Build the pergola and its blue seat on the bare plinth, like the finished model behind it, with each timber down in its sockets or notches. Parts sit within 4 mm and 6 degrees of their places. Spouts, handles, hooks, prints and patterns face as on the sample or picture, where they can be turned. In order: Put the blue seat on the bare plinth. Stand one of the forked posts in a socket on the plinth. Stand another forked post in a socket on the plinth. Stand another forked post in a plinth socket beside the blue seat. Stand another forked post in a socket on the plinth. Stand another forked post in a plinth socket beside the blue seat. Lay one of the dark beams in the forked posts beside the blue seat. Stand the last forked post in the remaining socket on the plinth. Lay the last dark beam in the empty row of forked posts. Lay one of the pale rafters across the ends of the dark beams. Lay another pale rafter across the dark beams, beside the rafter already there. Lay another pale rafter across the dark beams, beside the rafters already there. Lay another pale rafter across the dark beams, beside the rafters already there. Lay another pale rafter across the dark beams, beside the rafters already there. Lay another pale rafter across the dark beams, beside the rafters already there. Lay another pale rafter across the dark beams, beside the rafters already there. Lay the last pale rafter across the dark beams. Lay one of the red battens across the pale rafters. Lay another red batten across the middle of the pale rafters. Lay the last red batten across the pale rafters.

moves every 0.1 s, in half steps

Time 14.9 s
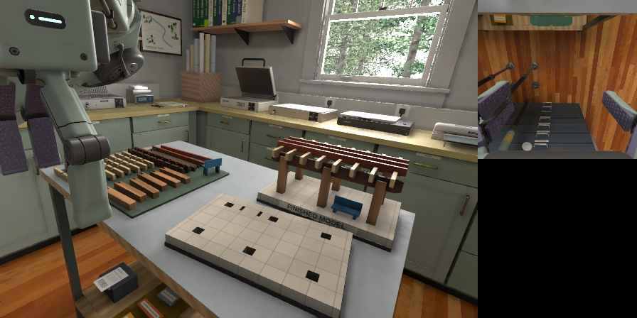C519 R467526295500600500579500439120e440495376

R500500500500500500460
R501502507500500500460
R502504519500498500460
R504510540500494500460
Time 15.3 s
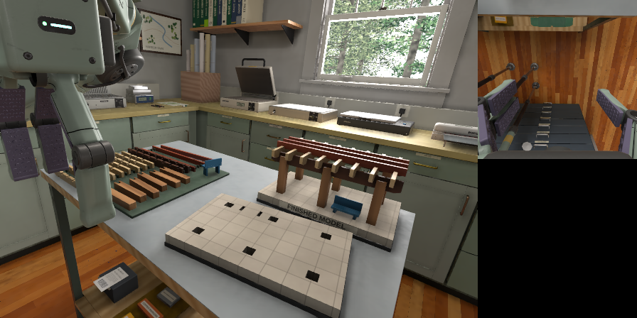C519 R467526298500600500580500440104e439495377

R505516562500488500460
R506518576500478500460
R506518576500468500460
R505518572500464500460
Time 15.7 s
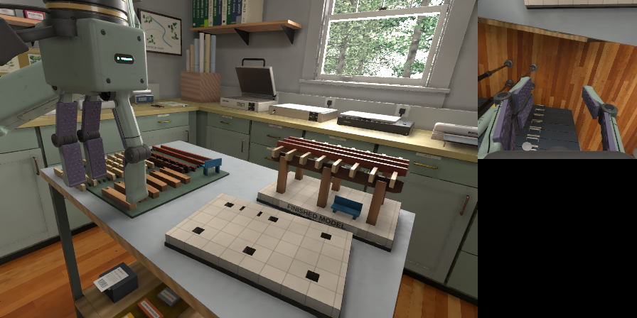C519 R468530313500600499590500456068e433498390

R506516566501464502460
R507516563501462502460
R507516563500460500463
R504516563500462500500
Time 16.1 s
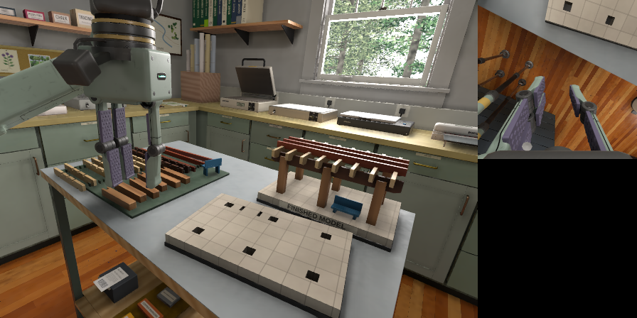C519 R470534327500600499599500483031e425499399

R505516565501462502500
R507514563501462502500
R507514563502462499500
R505516565502462499500
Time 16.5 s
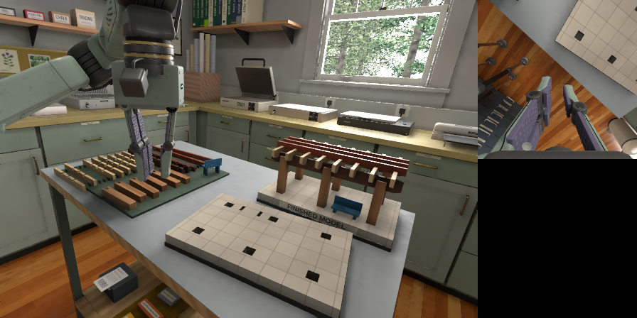C519 R471537341500600499599500511017e416500407

R505516562500462500500
R505516562500462500500
R505514562500462500500
R505514565500462500500
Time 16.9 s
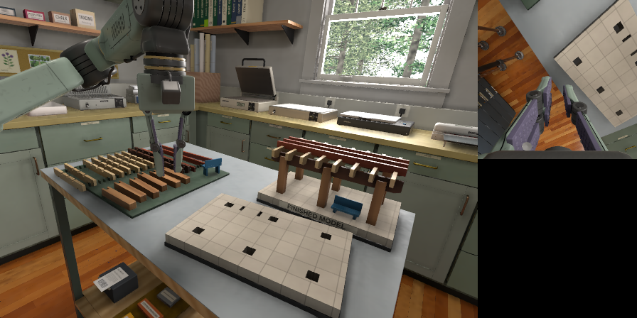C519 R473540355500600499592501539017e408501413

R505516565502462499500
R505516562503462500500
R505516562501462502500
R505516565500462500500
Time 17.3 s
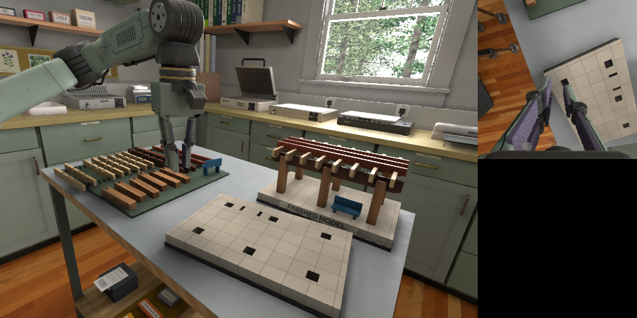C519 R474544368499600499577501564017e401502417

R505516565500462500500
R507514563500462500500
R507514563502462499500
R505516562502462499500
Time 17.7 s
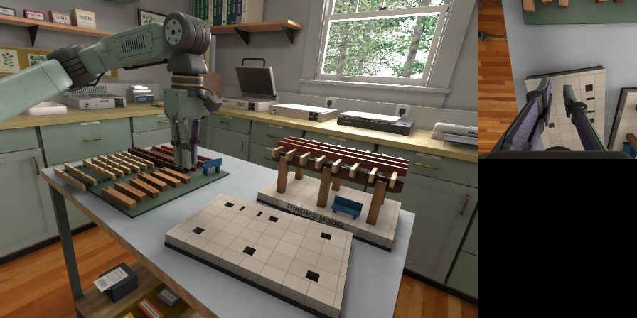C519 R475547382500600500556501583017e395502419

R505516565502460499500
R505516565500460500500
R507516563500462500500
R507516563500462500500
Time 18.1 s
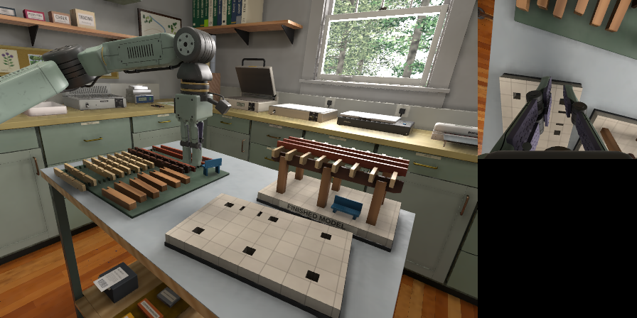C519 R477551396500600499530501596017e391503421

R505516565502462499500
R504514563503462500500
R505514565500462500500
R507516561500462500500
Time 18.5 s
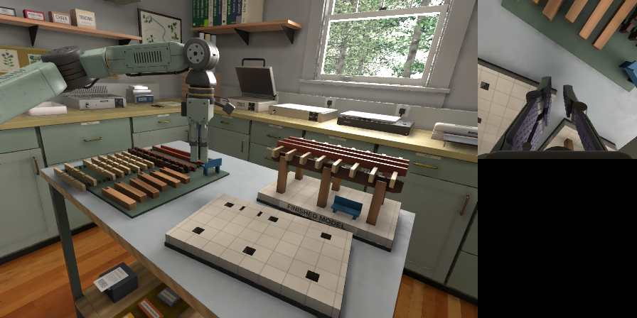C519 R478554410500600499501501600017e389504422

R507516563502460499500
R505516562502462499500
R504514563502462499500
R505516565501462502500
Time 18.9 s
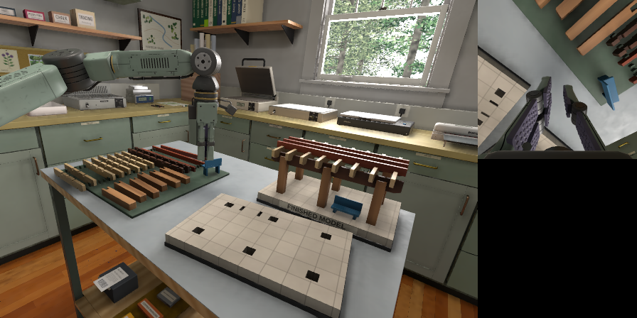C519 R479557423500600499473501596017e389506422

R507516563501462502500
R506516566502462499500
R505518572502462499500
R506518576502468499500
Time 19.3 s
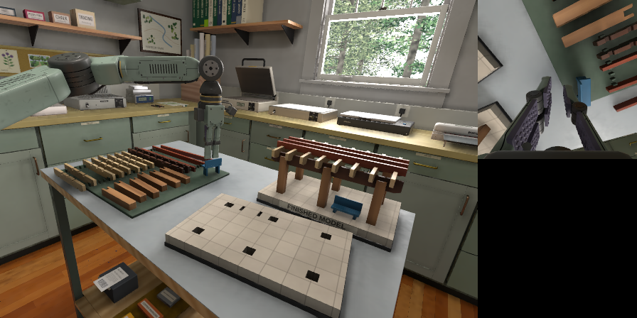C519 R481561438500600499447500585017e392508422

R507520573500476500500
R505516562502486499500
R503512546502494499500
R504506525
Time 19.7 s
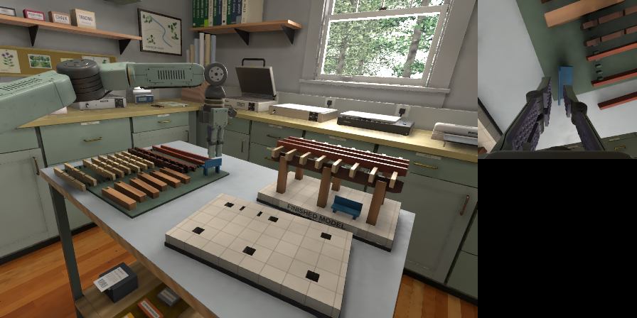C519 R482564450500600499439501580017e396511422

hold
hold
hold
R500502500
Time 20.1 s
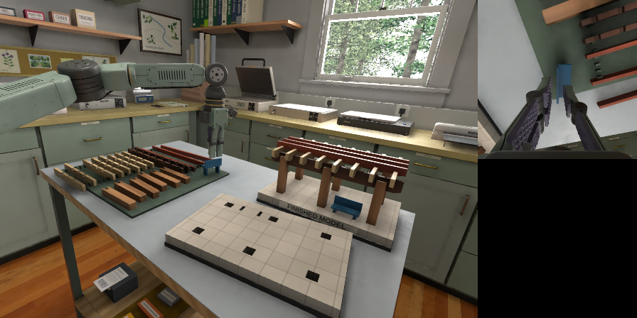C519 R482565450500600500440500580017e397512422

R501508502
R501518502
R501528502
R500532500
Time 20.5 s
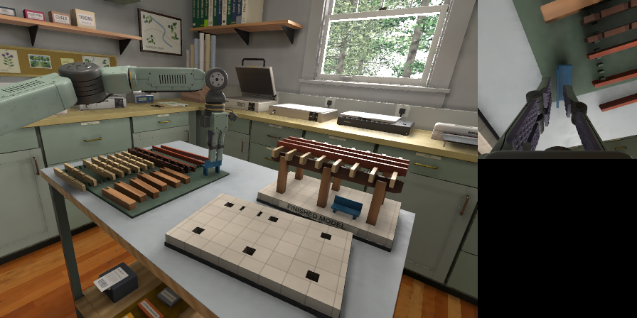C519 R482569451500600500440500580017e397513423

R500528500
R500518500
hold
R500502500
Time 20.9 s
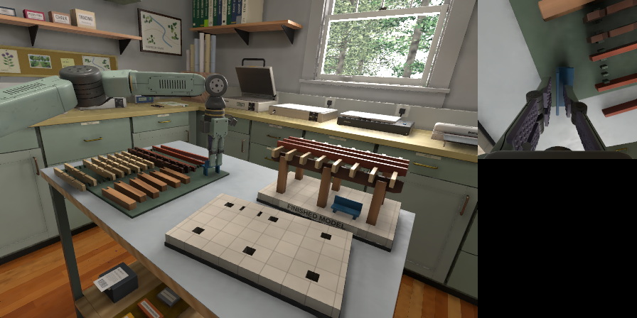C519 R482572451500600500440500580017e396515423

R500500500500500500483
hold
hold
hold
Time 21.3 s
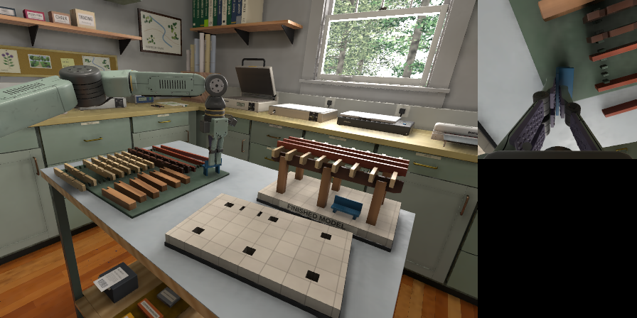C519 R482572451500600500440500580003e396515423

hold
hold
hold
hold
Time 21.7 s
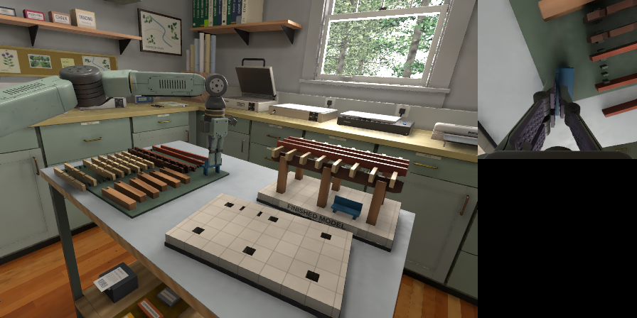C519 R482572451500600500440500580003e396515423

R500498500
R499488498
R502474493
R506462472501508502500
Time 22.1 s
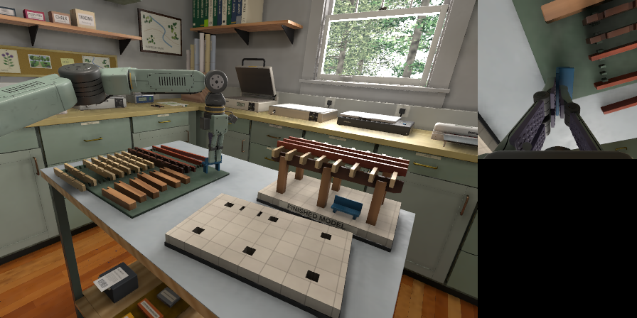C519 R483569449500600500440500580002e396514423

R512458450503518500500
R514462430504528502500
R513468419504534502500
R514476410504538502500
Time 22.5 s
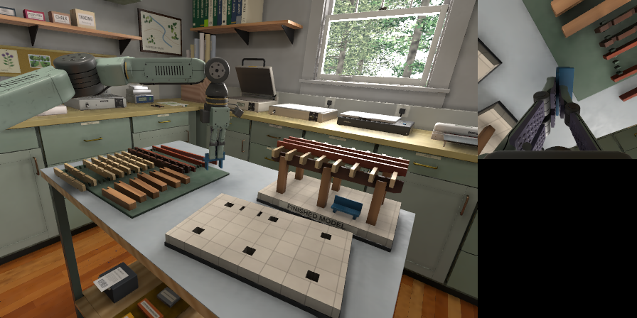C519 R485561434500600504459496591002e396508421

R512482412504538502500
R517486408503540500500
R522488412503540500500
R529490417503540500500
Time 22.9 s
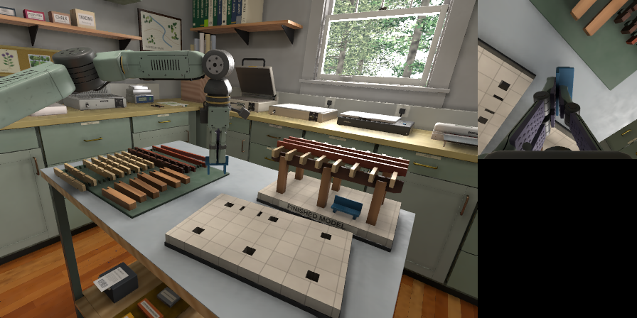C519 R489558415501600507487493599002e398505419

R537492420504540502500
R543494425504540502500
R549494429503540500500
R552496434503538500500
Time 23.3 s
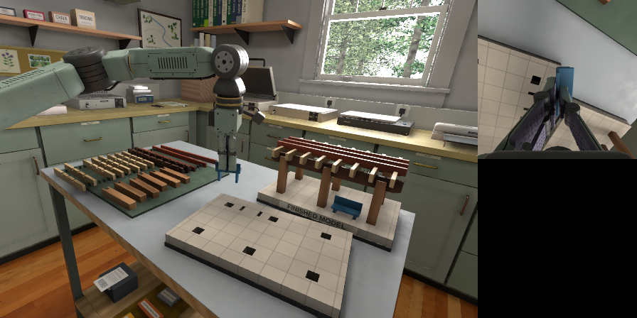C519 R498556399502600509517491598002e408504415

R555496434503538500500
R551500435503538500500
R543502438503534498500
R536508446503524498500
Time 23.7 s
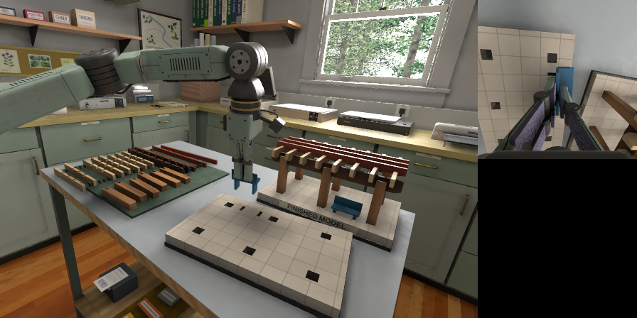C519 R508556385505599511542488590002e419505408

R529514452502514499500
R515518470500506500500
R504518489
R500512500
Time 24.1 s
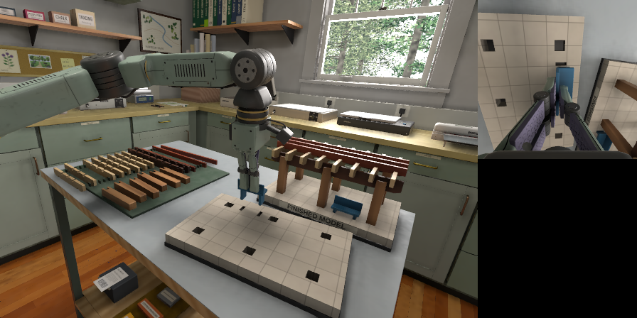C519 R511560380505599511545488588002e424506405

hold
hold
R500500500
R500504500
R503518500
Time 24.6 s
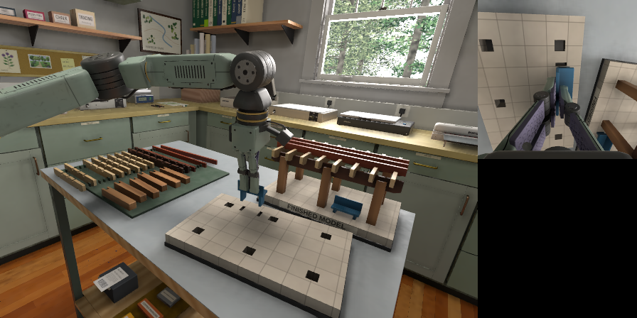C519 R511561380505599511545488588002e423507405

R503534500
R503532500
R500520500
R498508501
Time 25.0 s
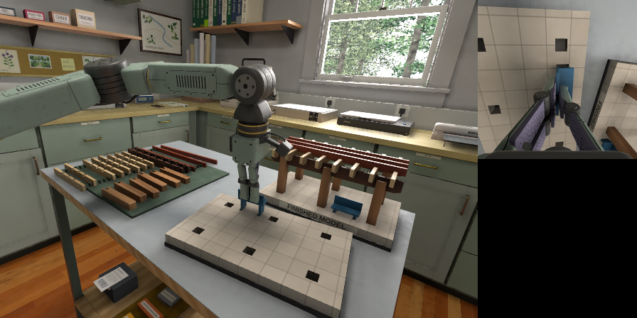C519 R511567380505599511545488588002e424510406

R497506502
hold
R496502501
R494502502
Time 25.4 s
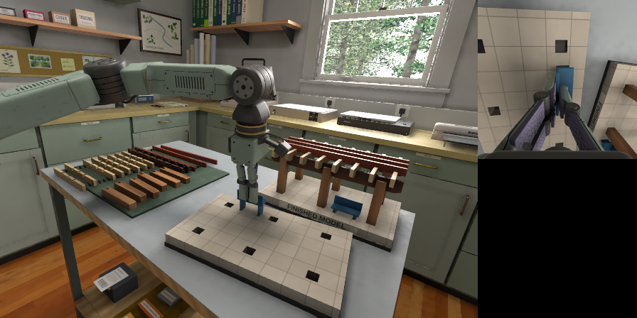C519 R511567380506599511545488588002e423510407

R494502502498500501500
R497502500495500504500
R500502497491500507500
R503504500486500508500
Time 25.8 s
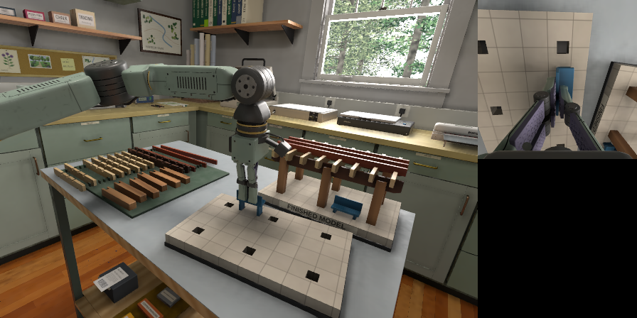C519 R511567381503600506546493589002e424511407

R504506505483500508500
hold
hold
hold
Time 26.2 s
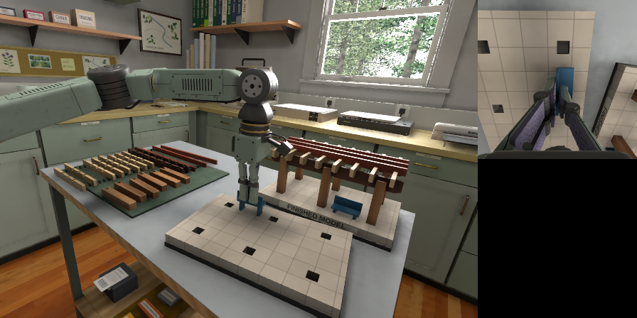C519 R511568381500600501546499589002e425513407

R500506500
R502514503498500501500
R502518503
R501514502
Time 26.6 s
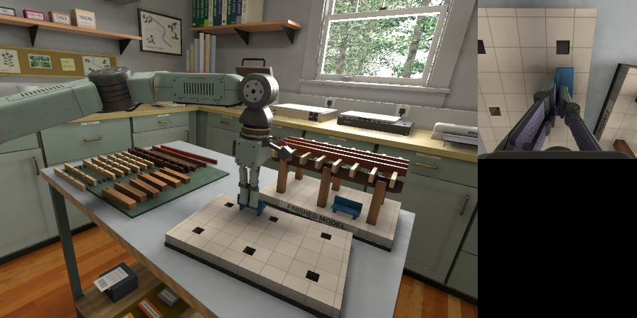C519 R512571382500600500546500589002e425515407

R500508500
R500504500
hold
R500502500
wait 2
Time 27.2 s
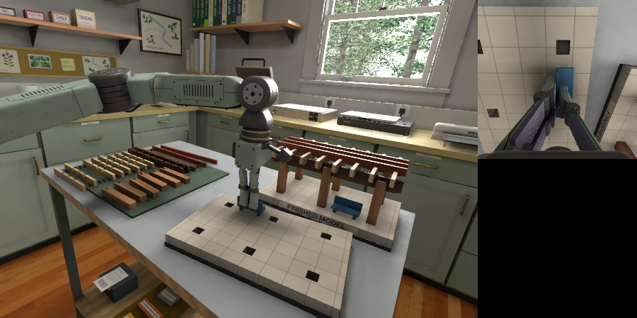C519 R512572382500600500546500589002e425515407

R500500500500500500512
hold
hold
hold
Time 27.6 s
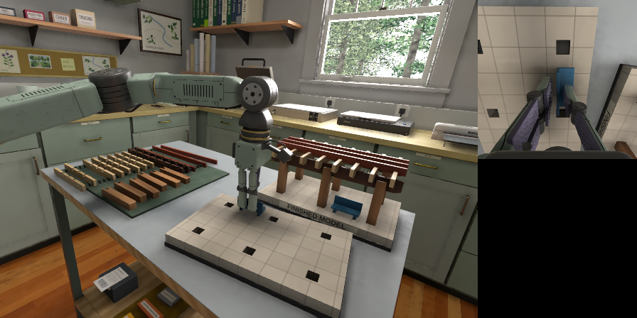C519 R512572382500600500546500589018e425515407

hold
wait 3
R500492500
R500480500
R497470502
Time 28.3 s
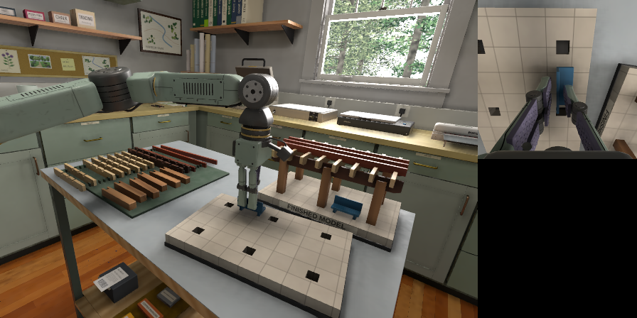C519 R512570382500600500546500589018e425514407

R491462507
R475462520498502497509
R452472533494502492500
R434486549493502488500
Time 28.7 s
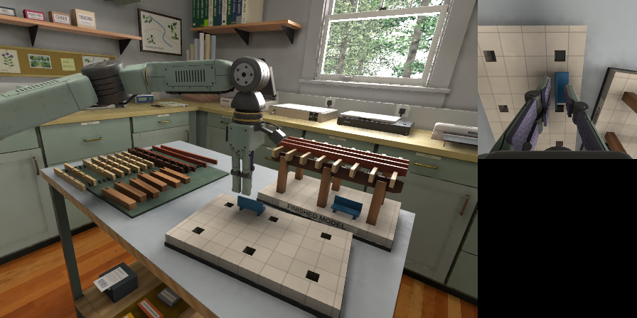C519 R506563385503600498547500589023e418511411

R422496559490504485500
R414504562488506481500
R416508561488506481500
R413512563488506481500
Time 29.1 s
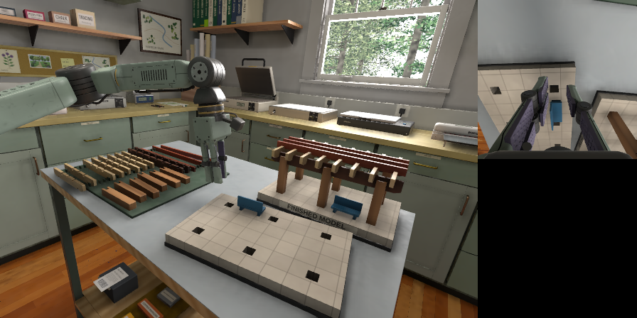C519 R489563399516598491550500587027e391515425

R416512561486506483500e375556532
R414512562485504481500
R414512562487504480500
R416512561488506481500
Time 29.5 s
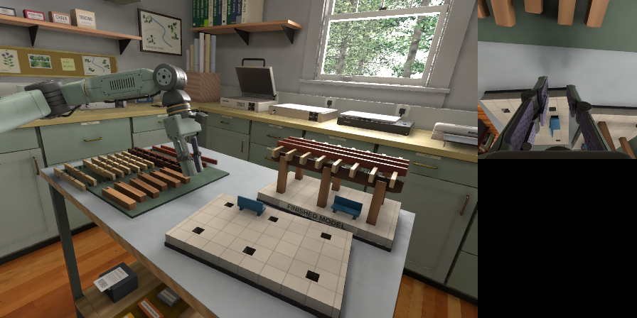C519 R471565412530593481553501585027e364527430

R414512562488506481500
R415512564488506481500
R415512564488506481500
R420514557489504486500
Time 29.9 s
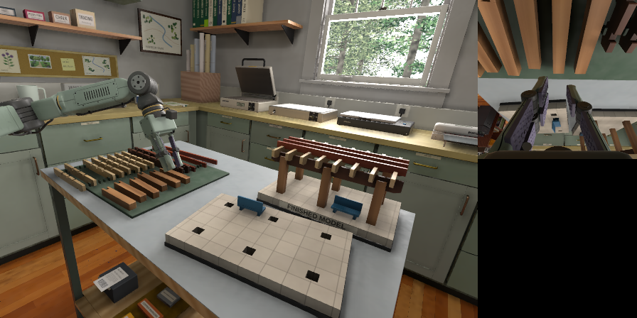C519 R452568426542586471557500582027e342541426

R431514549491502489500
R450516537495502494500
R469518525
R484514512
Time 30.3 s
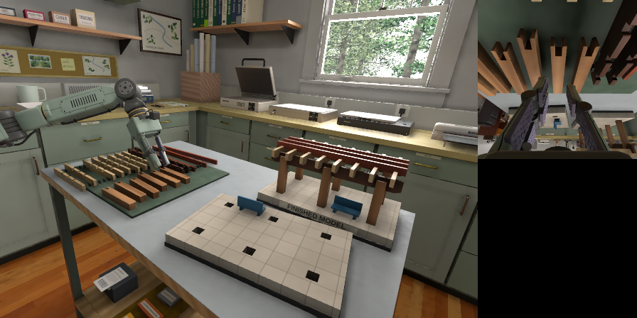C519 R441571434547582467558500582027e333548422

hold
hold
R500500500500500500500
hold
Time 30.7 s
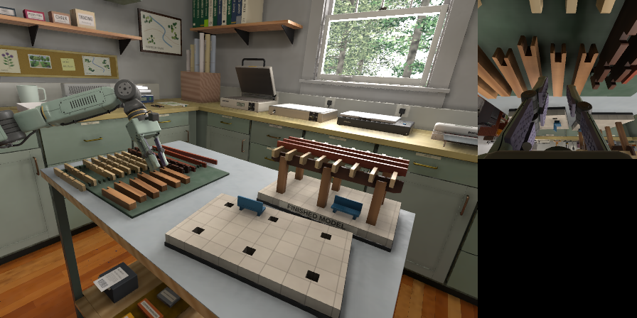C519 R440572435547582467558500582027e332548422

R500504500
R503510500
R501518502
R500526500
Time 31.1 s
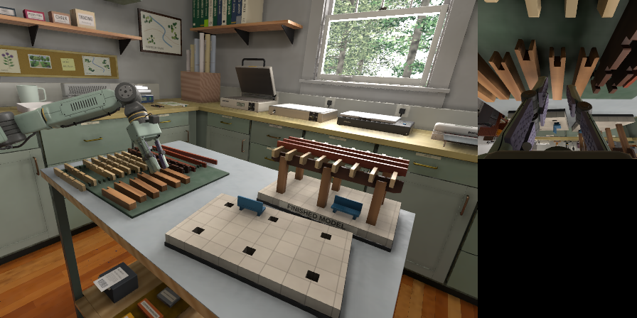C519 R440574435547582467558500582027e332550422

R500528500
R500524500
R500516500
R500508500
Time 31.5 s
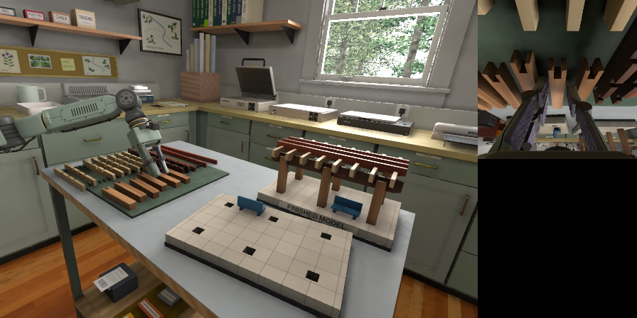C519 R441579435547582467558500582027e332552421

R500504500
R500502500502500499473
hold
R498500501500500500500
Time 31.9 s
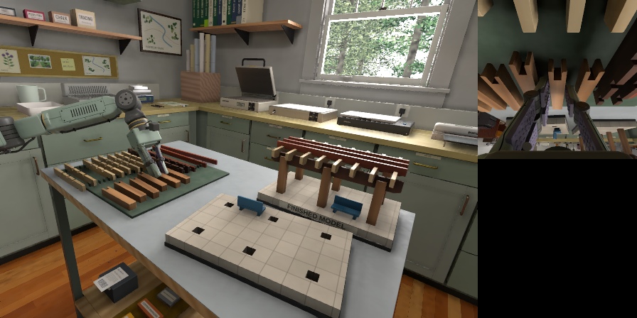C519 R441579435547582467558499582019e331553421

hold
hold
hold
hold
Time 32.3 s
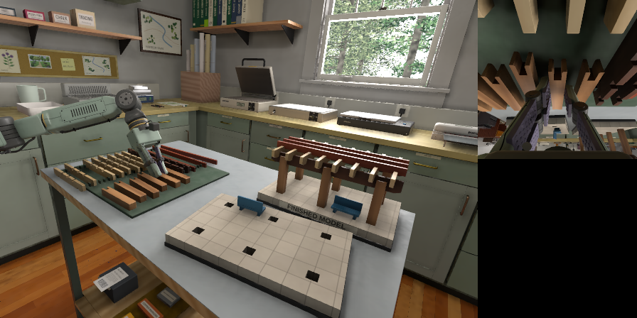C519 R440579435547582467558500582019e331553421

hold
R500498500
R502486499
R506474495498498501500
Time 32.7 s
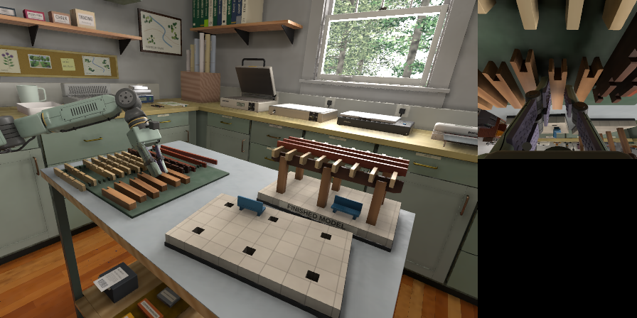C519 R441577435547582467558500582018e332552421

R522464486495494504500
R537460476489488506500
R546464471485482510500
R546474471480478510500
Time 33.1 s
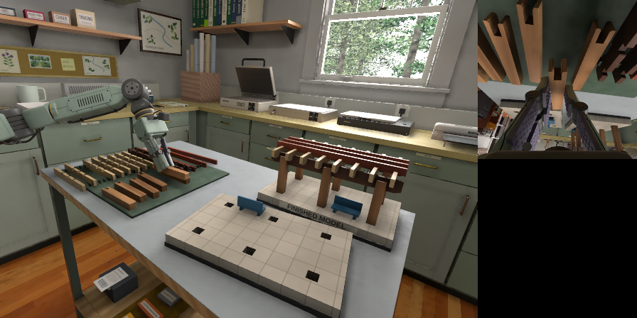C519 R449570430545582465548511587018e337546424

R545480473477474513500
R540484474477474513500
R540486474477472513500
R540488474477472513500
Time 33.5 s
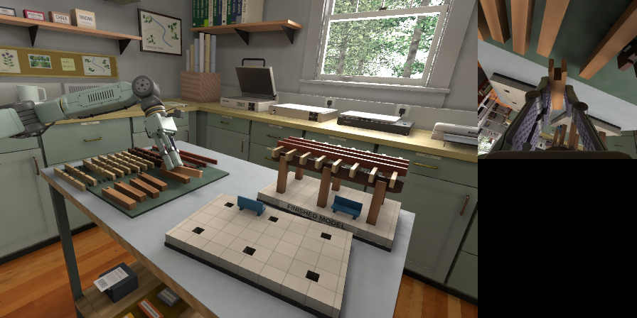C519 R457566424545580460528530591018e345541427

R541488475477474513500
R541488475477474513500
R541488475478472514500
R539490475478472514500
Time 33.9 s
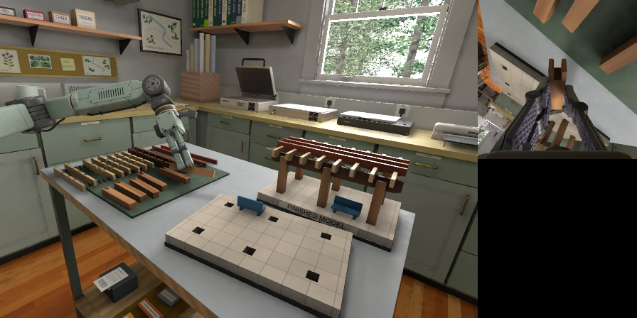C519 R466564418544578455505547588018e352537429

R540490474477474513500
R540488474477474513500
R541488475477472513500
R540488474477472513500
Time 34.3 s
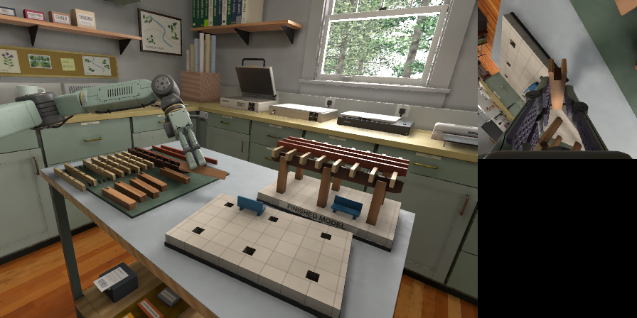C519 R475562413546575452483561577018e359534430

R541490475477472513500
R541490475477472513500
R541488475477472513500
R540488474477472513500
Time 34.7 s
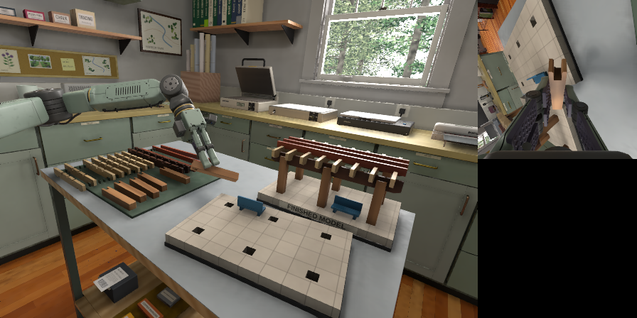C519 R484559407548571449461570560018e365531430

R540488474477474513500
R539490475477474513500
R542488472475472514500
R541488475478472514500
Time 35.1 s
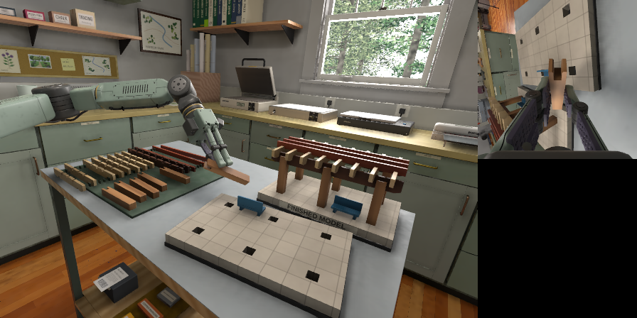C519 R493557401551567447443573538018e371528430

R541488475478472514500
R539488475477472513500
R540488474477472513500
R540488474477472513500
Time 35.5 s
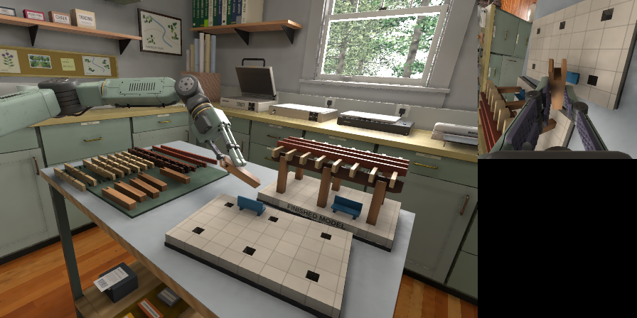C519 R501554396555564447430571513018e377524429

R540488474477472513500
R541488475477472513500
R540488474477472513500
R540488474477472513500
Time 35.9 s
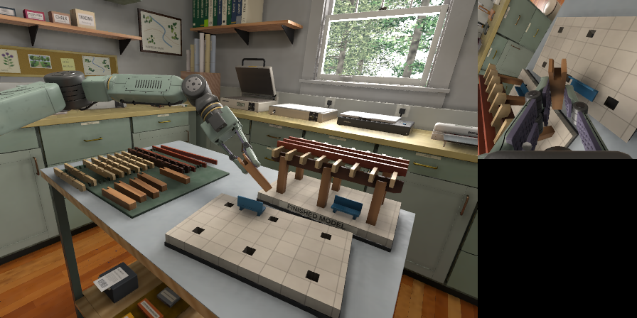C519 R510552390559561448423563486018e383519427

R539488475479472512500
R540488476477472513500
R540488474477472513500
R540488474477472513500
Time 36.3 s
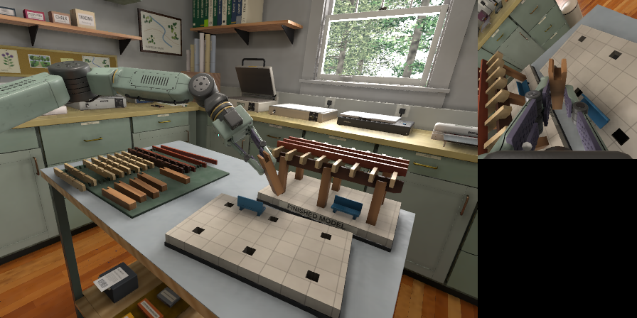C519 R519549384564559451423550460018e389513425

R539488475479472512500
R540488474477474513500
R540490474477474513500
R541490475477472513500
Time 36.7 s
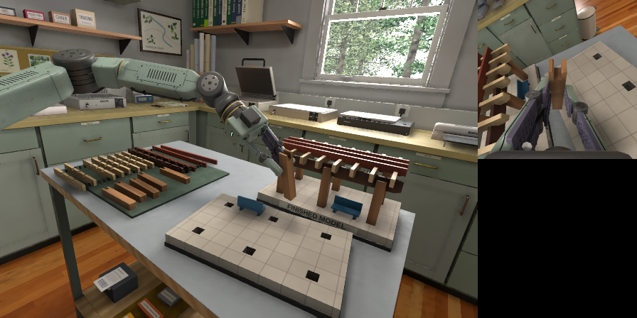C519 R528547378568557454429534438018e396506420

R541490475477470513500e533468474
R540492474477472513500e534482478
R540494474477472513500e537480476
R545494473477472513500
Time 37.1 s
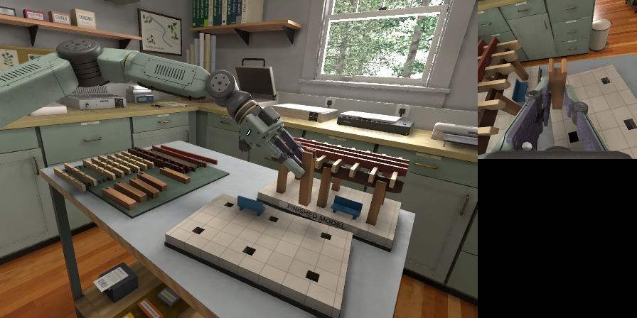C519 R537545373571557459442515420018e404501415

R547498469479474512500
R548506467482478509500
R545518473488484507500
R534528478492490503500
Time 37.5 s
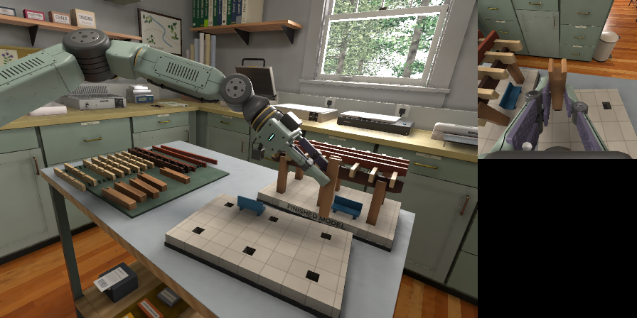C519 R546548366573557462453501412018e414496407

R517530489
R506524498498498501500
R500512500
hold
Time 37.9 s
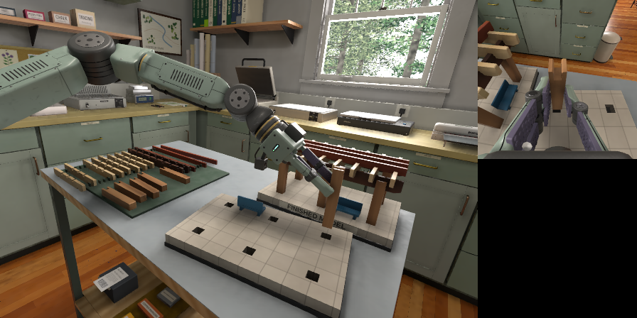C519 R548552365573557462454500411018e417498406

R499500498
hold
R500502500
R501514502
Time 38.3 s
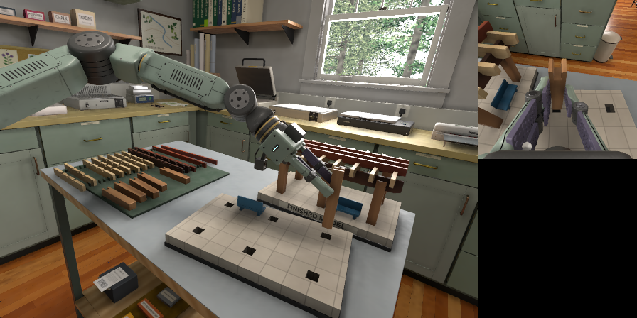C519 R548553365573557462454500411018e417498406

R502528503499500498500
R501530502
R500524500
R500516500
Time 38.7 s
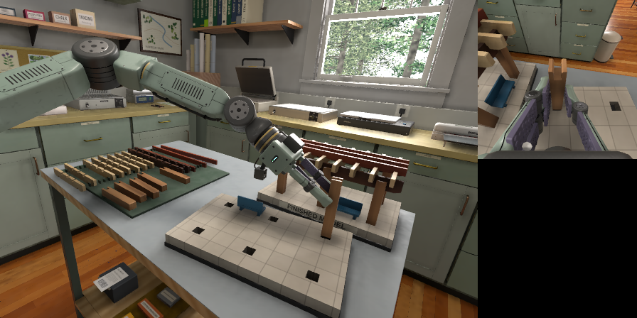C519 R548558365573557462454500411018e418501407

R500514500
R500518500
R500522500
R500526500
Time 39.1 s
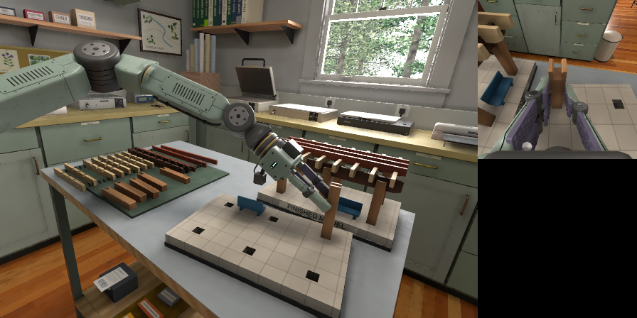C519 R548561365573556462454500411018e418502407

R502526499
R502522499
R502514499
hold
hold
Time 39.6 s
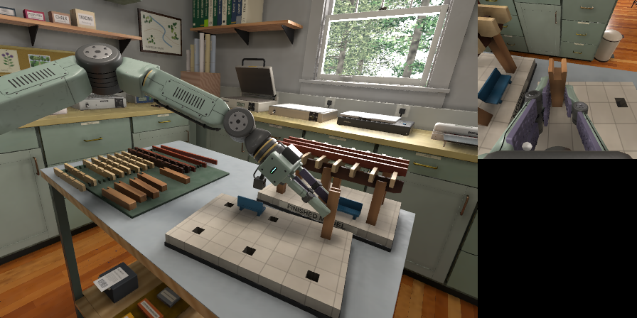C519 R548564365573556462454500411018e419504408

R500506500501500502512
R500500500
hold
R499494498
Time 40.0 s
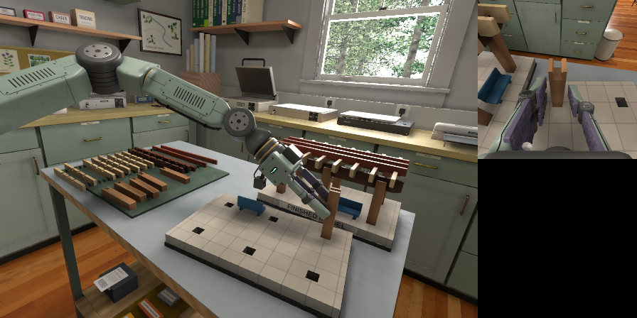C519 R548564365573557462454500411031e419503407

R491490505
R480484510
R462476520
R444472526500502500496
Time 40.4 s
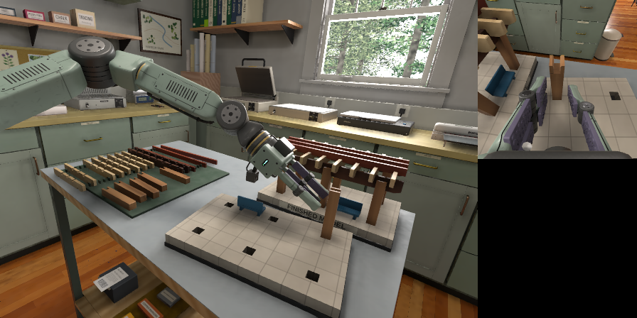C519 R542560368573557463454500411031e414500409

R423478535502502503500e425486534
R408490542502504506500e413488535
R399500546503506508500e408490532
R398506545505506509500e410494527
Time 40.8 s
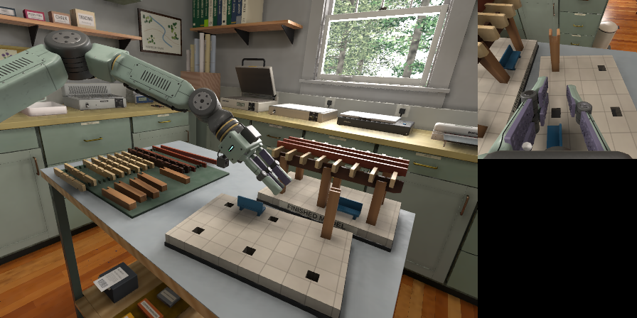C519 R523558377570561462452500412027e397496416

R396510543505508509500
R396512543505508509500
R396514543505508509500e408518522
R398514545506506511500e408524519
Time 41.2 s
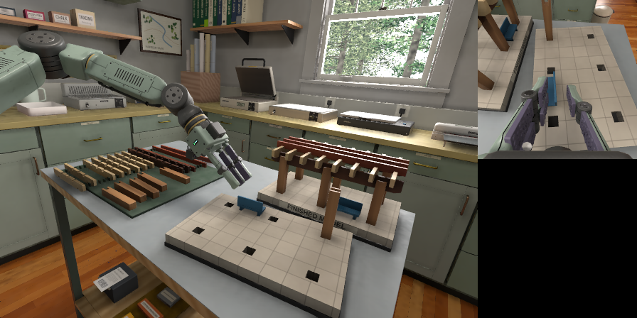C519 R501560387564566462448501415027e377497421

R398514545506506511500e408532516
R396514546506508511500e405536511
R398514545505508509500e410530502
R396514546505508509500e411520493
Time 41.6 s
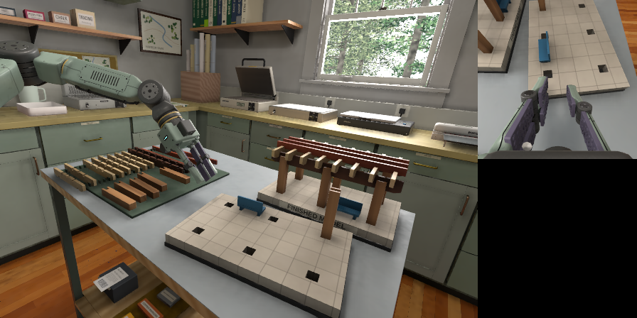C519 R479563397558572462444501417027e357503423

R395514544506506511500e413514487
R398514545506506511500e420512482
R398514545505508509500
R396514546505508509500
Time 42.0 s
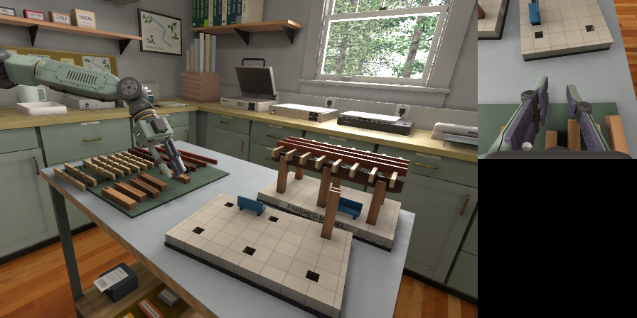C519 R457566406552577463440501420027e338506419

R396514546506506511500
R401514542506506511500
R408516539503506508500
R425516531501504504500
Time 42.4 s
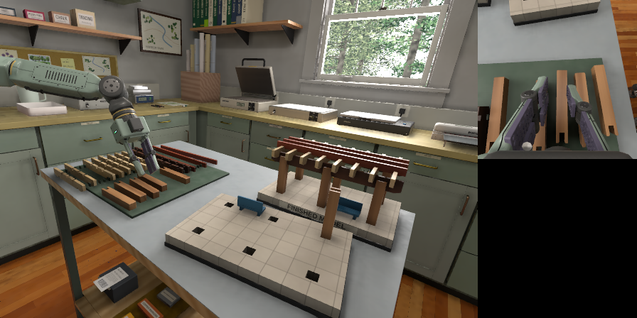C519 R436569415546581464437501422027e324507412

R449518522
R468516515500502503500
R488510507
hold
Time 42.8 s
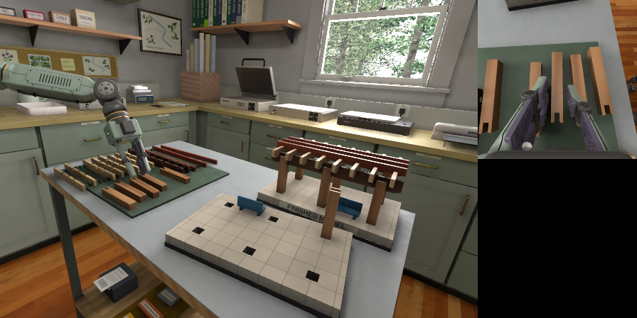C519 R431571418545582463437500423027e319510410

hold
hold
R498508501
R498516501
R500524500
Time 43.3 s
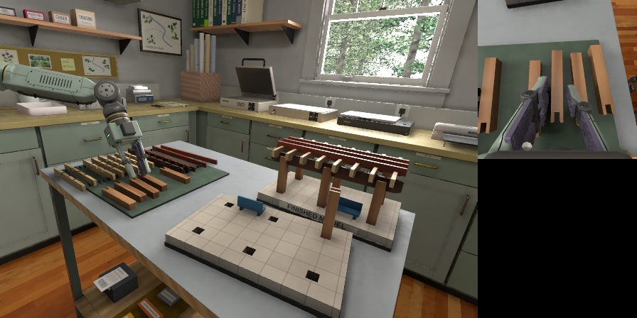C519 R431573418544582463437500423027e319510410

R500528500
R500526500e499516506
R500520500e498514504
R500510500e502506503
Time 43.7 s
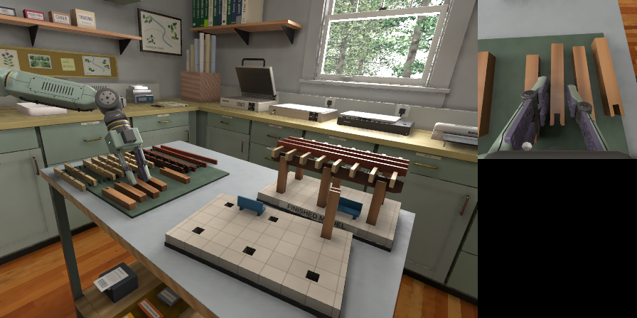C519 R431578418545582463437500423027e319513412

R500504500
hold
R500502500500498500473
hold
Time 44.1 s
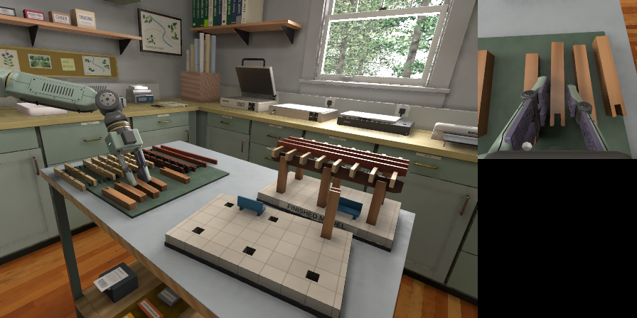C519 R431579418545582464437500422026e319513412

hold
hold
hold
hold
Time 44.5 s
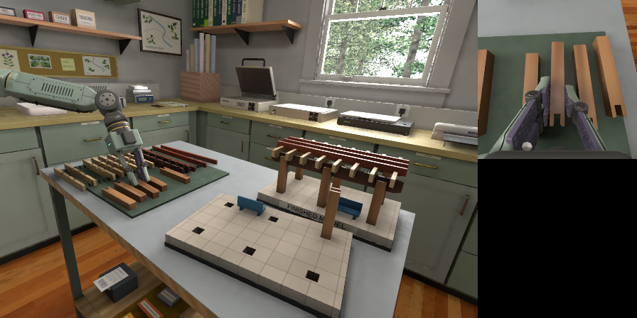C519 R431579418545582464437500422019e319513412

hold
hold
R502492499
R502480499500502500500
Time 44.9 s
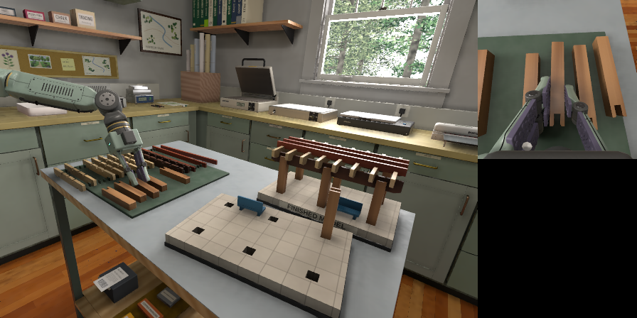C519 R431579418545582464437500422018e319513411

R502464496504504499500
R505446491509510495500
R511440481514518492500
R517444476517522486500
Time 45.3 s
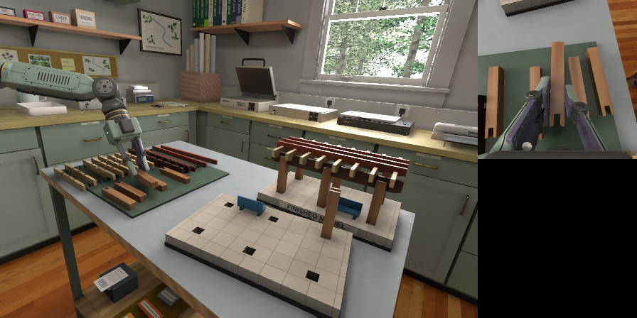C519 R432569416545583466432507427018e319509410

R520452474522526486500
R521458471523528484500
R521462468522526486500
R524464466522528486500
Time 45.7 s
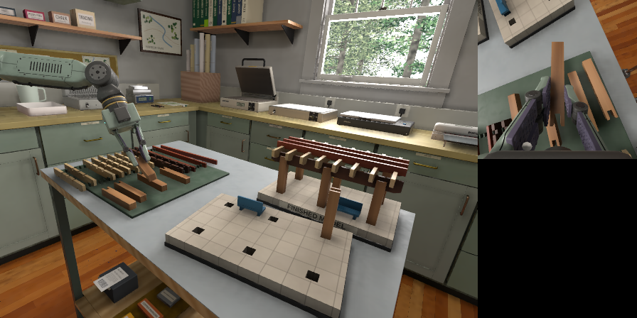C519 R436559410548583470421526444018e319507409

R526468465522528486500e506506508
R528470461523528484500
R528472461523528484500
R528474458523528484500
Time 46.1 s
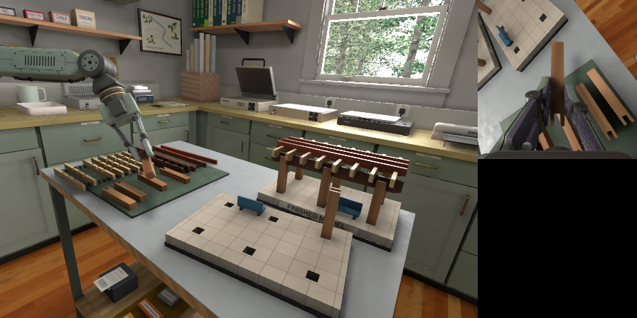C519 R442552401551582475415542468018e321507410

R529476459520526484500
R529476459522526486500
R529478459522528486500
R531480458523528484500
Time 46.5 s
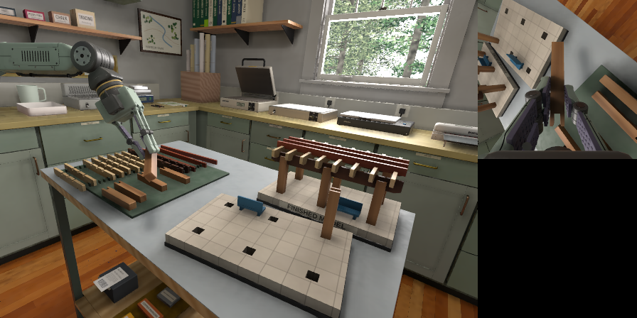C519 R448547393555580477417555493018e324506412

R532482460523528484500
R533484461523528484500
R532486463522528486500
R533488464523528484500
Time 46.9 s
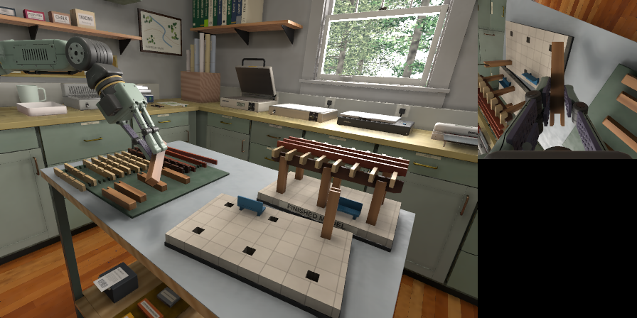C519 R455544384559578479425563519018e330505415

R534490466523528484500
R533492467522526486500
R532494470522526486500
R535494470523528484500e536506517
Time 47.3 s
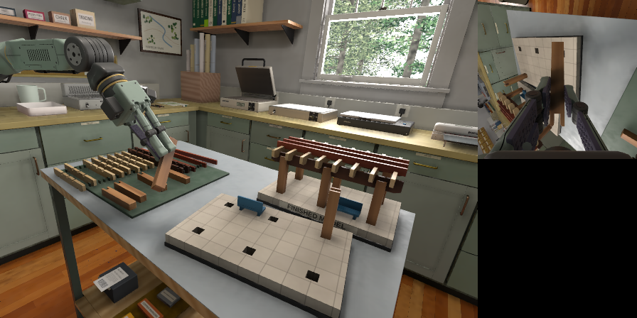C519 R462542377564574480438565544018e337504418

R536496472523528484500
R536498474523528484500
R534500476522526486500
R536502477522526486500
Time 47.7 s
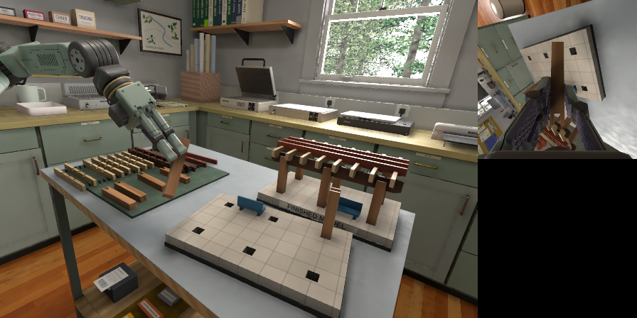C519 R469542371568570478457561566018e346505421

R537502479523528484500
R537502479523528484500
R538502480523526484500
R538506480523526484500
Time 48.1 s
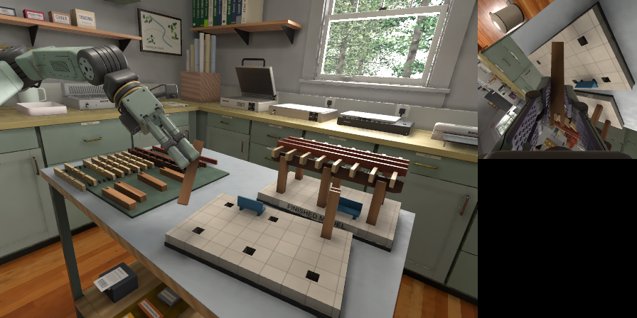C519 R478542366571566476479552583018e355506424

R538506483522528486500
R536506484522528486500
R536504484522526486500
R538506483523526484500
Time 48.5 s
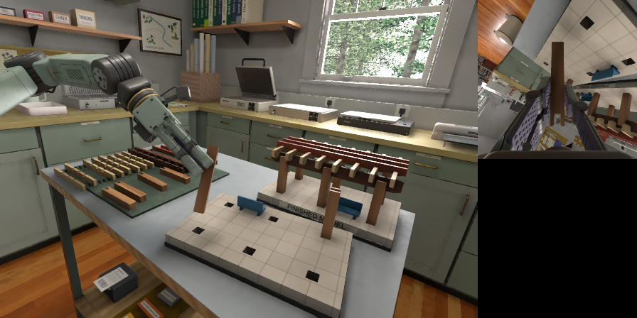C519 R486544363573563472502538592018e363509426

R538504483523526484500
R538506483522526486500
R538506480522528486500
R538506480523528484500
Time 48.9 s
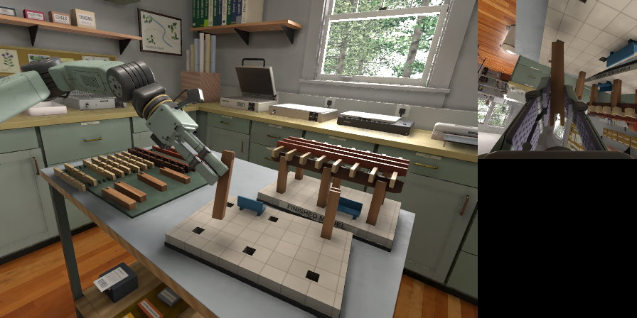C519 R494545359573560467525521595018e373512427

R540506476523526484500
R540508474520524487500
R540514474515518490500
R539520472512514493500
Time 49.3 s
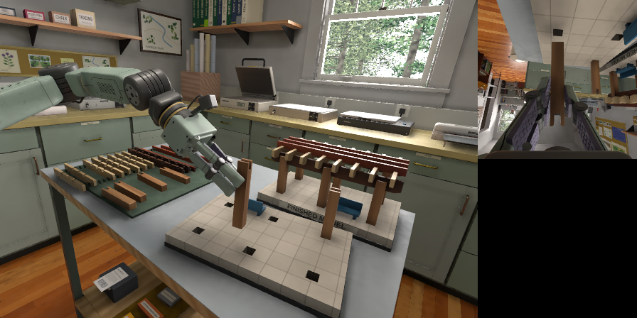C519 R503547353573558463543504590018e383514426

R528524478506508495500
R514524489
R503518498
hold
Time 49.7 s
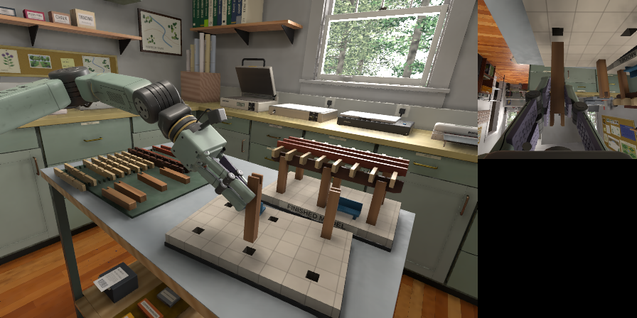C519 R507552350573557462546500589018e388516426

hold
hold
R500512503
R501526502502500499500
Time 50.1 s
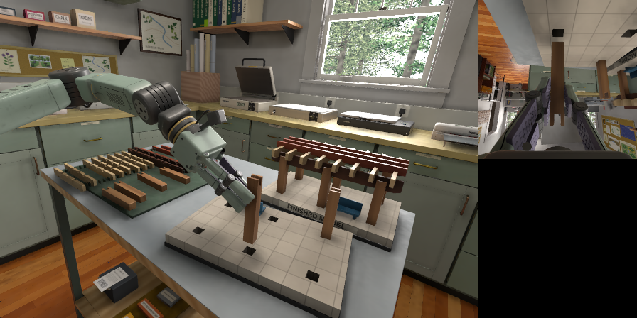C519 R507553350573557462546500589018e388516426

R500528500
R500522500
R500516500
R500514500
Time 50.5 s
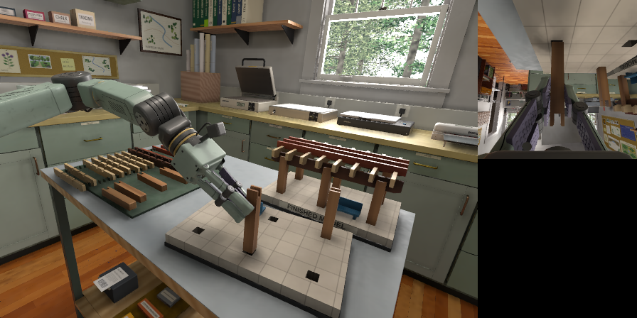C519 R507558350573557463546500589018e389519426

R500518500
R498524501
R501532502
R503530500
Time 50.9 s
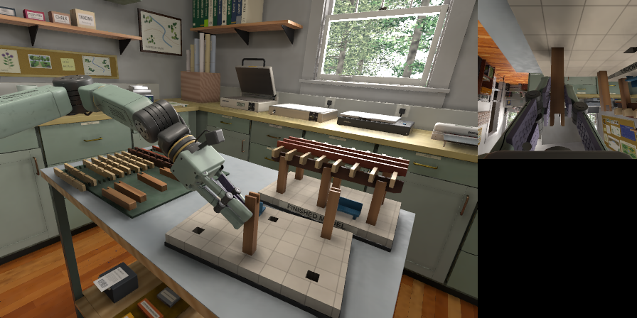C519 R506562350573557462546500589018e389522427

R503520500
R503516500
hold
hold
R503506500501500502512
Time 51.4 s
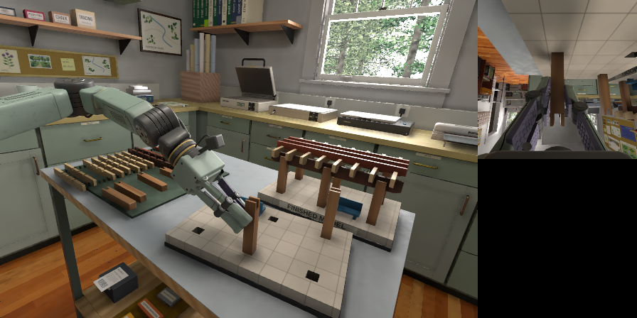C519 R506563350573557462546500589018e389523427

R503500500
hold
R497494500
R491492505
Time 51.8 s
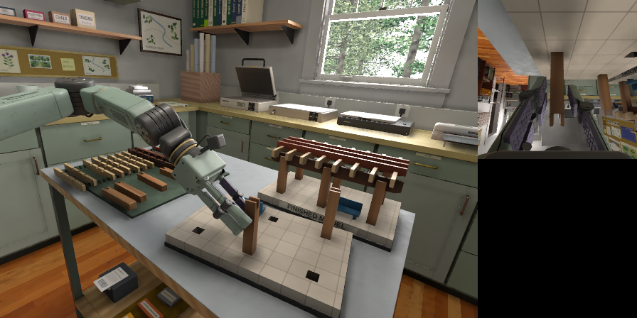C519 R507563350573557463546500589031e389522427

R480484510
R462476520
R448472528501500502500e435476505
R431480544502502506500
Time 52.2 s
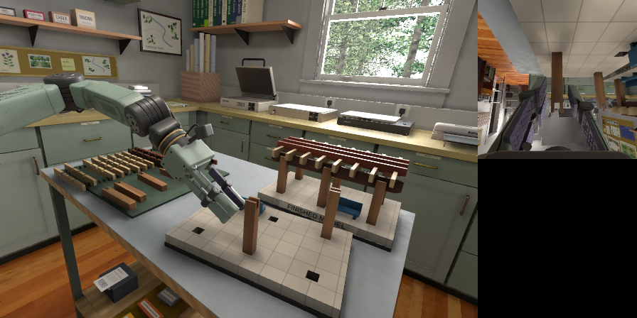C519 R499559354573558463546499589031e380519428

R418490554503504508500
R410502563505504509500
R409510566506506511500
R411514565507506512500
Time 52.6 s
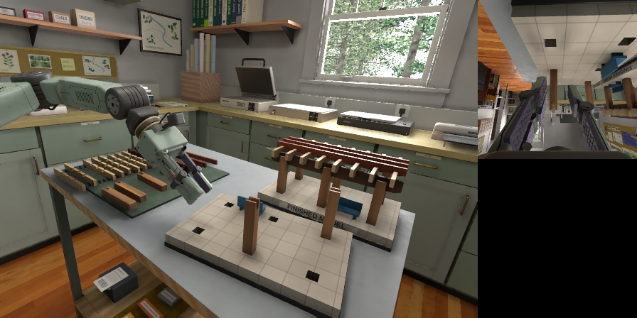C519 R481558367568563463548499588031e358521428

R409516566507506512500
R411516565505506513500
R409518566505506513500
R411518567507506512500
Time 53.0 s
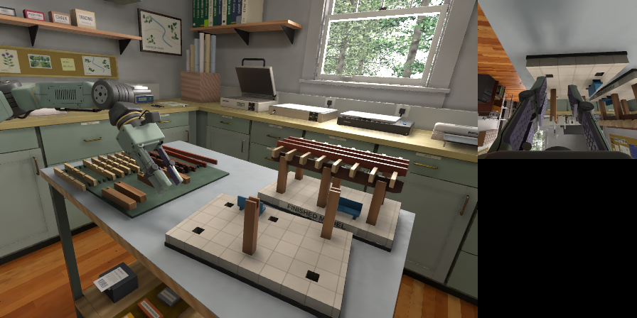C519 R462561381561570464552499586031e337528424

R412518566507506512500
R412518566505506513500
R412518566505506513500
R411518567507506512500
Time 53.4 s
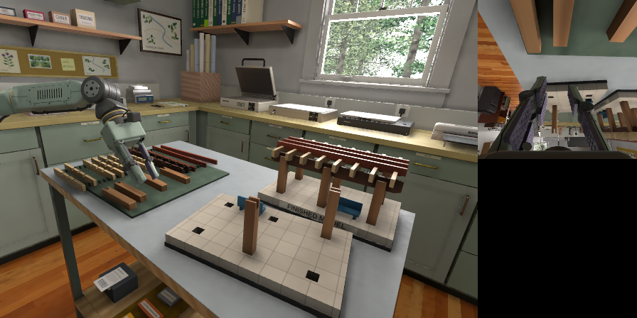C519 R443565395554577465555499583031e321533417

R412518566507504512500
R420520557506504511500
R434520549503504508500
R454520536
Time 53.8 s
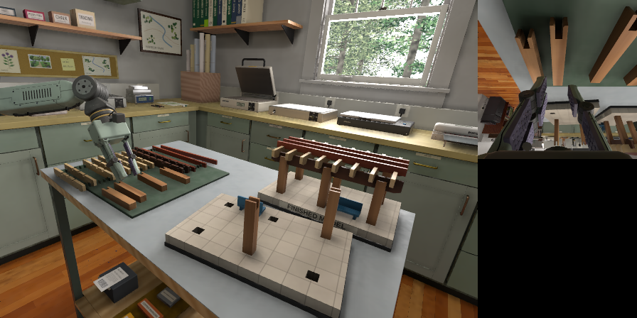C519 R427569408548581467558500582031e311537409

R472518522
R487512510
hold
R501502502501500502500
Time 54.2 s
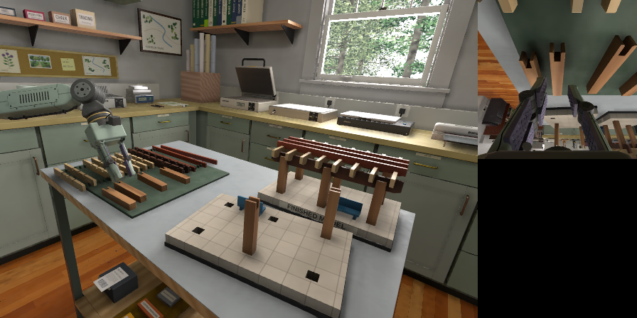C519 R423571411547581466558500582031e309539408

hold
hold
R500508500
R500516500
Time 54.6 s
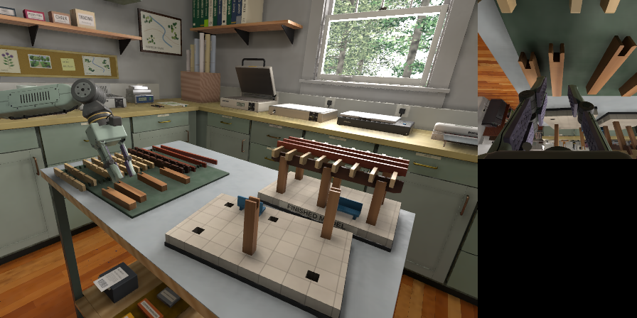C519 R423572411547582467558500582031e309538408

R500524500
R502528499
R500526500
R500520500
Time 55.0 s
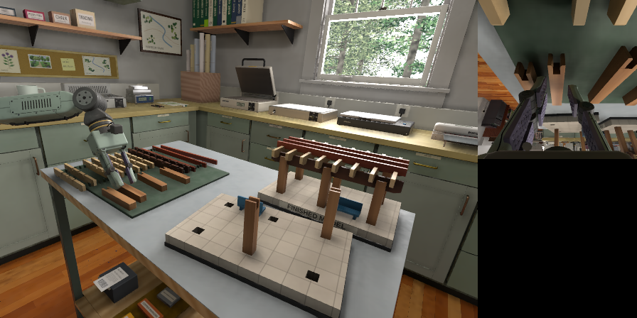C519 R423577411547582467558500581031e309541407

R499512498
R500506500501500502500
hold
R500500500
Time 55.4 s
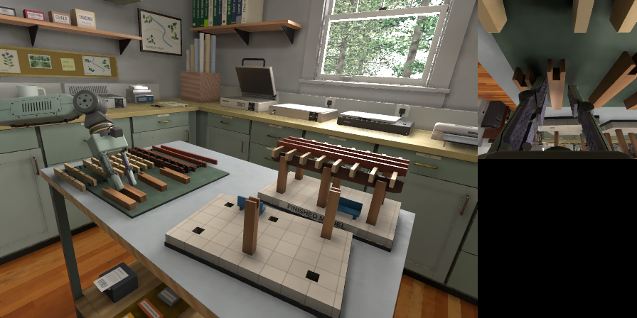C519 R423579411546582467558500582031e309542407

hold
R500500500500500500469
hold
hold
hold
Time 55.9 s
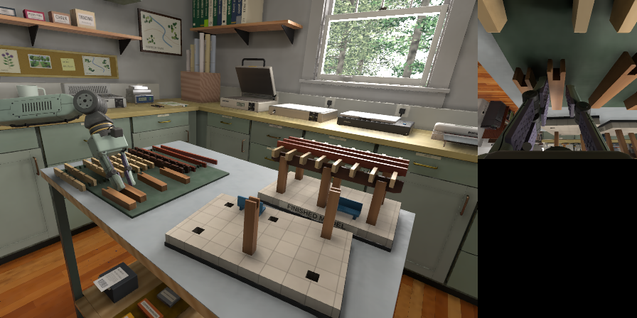C519 R423579411546582467558500582020e309542407

hold
hold
hold
hold
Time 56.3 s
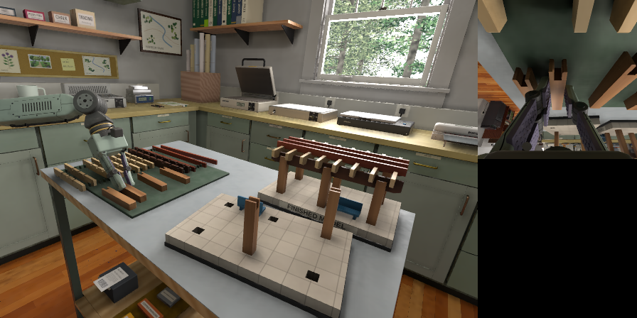C519 R423579411546582467558500581019e309542407

R502492499
R503480498500498500500
R513468495497494502500
R531460488491490505500
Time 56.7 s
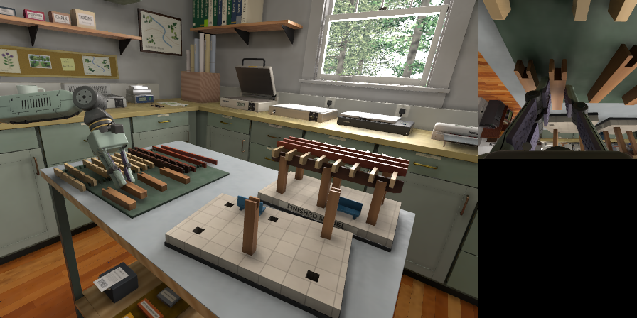C519 R424575410546582468556501583018e310539408

R545460483483484508500
R546466481479476512500
R545472483477472513500
R542476482477472513500
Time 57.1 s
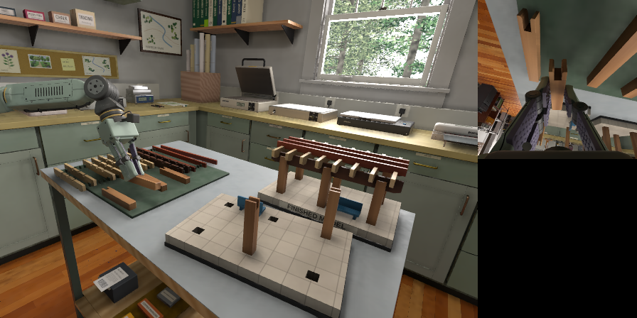C519 R434568406545581463542517589018e318531415

R539480482476472511500
R539480482476472511500
R540480479475472514500
R541480481475470514500
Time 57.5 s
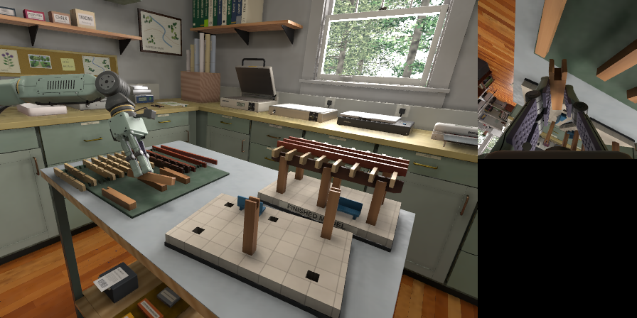C519 R443563402545579458520537591018e326524419

R539484482477472513500
R541482481476472511500
R538482480474472513500
R538482480475472514500e531468507
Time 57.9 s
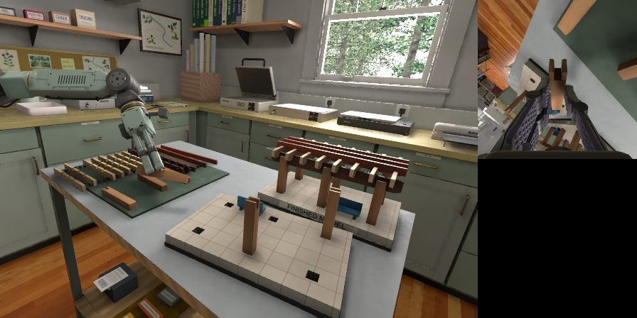C519 R451560398546576454497554584018e333519421

R539482482477472513500e532468505
R540482484477470513500e531468504
R538482483475472514500
R538482483475472514500
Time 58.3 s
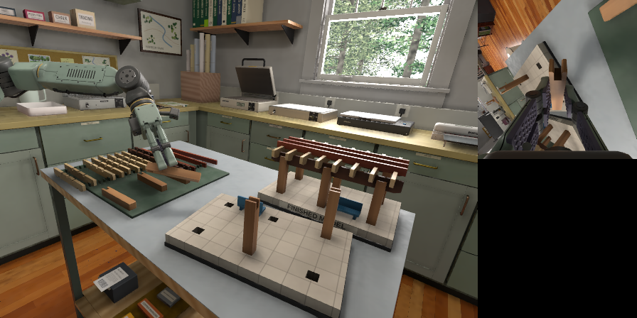C519 R459556394548573450473566570018e340512422

R539482485477472513500
R539482485476472511500
R539482485476472511500
R539484488477472513500
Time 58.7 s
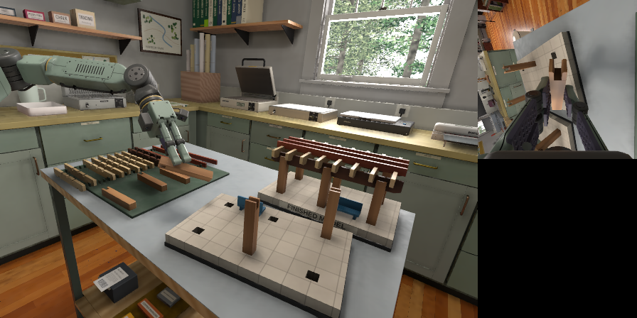C519 R468552390551568448454573550018e346507422

R540484489475472514500e528498506
R539484488475472514500e526504507
R540482489475472514500e528492503
R538482490477472513500e528494503
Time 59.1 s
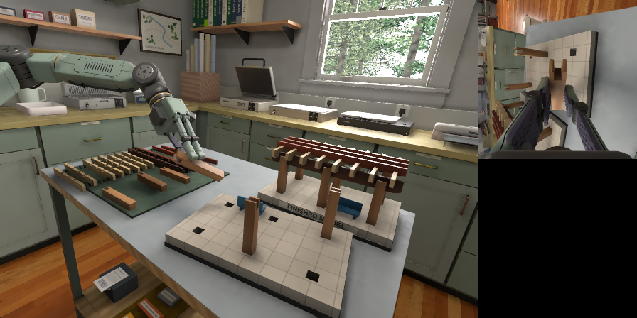C519 R477548388555565447437574525018e353505423

R538486490477472513500e525502506
R539486492474470513500e525496503
R541486494474472513500e528498503
R539486492477472513500e527496502
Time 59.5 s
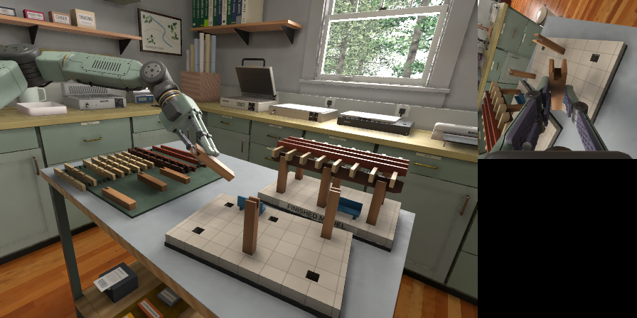C519 R485545386559561448427568498018e359505424

R539488492477472513500e528494501
R541486494475472514500e528494501
R541488494475472514500e530500502
R541490494477472513500e528500501
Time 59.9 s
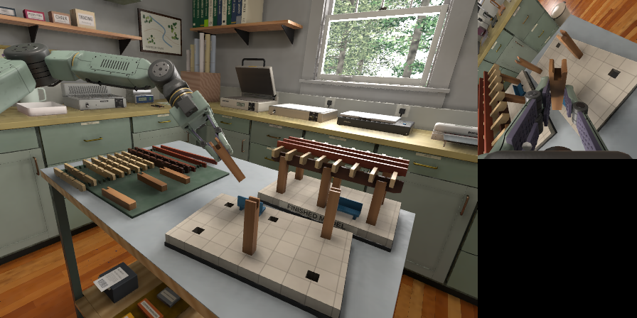C519 R494543384563559450423557471018e365504424

R539490495477472513500e527496499
R539490495475472514500e528500501
R541492494475470514500e530502502
R541494494477472513500e532496498
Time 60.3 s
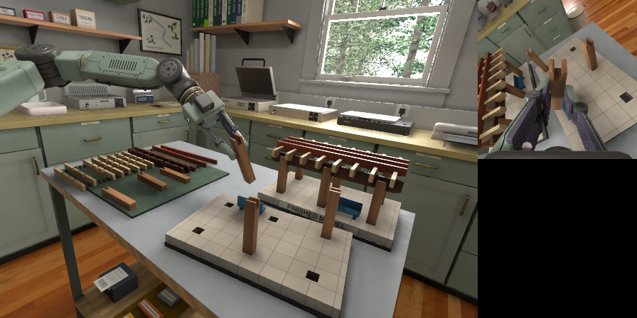C519 R502541383567557453427542446018e372504424

R541494494475472514500e532492495
R538498493475472514500e532500498
R538500493475470514500e532496495
R539504492475470514500
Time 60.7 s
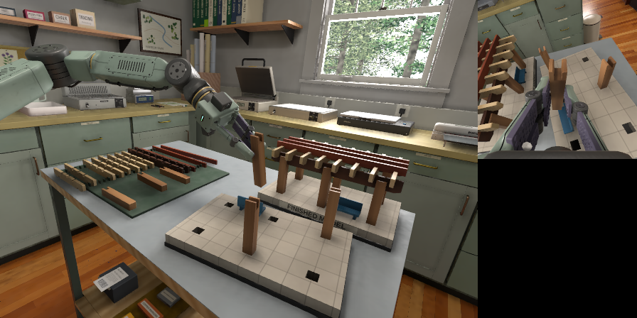C519 R511540381570557457437522426018e379503423

R539510492477472513500
R542518492479474512500
R536530494483478511500
R526544495486484508500
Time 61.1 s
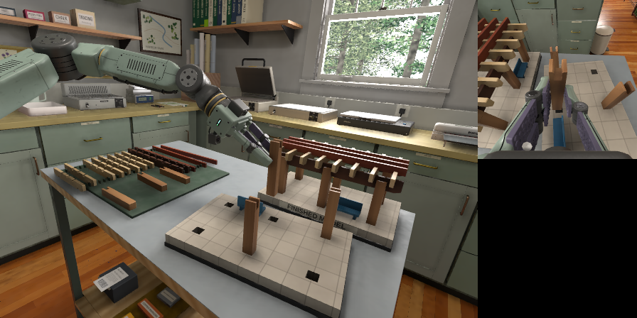C519 R520544379572557462450504413018e387498419

R513544497491490505500
R504536499
R500522500
hold
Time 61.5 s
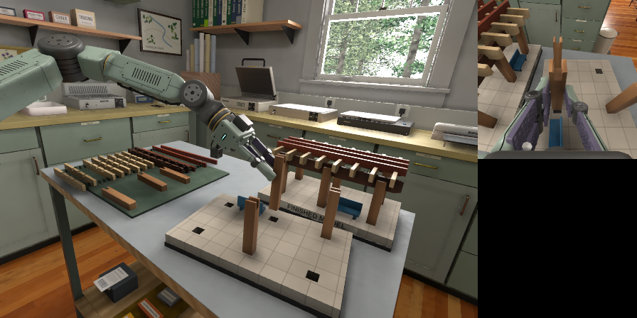C519 R522552379573557462454500411018e390499419

hold
hold
R500514500
R502528499497500500500
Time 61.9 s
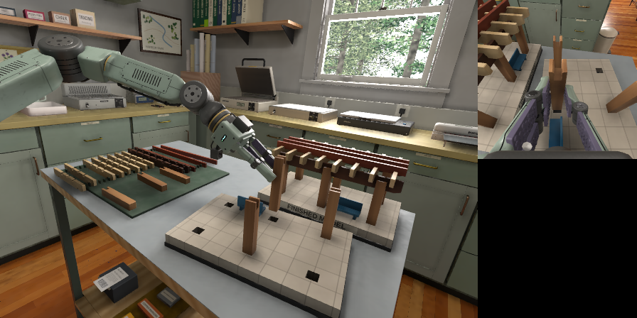C519 R521553379573557463454500411018e390499419

R502530499
R500522500
R498516501
R498516501
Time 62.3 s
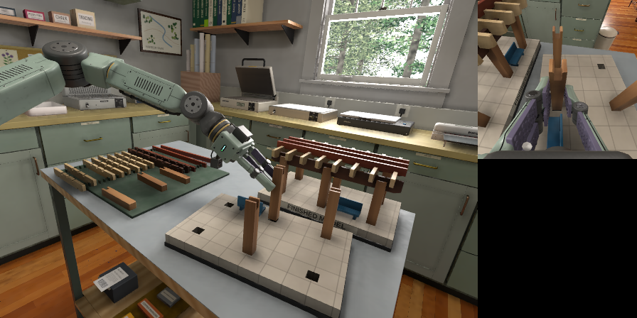C519 R522558379573557462454499411018e391502420

R500518500
R500522500
R500524500
R502526499
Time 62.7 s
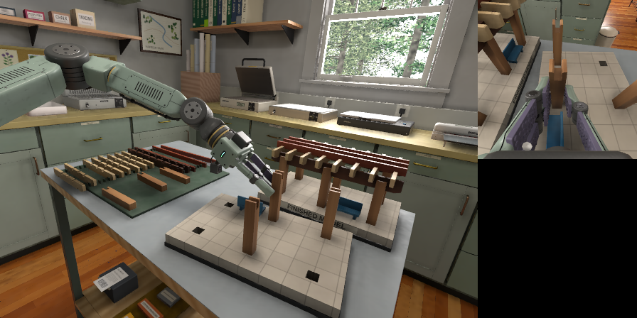C519 R521562379573556462454499411018e391504421

R502522499
R500516500
R500510500
hold
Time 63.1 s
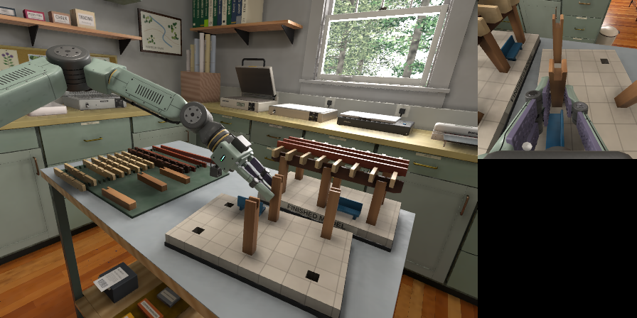C519 R522564379573556462454499411018e392504421

hold
R502504499501502502512
R502500499
R502496499500500500500
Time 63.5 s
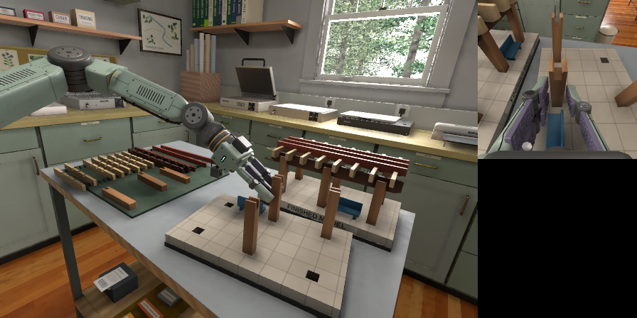C519 R522564379573556461454499411029e392505421

R498492501
R489490506
R479484512e473502508
R460478521
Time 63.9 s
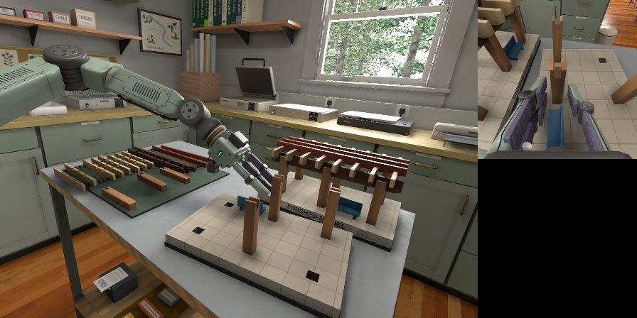C519 R518561381573556462454499411031e389504422

R442474530501500502503
R424480542501502504500
R410492550503506508500
R402504554505508509500
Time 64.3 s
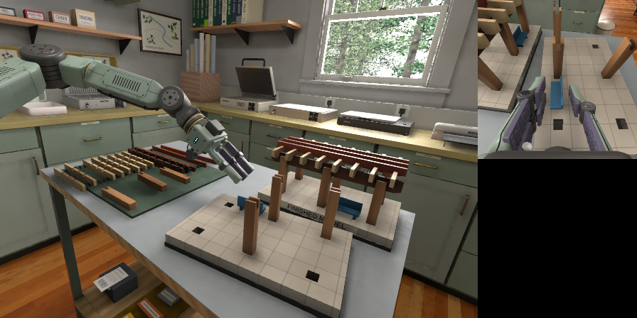C519 R502558390570560462452499412034e373504424

R399508556506508508500e405526506
R401512555505508509500e412526501
R399516556506508511500e415524495
R399518556506508511500
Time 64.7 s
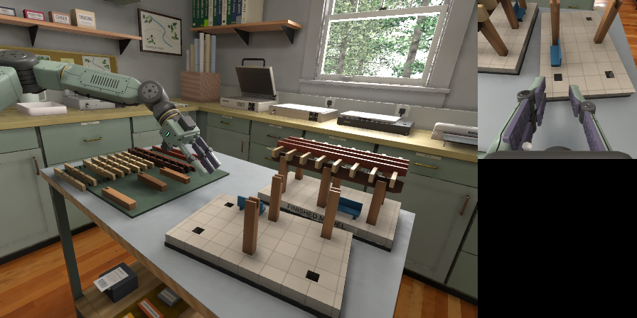C519 R480560402564566461448500415034e353509424

R399518556506506511500
R401516555506506511500
R401518555506508511500
R399518556506508511500
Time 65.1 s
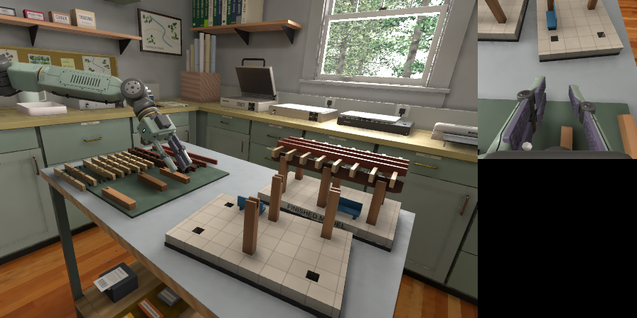C519 R459564415558572462444501417034e337511421

R402516556506508511500e443516479
R400516558506508511500
R402518556506508511500
R413520548505506509500
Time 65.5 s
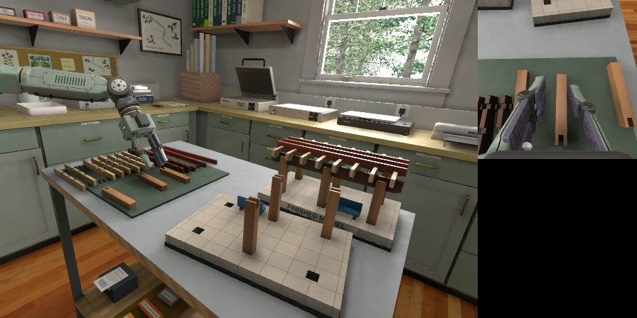C519 R438567427551577462440500420034e325514416

R426520542505504506500
R448520531
R469518519
R486512508
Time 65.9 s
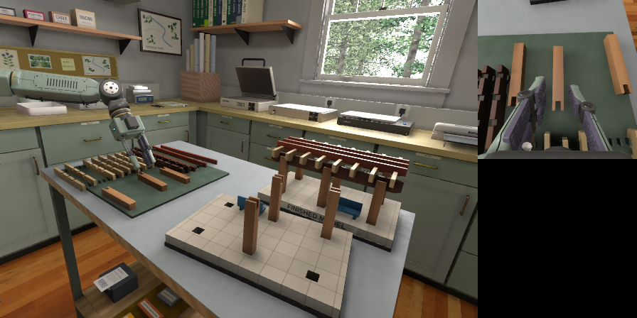C519 R428571432549579463439501421034e319516413

hold
hold
R502508499
R500516500498502501500
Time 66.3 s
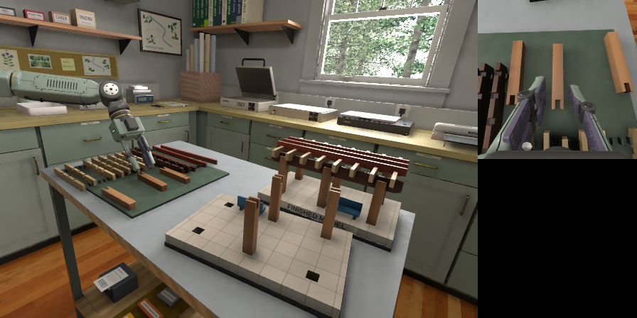C519 R428572432549579463439500421034e319516413

R500524500
R500530500
R499528498
R500520500
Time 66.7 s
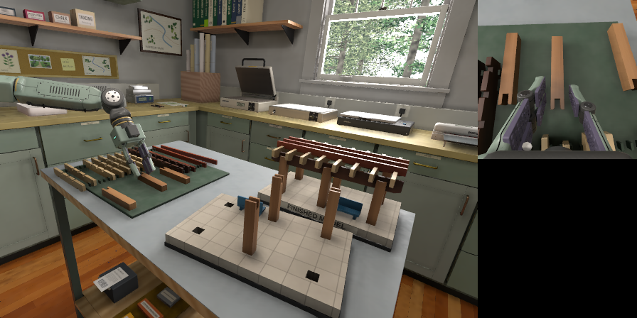C519 R428578432548579462438500421034e319519414

R500512500
hold
hold
R500500500500500500466
hold
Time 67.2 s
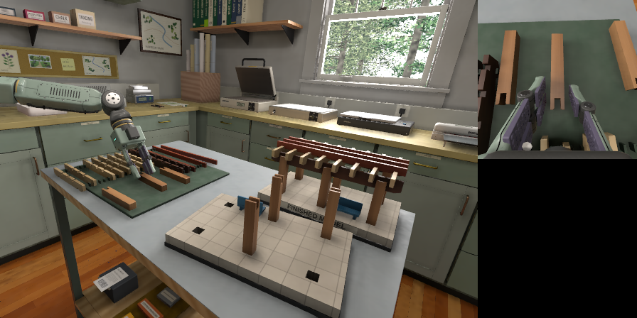C519 R428579432548579462438500421034e319520414

hold
hold
hold
hold
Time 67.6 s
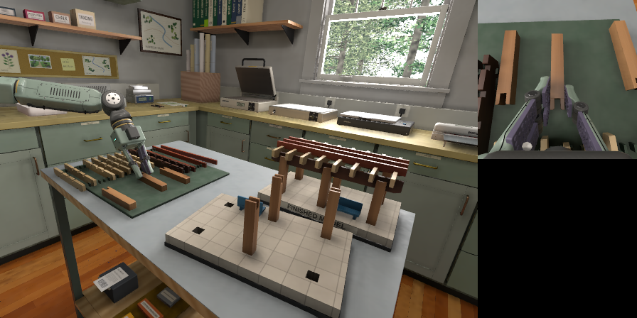C519 R428579432548579462438500421019e319520414

hold
hold
R500498500
R500486500
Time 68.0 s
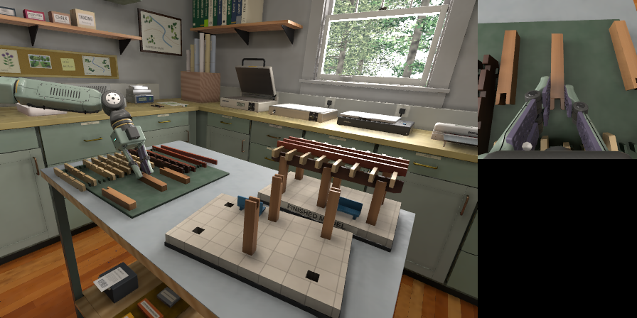C519 R428579432548579462438500421019e319520414

R502474499502500499500
R503460495506506495500
R509454488511514491500
R512456483517522489500
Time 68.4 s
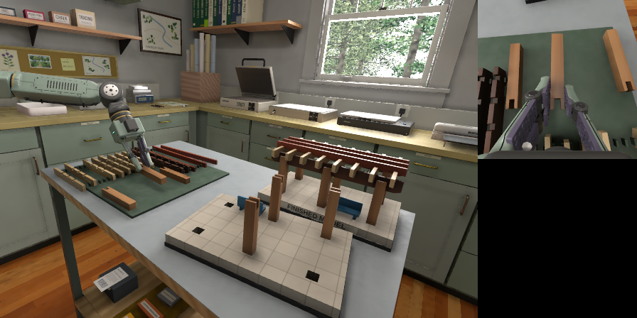C519 R429571431549579463435505424019e319517413

R517462479520526487500
R518470478522526486500e497508500
R518476478523526484500e498512501
R520478477523528484500e498510501
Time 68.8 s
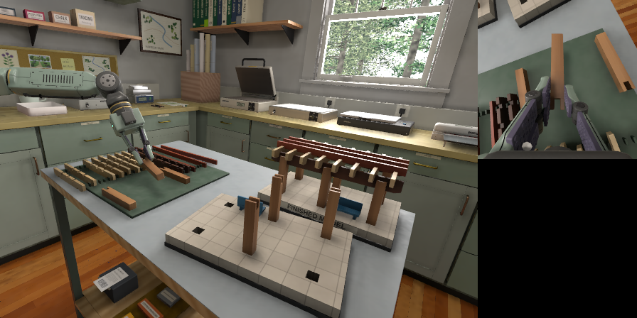C519 R433564426550580467423524441019e318517412

R519478475522528486500e500508503
R522482473522528486500e501510504
R522484473522526486500e504510505
R523486472523526484500
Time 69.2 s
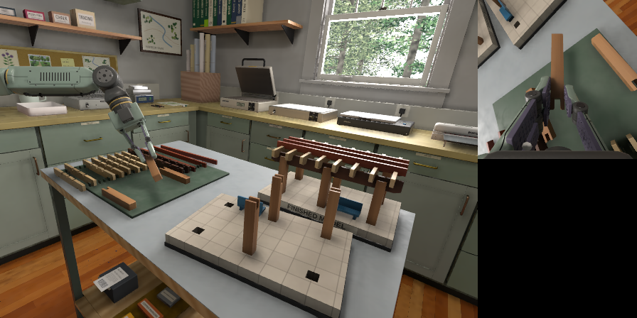C519 R437560421553579469417541463019e319519413

R523484472523526484500
R522486473522526486500
R522488470522528486500
R522490470523528484500
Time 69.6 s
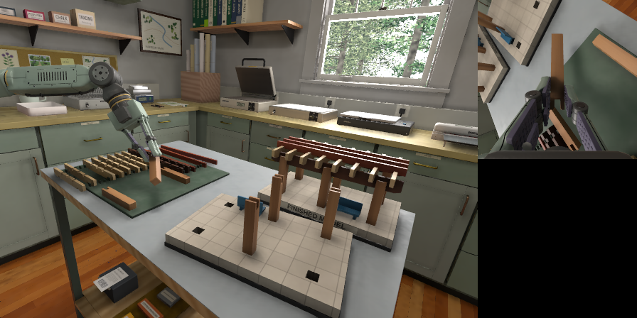C519 R442557414556578472417555488019e320521414

R523490472523526484500
R523490472522526486500
R525490470523528487500
R524490469525528486500
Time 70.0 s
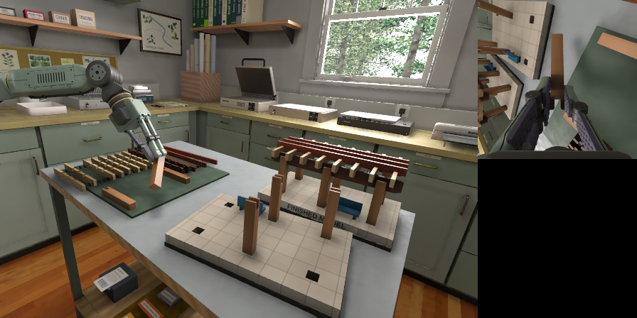C519 R447555408559577474424563515019e322523416

R522490470523526484500
R522490470522526486500
R523492472522528486500
R523492472522528486500
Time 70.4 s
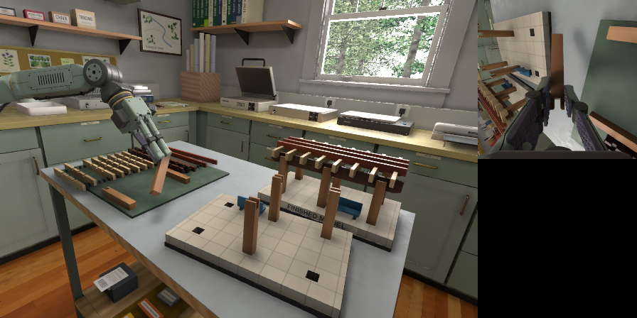C519 R452553401562575475437566540019e325525419

R522492470523528484500
R522492470523526484500
R524492469523528484500
R523490472522526486500
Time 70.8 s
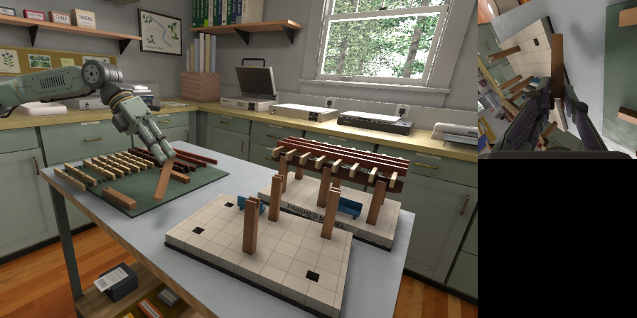C519 R457551395565572475455563563019e329528421

R522490473523526487500
R521492471523526487500
R522490470522528486500
R523490472523528484500
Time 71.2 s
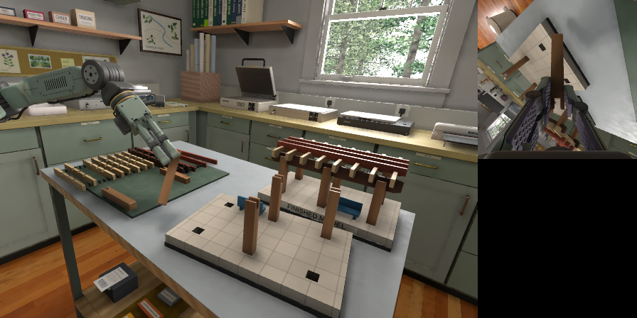C519 R462549388567569473476555580019e335530424

R522490473522526486500
R522490470523528484500
R522490470523528484500
R522490470523528484500
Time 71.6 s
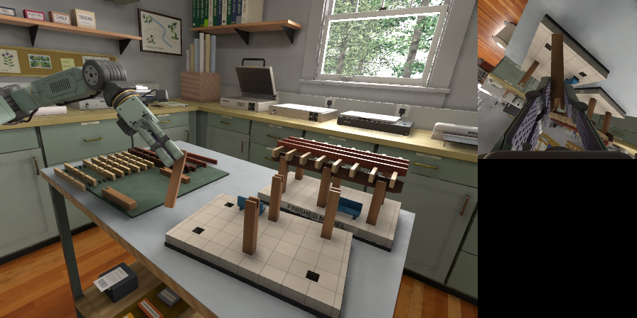C519 R466547382569566471499541591019e341531426

R521490471523526487500
R522490473523526487500
R523490472522528486500
R523492472522528486500
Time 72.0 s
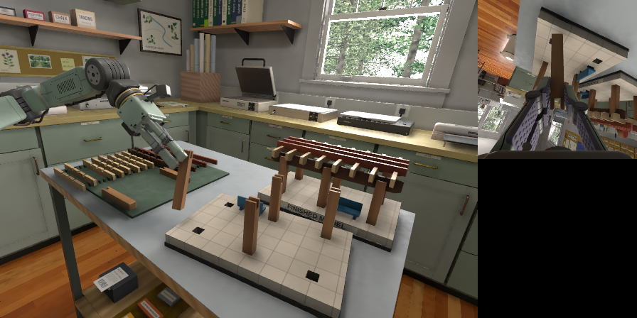C519 R471545376570564468521524595019e348532428

R522492470523526484500
R523492467522524486500
R526494465519522488500
R527498463515518490500
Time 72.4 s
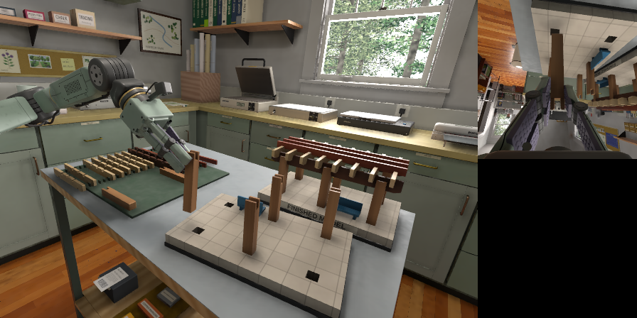C519 R476544369570562465540506591019e356532429

R527504466509512493500
R517510476505506496500
R507514492
R500512497
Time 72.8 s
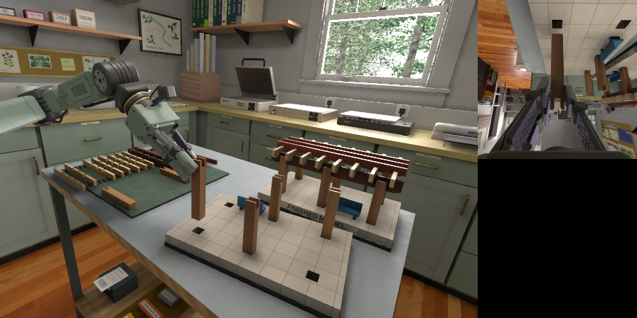C519 R480546364570562464546500589019e362531430

hold
hold
hold
R498514501
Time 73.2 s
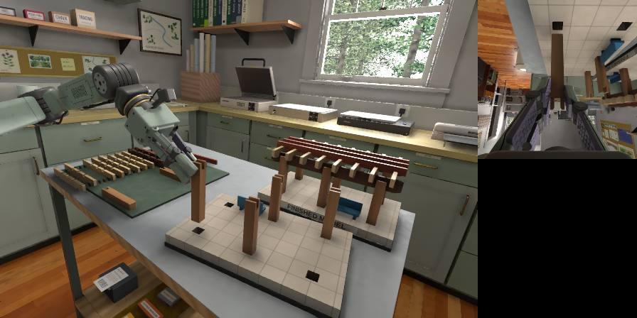C519 R480546364570561464545500589019e361531430

R498528501502502499500
R500530500
R500522500500500500500
R500516500
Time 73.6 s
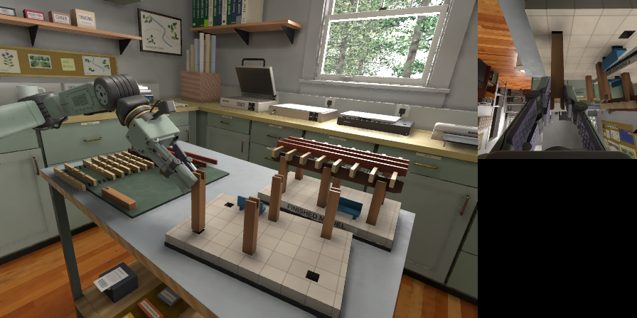C519 R480552364570561464546500589019e361535430

R500516500
R500518500
R498522501
R500524500
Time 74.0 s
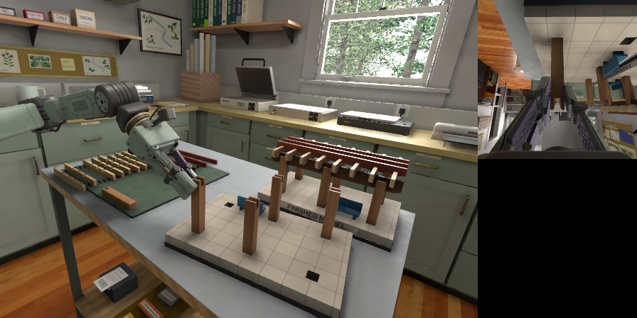C519 R480556364571561464546500589019e360537430

R502524499
R502520499
R500514500
hold
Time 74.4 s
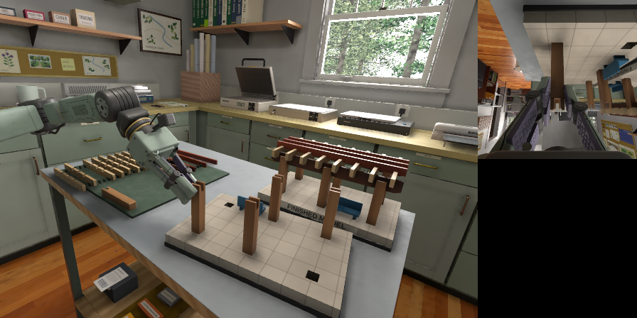C519 R480558364571560464546500589019e359538430

hold
hold
R502504499501500502512
R502500499
hold
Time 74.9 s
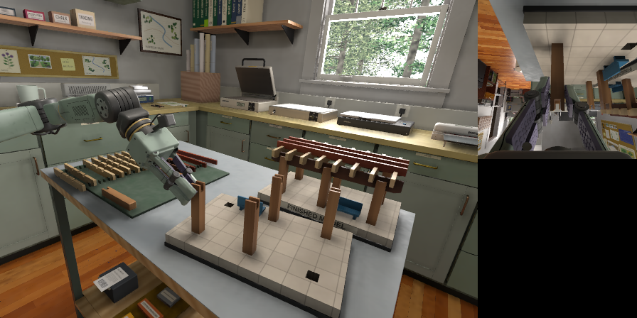C519 R480558364571561464546500589024e359538430

R498494501
R491490505
R485486510
R471478515
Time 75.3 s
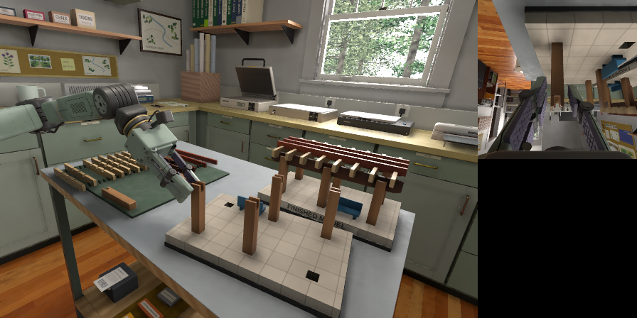C519 R478556365570561464546499589031e358538430

R457474523501500502503
R439484532502502506500
R426498542505504509500e427520481
R419510549506506511500e425530475
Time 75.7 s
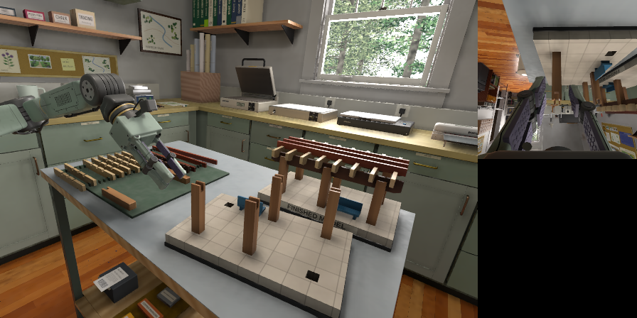C519 R466553372568564464547499588034e344539427

R413520551505506513500
R409528553507506515500
R412532553508506514500
R415534551508508514500
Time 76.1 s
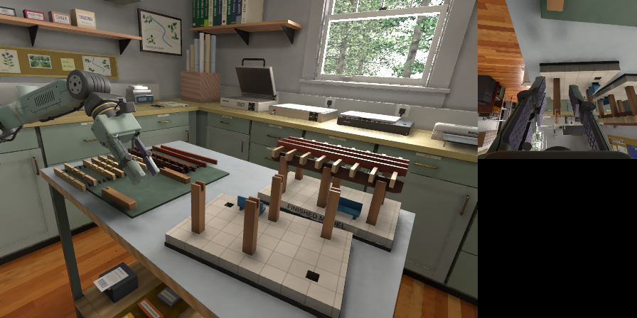C519 R448558383561571465550499586034e327546420

R412536553507508515500
R414536552507506515500
R415536551507506515500
R428534544507504512500
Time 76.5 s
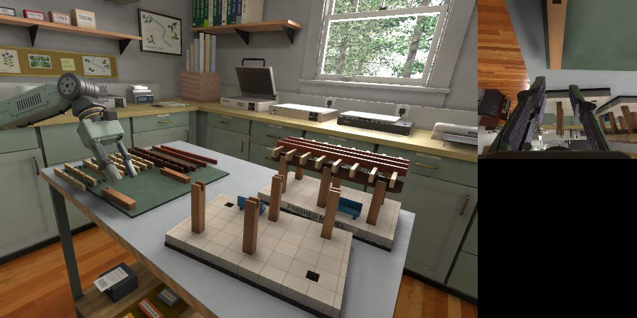C519 R429565394552578466555499584034e314550411

R442532536506504511500
R461526525
R477522516
hold
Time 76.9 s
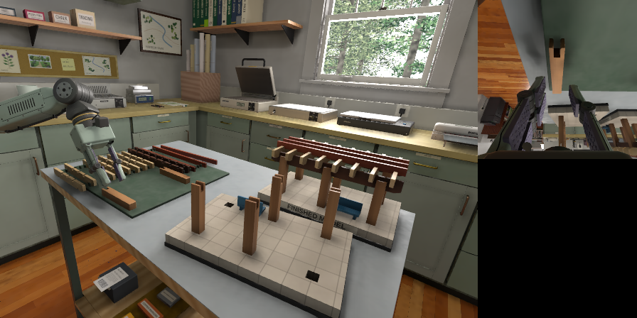C519 R420571400548581467556500583034e308553405

R497504502
hold
hold
R500508500501500502500
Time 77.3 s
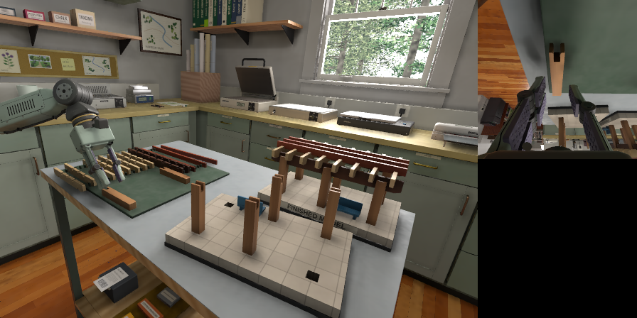C519 R420571400548582468556500583034e308553405

R502518499
R502526499
R500528500
R500526500
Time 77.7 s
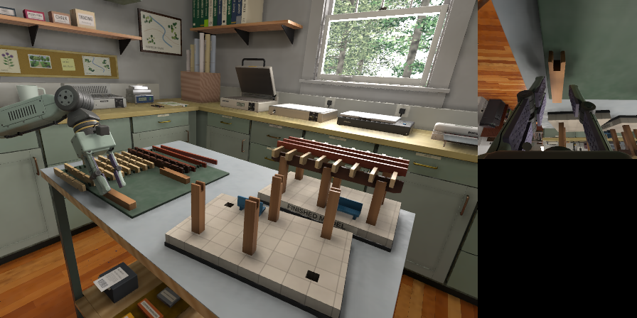C519 R420576400547582468556500583034e307556404

R500520500
R500512500
hold
R500502500
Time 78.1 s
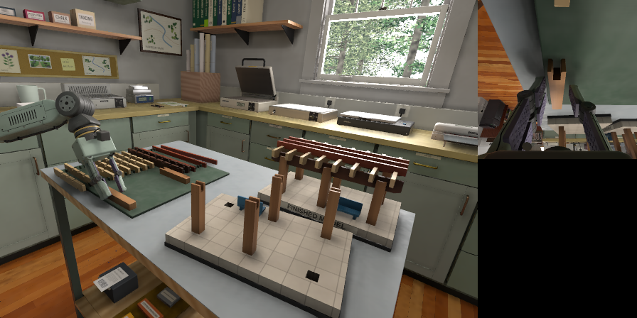C519 R420579400548582468556500583034e307557403

R500502500501500502466
R500500500
R500498500500500500500
hold
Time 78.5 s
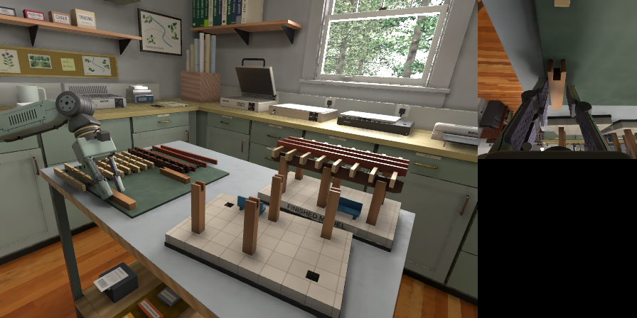C519 R420579400547582468556500583022e307557403

hold
hold
hold
hold
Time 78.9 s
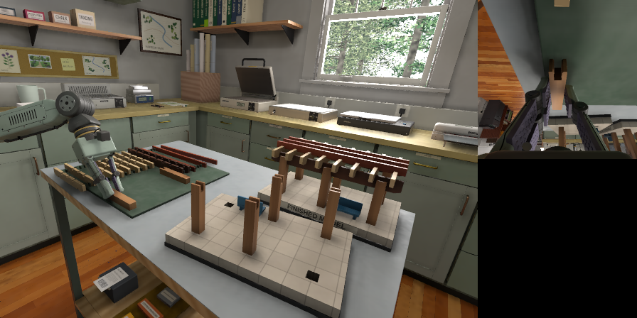C519 R420579400547582468556500583019e307557403

R500498500
R500488500498500501500
R502474499497498502500
R510466500492492503500
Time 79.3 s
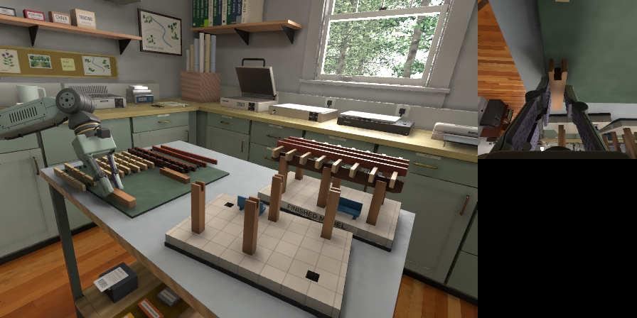C519 R420576400547582468556501583018e308555404

R519464498488484507500
R523468497482478509500
R525472496479474512500
R524476499477472513500
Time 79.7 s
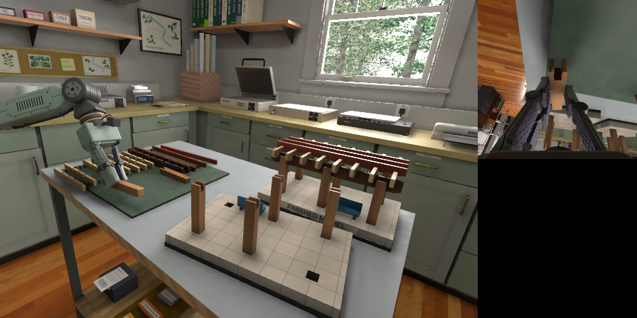C519 R425569399546582465542515590018e312548410

R524482499477472513500
R526484497474472513500
R526486497474474513500
R528486496477474513500
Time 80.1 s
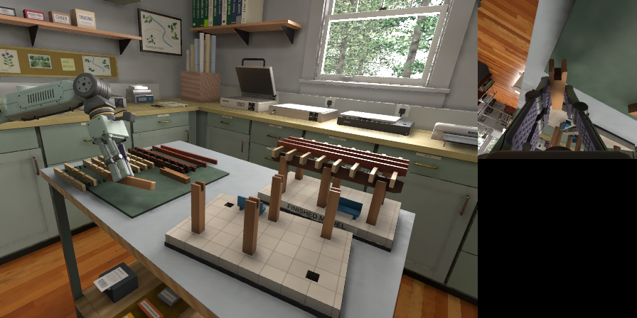C519 R430566399545579459521535591018e316542414

R528486496477472513500
R528486496477472513500
R529488498477472513500
R529490498477472513500
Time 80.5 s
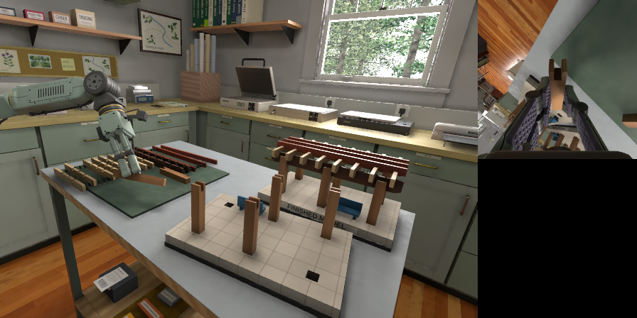C519 R437563398546577455497552586018e321536417

R529490498477472513500
R528488496475472514500
R529488498477472513500
R530490497476472511500
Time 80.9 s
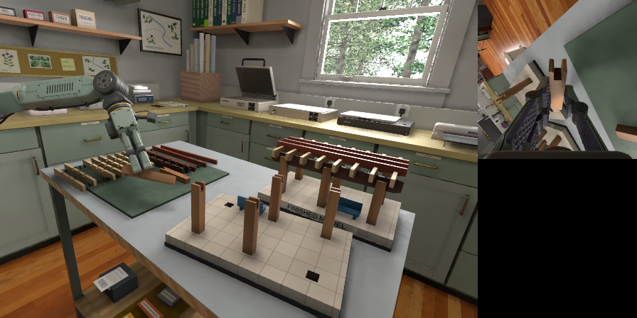C519 R443560397547574452474564572018e325532419

R529492498477472513500
R529490498475472514500
R530490497475472514500
R529492498477472513500
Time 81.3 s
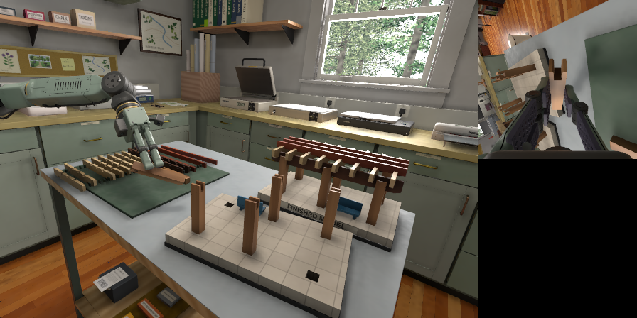C519 R449558397550570449454571553018e329527421

R530492499477472513500
R532492498477472513500
R530492497477472513500
R529492498477472513500
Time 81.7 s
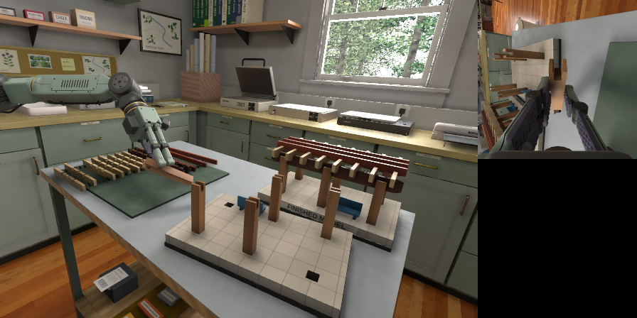C519 R456557396554566448438573529018e333523422

R530492497476472511500
R530494497476472511500
R529492498477472513500
R530492499475472514500
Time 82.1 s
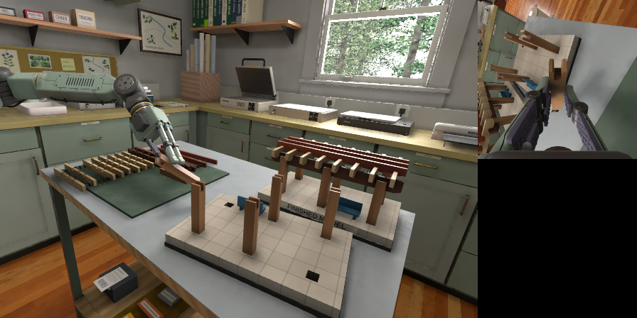C519 R462555396558563448427569502018e336518422

R532492498475472514500
R530492497477472513500
R529494498477472513500
R529494498477472513500
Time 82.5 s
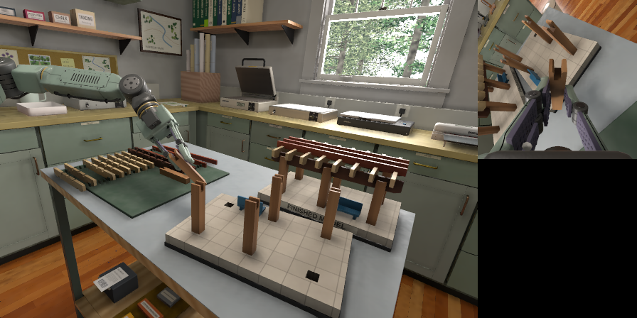C519 R469554395562560450423559474018e340512422

R530492499477472513500
R530492497475472514500
R530492497475472514500
R530494499477472513500
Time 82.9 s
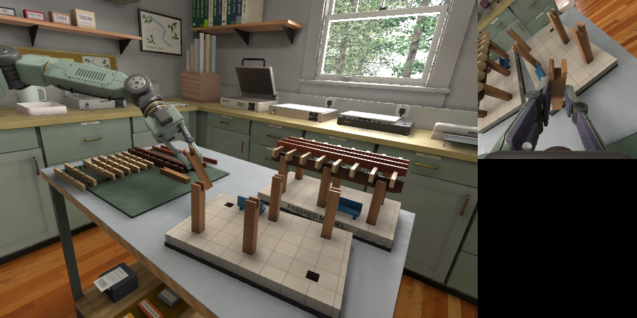C519 R476552394566558453426543449018e345505421

R529494498477472513500e518486501
R529492498477472513500e518494504
R529492498477472513500e521496504
R532494498477472513500e521498504
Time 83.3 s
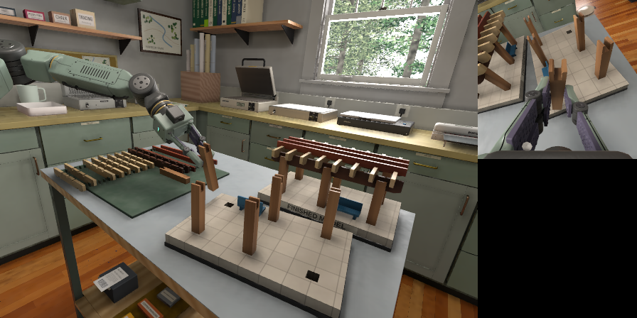C519 R482551394570557457435525428018e350503422

R532494498477474513500e524498504
R533494497477474513500e527492502
R534494498479476512500e530478497
R539498498485480510500e536474494
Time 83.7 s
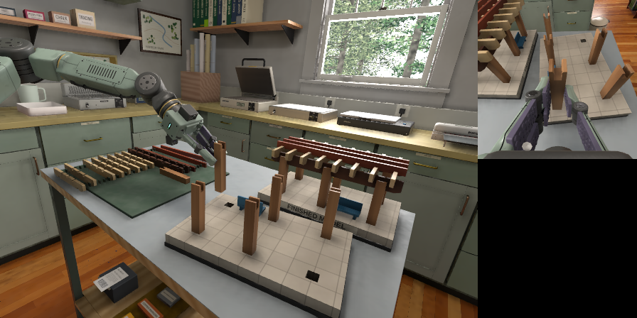C519 R489549393572557460448506415018e356501422

R539502498489486506500e538480496
R526510497494492502500
R510516500
R500512500
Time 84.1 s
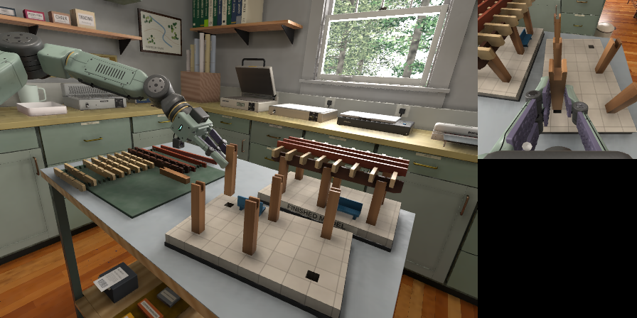C519 R495551393573557463454500411018e362499421

hold
hold
hold
R502516499497500500500
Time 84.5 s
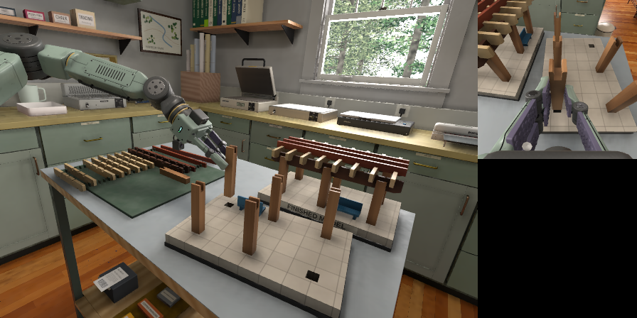C519 R495552393573557463454500411018e362499421

R502528499
R500528500497500500500
R500520500
R500516500
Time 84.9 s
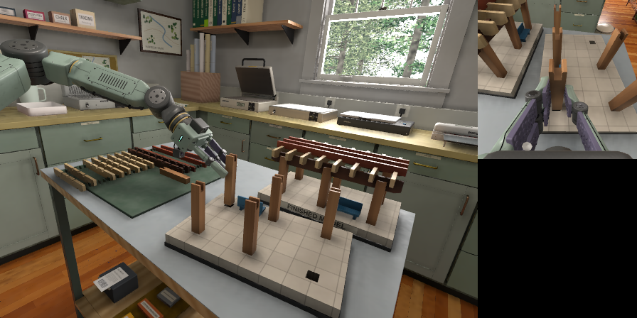C519 R495558393573556461454499411018e362502423

R500516500
R498518501
R500524500
R502526499
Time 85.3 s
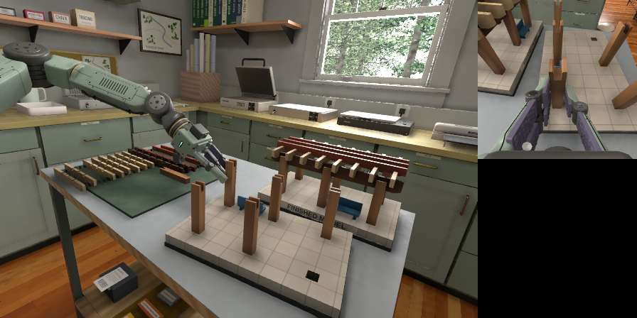C519 R495561393573556462454499411018e363504424

R502524499
R502518499
R502514499
hold
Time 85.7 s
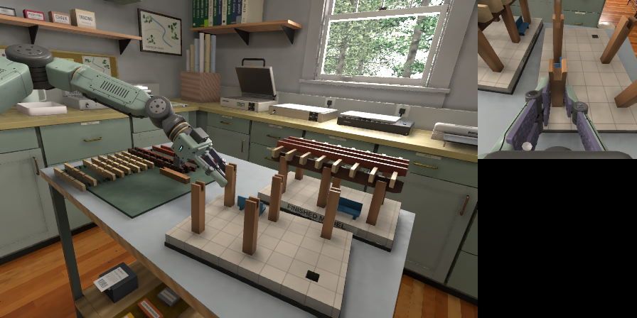C519 R495563393573556462454499411018e363505424

hold
R502504499501500502512
R502500499
R502496499
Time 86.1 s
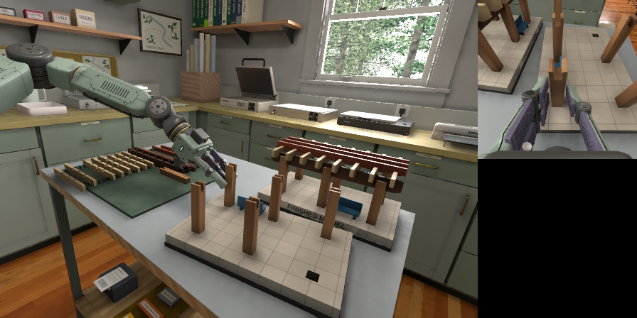C519 R495564393573557462454499411029e364504424

R497494500
R491492505
R480486510
R466478519
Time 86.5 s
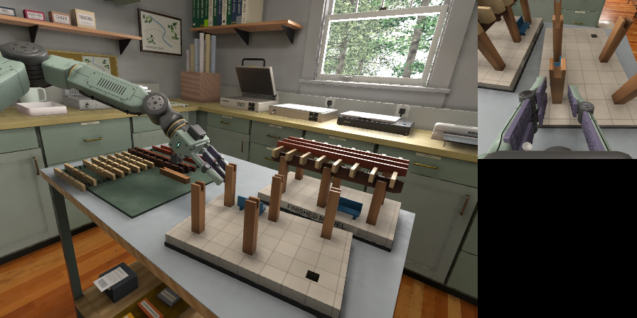C519 R492561394573557462454499411031e361504424

R454474529500500503486e448508495
R440480547505502509500e444502490
R431490561510504515500e449492487
R426498571512504521500e456500489
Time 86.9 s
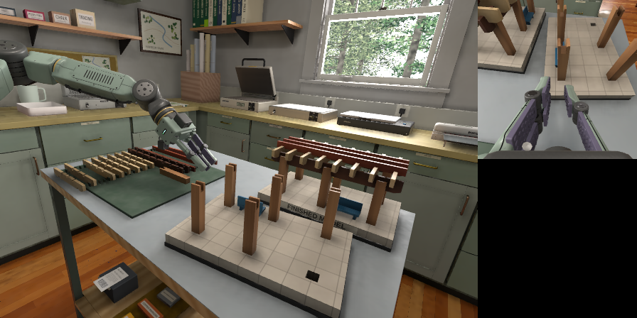C519 R479558405568564464453500412017e350503422

R422506576515504526500e463514496
R423512580517506528500e472520499
R426514581518504529500e483508498
R426516581518504529500e489508499
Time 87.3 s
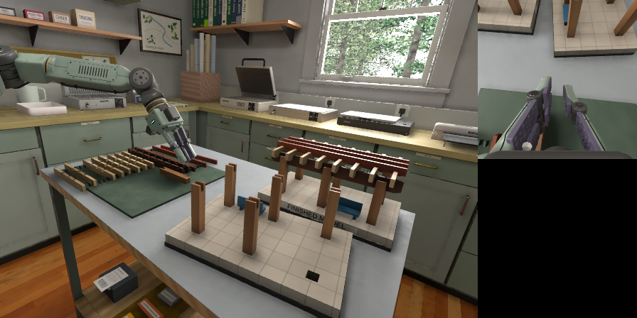C519 R463560422553580471450501413017e343506421

R428514580517504528500e493506501
R426516581516504530500e499498498
R424516582518504529500e501504502
R428514580518506529500e504502502
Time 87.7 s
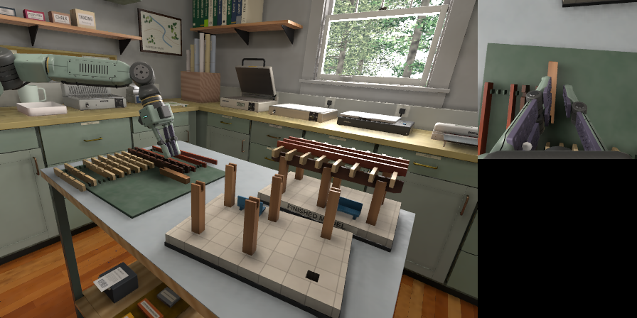C519 R447563439534592480447501415017e341507421

R426514581518506529500e505504503
R426514581518504529500e507506505
R424516582518504529500e507498502
R426514581518504529500
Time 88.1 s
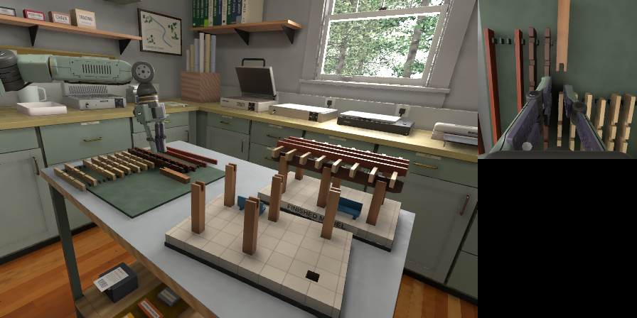C519 R431566456515599491444501417017e342508421

R429514578517504528500e510498503
R436516571514504522500e503518508
R448520556510502515500e497520505
R464518538
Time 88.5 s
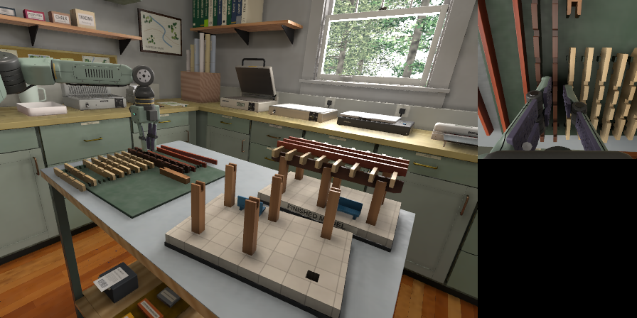C519 R419570470501600499443500418017e342510422

R480516523502500503500
R491510512
hold
hold
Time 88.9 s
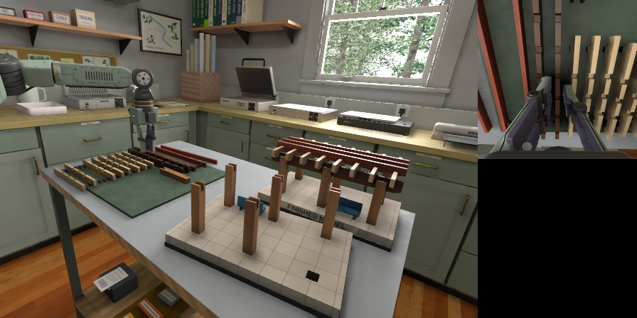C519 R417571472500600500443500418017e342511422

R502510499
R502520499
R502530499500502500500
R500534500
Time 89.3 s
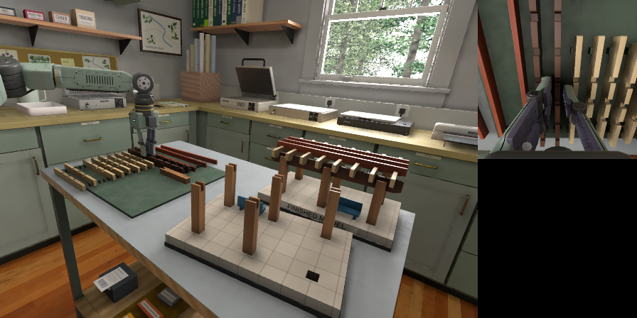C519 R417576472500600500442500419017e342512423

R500528500
R500518500
hold
R500502500
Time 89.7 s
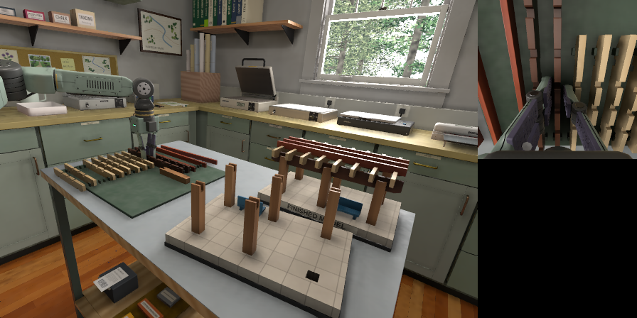C519 R417579472500600500442500419017e341514423

R500500500500500500483
hold
hold
hold
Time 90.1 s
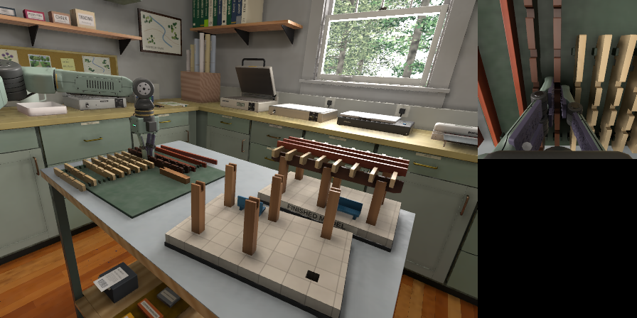C519 R417579472500600500442500419007e341514423

hold
hold
hold
hold
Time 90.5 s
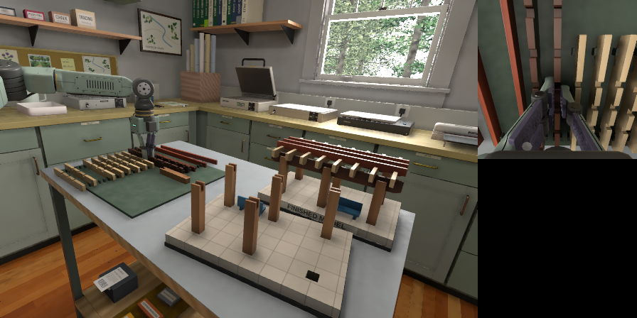C519 R417579472500600500442500419007e341514423

R500498500
R500488500
R502472499
R505450496
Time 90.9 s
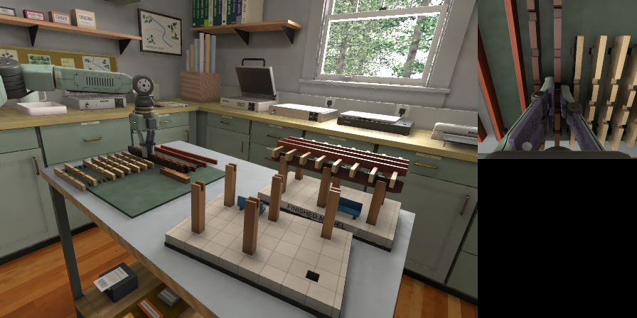C519 R418575472500600500442500419007e341513423

R511434491
R522424480500498500500
R535424467500498497500
R551424455499498496500
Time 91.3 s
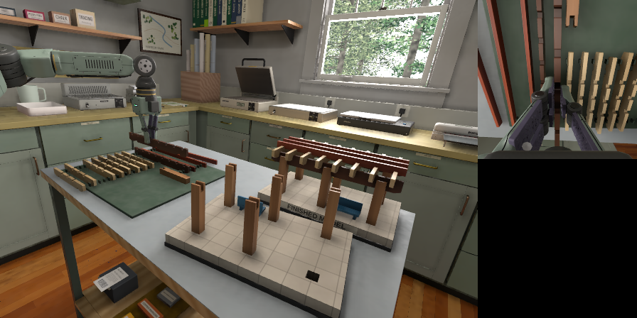C519 R423559466502600501443501418007e344505421

R559432449499498496500e527484502
R567440443500496497500e532498508
R570448437499496496500e538492506
R573454435499498496500
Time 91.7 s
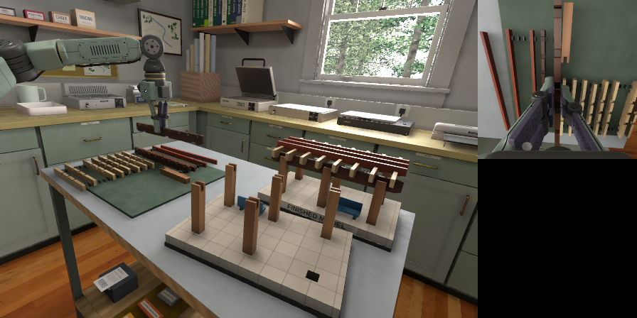C519 R438547453504600501445503417007e351502421

R577456432499498496500
R578460431500498497500e554488504
R577466432500496497500e559504510
R580470430e564498503
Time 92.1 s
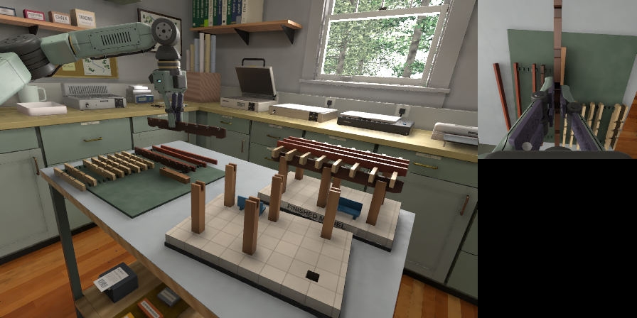C519 R454538438506600501447504415007e363499422

R580474430499498498500e565486495
R582478426499496498500
R583482427
R583488427499496498500
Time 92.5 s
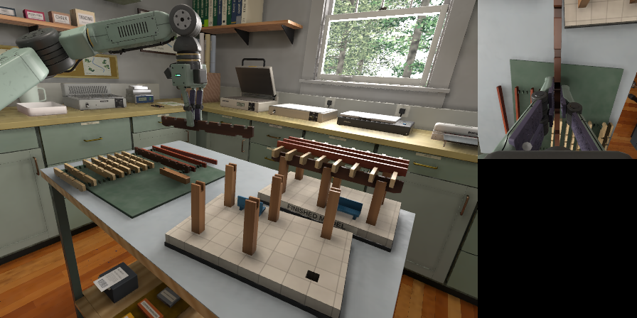C519 R472534423506600501449504414007e378495420

R581492429
R581496429500496500500
R583498427500496503500
R581500429500496503500
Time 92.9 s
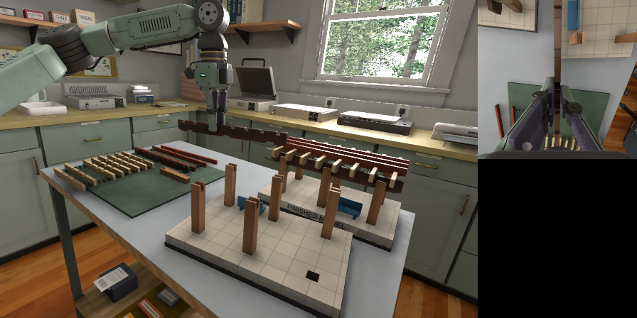C519 R489533407504600500451502413007e396493414

R583502427500496503500
R583502427500496503500e595510456
R583502427501498504500
R581506431500498503500
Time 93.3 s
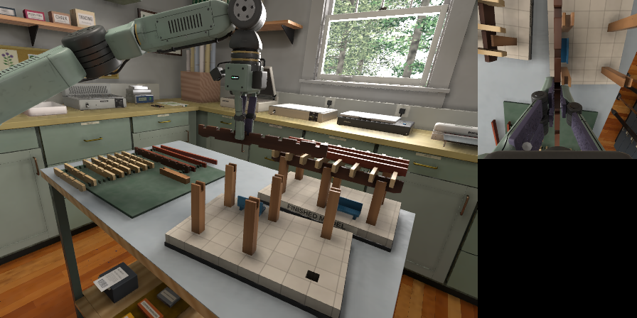C519 R507534391501600500453500412007e417494404

R573508435500498503500
R556516451
R540522466
R520524484
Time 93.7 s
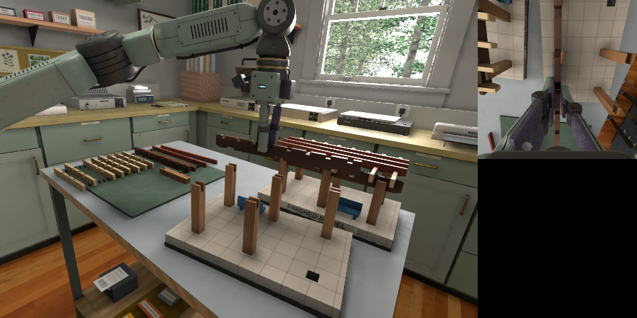C519 R518538381499600500454500411007e430497393

R506522495
hold
hold
hold
R498500501
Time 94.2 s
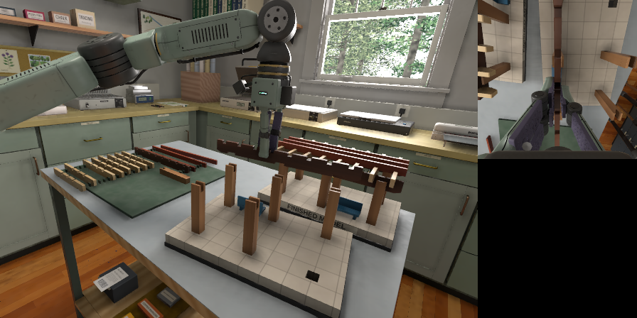C519 R518540381500600500454500411007e431499393

hold
R500502500
R500518497
R500534497500498500500
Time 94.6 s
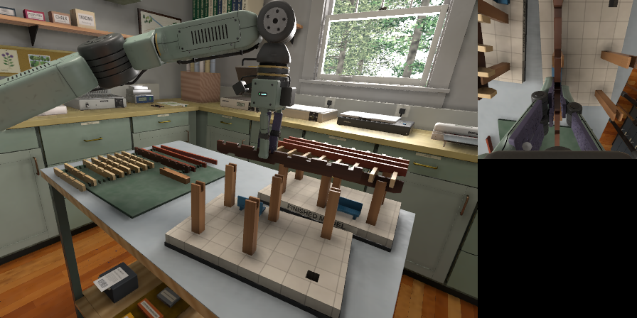C519 R518541381500600500454500411007e431499394

R500534500
R500524500
R500516500
R500514500
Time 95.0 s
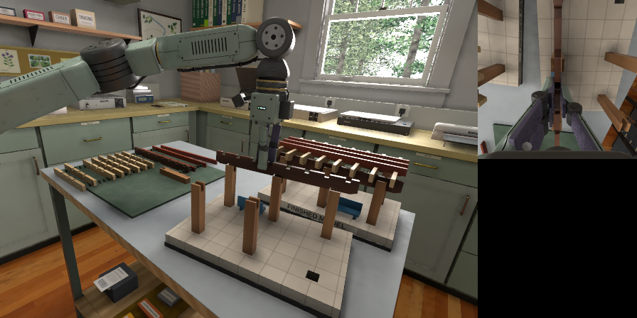C519 R518547381500600500455500411007e430501396

R500516500
R500516500
R500516500
R500514500
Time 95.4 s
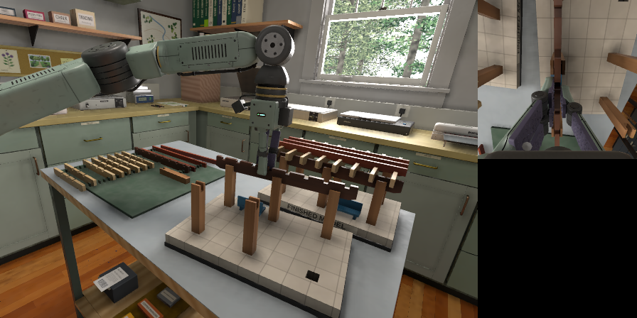C519 R518550381500600500455500411007e430503397

R500512500
R500510500
hold
hold
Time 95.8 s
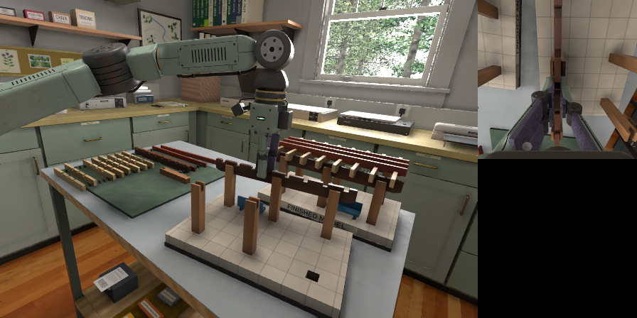C519 R518552381500600500455500411007e430503397

R500504500498500501512
R500502500
R500500500
R500494500
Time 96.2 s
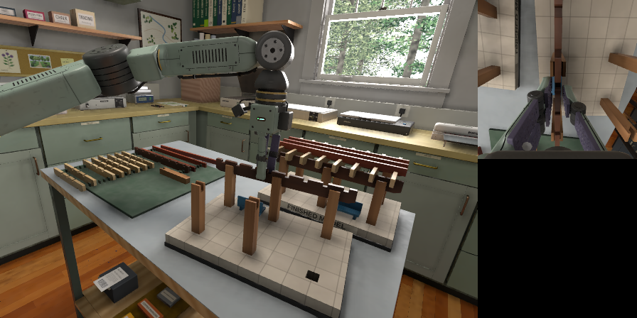C519 R518552381499600499455499411018e430503397

R500484500
R498474501
R492462506
R481456515500502497515
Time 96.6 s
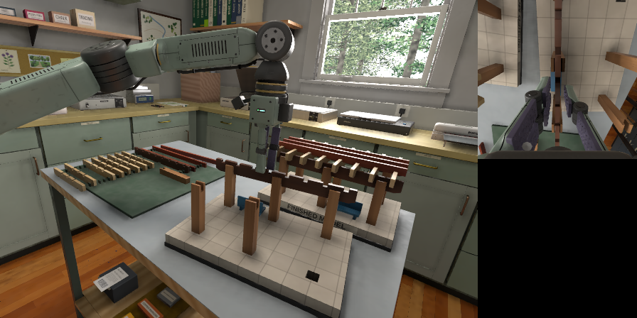C519 R517547381499600499455499411019e430501396

R460464534497502492500
R438478551493502491500
R423494563490502487500
R415504569489504483500
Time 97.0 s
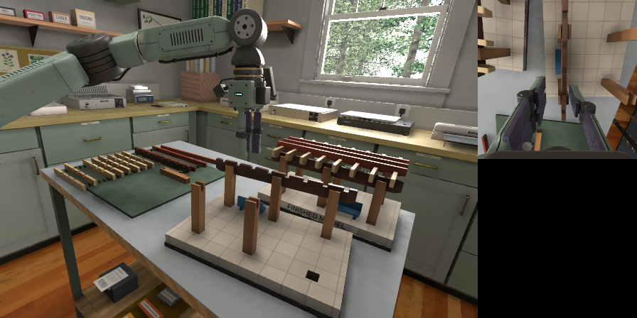C519 R506542391507600495453499412034e414498408

R411512572488506481500e374524576
R415516569488506484500e378536562
R415522569488504484500e378542552
R415524569488504481500
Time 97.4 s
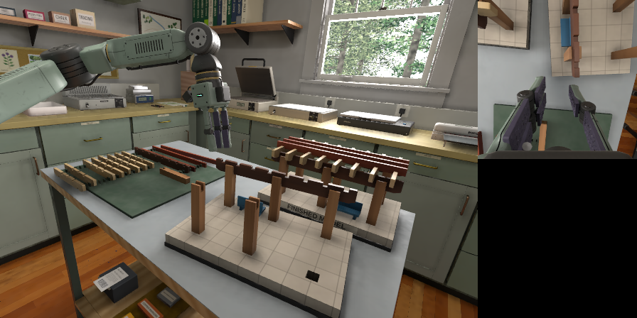C519 R487545406520597487450498413034e387504422

R416524568488504481500
R419528569488504484500
R420530570489504483500
R420534570489506483500
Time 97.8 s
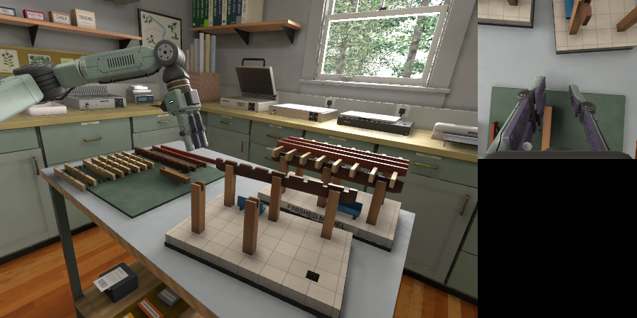C519 R470551421533592478447498415034e362516428

R417536570488506481500e406578500
R422538569488504481500e417580494
R423544568489504483500e425580488
R428548564491504482500
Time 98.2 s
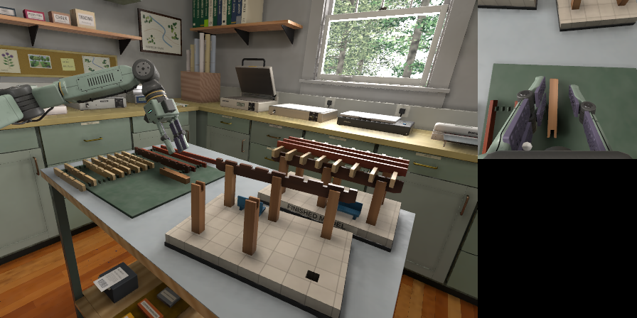C519 R453559437544584469444499417034e344533427

R439552552492504486500
R452552543494502492500
R470544526498502497500
R486532511
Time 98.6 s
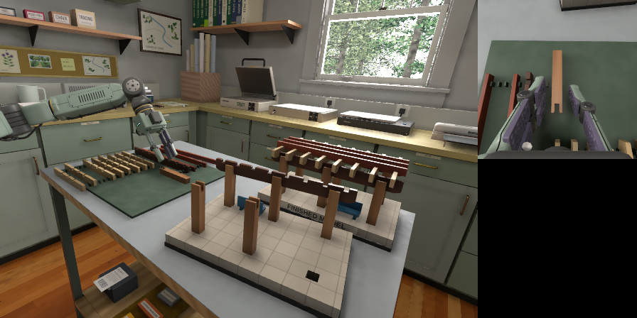C519 R442569446550579464442500418034e336544424

R495518504
hold
hold
hold
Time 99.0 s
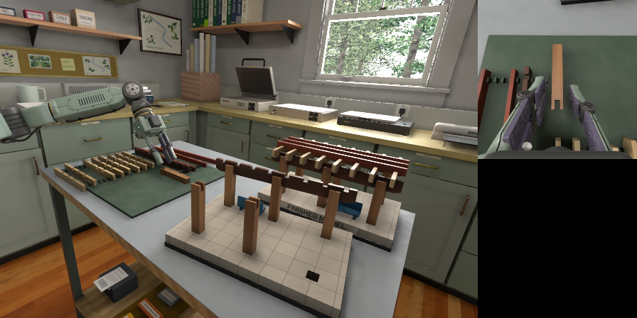C519 R442572446550579464442500418034e335545424

R500508500
R500516500
R500524500
R500528500
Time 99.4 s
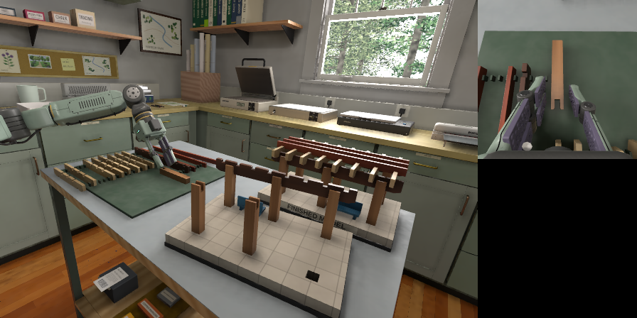C519 R442575446550579464442500418034e335546424

R500526500
R500520500
R500512500
hold
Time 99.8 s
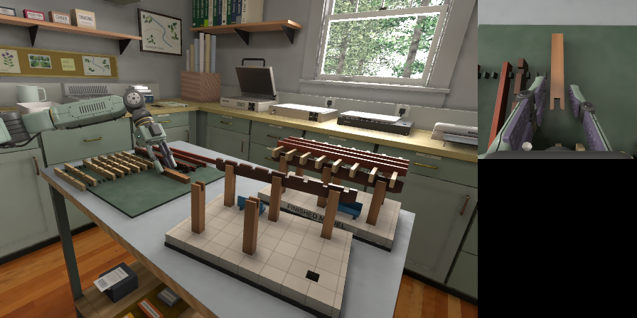C519 R442579446550579464442500418034e335548423

hold
R500500500500500500466
hold
hold
hold
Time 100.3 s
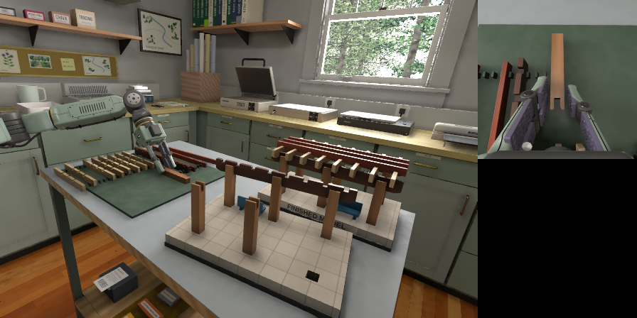C519 R442579446550579464442500418024e335549423

hold
hold
hold
hold
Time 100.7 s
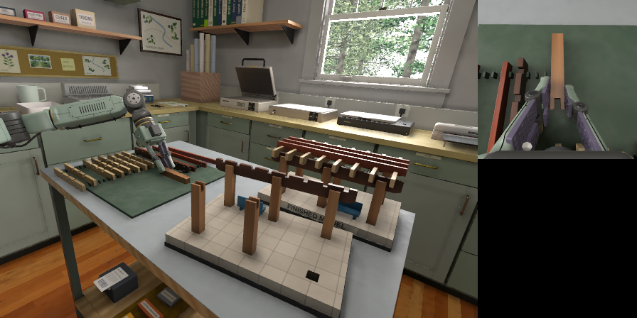C519 R442579446550579464442500418019e335549423

R500498500
R500486500
R502470499502500499500
R506448495503504495500
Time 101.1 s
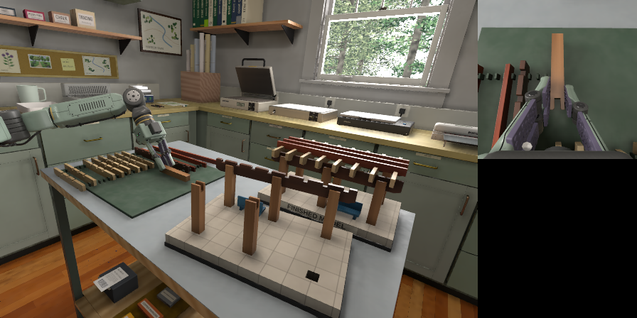C519 R442576446550579465442500418019e335547423

R514432492505508491500
R525424486510514484500
R532424480513520477500
R537432473516524475500e518506506
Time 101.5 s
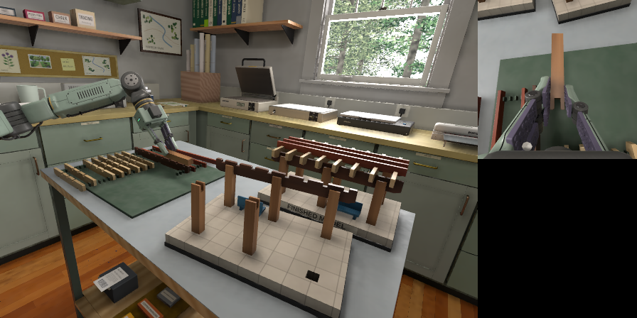C519 R446561443555576465435513425019e337542425

R542442472517524474500e521512507
R548448467519522472500
R551452465519520472500
R553456461520520474500
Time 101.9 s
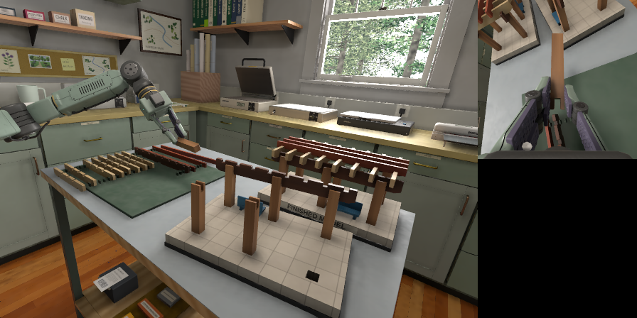C519 R456549436564569465428536440019e342544426

R556460461520520474500
R559464459520520474500
R561466458522520473500
R561468455523520472500
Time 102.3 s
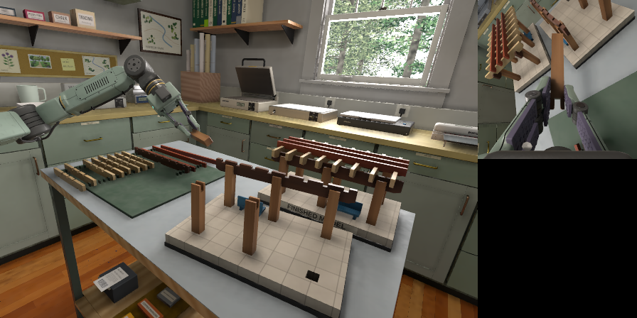C519 R469541427571561465429557458019e348545428

R561470455525518473500
R561476455524518476500
R560478453524516476500
R559480452526516475500
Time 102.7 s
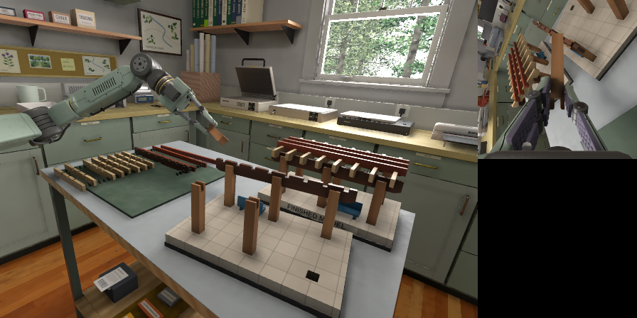C519 R482535417577554466438576480019e357547429

R557482453527516476500e544514504
R556486451527516476500
R553488451528516478500
R550490451530516479500
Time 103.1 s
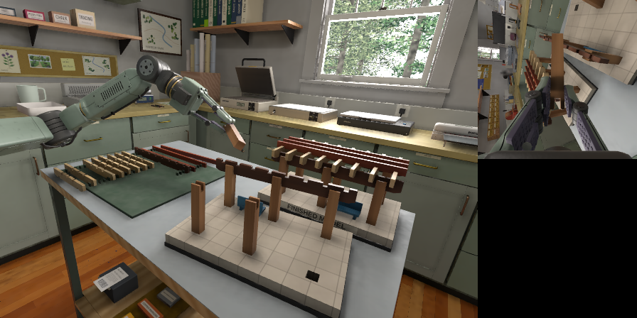C519 R494532407581547466451587504019e366549430

R547494453530516479500
R545498450530516479500
R543500451531516481500
R537502450532516483500
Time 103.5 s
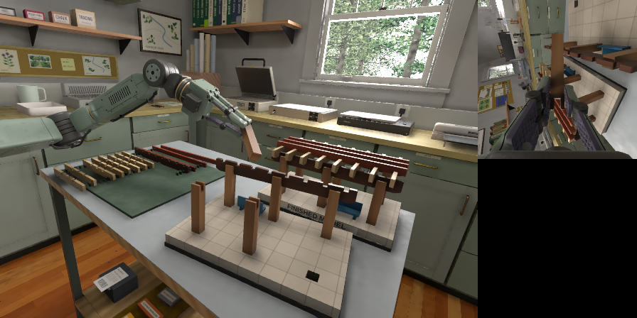C519 R504531396584543467466590529019e374549430

R535502450532516485500
R532504450532516485500
R529508452532516485500
R524510453533516487500
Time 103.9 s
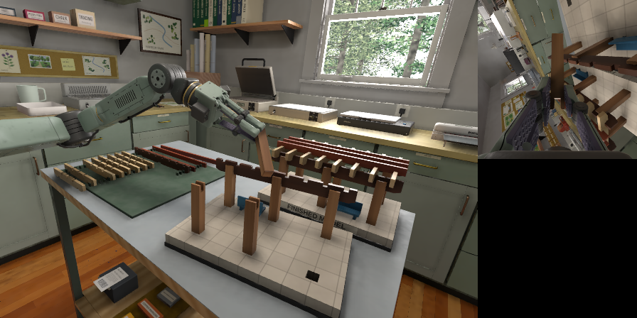C519 R510532385585541466481582553019e381547429

R523508452534516488500
R521510453533516490500
R520510451534518491500
R517510454534518491500
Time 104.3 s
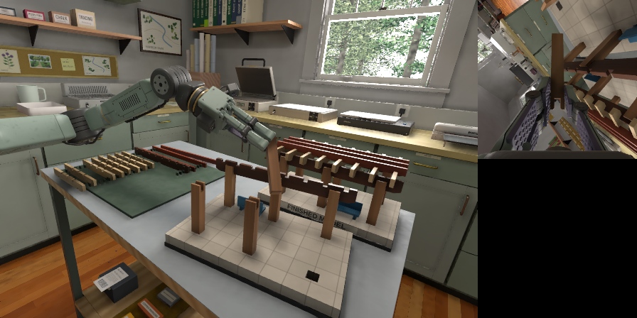C519 R515534375584543466495567574019e387544428

R517512451535520493500
R516512452533520494500
R516512452532520495500
R515512455532520495500
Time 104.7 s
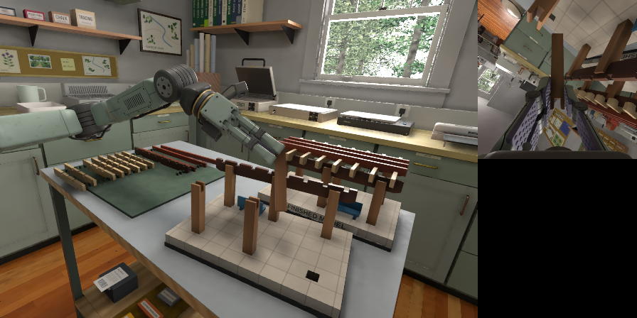C519 R519537364581547465510547588019e395539427

R517512454532520495500
R517512454533522497500
R520510454532524498500
R520508454530524499500
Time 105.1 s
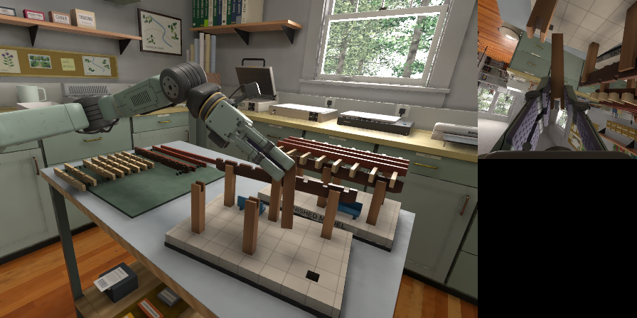C519 R522540354577553464527524593019e403533424

R523510452530522499500
R529512447529522498500
R536512442524520499500
R535514447516514500500
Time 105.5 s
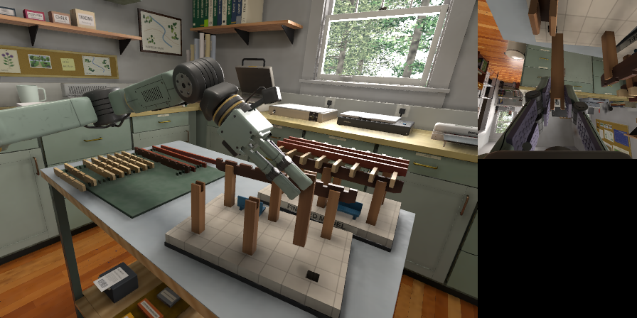C519 R529542343571560464542504591019e415527417

R531516455507508499500
R519518472504504499500
R508518491
R502512499
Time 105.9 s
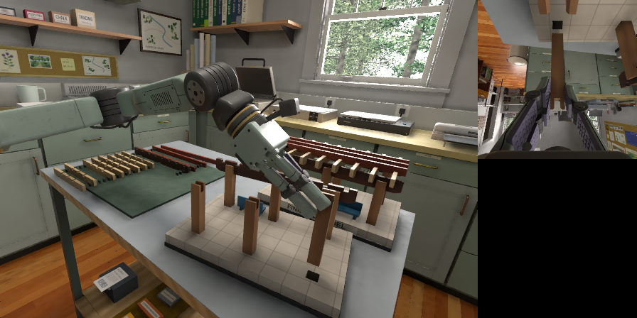C519 R533546336570562464546500589019e421526413

hold
hold
hold
R500514500499500498500
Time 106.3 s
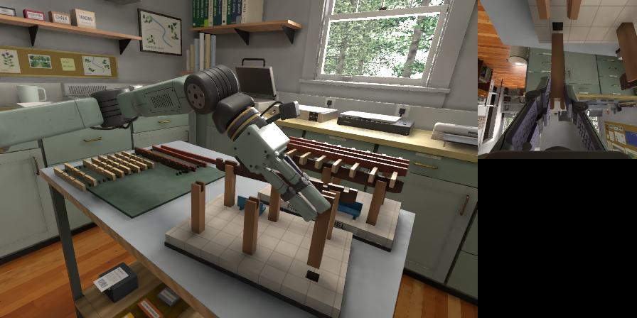C519 R533547336570562464546500589019e421527413

R500528500
R500530500
R500522500
R500518500
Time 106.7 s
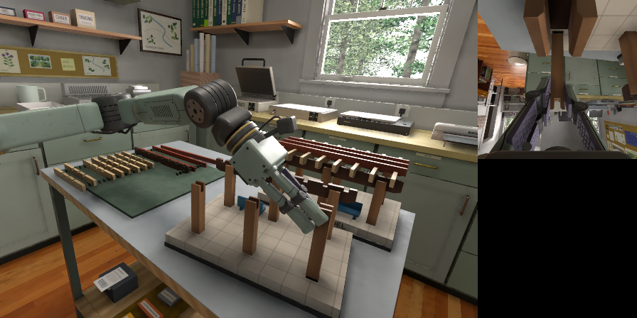C519 R533552336570561464546500589019e420530414

R500516500
R500518500
R500522500
R500524500
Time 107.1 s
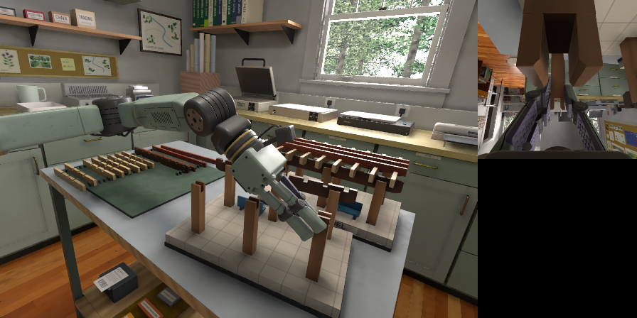C519 R533556336571561464546500589019e420532414

R500524500
R502520499
R502516499
hold
hold
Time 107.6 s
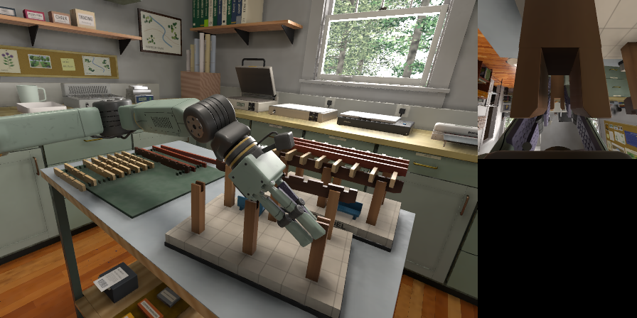C519 R533558336571561464546500589019e420534414

R500506500500500503512
R500500500
R502496499500500500500
R498494501
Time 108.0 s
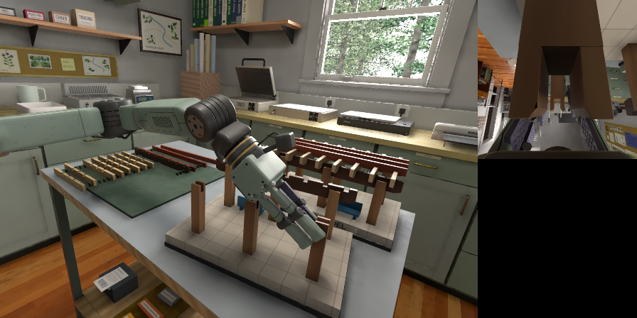C519 R533558336570561464546500589031e420533414

R491492505
R481484512
R466470519
R451458528500500500486
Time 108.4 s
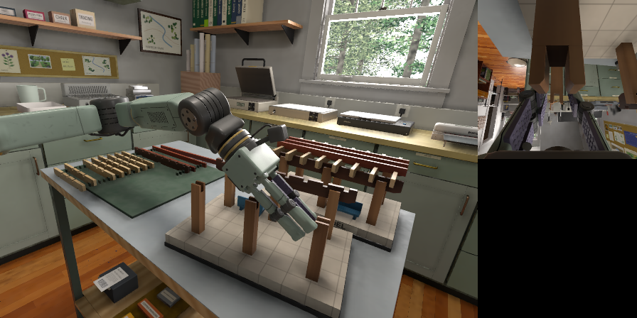C519 R529554338571561464546500589031e416532417

R442450543498502501500
R436448555
R438452567
R441460574500504503500
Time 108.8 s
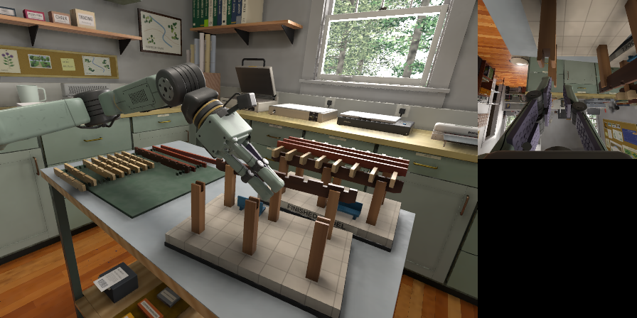C519 R516544350570561463546500589017e402529424

R446466583
R450472592498504504500
R454480594499504506500
R455484601503504508500
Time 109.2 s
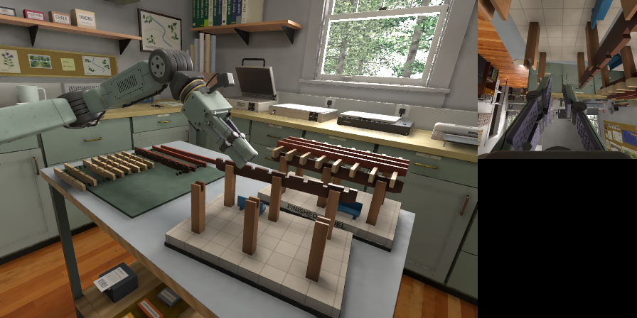C519 R505538369568562461548502587017e387532428

R456492600505504509500
R456500600506504511500
R453506603507504512500
R449512601510504515500
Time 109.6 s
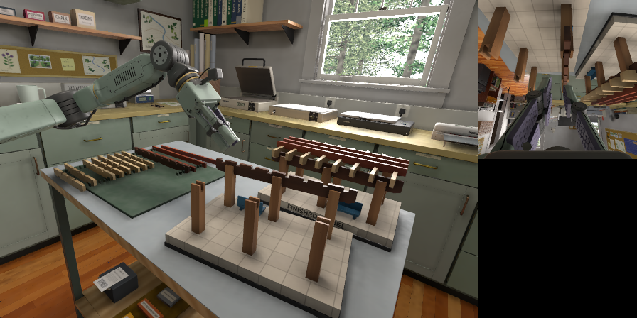C519 R496537390562568462551502586017e377533430

R446520596511504517500e468500502
R443526593512504519500
R439532591513504520500
R437534588514502522500
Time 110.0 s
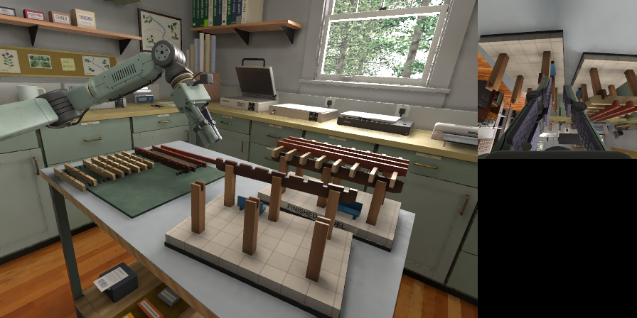C519 R484542410552579466553501585017e370532430

R433536583516502523500
R430538580516504523500
R428542580517504525500
R428542577517502525500
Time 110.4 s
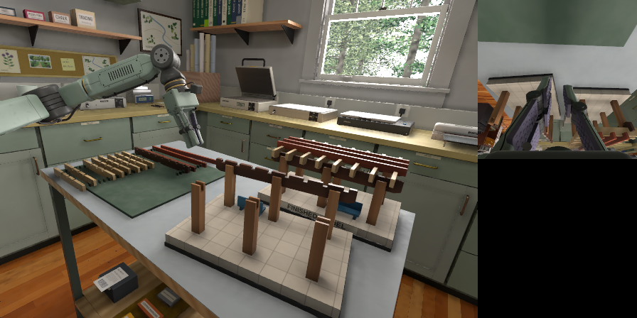C519 R469550428537589475555501583017e364529430

R430540573518502526500
R426540578519502528500
R426540578519502528500
R428538577518502526500
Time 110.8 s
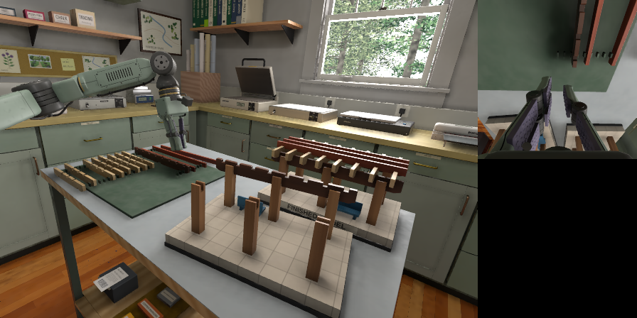C519 R454559445519597487556500583017e359526429

R432538579518502526500
R435536579517502525500
R446534570512502519500
R457532559509500511500
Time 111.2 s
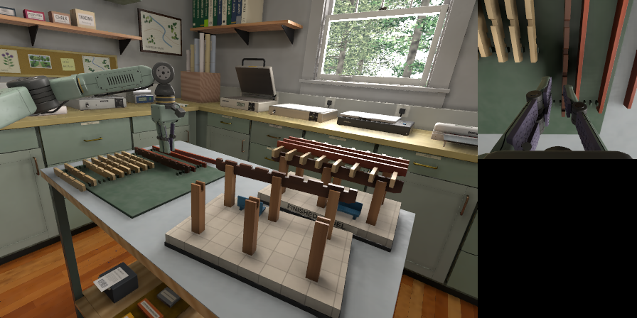C519 R440567461502600498558501582017e357524429

R472528542
R486522524
R495512509501500502500
hold
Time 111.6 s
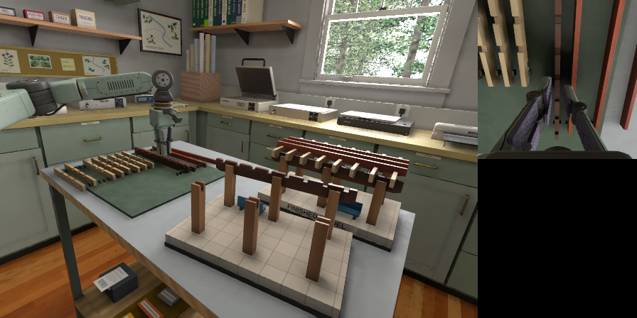C519 R436571467500600500558500582017e356525429

hold
R502508499
R503520500502502499500
R502530499
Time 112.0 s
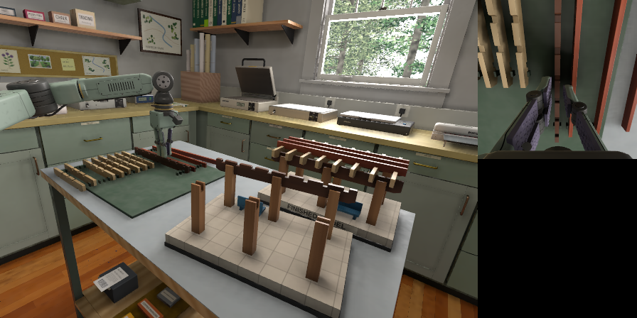C519 R436573467500600500558500581017e356526429

R500532500
R500526500
R500518500
R500510500
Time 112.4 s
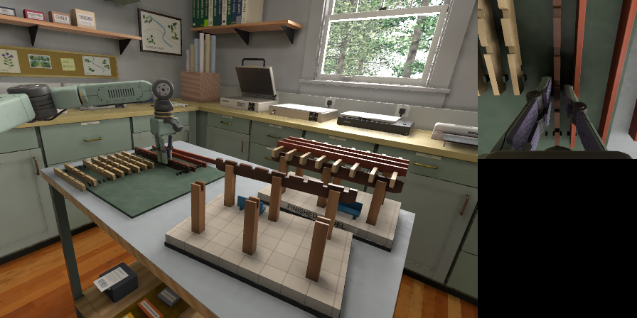C519 R436579467500600500558500581017e355529429

hold
hold
R500498500500500500483
hold
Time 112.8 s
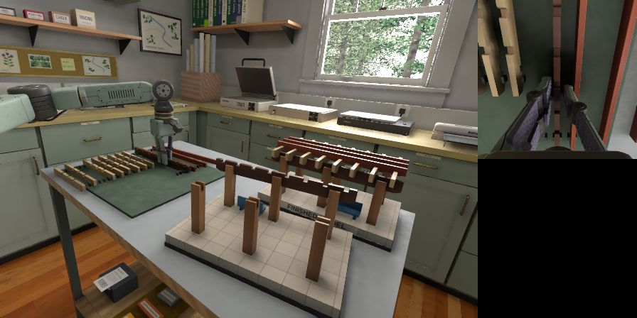C519 R436579467500600500558500581015e355529429

R500500500
hold
hold
hold
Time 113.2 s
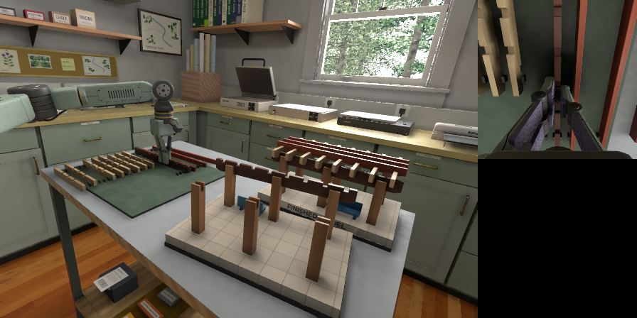C519 R436579467500600500558500581007e355529429

R500498500
R500488500
R500472500
R502450496
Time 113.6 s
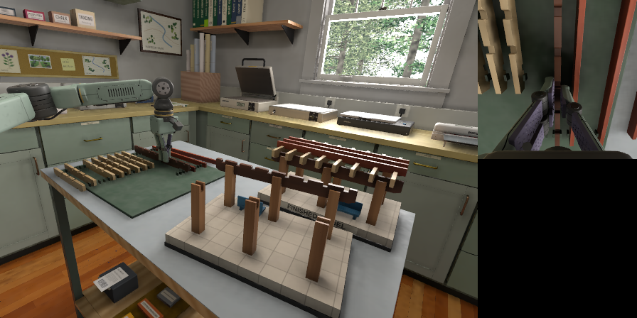C519 R436577467500600500558500581007e355528429

R507430489
R517418476e515448493
R526418462500498500500e521436491
R536418446e521438488
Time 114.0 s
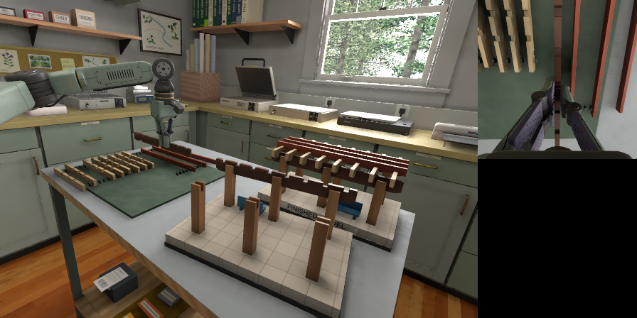C519 R439561462500600501558499582007e358517428

R543424435501498502500e527450489
R549434426503496500500
R556444418
R556452416
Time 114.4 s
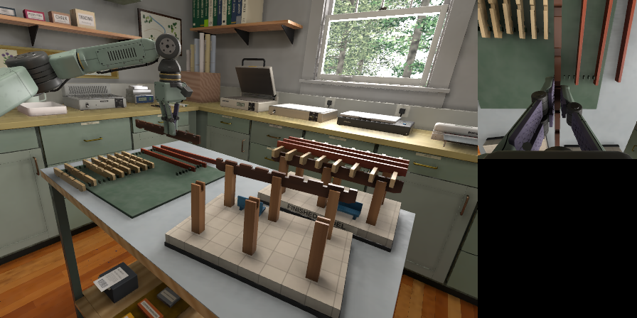C519 R449546447500600503556498583007e364508425

R559458413500498500500
R559464413
R559468413500498500500
R561470409502498499500e558486490
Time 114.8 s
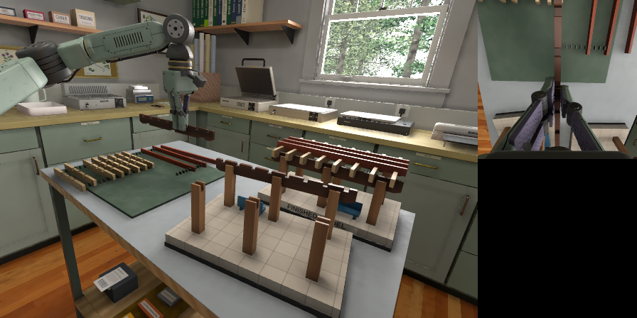C519 R462538428500600503555498583007e375501423

R561474409e563490489
R561478409499498498500
R562480408499496498500
R562484411
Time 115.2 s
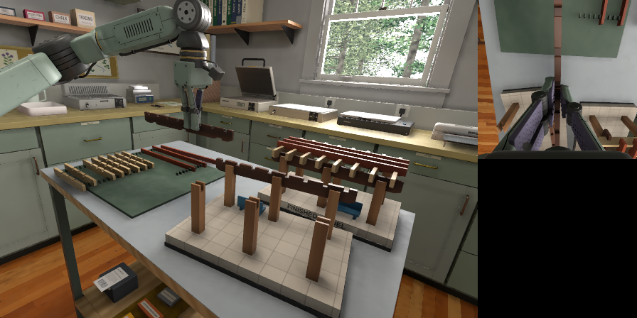C519 R475533408500600503553497585007e389498419

R564486409500498500500
R564490409500498500500
R562492408500496497500
R562496408499496498500
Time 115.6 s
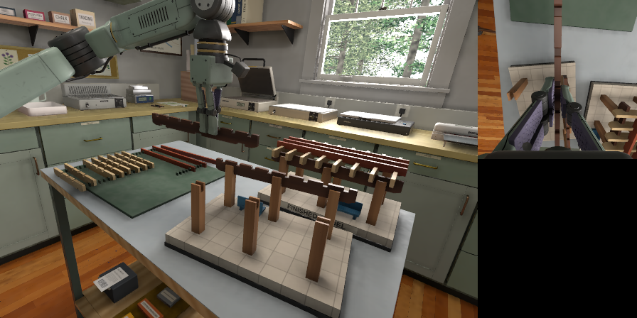C519 R488530388500600504551497586007e405494411

R562498411499496498500
R565500411499496498500
R565500411497496500500
R565502408497496500500
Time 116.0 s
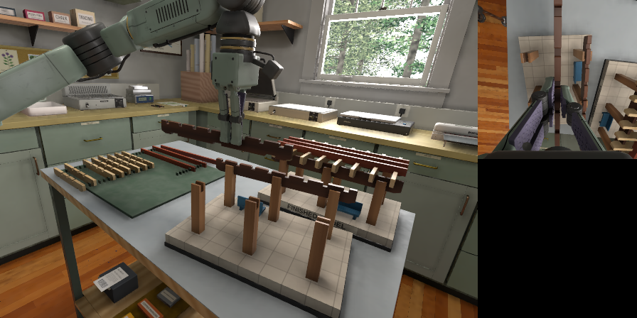C519 R502530368500600502549498587007e421493399

R564506409497496500500
R563512412497496500500
R558522419
R543532438499498498500
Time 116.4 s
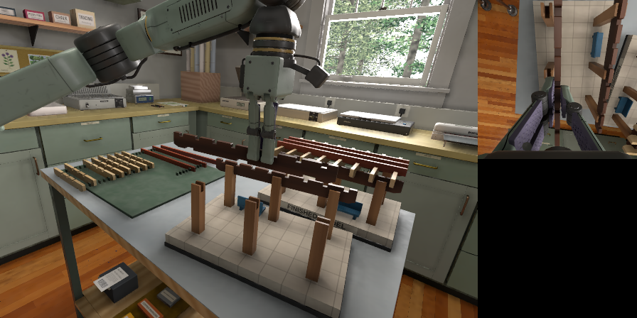C519 R515533349499600501546500589007e436496384

R530538457
R515534480
R505526493
R500514503
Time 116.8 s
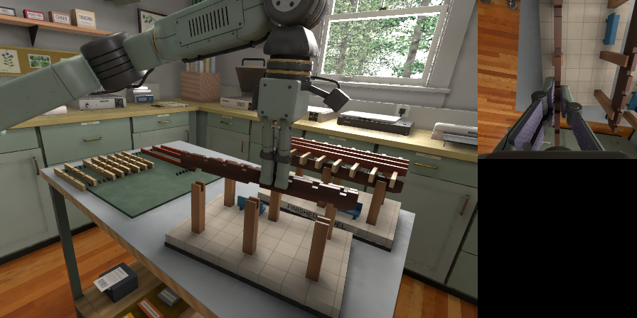C519 R519540343500600500546500589007e440499381

hold
hold
hold
R499516498
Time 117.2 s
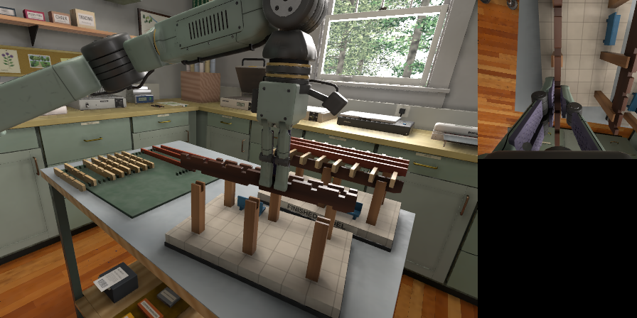C519 R519541344500600500546500589007e440500382

R500530497
R502530499
R500520500
R497516500
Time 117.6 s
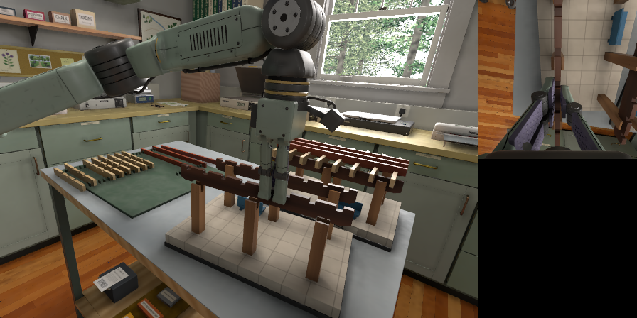C519 R519546343500600500546500589007e440502383

R500516500
R500516500
R500516500
R500514500
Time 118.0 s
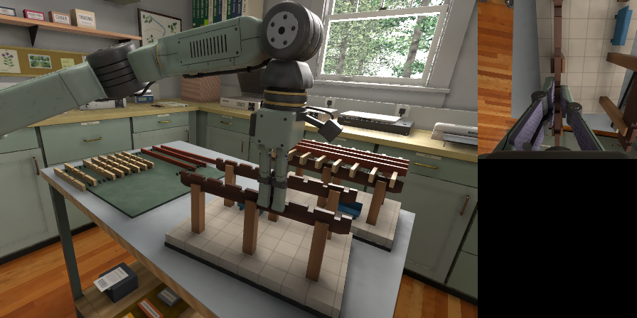C519 R519550343500600500546500589007e440503384

R500514500
R500512500
R500510500
R500506500
hold
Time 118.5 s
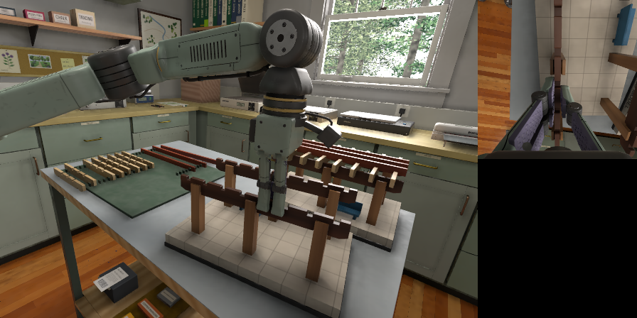C519 R519552343500600500546500589007e440504385

hold
R500504500500502500512
R500502500
R500498500
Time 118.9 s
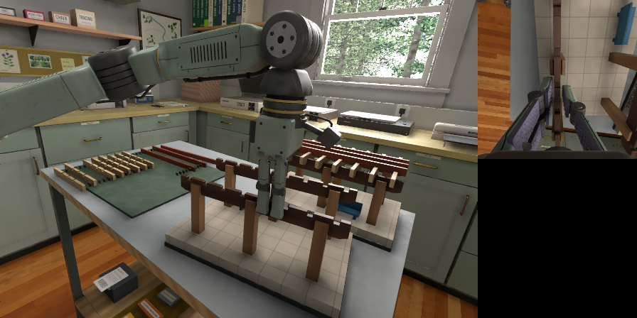C519 R519552343500600500546500589018e440504385

hold
R500486500
R498474501
R494458505
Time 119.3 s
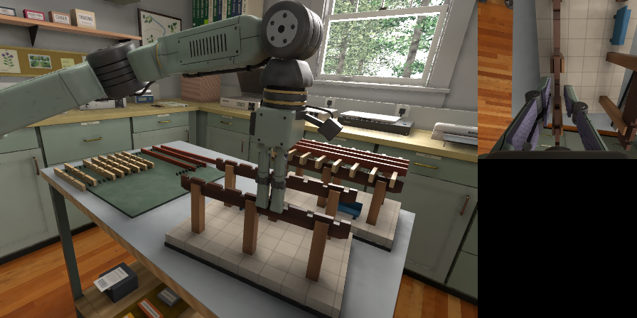C519 R518548344500600500547500588019e440503384

R487450515
R472458532501500502497
R455472550501500502497
R441488567501502504500
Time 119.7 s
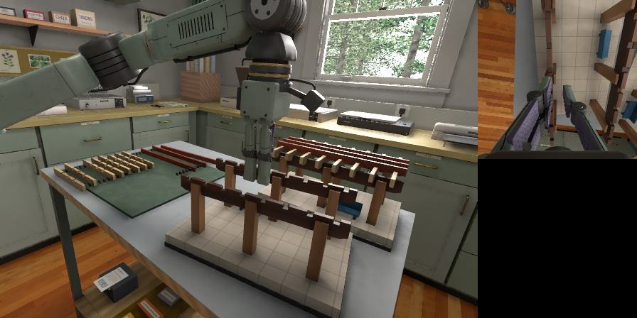C519 R511540352499600501547499588016e434498389

R432500579503502508500
R429508581503502508500
R427514582505502509500
R426520584505502509500
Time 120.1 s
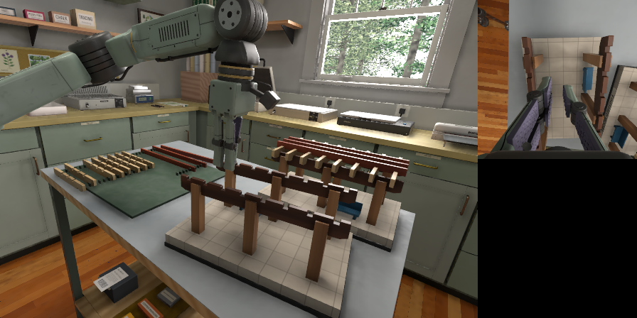C519 R496542370494600504548499588016e421497403

R427522582505504509500
R429524581505504509500
R429522581505502509500
R429522581503502508500
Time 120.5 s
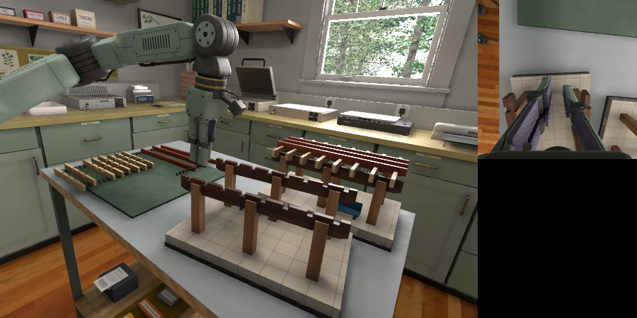C519 R481547387489599508550499586016e406499413

R427524582503502508500
R427524582505504509500
R429524581505504509500
R427524582505502509500
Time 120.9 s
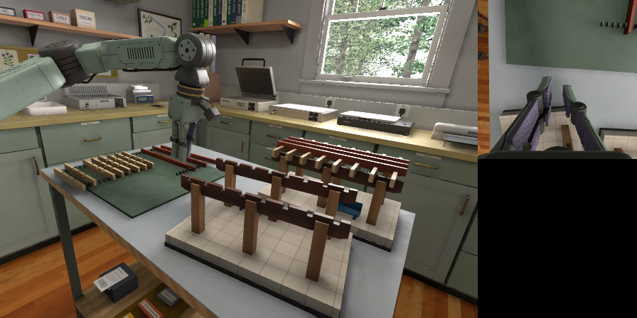C519 R465552405484598511552499585016e390501420

R429522581505502509500
R427522582505502509500
R429522581505504506500
R429522581505504506500
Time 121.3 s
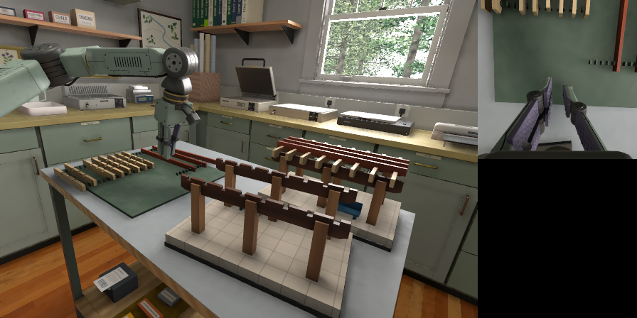C519 R450557423479597514554499584016e375503424

R427524582505502509500
R427524582505502509500
R427522582506502508500
R429520581505504506500
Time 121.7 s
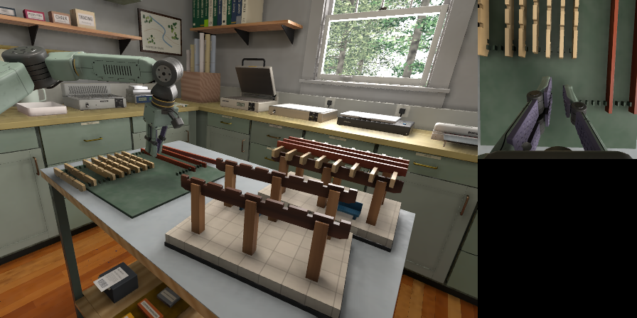C519 R435562441474595518556500583016e362505424

R427522582503504508500
R430524580503502508500
R432524579505502506500
R439522571504502505500
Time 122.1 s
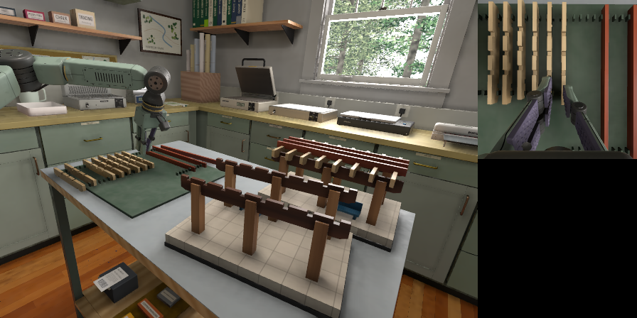C519 R420567458470593520558500582016e352508424

R450522557
R467522539
R480518520503500500500
R490510510
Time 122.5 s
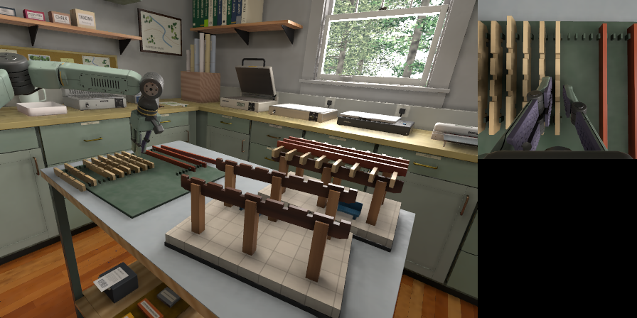C519 R413571466470593521558500582016e347510424

hold
hold
R503508500
R503518500
R502530499
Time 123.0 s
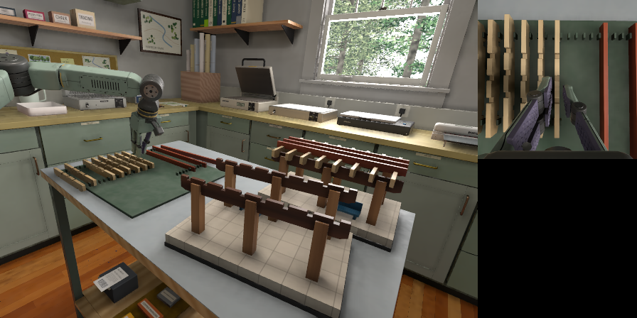C519 R414573466470593522558500582016e347511424

R502536499
R502532499
R500522500
R500510500
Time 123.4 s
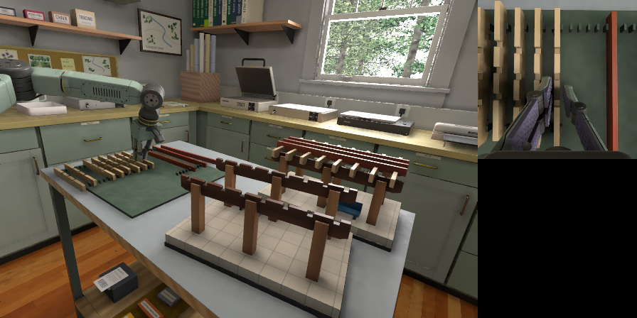C519 R414580466469593522558500582016e347514425

hold
hold
R500500500498500501484
hold
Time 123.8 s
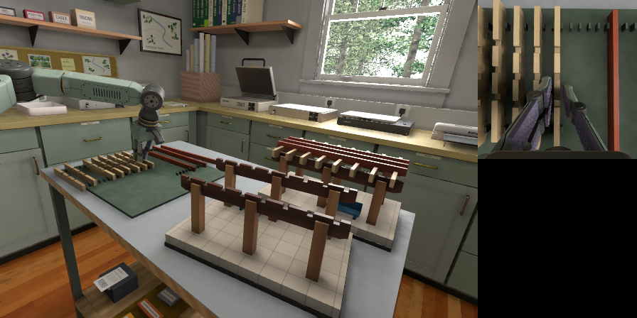C519 R414580466469593521558500582016e347514425

hold
hold
hold
hold
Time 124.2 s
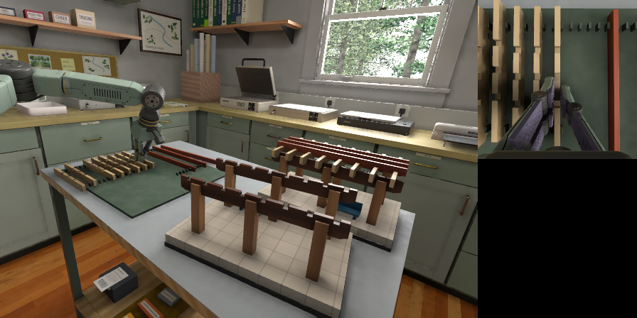C519 R414580466469593521558501582007e347514425

hold
hold
R500492500
R500480500
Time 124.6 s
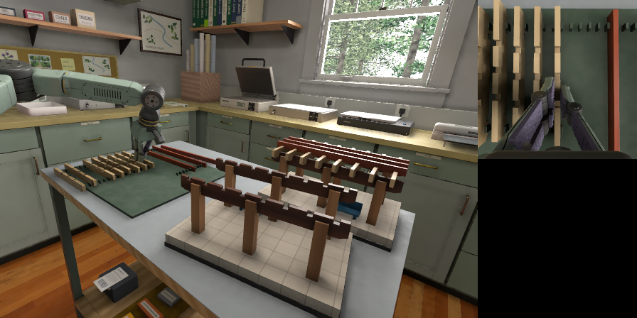C519 R414579466469593521558501582007e347514425

R502464499
R505446493500502500500
R512434486502504499500
R521432478502506499500
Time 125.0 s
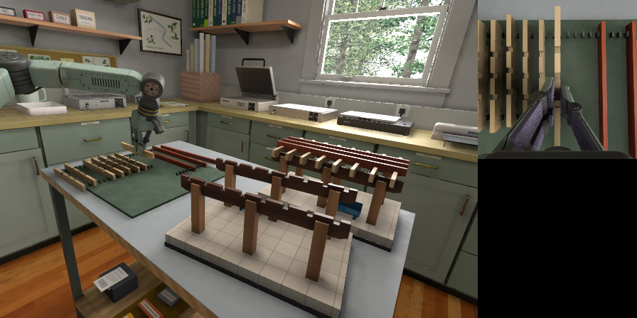C519 R415569464470593522559500581007e347509423

R534432466500510500500e518472494
R547434450500516500500e526472495
R557438440501518502500e532470495
R564446432501520502500
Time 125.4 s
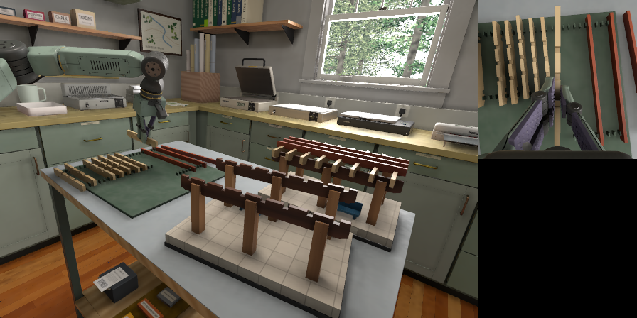C519 R424555454473593526567499574007e352502422

R567454430502520499500
R569462426502520499500
R569466423500520500500
R572472420500522500500
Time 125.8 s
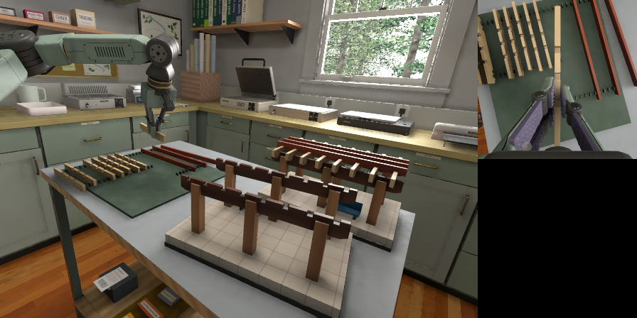C519 R439546438477592531578498563007e363497421

R574474422502520499500
R574476422502520499500
R572480420500520500500
R574482422500520500500
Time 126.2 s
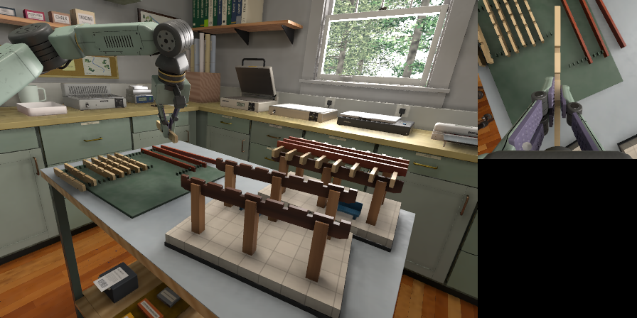C519 R454541421482592535586498550007e377492418

R574484422499520498500
R574486422499522498500
R576488422502522499500
R578488424502522499500
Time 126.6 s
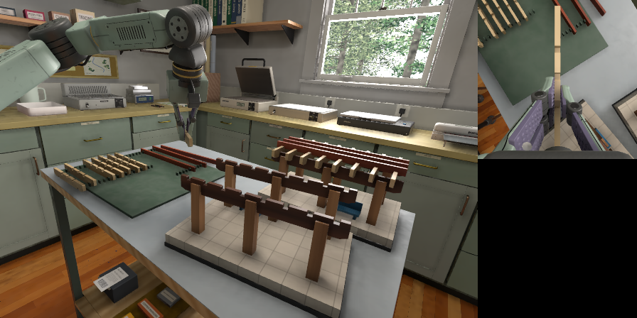C519 R470537404488592538593497536007e394490413

R578490424500524500500
R580492424500526500500
R580494427500526500500
R583496427500528500500
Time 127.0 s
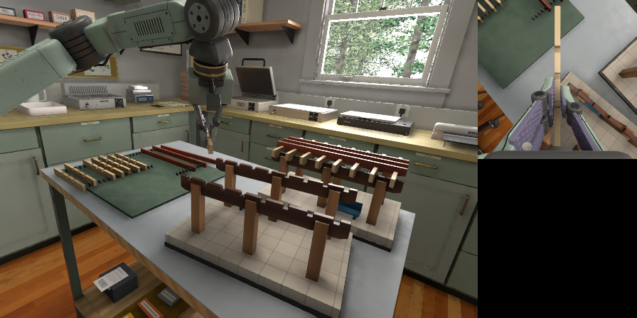C519 R487535387494592539598498519007e411490404

R584498429500530500500
R587498432500532500500
R589498435500534500500
R592500436500536500500
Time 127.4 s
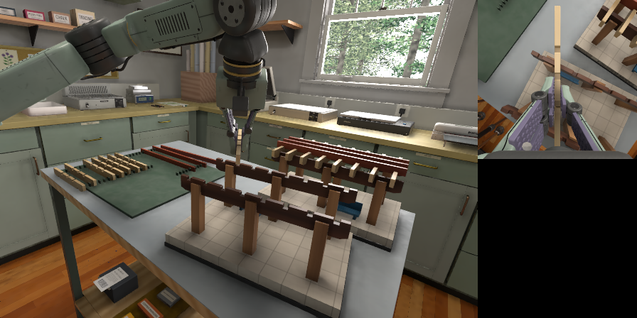C519 R505535372502592540600499496007e427492393

R593500437500536500500
R590500440497536500500
R592500438497536500500
R590500437499534498500
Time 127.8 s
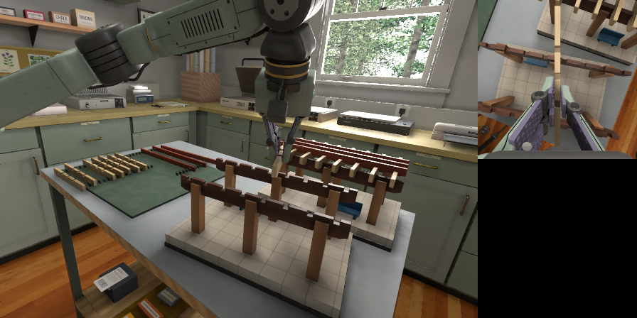C519 R525535358511592536595501470007e440497378

R586498435499528498500
R582500436500522500500
R571504445500514500500
R557510456
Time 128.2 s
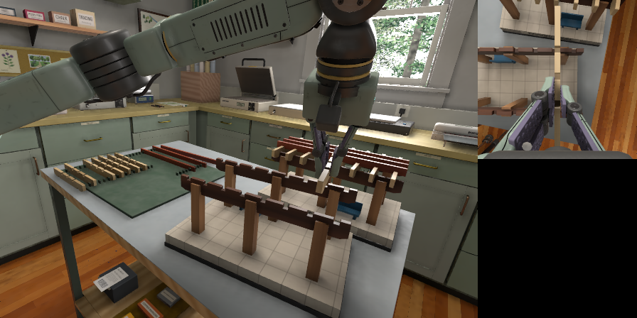C519 R542535344516593533589501455007e451502355

R535514473500502497500
R516518488
R506516501
hold
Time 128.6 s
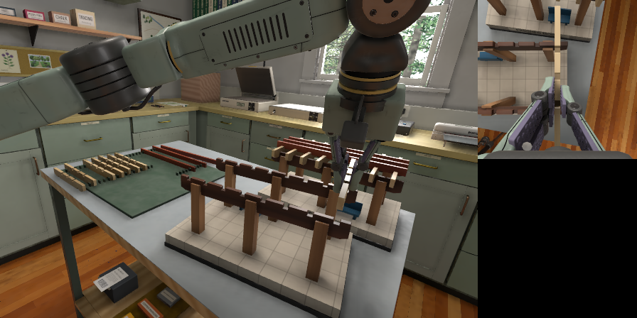C519 R546538340517593533589500454007e453505347

hold
hold
R498518501502502499500
R497534500502502496500
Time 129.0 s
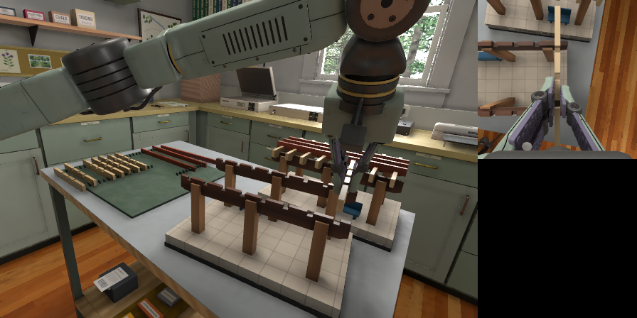C519 R546540340518592534588500453007e453505349

R498534501
R500522500
R502516499
R500514500
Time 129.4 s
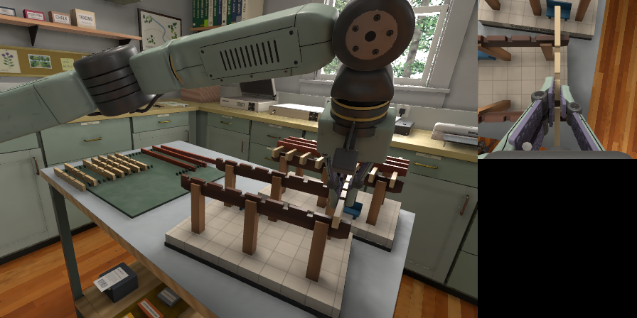C519 R546546340519592534588499453007e453507354

R500514500
R500512500
R500516500
R501518502
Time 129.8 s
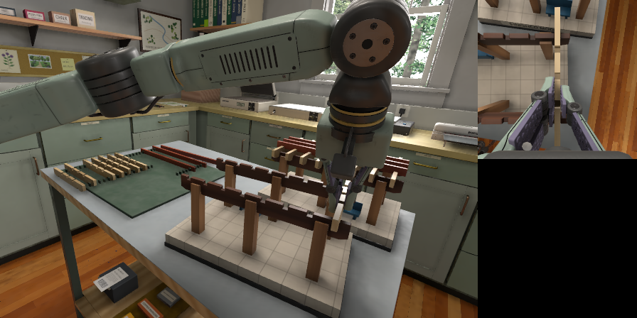C519 R546547340519592533588499453007e453507355

R501516502
hold
hold
R501500502
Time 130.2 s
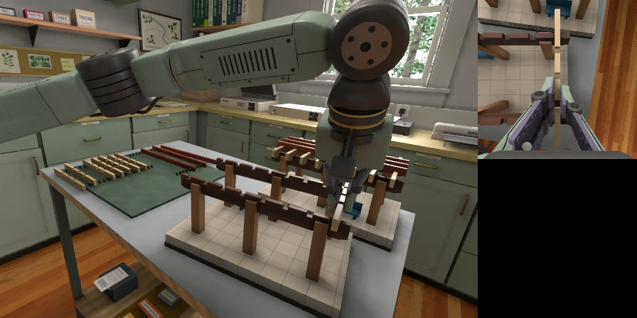C519 R546547340520592534588498453007e453508355

R501488502
hold
hold
hold
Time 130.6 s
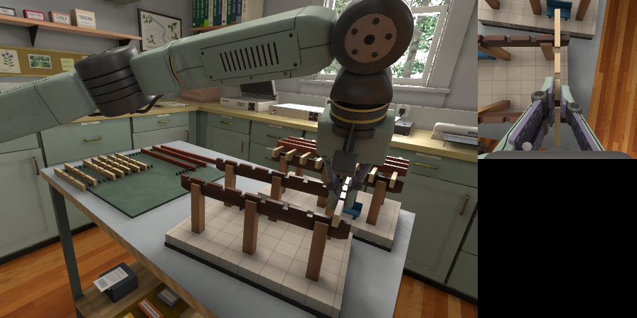C519 R546546340519592534588499453007e453507354

hold
R500498497506500498500
R499496496510500497500
R499502496509500498500
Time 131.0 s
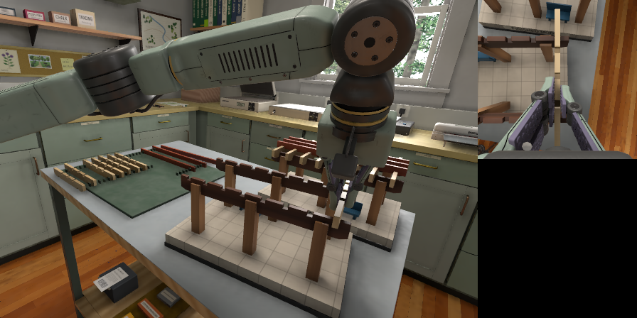C519 R546546340520591537588500453007e453507354

R500510500
R500514500
R500512500
R500512500
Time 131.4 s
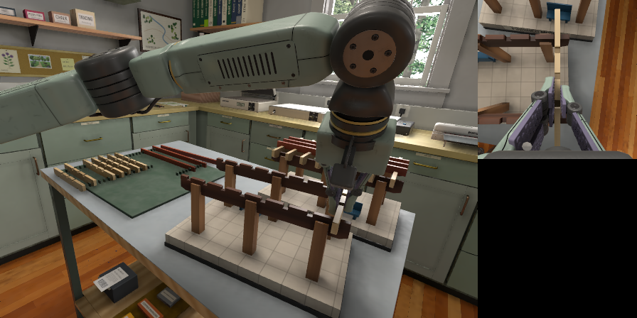C519 R546548340520590539588500453007e453507354

R500510500
R500508500
hold
hold
R501496502
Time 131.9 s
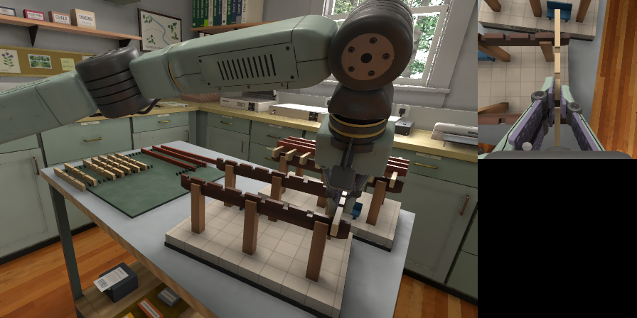C519 R546548340520590538588500453007e453508354

R500488500
R500488500
R500496500
hold
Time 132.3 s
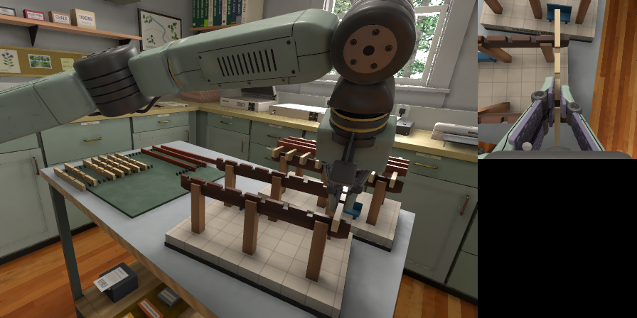C519 R546547340520590539588500453007e453507354

hold
hold
R500504500
R500510500
R500512500
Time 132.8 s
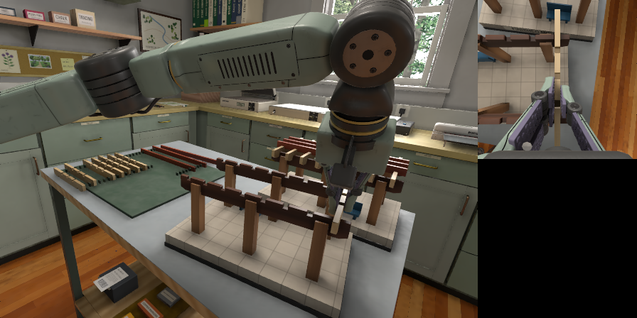C519 R546548340520590539588500453007e453507354

R500510500
hold
R500508500
hold
hold
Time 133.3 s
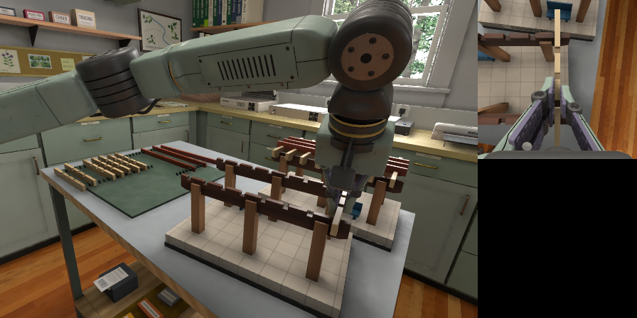C519 R546548340520590538588500453007e453508355

R500504500500500500512
R500500500
hold
R500494500
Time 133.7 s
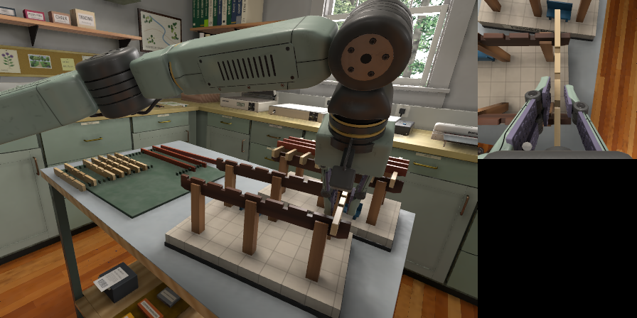C519 R546548340520590538588500453019e453507355

R500486500
R498476501
R492466506
R481462515
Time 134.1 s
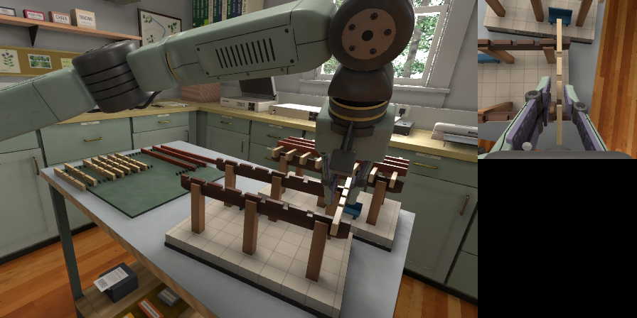C519 R545543341520590538588500453019e452505354

R459472535500496500497
R439484552500492500500
R425496564498486501500
R413502568498482501500
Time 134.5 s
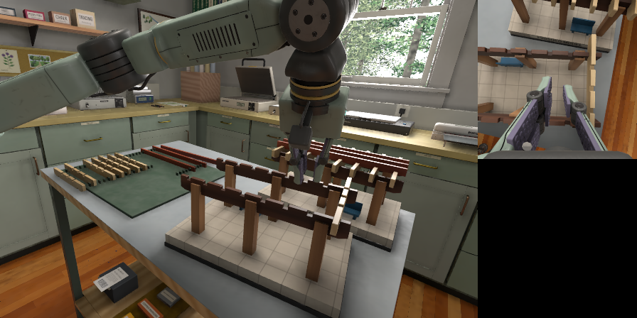C519 R532540352518590540591499460016e445499370

R409508572498478501500
R409508572497476502500
R409510569497474502500e439494578
R411510567497476502500
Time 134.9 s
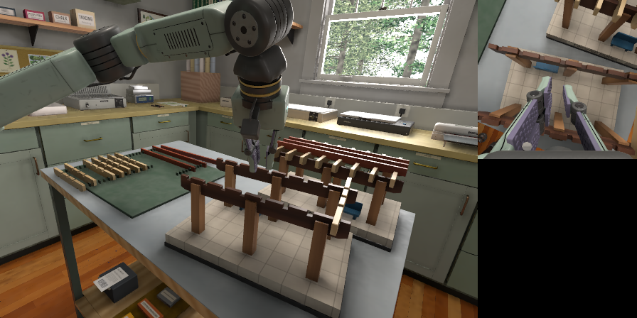C519 R512541367511591541597499475016e432496389

R411508567497476502500
R407508570497476502500
R409508569498476501500
R411510567498476501500
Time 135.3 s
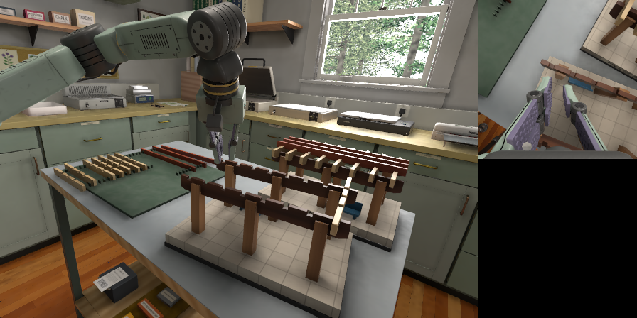C519 R493543382505591541600498492016e416494403

R411510567497474502500
R410510570496474501500
R410510570498474501500
R412512569498474501500
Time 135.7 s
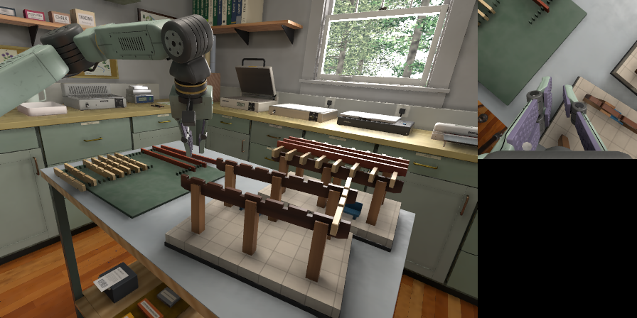C519 R474545397497592539599498510016e398493413

R415514569497474502500
R414516572497474502500
R416518571498472501500
R417520573498470501500
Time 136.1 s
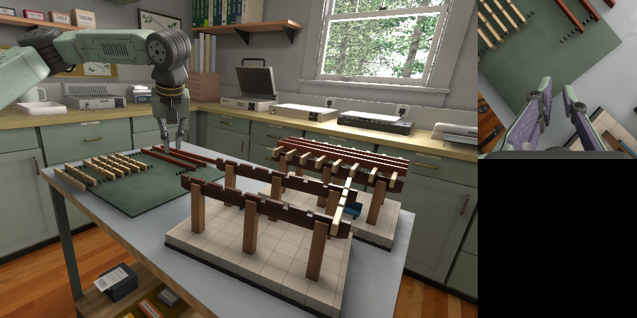C519 R456548412490593536595499530016e380495419

R420520573497470500500
R421524574497470500500
R422526576498468501500
R422528576498466501500
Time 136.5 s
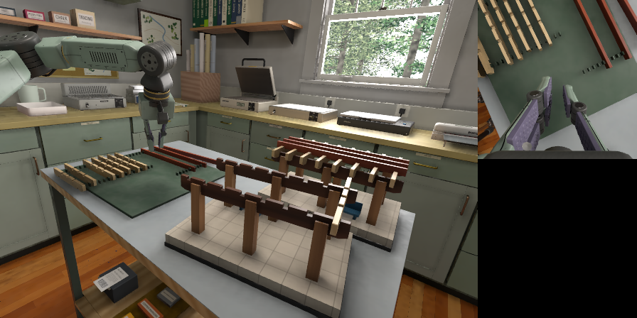C519 R440554429482593531586500551016e363498421

R424530578500466500500
R425530576500468500500e441526503
R424530578500468500500
R425528576499468498500
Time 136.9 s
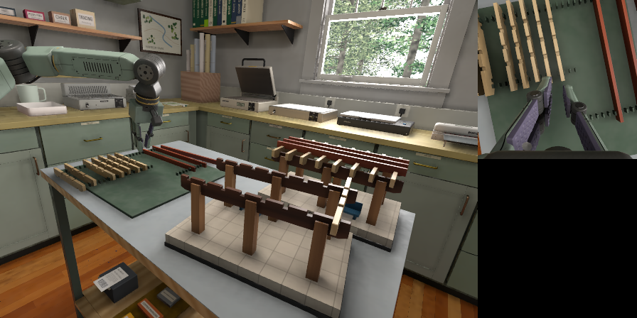C519 R424560445475594525571500570016e350503422

R424528572499472498500
R424530572500476500500
R436534561500484500500
R447534549500490500500
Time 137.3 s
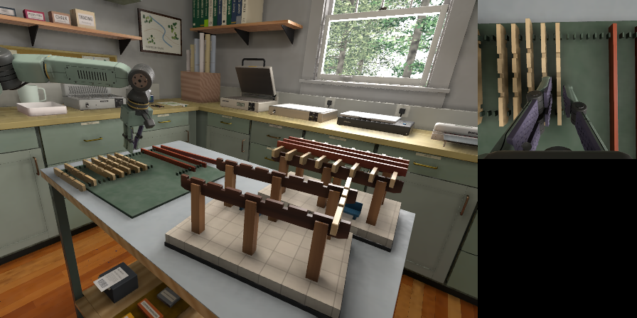C519 R409567460473594520559500581016e340507421

R465532530
R484524515
R494516505
hold
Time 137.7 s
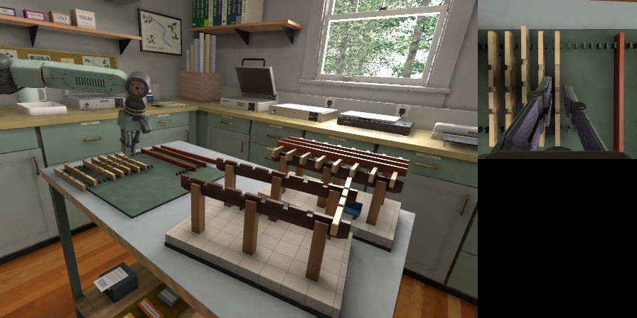C519 R405572463472594520558500581016e337510420

hold
hold
R503508500500498500500
R503518500
R502528499
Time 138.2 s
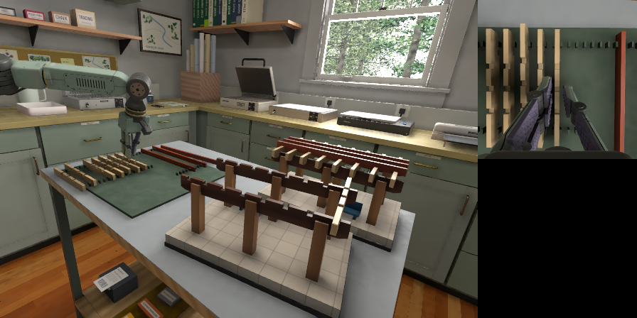C519 R406573463472594519558500582016e338511421

R499534498
R500530500
R500522500
R500510500
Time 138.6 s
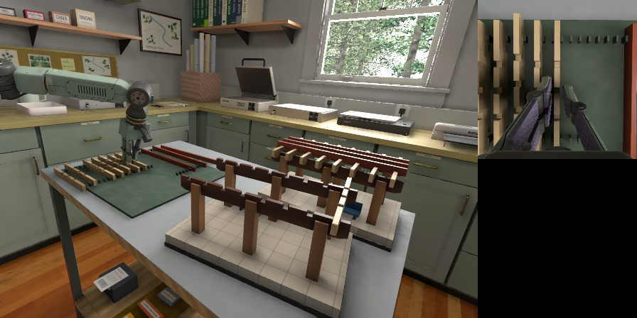C519 R406579463472594519558500582016e338514422

R500504500
hold
R500500500500500500484
hold
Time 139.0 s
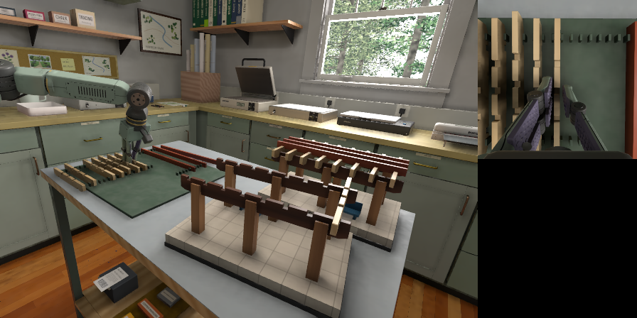C519 R406580463472594519558500582012e338514422

hold
hold
hold
hold
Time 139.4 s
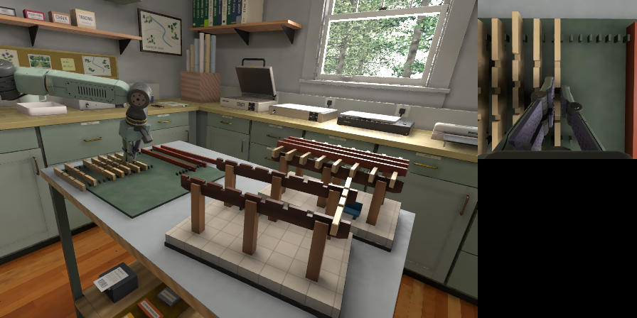C519 R405580463472594519558500582007e338514422

hold
hold
R502492499
R500480500
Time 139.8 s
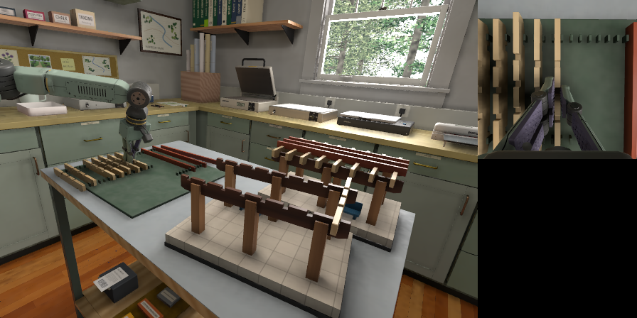C519 R406579463472594520558500582007e338514422

R503464498
R508446494500502500500
R519434485500506500500
R530430474501508502500
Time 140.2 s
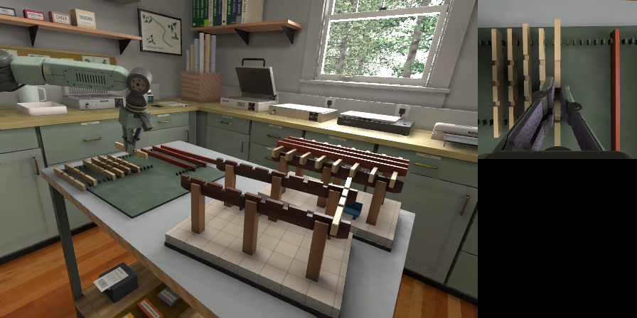C519 R408567461473594520560500580007e339508420

R548432460500512503500
R561436452498518501500
R569442446498522501500
R573450440498524501500
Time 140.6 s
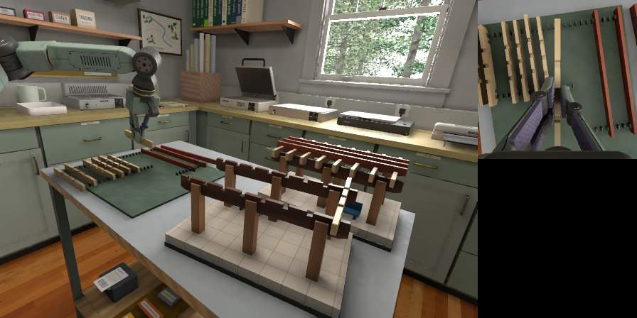C519 R422553449475594524571501571007e347501420

R579456436498526501500
R581460434500526500500
R583464435500526500500
R584468432498526501500
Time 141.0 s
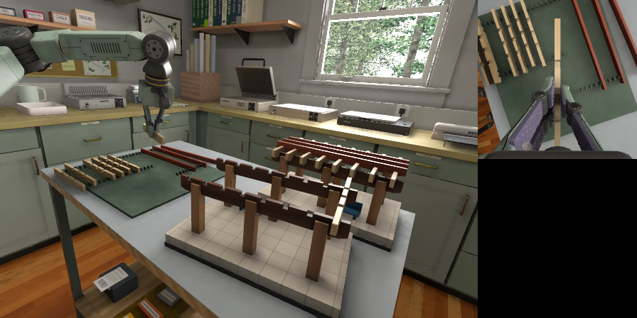C519 R439545435479594528583502556007e360495420

R582472433498526501500
R584474432499526498500
R585478433499526498500
R588480431499528498500
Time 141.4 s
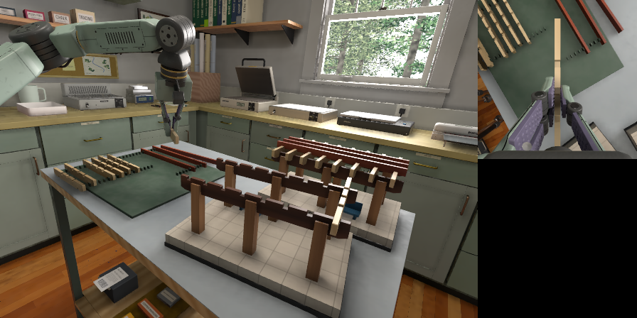C519 R457539420485594531592502539007e376492418

R584484432500528500500
R586484428500528500500
R585486431499526498500
R587488429499528498500
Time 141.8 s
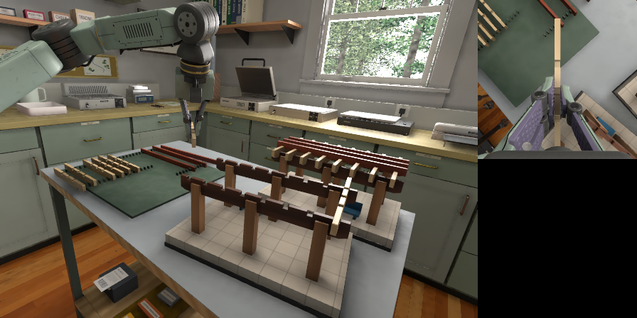C519 R475536405491594533598503519007e394491414

R585490431499528498500
R586490428499528498500
R586492428500530497500
R587492427500530497500
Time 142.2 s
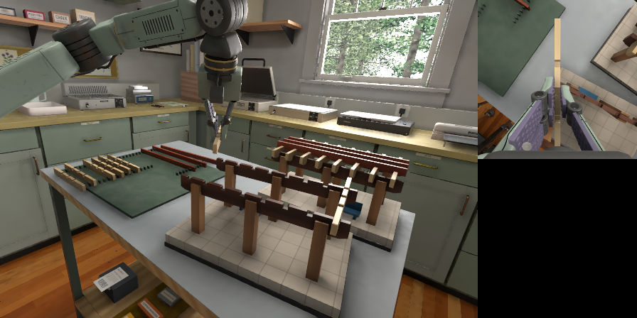C519 R493534389499594534600502498007e411491406

R589492428500530497500
R589494428500530497500
R587494429500530497500
R584494429500528497500
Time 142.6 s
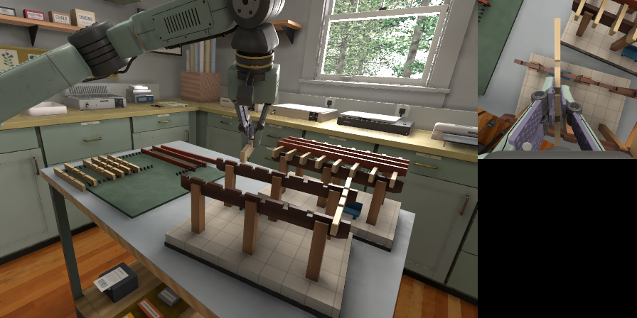C519 R512533373506594533597502476007e427493394

R587494427500528497500
R587496429500528497500
R585498431500526497500
R582502433500520497500
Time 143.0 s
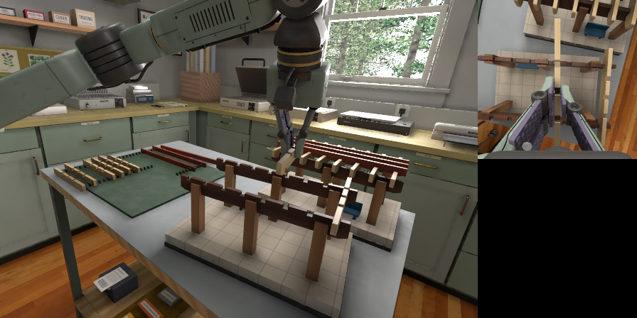C519 R530532357513594531591501458007e441496377

R570512443500514497500
R554524458500508497500
R533530477500504497500
R514528492
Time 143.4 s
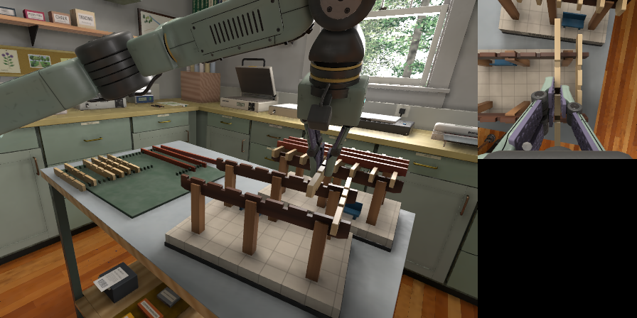C519 R540537349516594530588500453007e448501363

R504518499
hold
R498502501
hold
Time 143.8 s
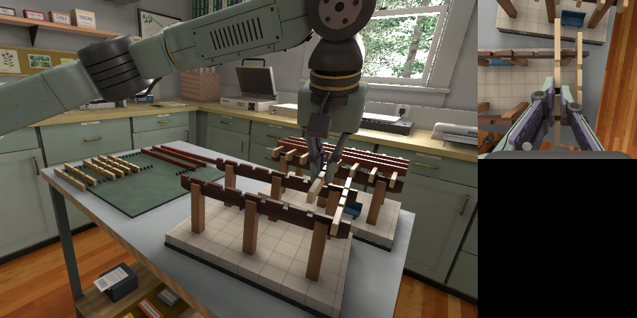C519 R540539349516594530588500453007e449502364

hold
R498516501
R498530501
R500532503
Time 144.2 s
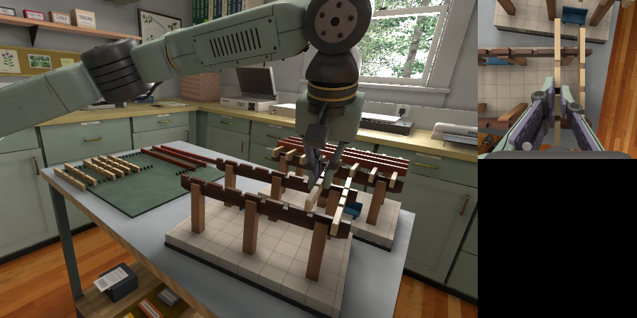C519 R539543349516594530588500453007e448503366

R501522502
R500516500
R500514500
R500512500
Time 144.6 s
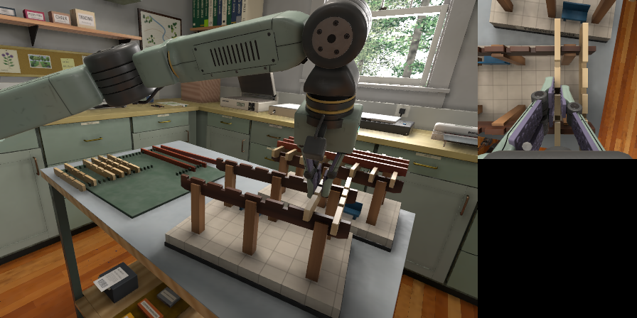C519 R540546350516594530589500453007e449505367

R500512500
R500512500
R500512500
hold
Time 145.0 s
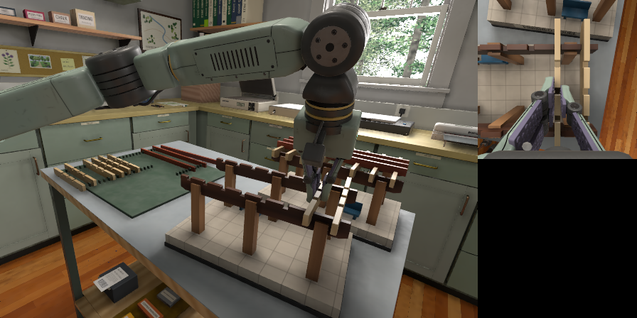C519 R540548349516594530588500453007e449506368

hold
R500504500500500500512
R500502500
hold
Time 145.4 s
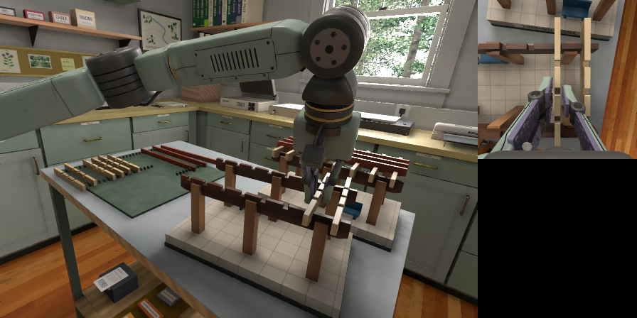C519 R540549349516594530588500453017e449506368

R500496500
R500494500
R500486500
R498474501
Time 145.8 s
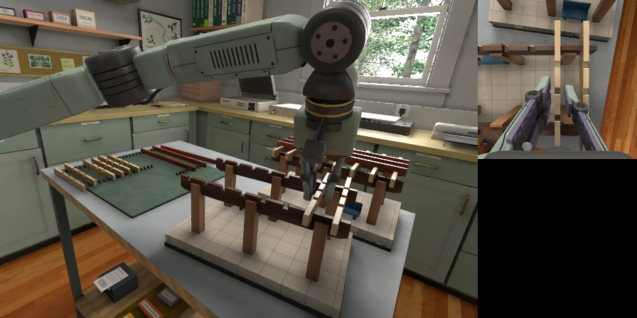C519 R539546350516594530589500453019e449505368

R491464507
R478462514500498500497
R456472532497496500500
R436488545497492500500
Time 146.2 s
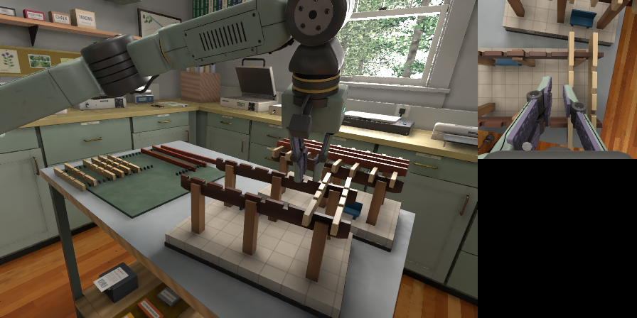C519 R533540354516594530589499455016e445501373

R419500559497484500500
R412510559494478499500e436494591
R404516562492472499500
R404518560493472501500
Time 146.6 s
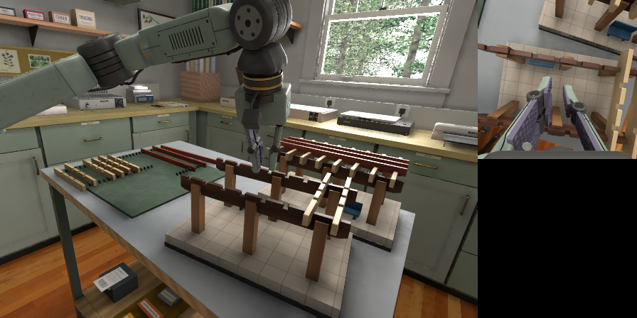C519 R514542367513595528596496471016e431498393

R403518558493472501500
R405518557493472501500
R406520558491472502500
R403522561491472502500
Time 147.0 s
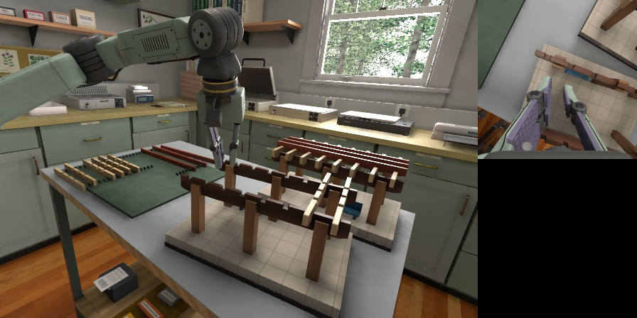C519 R494545380508596525599494491016e414498408

R403520558492472499500
R406520558492472499500
R406522561493472501500
R407522563493472501500
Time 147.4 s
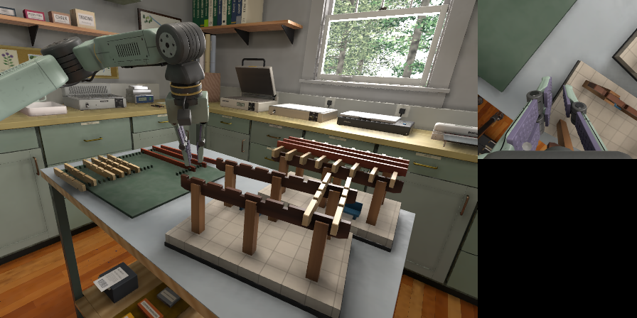C519 R474550393505597522599493511016e393500418

R407522566493470501500
R409520566492470499500
R412522566492472499500
R415522569492472499500
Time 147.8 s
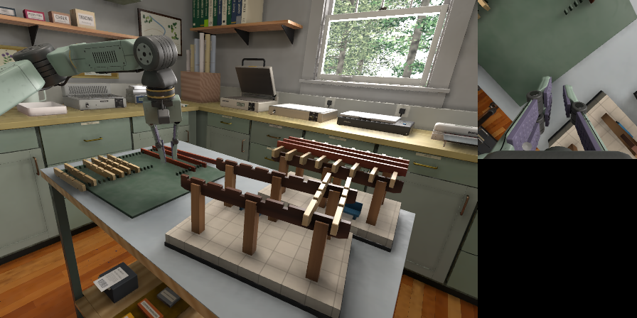C519 R455554407502599516594492532016e370504424

R417522570493470501500
R419524571493470501500
R420526573492470499500
R421524574492470499500
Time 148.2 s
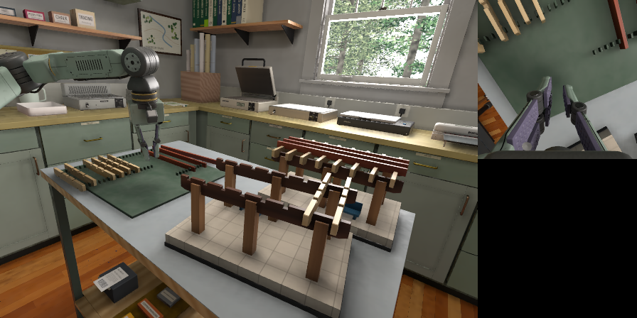C519 R438559423500599510585494553016e350510424

R421524577492468499500
R421524577492470499500
R421524574493470501500
R421524574493470501500
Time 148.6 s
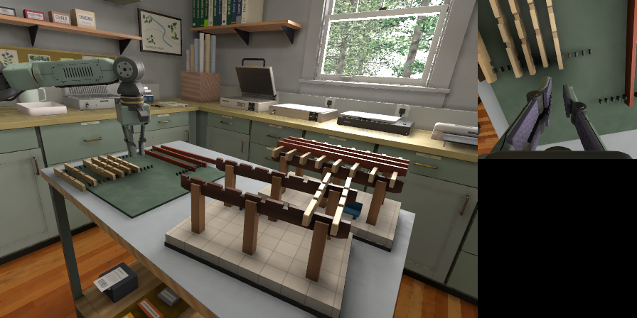C519 R421565440499600504571498571016e335515421

R421524572494474499500
R420524570494476499500e451532483
R427524562497482500500e459526484
R440524550498490501500
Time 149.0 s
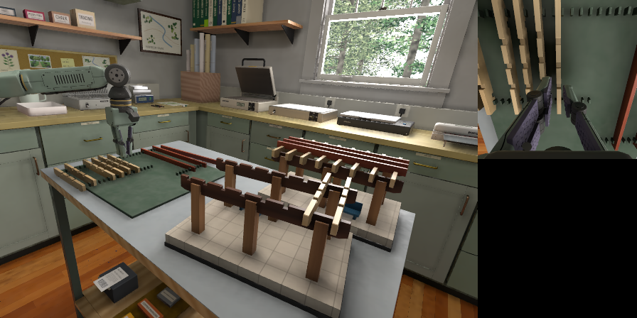C519 R405570454500600500559500581016e324521417

R460520534500496500500
R475518520
R489512509
hold
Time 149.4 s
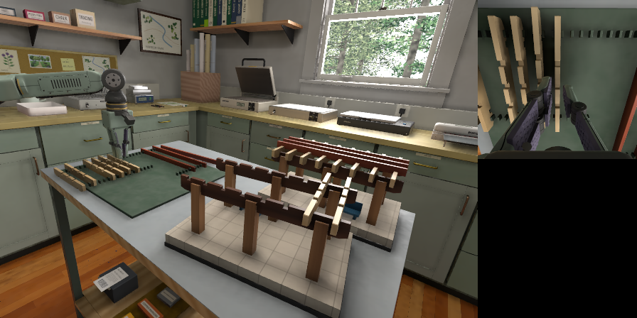C519 R400573458500600500558500582016e321524416

hold
hold
R502506499
R502516499
R500526500
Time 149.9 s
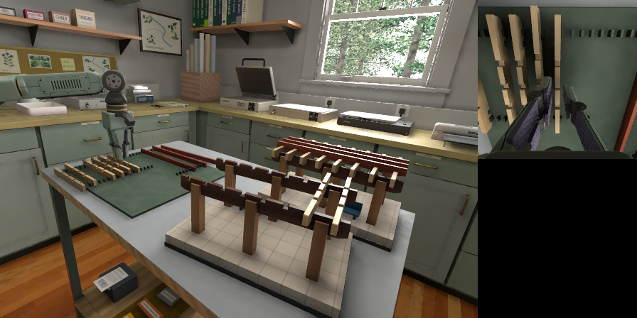C519 R400575458500600500558500582016e321524416

R500532500
R500526500
R500516500
R500508500
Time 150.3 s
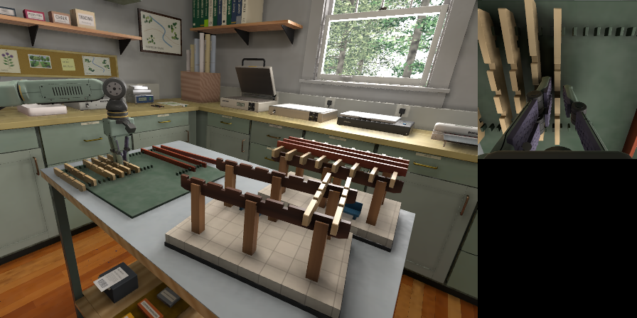C519 R400580458500600500558500582016e321527416

hold
hold
R500498500500500500484
hold
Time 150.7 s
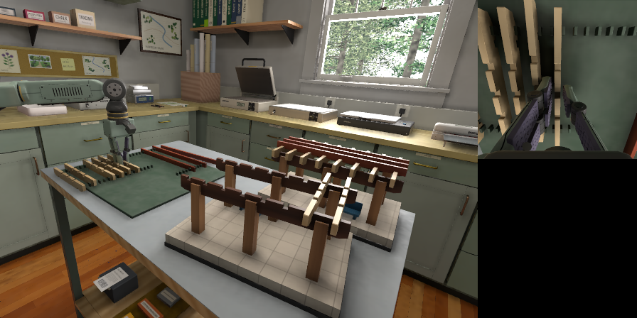C519 R400580458500600500558500582014e321527416

hold
hold
hold
hold
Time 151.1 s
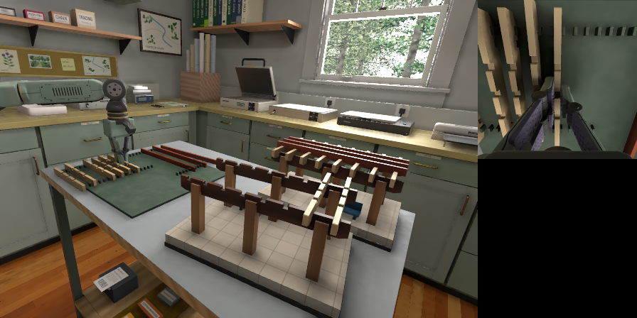C519 R400580458500600500558500582007e321527416

hold
hold
R500498500
R500488500
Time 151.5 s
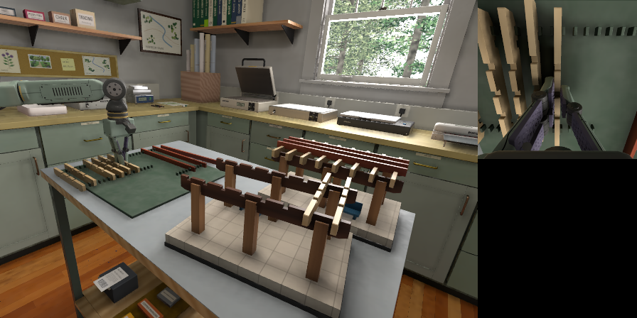C519 R400580458500600500558500582007e321527416

R502472499
R506450495500502500500
R514434489500504500500
R528426478500508500500
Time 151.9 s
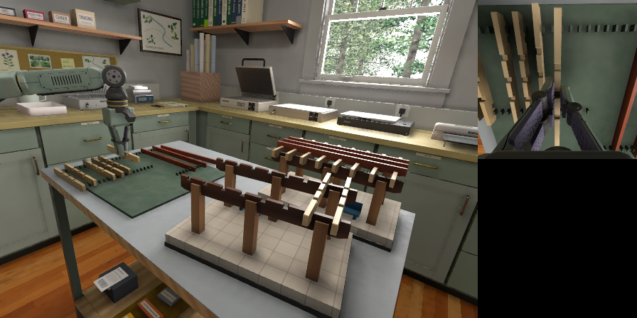C519 R402568456500600500560500580007e322522416

R541430465500512500500
R555436454500516500500
R565442447500520500500
R573450440500524497500
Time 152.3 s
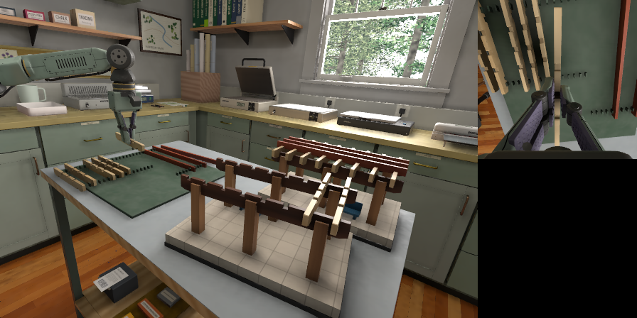C519 R415555446500600501570499572007e329514418

R578456434500526497500
R581460431500524497500
R584464429499524498500
R584468429499524498500
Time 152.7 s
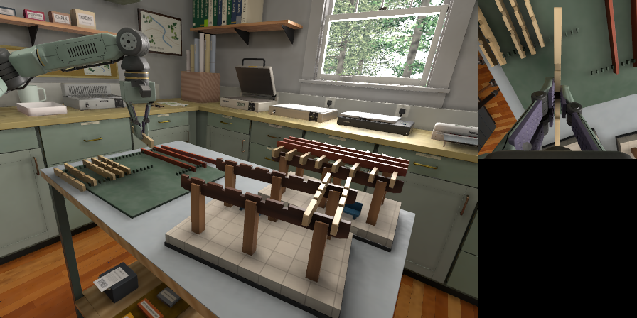C519 R432546431502600501582498558007e342508421

R584472429502524499500
R584476429502526499500
R587476429500526497500
R585478431500526497500
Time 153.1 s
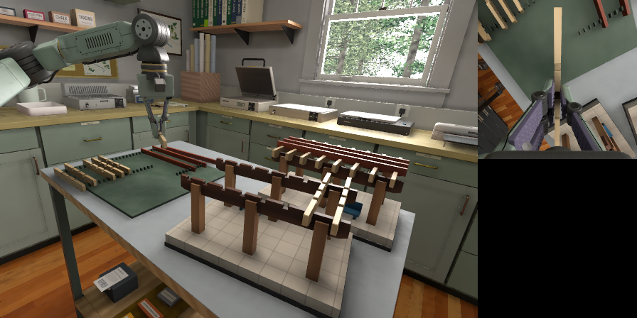C519 R450541415502600501591497541007e359503423

R587480429500526500500
R587484432500526500500
R590486430502528499500
R588488434502528499500
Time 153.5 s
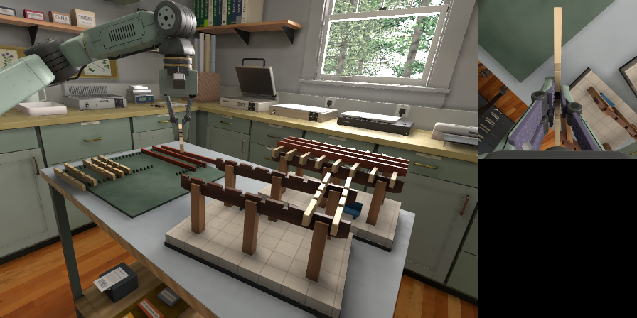C519 R469538400502600502598498522007e380500422

R591486434502530499500
R592488436500530500500
R592490436500532500500
R595490436500534500500
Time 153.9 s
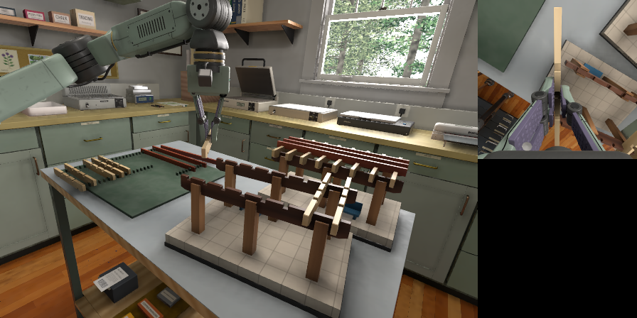C519 R489535385501600501600499498007e403499414

R594490439500534500500
R593490440500536500500
R594490439500536500500
R596492438500536500500
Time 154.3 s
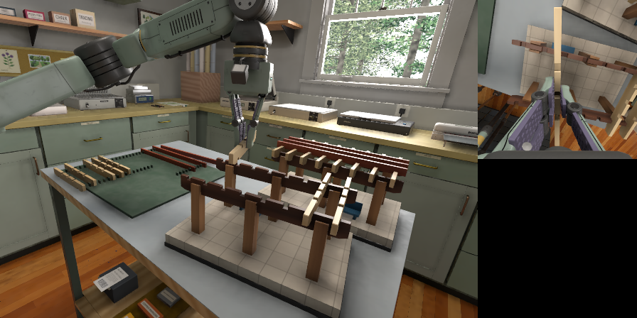C519 R509533371500600500596500472007e424499401

R594494439500534500500
R593500440502528499500
R587508442502520499500
R567520453502512499500
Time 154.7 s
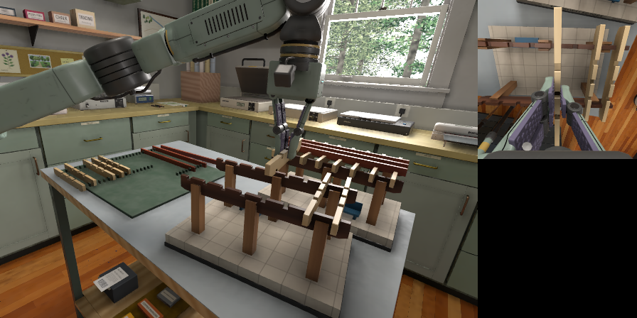C519 R527533358499600500589501455007e443502378

R547530469
R526530487500502497500
R509524498
R500514503
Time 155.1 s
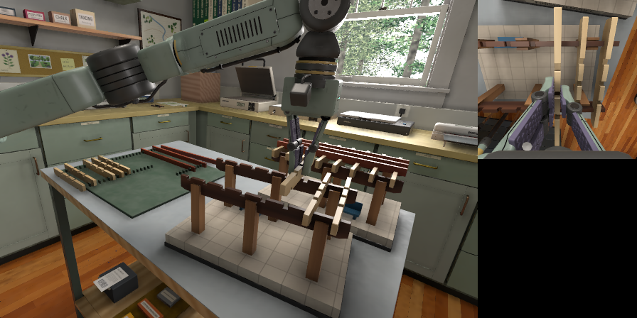C519 R531539355500600501589500454007e447505372

hold
R500500500
hold
R500502500
R500514500
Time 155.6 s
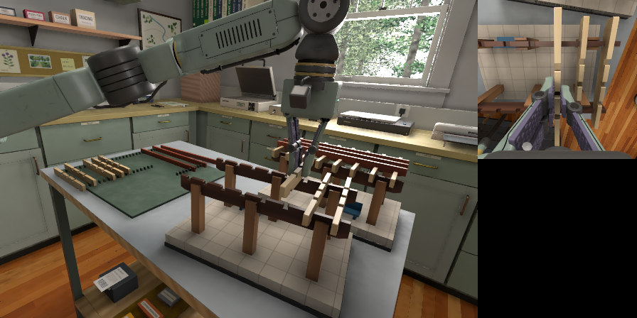C519 R531540355500600500589500454007e447505372

R500526500
R498528501
R498522501
R500518500
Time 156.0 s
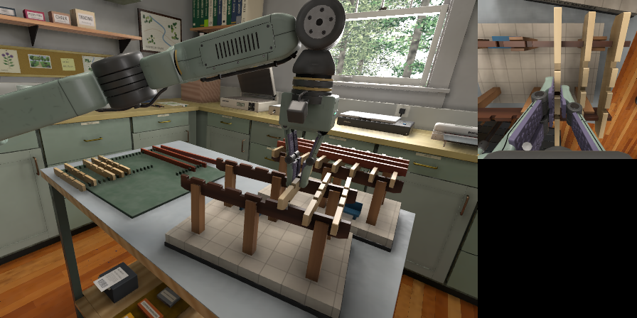C519 R531545355500600500589500454007e447508375

R500514500
R500512500
R500512500
R500512500
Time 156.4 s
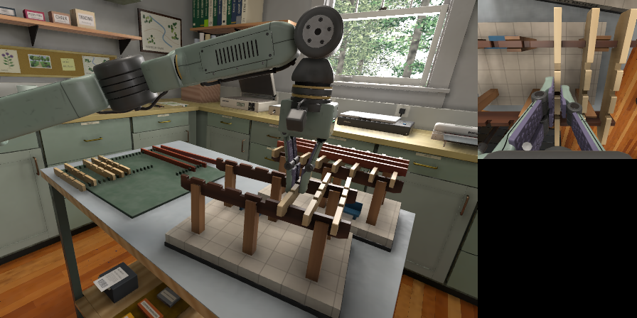C519 R531548355500600500589500454007e446509377

R500510500
R500506500
hold
hold
R500502500503500500512
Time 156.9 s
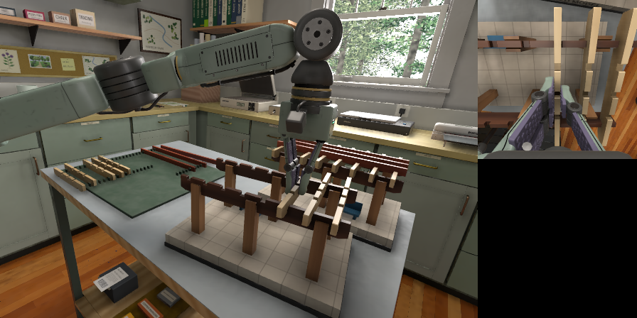C519 R531548355500600500589500454007e446509377

hold
R502500499
R502496499
R500484500
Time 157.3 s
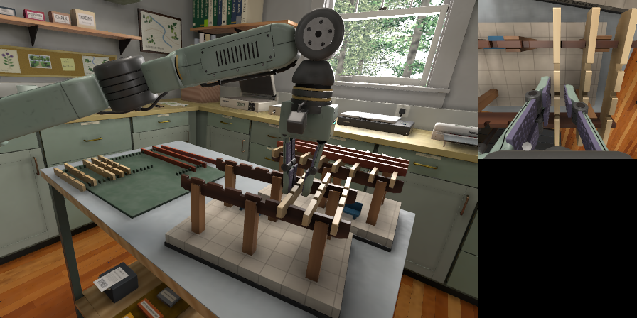C519 R531548355500600501589501454019e447509376

R498474501
R489464506
R477464516500498500500
R455476533499494498497
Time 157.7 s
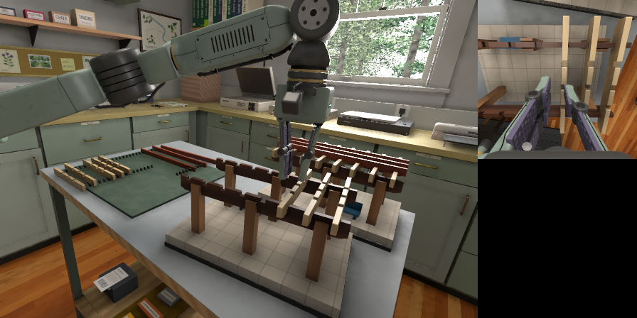C519 R528541357500600501589500455019e445506377

R432490546500490500500
R416502558500482500500
R410512560498476501500
R406518561498472501500
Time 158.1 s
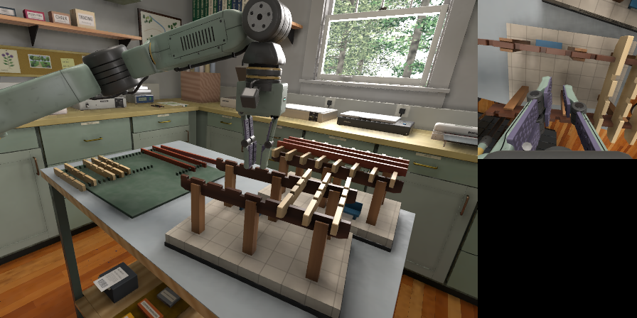C519 R510542370501600501595499468016e430504397

R406520561498470501500
R404520562498470501500
R405522564498470501500
R404522562498470501500
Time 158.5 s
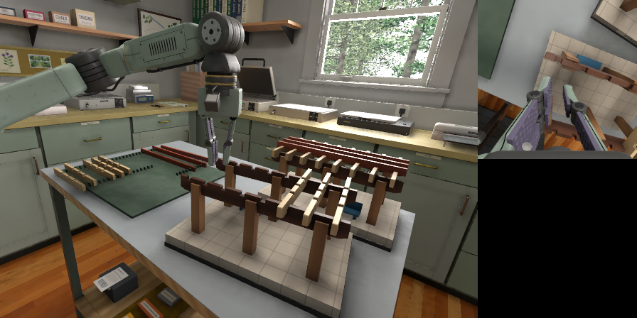C519 R490546383502600501599499489016e410504414

R406520561498470501500
R405522564498470501500
R407522563498470501500
R405522564498470501500
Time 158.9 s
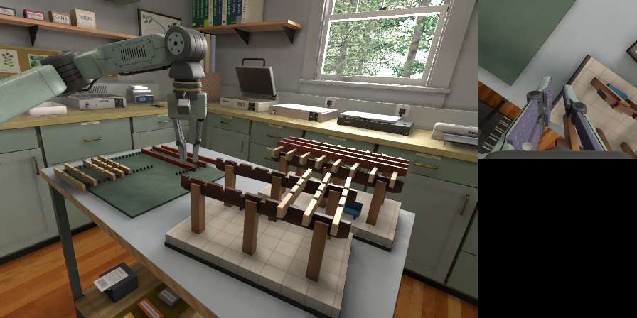C519 R470551397502600501599498512016e388506423

R404522565498470501500
R407522563498468501500
R408522564500468503500
R409522566500468503500
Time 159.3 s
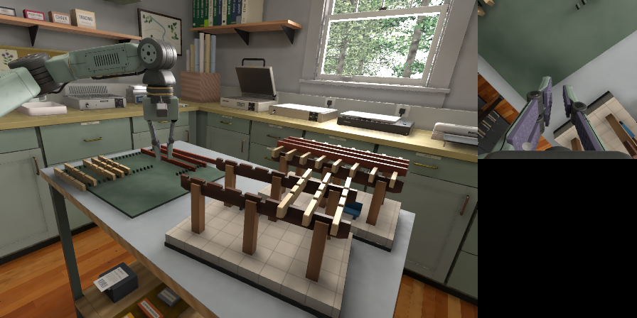C519 R450555411501600500594499534016e364509426

R409524566501470502500
R408524567500468500500
R411522565498468501500e410510479
R412524566500468503500
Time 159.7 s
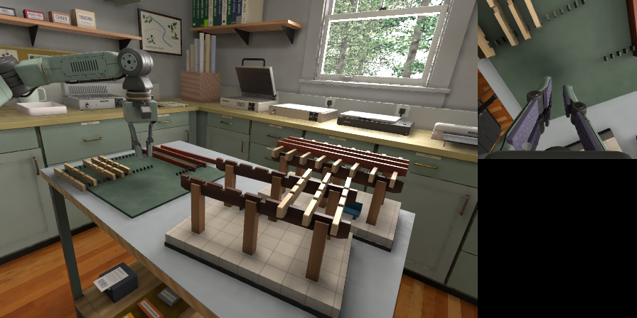C519 R431560426501600500583499555016e344513423

R411524567500468503500
R412524566498468501500
R411524567500468503500
R411524565501470502500
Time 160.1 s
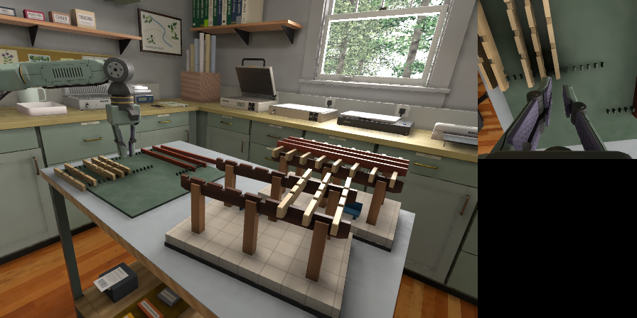C519 R412566440500600499568500573016e327516418

R414522562501474502500
R419524559501480502500
R433524547501488502500
R455522533500494500500
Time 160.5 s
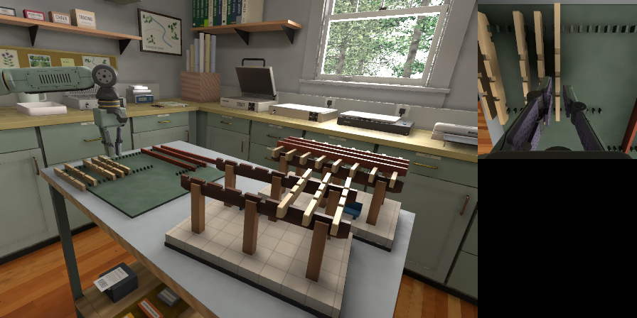C519 R396571452500600500558500582016e317520412

R475518517
R489512509501500502500
hold
hold
hold
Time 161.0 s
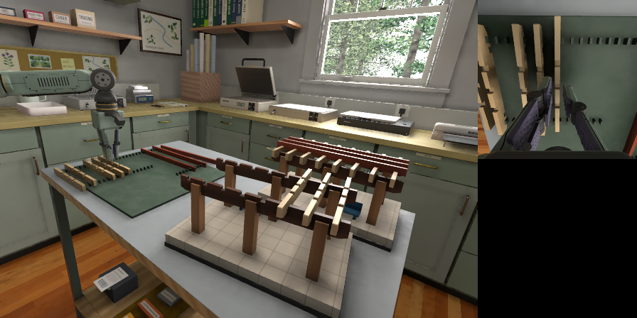C519 R394573453500600500557500582016e315522411

R502508499
R502516499
R502526499
R500530500
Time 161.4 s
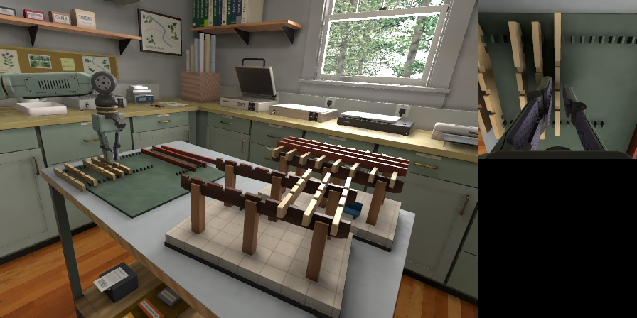C519 R394576453500600500557500582016e315523411

R501526502
R500518500
hold
hold
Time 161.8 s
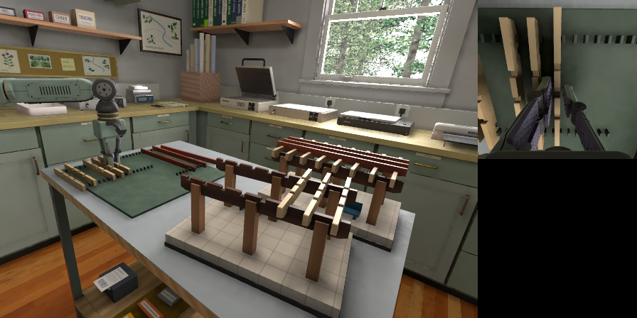C519 R394580453500600500557500582016e315525411

hold
R500500500500500500484
hold
hold
hold
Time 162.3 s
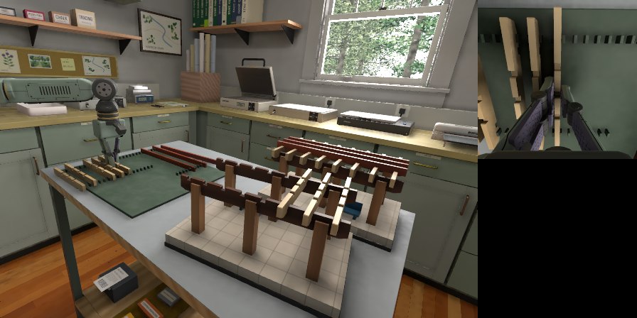C519 R394580453500600500557500582007e315525411

hold
hold
hold
hold
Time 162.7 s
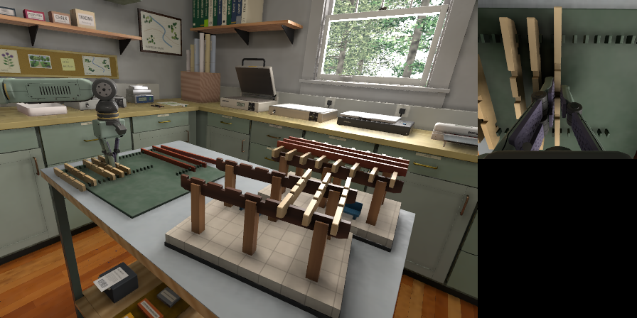C519 R394580453500600500557500582007e315525411

R500494500
R500482500
R503464498
R509446495500502500500
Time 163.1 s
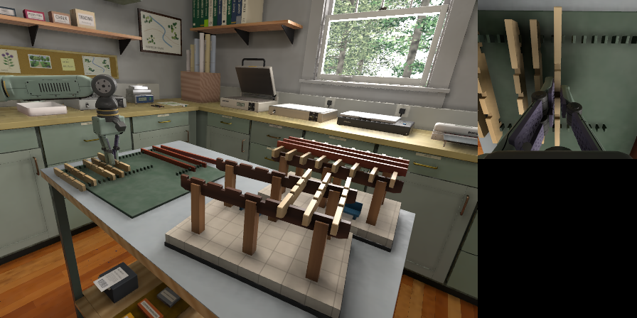C519 R394576453500600500557500582007e315523411

R520434487500506500500
R534430476500510500500
R551432465500516500500
R562438456499520498500
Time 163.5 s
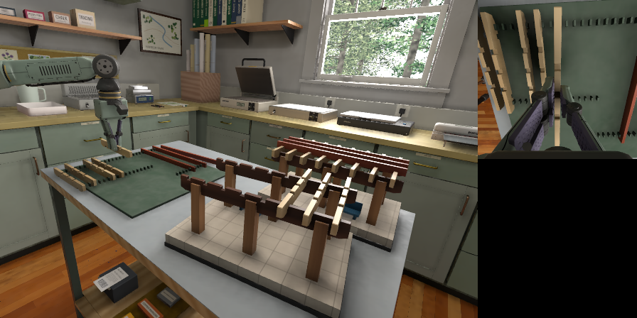C519 R401562448500600500563500577007e320515413

R573446450500524497500
R579452446500526497500
R581460444500526497500
R586462441500526497500
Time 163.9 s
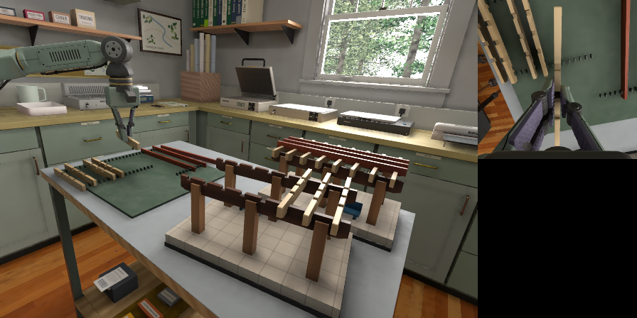C519 R418551437502600501576498564007e331510417

R587466439500526497500
R587470439500526500500
R587474439500526500500
R587476439500526497500
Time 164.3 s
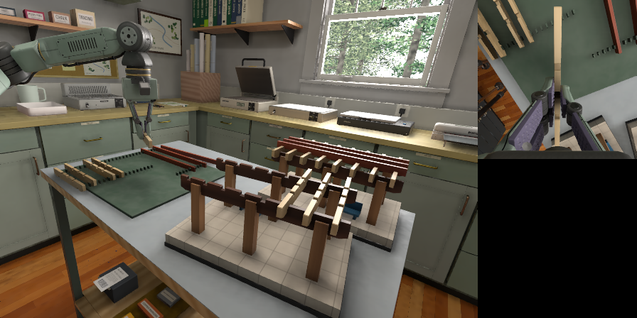C519 R436544423502600501588498548007e348504421

R586478441500526497500
R587480439502528499500
R589482438502528499500
R589484438502528499500
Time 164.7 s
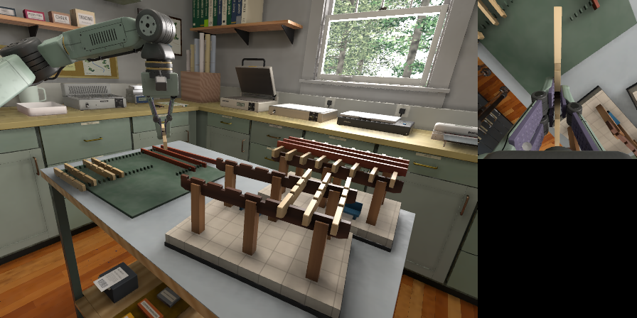C519 R455540410503600501595497530007e367501423

R589484438502530499500
R589484435500530500500
R589484435500530500500
R589486435500532500500
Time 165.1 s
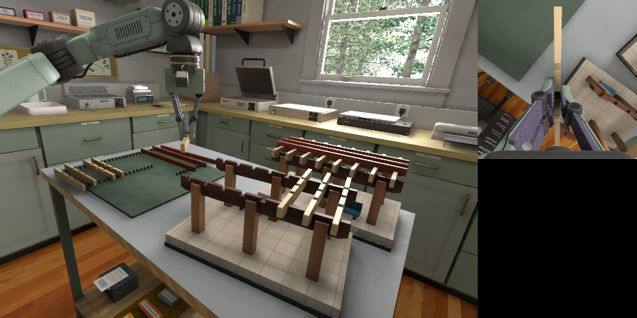C519 R474536396502600501600498508007e389498419

R589486438502534499500
R589486438502534499500
R587486437500532500500
R586488438500532500500
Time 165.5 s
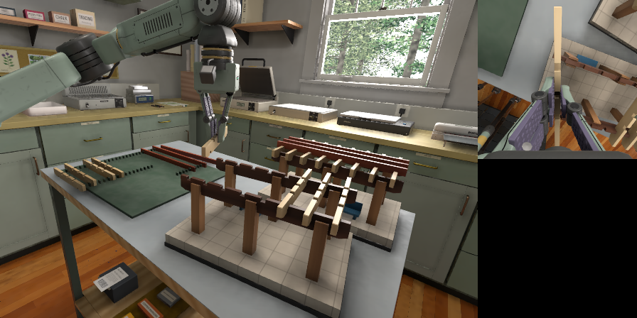C519 R493533382501600501599499483007e410498410

R586488438500534500500
R589490435500534500500
R587498439500528500500
R584506442500522500500
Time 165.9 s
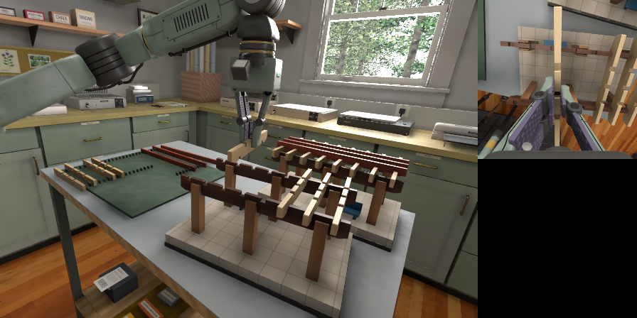C519 R511532368500600500592500460007e430499395

R571518452500514500500
R550528466502506499500
R528532483
R511530494
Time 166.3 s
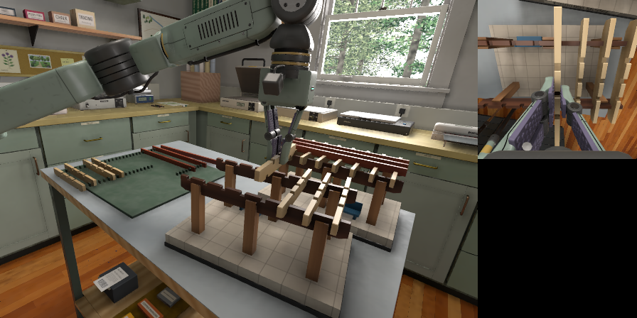C519 R522537360500600500589501454007e440502384

R503520500499500498500
hold
hold
hold
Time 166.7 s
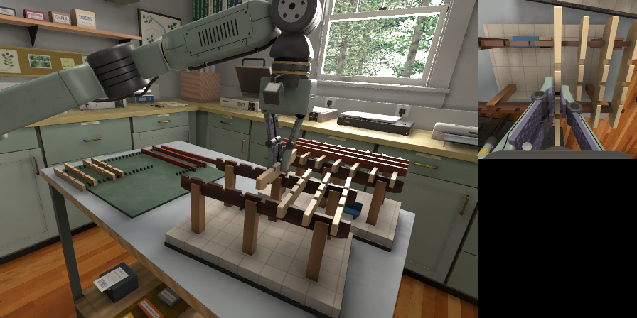C519 R523539360500600500589500454007e440504385

R500516500
R498530501503502500500
R498530501
R499520498500500500500
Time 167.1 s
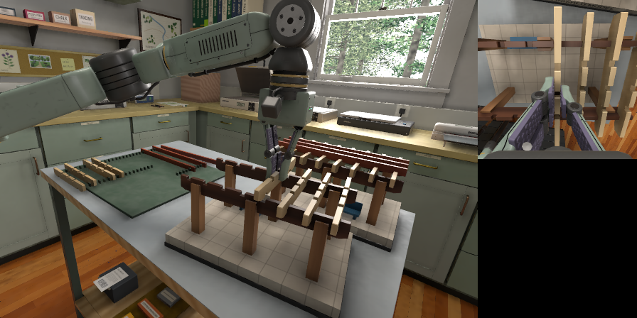C519 R522544360500600501588500453007e439505387

R500516500
R500514500
R500514500
R500512500
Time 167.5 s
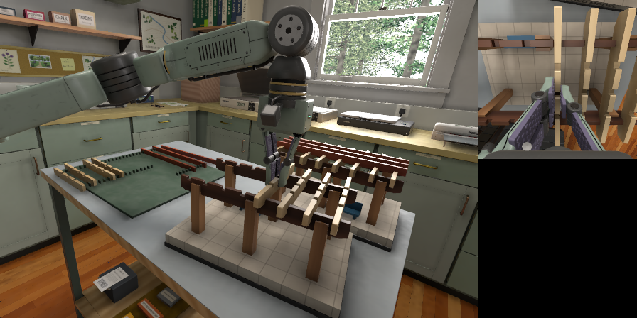C519 R522547360500600501589500454007e439507388

R500512500
R500510500
hold
hold
R500502500500500500512
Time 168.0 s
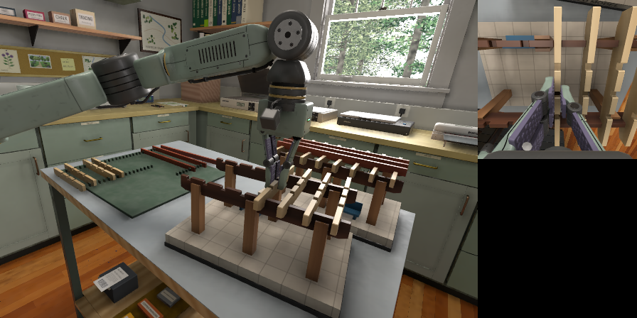C519 R522548360500600500589500454007e439508388

R500500500
hold
R500496500
R500486500
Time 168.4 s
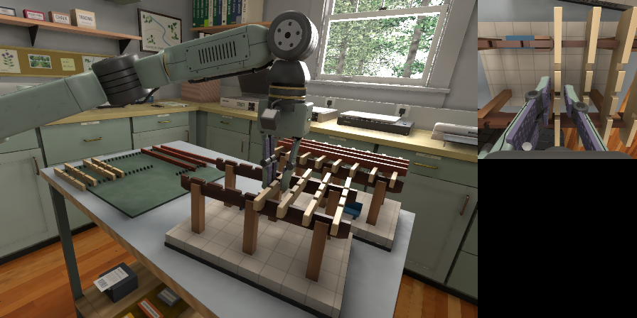C519 R522548360500600500589500454019e439508388

R498474501
R489464506
R475464514500498500500
R452474530500492500497
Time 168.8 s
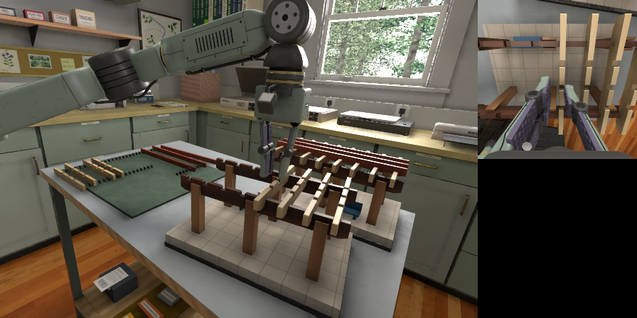C519 R520542361500600500589500454019e437504389

R432490546500486500500
R415504557500478500500
R407514560500472503500
R404522562500468503500e405492570
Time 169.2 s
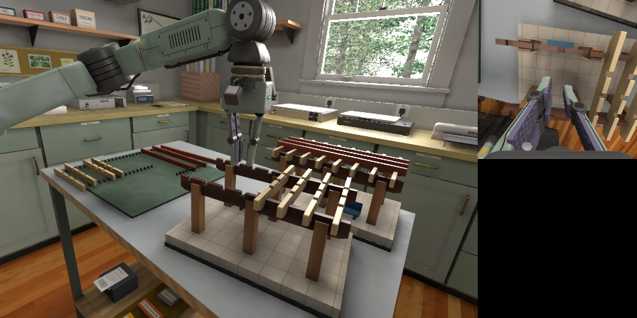C519 R503542372501600501595500468016e422502405

R406524561498468501500e403498564
R406524561498468501500e402502556
R404526562498466501500
R406524561498466501500
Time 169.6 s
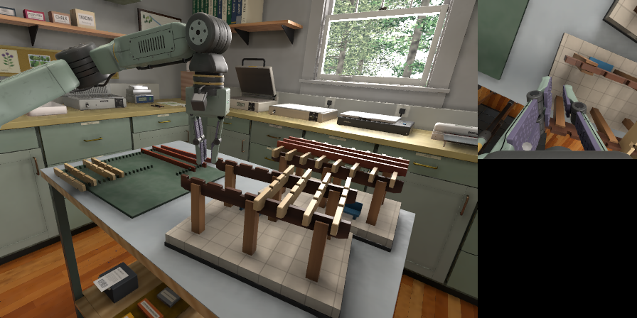C519 R483547386501600501600499491016e400502417

R404526562500466503500
R407524560500468503500
R407524560498466501500
R406524561498466501500
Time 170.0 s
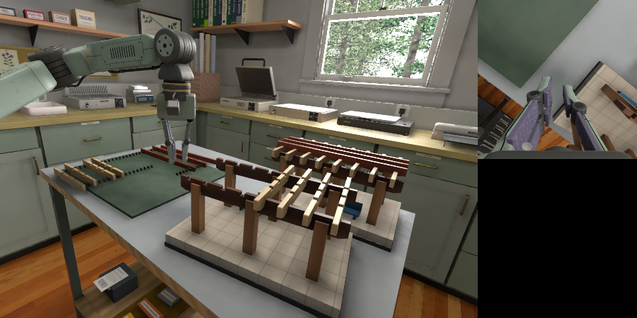C519 R463552399500600500599499517016e377504424

R407524560500468503500
R407524560501468502500
R406524561500466500500
R407522560498468501500
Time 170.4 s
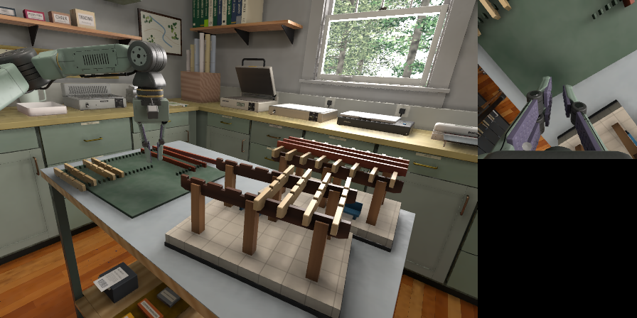C519 R443557412501600500592499540016e354507424

R404524562500466503500
R407524560501468502500
R407524560501468502500
R406524561498466501500
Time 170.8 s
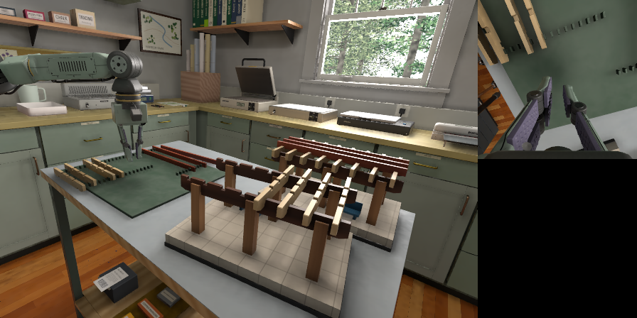C519 R423562426500600500579500561016e333512419

R406524561498466501500
R406524561501468502500
R410524557501472502500
R418524551501480502500
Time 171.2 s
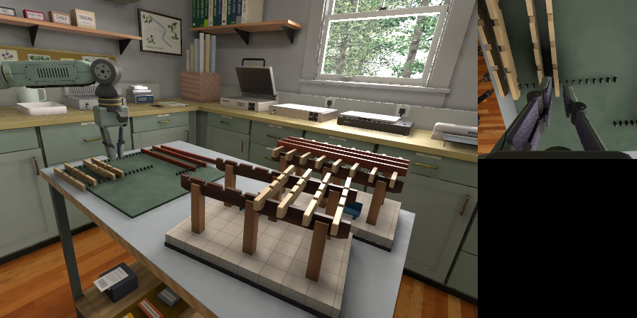C519 R403567439500600500563500578016e318516412

R431524544500488500500
R453522531500494500500
R474520518
R489512509
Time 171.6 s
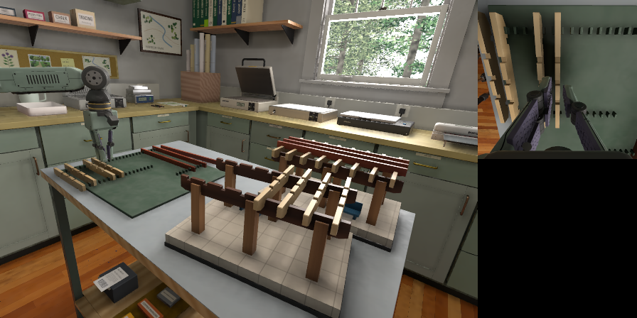C519 R392572446500600499558500582016e311520407

R497504502501500502500
hold
hold
R503508500
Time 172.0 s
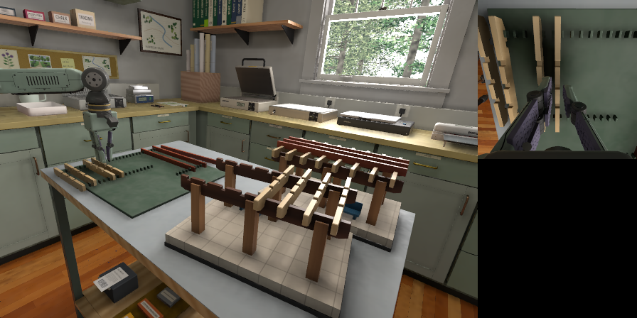C519 R392573446500600500558500582016e311520407

R503516500
R502526499
R500530500
R500526500
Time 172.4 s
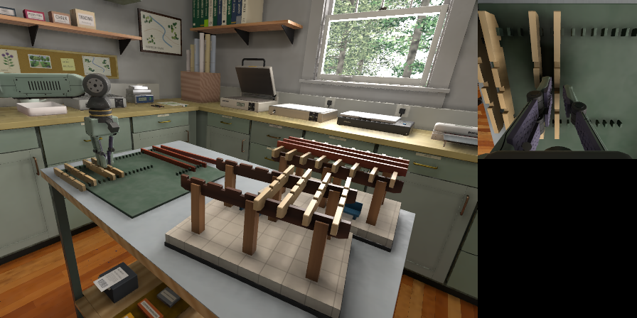C519 R392578446499600500558501582016e311522408

R500518500
hold
hold
R500500500
R500500500500500500484
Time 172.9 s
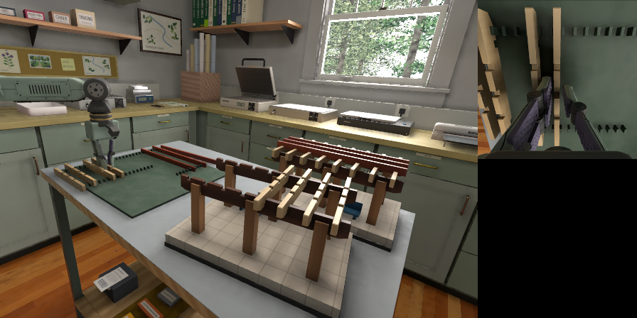C519 R392580446499600500558500582016e311523408

hold
hold
hold
hold
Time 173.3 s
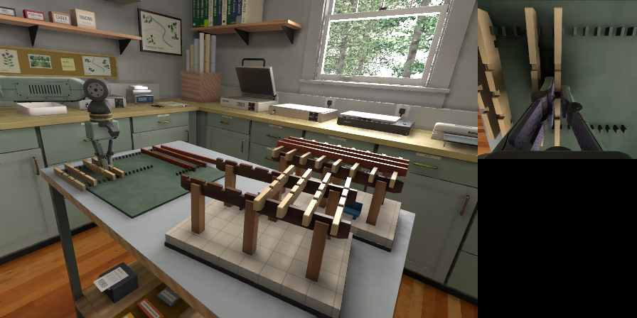C519 R392580446499600500558500582007e311523408

hold
hold
hold
R500494500
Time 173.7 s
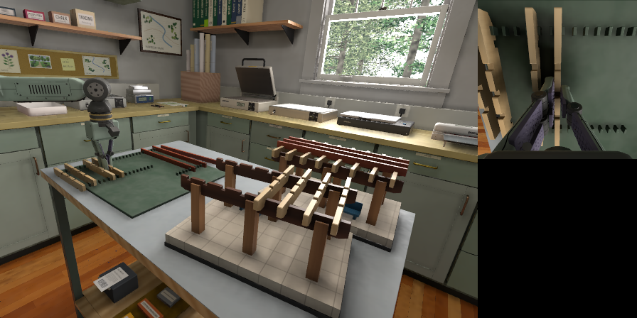C519 R392580446499600500558500582007e311523408

R500482500
R503464498
R508446494500502500500
R520432487500506500500
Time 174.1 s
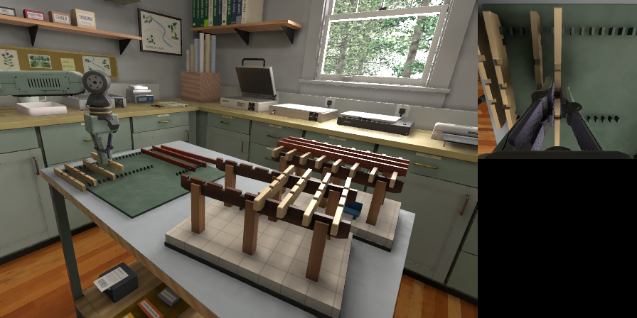C519 R393573446500600500558500581007e311519408

R534428478500512500500
R548432467500518500500
R562438459500524500500
R574442452498528501500
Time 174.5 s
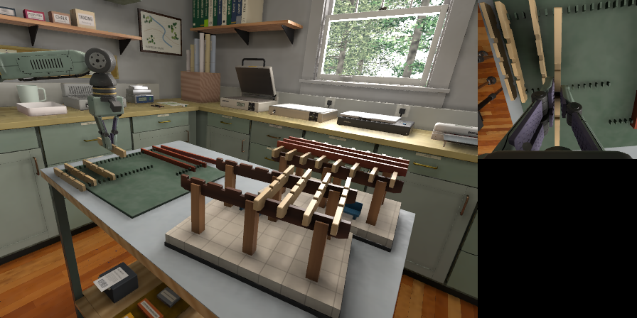C519 R403558439500600501568500573007e318512411

R579450448498528501500
R582458446500528500500
R585462443499530498500
R585466443499530498500e573472522
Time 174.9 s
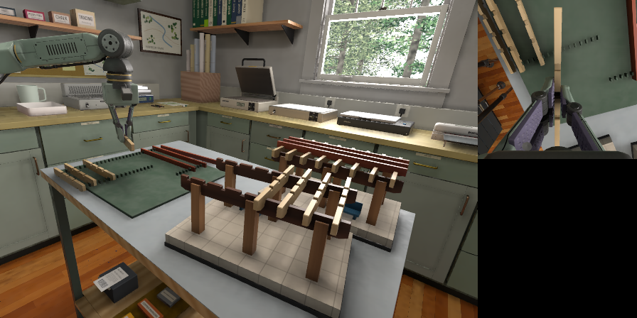C519 R420548427499600500583501557007e333505417

R585470443499530498500
R588472441500530500500
R591476441500530500500
R588480441499530498500
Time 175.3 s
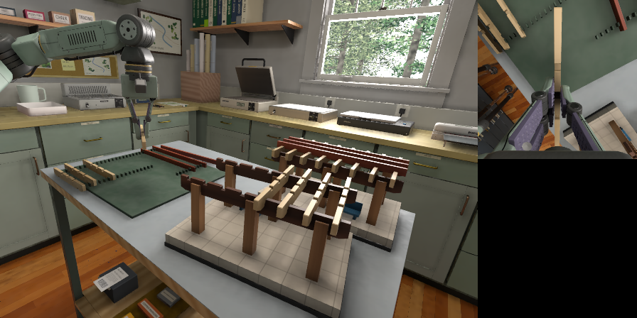C519 R439542414499600500593501537007e352500420

R587480442499530498500
R590480443500530497500
R591484441502530499500
R591484441500532500500
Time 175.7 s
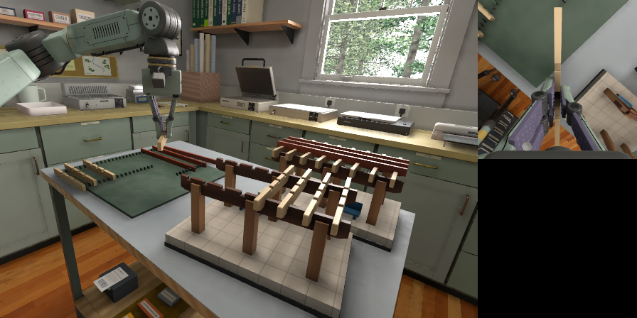C519 R458538401499600500599501515007e373497421

R590486443499532498500
R591484441499534498500
R591486441500532497500
R591486441500534497500
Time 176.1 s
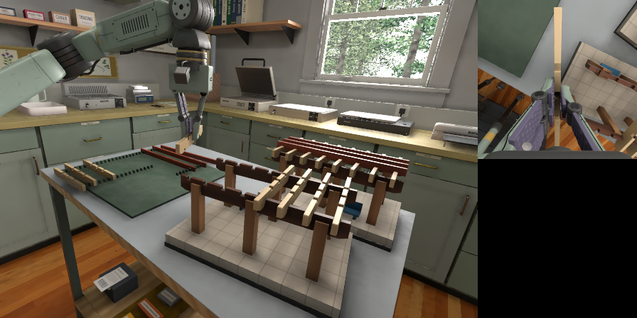C519 R478535388499600500600501490007e395496416

R591486441500534497500
R591486441502532499500
R591490441502532499500
R588496444500530497500
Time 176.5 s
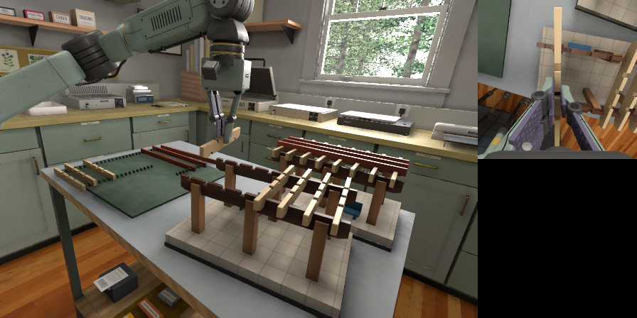C519 R497532375499600500594501466007e417497405

R585504446499524498500
R574516455499516498500
R554528468500508497500
R529532485
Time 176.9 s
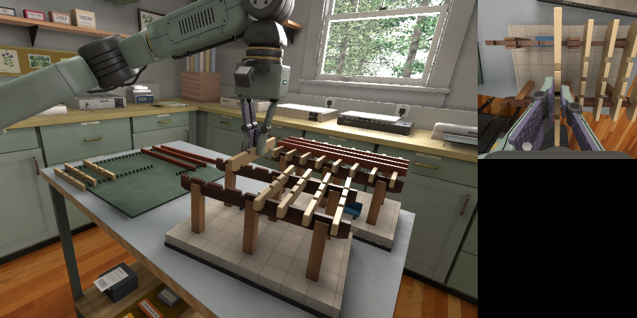C519 R512535365499600500589501454007e431500394

R512528496
R503520500500500500500
hold
hold
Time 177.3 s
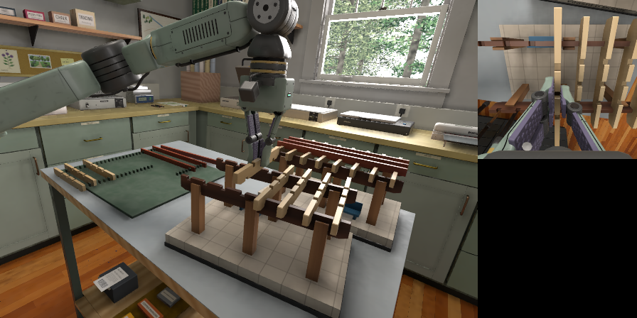C519 R514539364500600500589500454007e432502394

hold
R498514501
R498528501
R498530501
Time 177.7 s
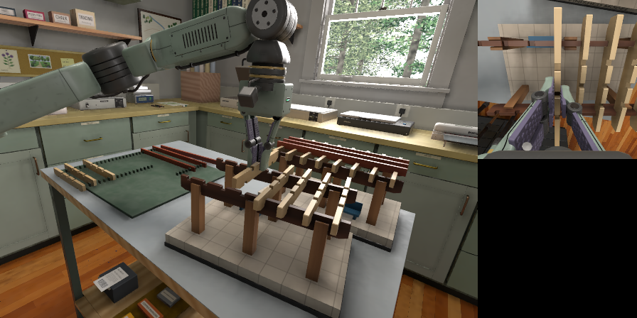C519 R513542364500600500589500454007e432503395

R500522500
R500516500502500499500
R500514500
R500514500e495498504
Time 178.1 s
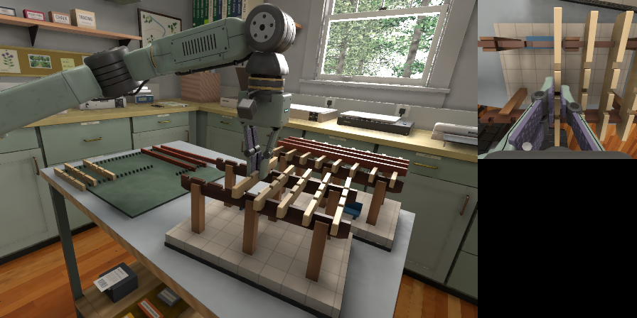C519 R513546364500600501589500454007e431505396

R500514500
R500510500
R500510500
hold
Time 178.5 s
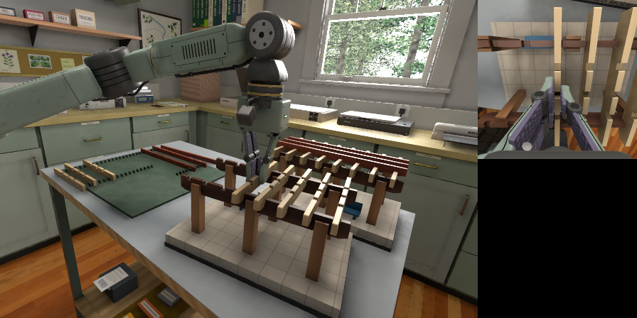C519 R513548364500600501589500454007e431505397

R500504500500500500500
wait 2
R500502500500500500512
R500500500
hold
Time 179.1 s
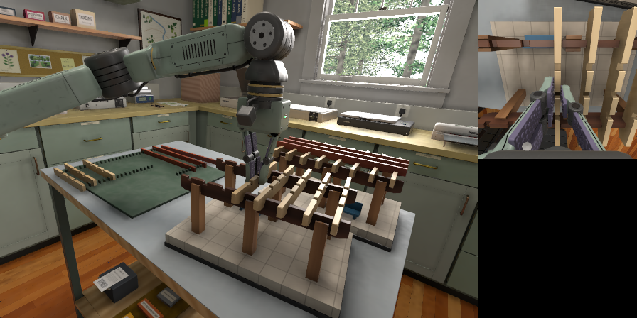C519 R513548364500600500589500454012e431505397

R500496500
R500486500
R498474501
R492466506
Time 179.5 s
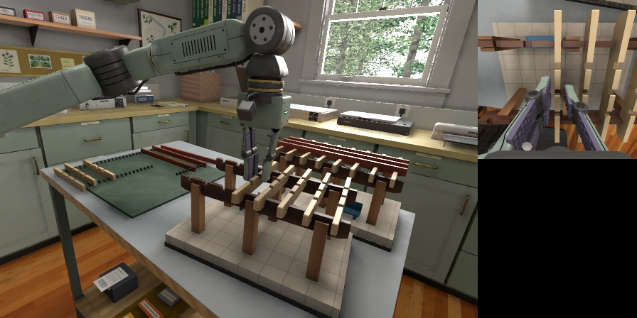C519 R513545364500600500589500454019e431504396

R481466512500498500503
R459476525500494500500
R437488537500488500500
R420502547500480500500
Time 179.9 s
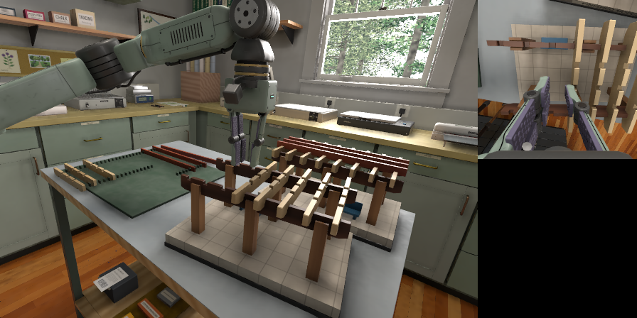C519 R505540369501600501591500458022e423500402

R411512552500472500500
R408520554498468501500
R406524556500466503500
R408524554500468503500
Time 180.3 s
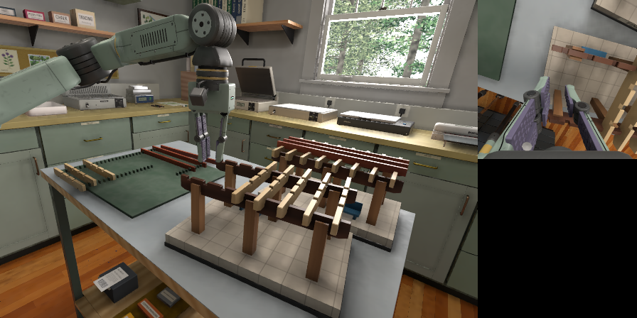C519 R486544381501600501598499479022e403500415

R408524552498468501500
R408526554498466501500
R408526554498466501500
R408524554500466503500
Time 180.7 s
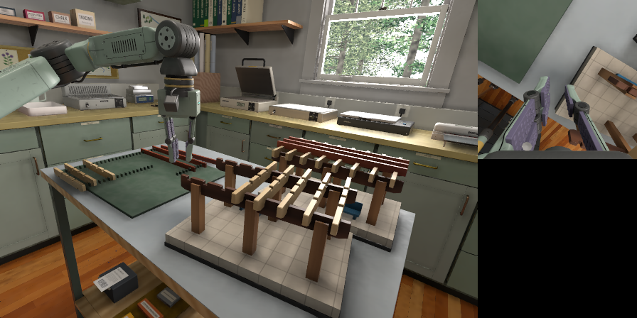C519 R466549393501600500600499504022e382501422

R408524554500466503500
R411524552498468501500e399504501
R409526553498468501500
R409524553501468502500
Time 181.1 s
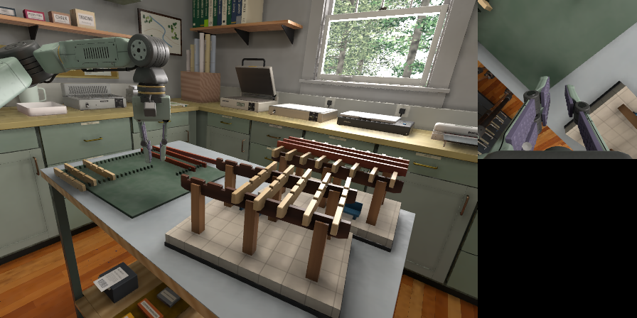C519 R447555405501600500596499528022e358503423

R409524553501468502500
R408524554500466503500
R409524553498466501500
R409524553500466500500
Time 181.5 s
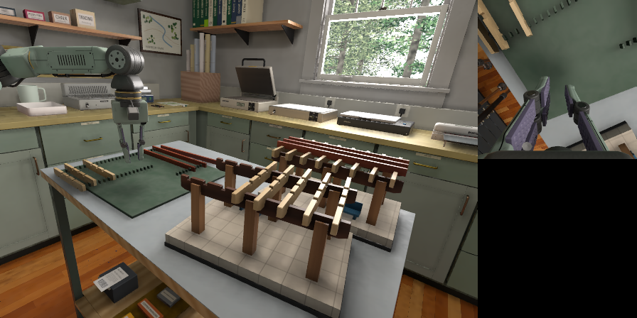C519 R427560417500600500586500551022e337507419

R409524553501468502500
R408524554500468503500
R409524553498468501500
R409524553500468500500
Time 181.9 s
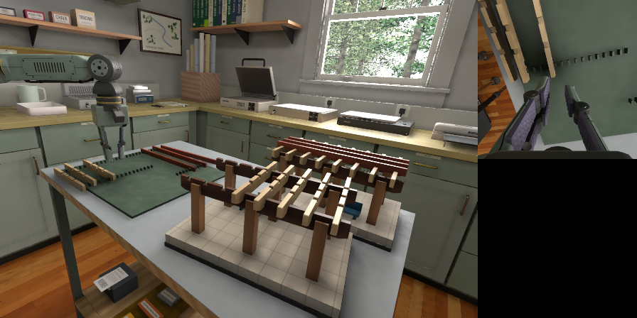C519 R408565428500600499571500570022e319511411

R411524552501470502500
R423524545501480502500
R437524537501488502500
R457522526
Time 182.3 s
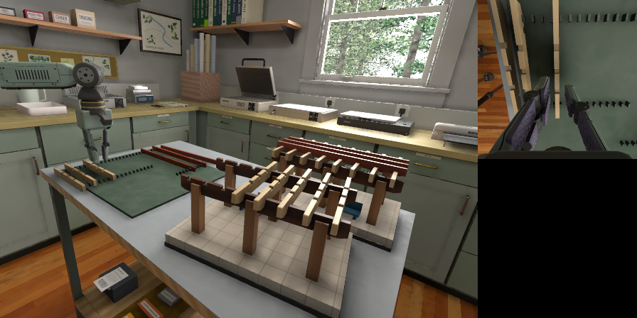C519 R391570438500600500558500581022e308516403

R475518514500498500500
hold
R498504501
hold
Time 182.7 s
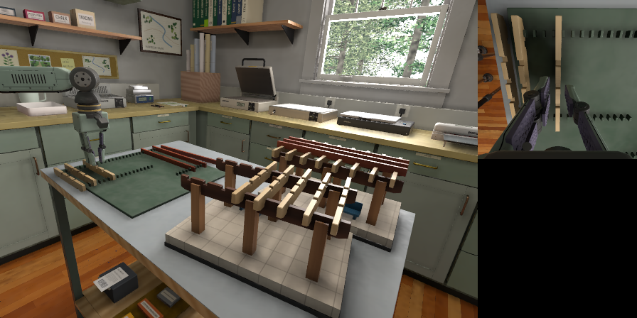C519 R388573440500600500558500582022e306517402

hold
R501508502
R501516502
R501526502
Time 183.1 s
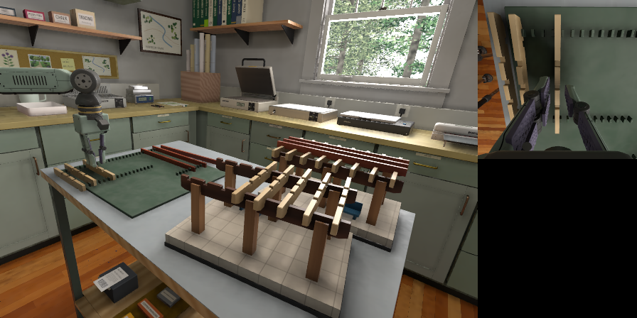C519 R388575441500600500558500582022e306518402

R500530500
R500526500
R500516500
R500508500
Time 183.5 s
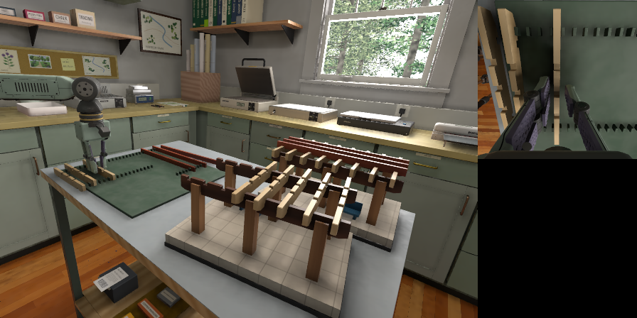C519 R388580441500600500558500582022e306520403

hold
hold
R500500500501500502478
hold
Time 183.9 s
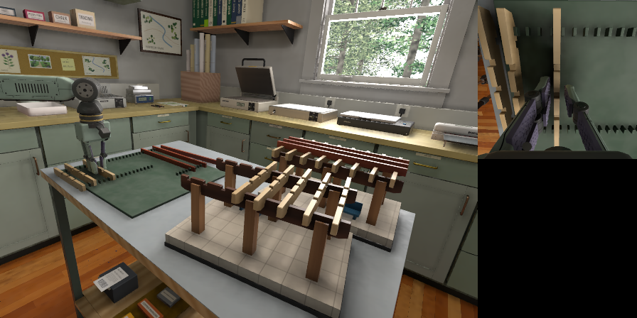C519 R388580441499600500558500582017e306520403

hold
hold
hold
hold
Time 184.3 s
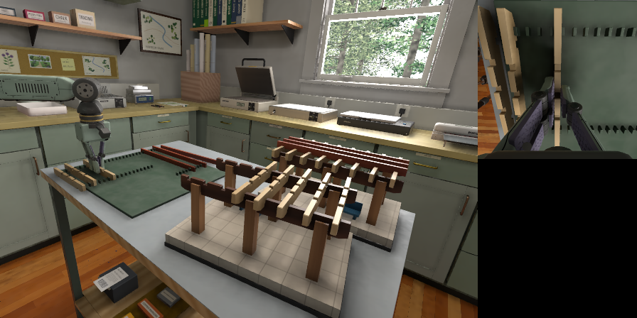C519 R388580441499600500558500582007e306520403

hold
hold
R500498500
R500488500
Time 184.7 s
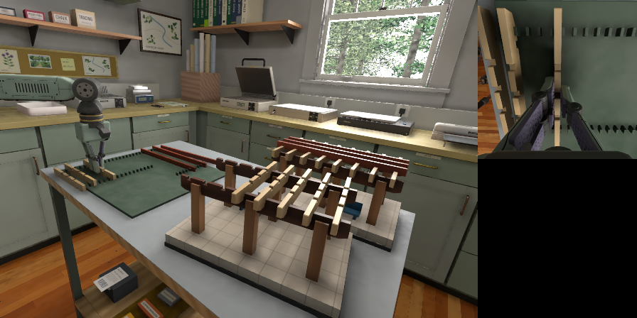C519 R388580441499600500558500582007e306520403

R502474499
R509458493500502500500
R523444487500506500500
R543438474498512501500
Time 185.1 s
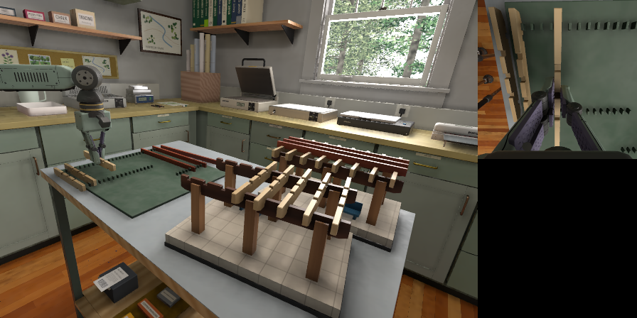C519 R391570438500600500560500580007e308516403

R563440463498518501500
R574446455500526500500
R581450451499532498500
R583454450497532500500
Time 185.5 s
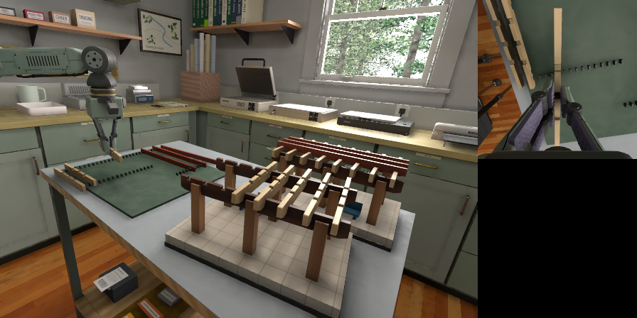C519 R407558429499600500575501566007e318509409

R585458449498532501500
R587462449500534500500
R587462449500534500500
R586464448499532498500e583472524
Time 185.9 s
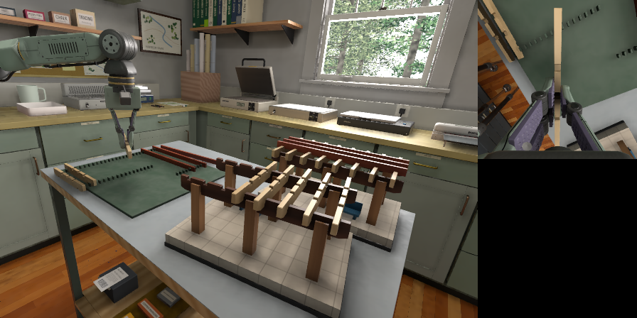C519 R426550417498600500589502546007e336503417

R586466448499532498500
R588468447499534498500
R591470447500534500500
R589472448499532498500
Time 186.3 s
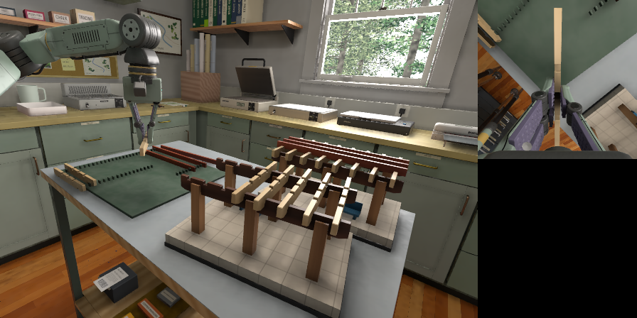C519 R445543405498600500597502523007e355498420

R592472446499534498500
R591476447500534497500
R592476446500534497500
R591478447502534499500
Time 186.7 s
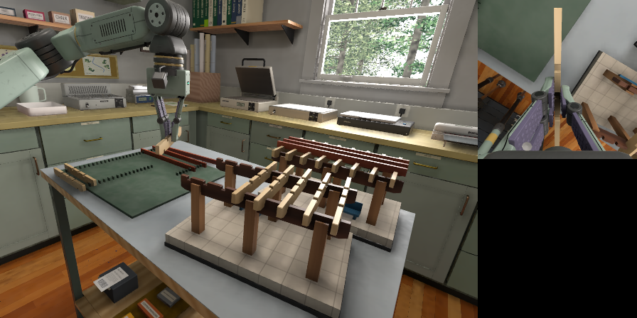C519 R464537393499600500600501497007e378496420

R591480447500534500500
R591482447499534498500
R592482448500534497500
R592484448500534497500e595496459
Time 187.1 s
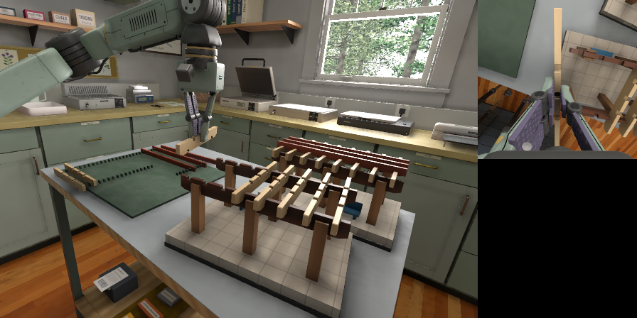C519 R484533382499600500596501472007e400495414

R592488446500532497500
R589496448500526497500
R579506456500520497500
R558520467500512497500
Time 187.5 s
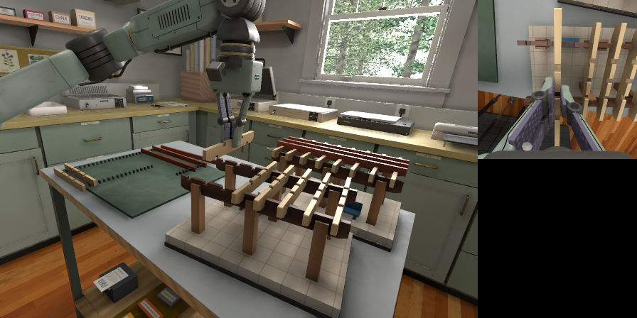C519 R501533371499600500589501455007e419496403

R538532480
R517530492
R506524498500500500500
R500514500
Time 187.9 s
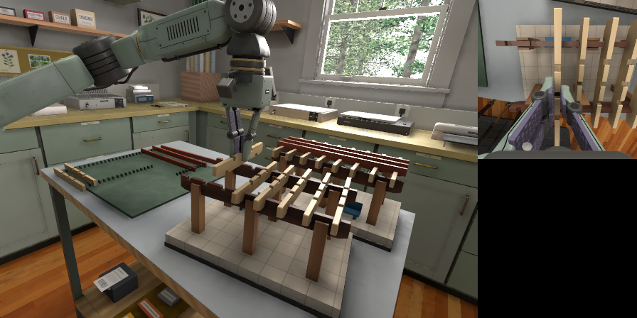C519 R505539369500600501589501454007e423499401

hold
hold
hold
R500514503499502498500
R500526503
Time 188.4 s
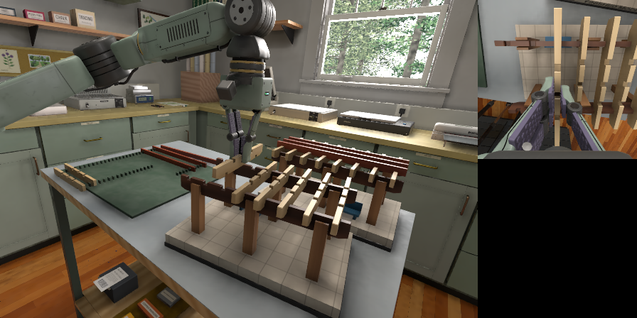C519 R505540369500600500589500454007e423500402

R500528503
R500522500
R500518500
R500514500
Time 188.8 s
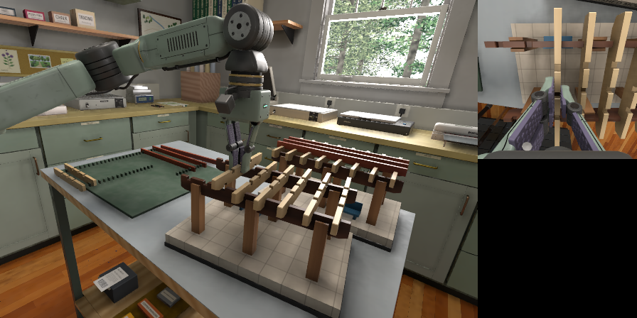C519 R505545369500600500588500453007e423502403

R500514500
R500512500
R500512500
R498512501
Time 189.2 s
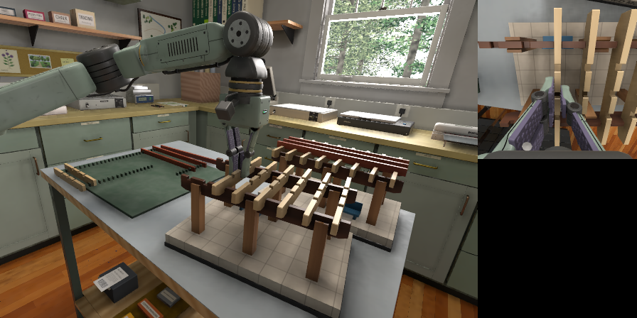C519 R505548369500600500589500454007e423503404

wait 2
R500504500500500500500
hold
R500502500500500500512
hold
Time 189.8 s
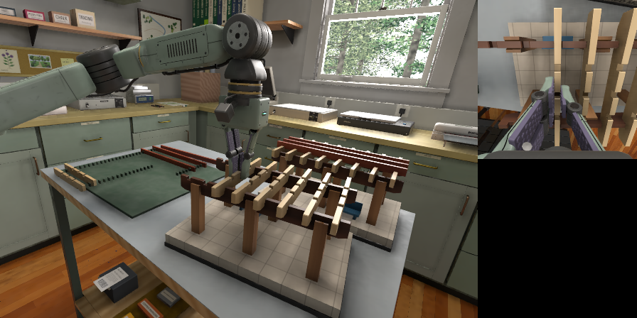C519 R505548369501600500589499454007e423503404

R500498500
hold
R500494500
R500488500
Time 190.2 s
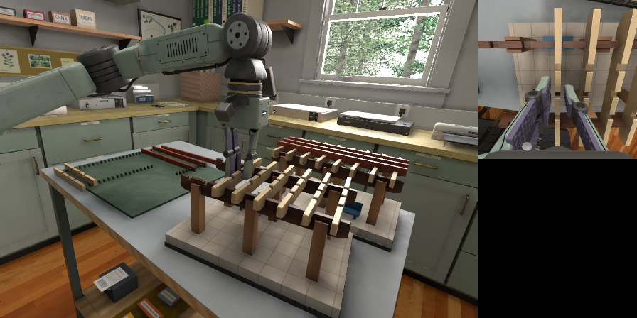C519 R505548369501600500589499454019e423503404

R498476501
R491466505
R477464510500498500500
R453474521500492500500
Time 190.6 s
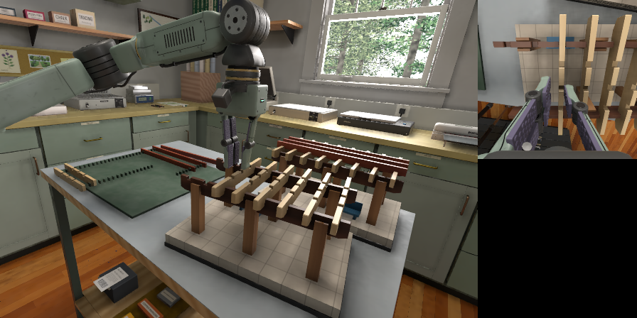C519 R502542370501600500589499454019e420500404

R431492531500486500500
R414506539498476501500
R405514544498470501500e403490545
R400522548498464501500
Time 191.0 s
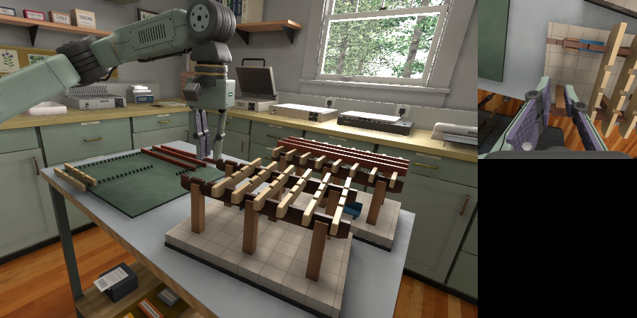C519 R485542378501600500595499469019e403498414

R402526546500464503500e401516542
R402528544500464503500e408536542
R401528545500464503500e400532535
R402526546498464501500
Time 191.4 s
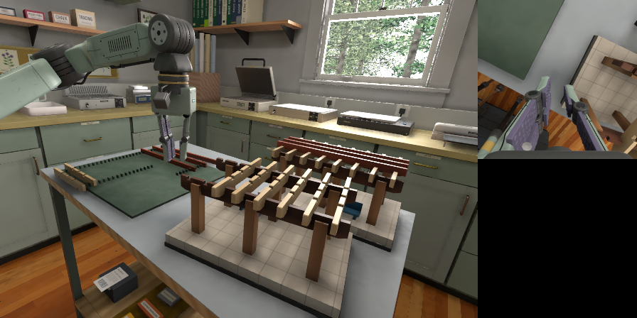C519 R464547388501600500600499495019e382503422

R400528548498462501500
R403526545500464503500
R401528545500464503500
R401526545501464502500
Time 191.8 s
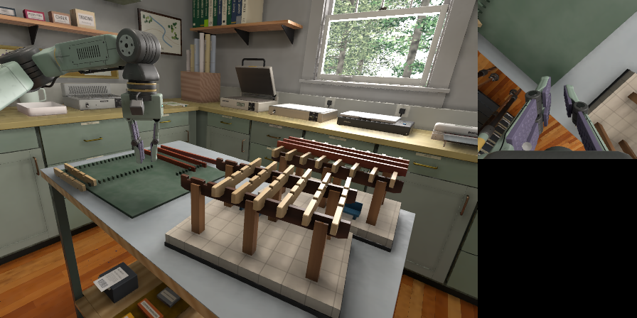C519 R443553399501600500598499522019e357506424

R403526545500464500500
R403526545498464501500e390512469
R403526545500464503500e393500457
R402526544500464503500e398504451
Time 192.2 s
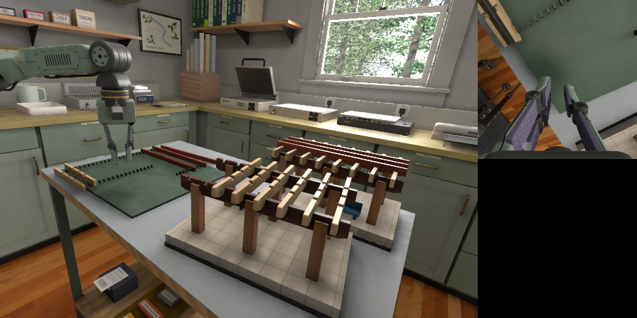C519 R422559409501600500588499547019e333509418

R401526545500464503500
R401528545500464500500
R403526545500464500500
R403526545500466503500
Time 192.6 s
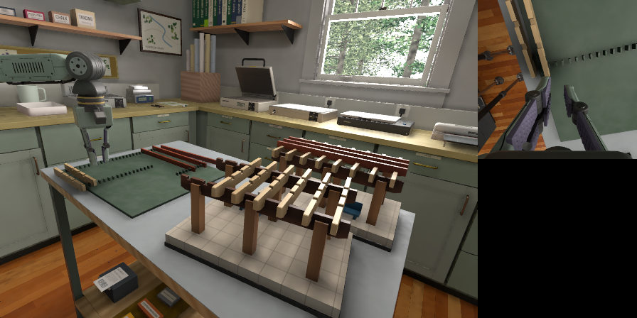C519 R401565419501600500572500569019e312514406

R406526543500470503500
R416526538501476502500
R429526533501484502500
R453522521
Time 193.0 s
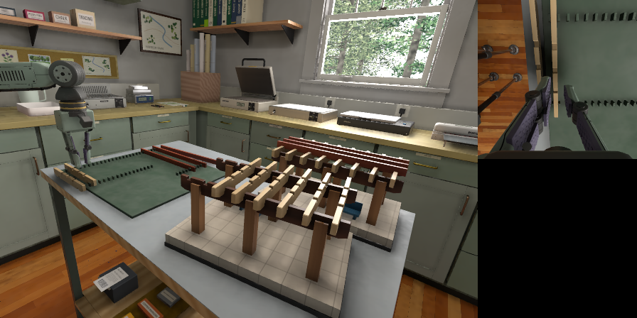C519 R383570427500600500559500581019e299520395

R473520514
R488512507
hold
R500500500500498500500
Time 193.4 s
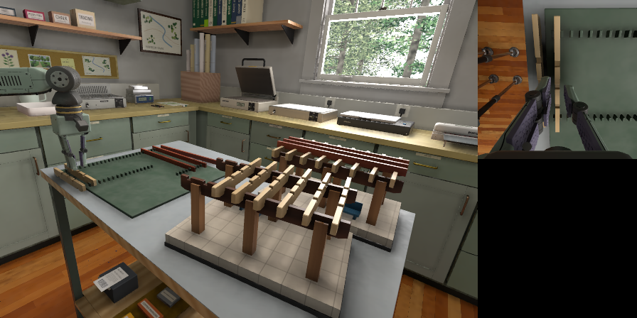C519 R379573429500600500558500581019e297522393

hold
R500500500500500500500
hold
R502508499
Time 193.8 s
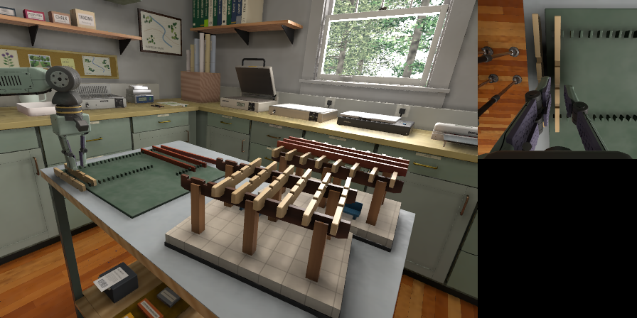C519 R379573429500600500558500582019e297522393

R502516499
R502526499
R501530502
R501526502
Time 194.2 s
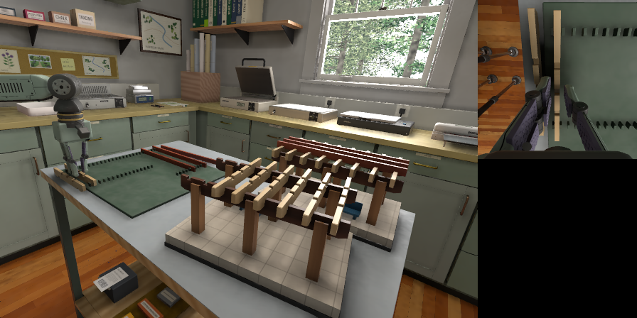C519 R380579429500600500558500582019e297524394

R500516500
hold
hold
R500500500
R500500500500500500481
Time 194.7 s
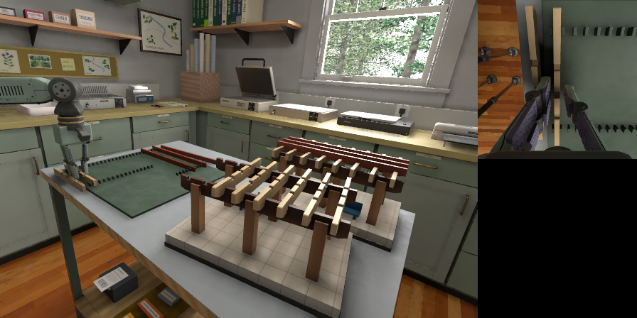C519 R380580429500600500558500582019e297525394

hold
hold
hold
hold
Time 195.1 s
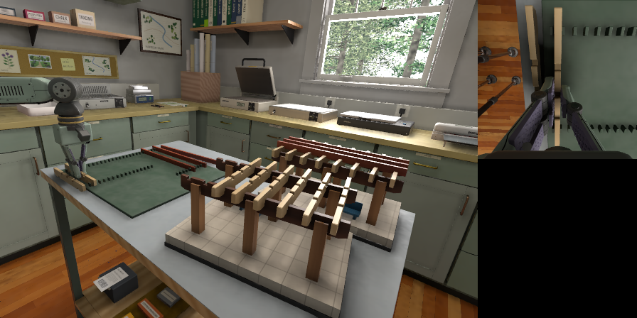C519 R380580429500600500558500582007e297525394

hold
hold
hold
R500494500
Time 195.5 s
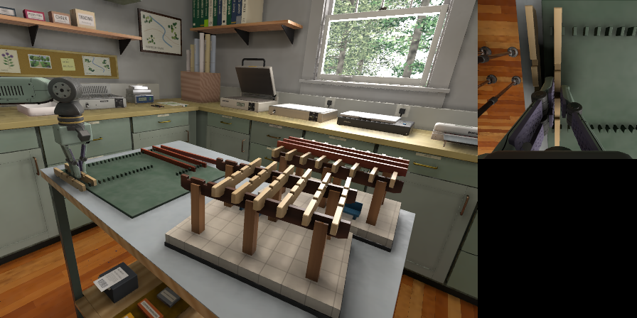C519 R380580429500600500558500582007e297525394

R500482500
R508466497
R521452491500504500500
R542444480500510500500
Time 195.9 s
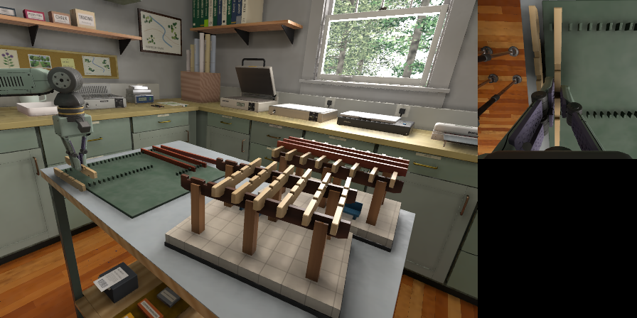C519 R383572427500600500560500580007e298521394

R566442471500520500500
R581448464500528500500
R589452461498534501500
R592456458497536500500
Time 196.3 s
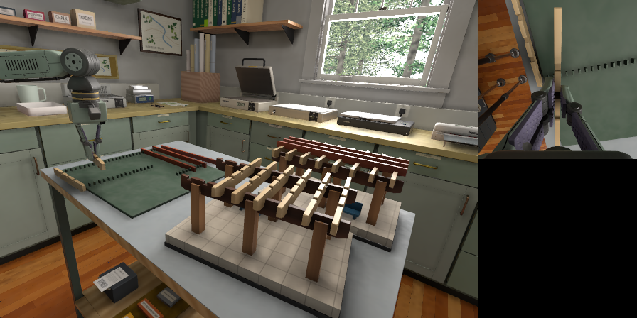C519 R400560419499600500576501565007e310513405

R590460460499536498500
R590462460499536498500
R595462459499538498500
R596464458499538498500
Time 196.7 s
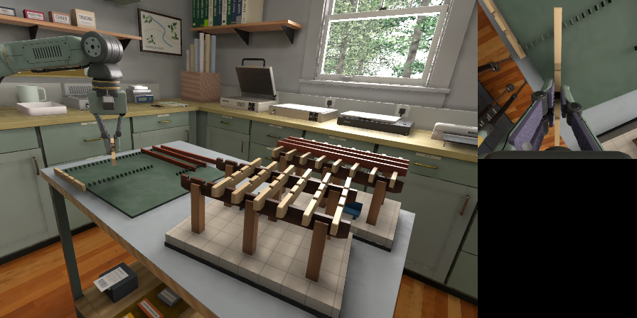C519 R420552410499600499591501542007e329507415

R595464456500536500500e599466532
R592466458502534499500
R594466457500536497500
R595468456499538498500
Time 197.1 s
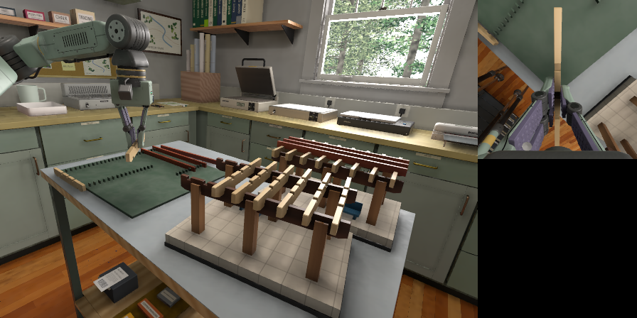C519 R440545400499600500599501517007e352501421

R594470457499536498500
R595470456500536497500
R597470455500536497500
R597472455502536499500
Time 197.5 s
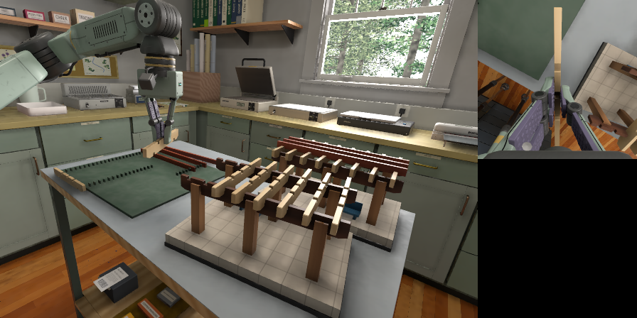C519 R461538391499600500599501490007e375498421

R595474456502536499500
R597476455500536497500
R597480455500534497500
R594486457502530499500
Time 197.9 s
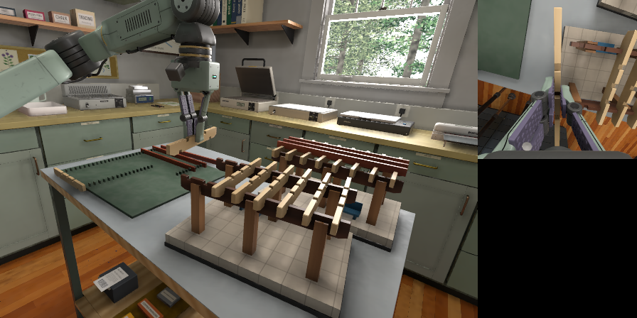C519 R481533380499600500593500464007e399497415

R587494462502526499500
R574508468500518497500
R553524476499510498500
R528532491
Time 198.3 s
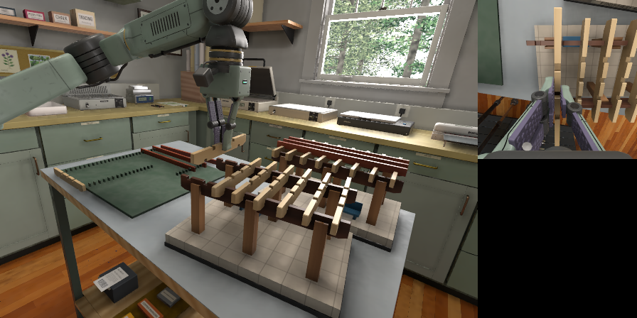C519 R495536374499600500588501453007e415498407

R510528497
R501518502
R498508501
hold
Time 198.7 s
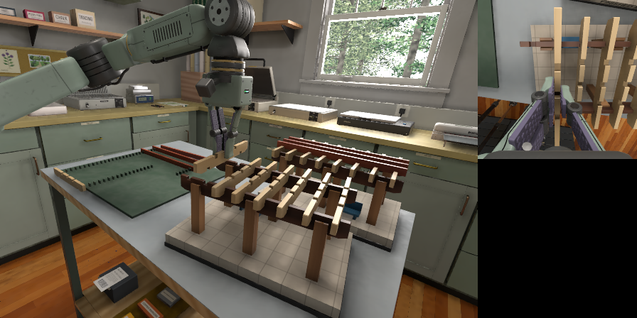C519 R496539374500600500589500454007e415500408

hold
hold
R500514500502500499500
R499526498
R499528498
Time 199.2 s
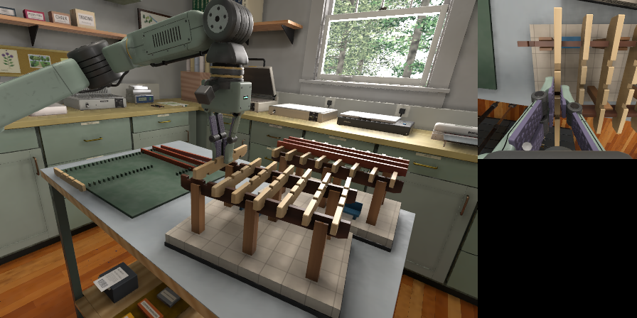C519 R496543374500600501589500454007e415501409

R500522500e497502502
R501516502
R500514500
R500514500
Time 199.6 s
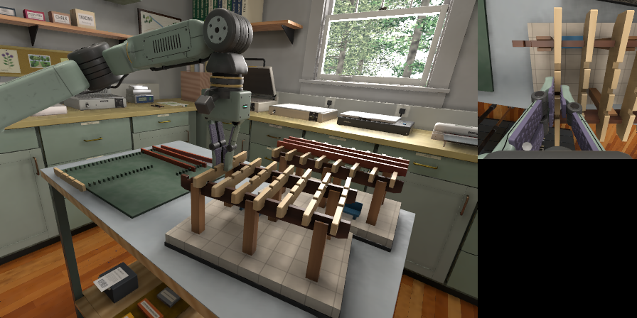C519 R496546373500600501589500454007e415502409

R500512500
R500510500
R500510500
hold
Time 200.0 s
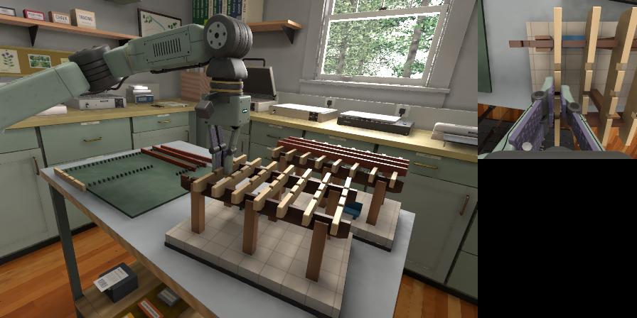C519 R496548373500600500589500454007e415503410

hold
hold
R500502500502500499512
R500500500
hold
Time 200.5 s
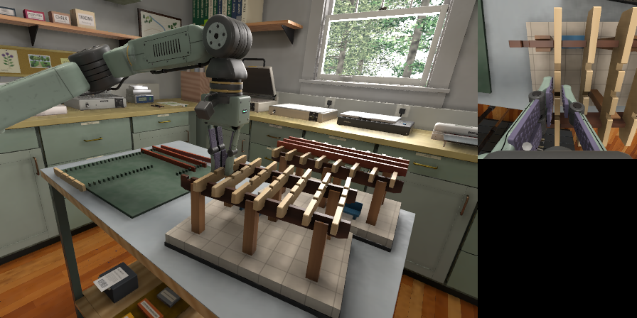C519 R496548373501600500589500454016e414503410

R500496500
R500486500
R498474501
R489466506
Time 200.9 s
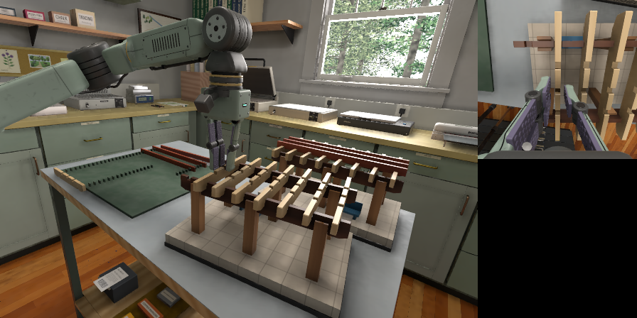C519 R495544374501600501589499454019e414502410

R475464510500498500503
R449478519500492500500
R427496530501484502500
R408510539500472503500
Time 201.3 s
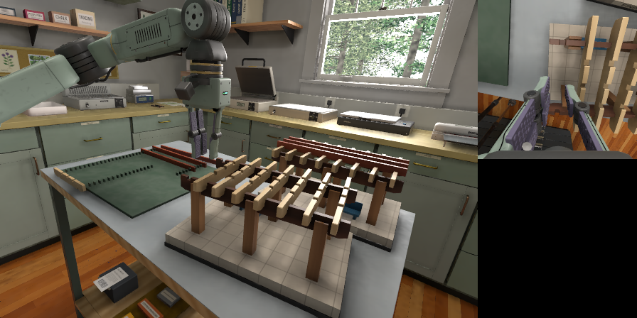C519 R483541379501600501592500461022e405499414

R397520540498464501500
R394528543498460501500
R397530540498460501500
R398530539498460501500
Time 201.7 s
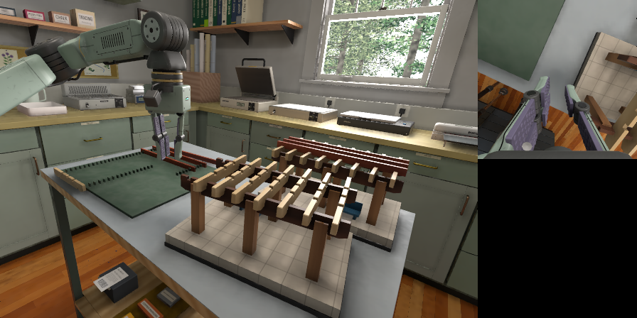C519 R461547388501600501599499489022e381500421

R397530540498460501500
R395530541498460501500
R397530540500462503500e383508493
R397532540500462503500
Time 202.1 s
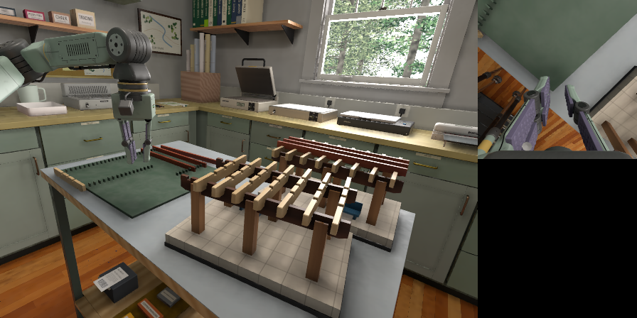C519 R439553397500600501598499519022e356502422

R398530539498462501500
R398530542498460501500
R398530542500460503500
R397530540501462502500
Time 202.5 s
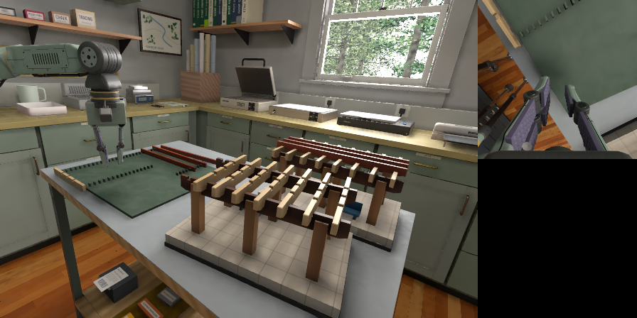C519 R417560406500600500589500546022e331507416

R395530541501462502500
R395530541498460501500
R397530540498460501500
R397530540501462502500
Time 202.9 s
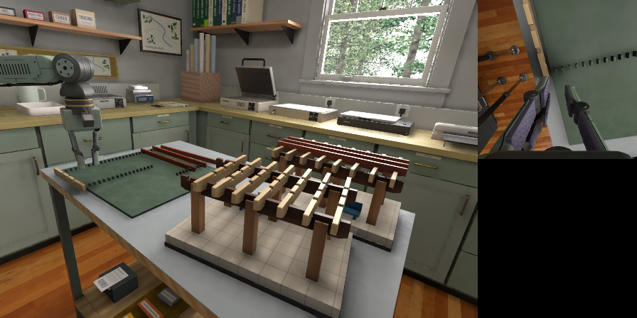C519 R395566415501600500572500570022e308515403

R400530541501464502500e428520424
R409530536500472503500
R427528530500482503500
R449526522
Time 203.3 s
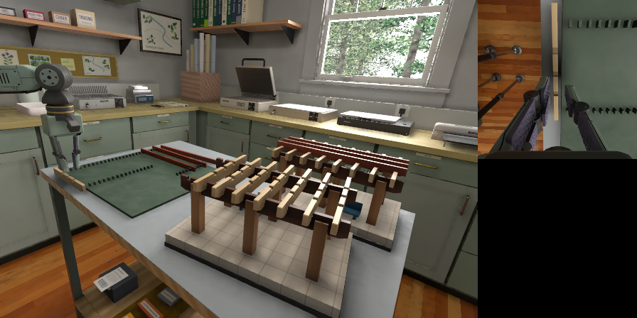C519 R377573422500600500557500582022e295520389

R470522513500498500500
R488512504
hold
R502500499501500502500
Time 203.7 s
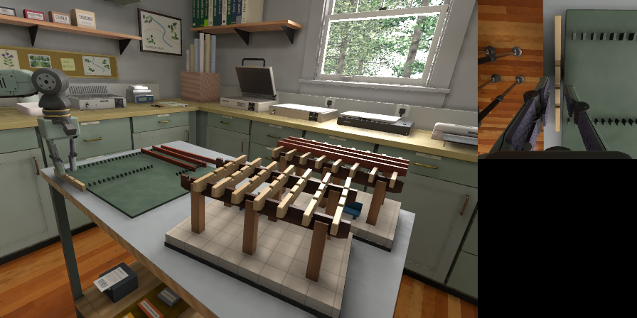C519 R374575423500600500557500582022e292522386

hold
hold
R501508502
R501518502
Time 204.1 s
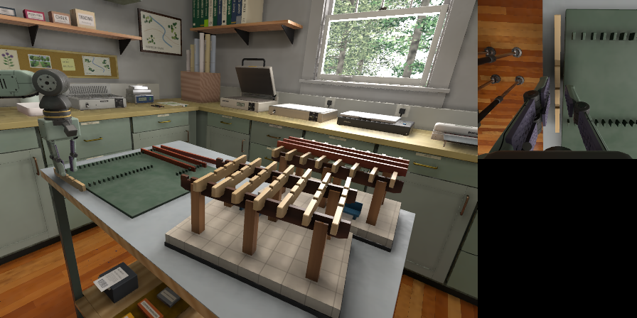C519 R375576423500600500557500582022e293522387

R501526502
R500530500
R500524500
R500516500
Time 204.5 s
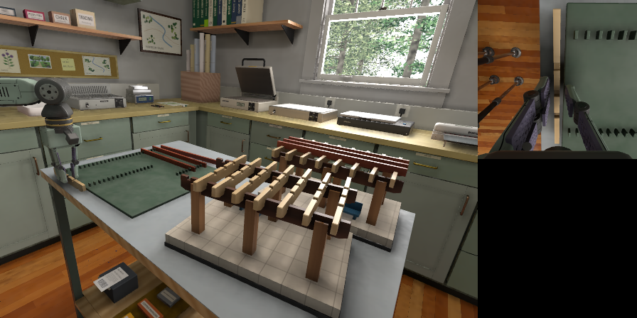C519 R375581424500600500557500582022e292525387

R500508500
hold
R500500500500500500478
hold
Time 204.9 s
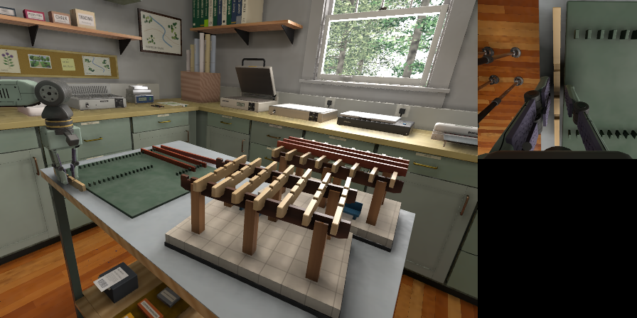C519 R375582423500600500557500582018e292525387

hold
hold
hold
hold
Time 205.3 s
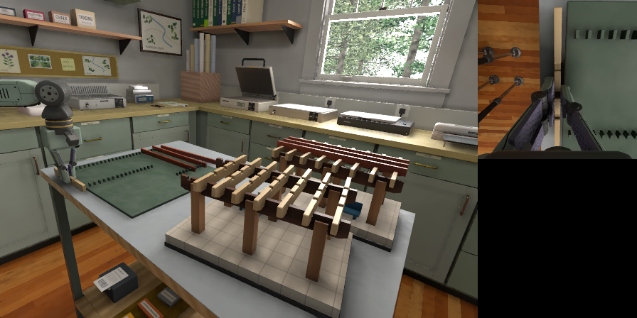C519 R375582423500600500557500582007e292525387

hold
hold
R500498500
R500488500
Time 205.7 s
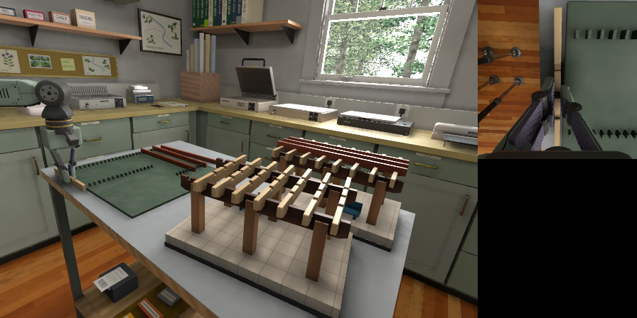C519 R375582423500600500557500582007e292525387

R502472499
R513452495500502500500
R529438488500508500500
R551436478500518500500
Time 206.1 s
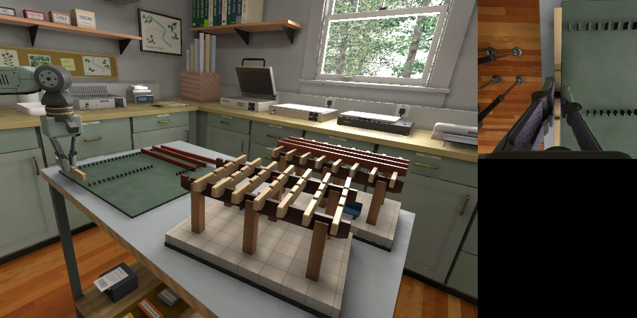C519 R379571422500600500561500579007e294520389

R573436470500528500500
R586444463500534500500
R592450458499538498500
R594458457499540498500
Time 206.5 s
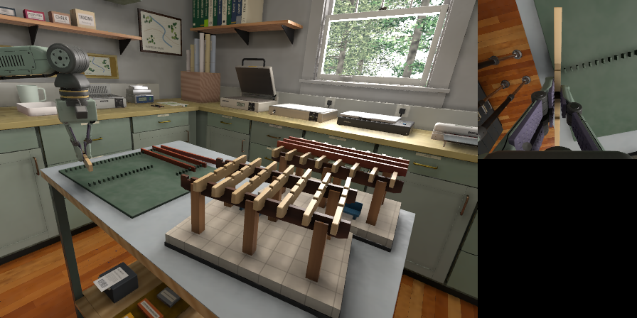C519 R397559413500600501579500561007e307512401

R595462459500540500500
R596466460500538500500
R599466458499540498500
R601466457499540498500
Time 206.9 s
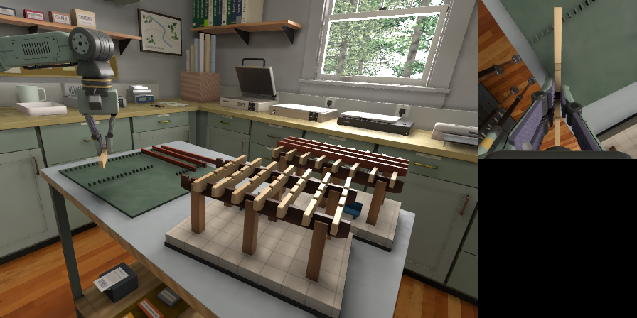C519 R418551404499600500594500535007e327505414

R600466459499540498500e608470537
R602466461499540498500e611468528
R600466462500538500500
R603466465502538499500
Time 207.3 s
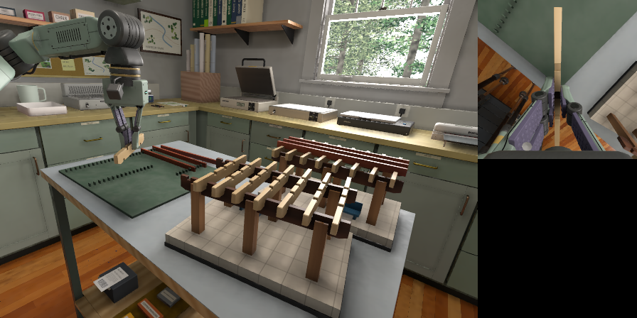C519 R440544395499600500600501507007e352498420

R605466466500540497500
R604466467500540497500
R604466467500540497500
R605468466502540499500
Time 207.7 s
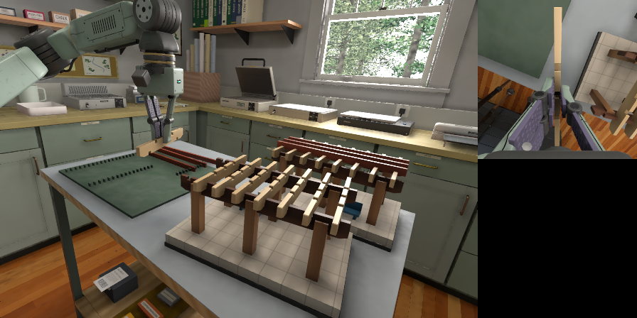C519 R462536387500600500597500477007e377495420

R604474464500538500500
R601482467500532500500
R593494470500526497500
R573510476500518497500
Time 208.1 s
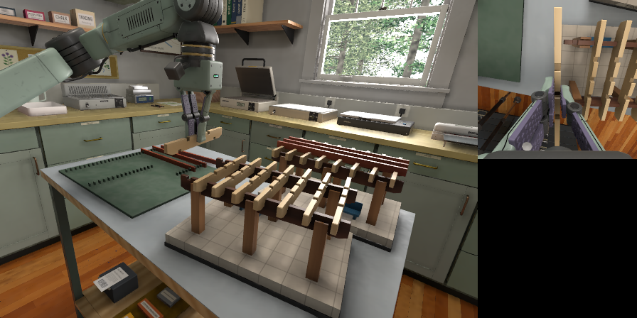C519 R482533380499600500590501455007e400495414

R549526485500510497500
R523530494
R507526499
R500514500
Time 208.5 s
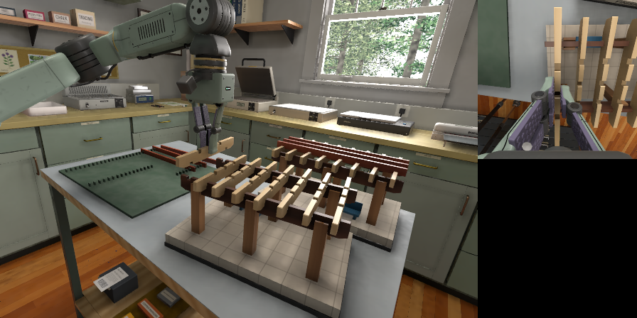C519 R487539378500600500588500453007e406498412

hold
hold
R498514501
R498528501
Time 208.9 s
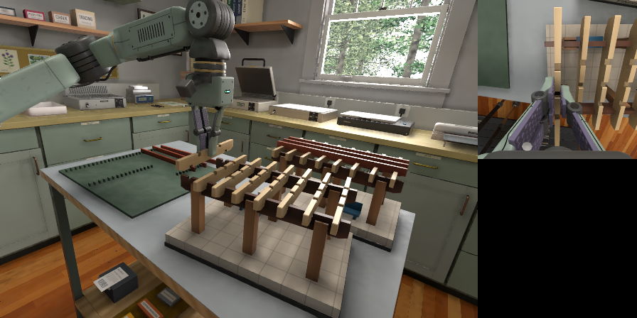C519 R487541378500600500588500453007e406499413

R500530500
R500522500
R500516500
R500514500
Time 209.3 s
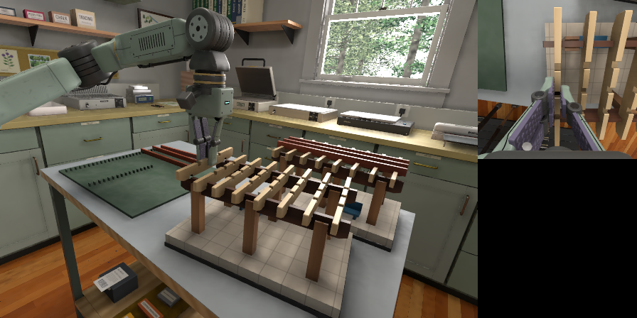C519 R487546378500600500588500453007e406501414

R500514500
R500512500502500499500
R500512500
R500510500
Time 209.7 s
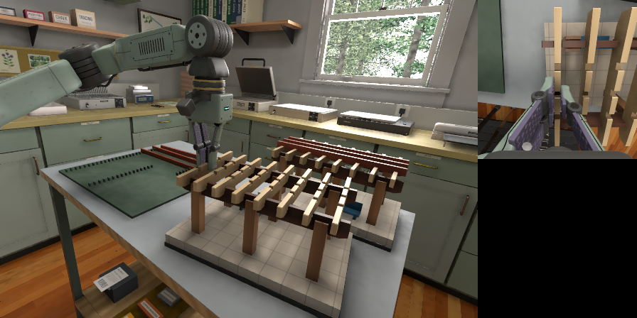C519 R487548378501600501588500453007e405502415

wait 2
R500502500500500500512
R500500500
hold
R500498500
R500486500
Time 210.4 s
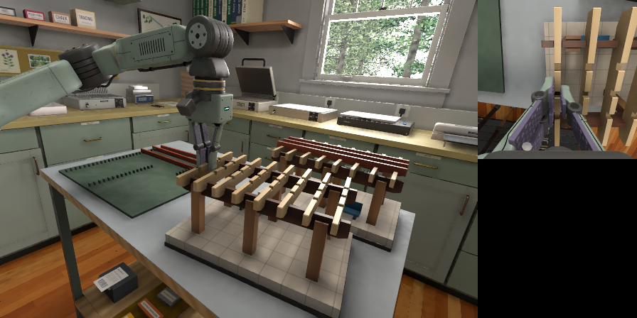C519 R487548378501600500589500454007e405502415

R498474501
R495466509
R490466523503496500508e485478497
R481478548501490502500e467484506
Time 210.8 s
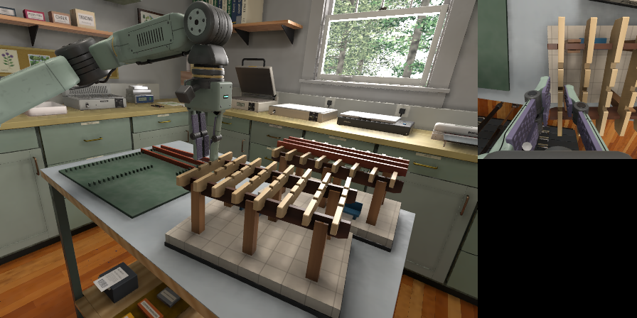C519 R486542380501600501589500454021e404499414

R472494568500484500500
R463510585500474500500
R460518592500466500500
R460526595500462500500
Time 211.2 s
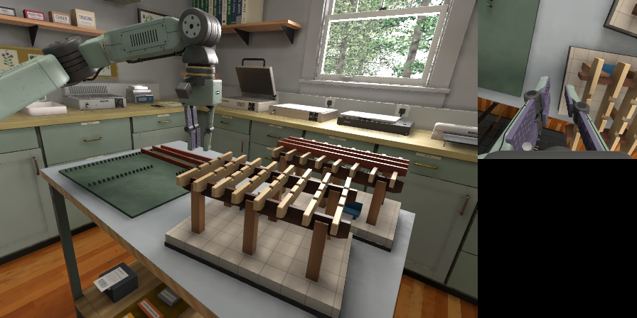C519 R479543398501600501596500471021e393500419

R462528594500462500500
R460530592500460500500
R460530595500460500500
R462530594500462500500
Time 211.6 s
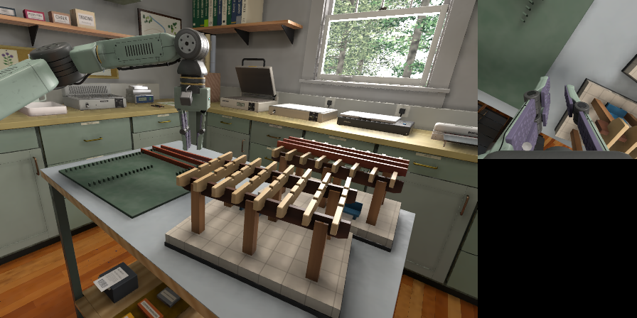C519 R471549418500600500600500500021e381503423

R460530595500460500500
R460530592501462502500
R460528592501462502500
R462528594500462500500
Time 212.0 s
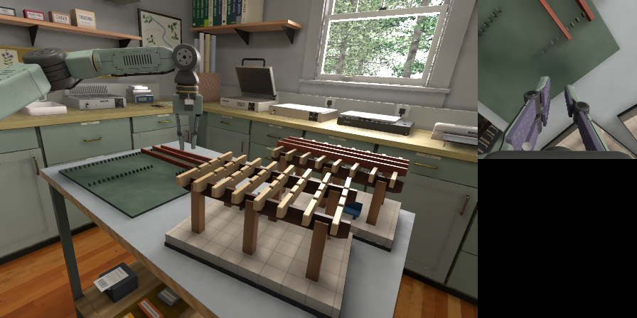C519 R462555438500600500596500528021e374506425

R460530595502460499500
R462530591502462499500
R462528594500462500500
R460530595500462500500
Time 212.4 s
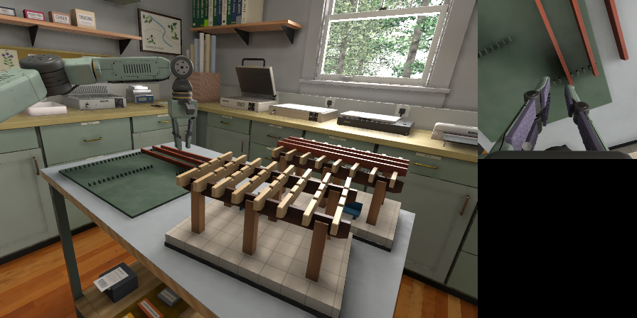C519 R454562458500600500584500555021e370510426

R460530592501462502500
R460530595503462500500
R462530591502464499500
R467530581502472499500
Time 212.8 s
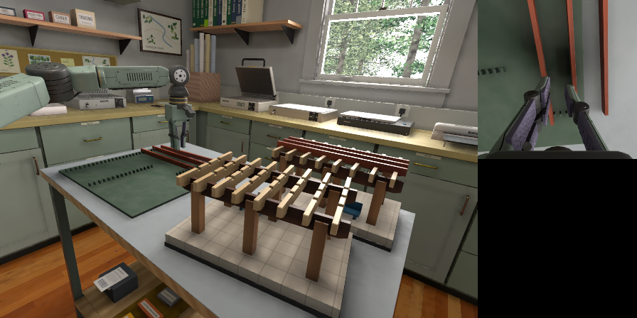C519 R446568479500600499565500576021e372515428

R473528569501482502500
R483524546501492502500
R491520525
R496512511502500499500
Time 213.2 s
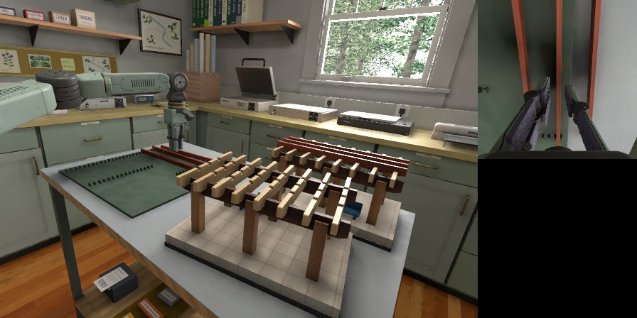C519 R441574490499600499558501581021e376519428

hold
hold
hold
hold
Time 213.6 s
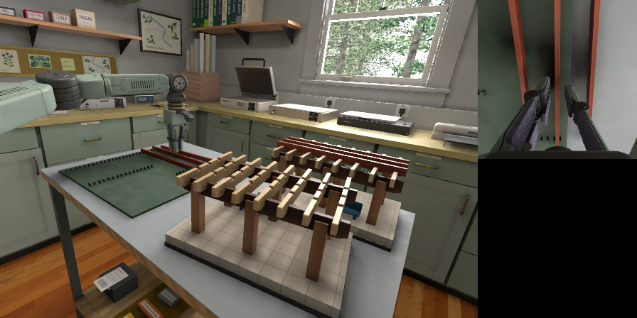C519 R441574490500600500558500581021e375520428

hold
R502508499
R502518499
R500524500
R501524502
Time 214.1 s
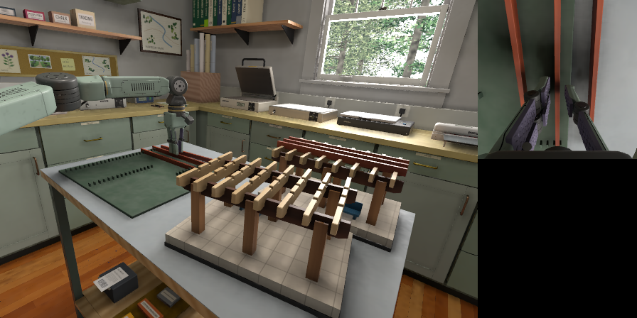C519 R441577490500600500558500581021e375521429

R500516500
R500510500
R500504500
R500502500
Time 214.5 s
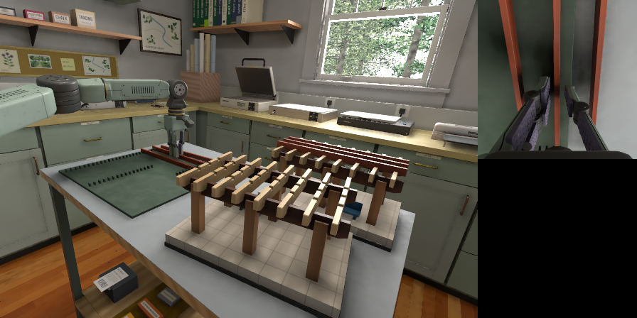C519 R441580490500600500558500581021e375522429

R500500500501500502478
R500500500
hold
hold
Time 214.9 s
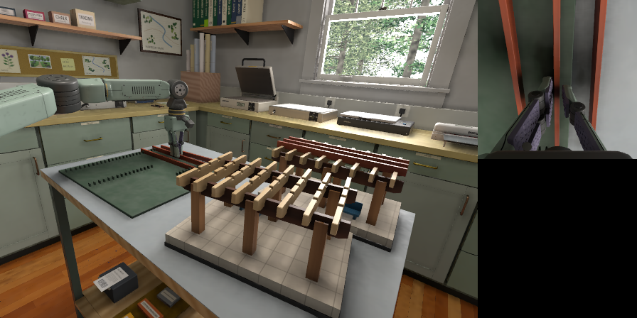C519 R441580490499600500558500581009e375522429

hold
hold
hold
hold
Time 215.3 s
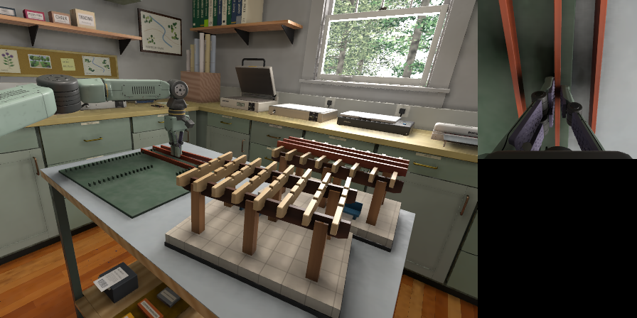C519 R441580490499600500558500581007e375522429

R500498500
R500488500
R500472500
R503450495
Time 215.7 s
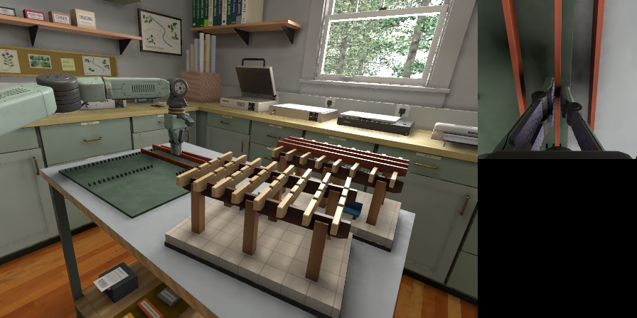C519 R441577490499600500558500581007e375521429

R510434487502498499500
R519424472
R528424458
R538428445500498500500
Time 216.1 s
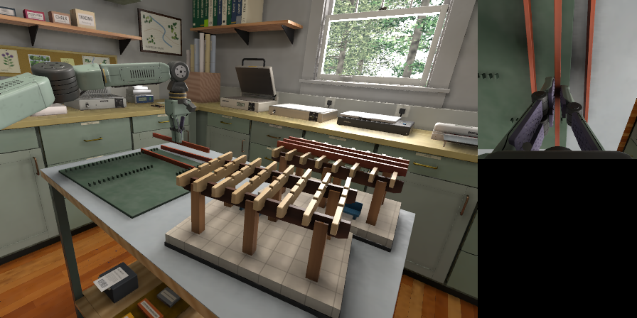C519 R445562484500600501557499582007e376513427

R546432436
R550438428500498500500
R554442422502496499500
R554448420
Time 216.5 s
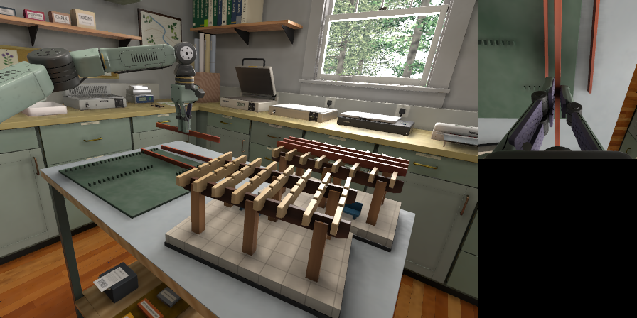C519 R455548469500600503555498583007e378505424

R557452417499498498500
R558458419499498498500
R560460415e532468480
R560464415500496500500
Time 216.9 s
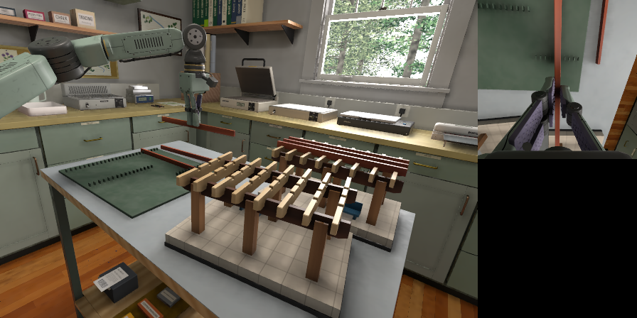C519 R468539451501600503554497584007e384498420

R561468412
R561472412500498500500
R562476413500498497500e548494483
R564476409499496498500e555506485
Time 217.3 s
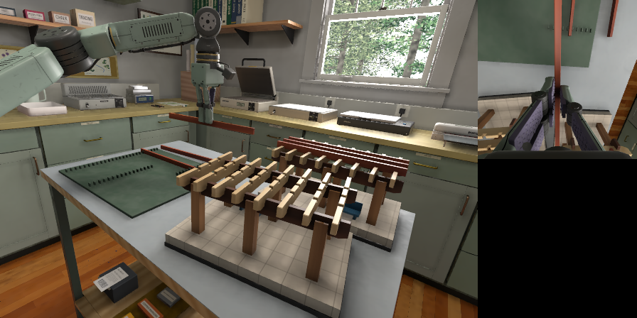C519 R481532432501600503552497585007e394494416

R562480411
R565482411500496500500
R562484411
R564484409499498498500
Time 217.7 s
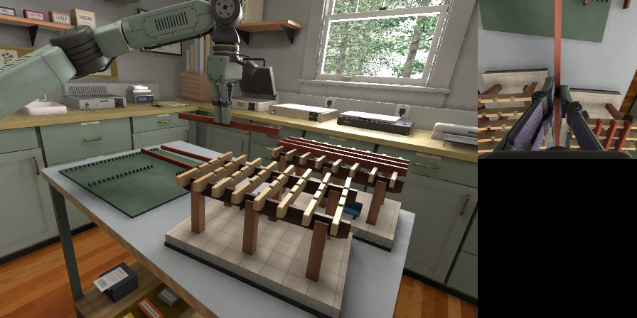C519 R494528413501600503550497587007e407494409

R565486411497498500500
R565490411497496500500
R564492409
R562494411500498500500
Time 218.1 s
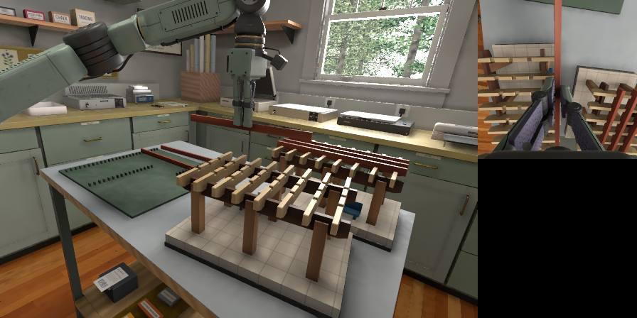C519 R507526393500600501548499588007e421493399

R562498411498498501500
R559510416497498500500
R552520427499498498500
R538532448
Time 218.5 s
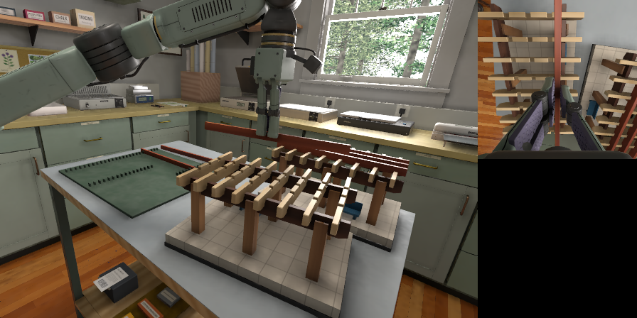C519 R519528375500600500546500589007e435495386

R523538467
R510536487
R503524498
R500512500
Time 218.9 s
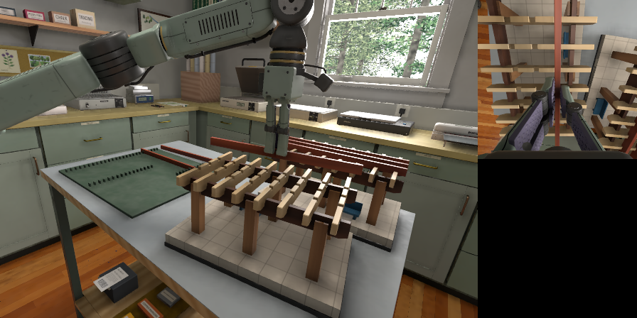C519 R523535371500600500546500589007e437498385

hold
hold
hold
R500514500504498499500
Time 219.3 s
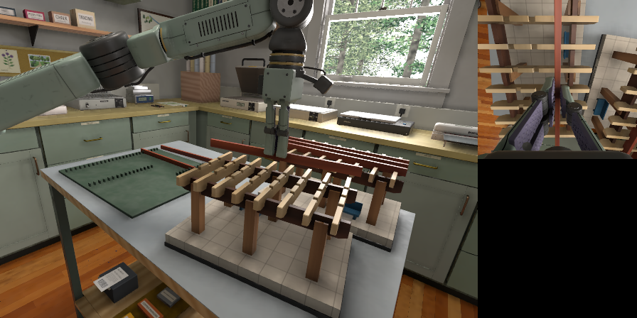C519 R522536370500600500546499589007e437499386

R502530499507498499500
R502530499
R500524500502500499500
R498516501
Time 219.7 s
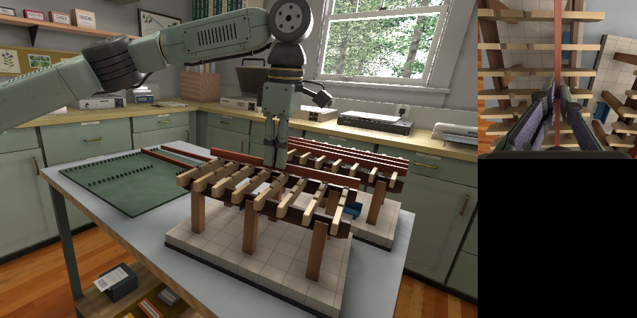C519 R523541370501600504546496589007e436500387

R500512500
R500512500
R500512500
R500508500
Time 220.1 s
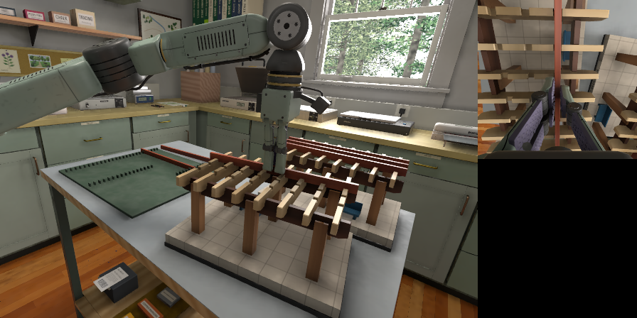C519 R522544370501600504545496589007e436501389

hold
hold
R500500500500500500512
hold
R500498500
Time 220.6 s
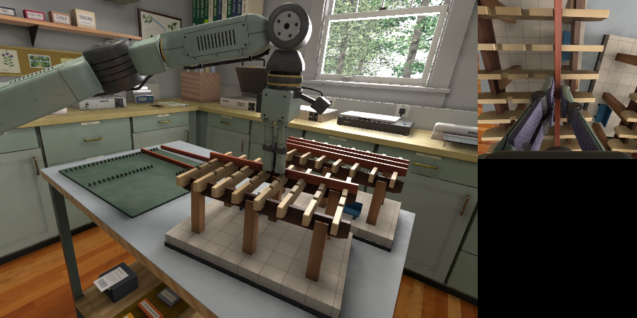C519 R523544370501600504545496589011e436501389

R500496500
R500486500
R500476503
R491468515
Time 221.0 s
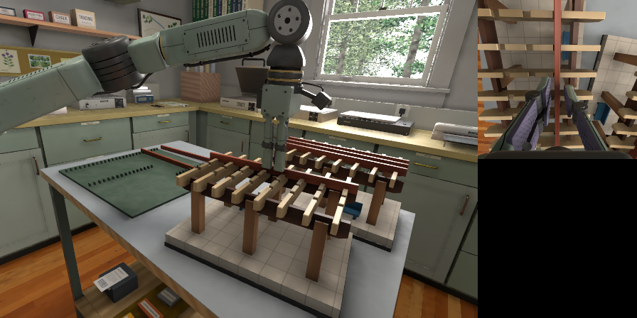C519 R522541371501600504545496589019e436500388

R480470533500500500503
R468482560
R458496579500502500500
R450506592
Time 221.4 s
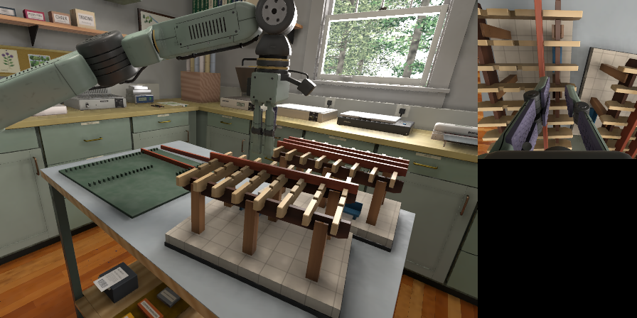C519 R516537382501600504546496589022e429498395

R450512595502502499500
R451516597
R451518599
R452518598502502499500
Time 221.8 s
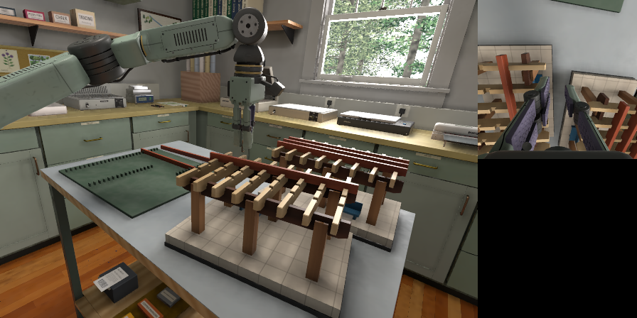C519 R506540403502600505547495588022e417499406

R454520597
R452520598502502499500
R450522598
R450522598502500499500
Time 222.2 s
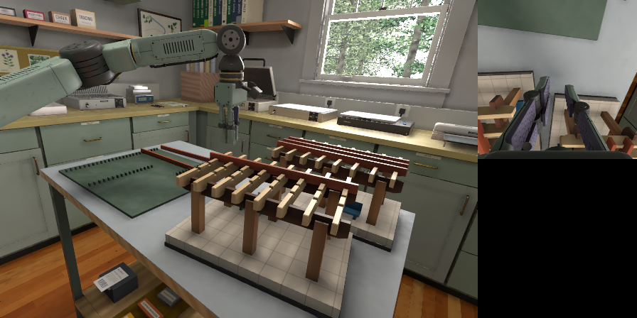C519 R496544425504600506548493588022e405501415

R450524595502502499500
R449526593502502499500
R448528592504502499500
R444532594
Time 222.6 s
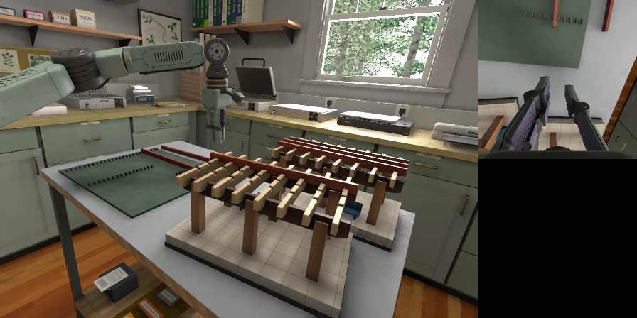C519 R485550445505600507549492587022e396505420

R443534590
R442536588502502499500
R443538586503502498500
R443538586504502499500
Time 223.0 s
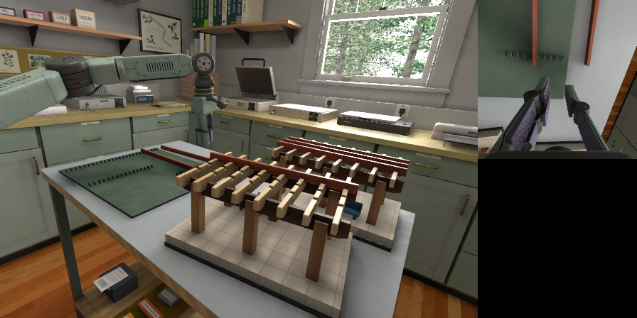C519 R473558464506599508550490586022e387510424

R443540586
R441540584503502500500
R440540585504502499500
R443536586
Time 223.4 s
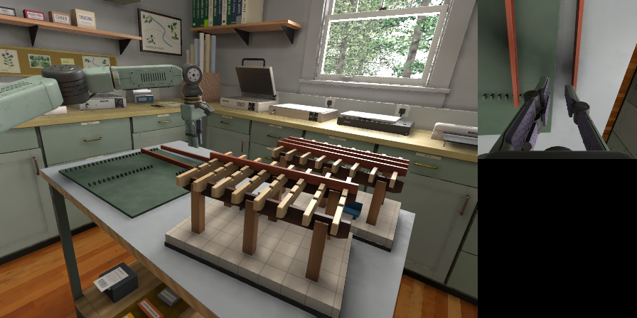C519 R460566483506599510551488585022e382516427

R446536583
R451534577503502500500
R462530562
R475524545
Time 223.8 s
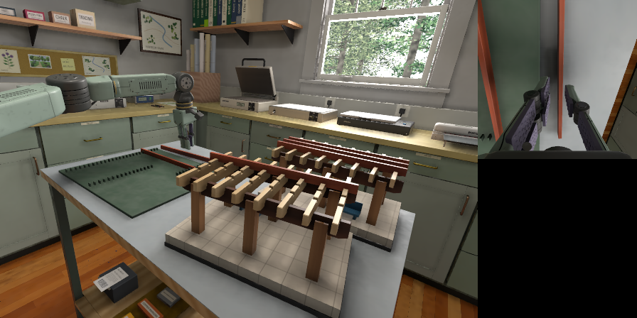C519 R450574499507599511552487584022e383521428

R487520525
R494512512
hold
R502500499502500499500
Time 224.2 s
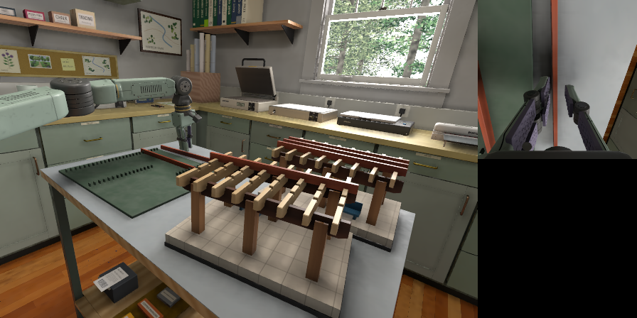C519 R448576503507599511552487584022e385523428

hold
hold
R500508500
R499518498500498500500
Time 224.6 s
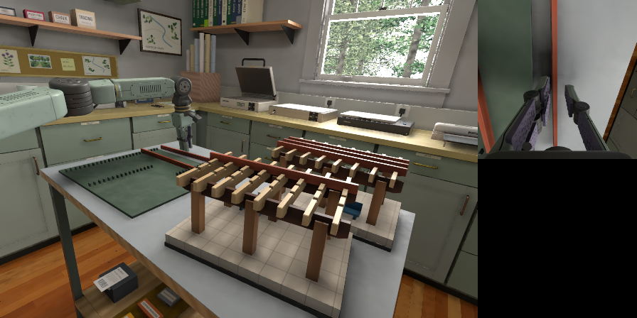C519 R448577503507599512552486584022e384524428

R499524498
R500524500
R500516500
R500510500
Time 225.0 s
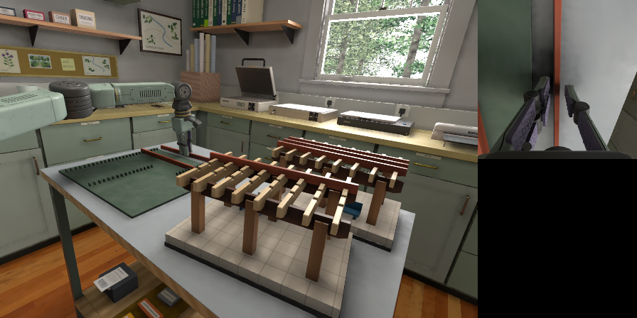C519 R448582502507599512551486585022e383526429

R500504500
hold
R500500500500500500478
hold
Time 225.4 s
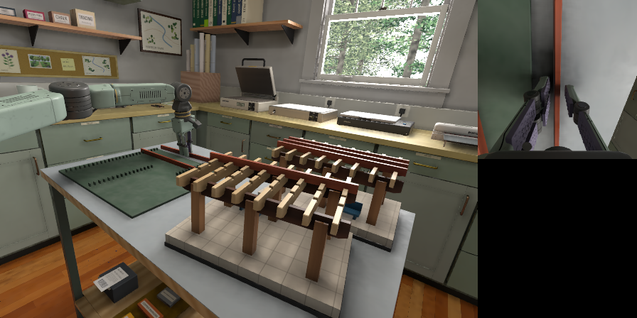C519 R448582503507599512551486585020e383526429

hold
hold
hold
hold
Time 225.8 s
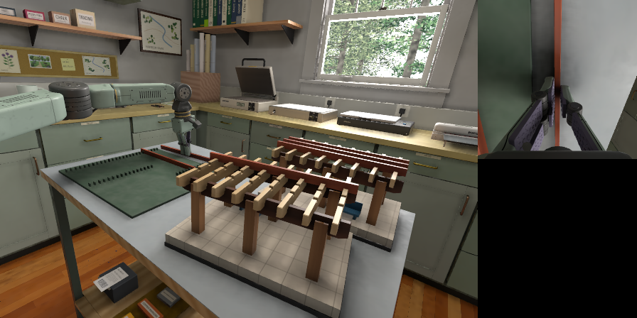C519 R448582503507599512551486585007e383526429

hold
hold
R500498500
R500488500
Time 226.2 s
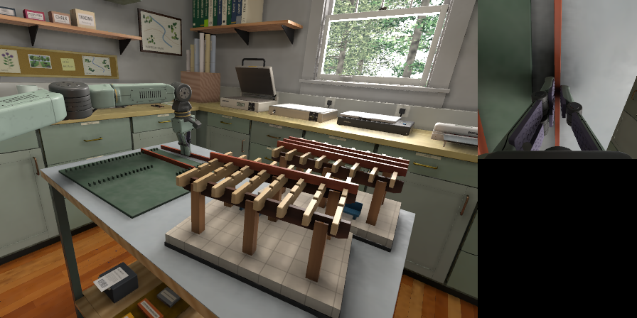C519 R448582503507599512551486585007e383526429

R502472499
R505450493
R507432487
R512426473
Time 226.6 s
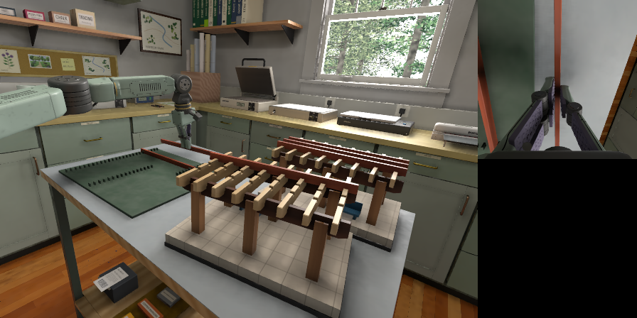C519 R449572501507599512551486585007e383521428

R520426461
R528430448498500501500
R532432434
R539434424498498501500
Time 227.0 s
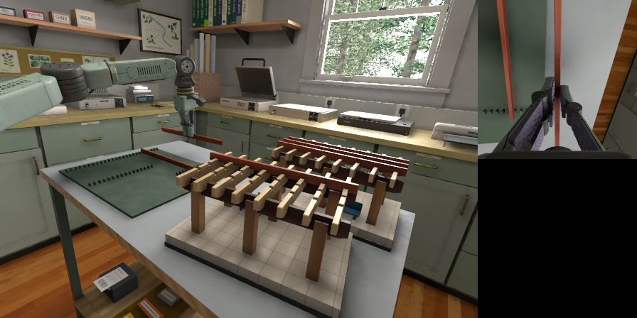C519 R454557490507599512551486585007e382512426

R541438417497498502500
R545446414
R548450412
R545456411498498501500
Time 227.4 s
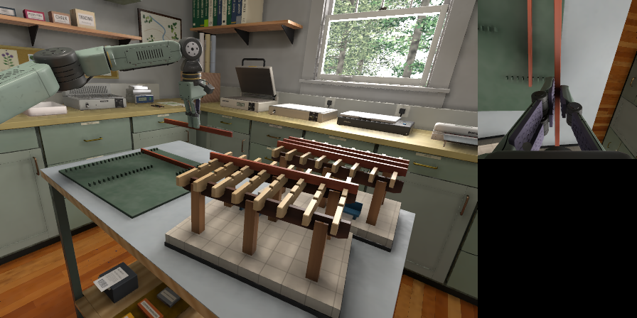C519 R464545472505599511551488585007e383504423

R547458410497498502500
R548462409
R550466408498498501500
R548470406498498501500
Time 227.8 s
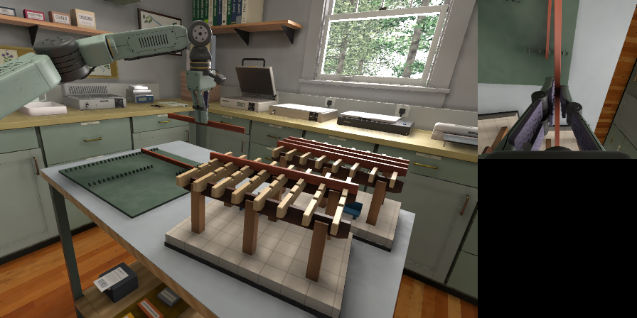C519 R474536452504599510549489586007e388498419

R549474403496498501500
R550478402e537476476
R550482402497498502500
R549484403
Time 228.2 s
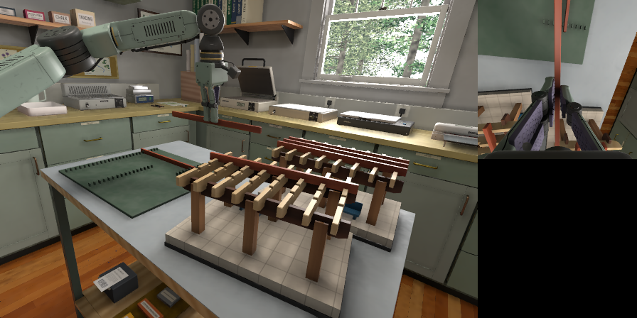C519 R484531431503600509548491587007e396494414

R550488402496500501500e552508485
R552490404e555516485
R550494405496498501500
R552494401496498501500
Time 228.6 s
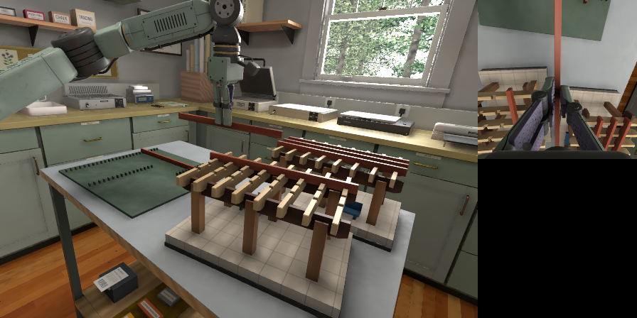C519 R495529410502600506548494588007e407495410

R550494402496498501500
R550494402496498501500
R550494402496498501500
R552496401496498501500
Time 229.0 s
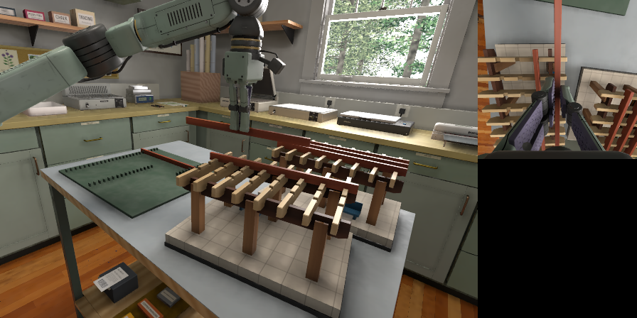C519 R505528388500600503547497588007e420494400

R550500402496498501500
R548506406
R543512413496500498500
R534522433
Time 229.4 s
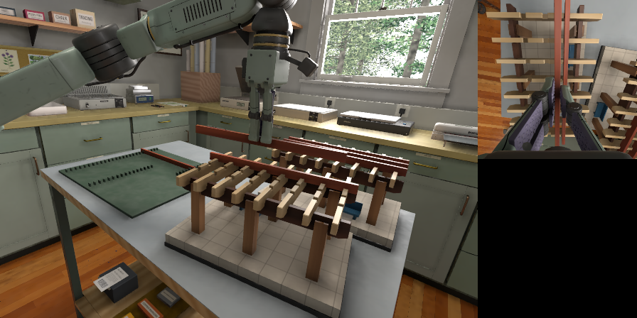C519 R515529368499600501546500589007e432495389

R522530457
R512530480
R505524493
R500514500
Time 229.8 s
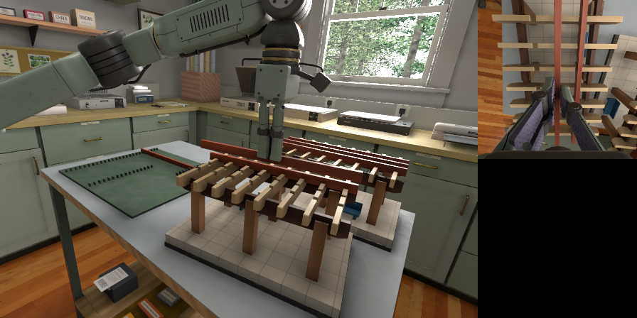C519 R518535362500600500546500589007e435498387

hold
hold
hold
R500514500
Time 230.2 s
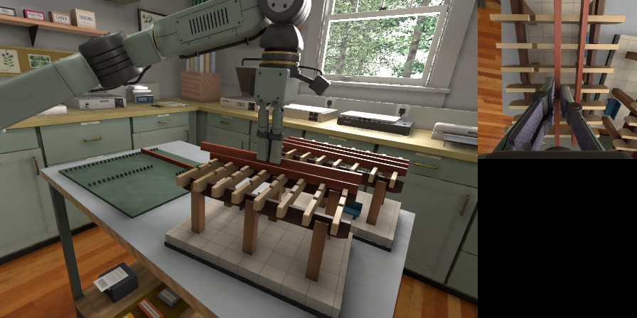C519 R518536362500600500546500589007e435498387

R500528500
R500530500
R500524500
R500516500
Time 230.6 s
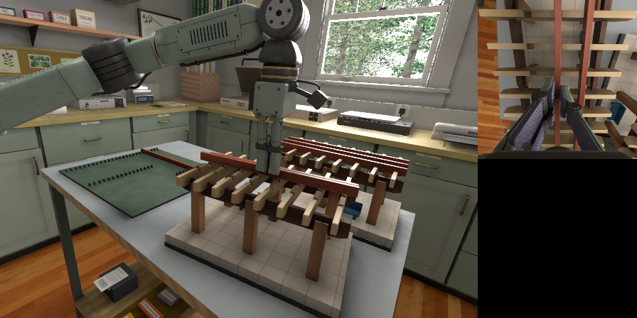C519 R518541362500600500546500589007e435500389

R498514501
R498512501
R500512500
hold
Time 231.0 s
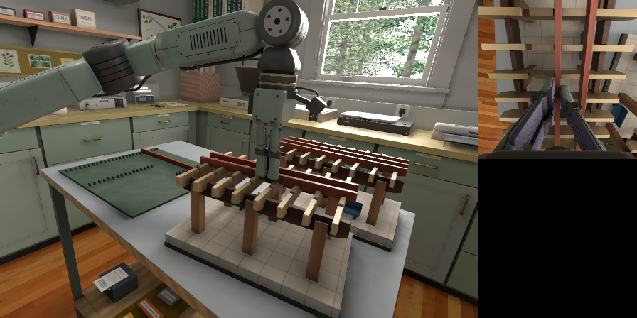C519 R518544362500600500546500589007e435501391

hold
R500502500
hold
R500502500502500499512
R500500500
R500498500
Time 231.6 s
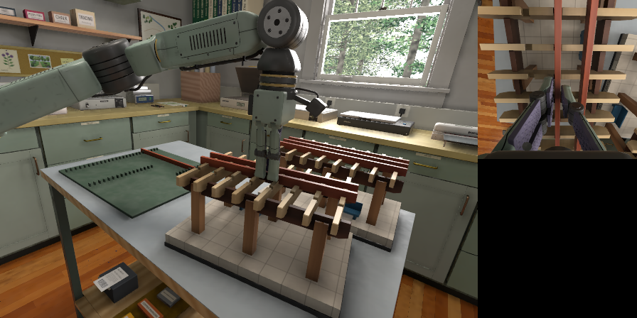C519 R518544362500600501546499589014e435501391

hold
R500496500
R500486500
R498476501
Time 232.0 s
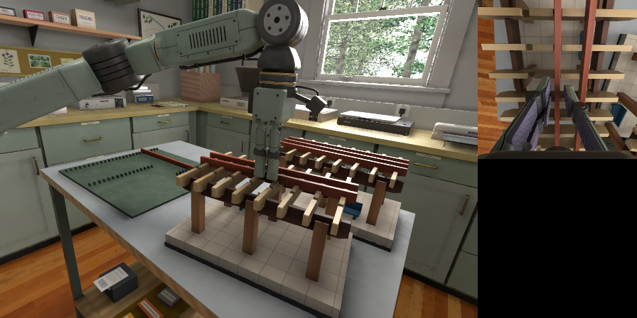C519 R518543362500600501546499589019e434501390

R490468513
R478468530500500500503
R464476554
R451488571500502500500
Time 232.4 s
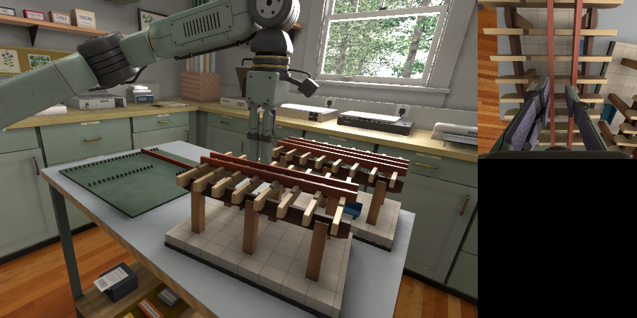C519 R514536368501600501546499589022e430498394

R441500584
R441506587498502501500
R442510588498504501500
R441512590500504500500
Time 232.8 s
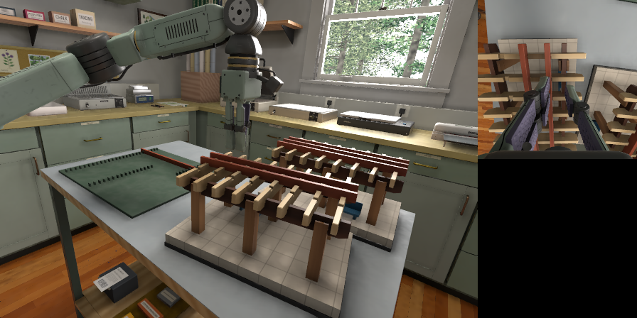C519 R502537387501600500548499588022e416498407

R441514590
R442516588500504500500
R442516588
R441516590
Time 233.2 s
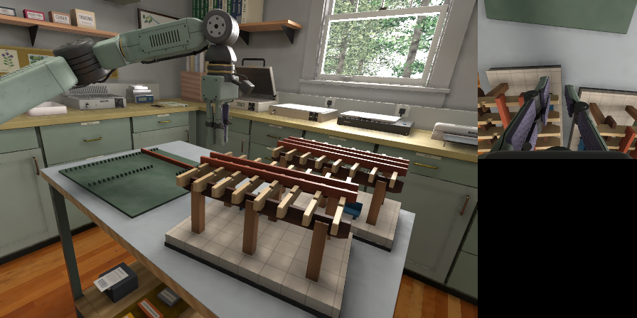C519 R489540406502600500550499587022e401500416

R441516587501504502500
R438520587
R439522584500504500500
R436522583
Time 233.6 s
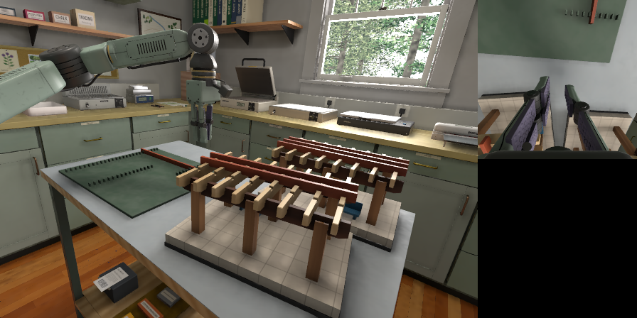C519 R476545425502600500552499585022e387504422

R434524585500502503500
R434526582500504503500
R435530579
R430530580500502500500
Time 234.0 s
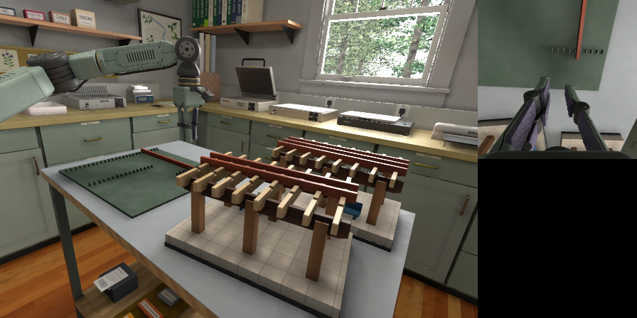C519 R462550443501600500554500584022e375508425

R432530579500504500500
R432532579501504502500
R435536576
R435540576501502502500
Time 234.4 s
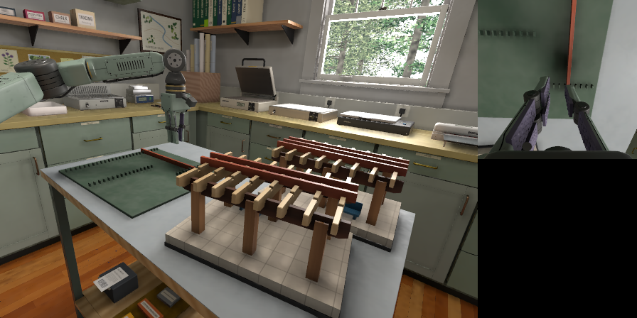C519 R448557460501600500556500583022e365513427

R438542574501504502500
R440548570
R453552557
R465552543501502502500
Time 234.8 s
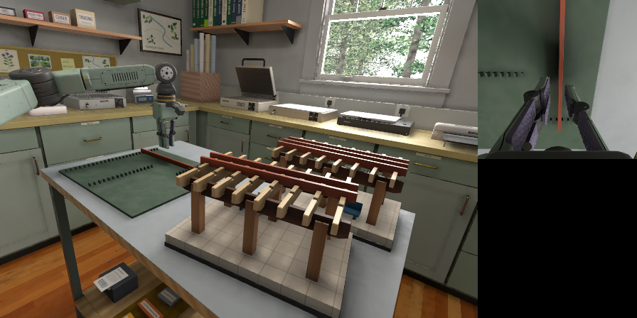C519 R436567475500600500557500582022e359519428

R480544526
R493530511
R498514501
hold
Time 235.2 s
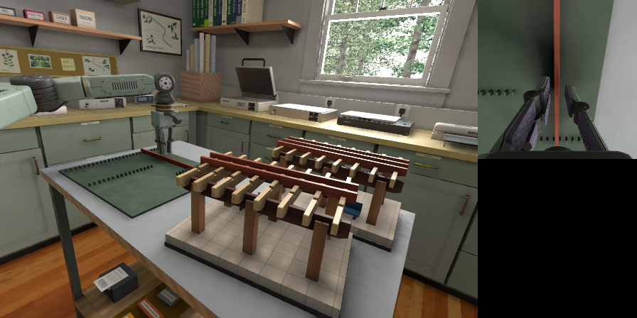C519 R433574478500600500558500581022e358522429

R500500500
hold
R500502500
R500508500
R498516501
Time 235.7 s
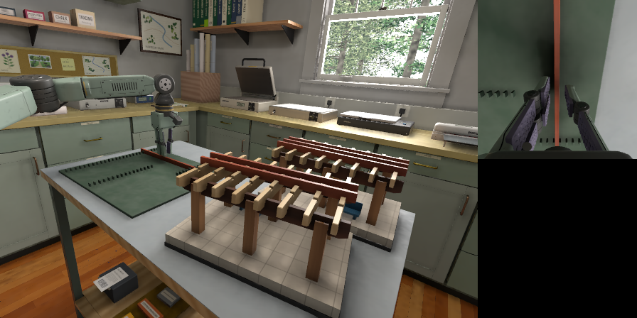C519 R433576478500600500558500581022e358523429

R500520500499500498500
R500522500
R500516500
R500510500
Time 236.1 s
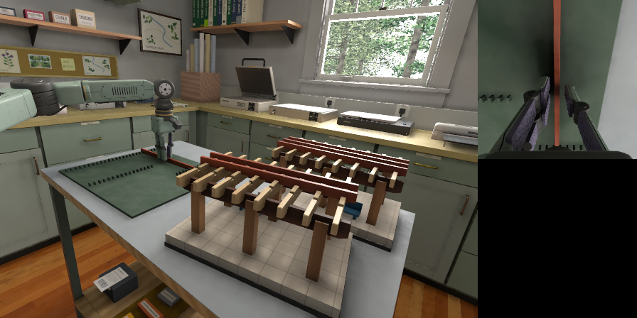C519 R433580478500600500558500581022e358525429

R500504500
hold
R500500500500500500478
hold
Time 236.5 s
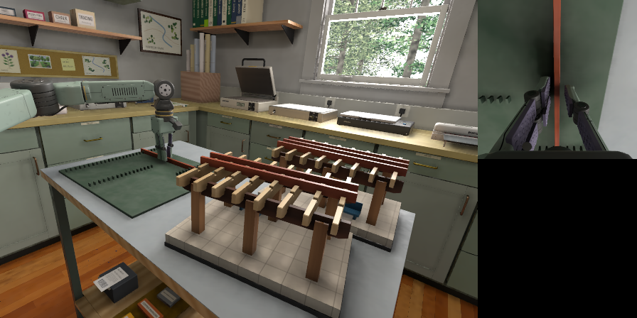C519 R433580478500600500558500581018e358525429

hold
hold
hold
hold
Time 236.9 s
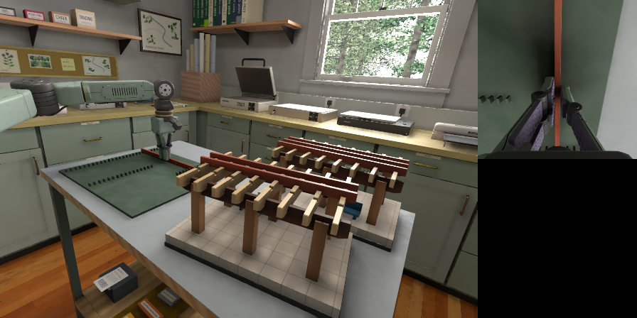C519 R433580478500600500558500581007e358525429

hold
hold
R500498500
R500488500
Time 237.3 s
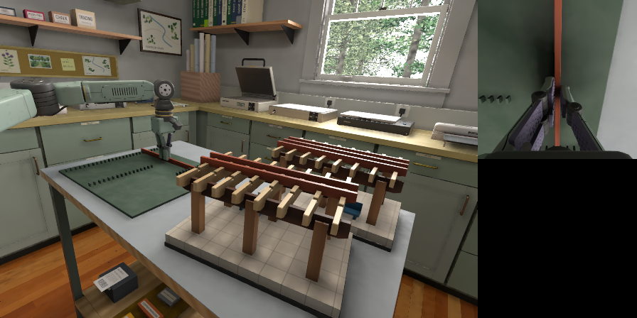C519 R433580478500600500558500581007e358525429

R500472500
R505450493
R510434484
R524426469500498500500
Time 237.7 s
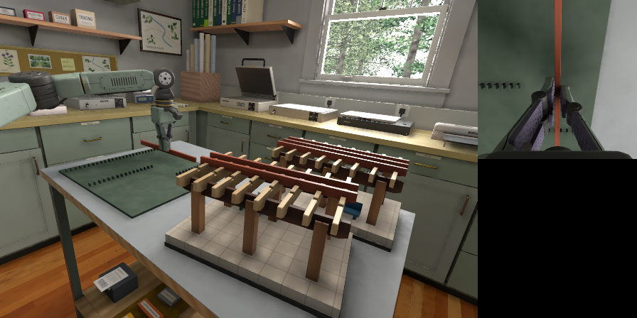C519 R435568476500600500558500582007e358520428

R535422454
R543428441502498499500
R551430432502498499500
R556434426502498499500
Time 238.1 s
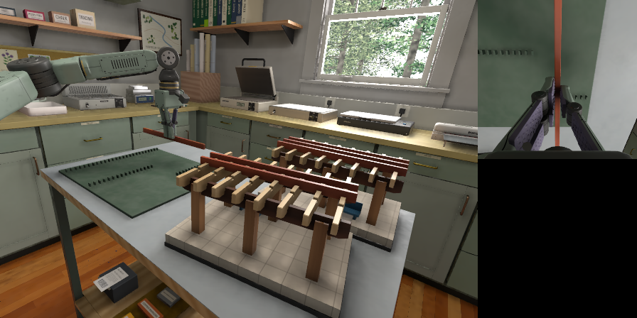C519 R444553463501600502556498583007e362512426

R558438424502498499500
R558444422500496500500
R560446420499496498500
R560450420500498497500
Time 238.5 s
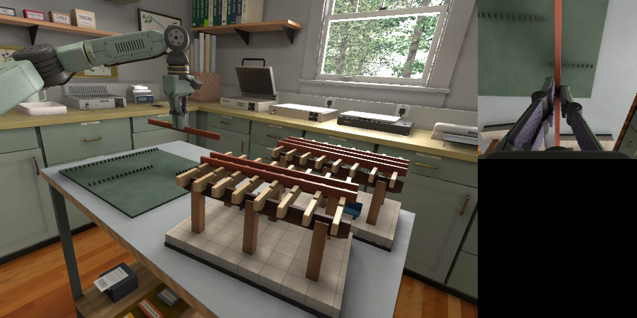C519 R457540446502600502554497584007e370504424

R561454419502498499500
R563458418
R563460415499498498500
R562464413499496498500
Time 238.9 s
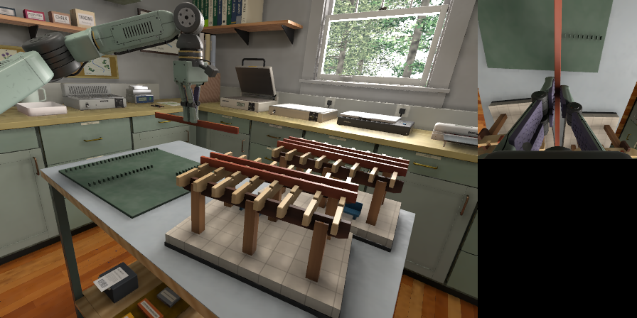C519 R470531428502600503553496585007e381497420

R562468413
R564472409500498500500
R561478406500498500500
R558484406499496498500
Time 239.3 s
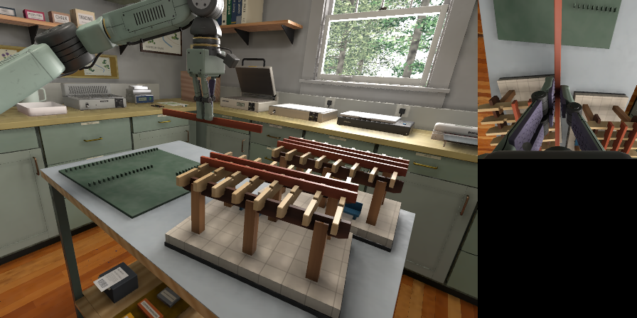C519 R483526408502600503551496586007e394493414

R557490407499496498500
R559494403e572508472
R558496402498496501500e575514469
R556502403
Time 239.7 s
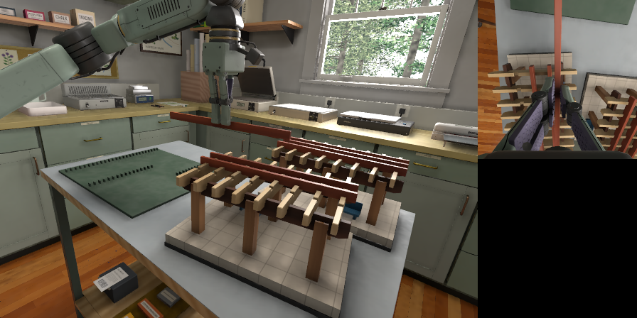C519 R495525387501600502548498587007e409493407

R556504403498496501500
R556506403497496500500
R558508402497496500500
R555514408498498501500
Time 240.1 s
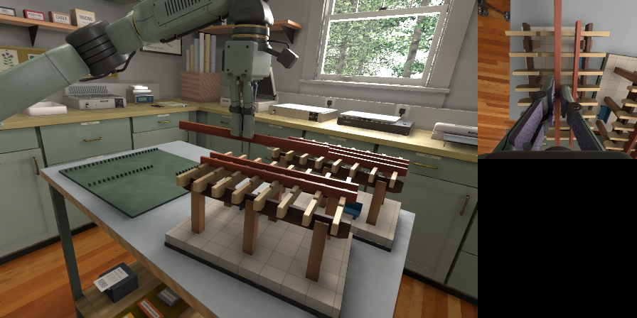C519 R507526365500600501546499589007e424493396

R550520418498498501500
R537532440
R525540460
R512536483
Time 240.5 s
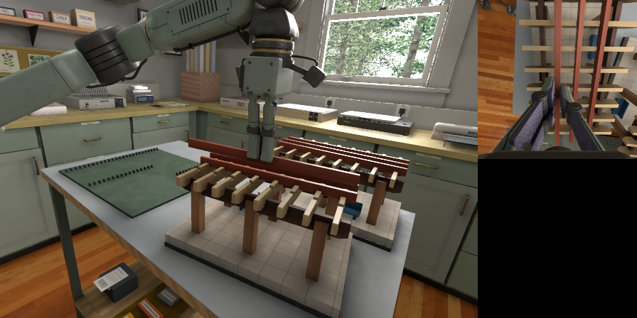C519 R514533354499600500545500589007e434496387

R503526495
R500514500
hold
hold
hold
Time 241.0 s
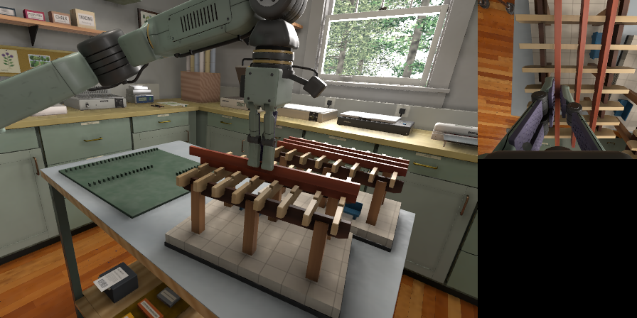C519 R514536354500600500546500589007e434498388

R500512500499500498500
R500526500498500497500
R500528500
R500522500
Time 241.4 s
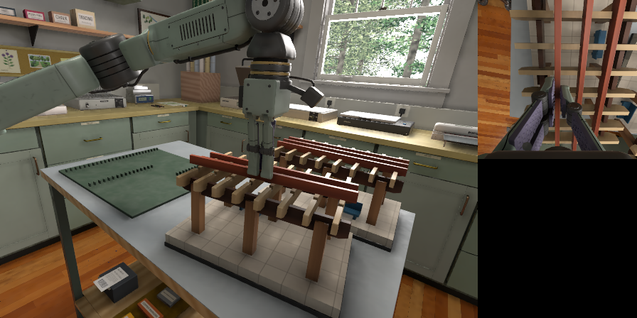C519 R514540354501600499546500589007e433499390

R500516500
R500514500
R500512500
R500512500
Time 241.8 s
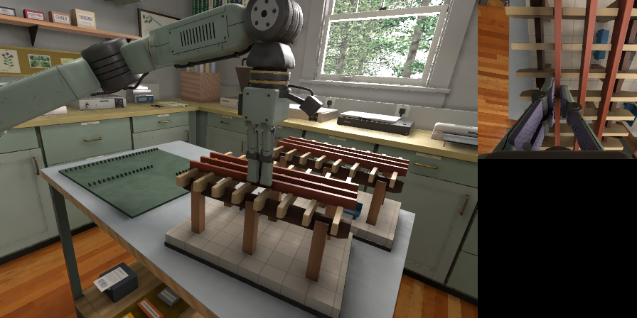C519 R514543353501600499546500589007e433501391

hold
hold
hold
R500500500500500500512
hold
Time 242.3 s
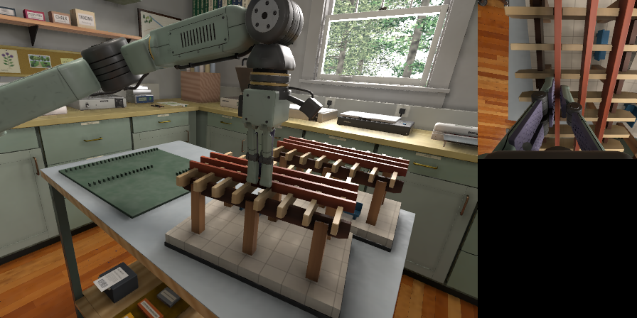C519 R514544353500600500546500589008e434501391

R500498500
hold
R500488500
R500478500500500500540
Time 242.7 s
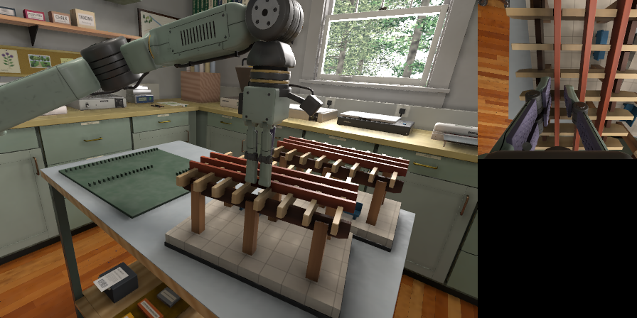C519 R514542354501600499545500589020e434500391

R490462497500500500540
R478446497500500500540
R463434496500500500540
R454430496500500500540
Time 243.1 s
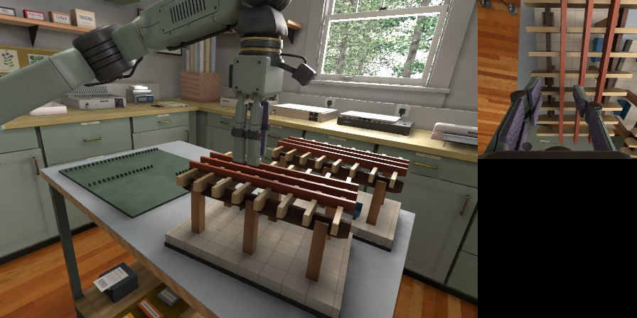C519 R508530353501600499545500589050e431495391

R451438495500500500534
R456452496
R469472496
R480488498
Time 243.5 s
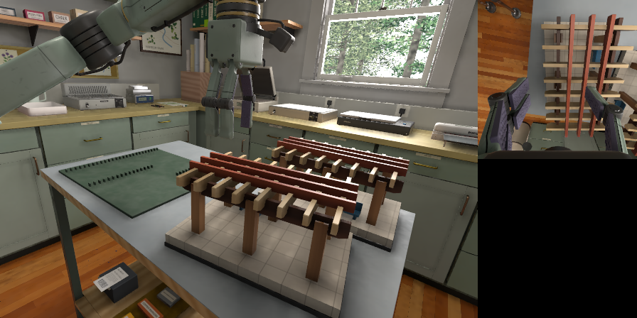C519 R500521352501600500546500589080e424489393

R489498499
hold
hold
hold
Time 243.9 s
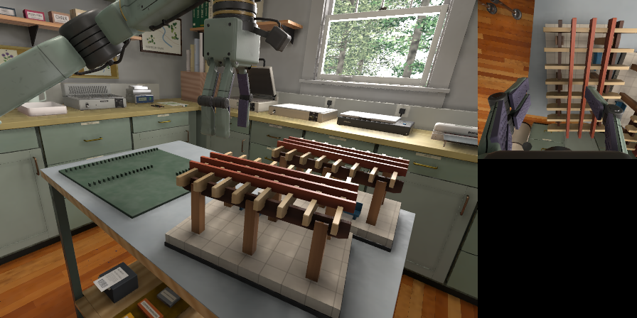C519 R499521352501600499546500589080e423489393

hold
hold
hold
hold
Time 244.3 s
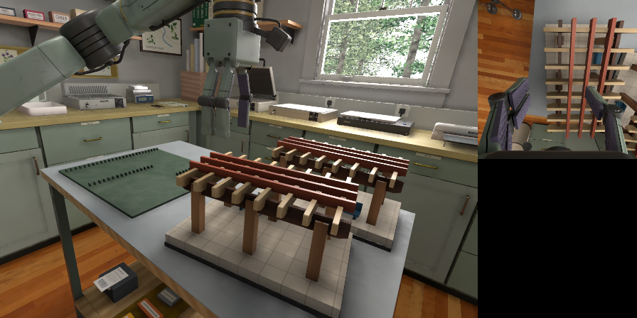C519 R499521352501600499546500589080e424489393

hold
hold
hold
hold
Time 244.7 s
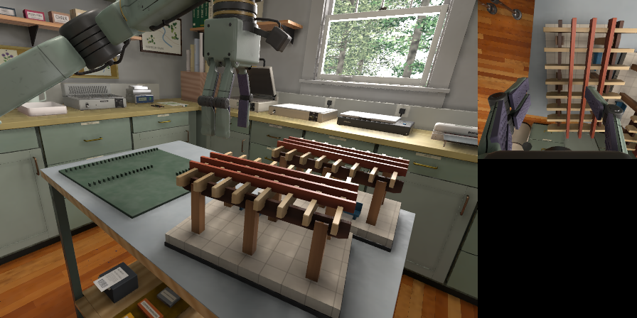C519 R499521352501600499546500589080e424489393

done
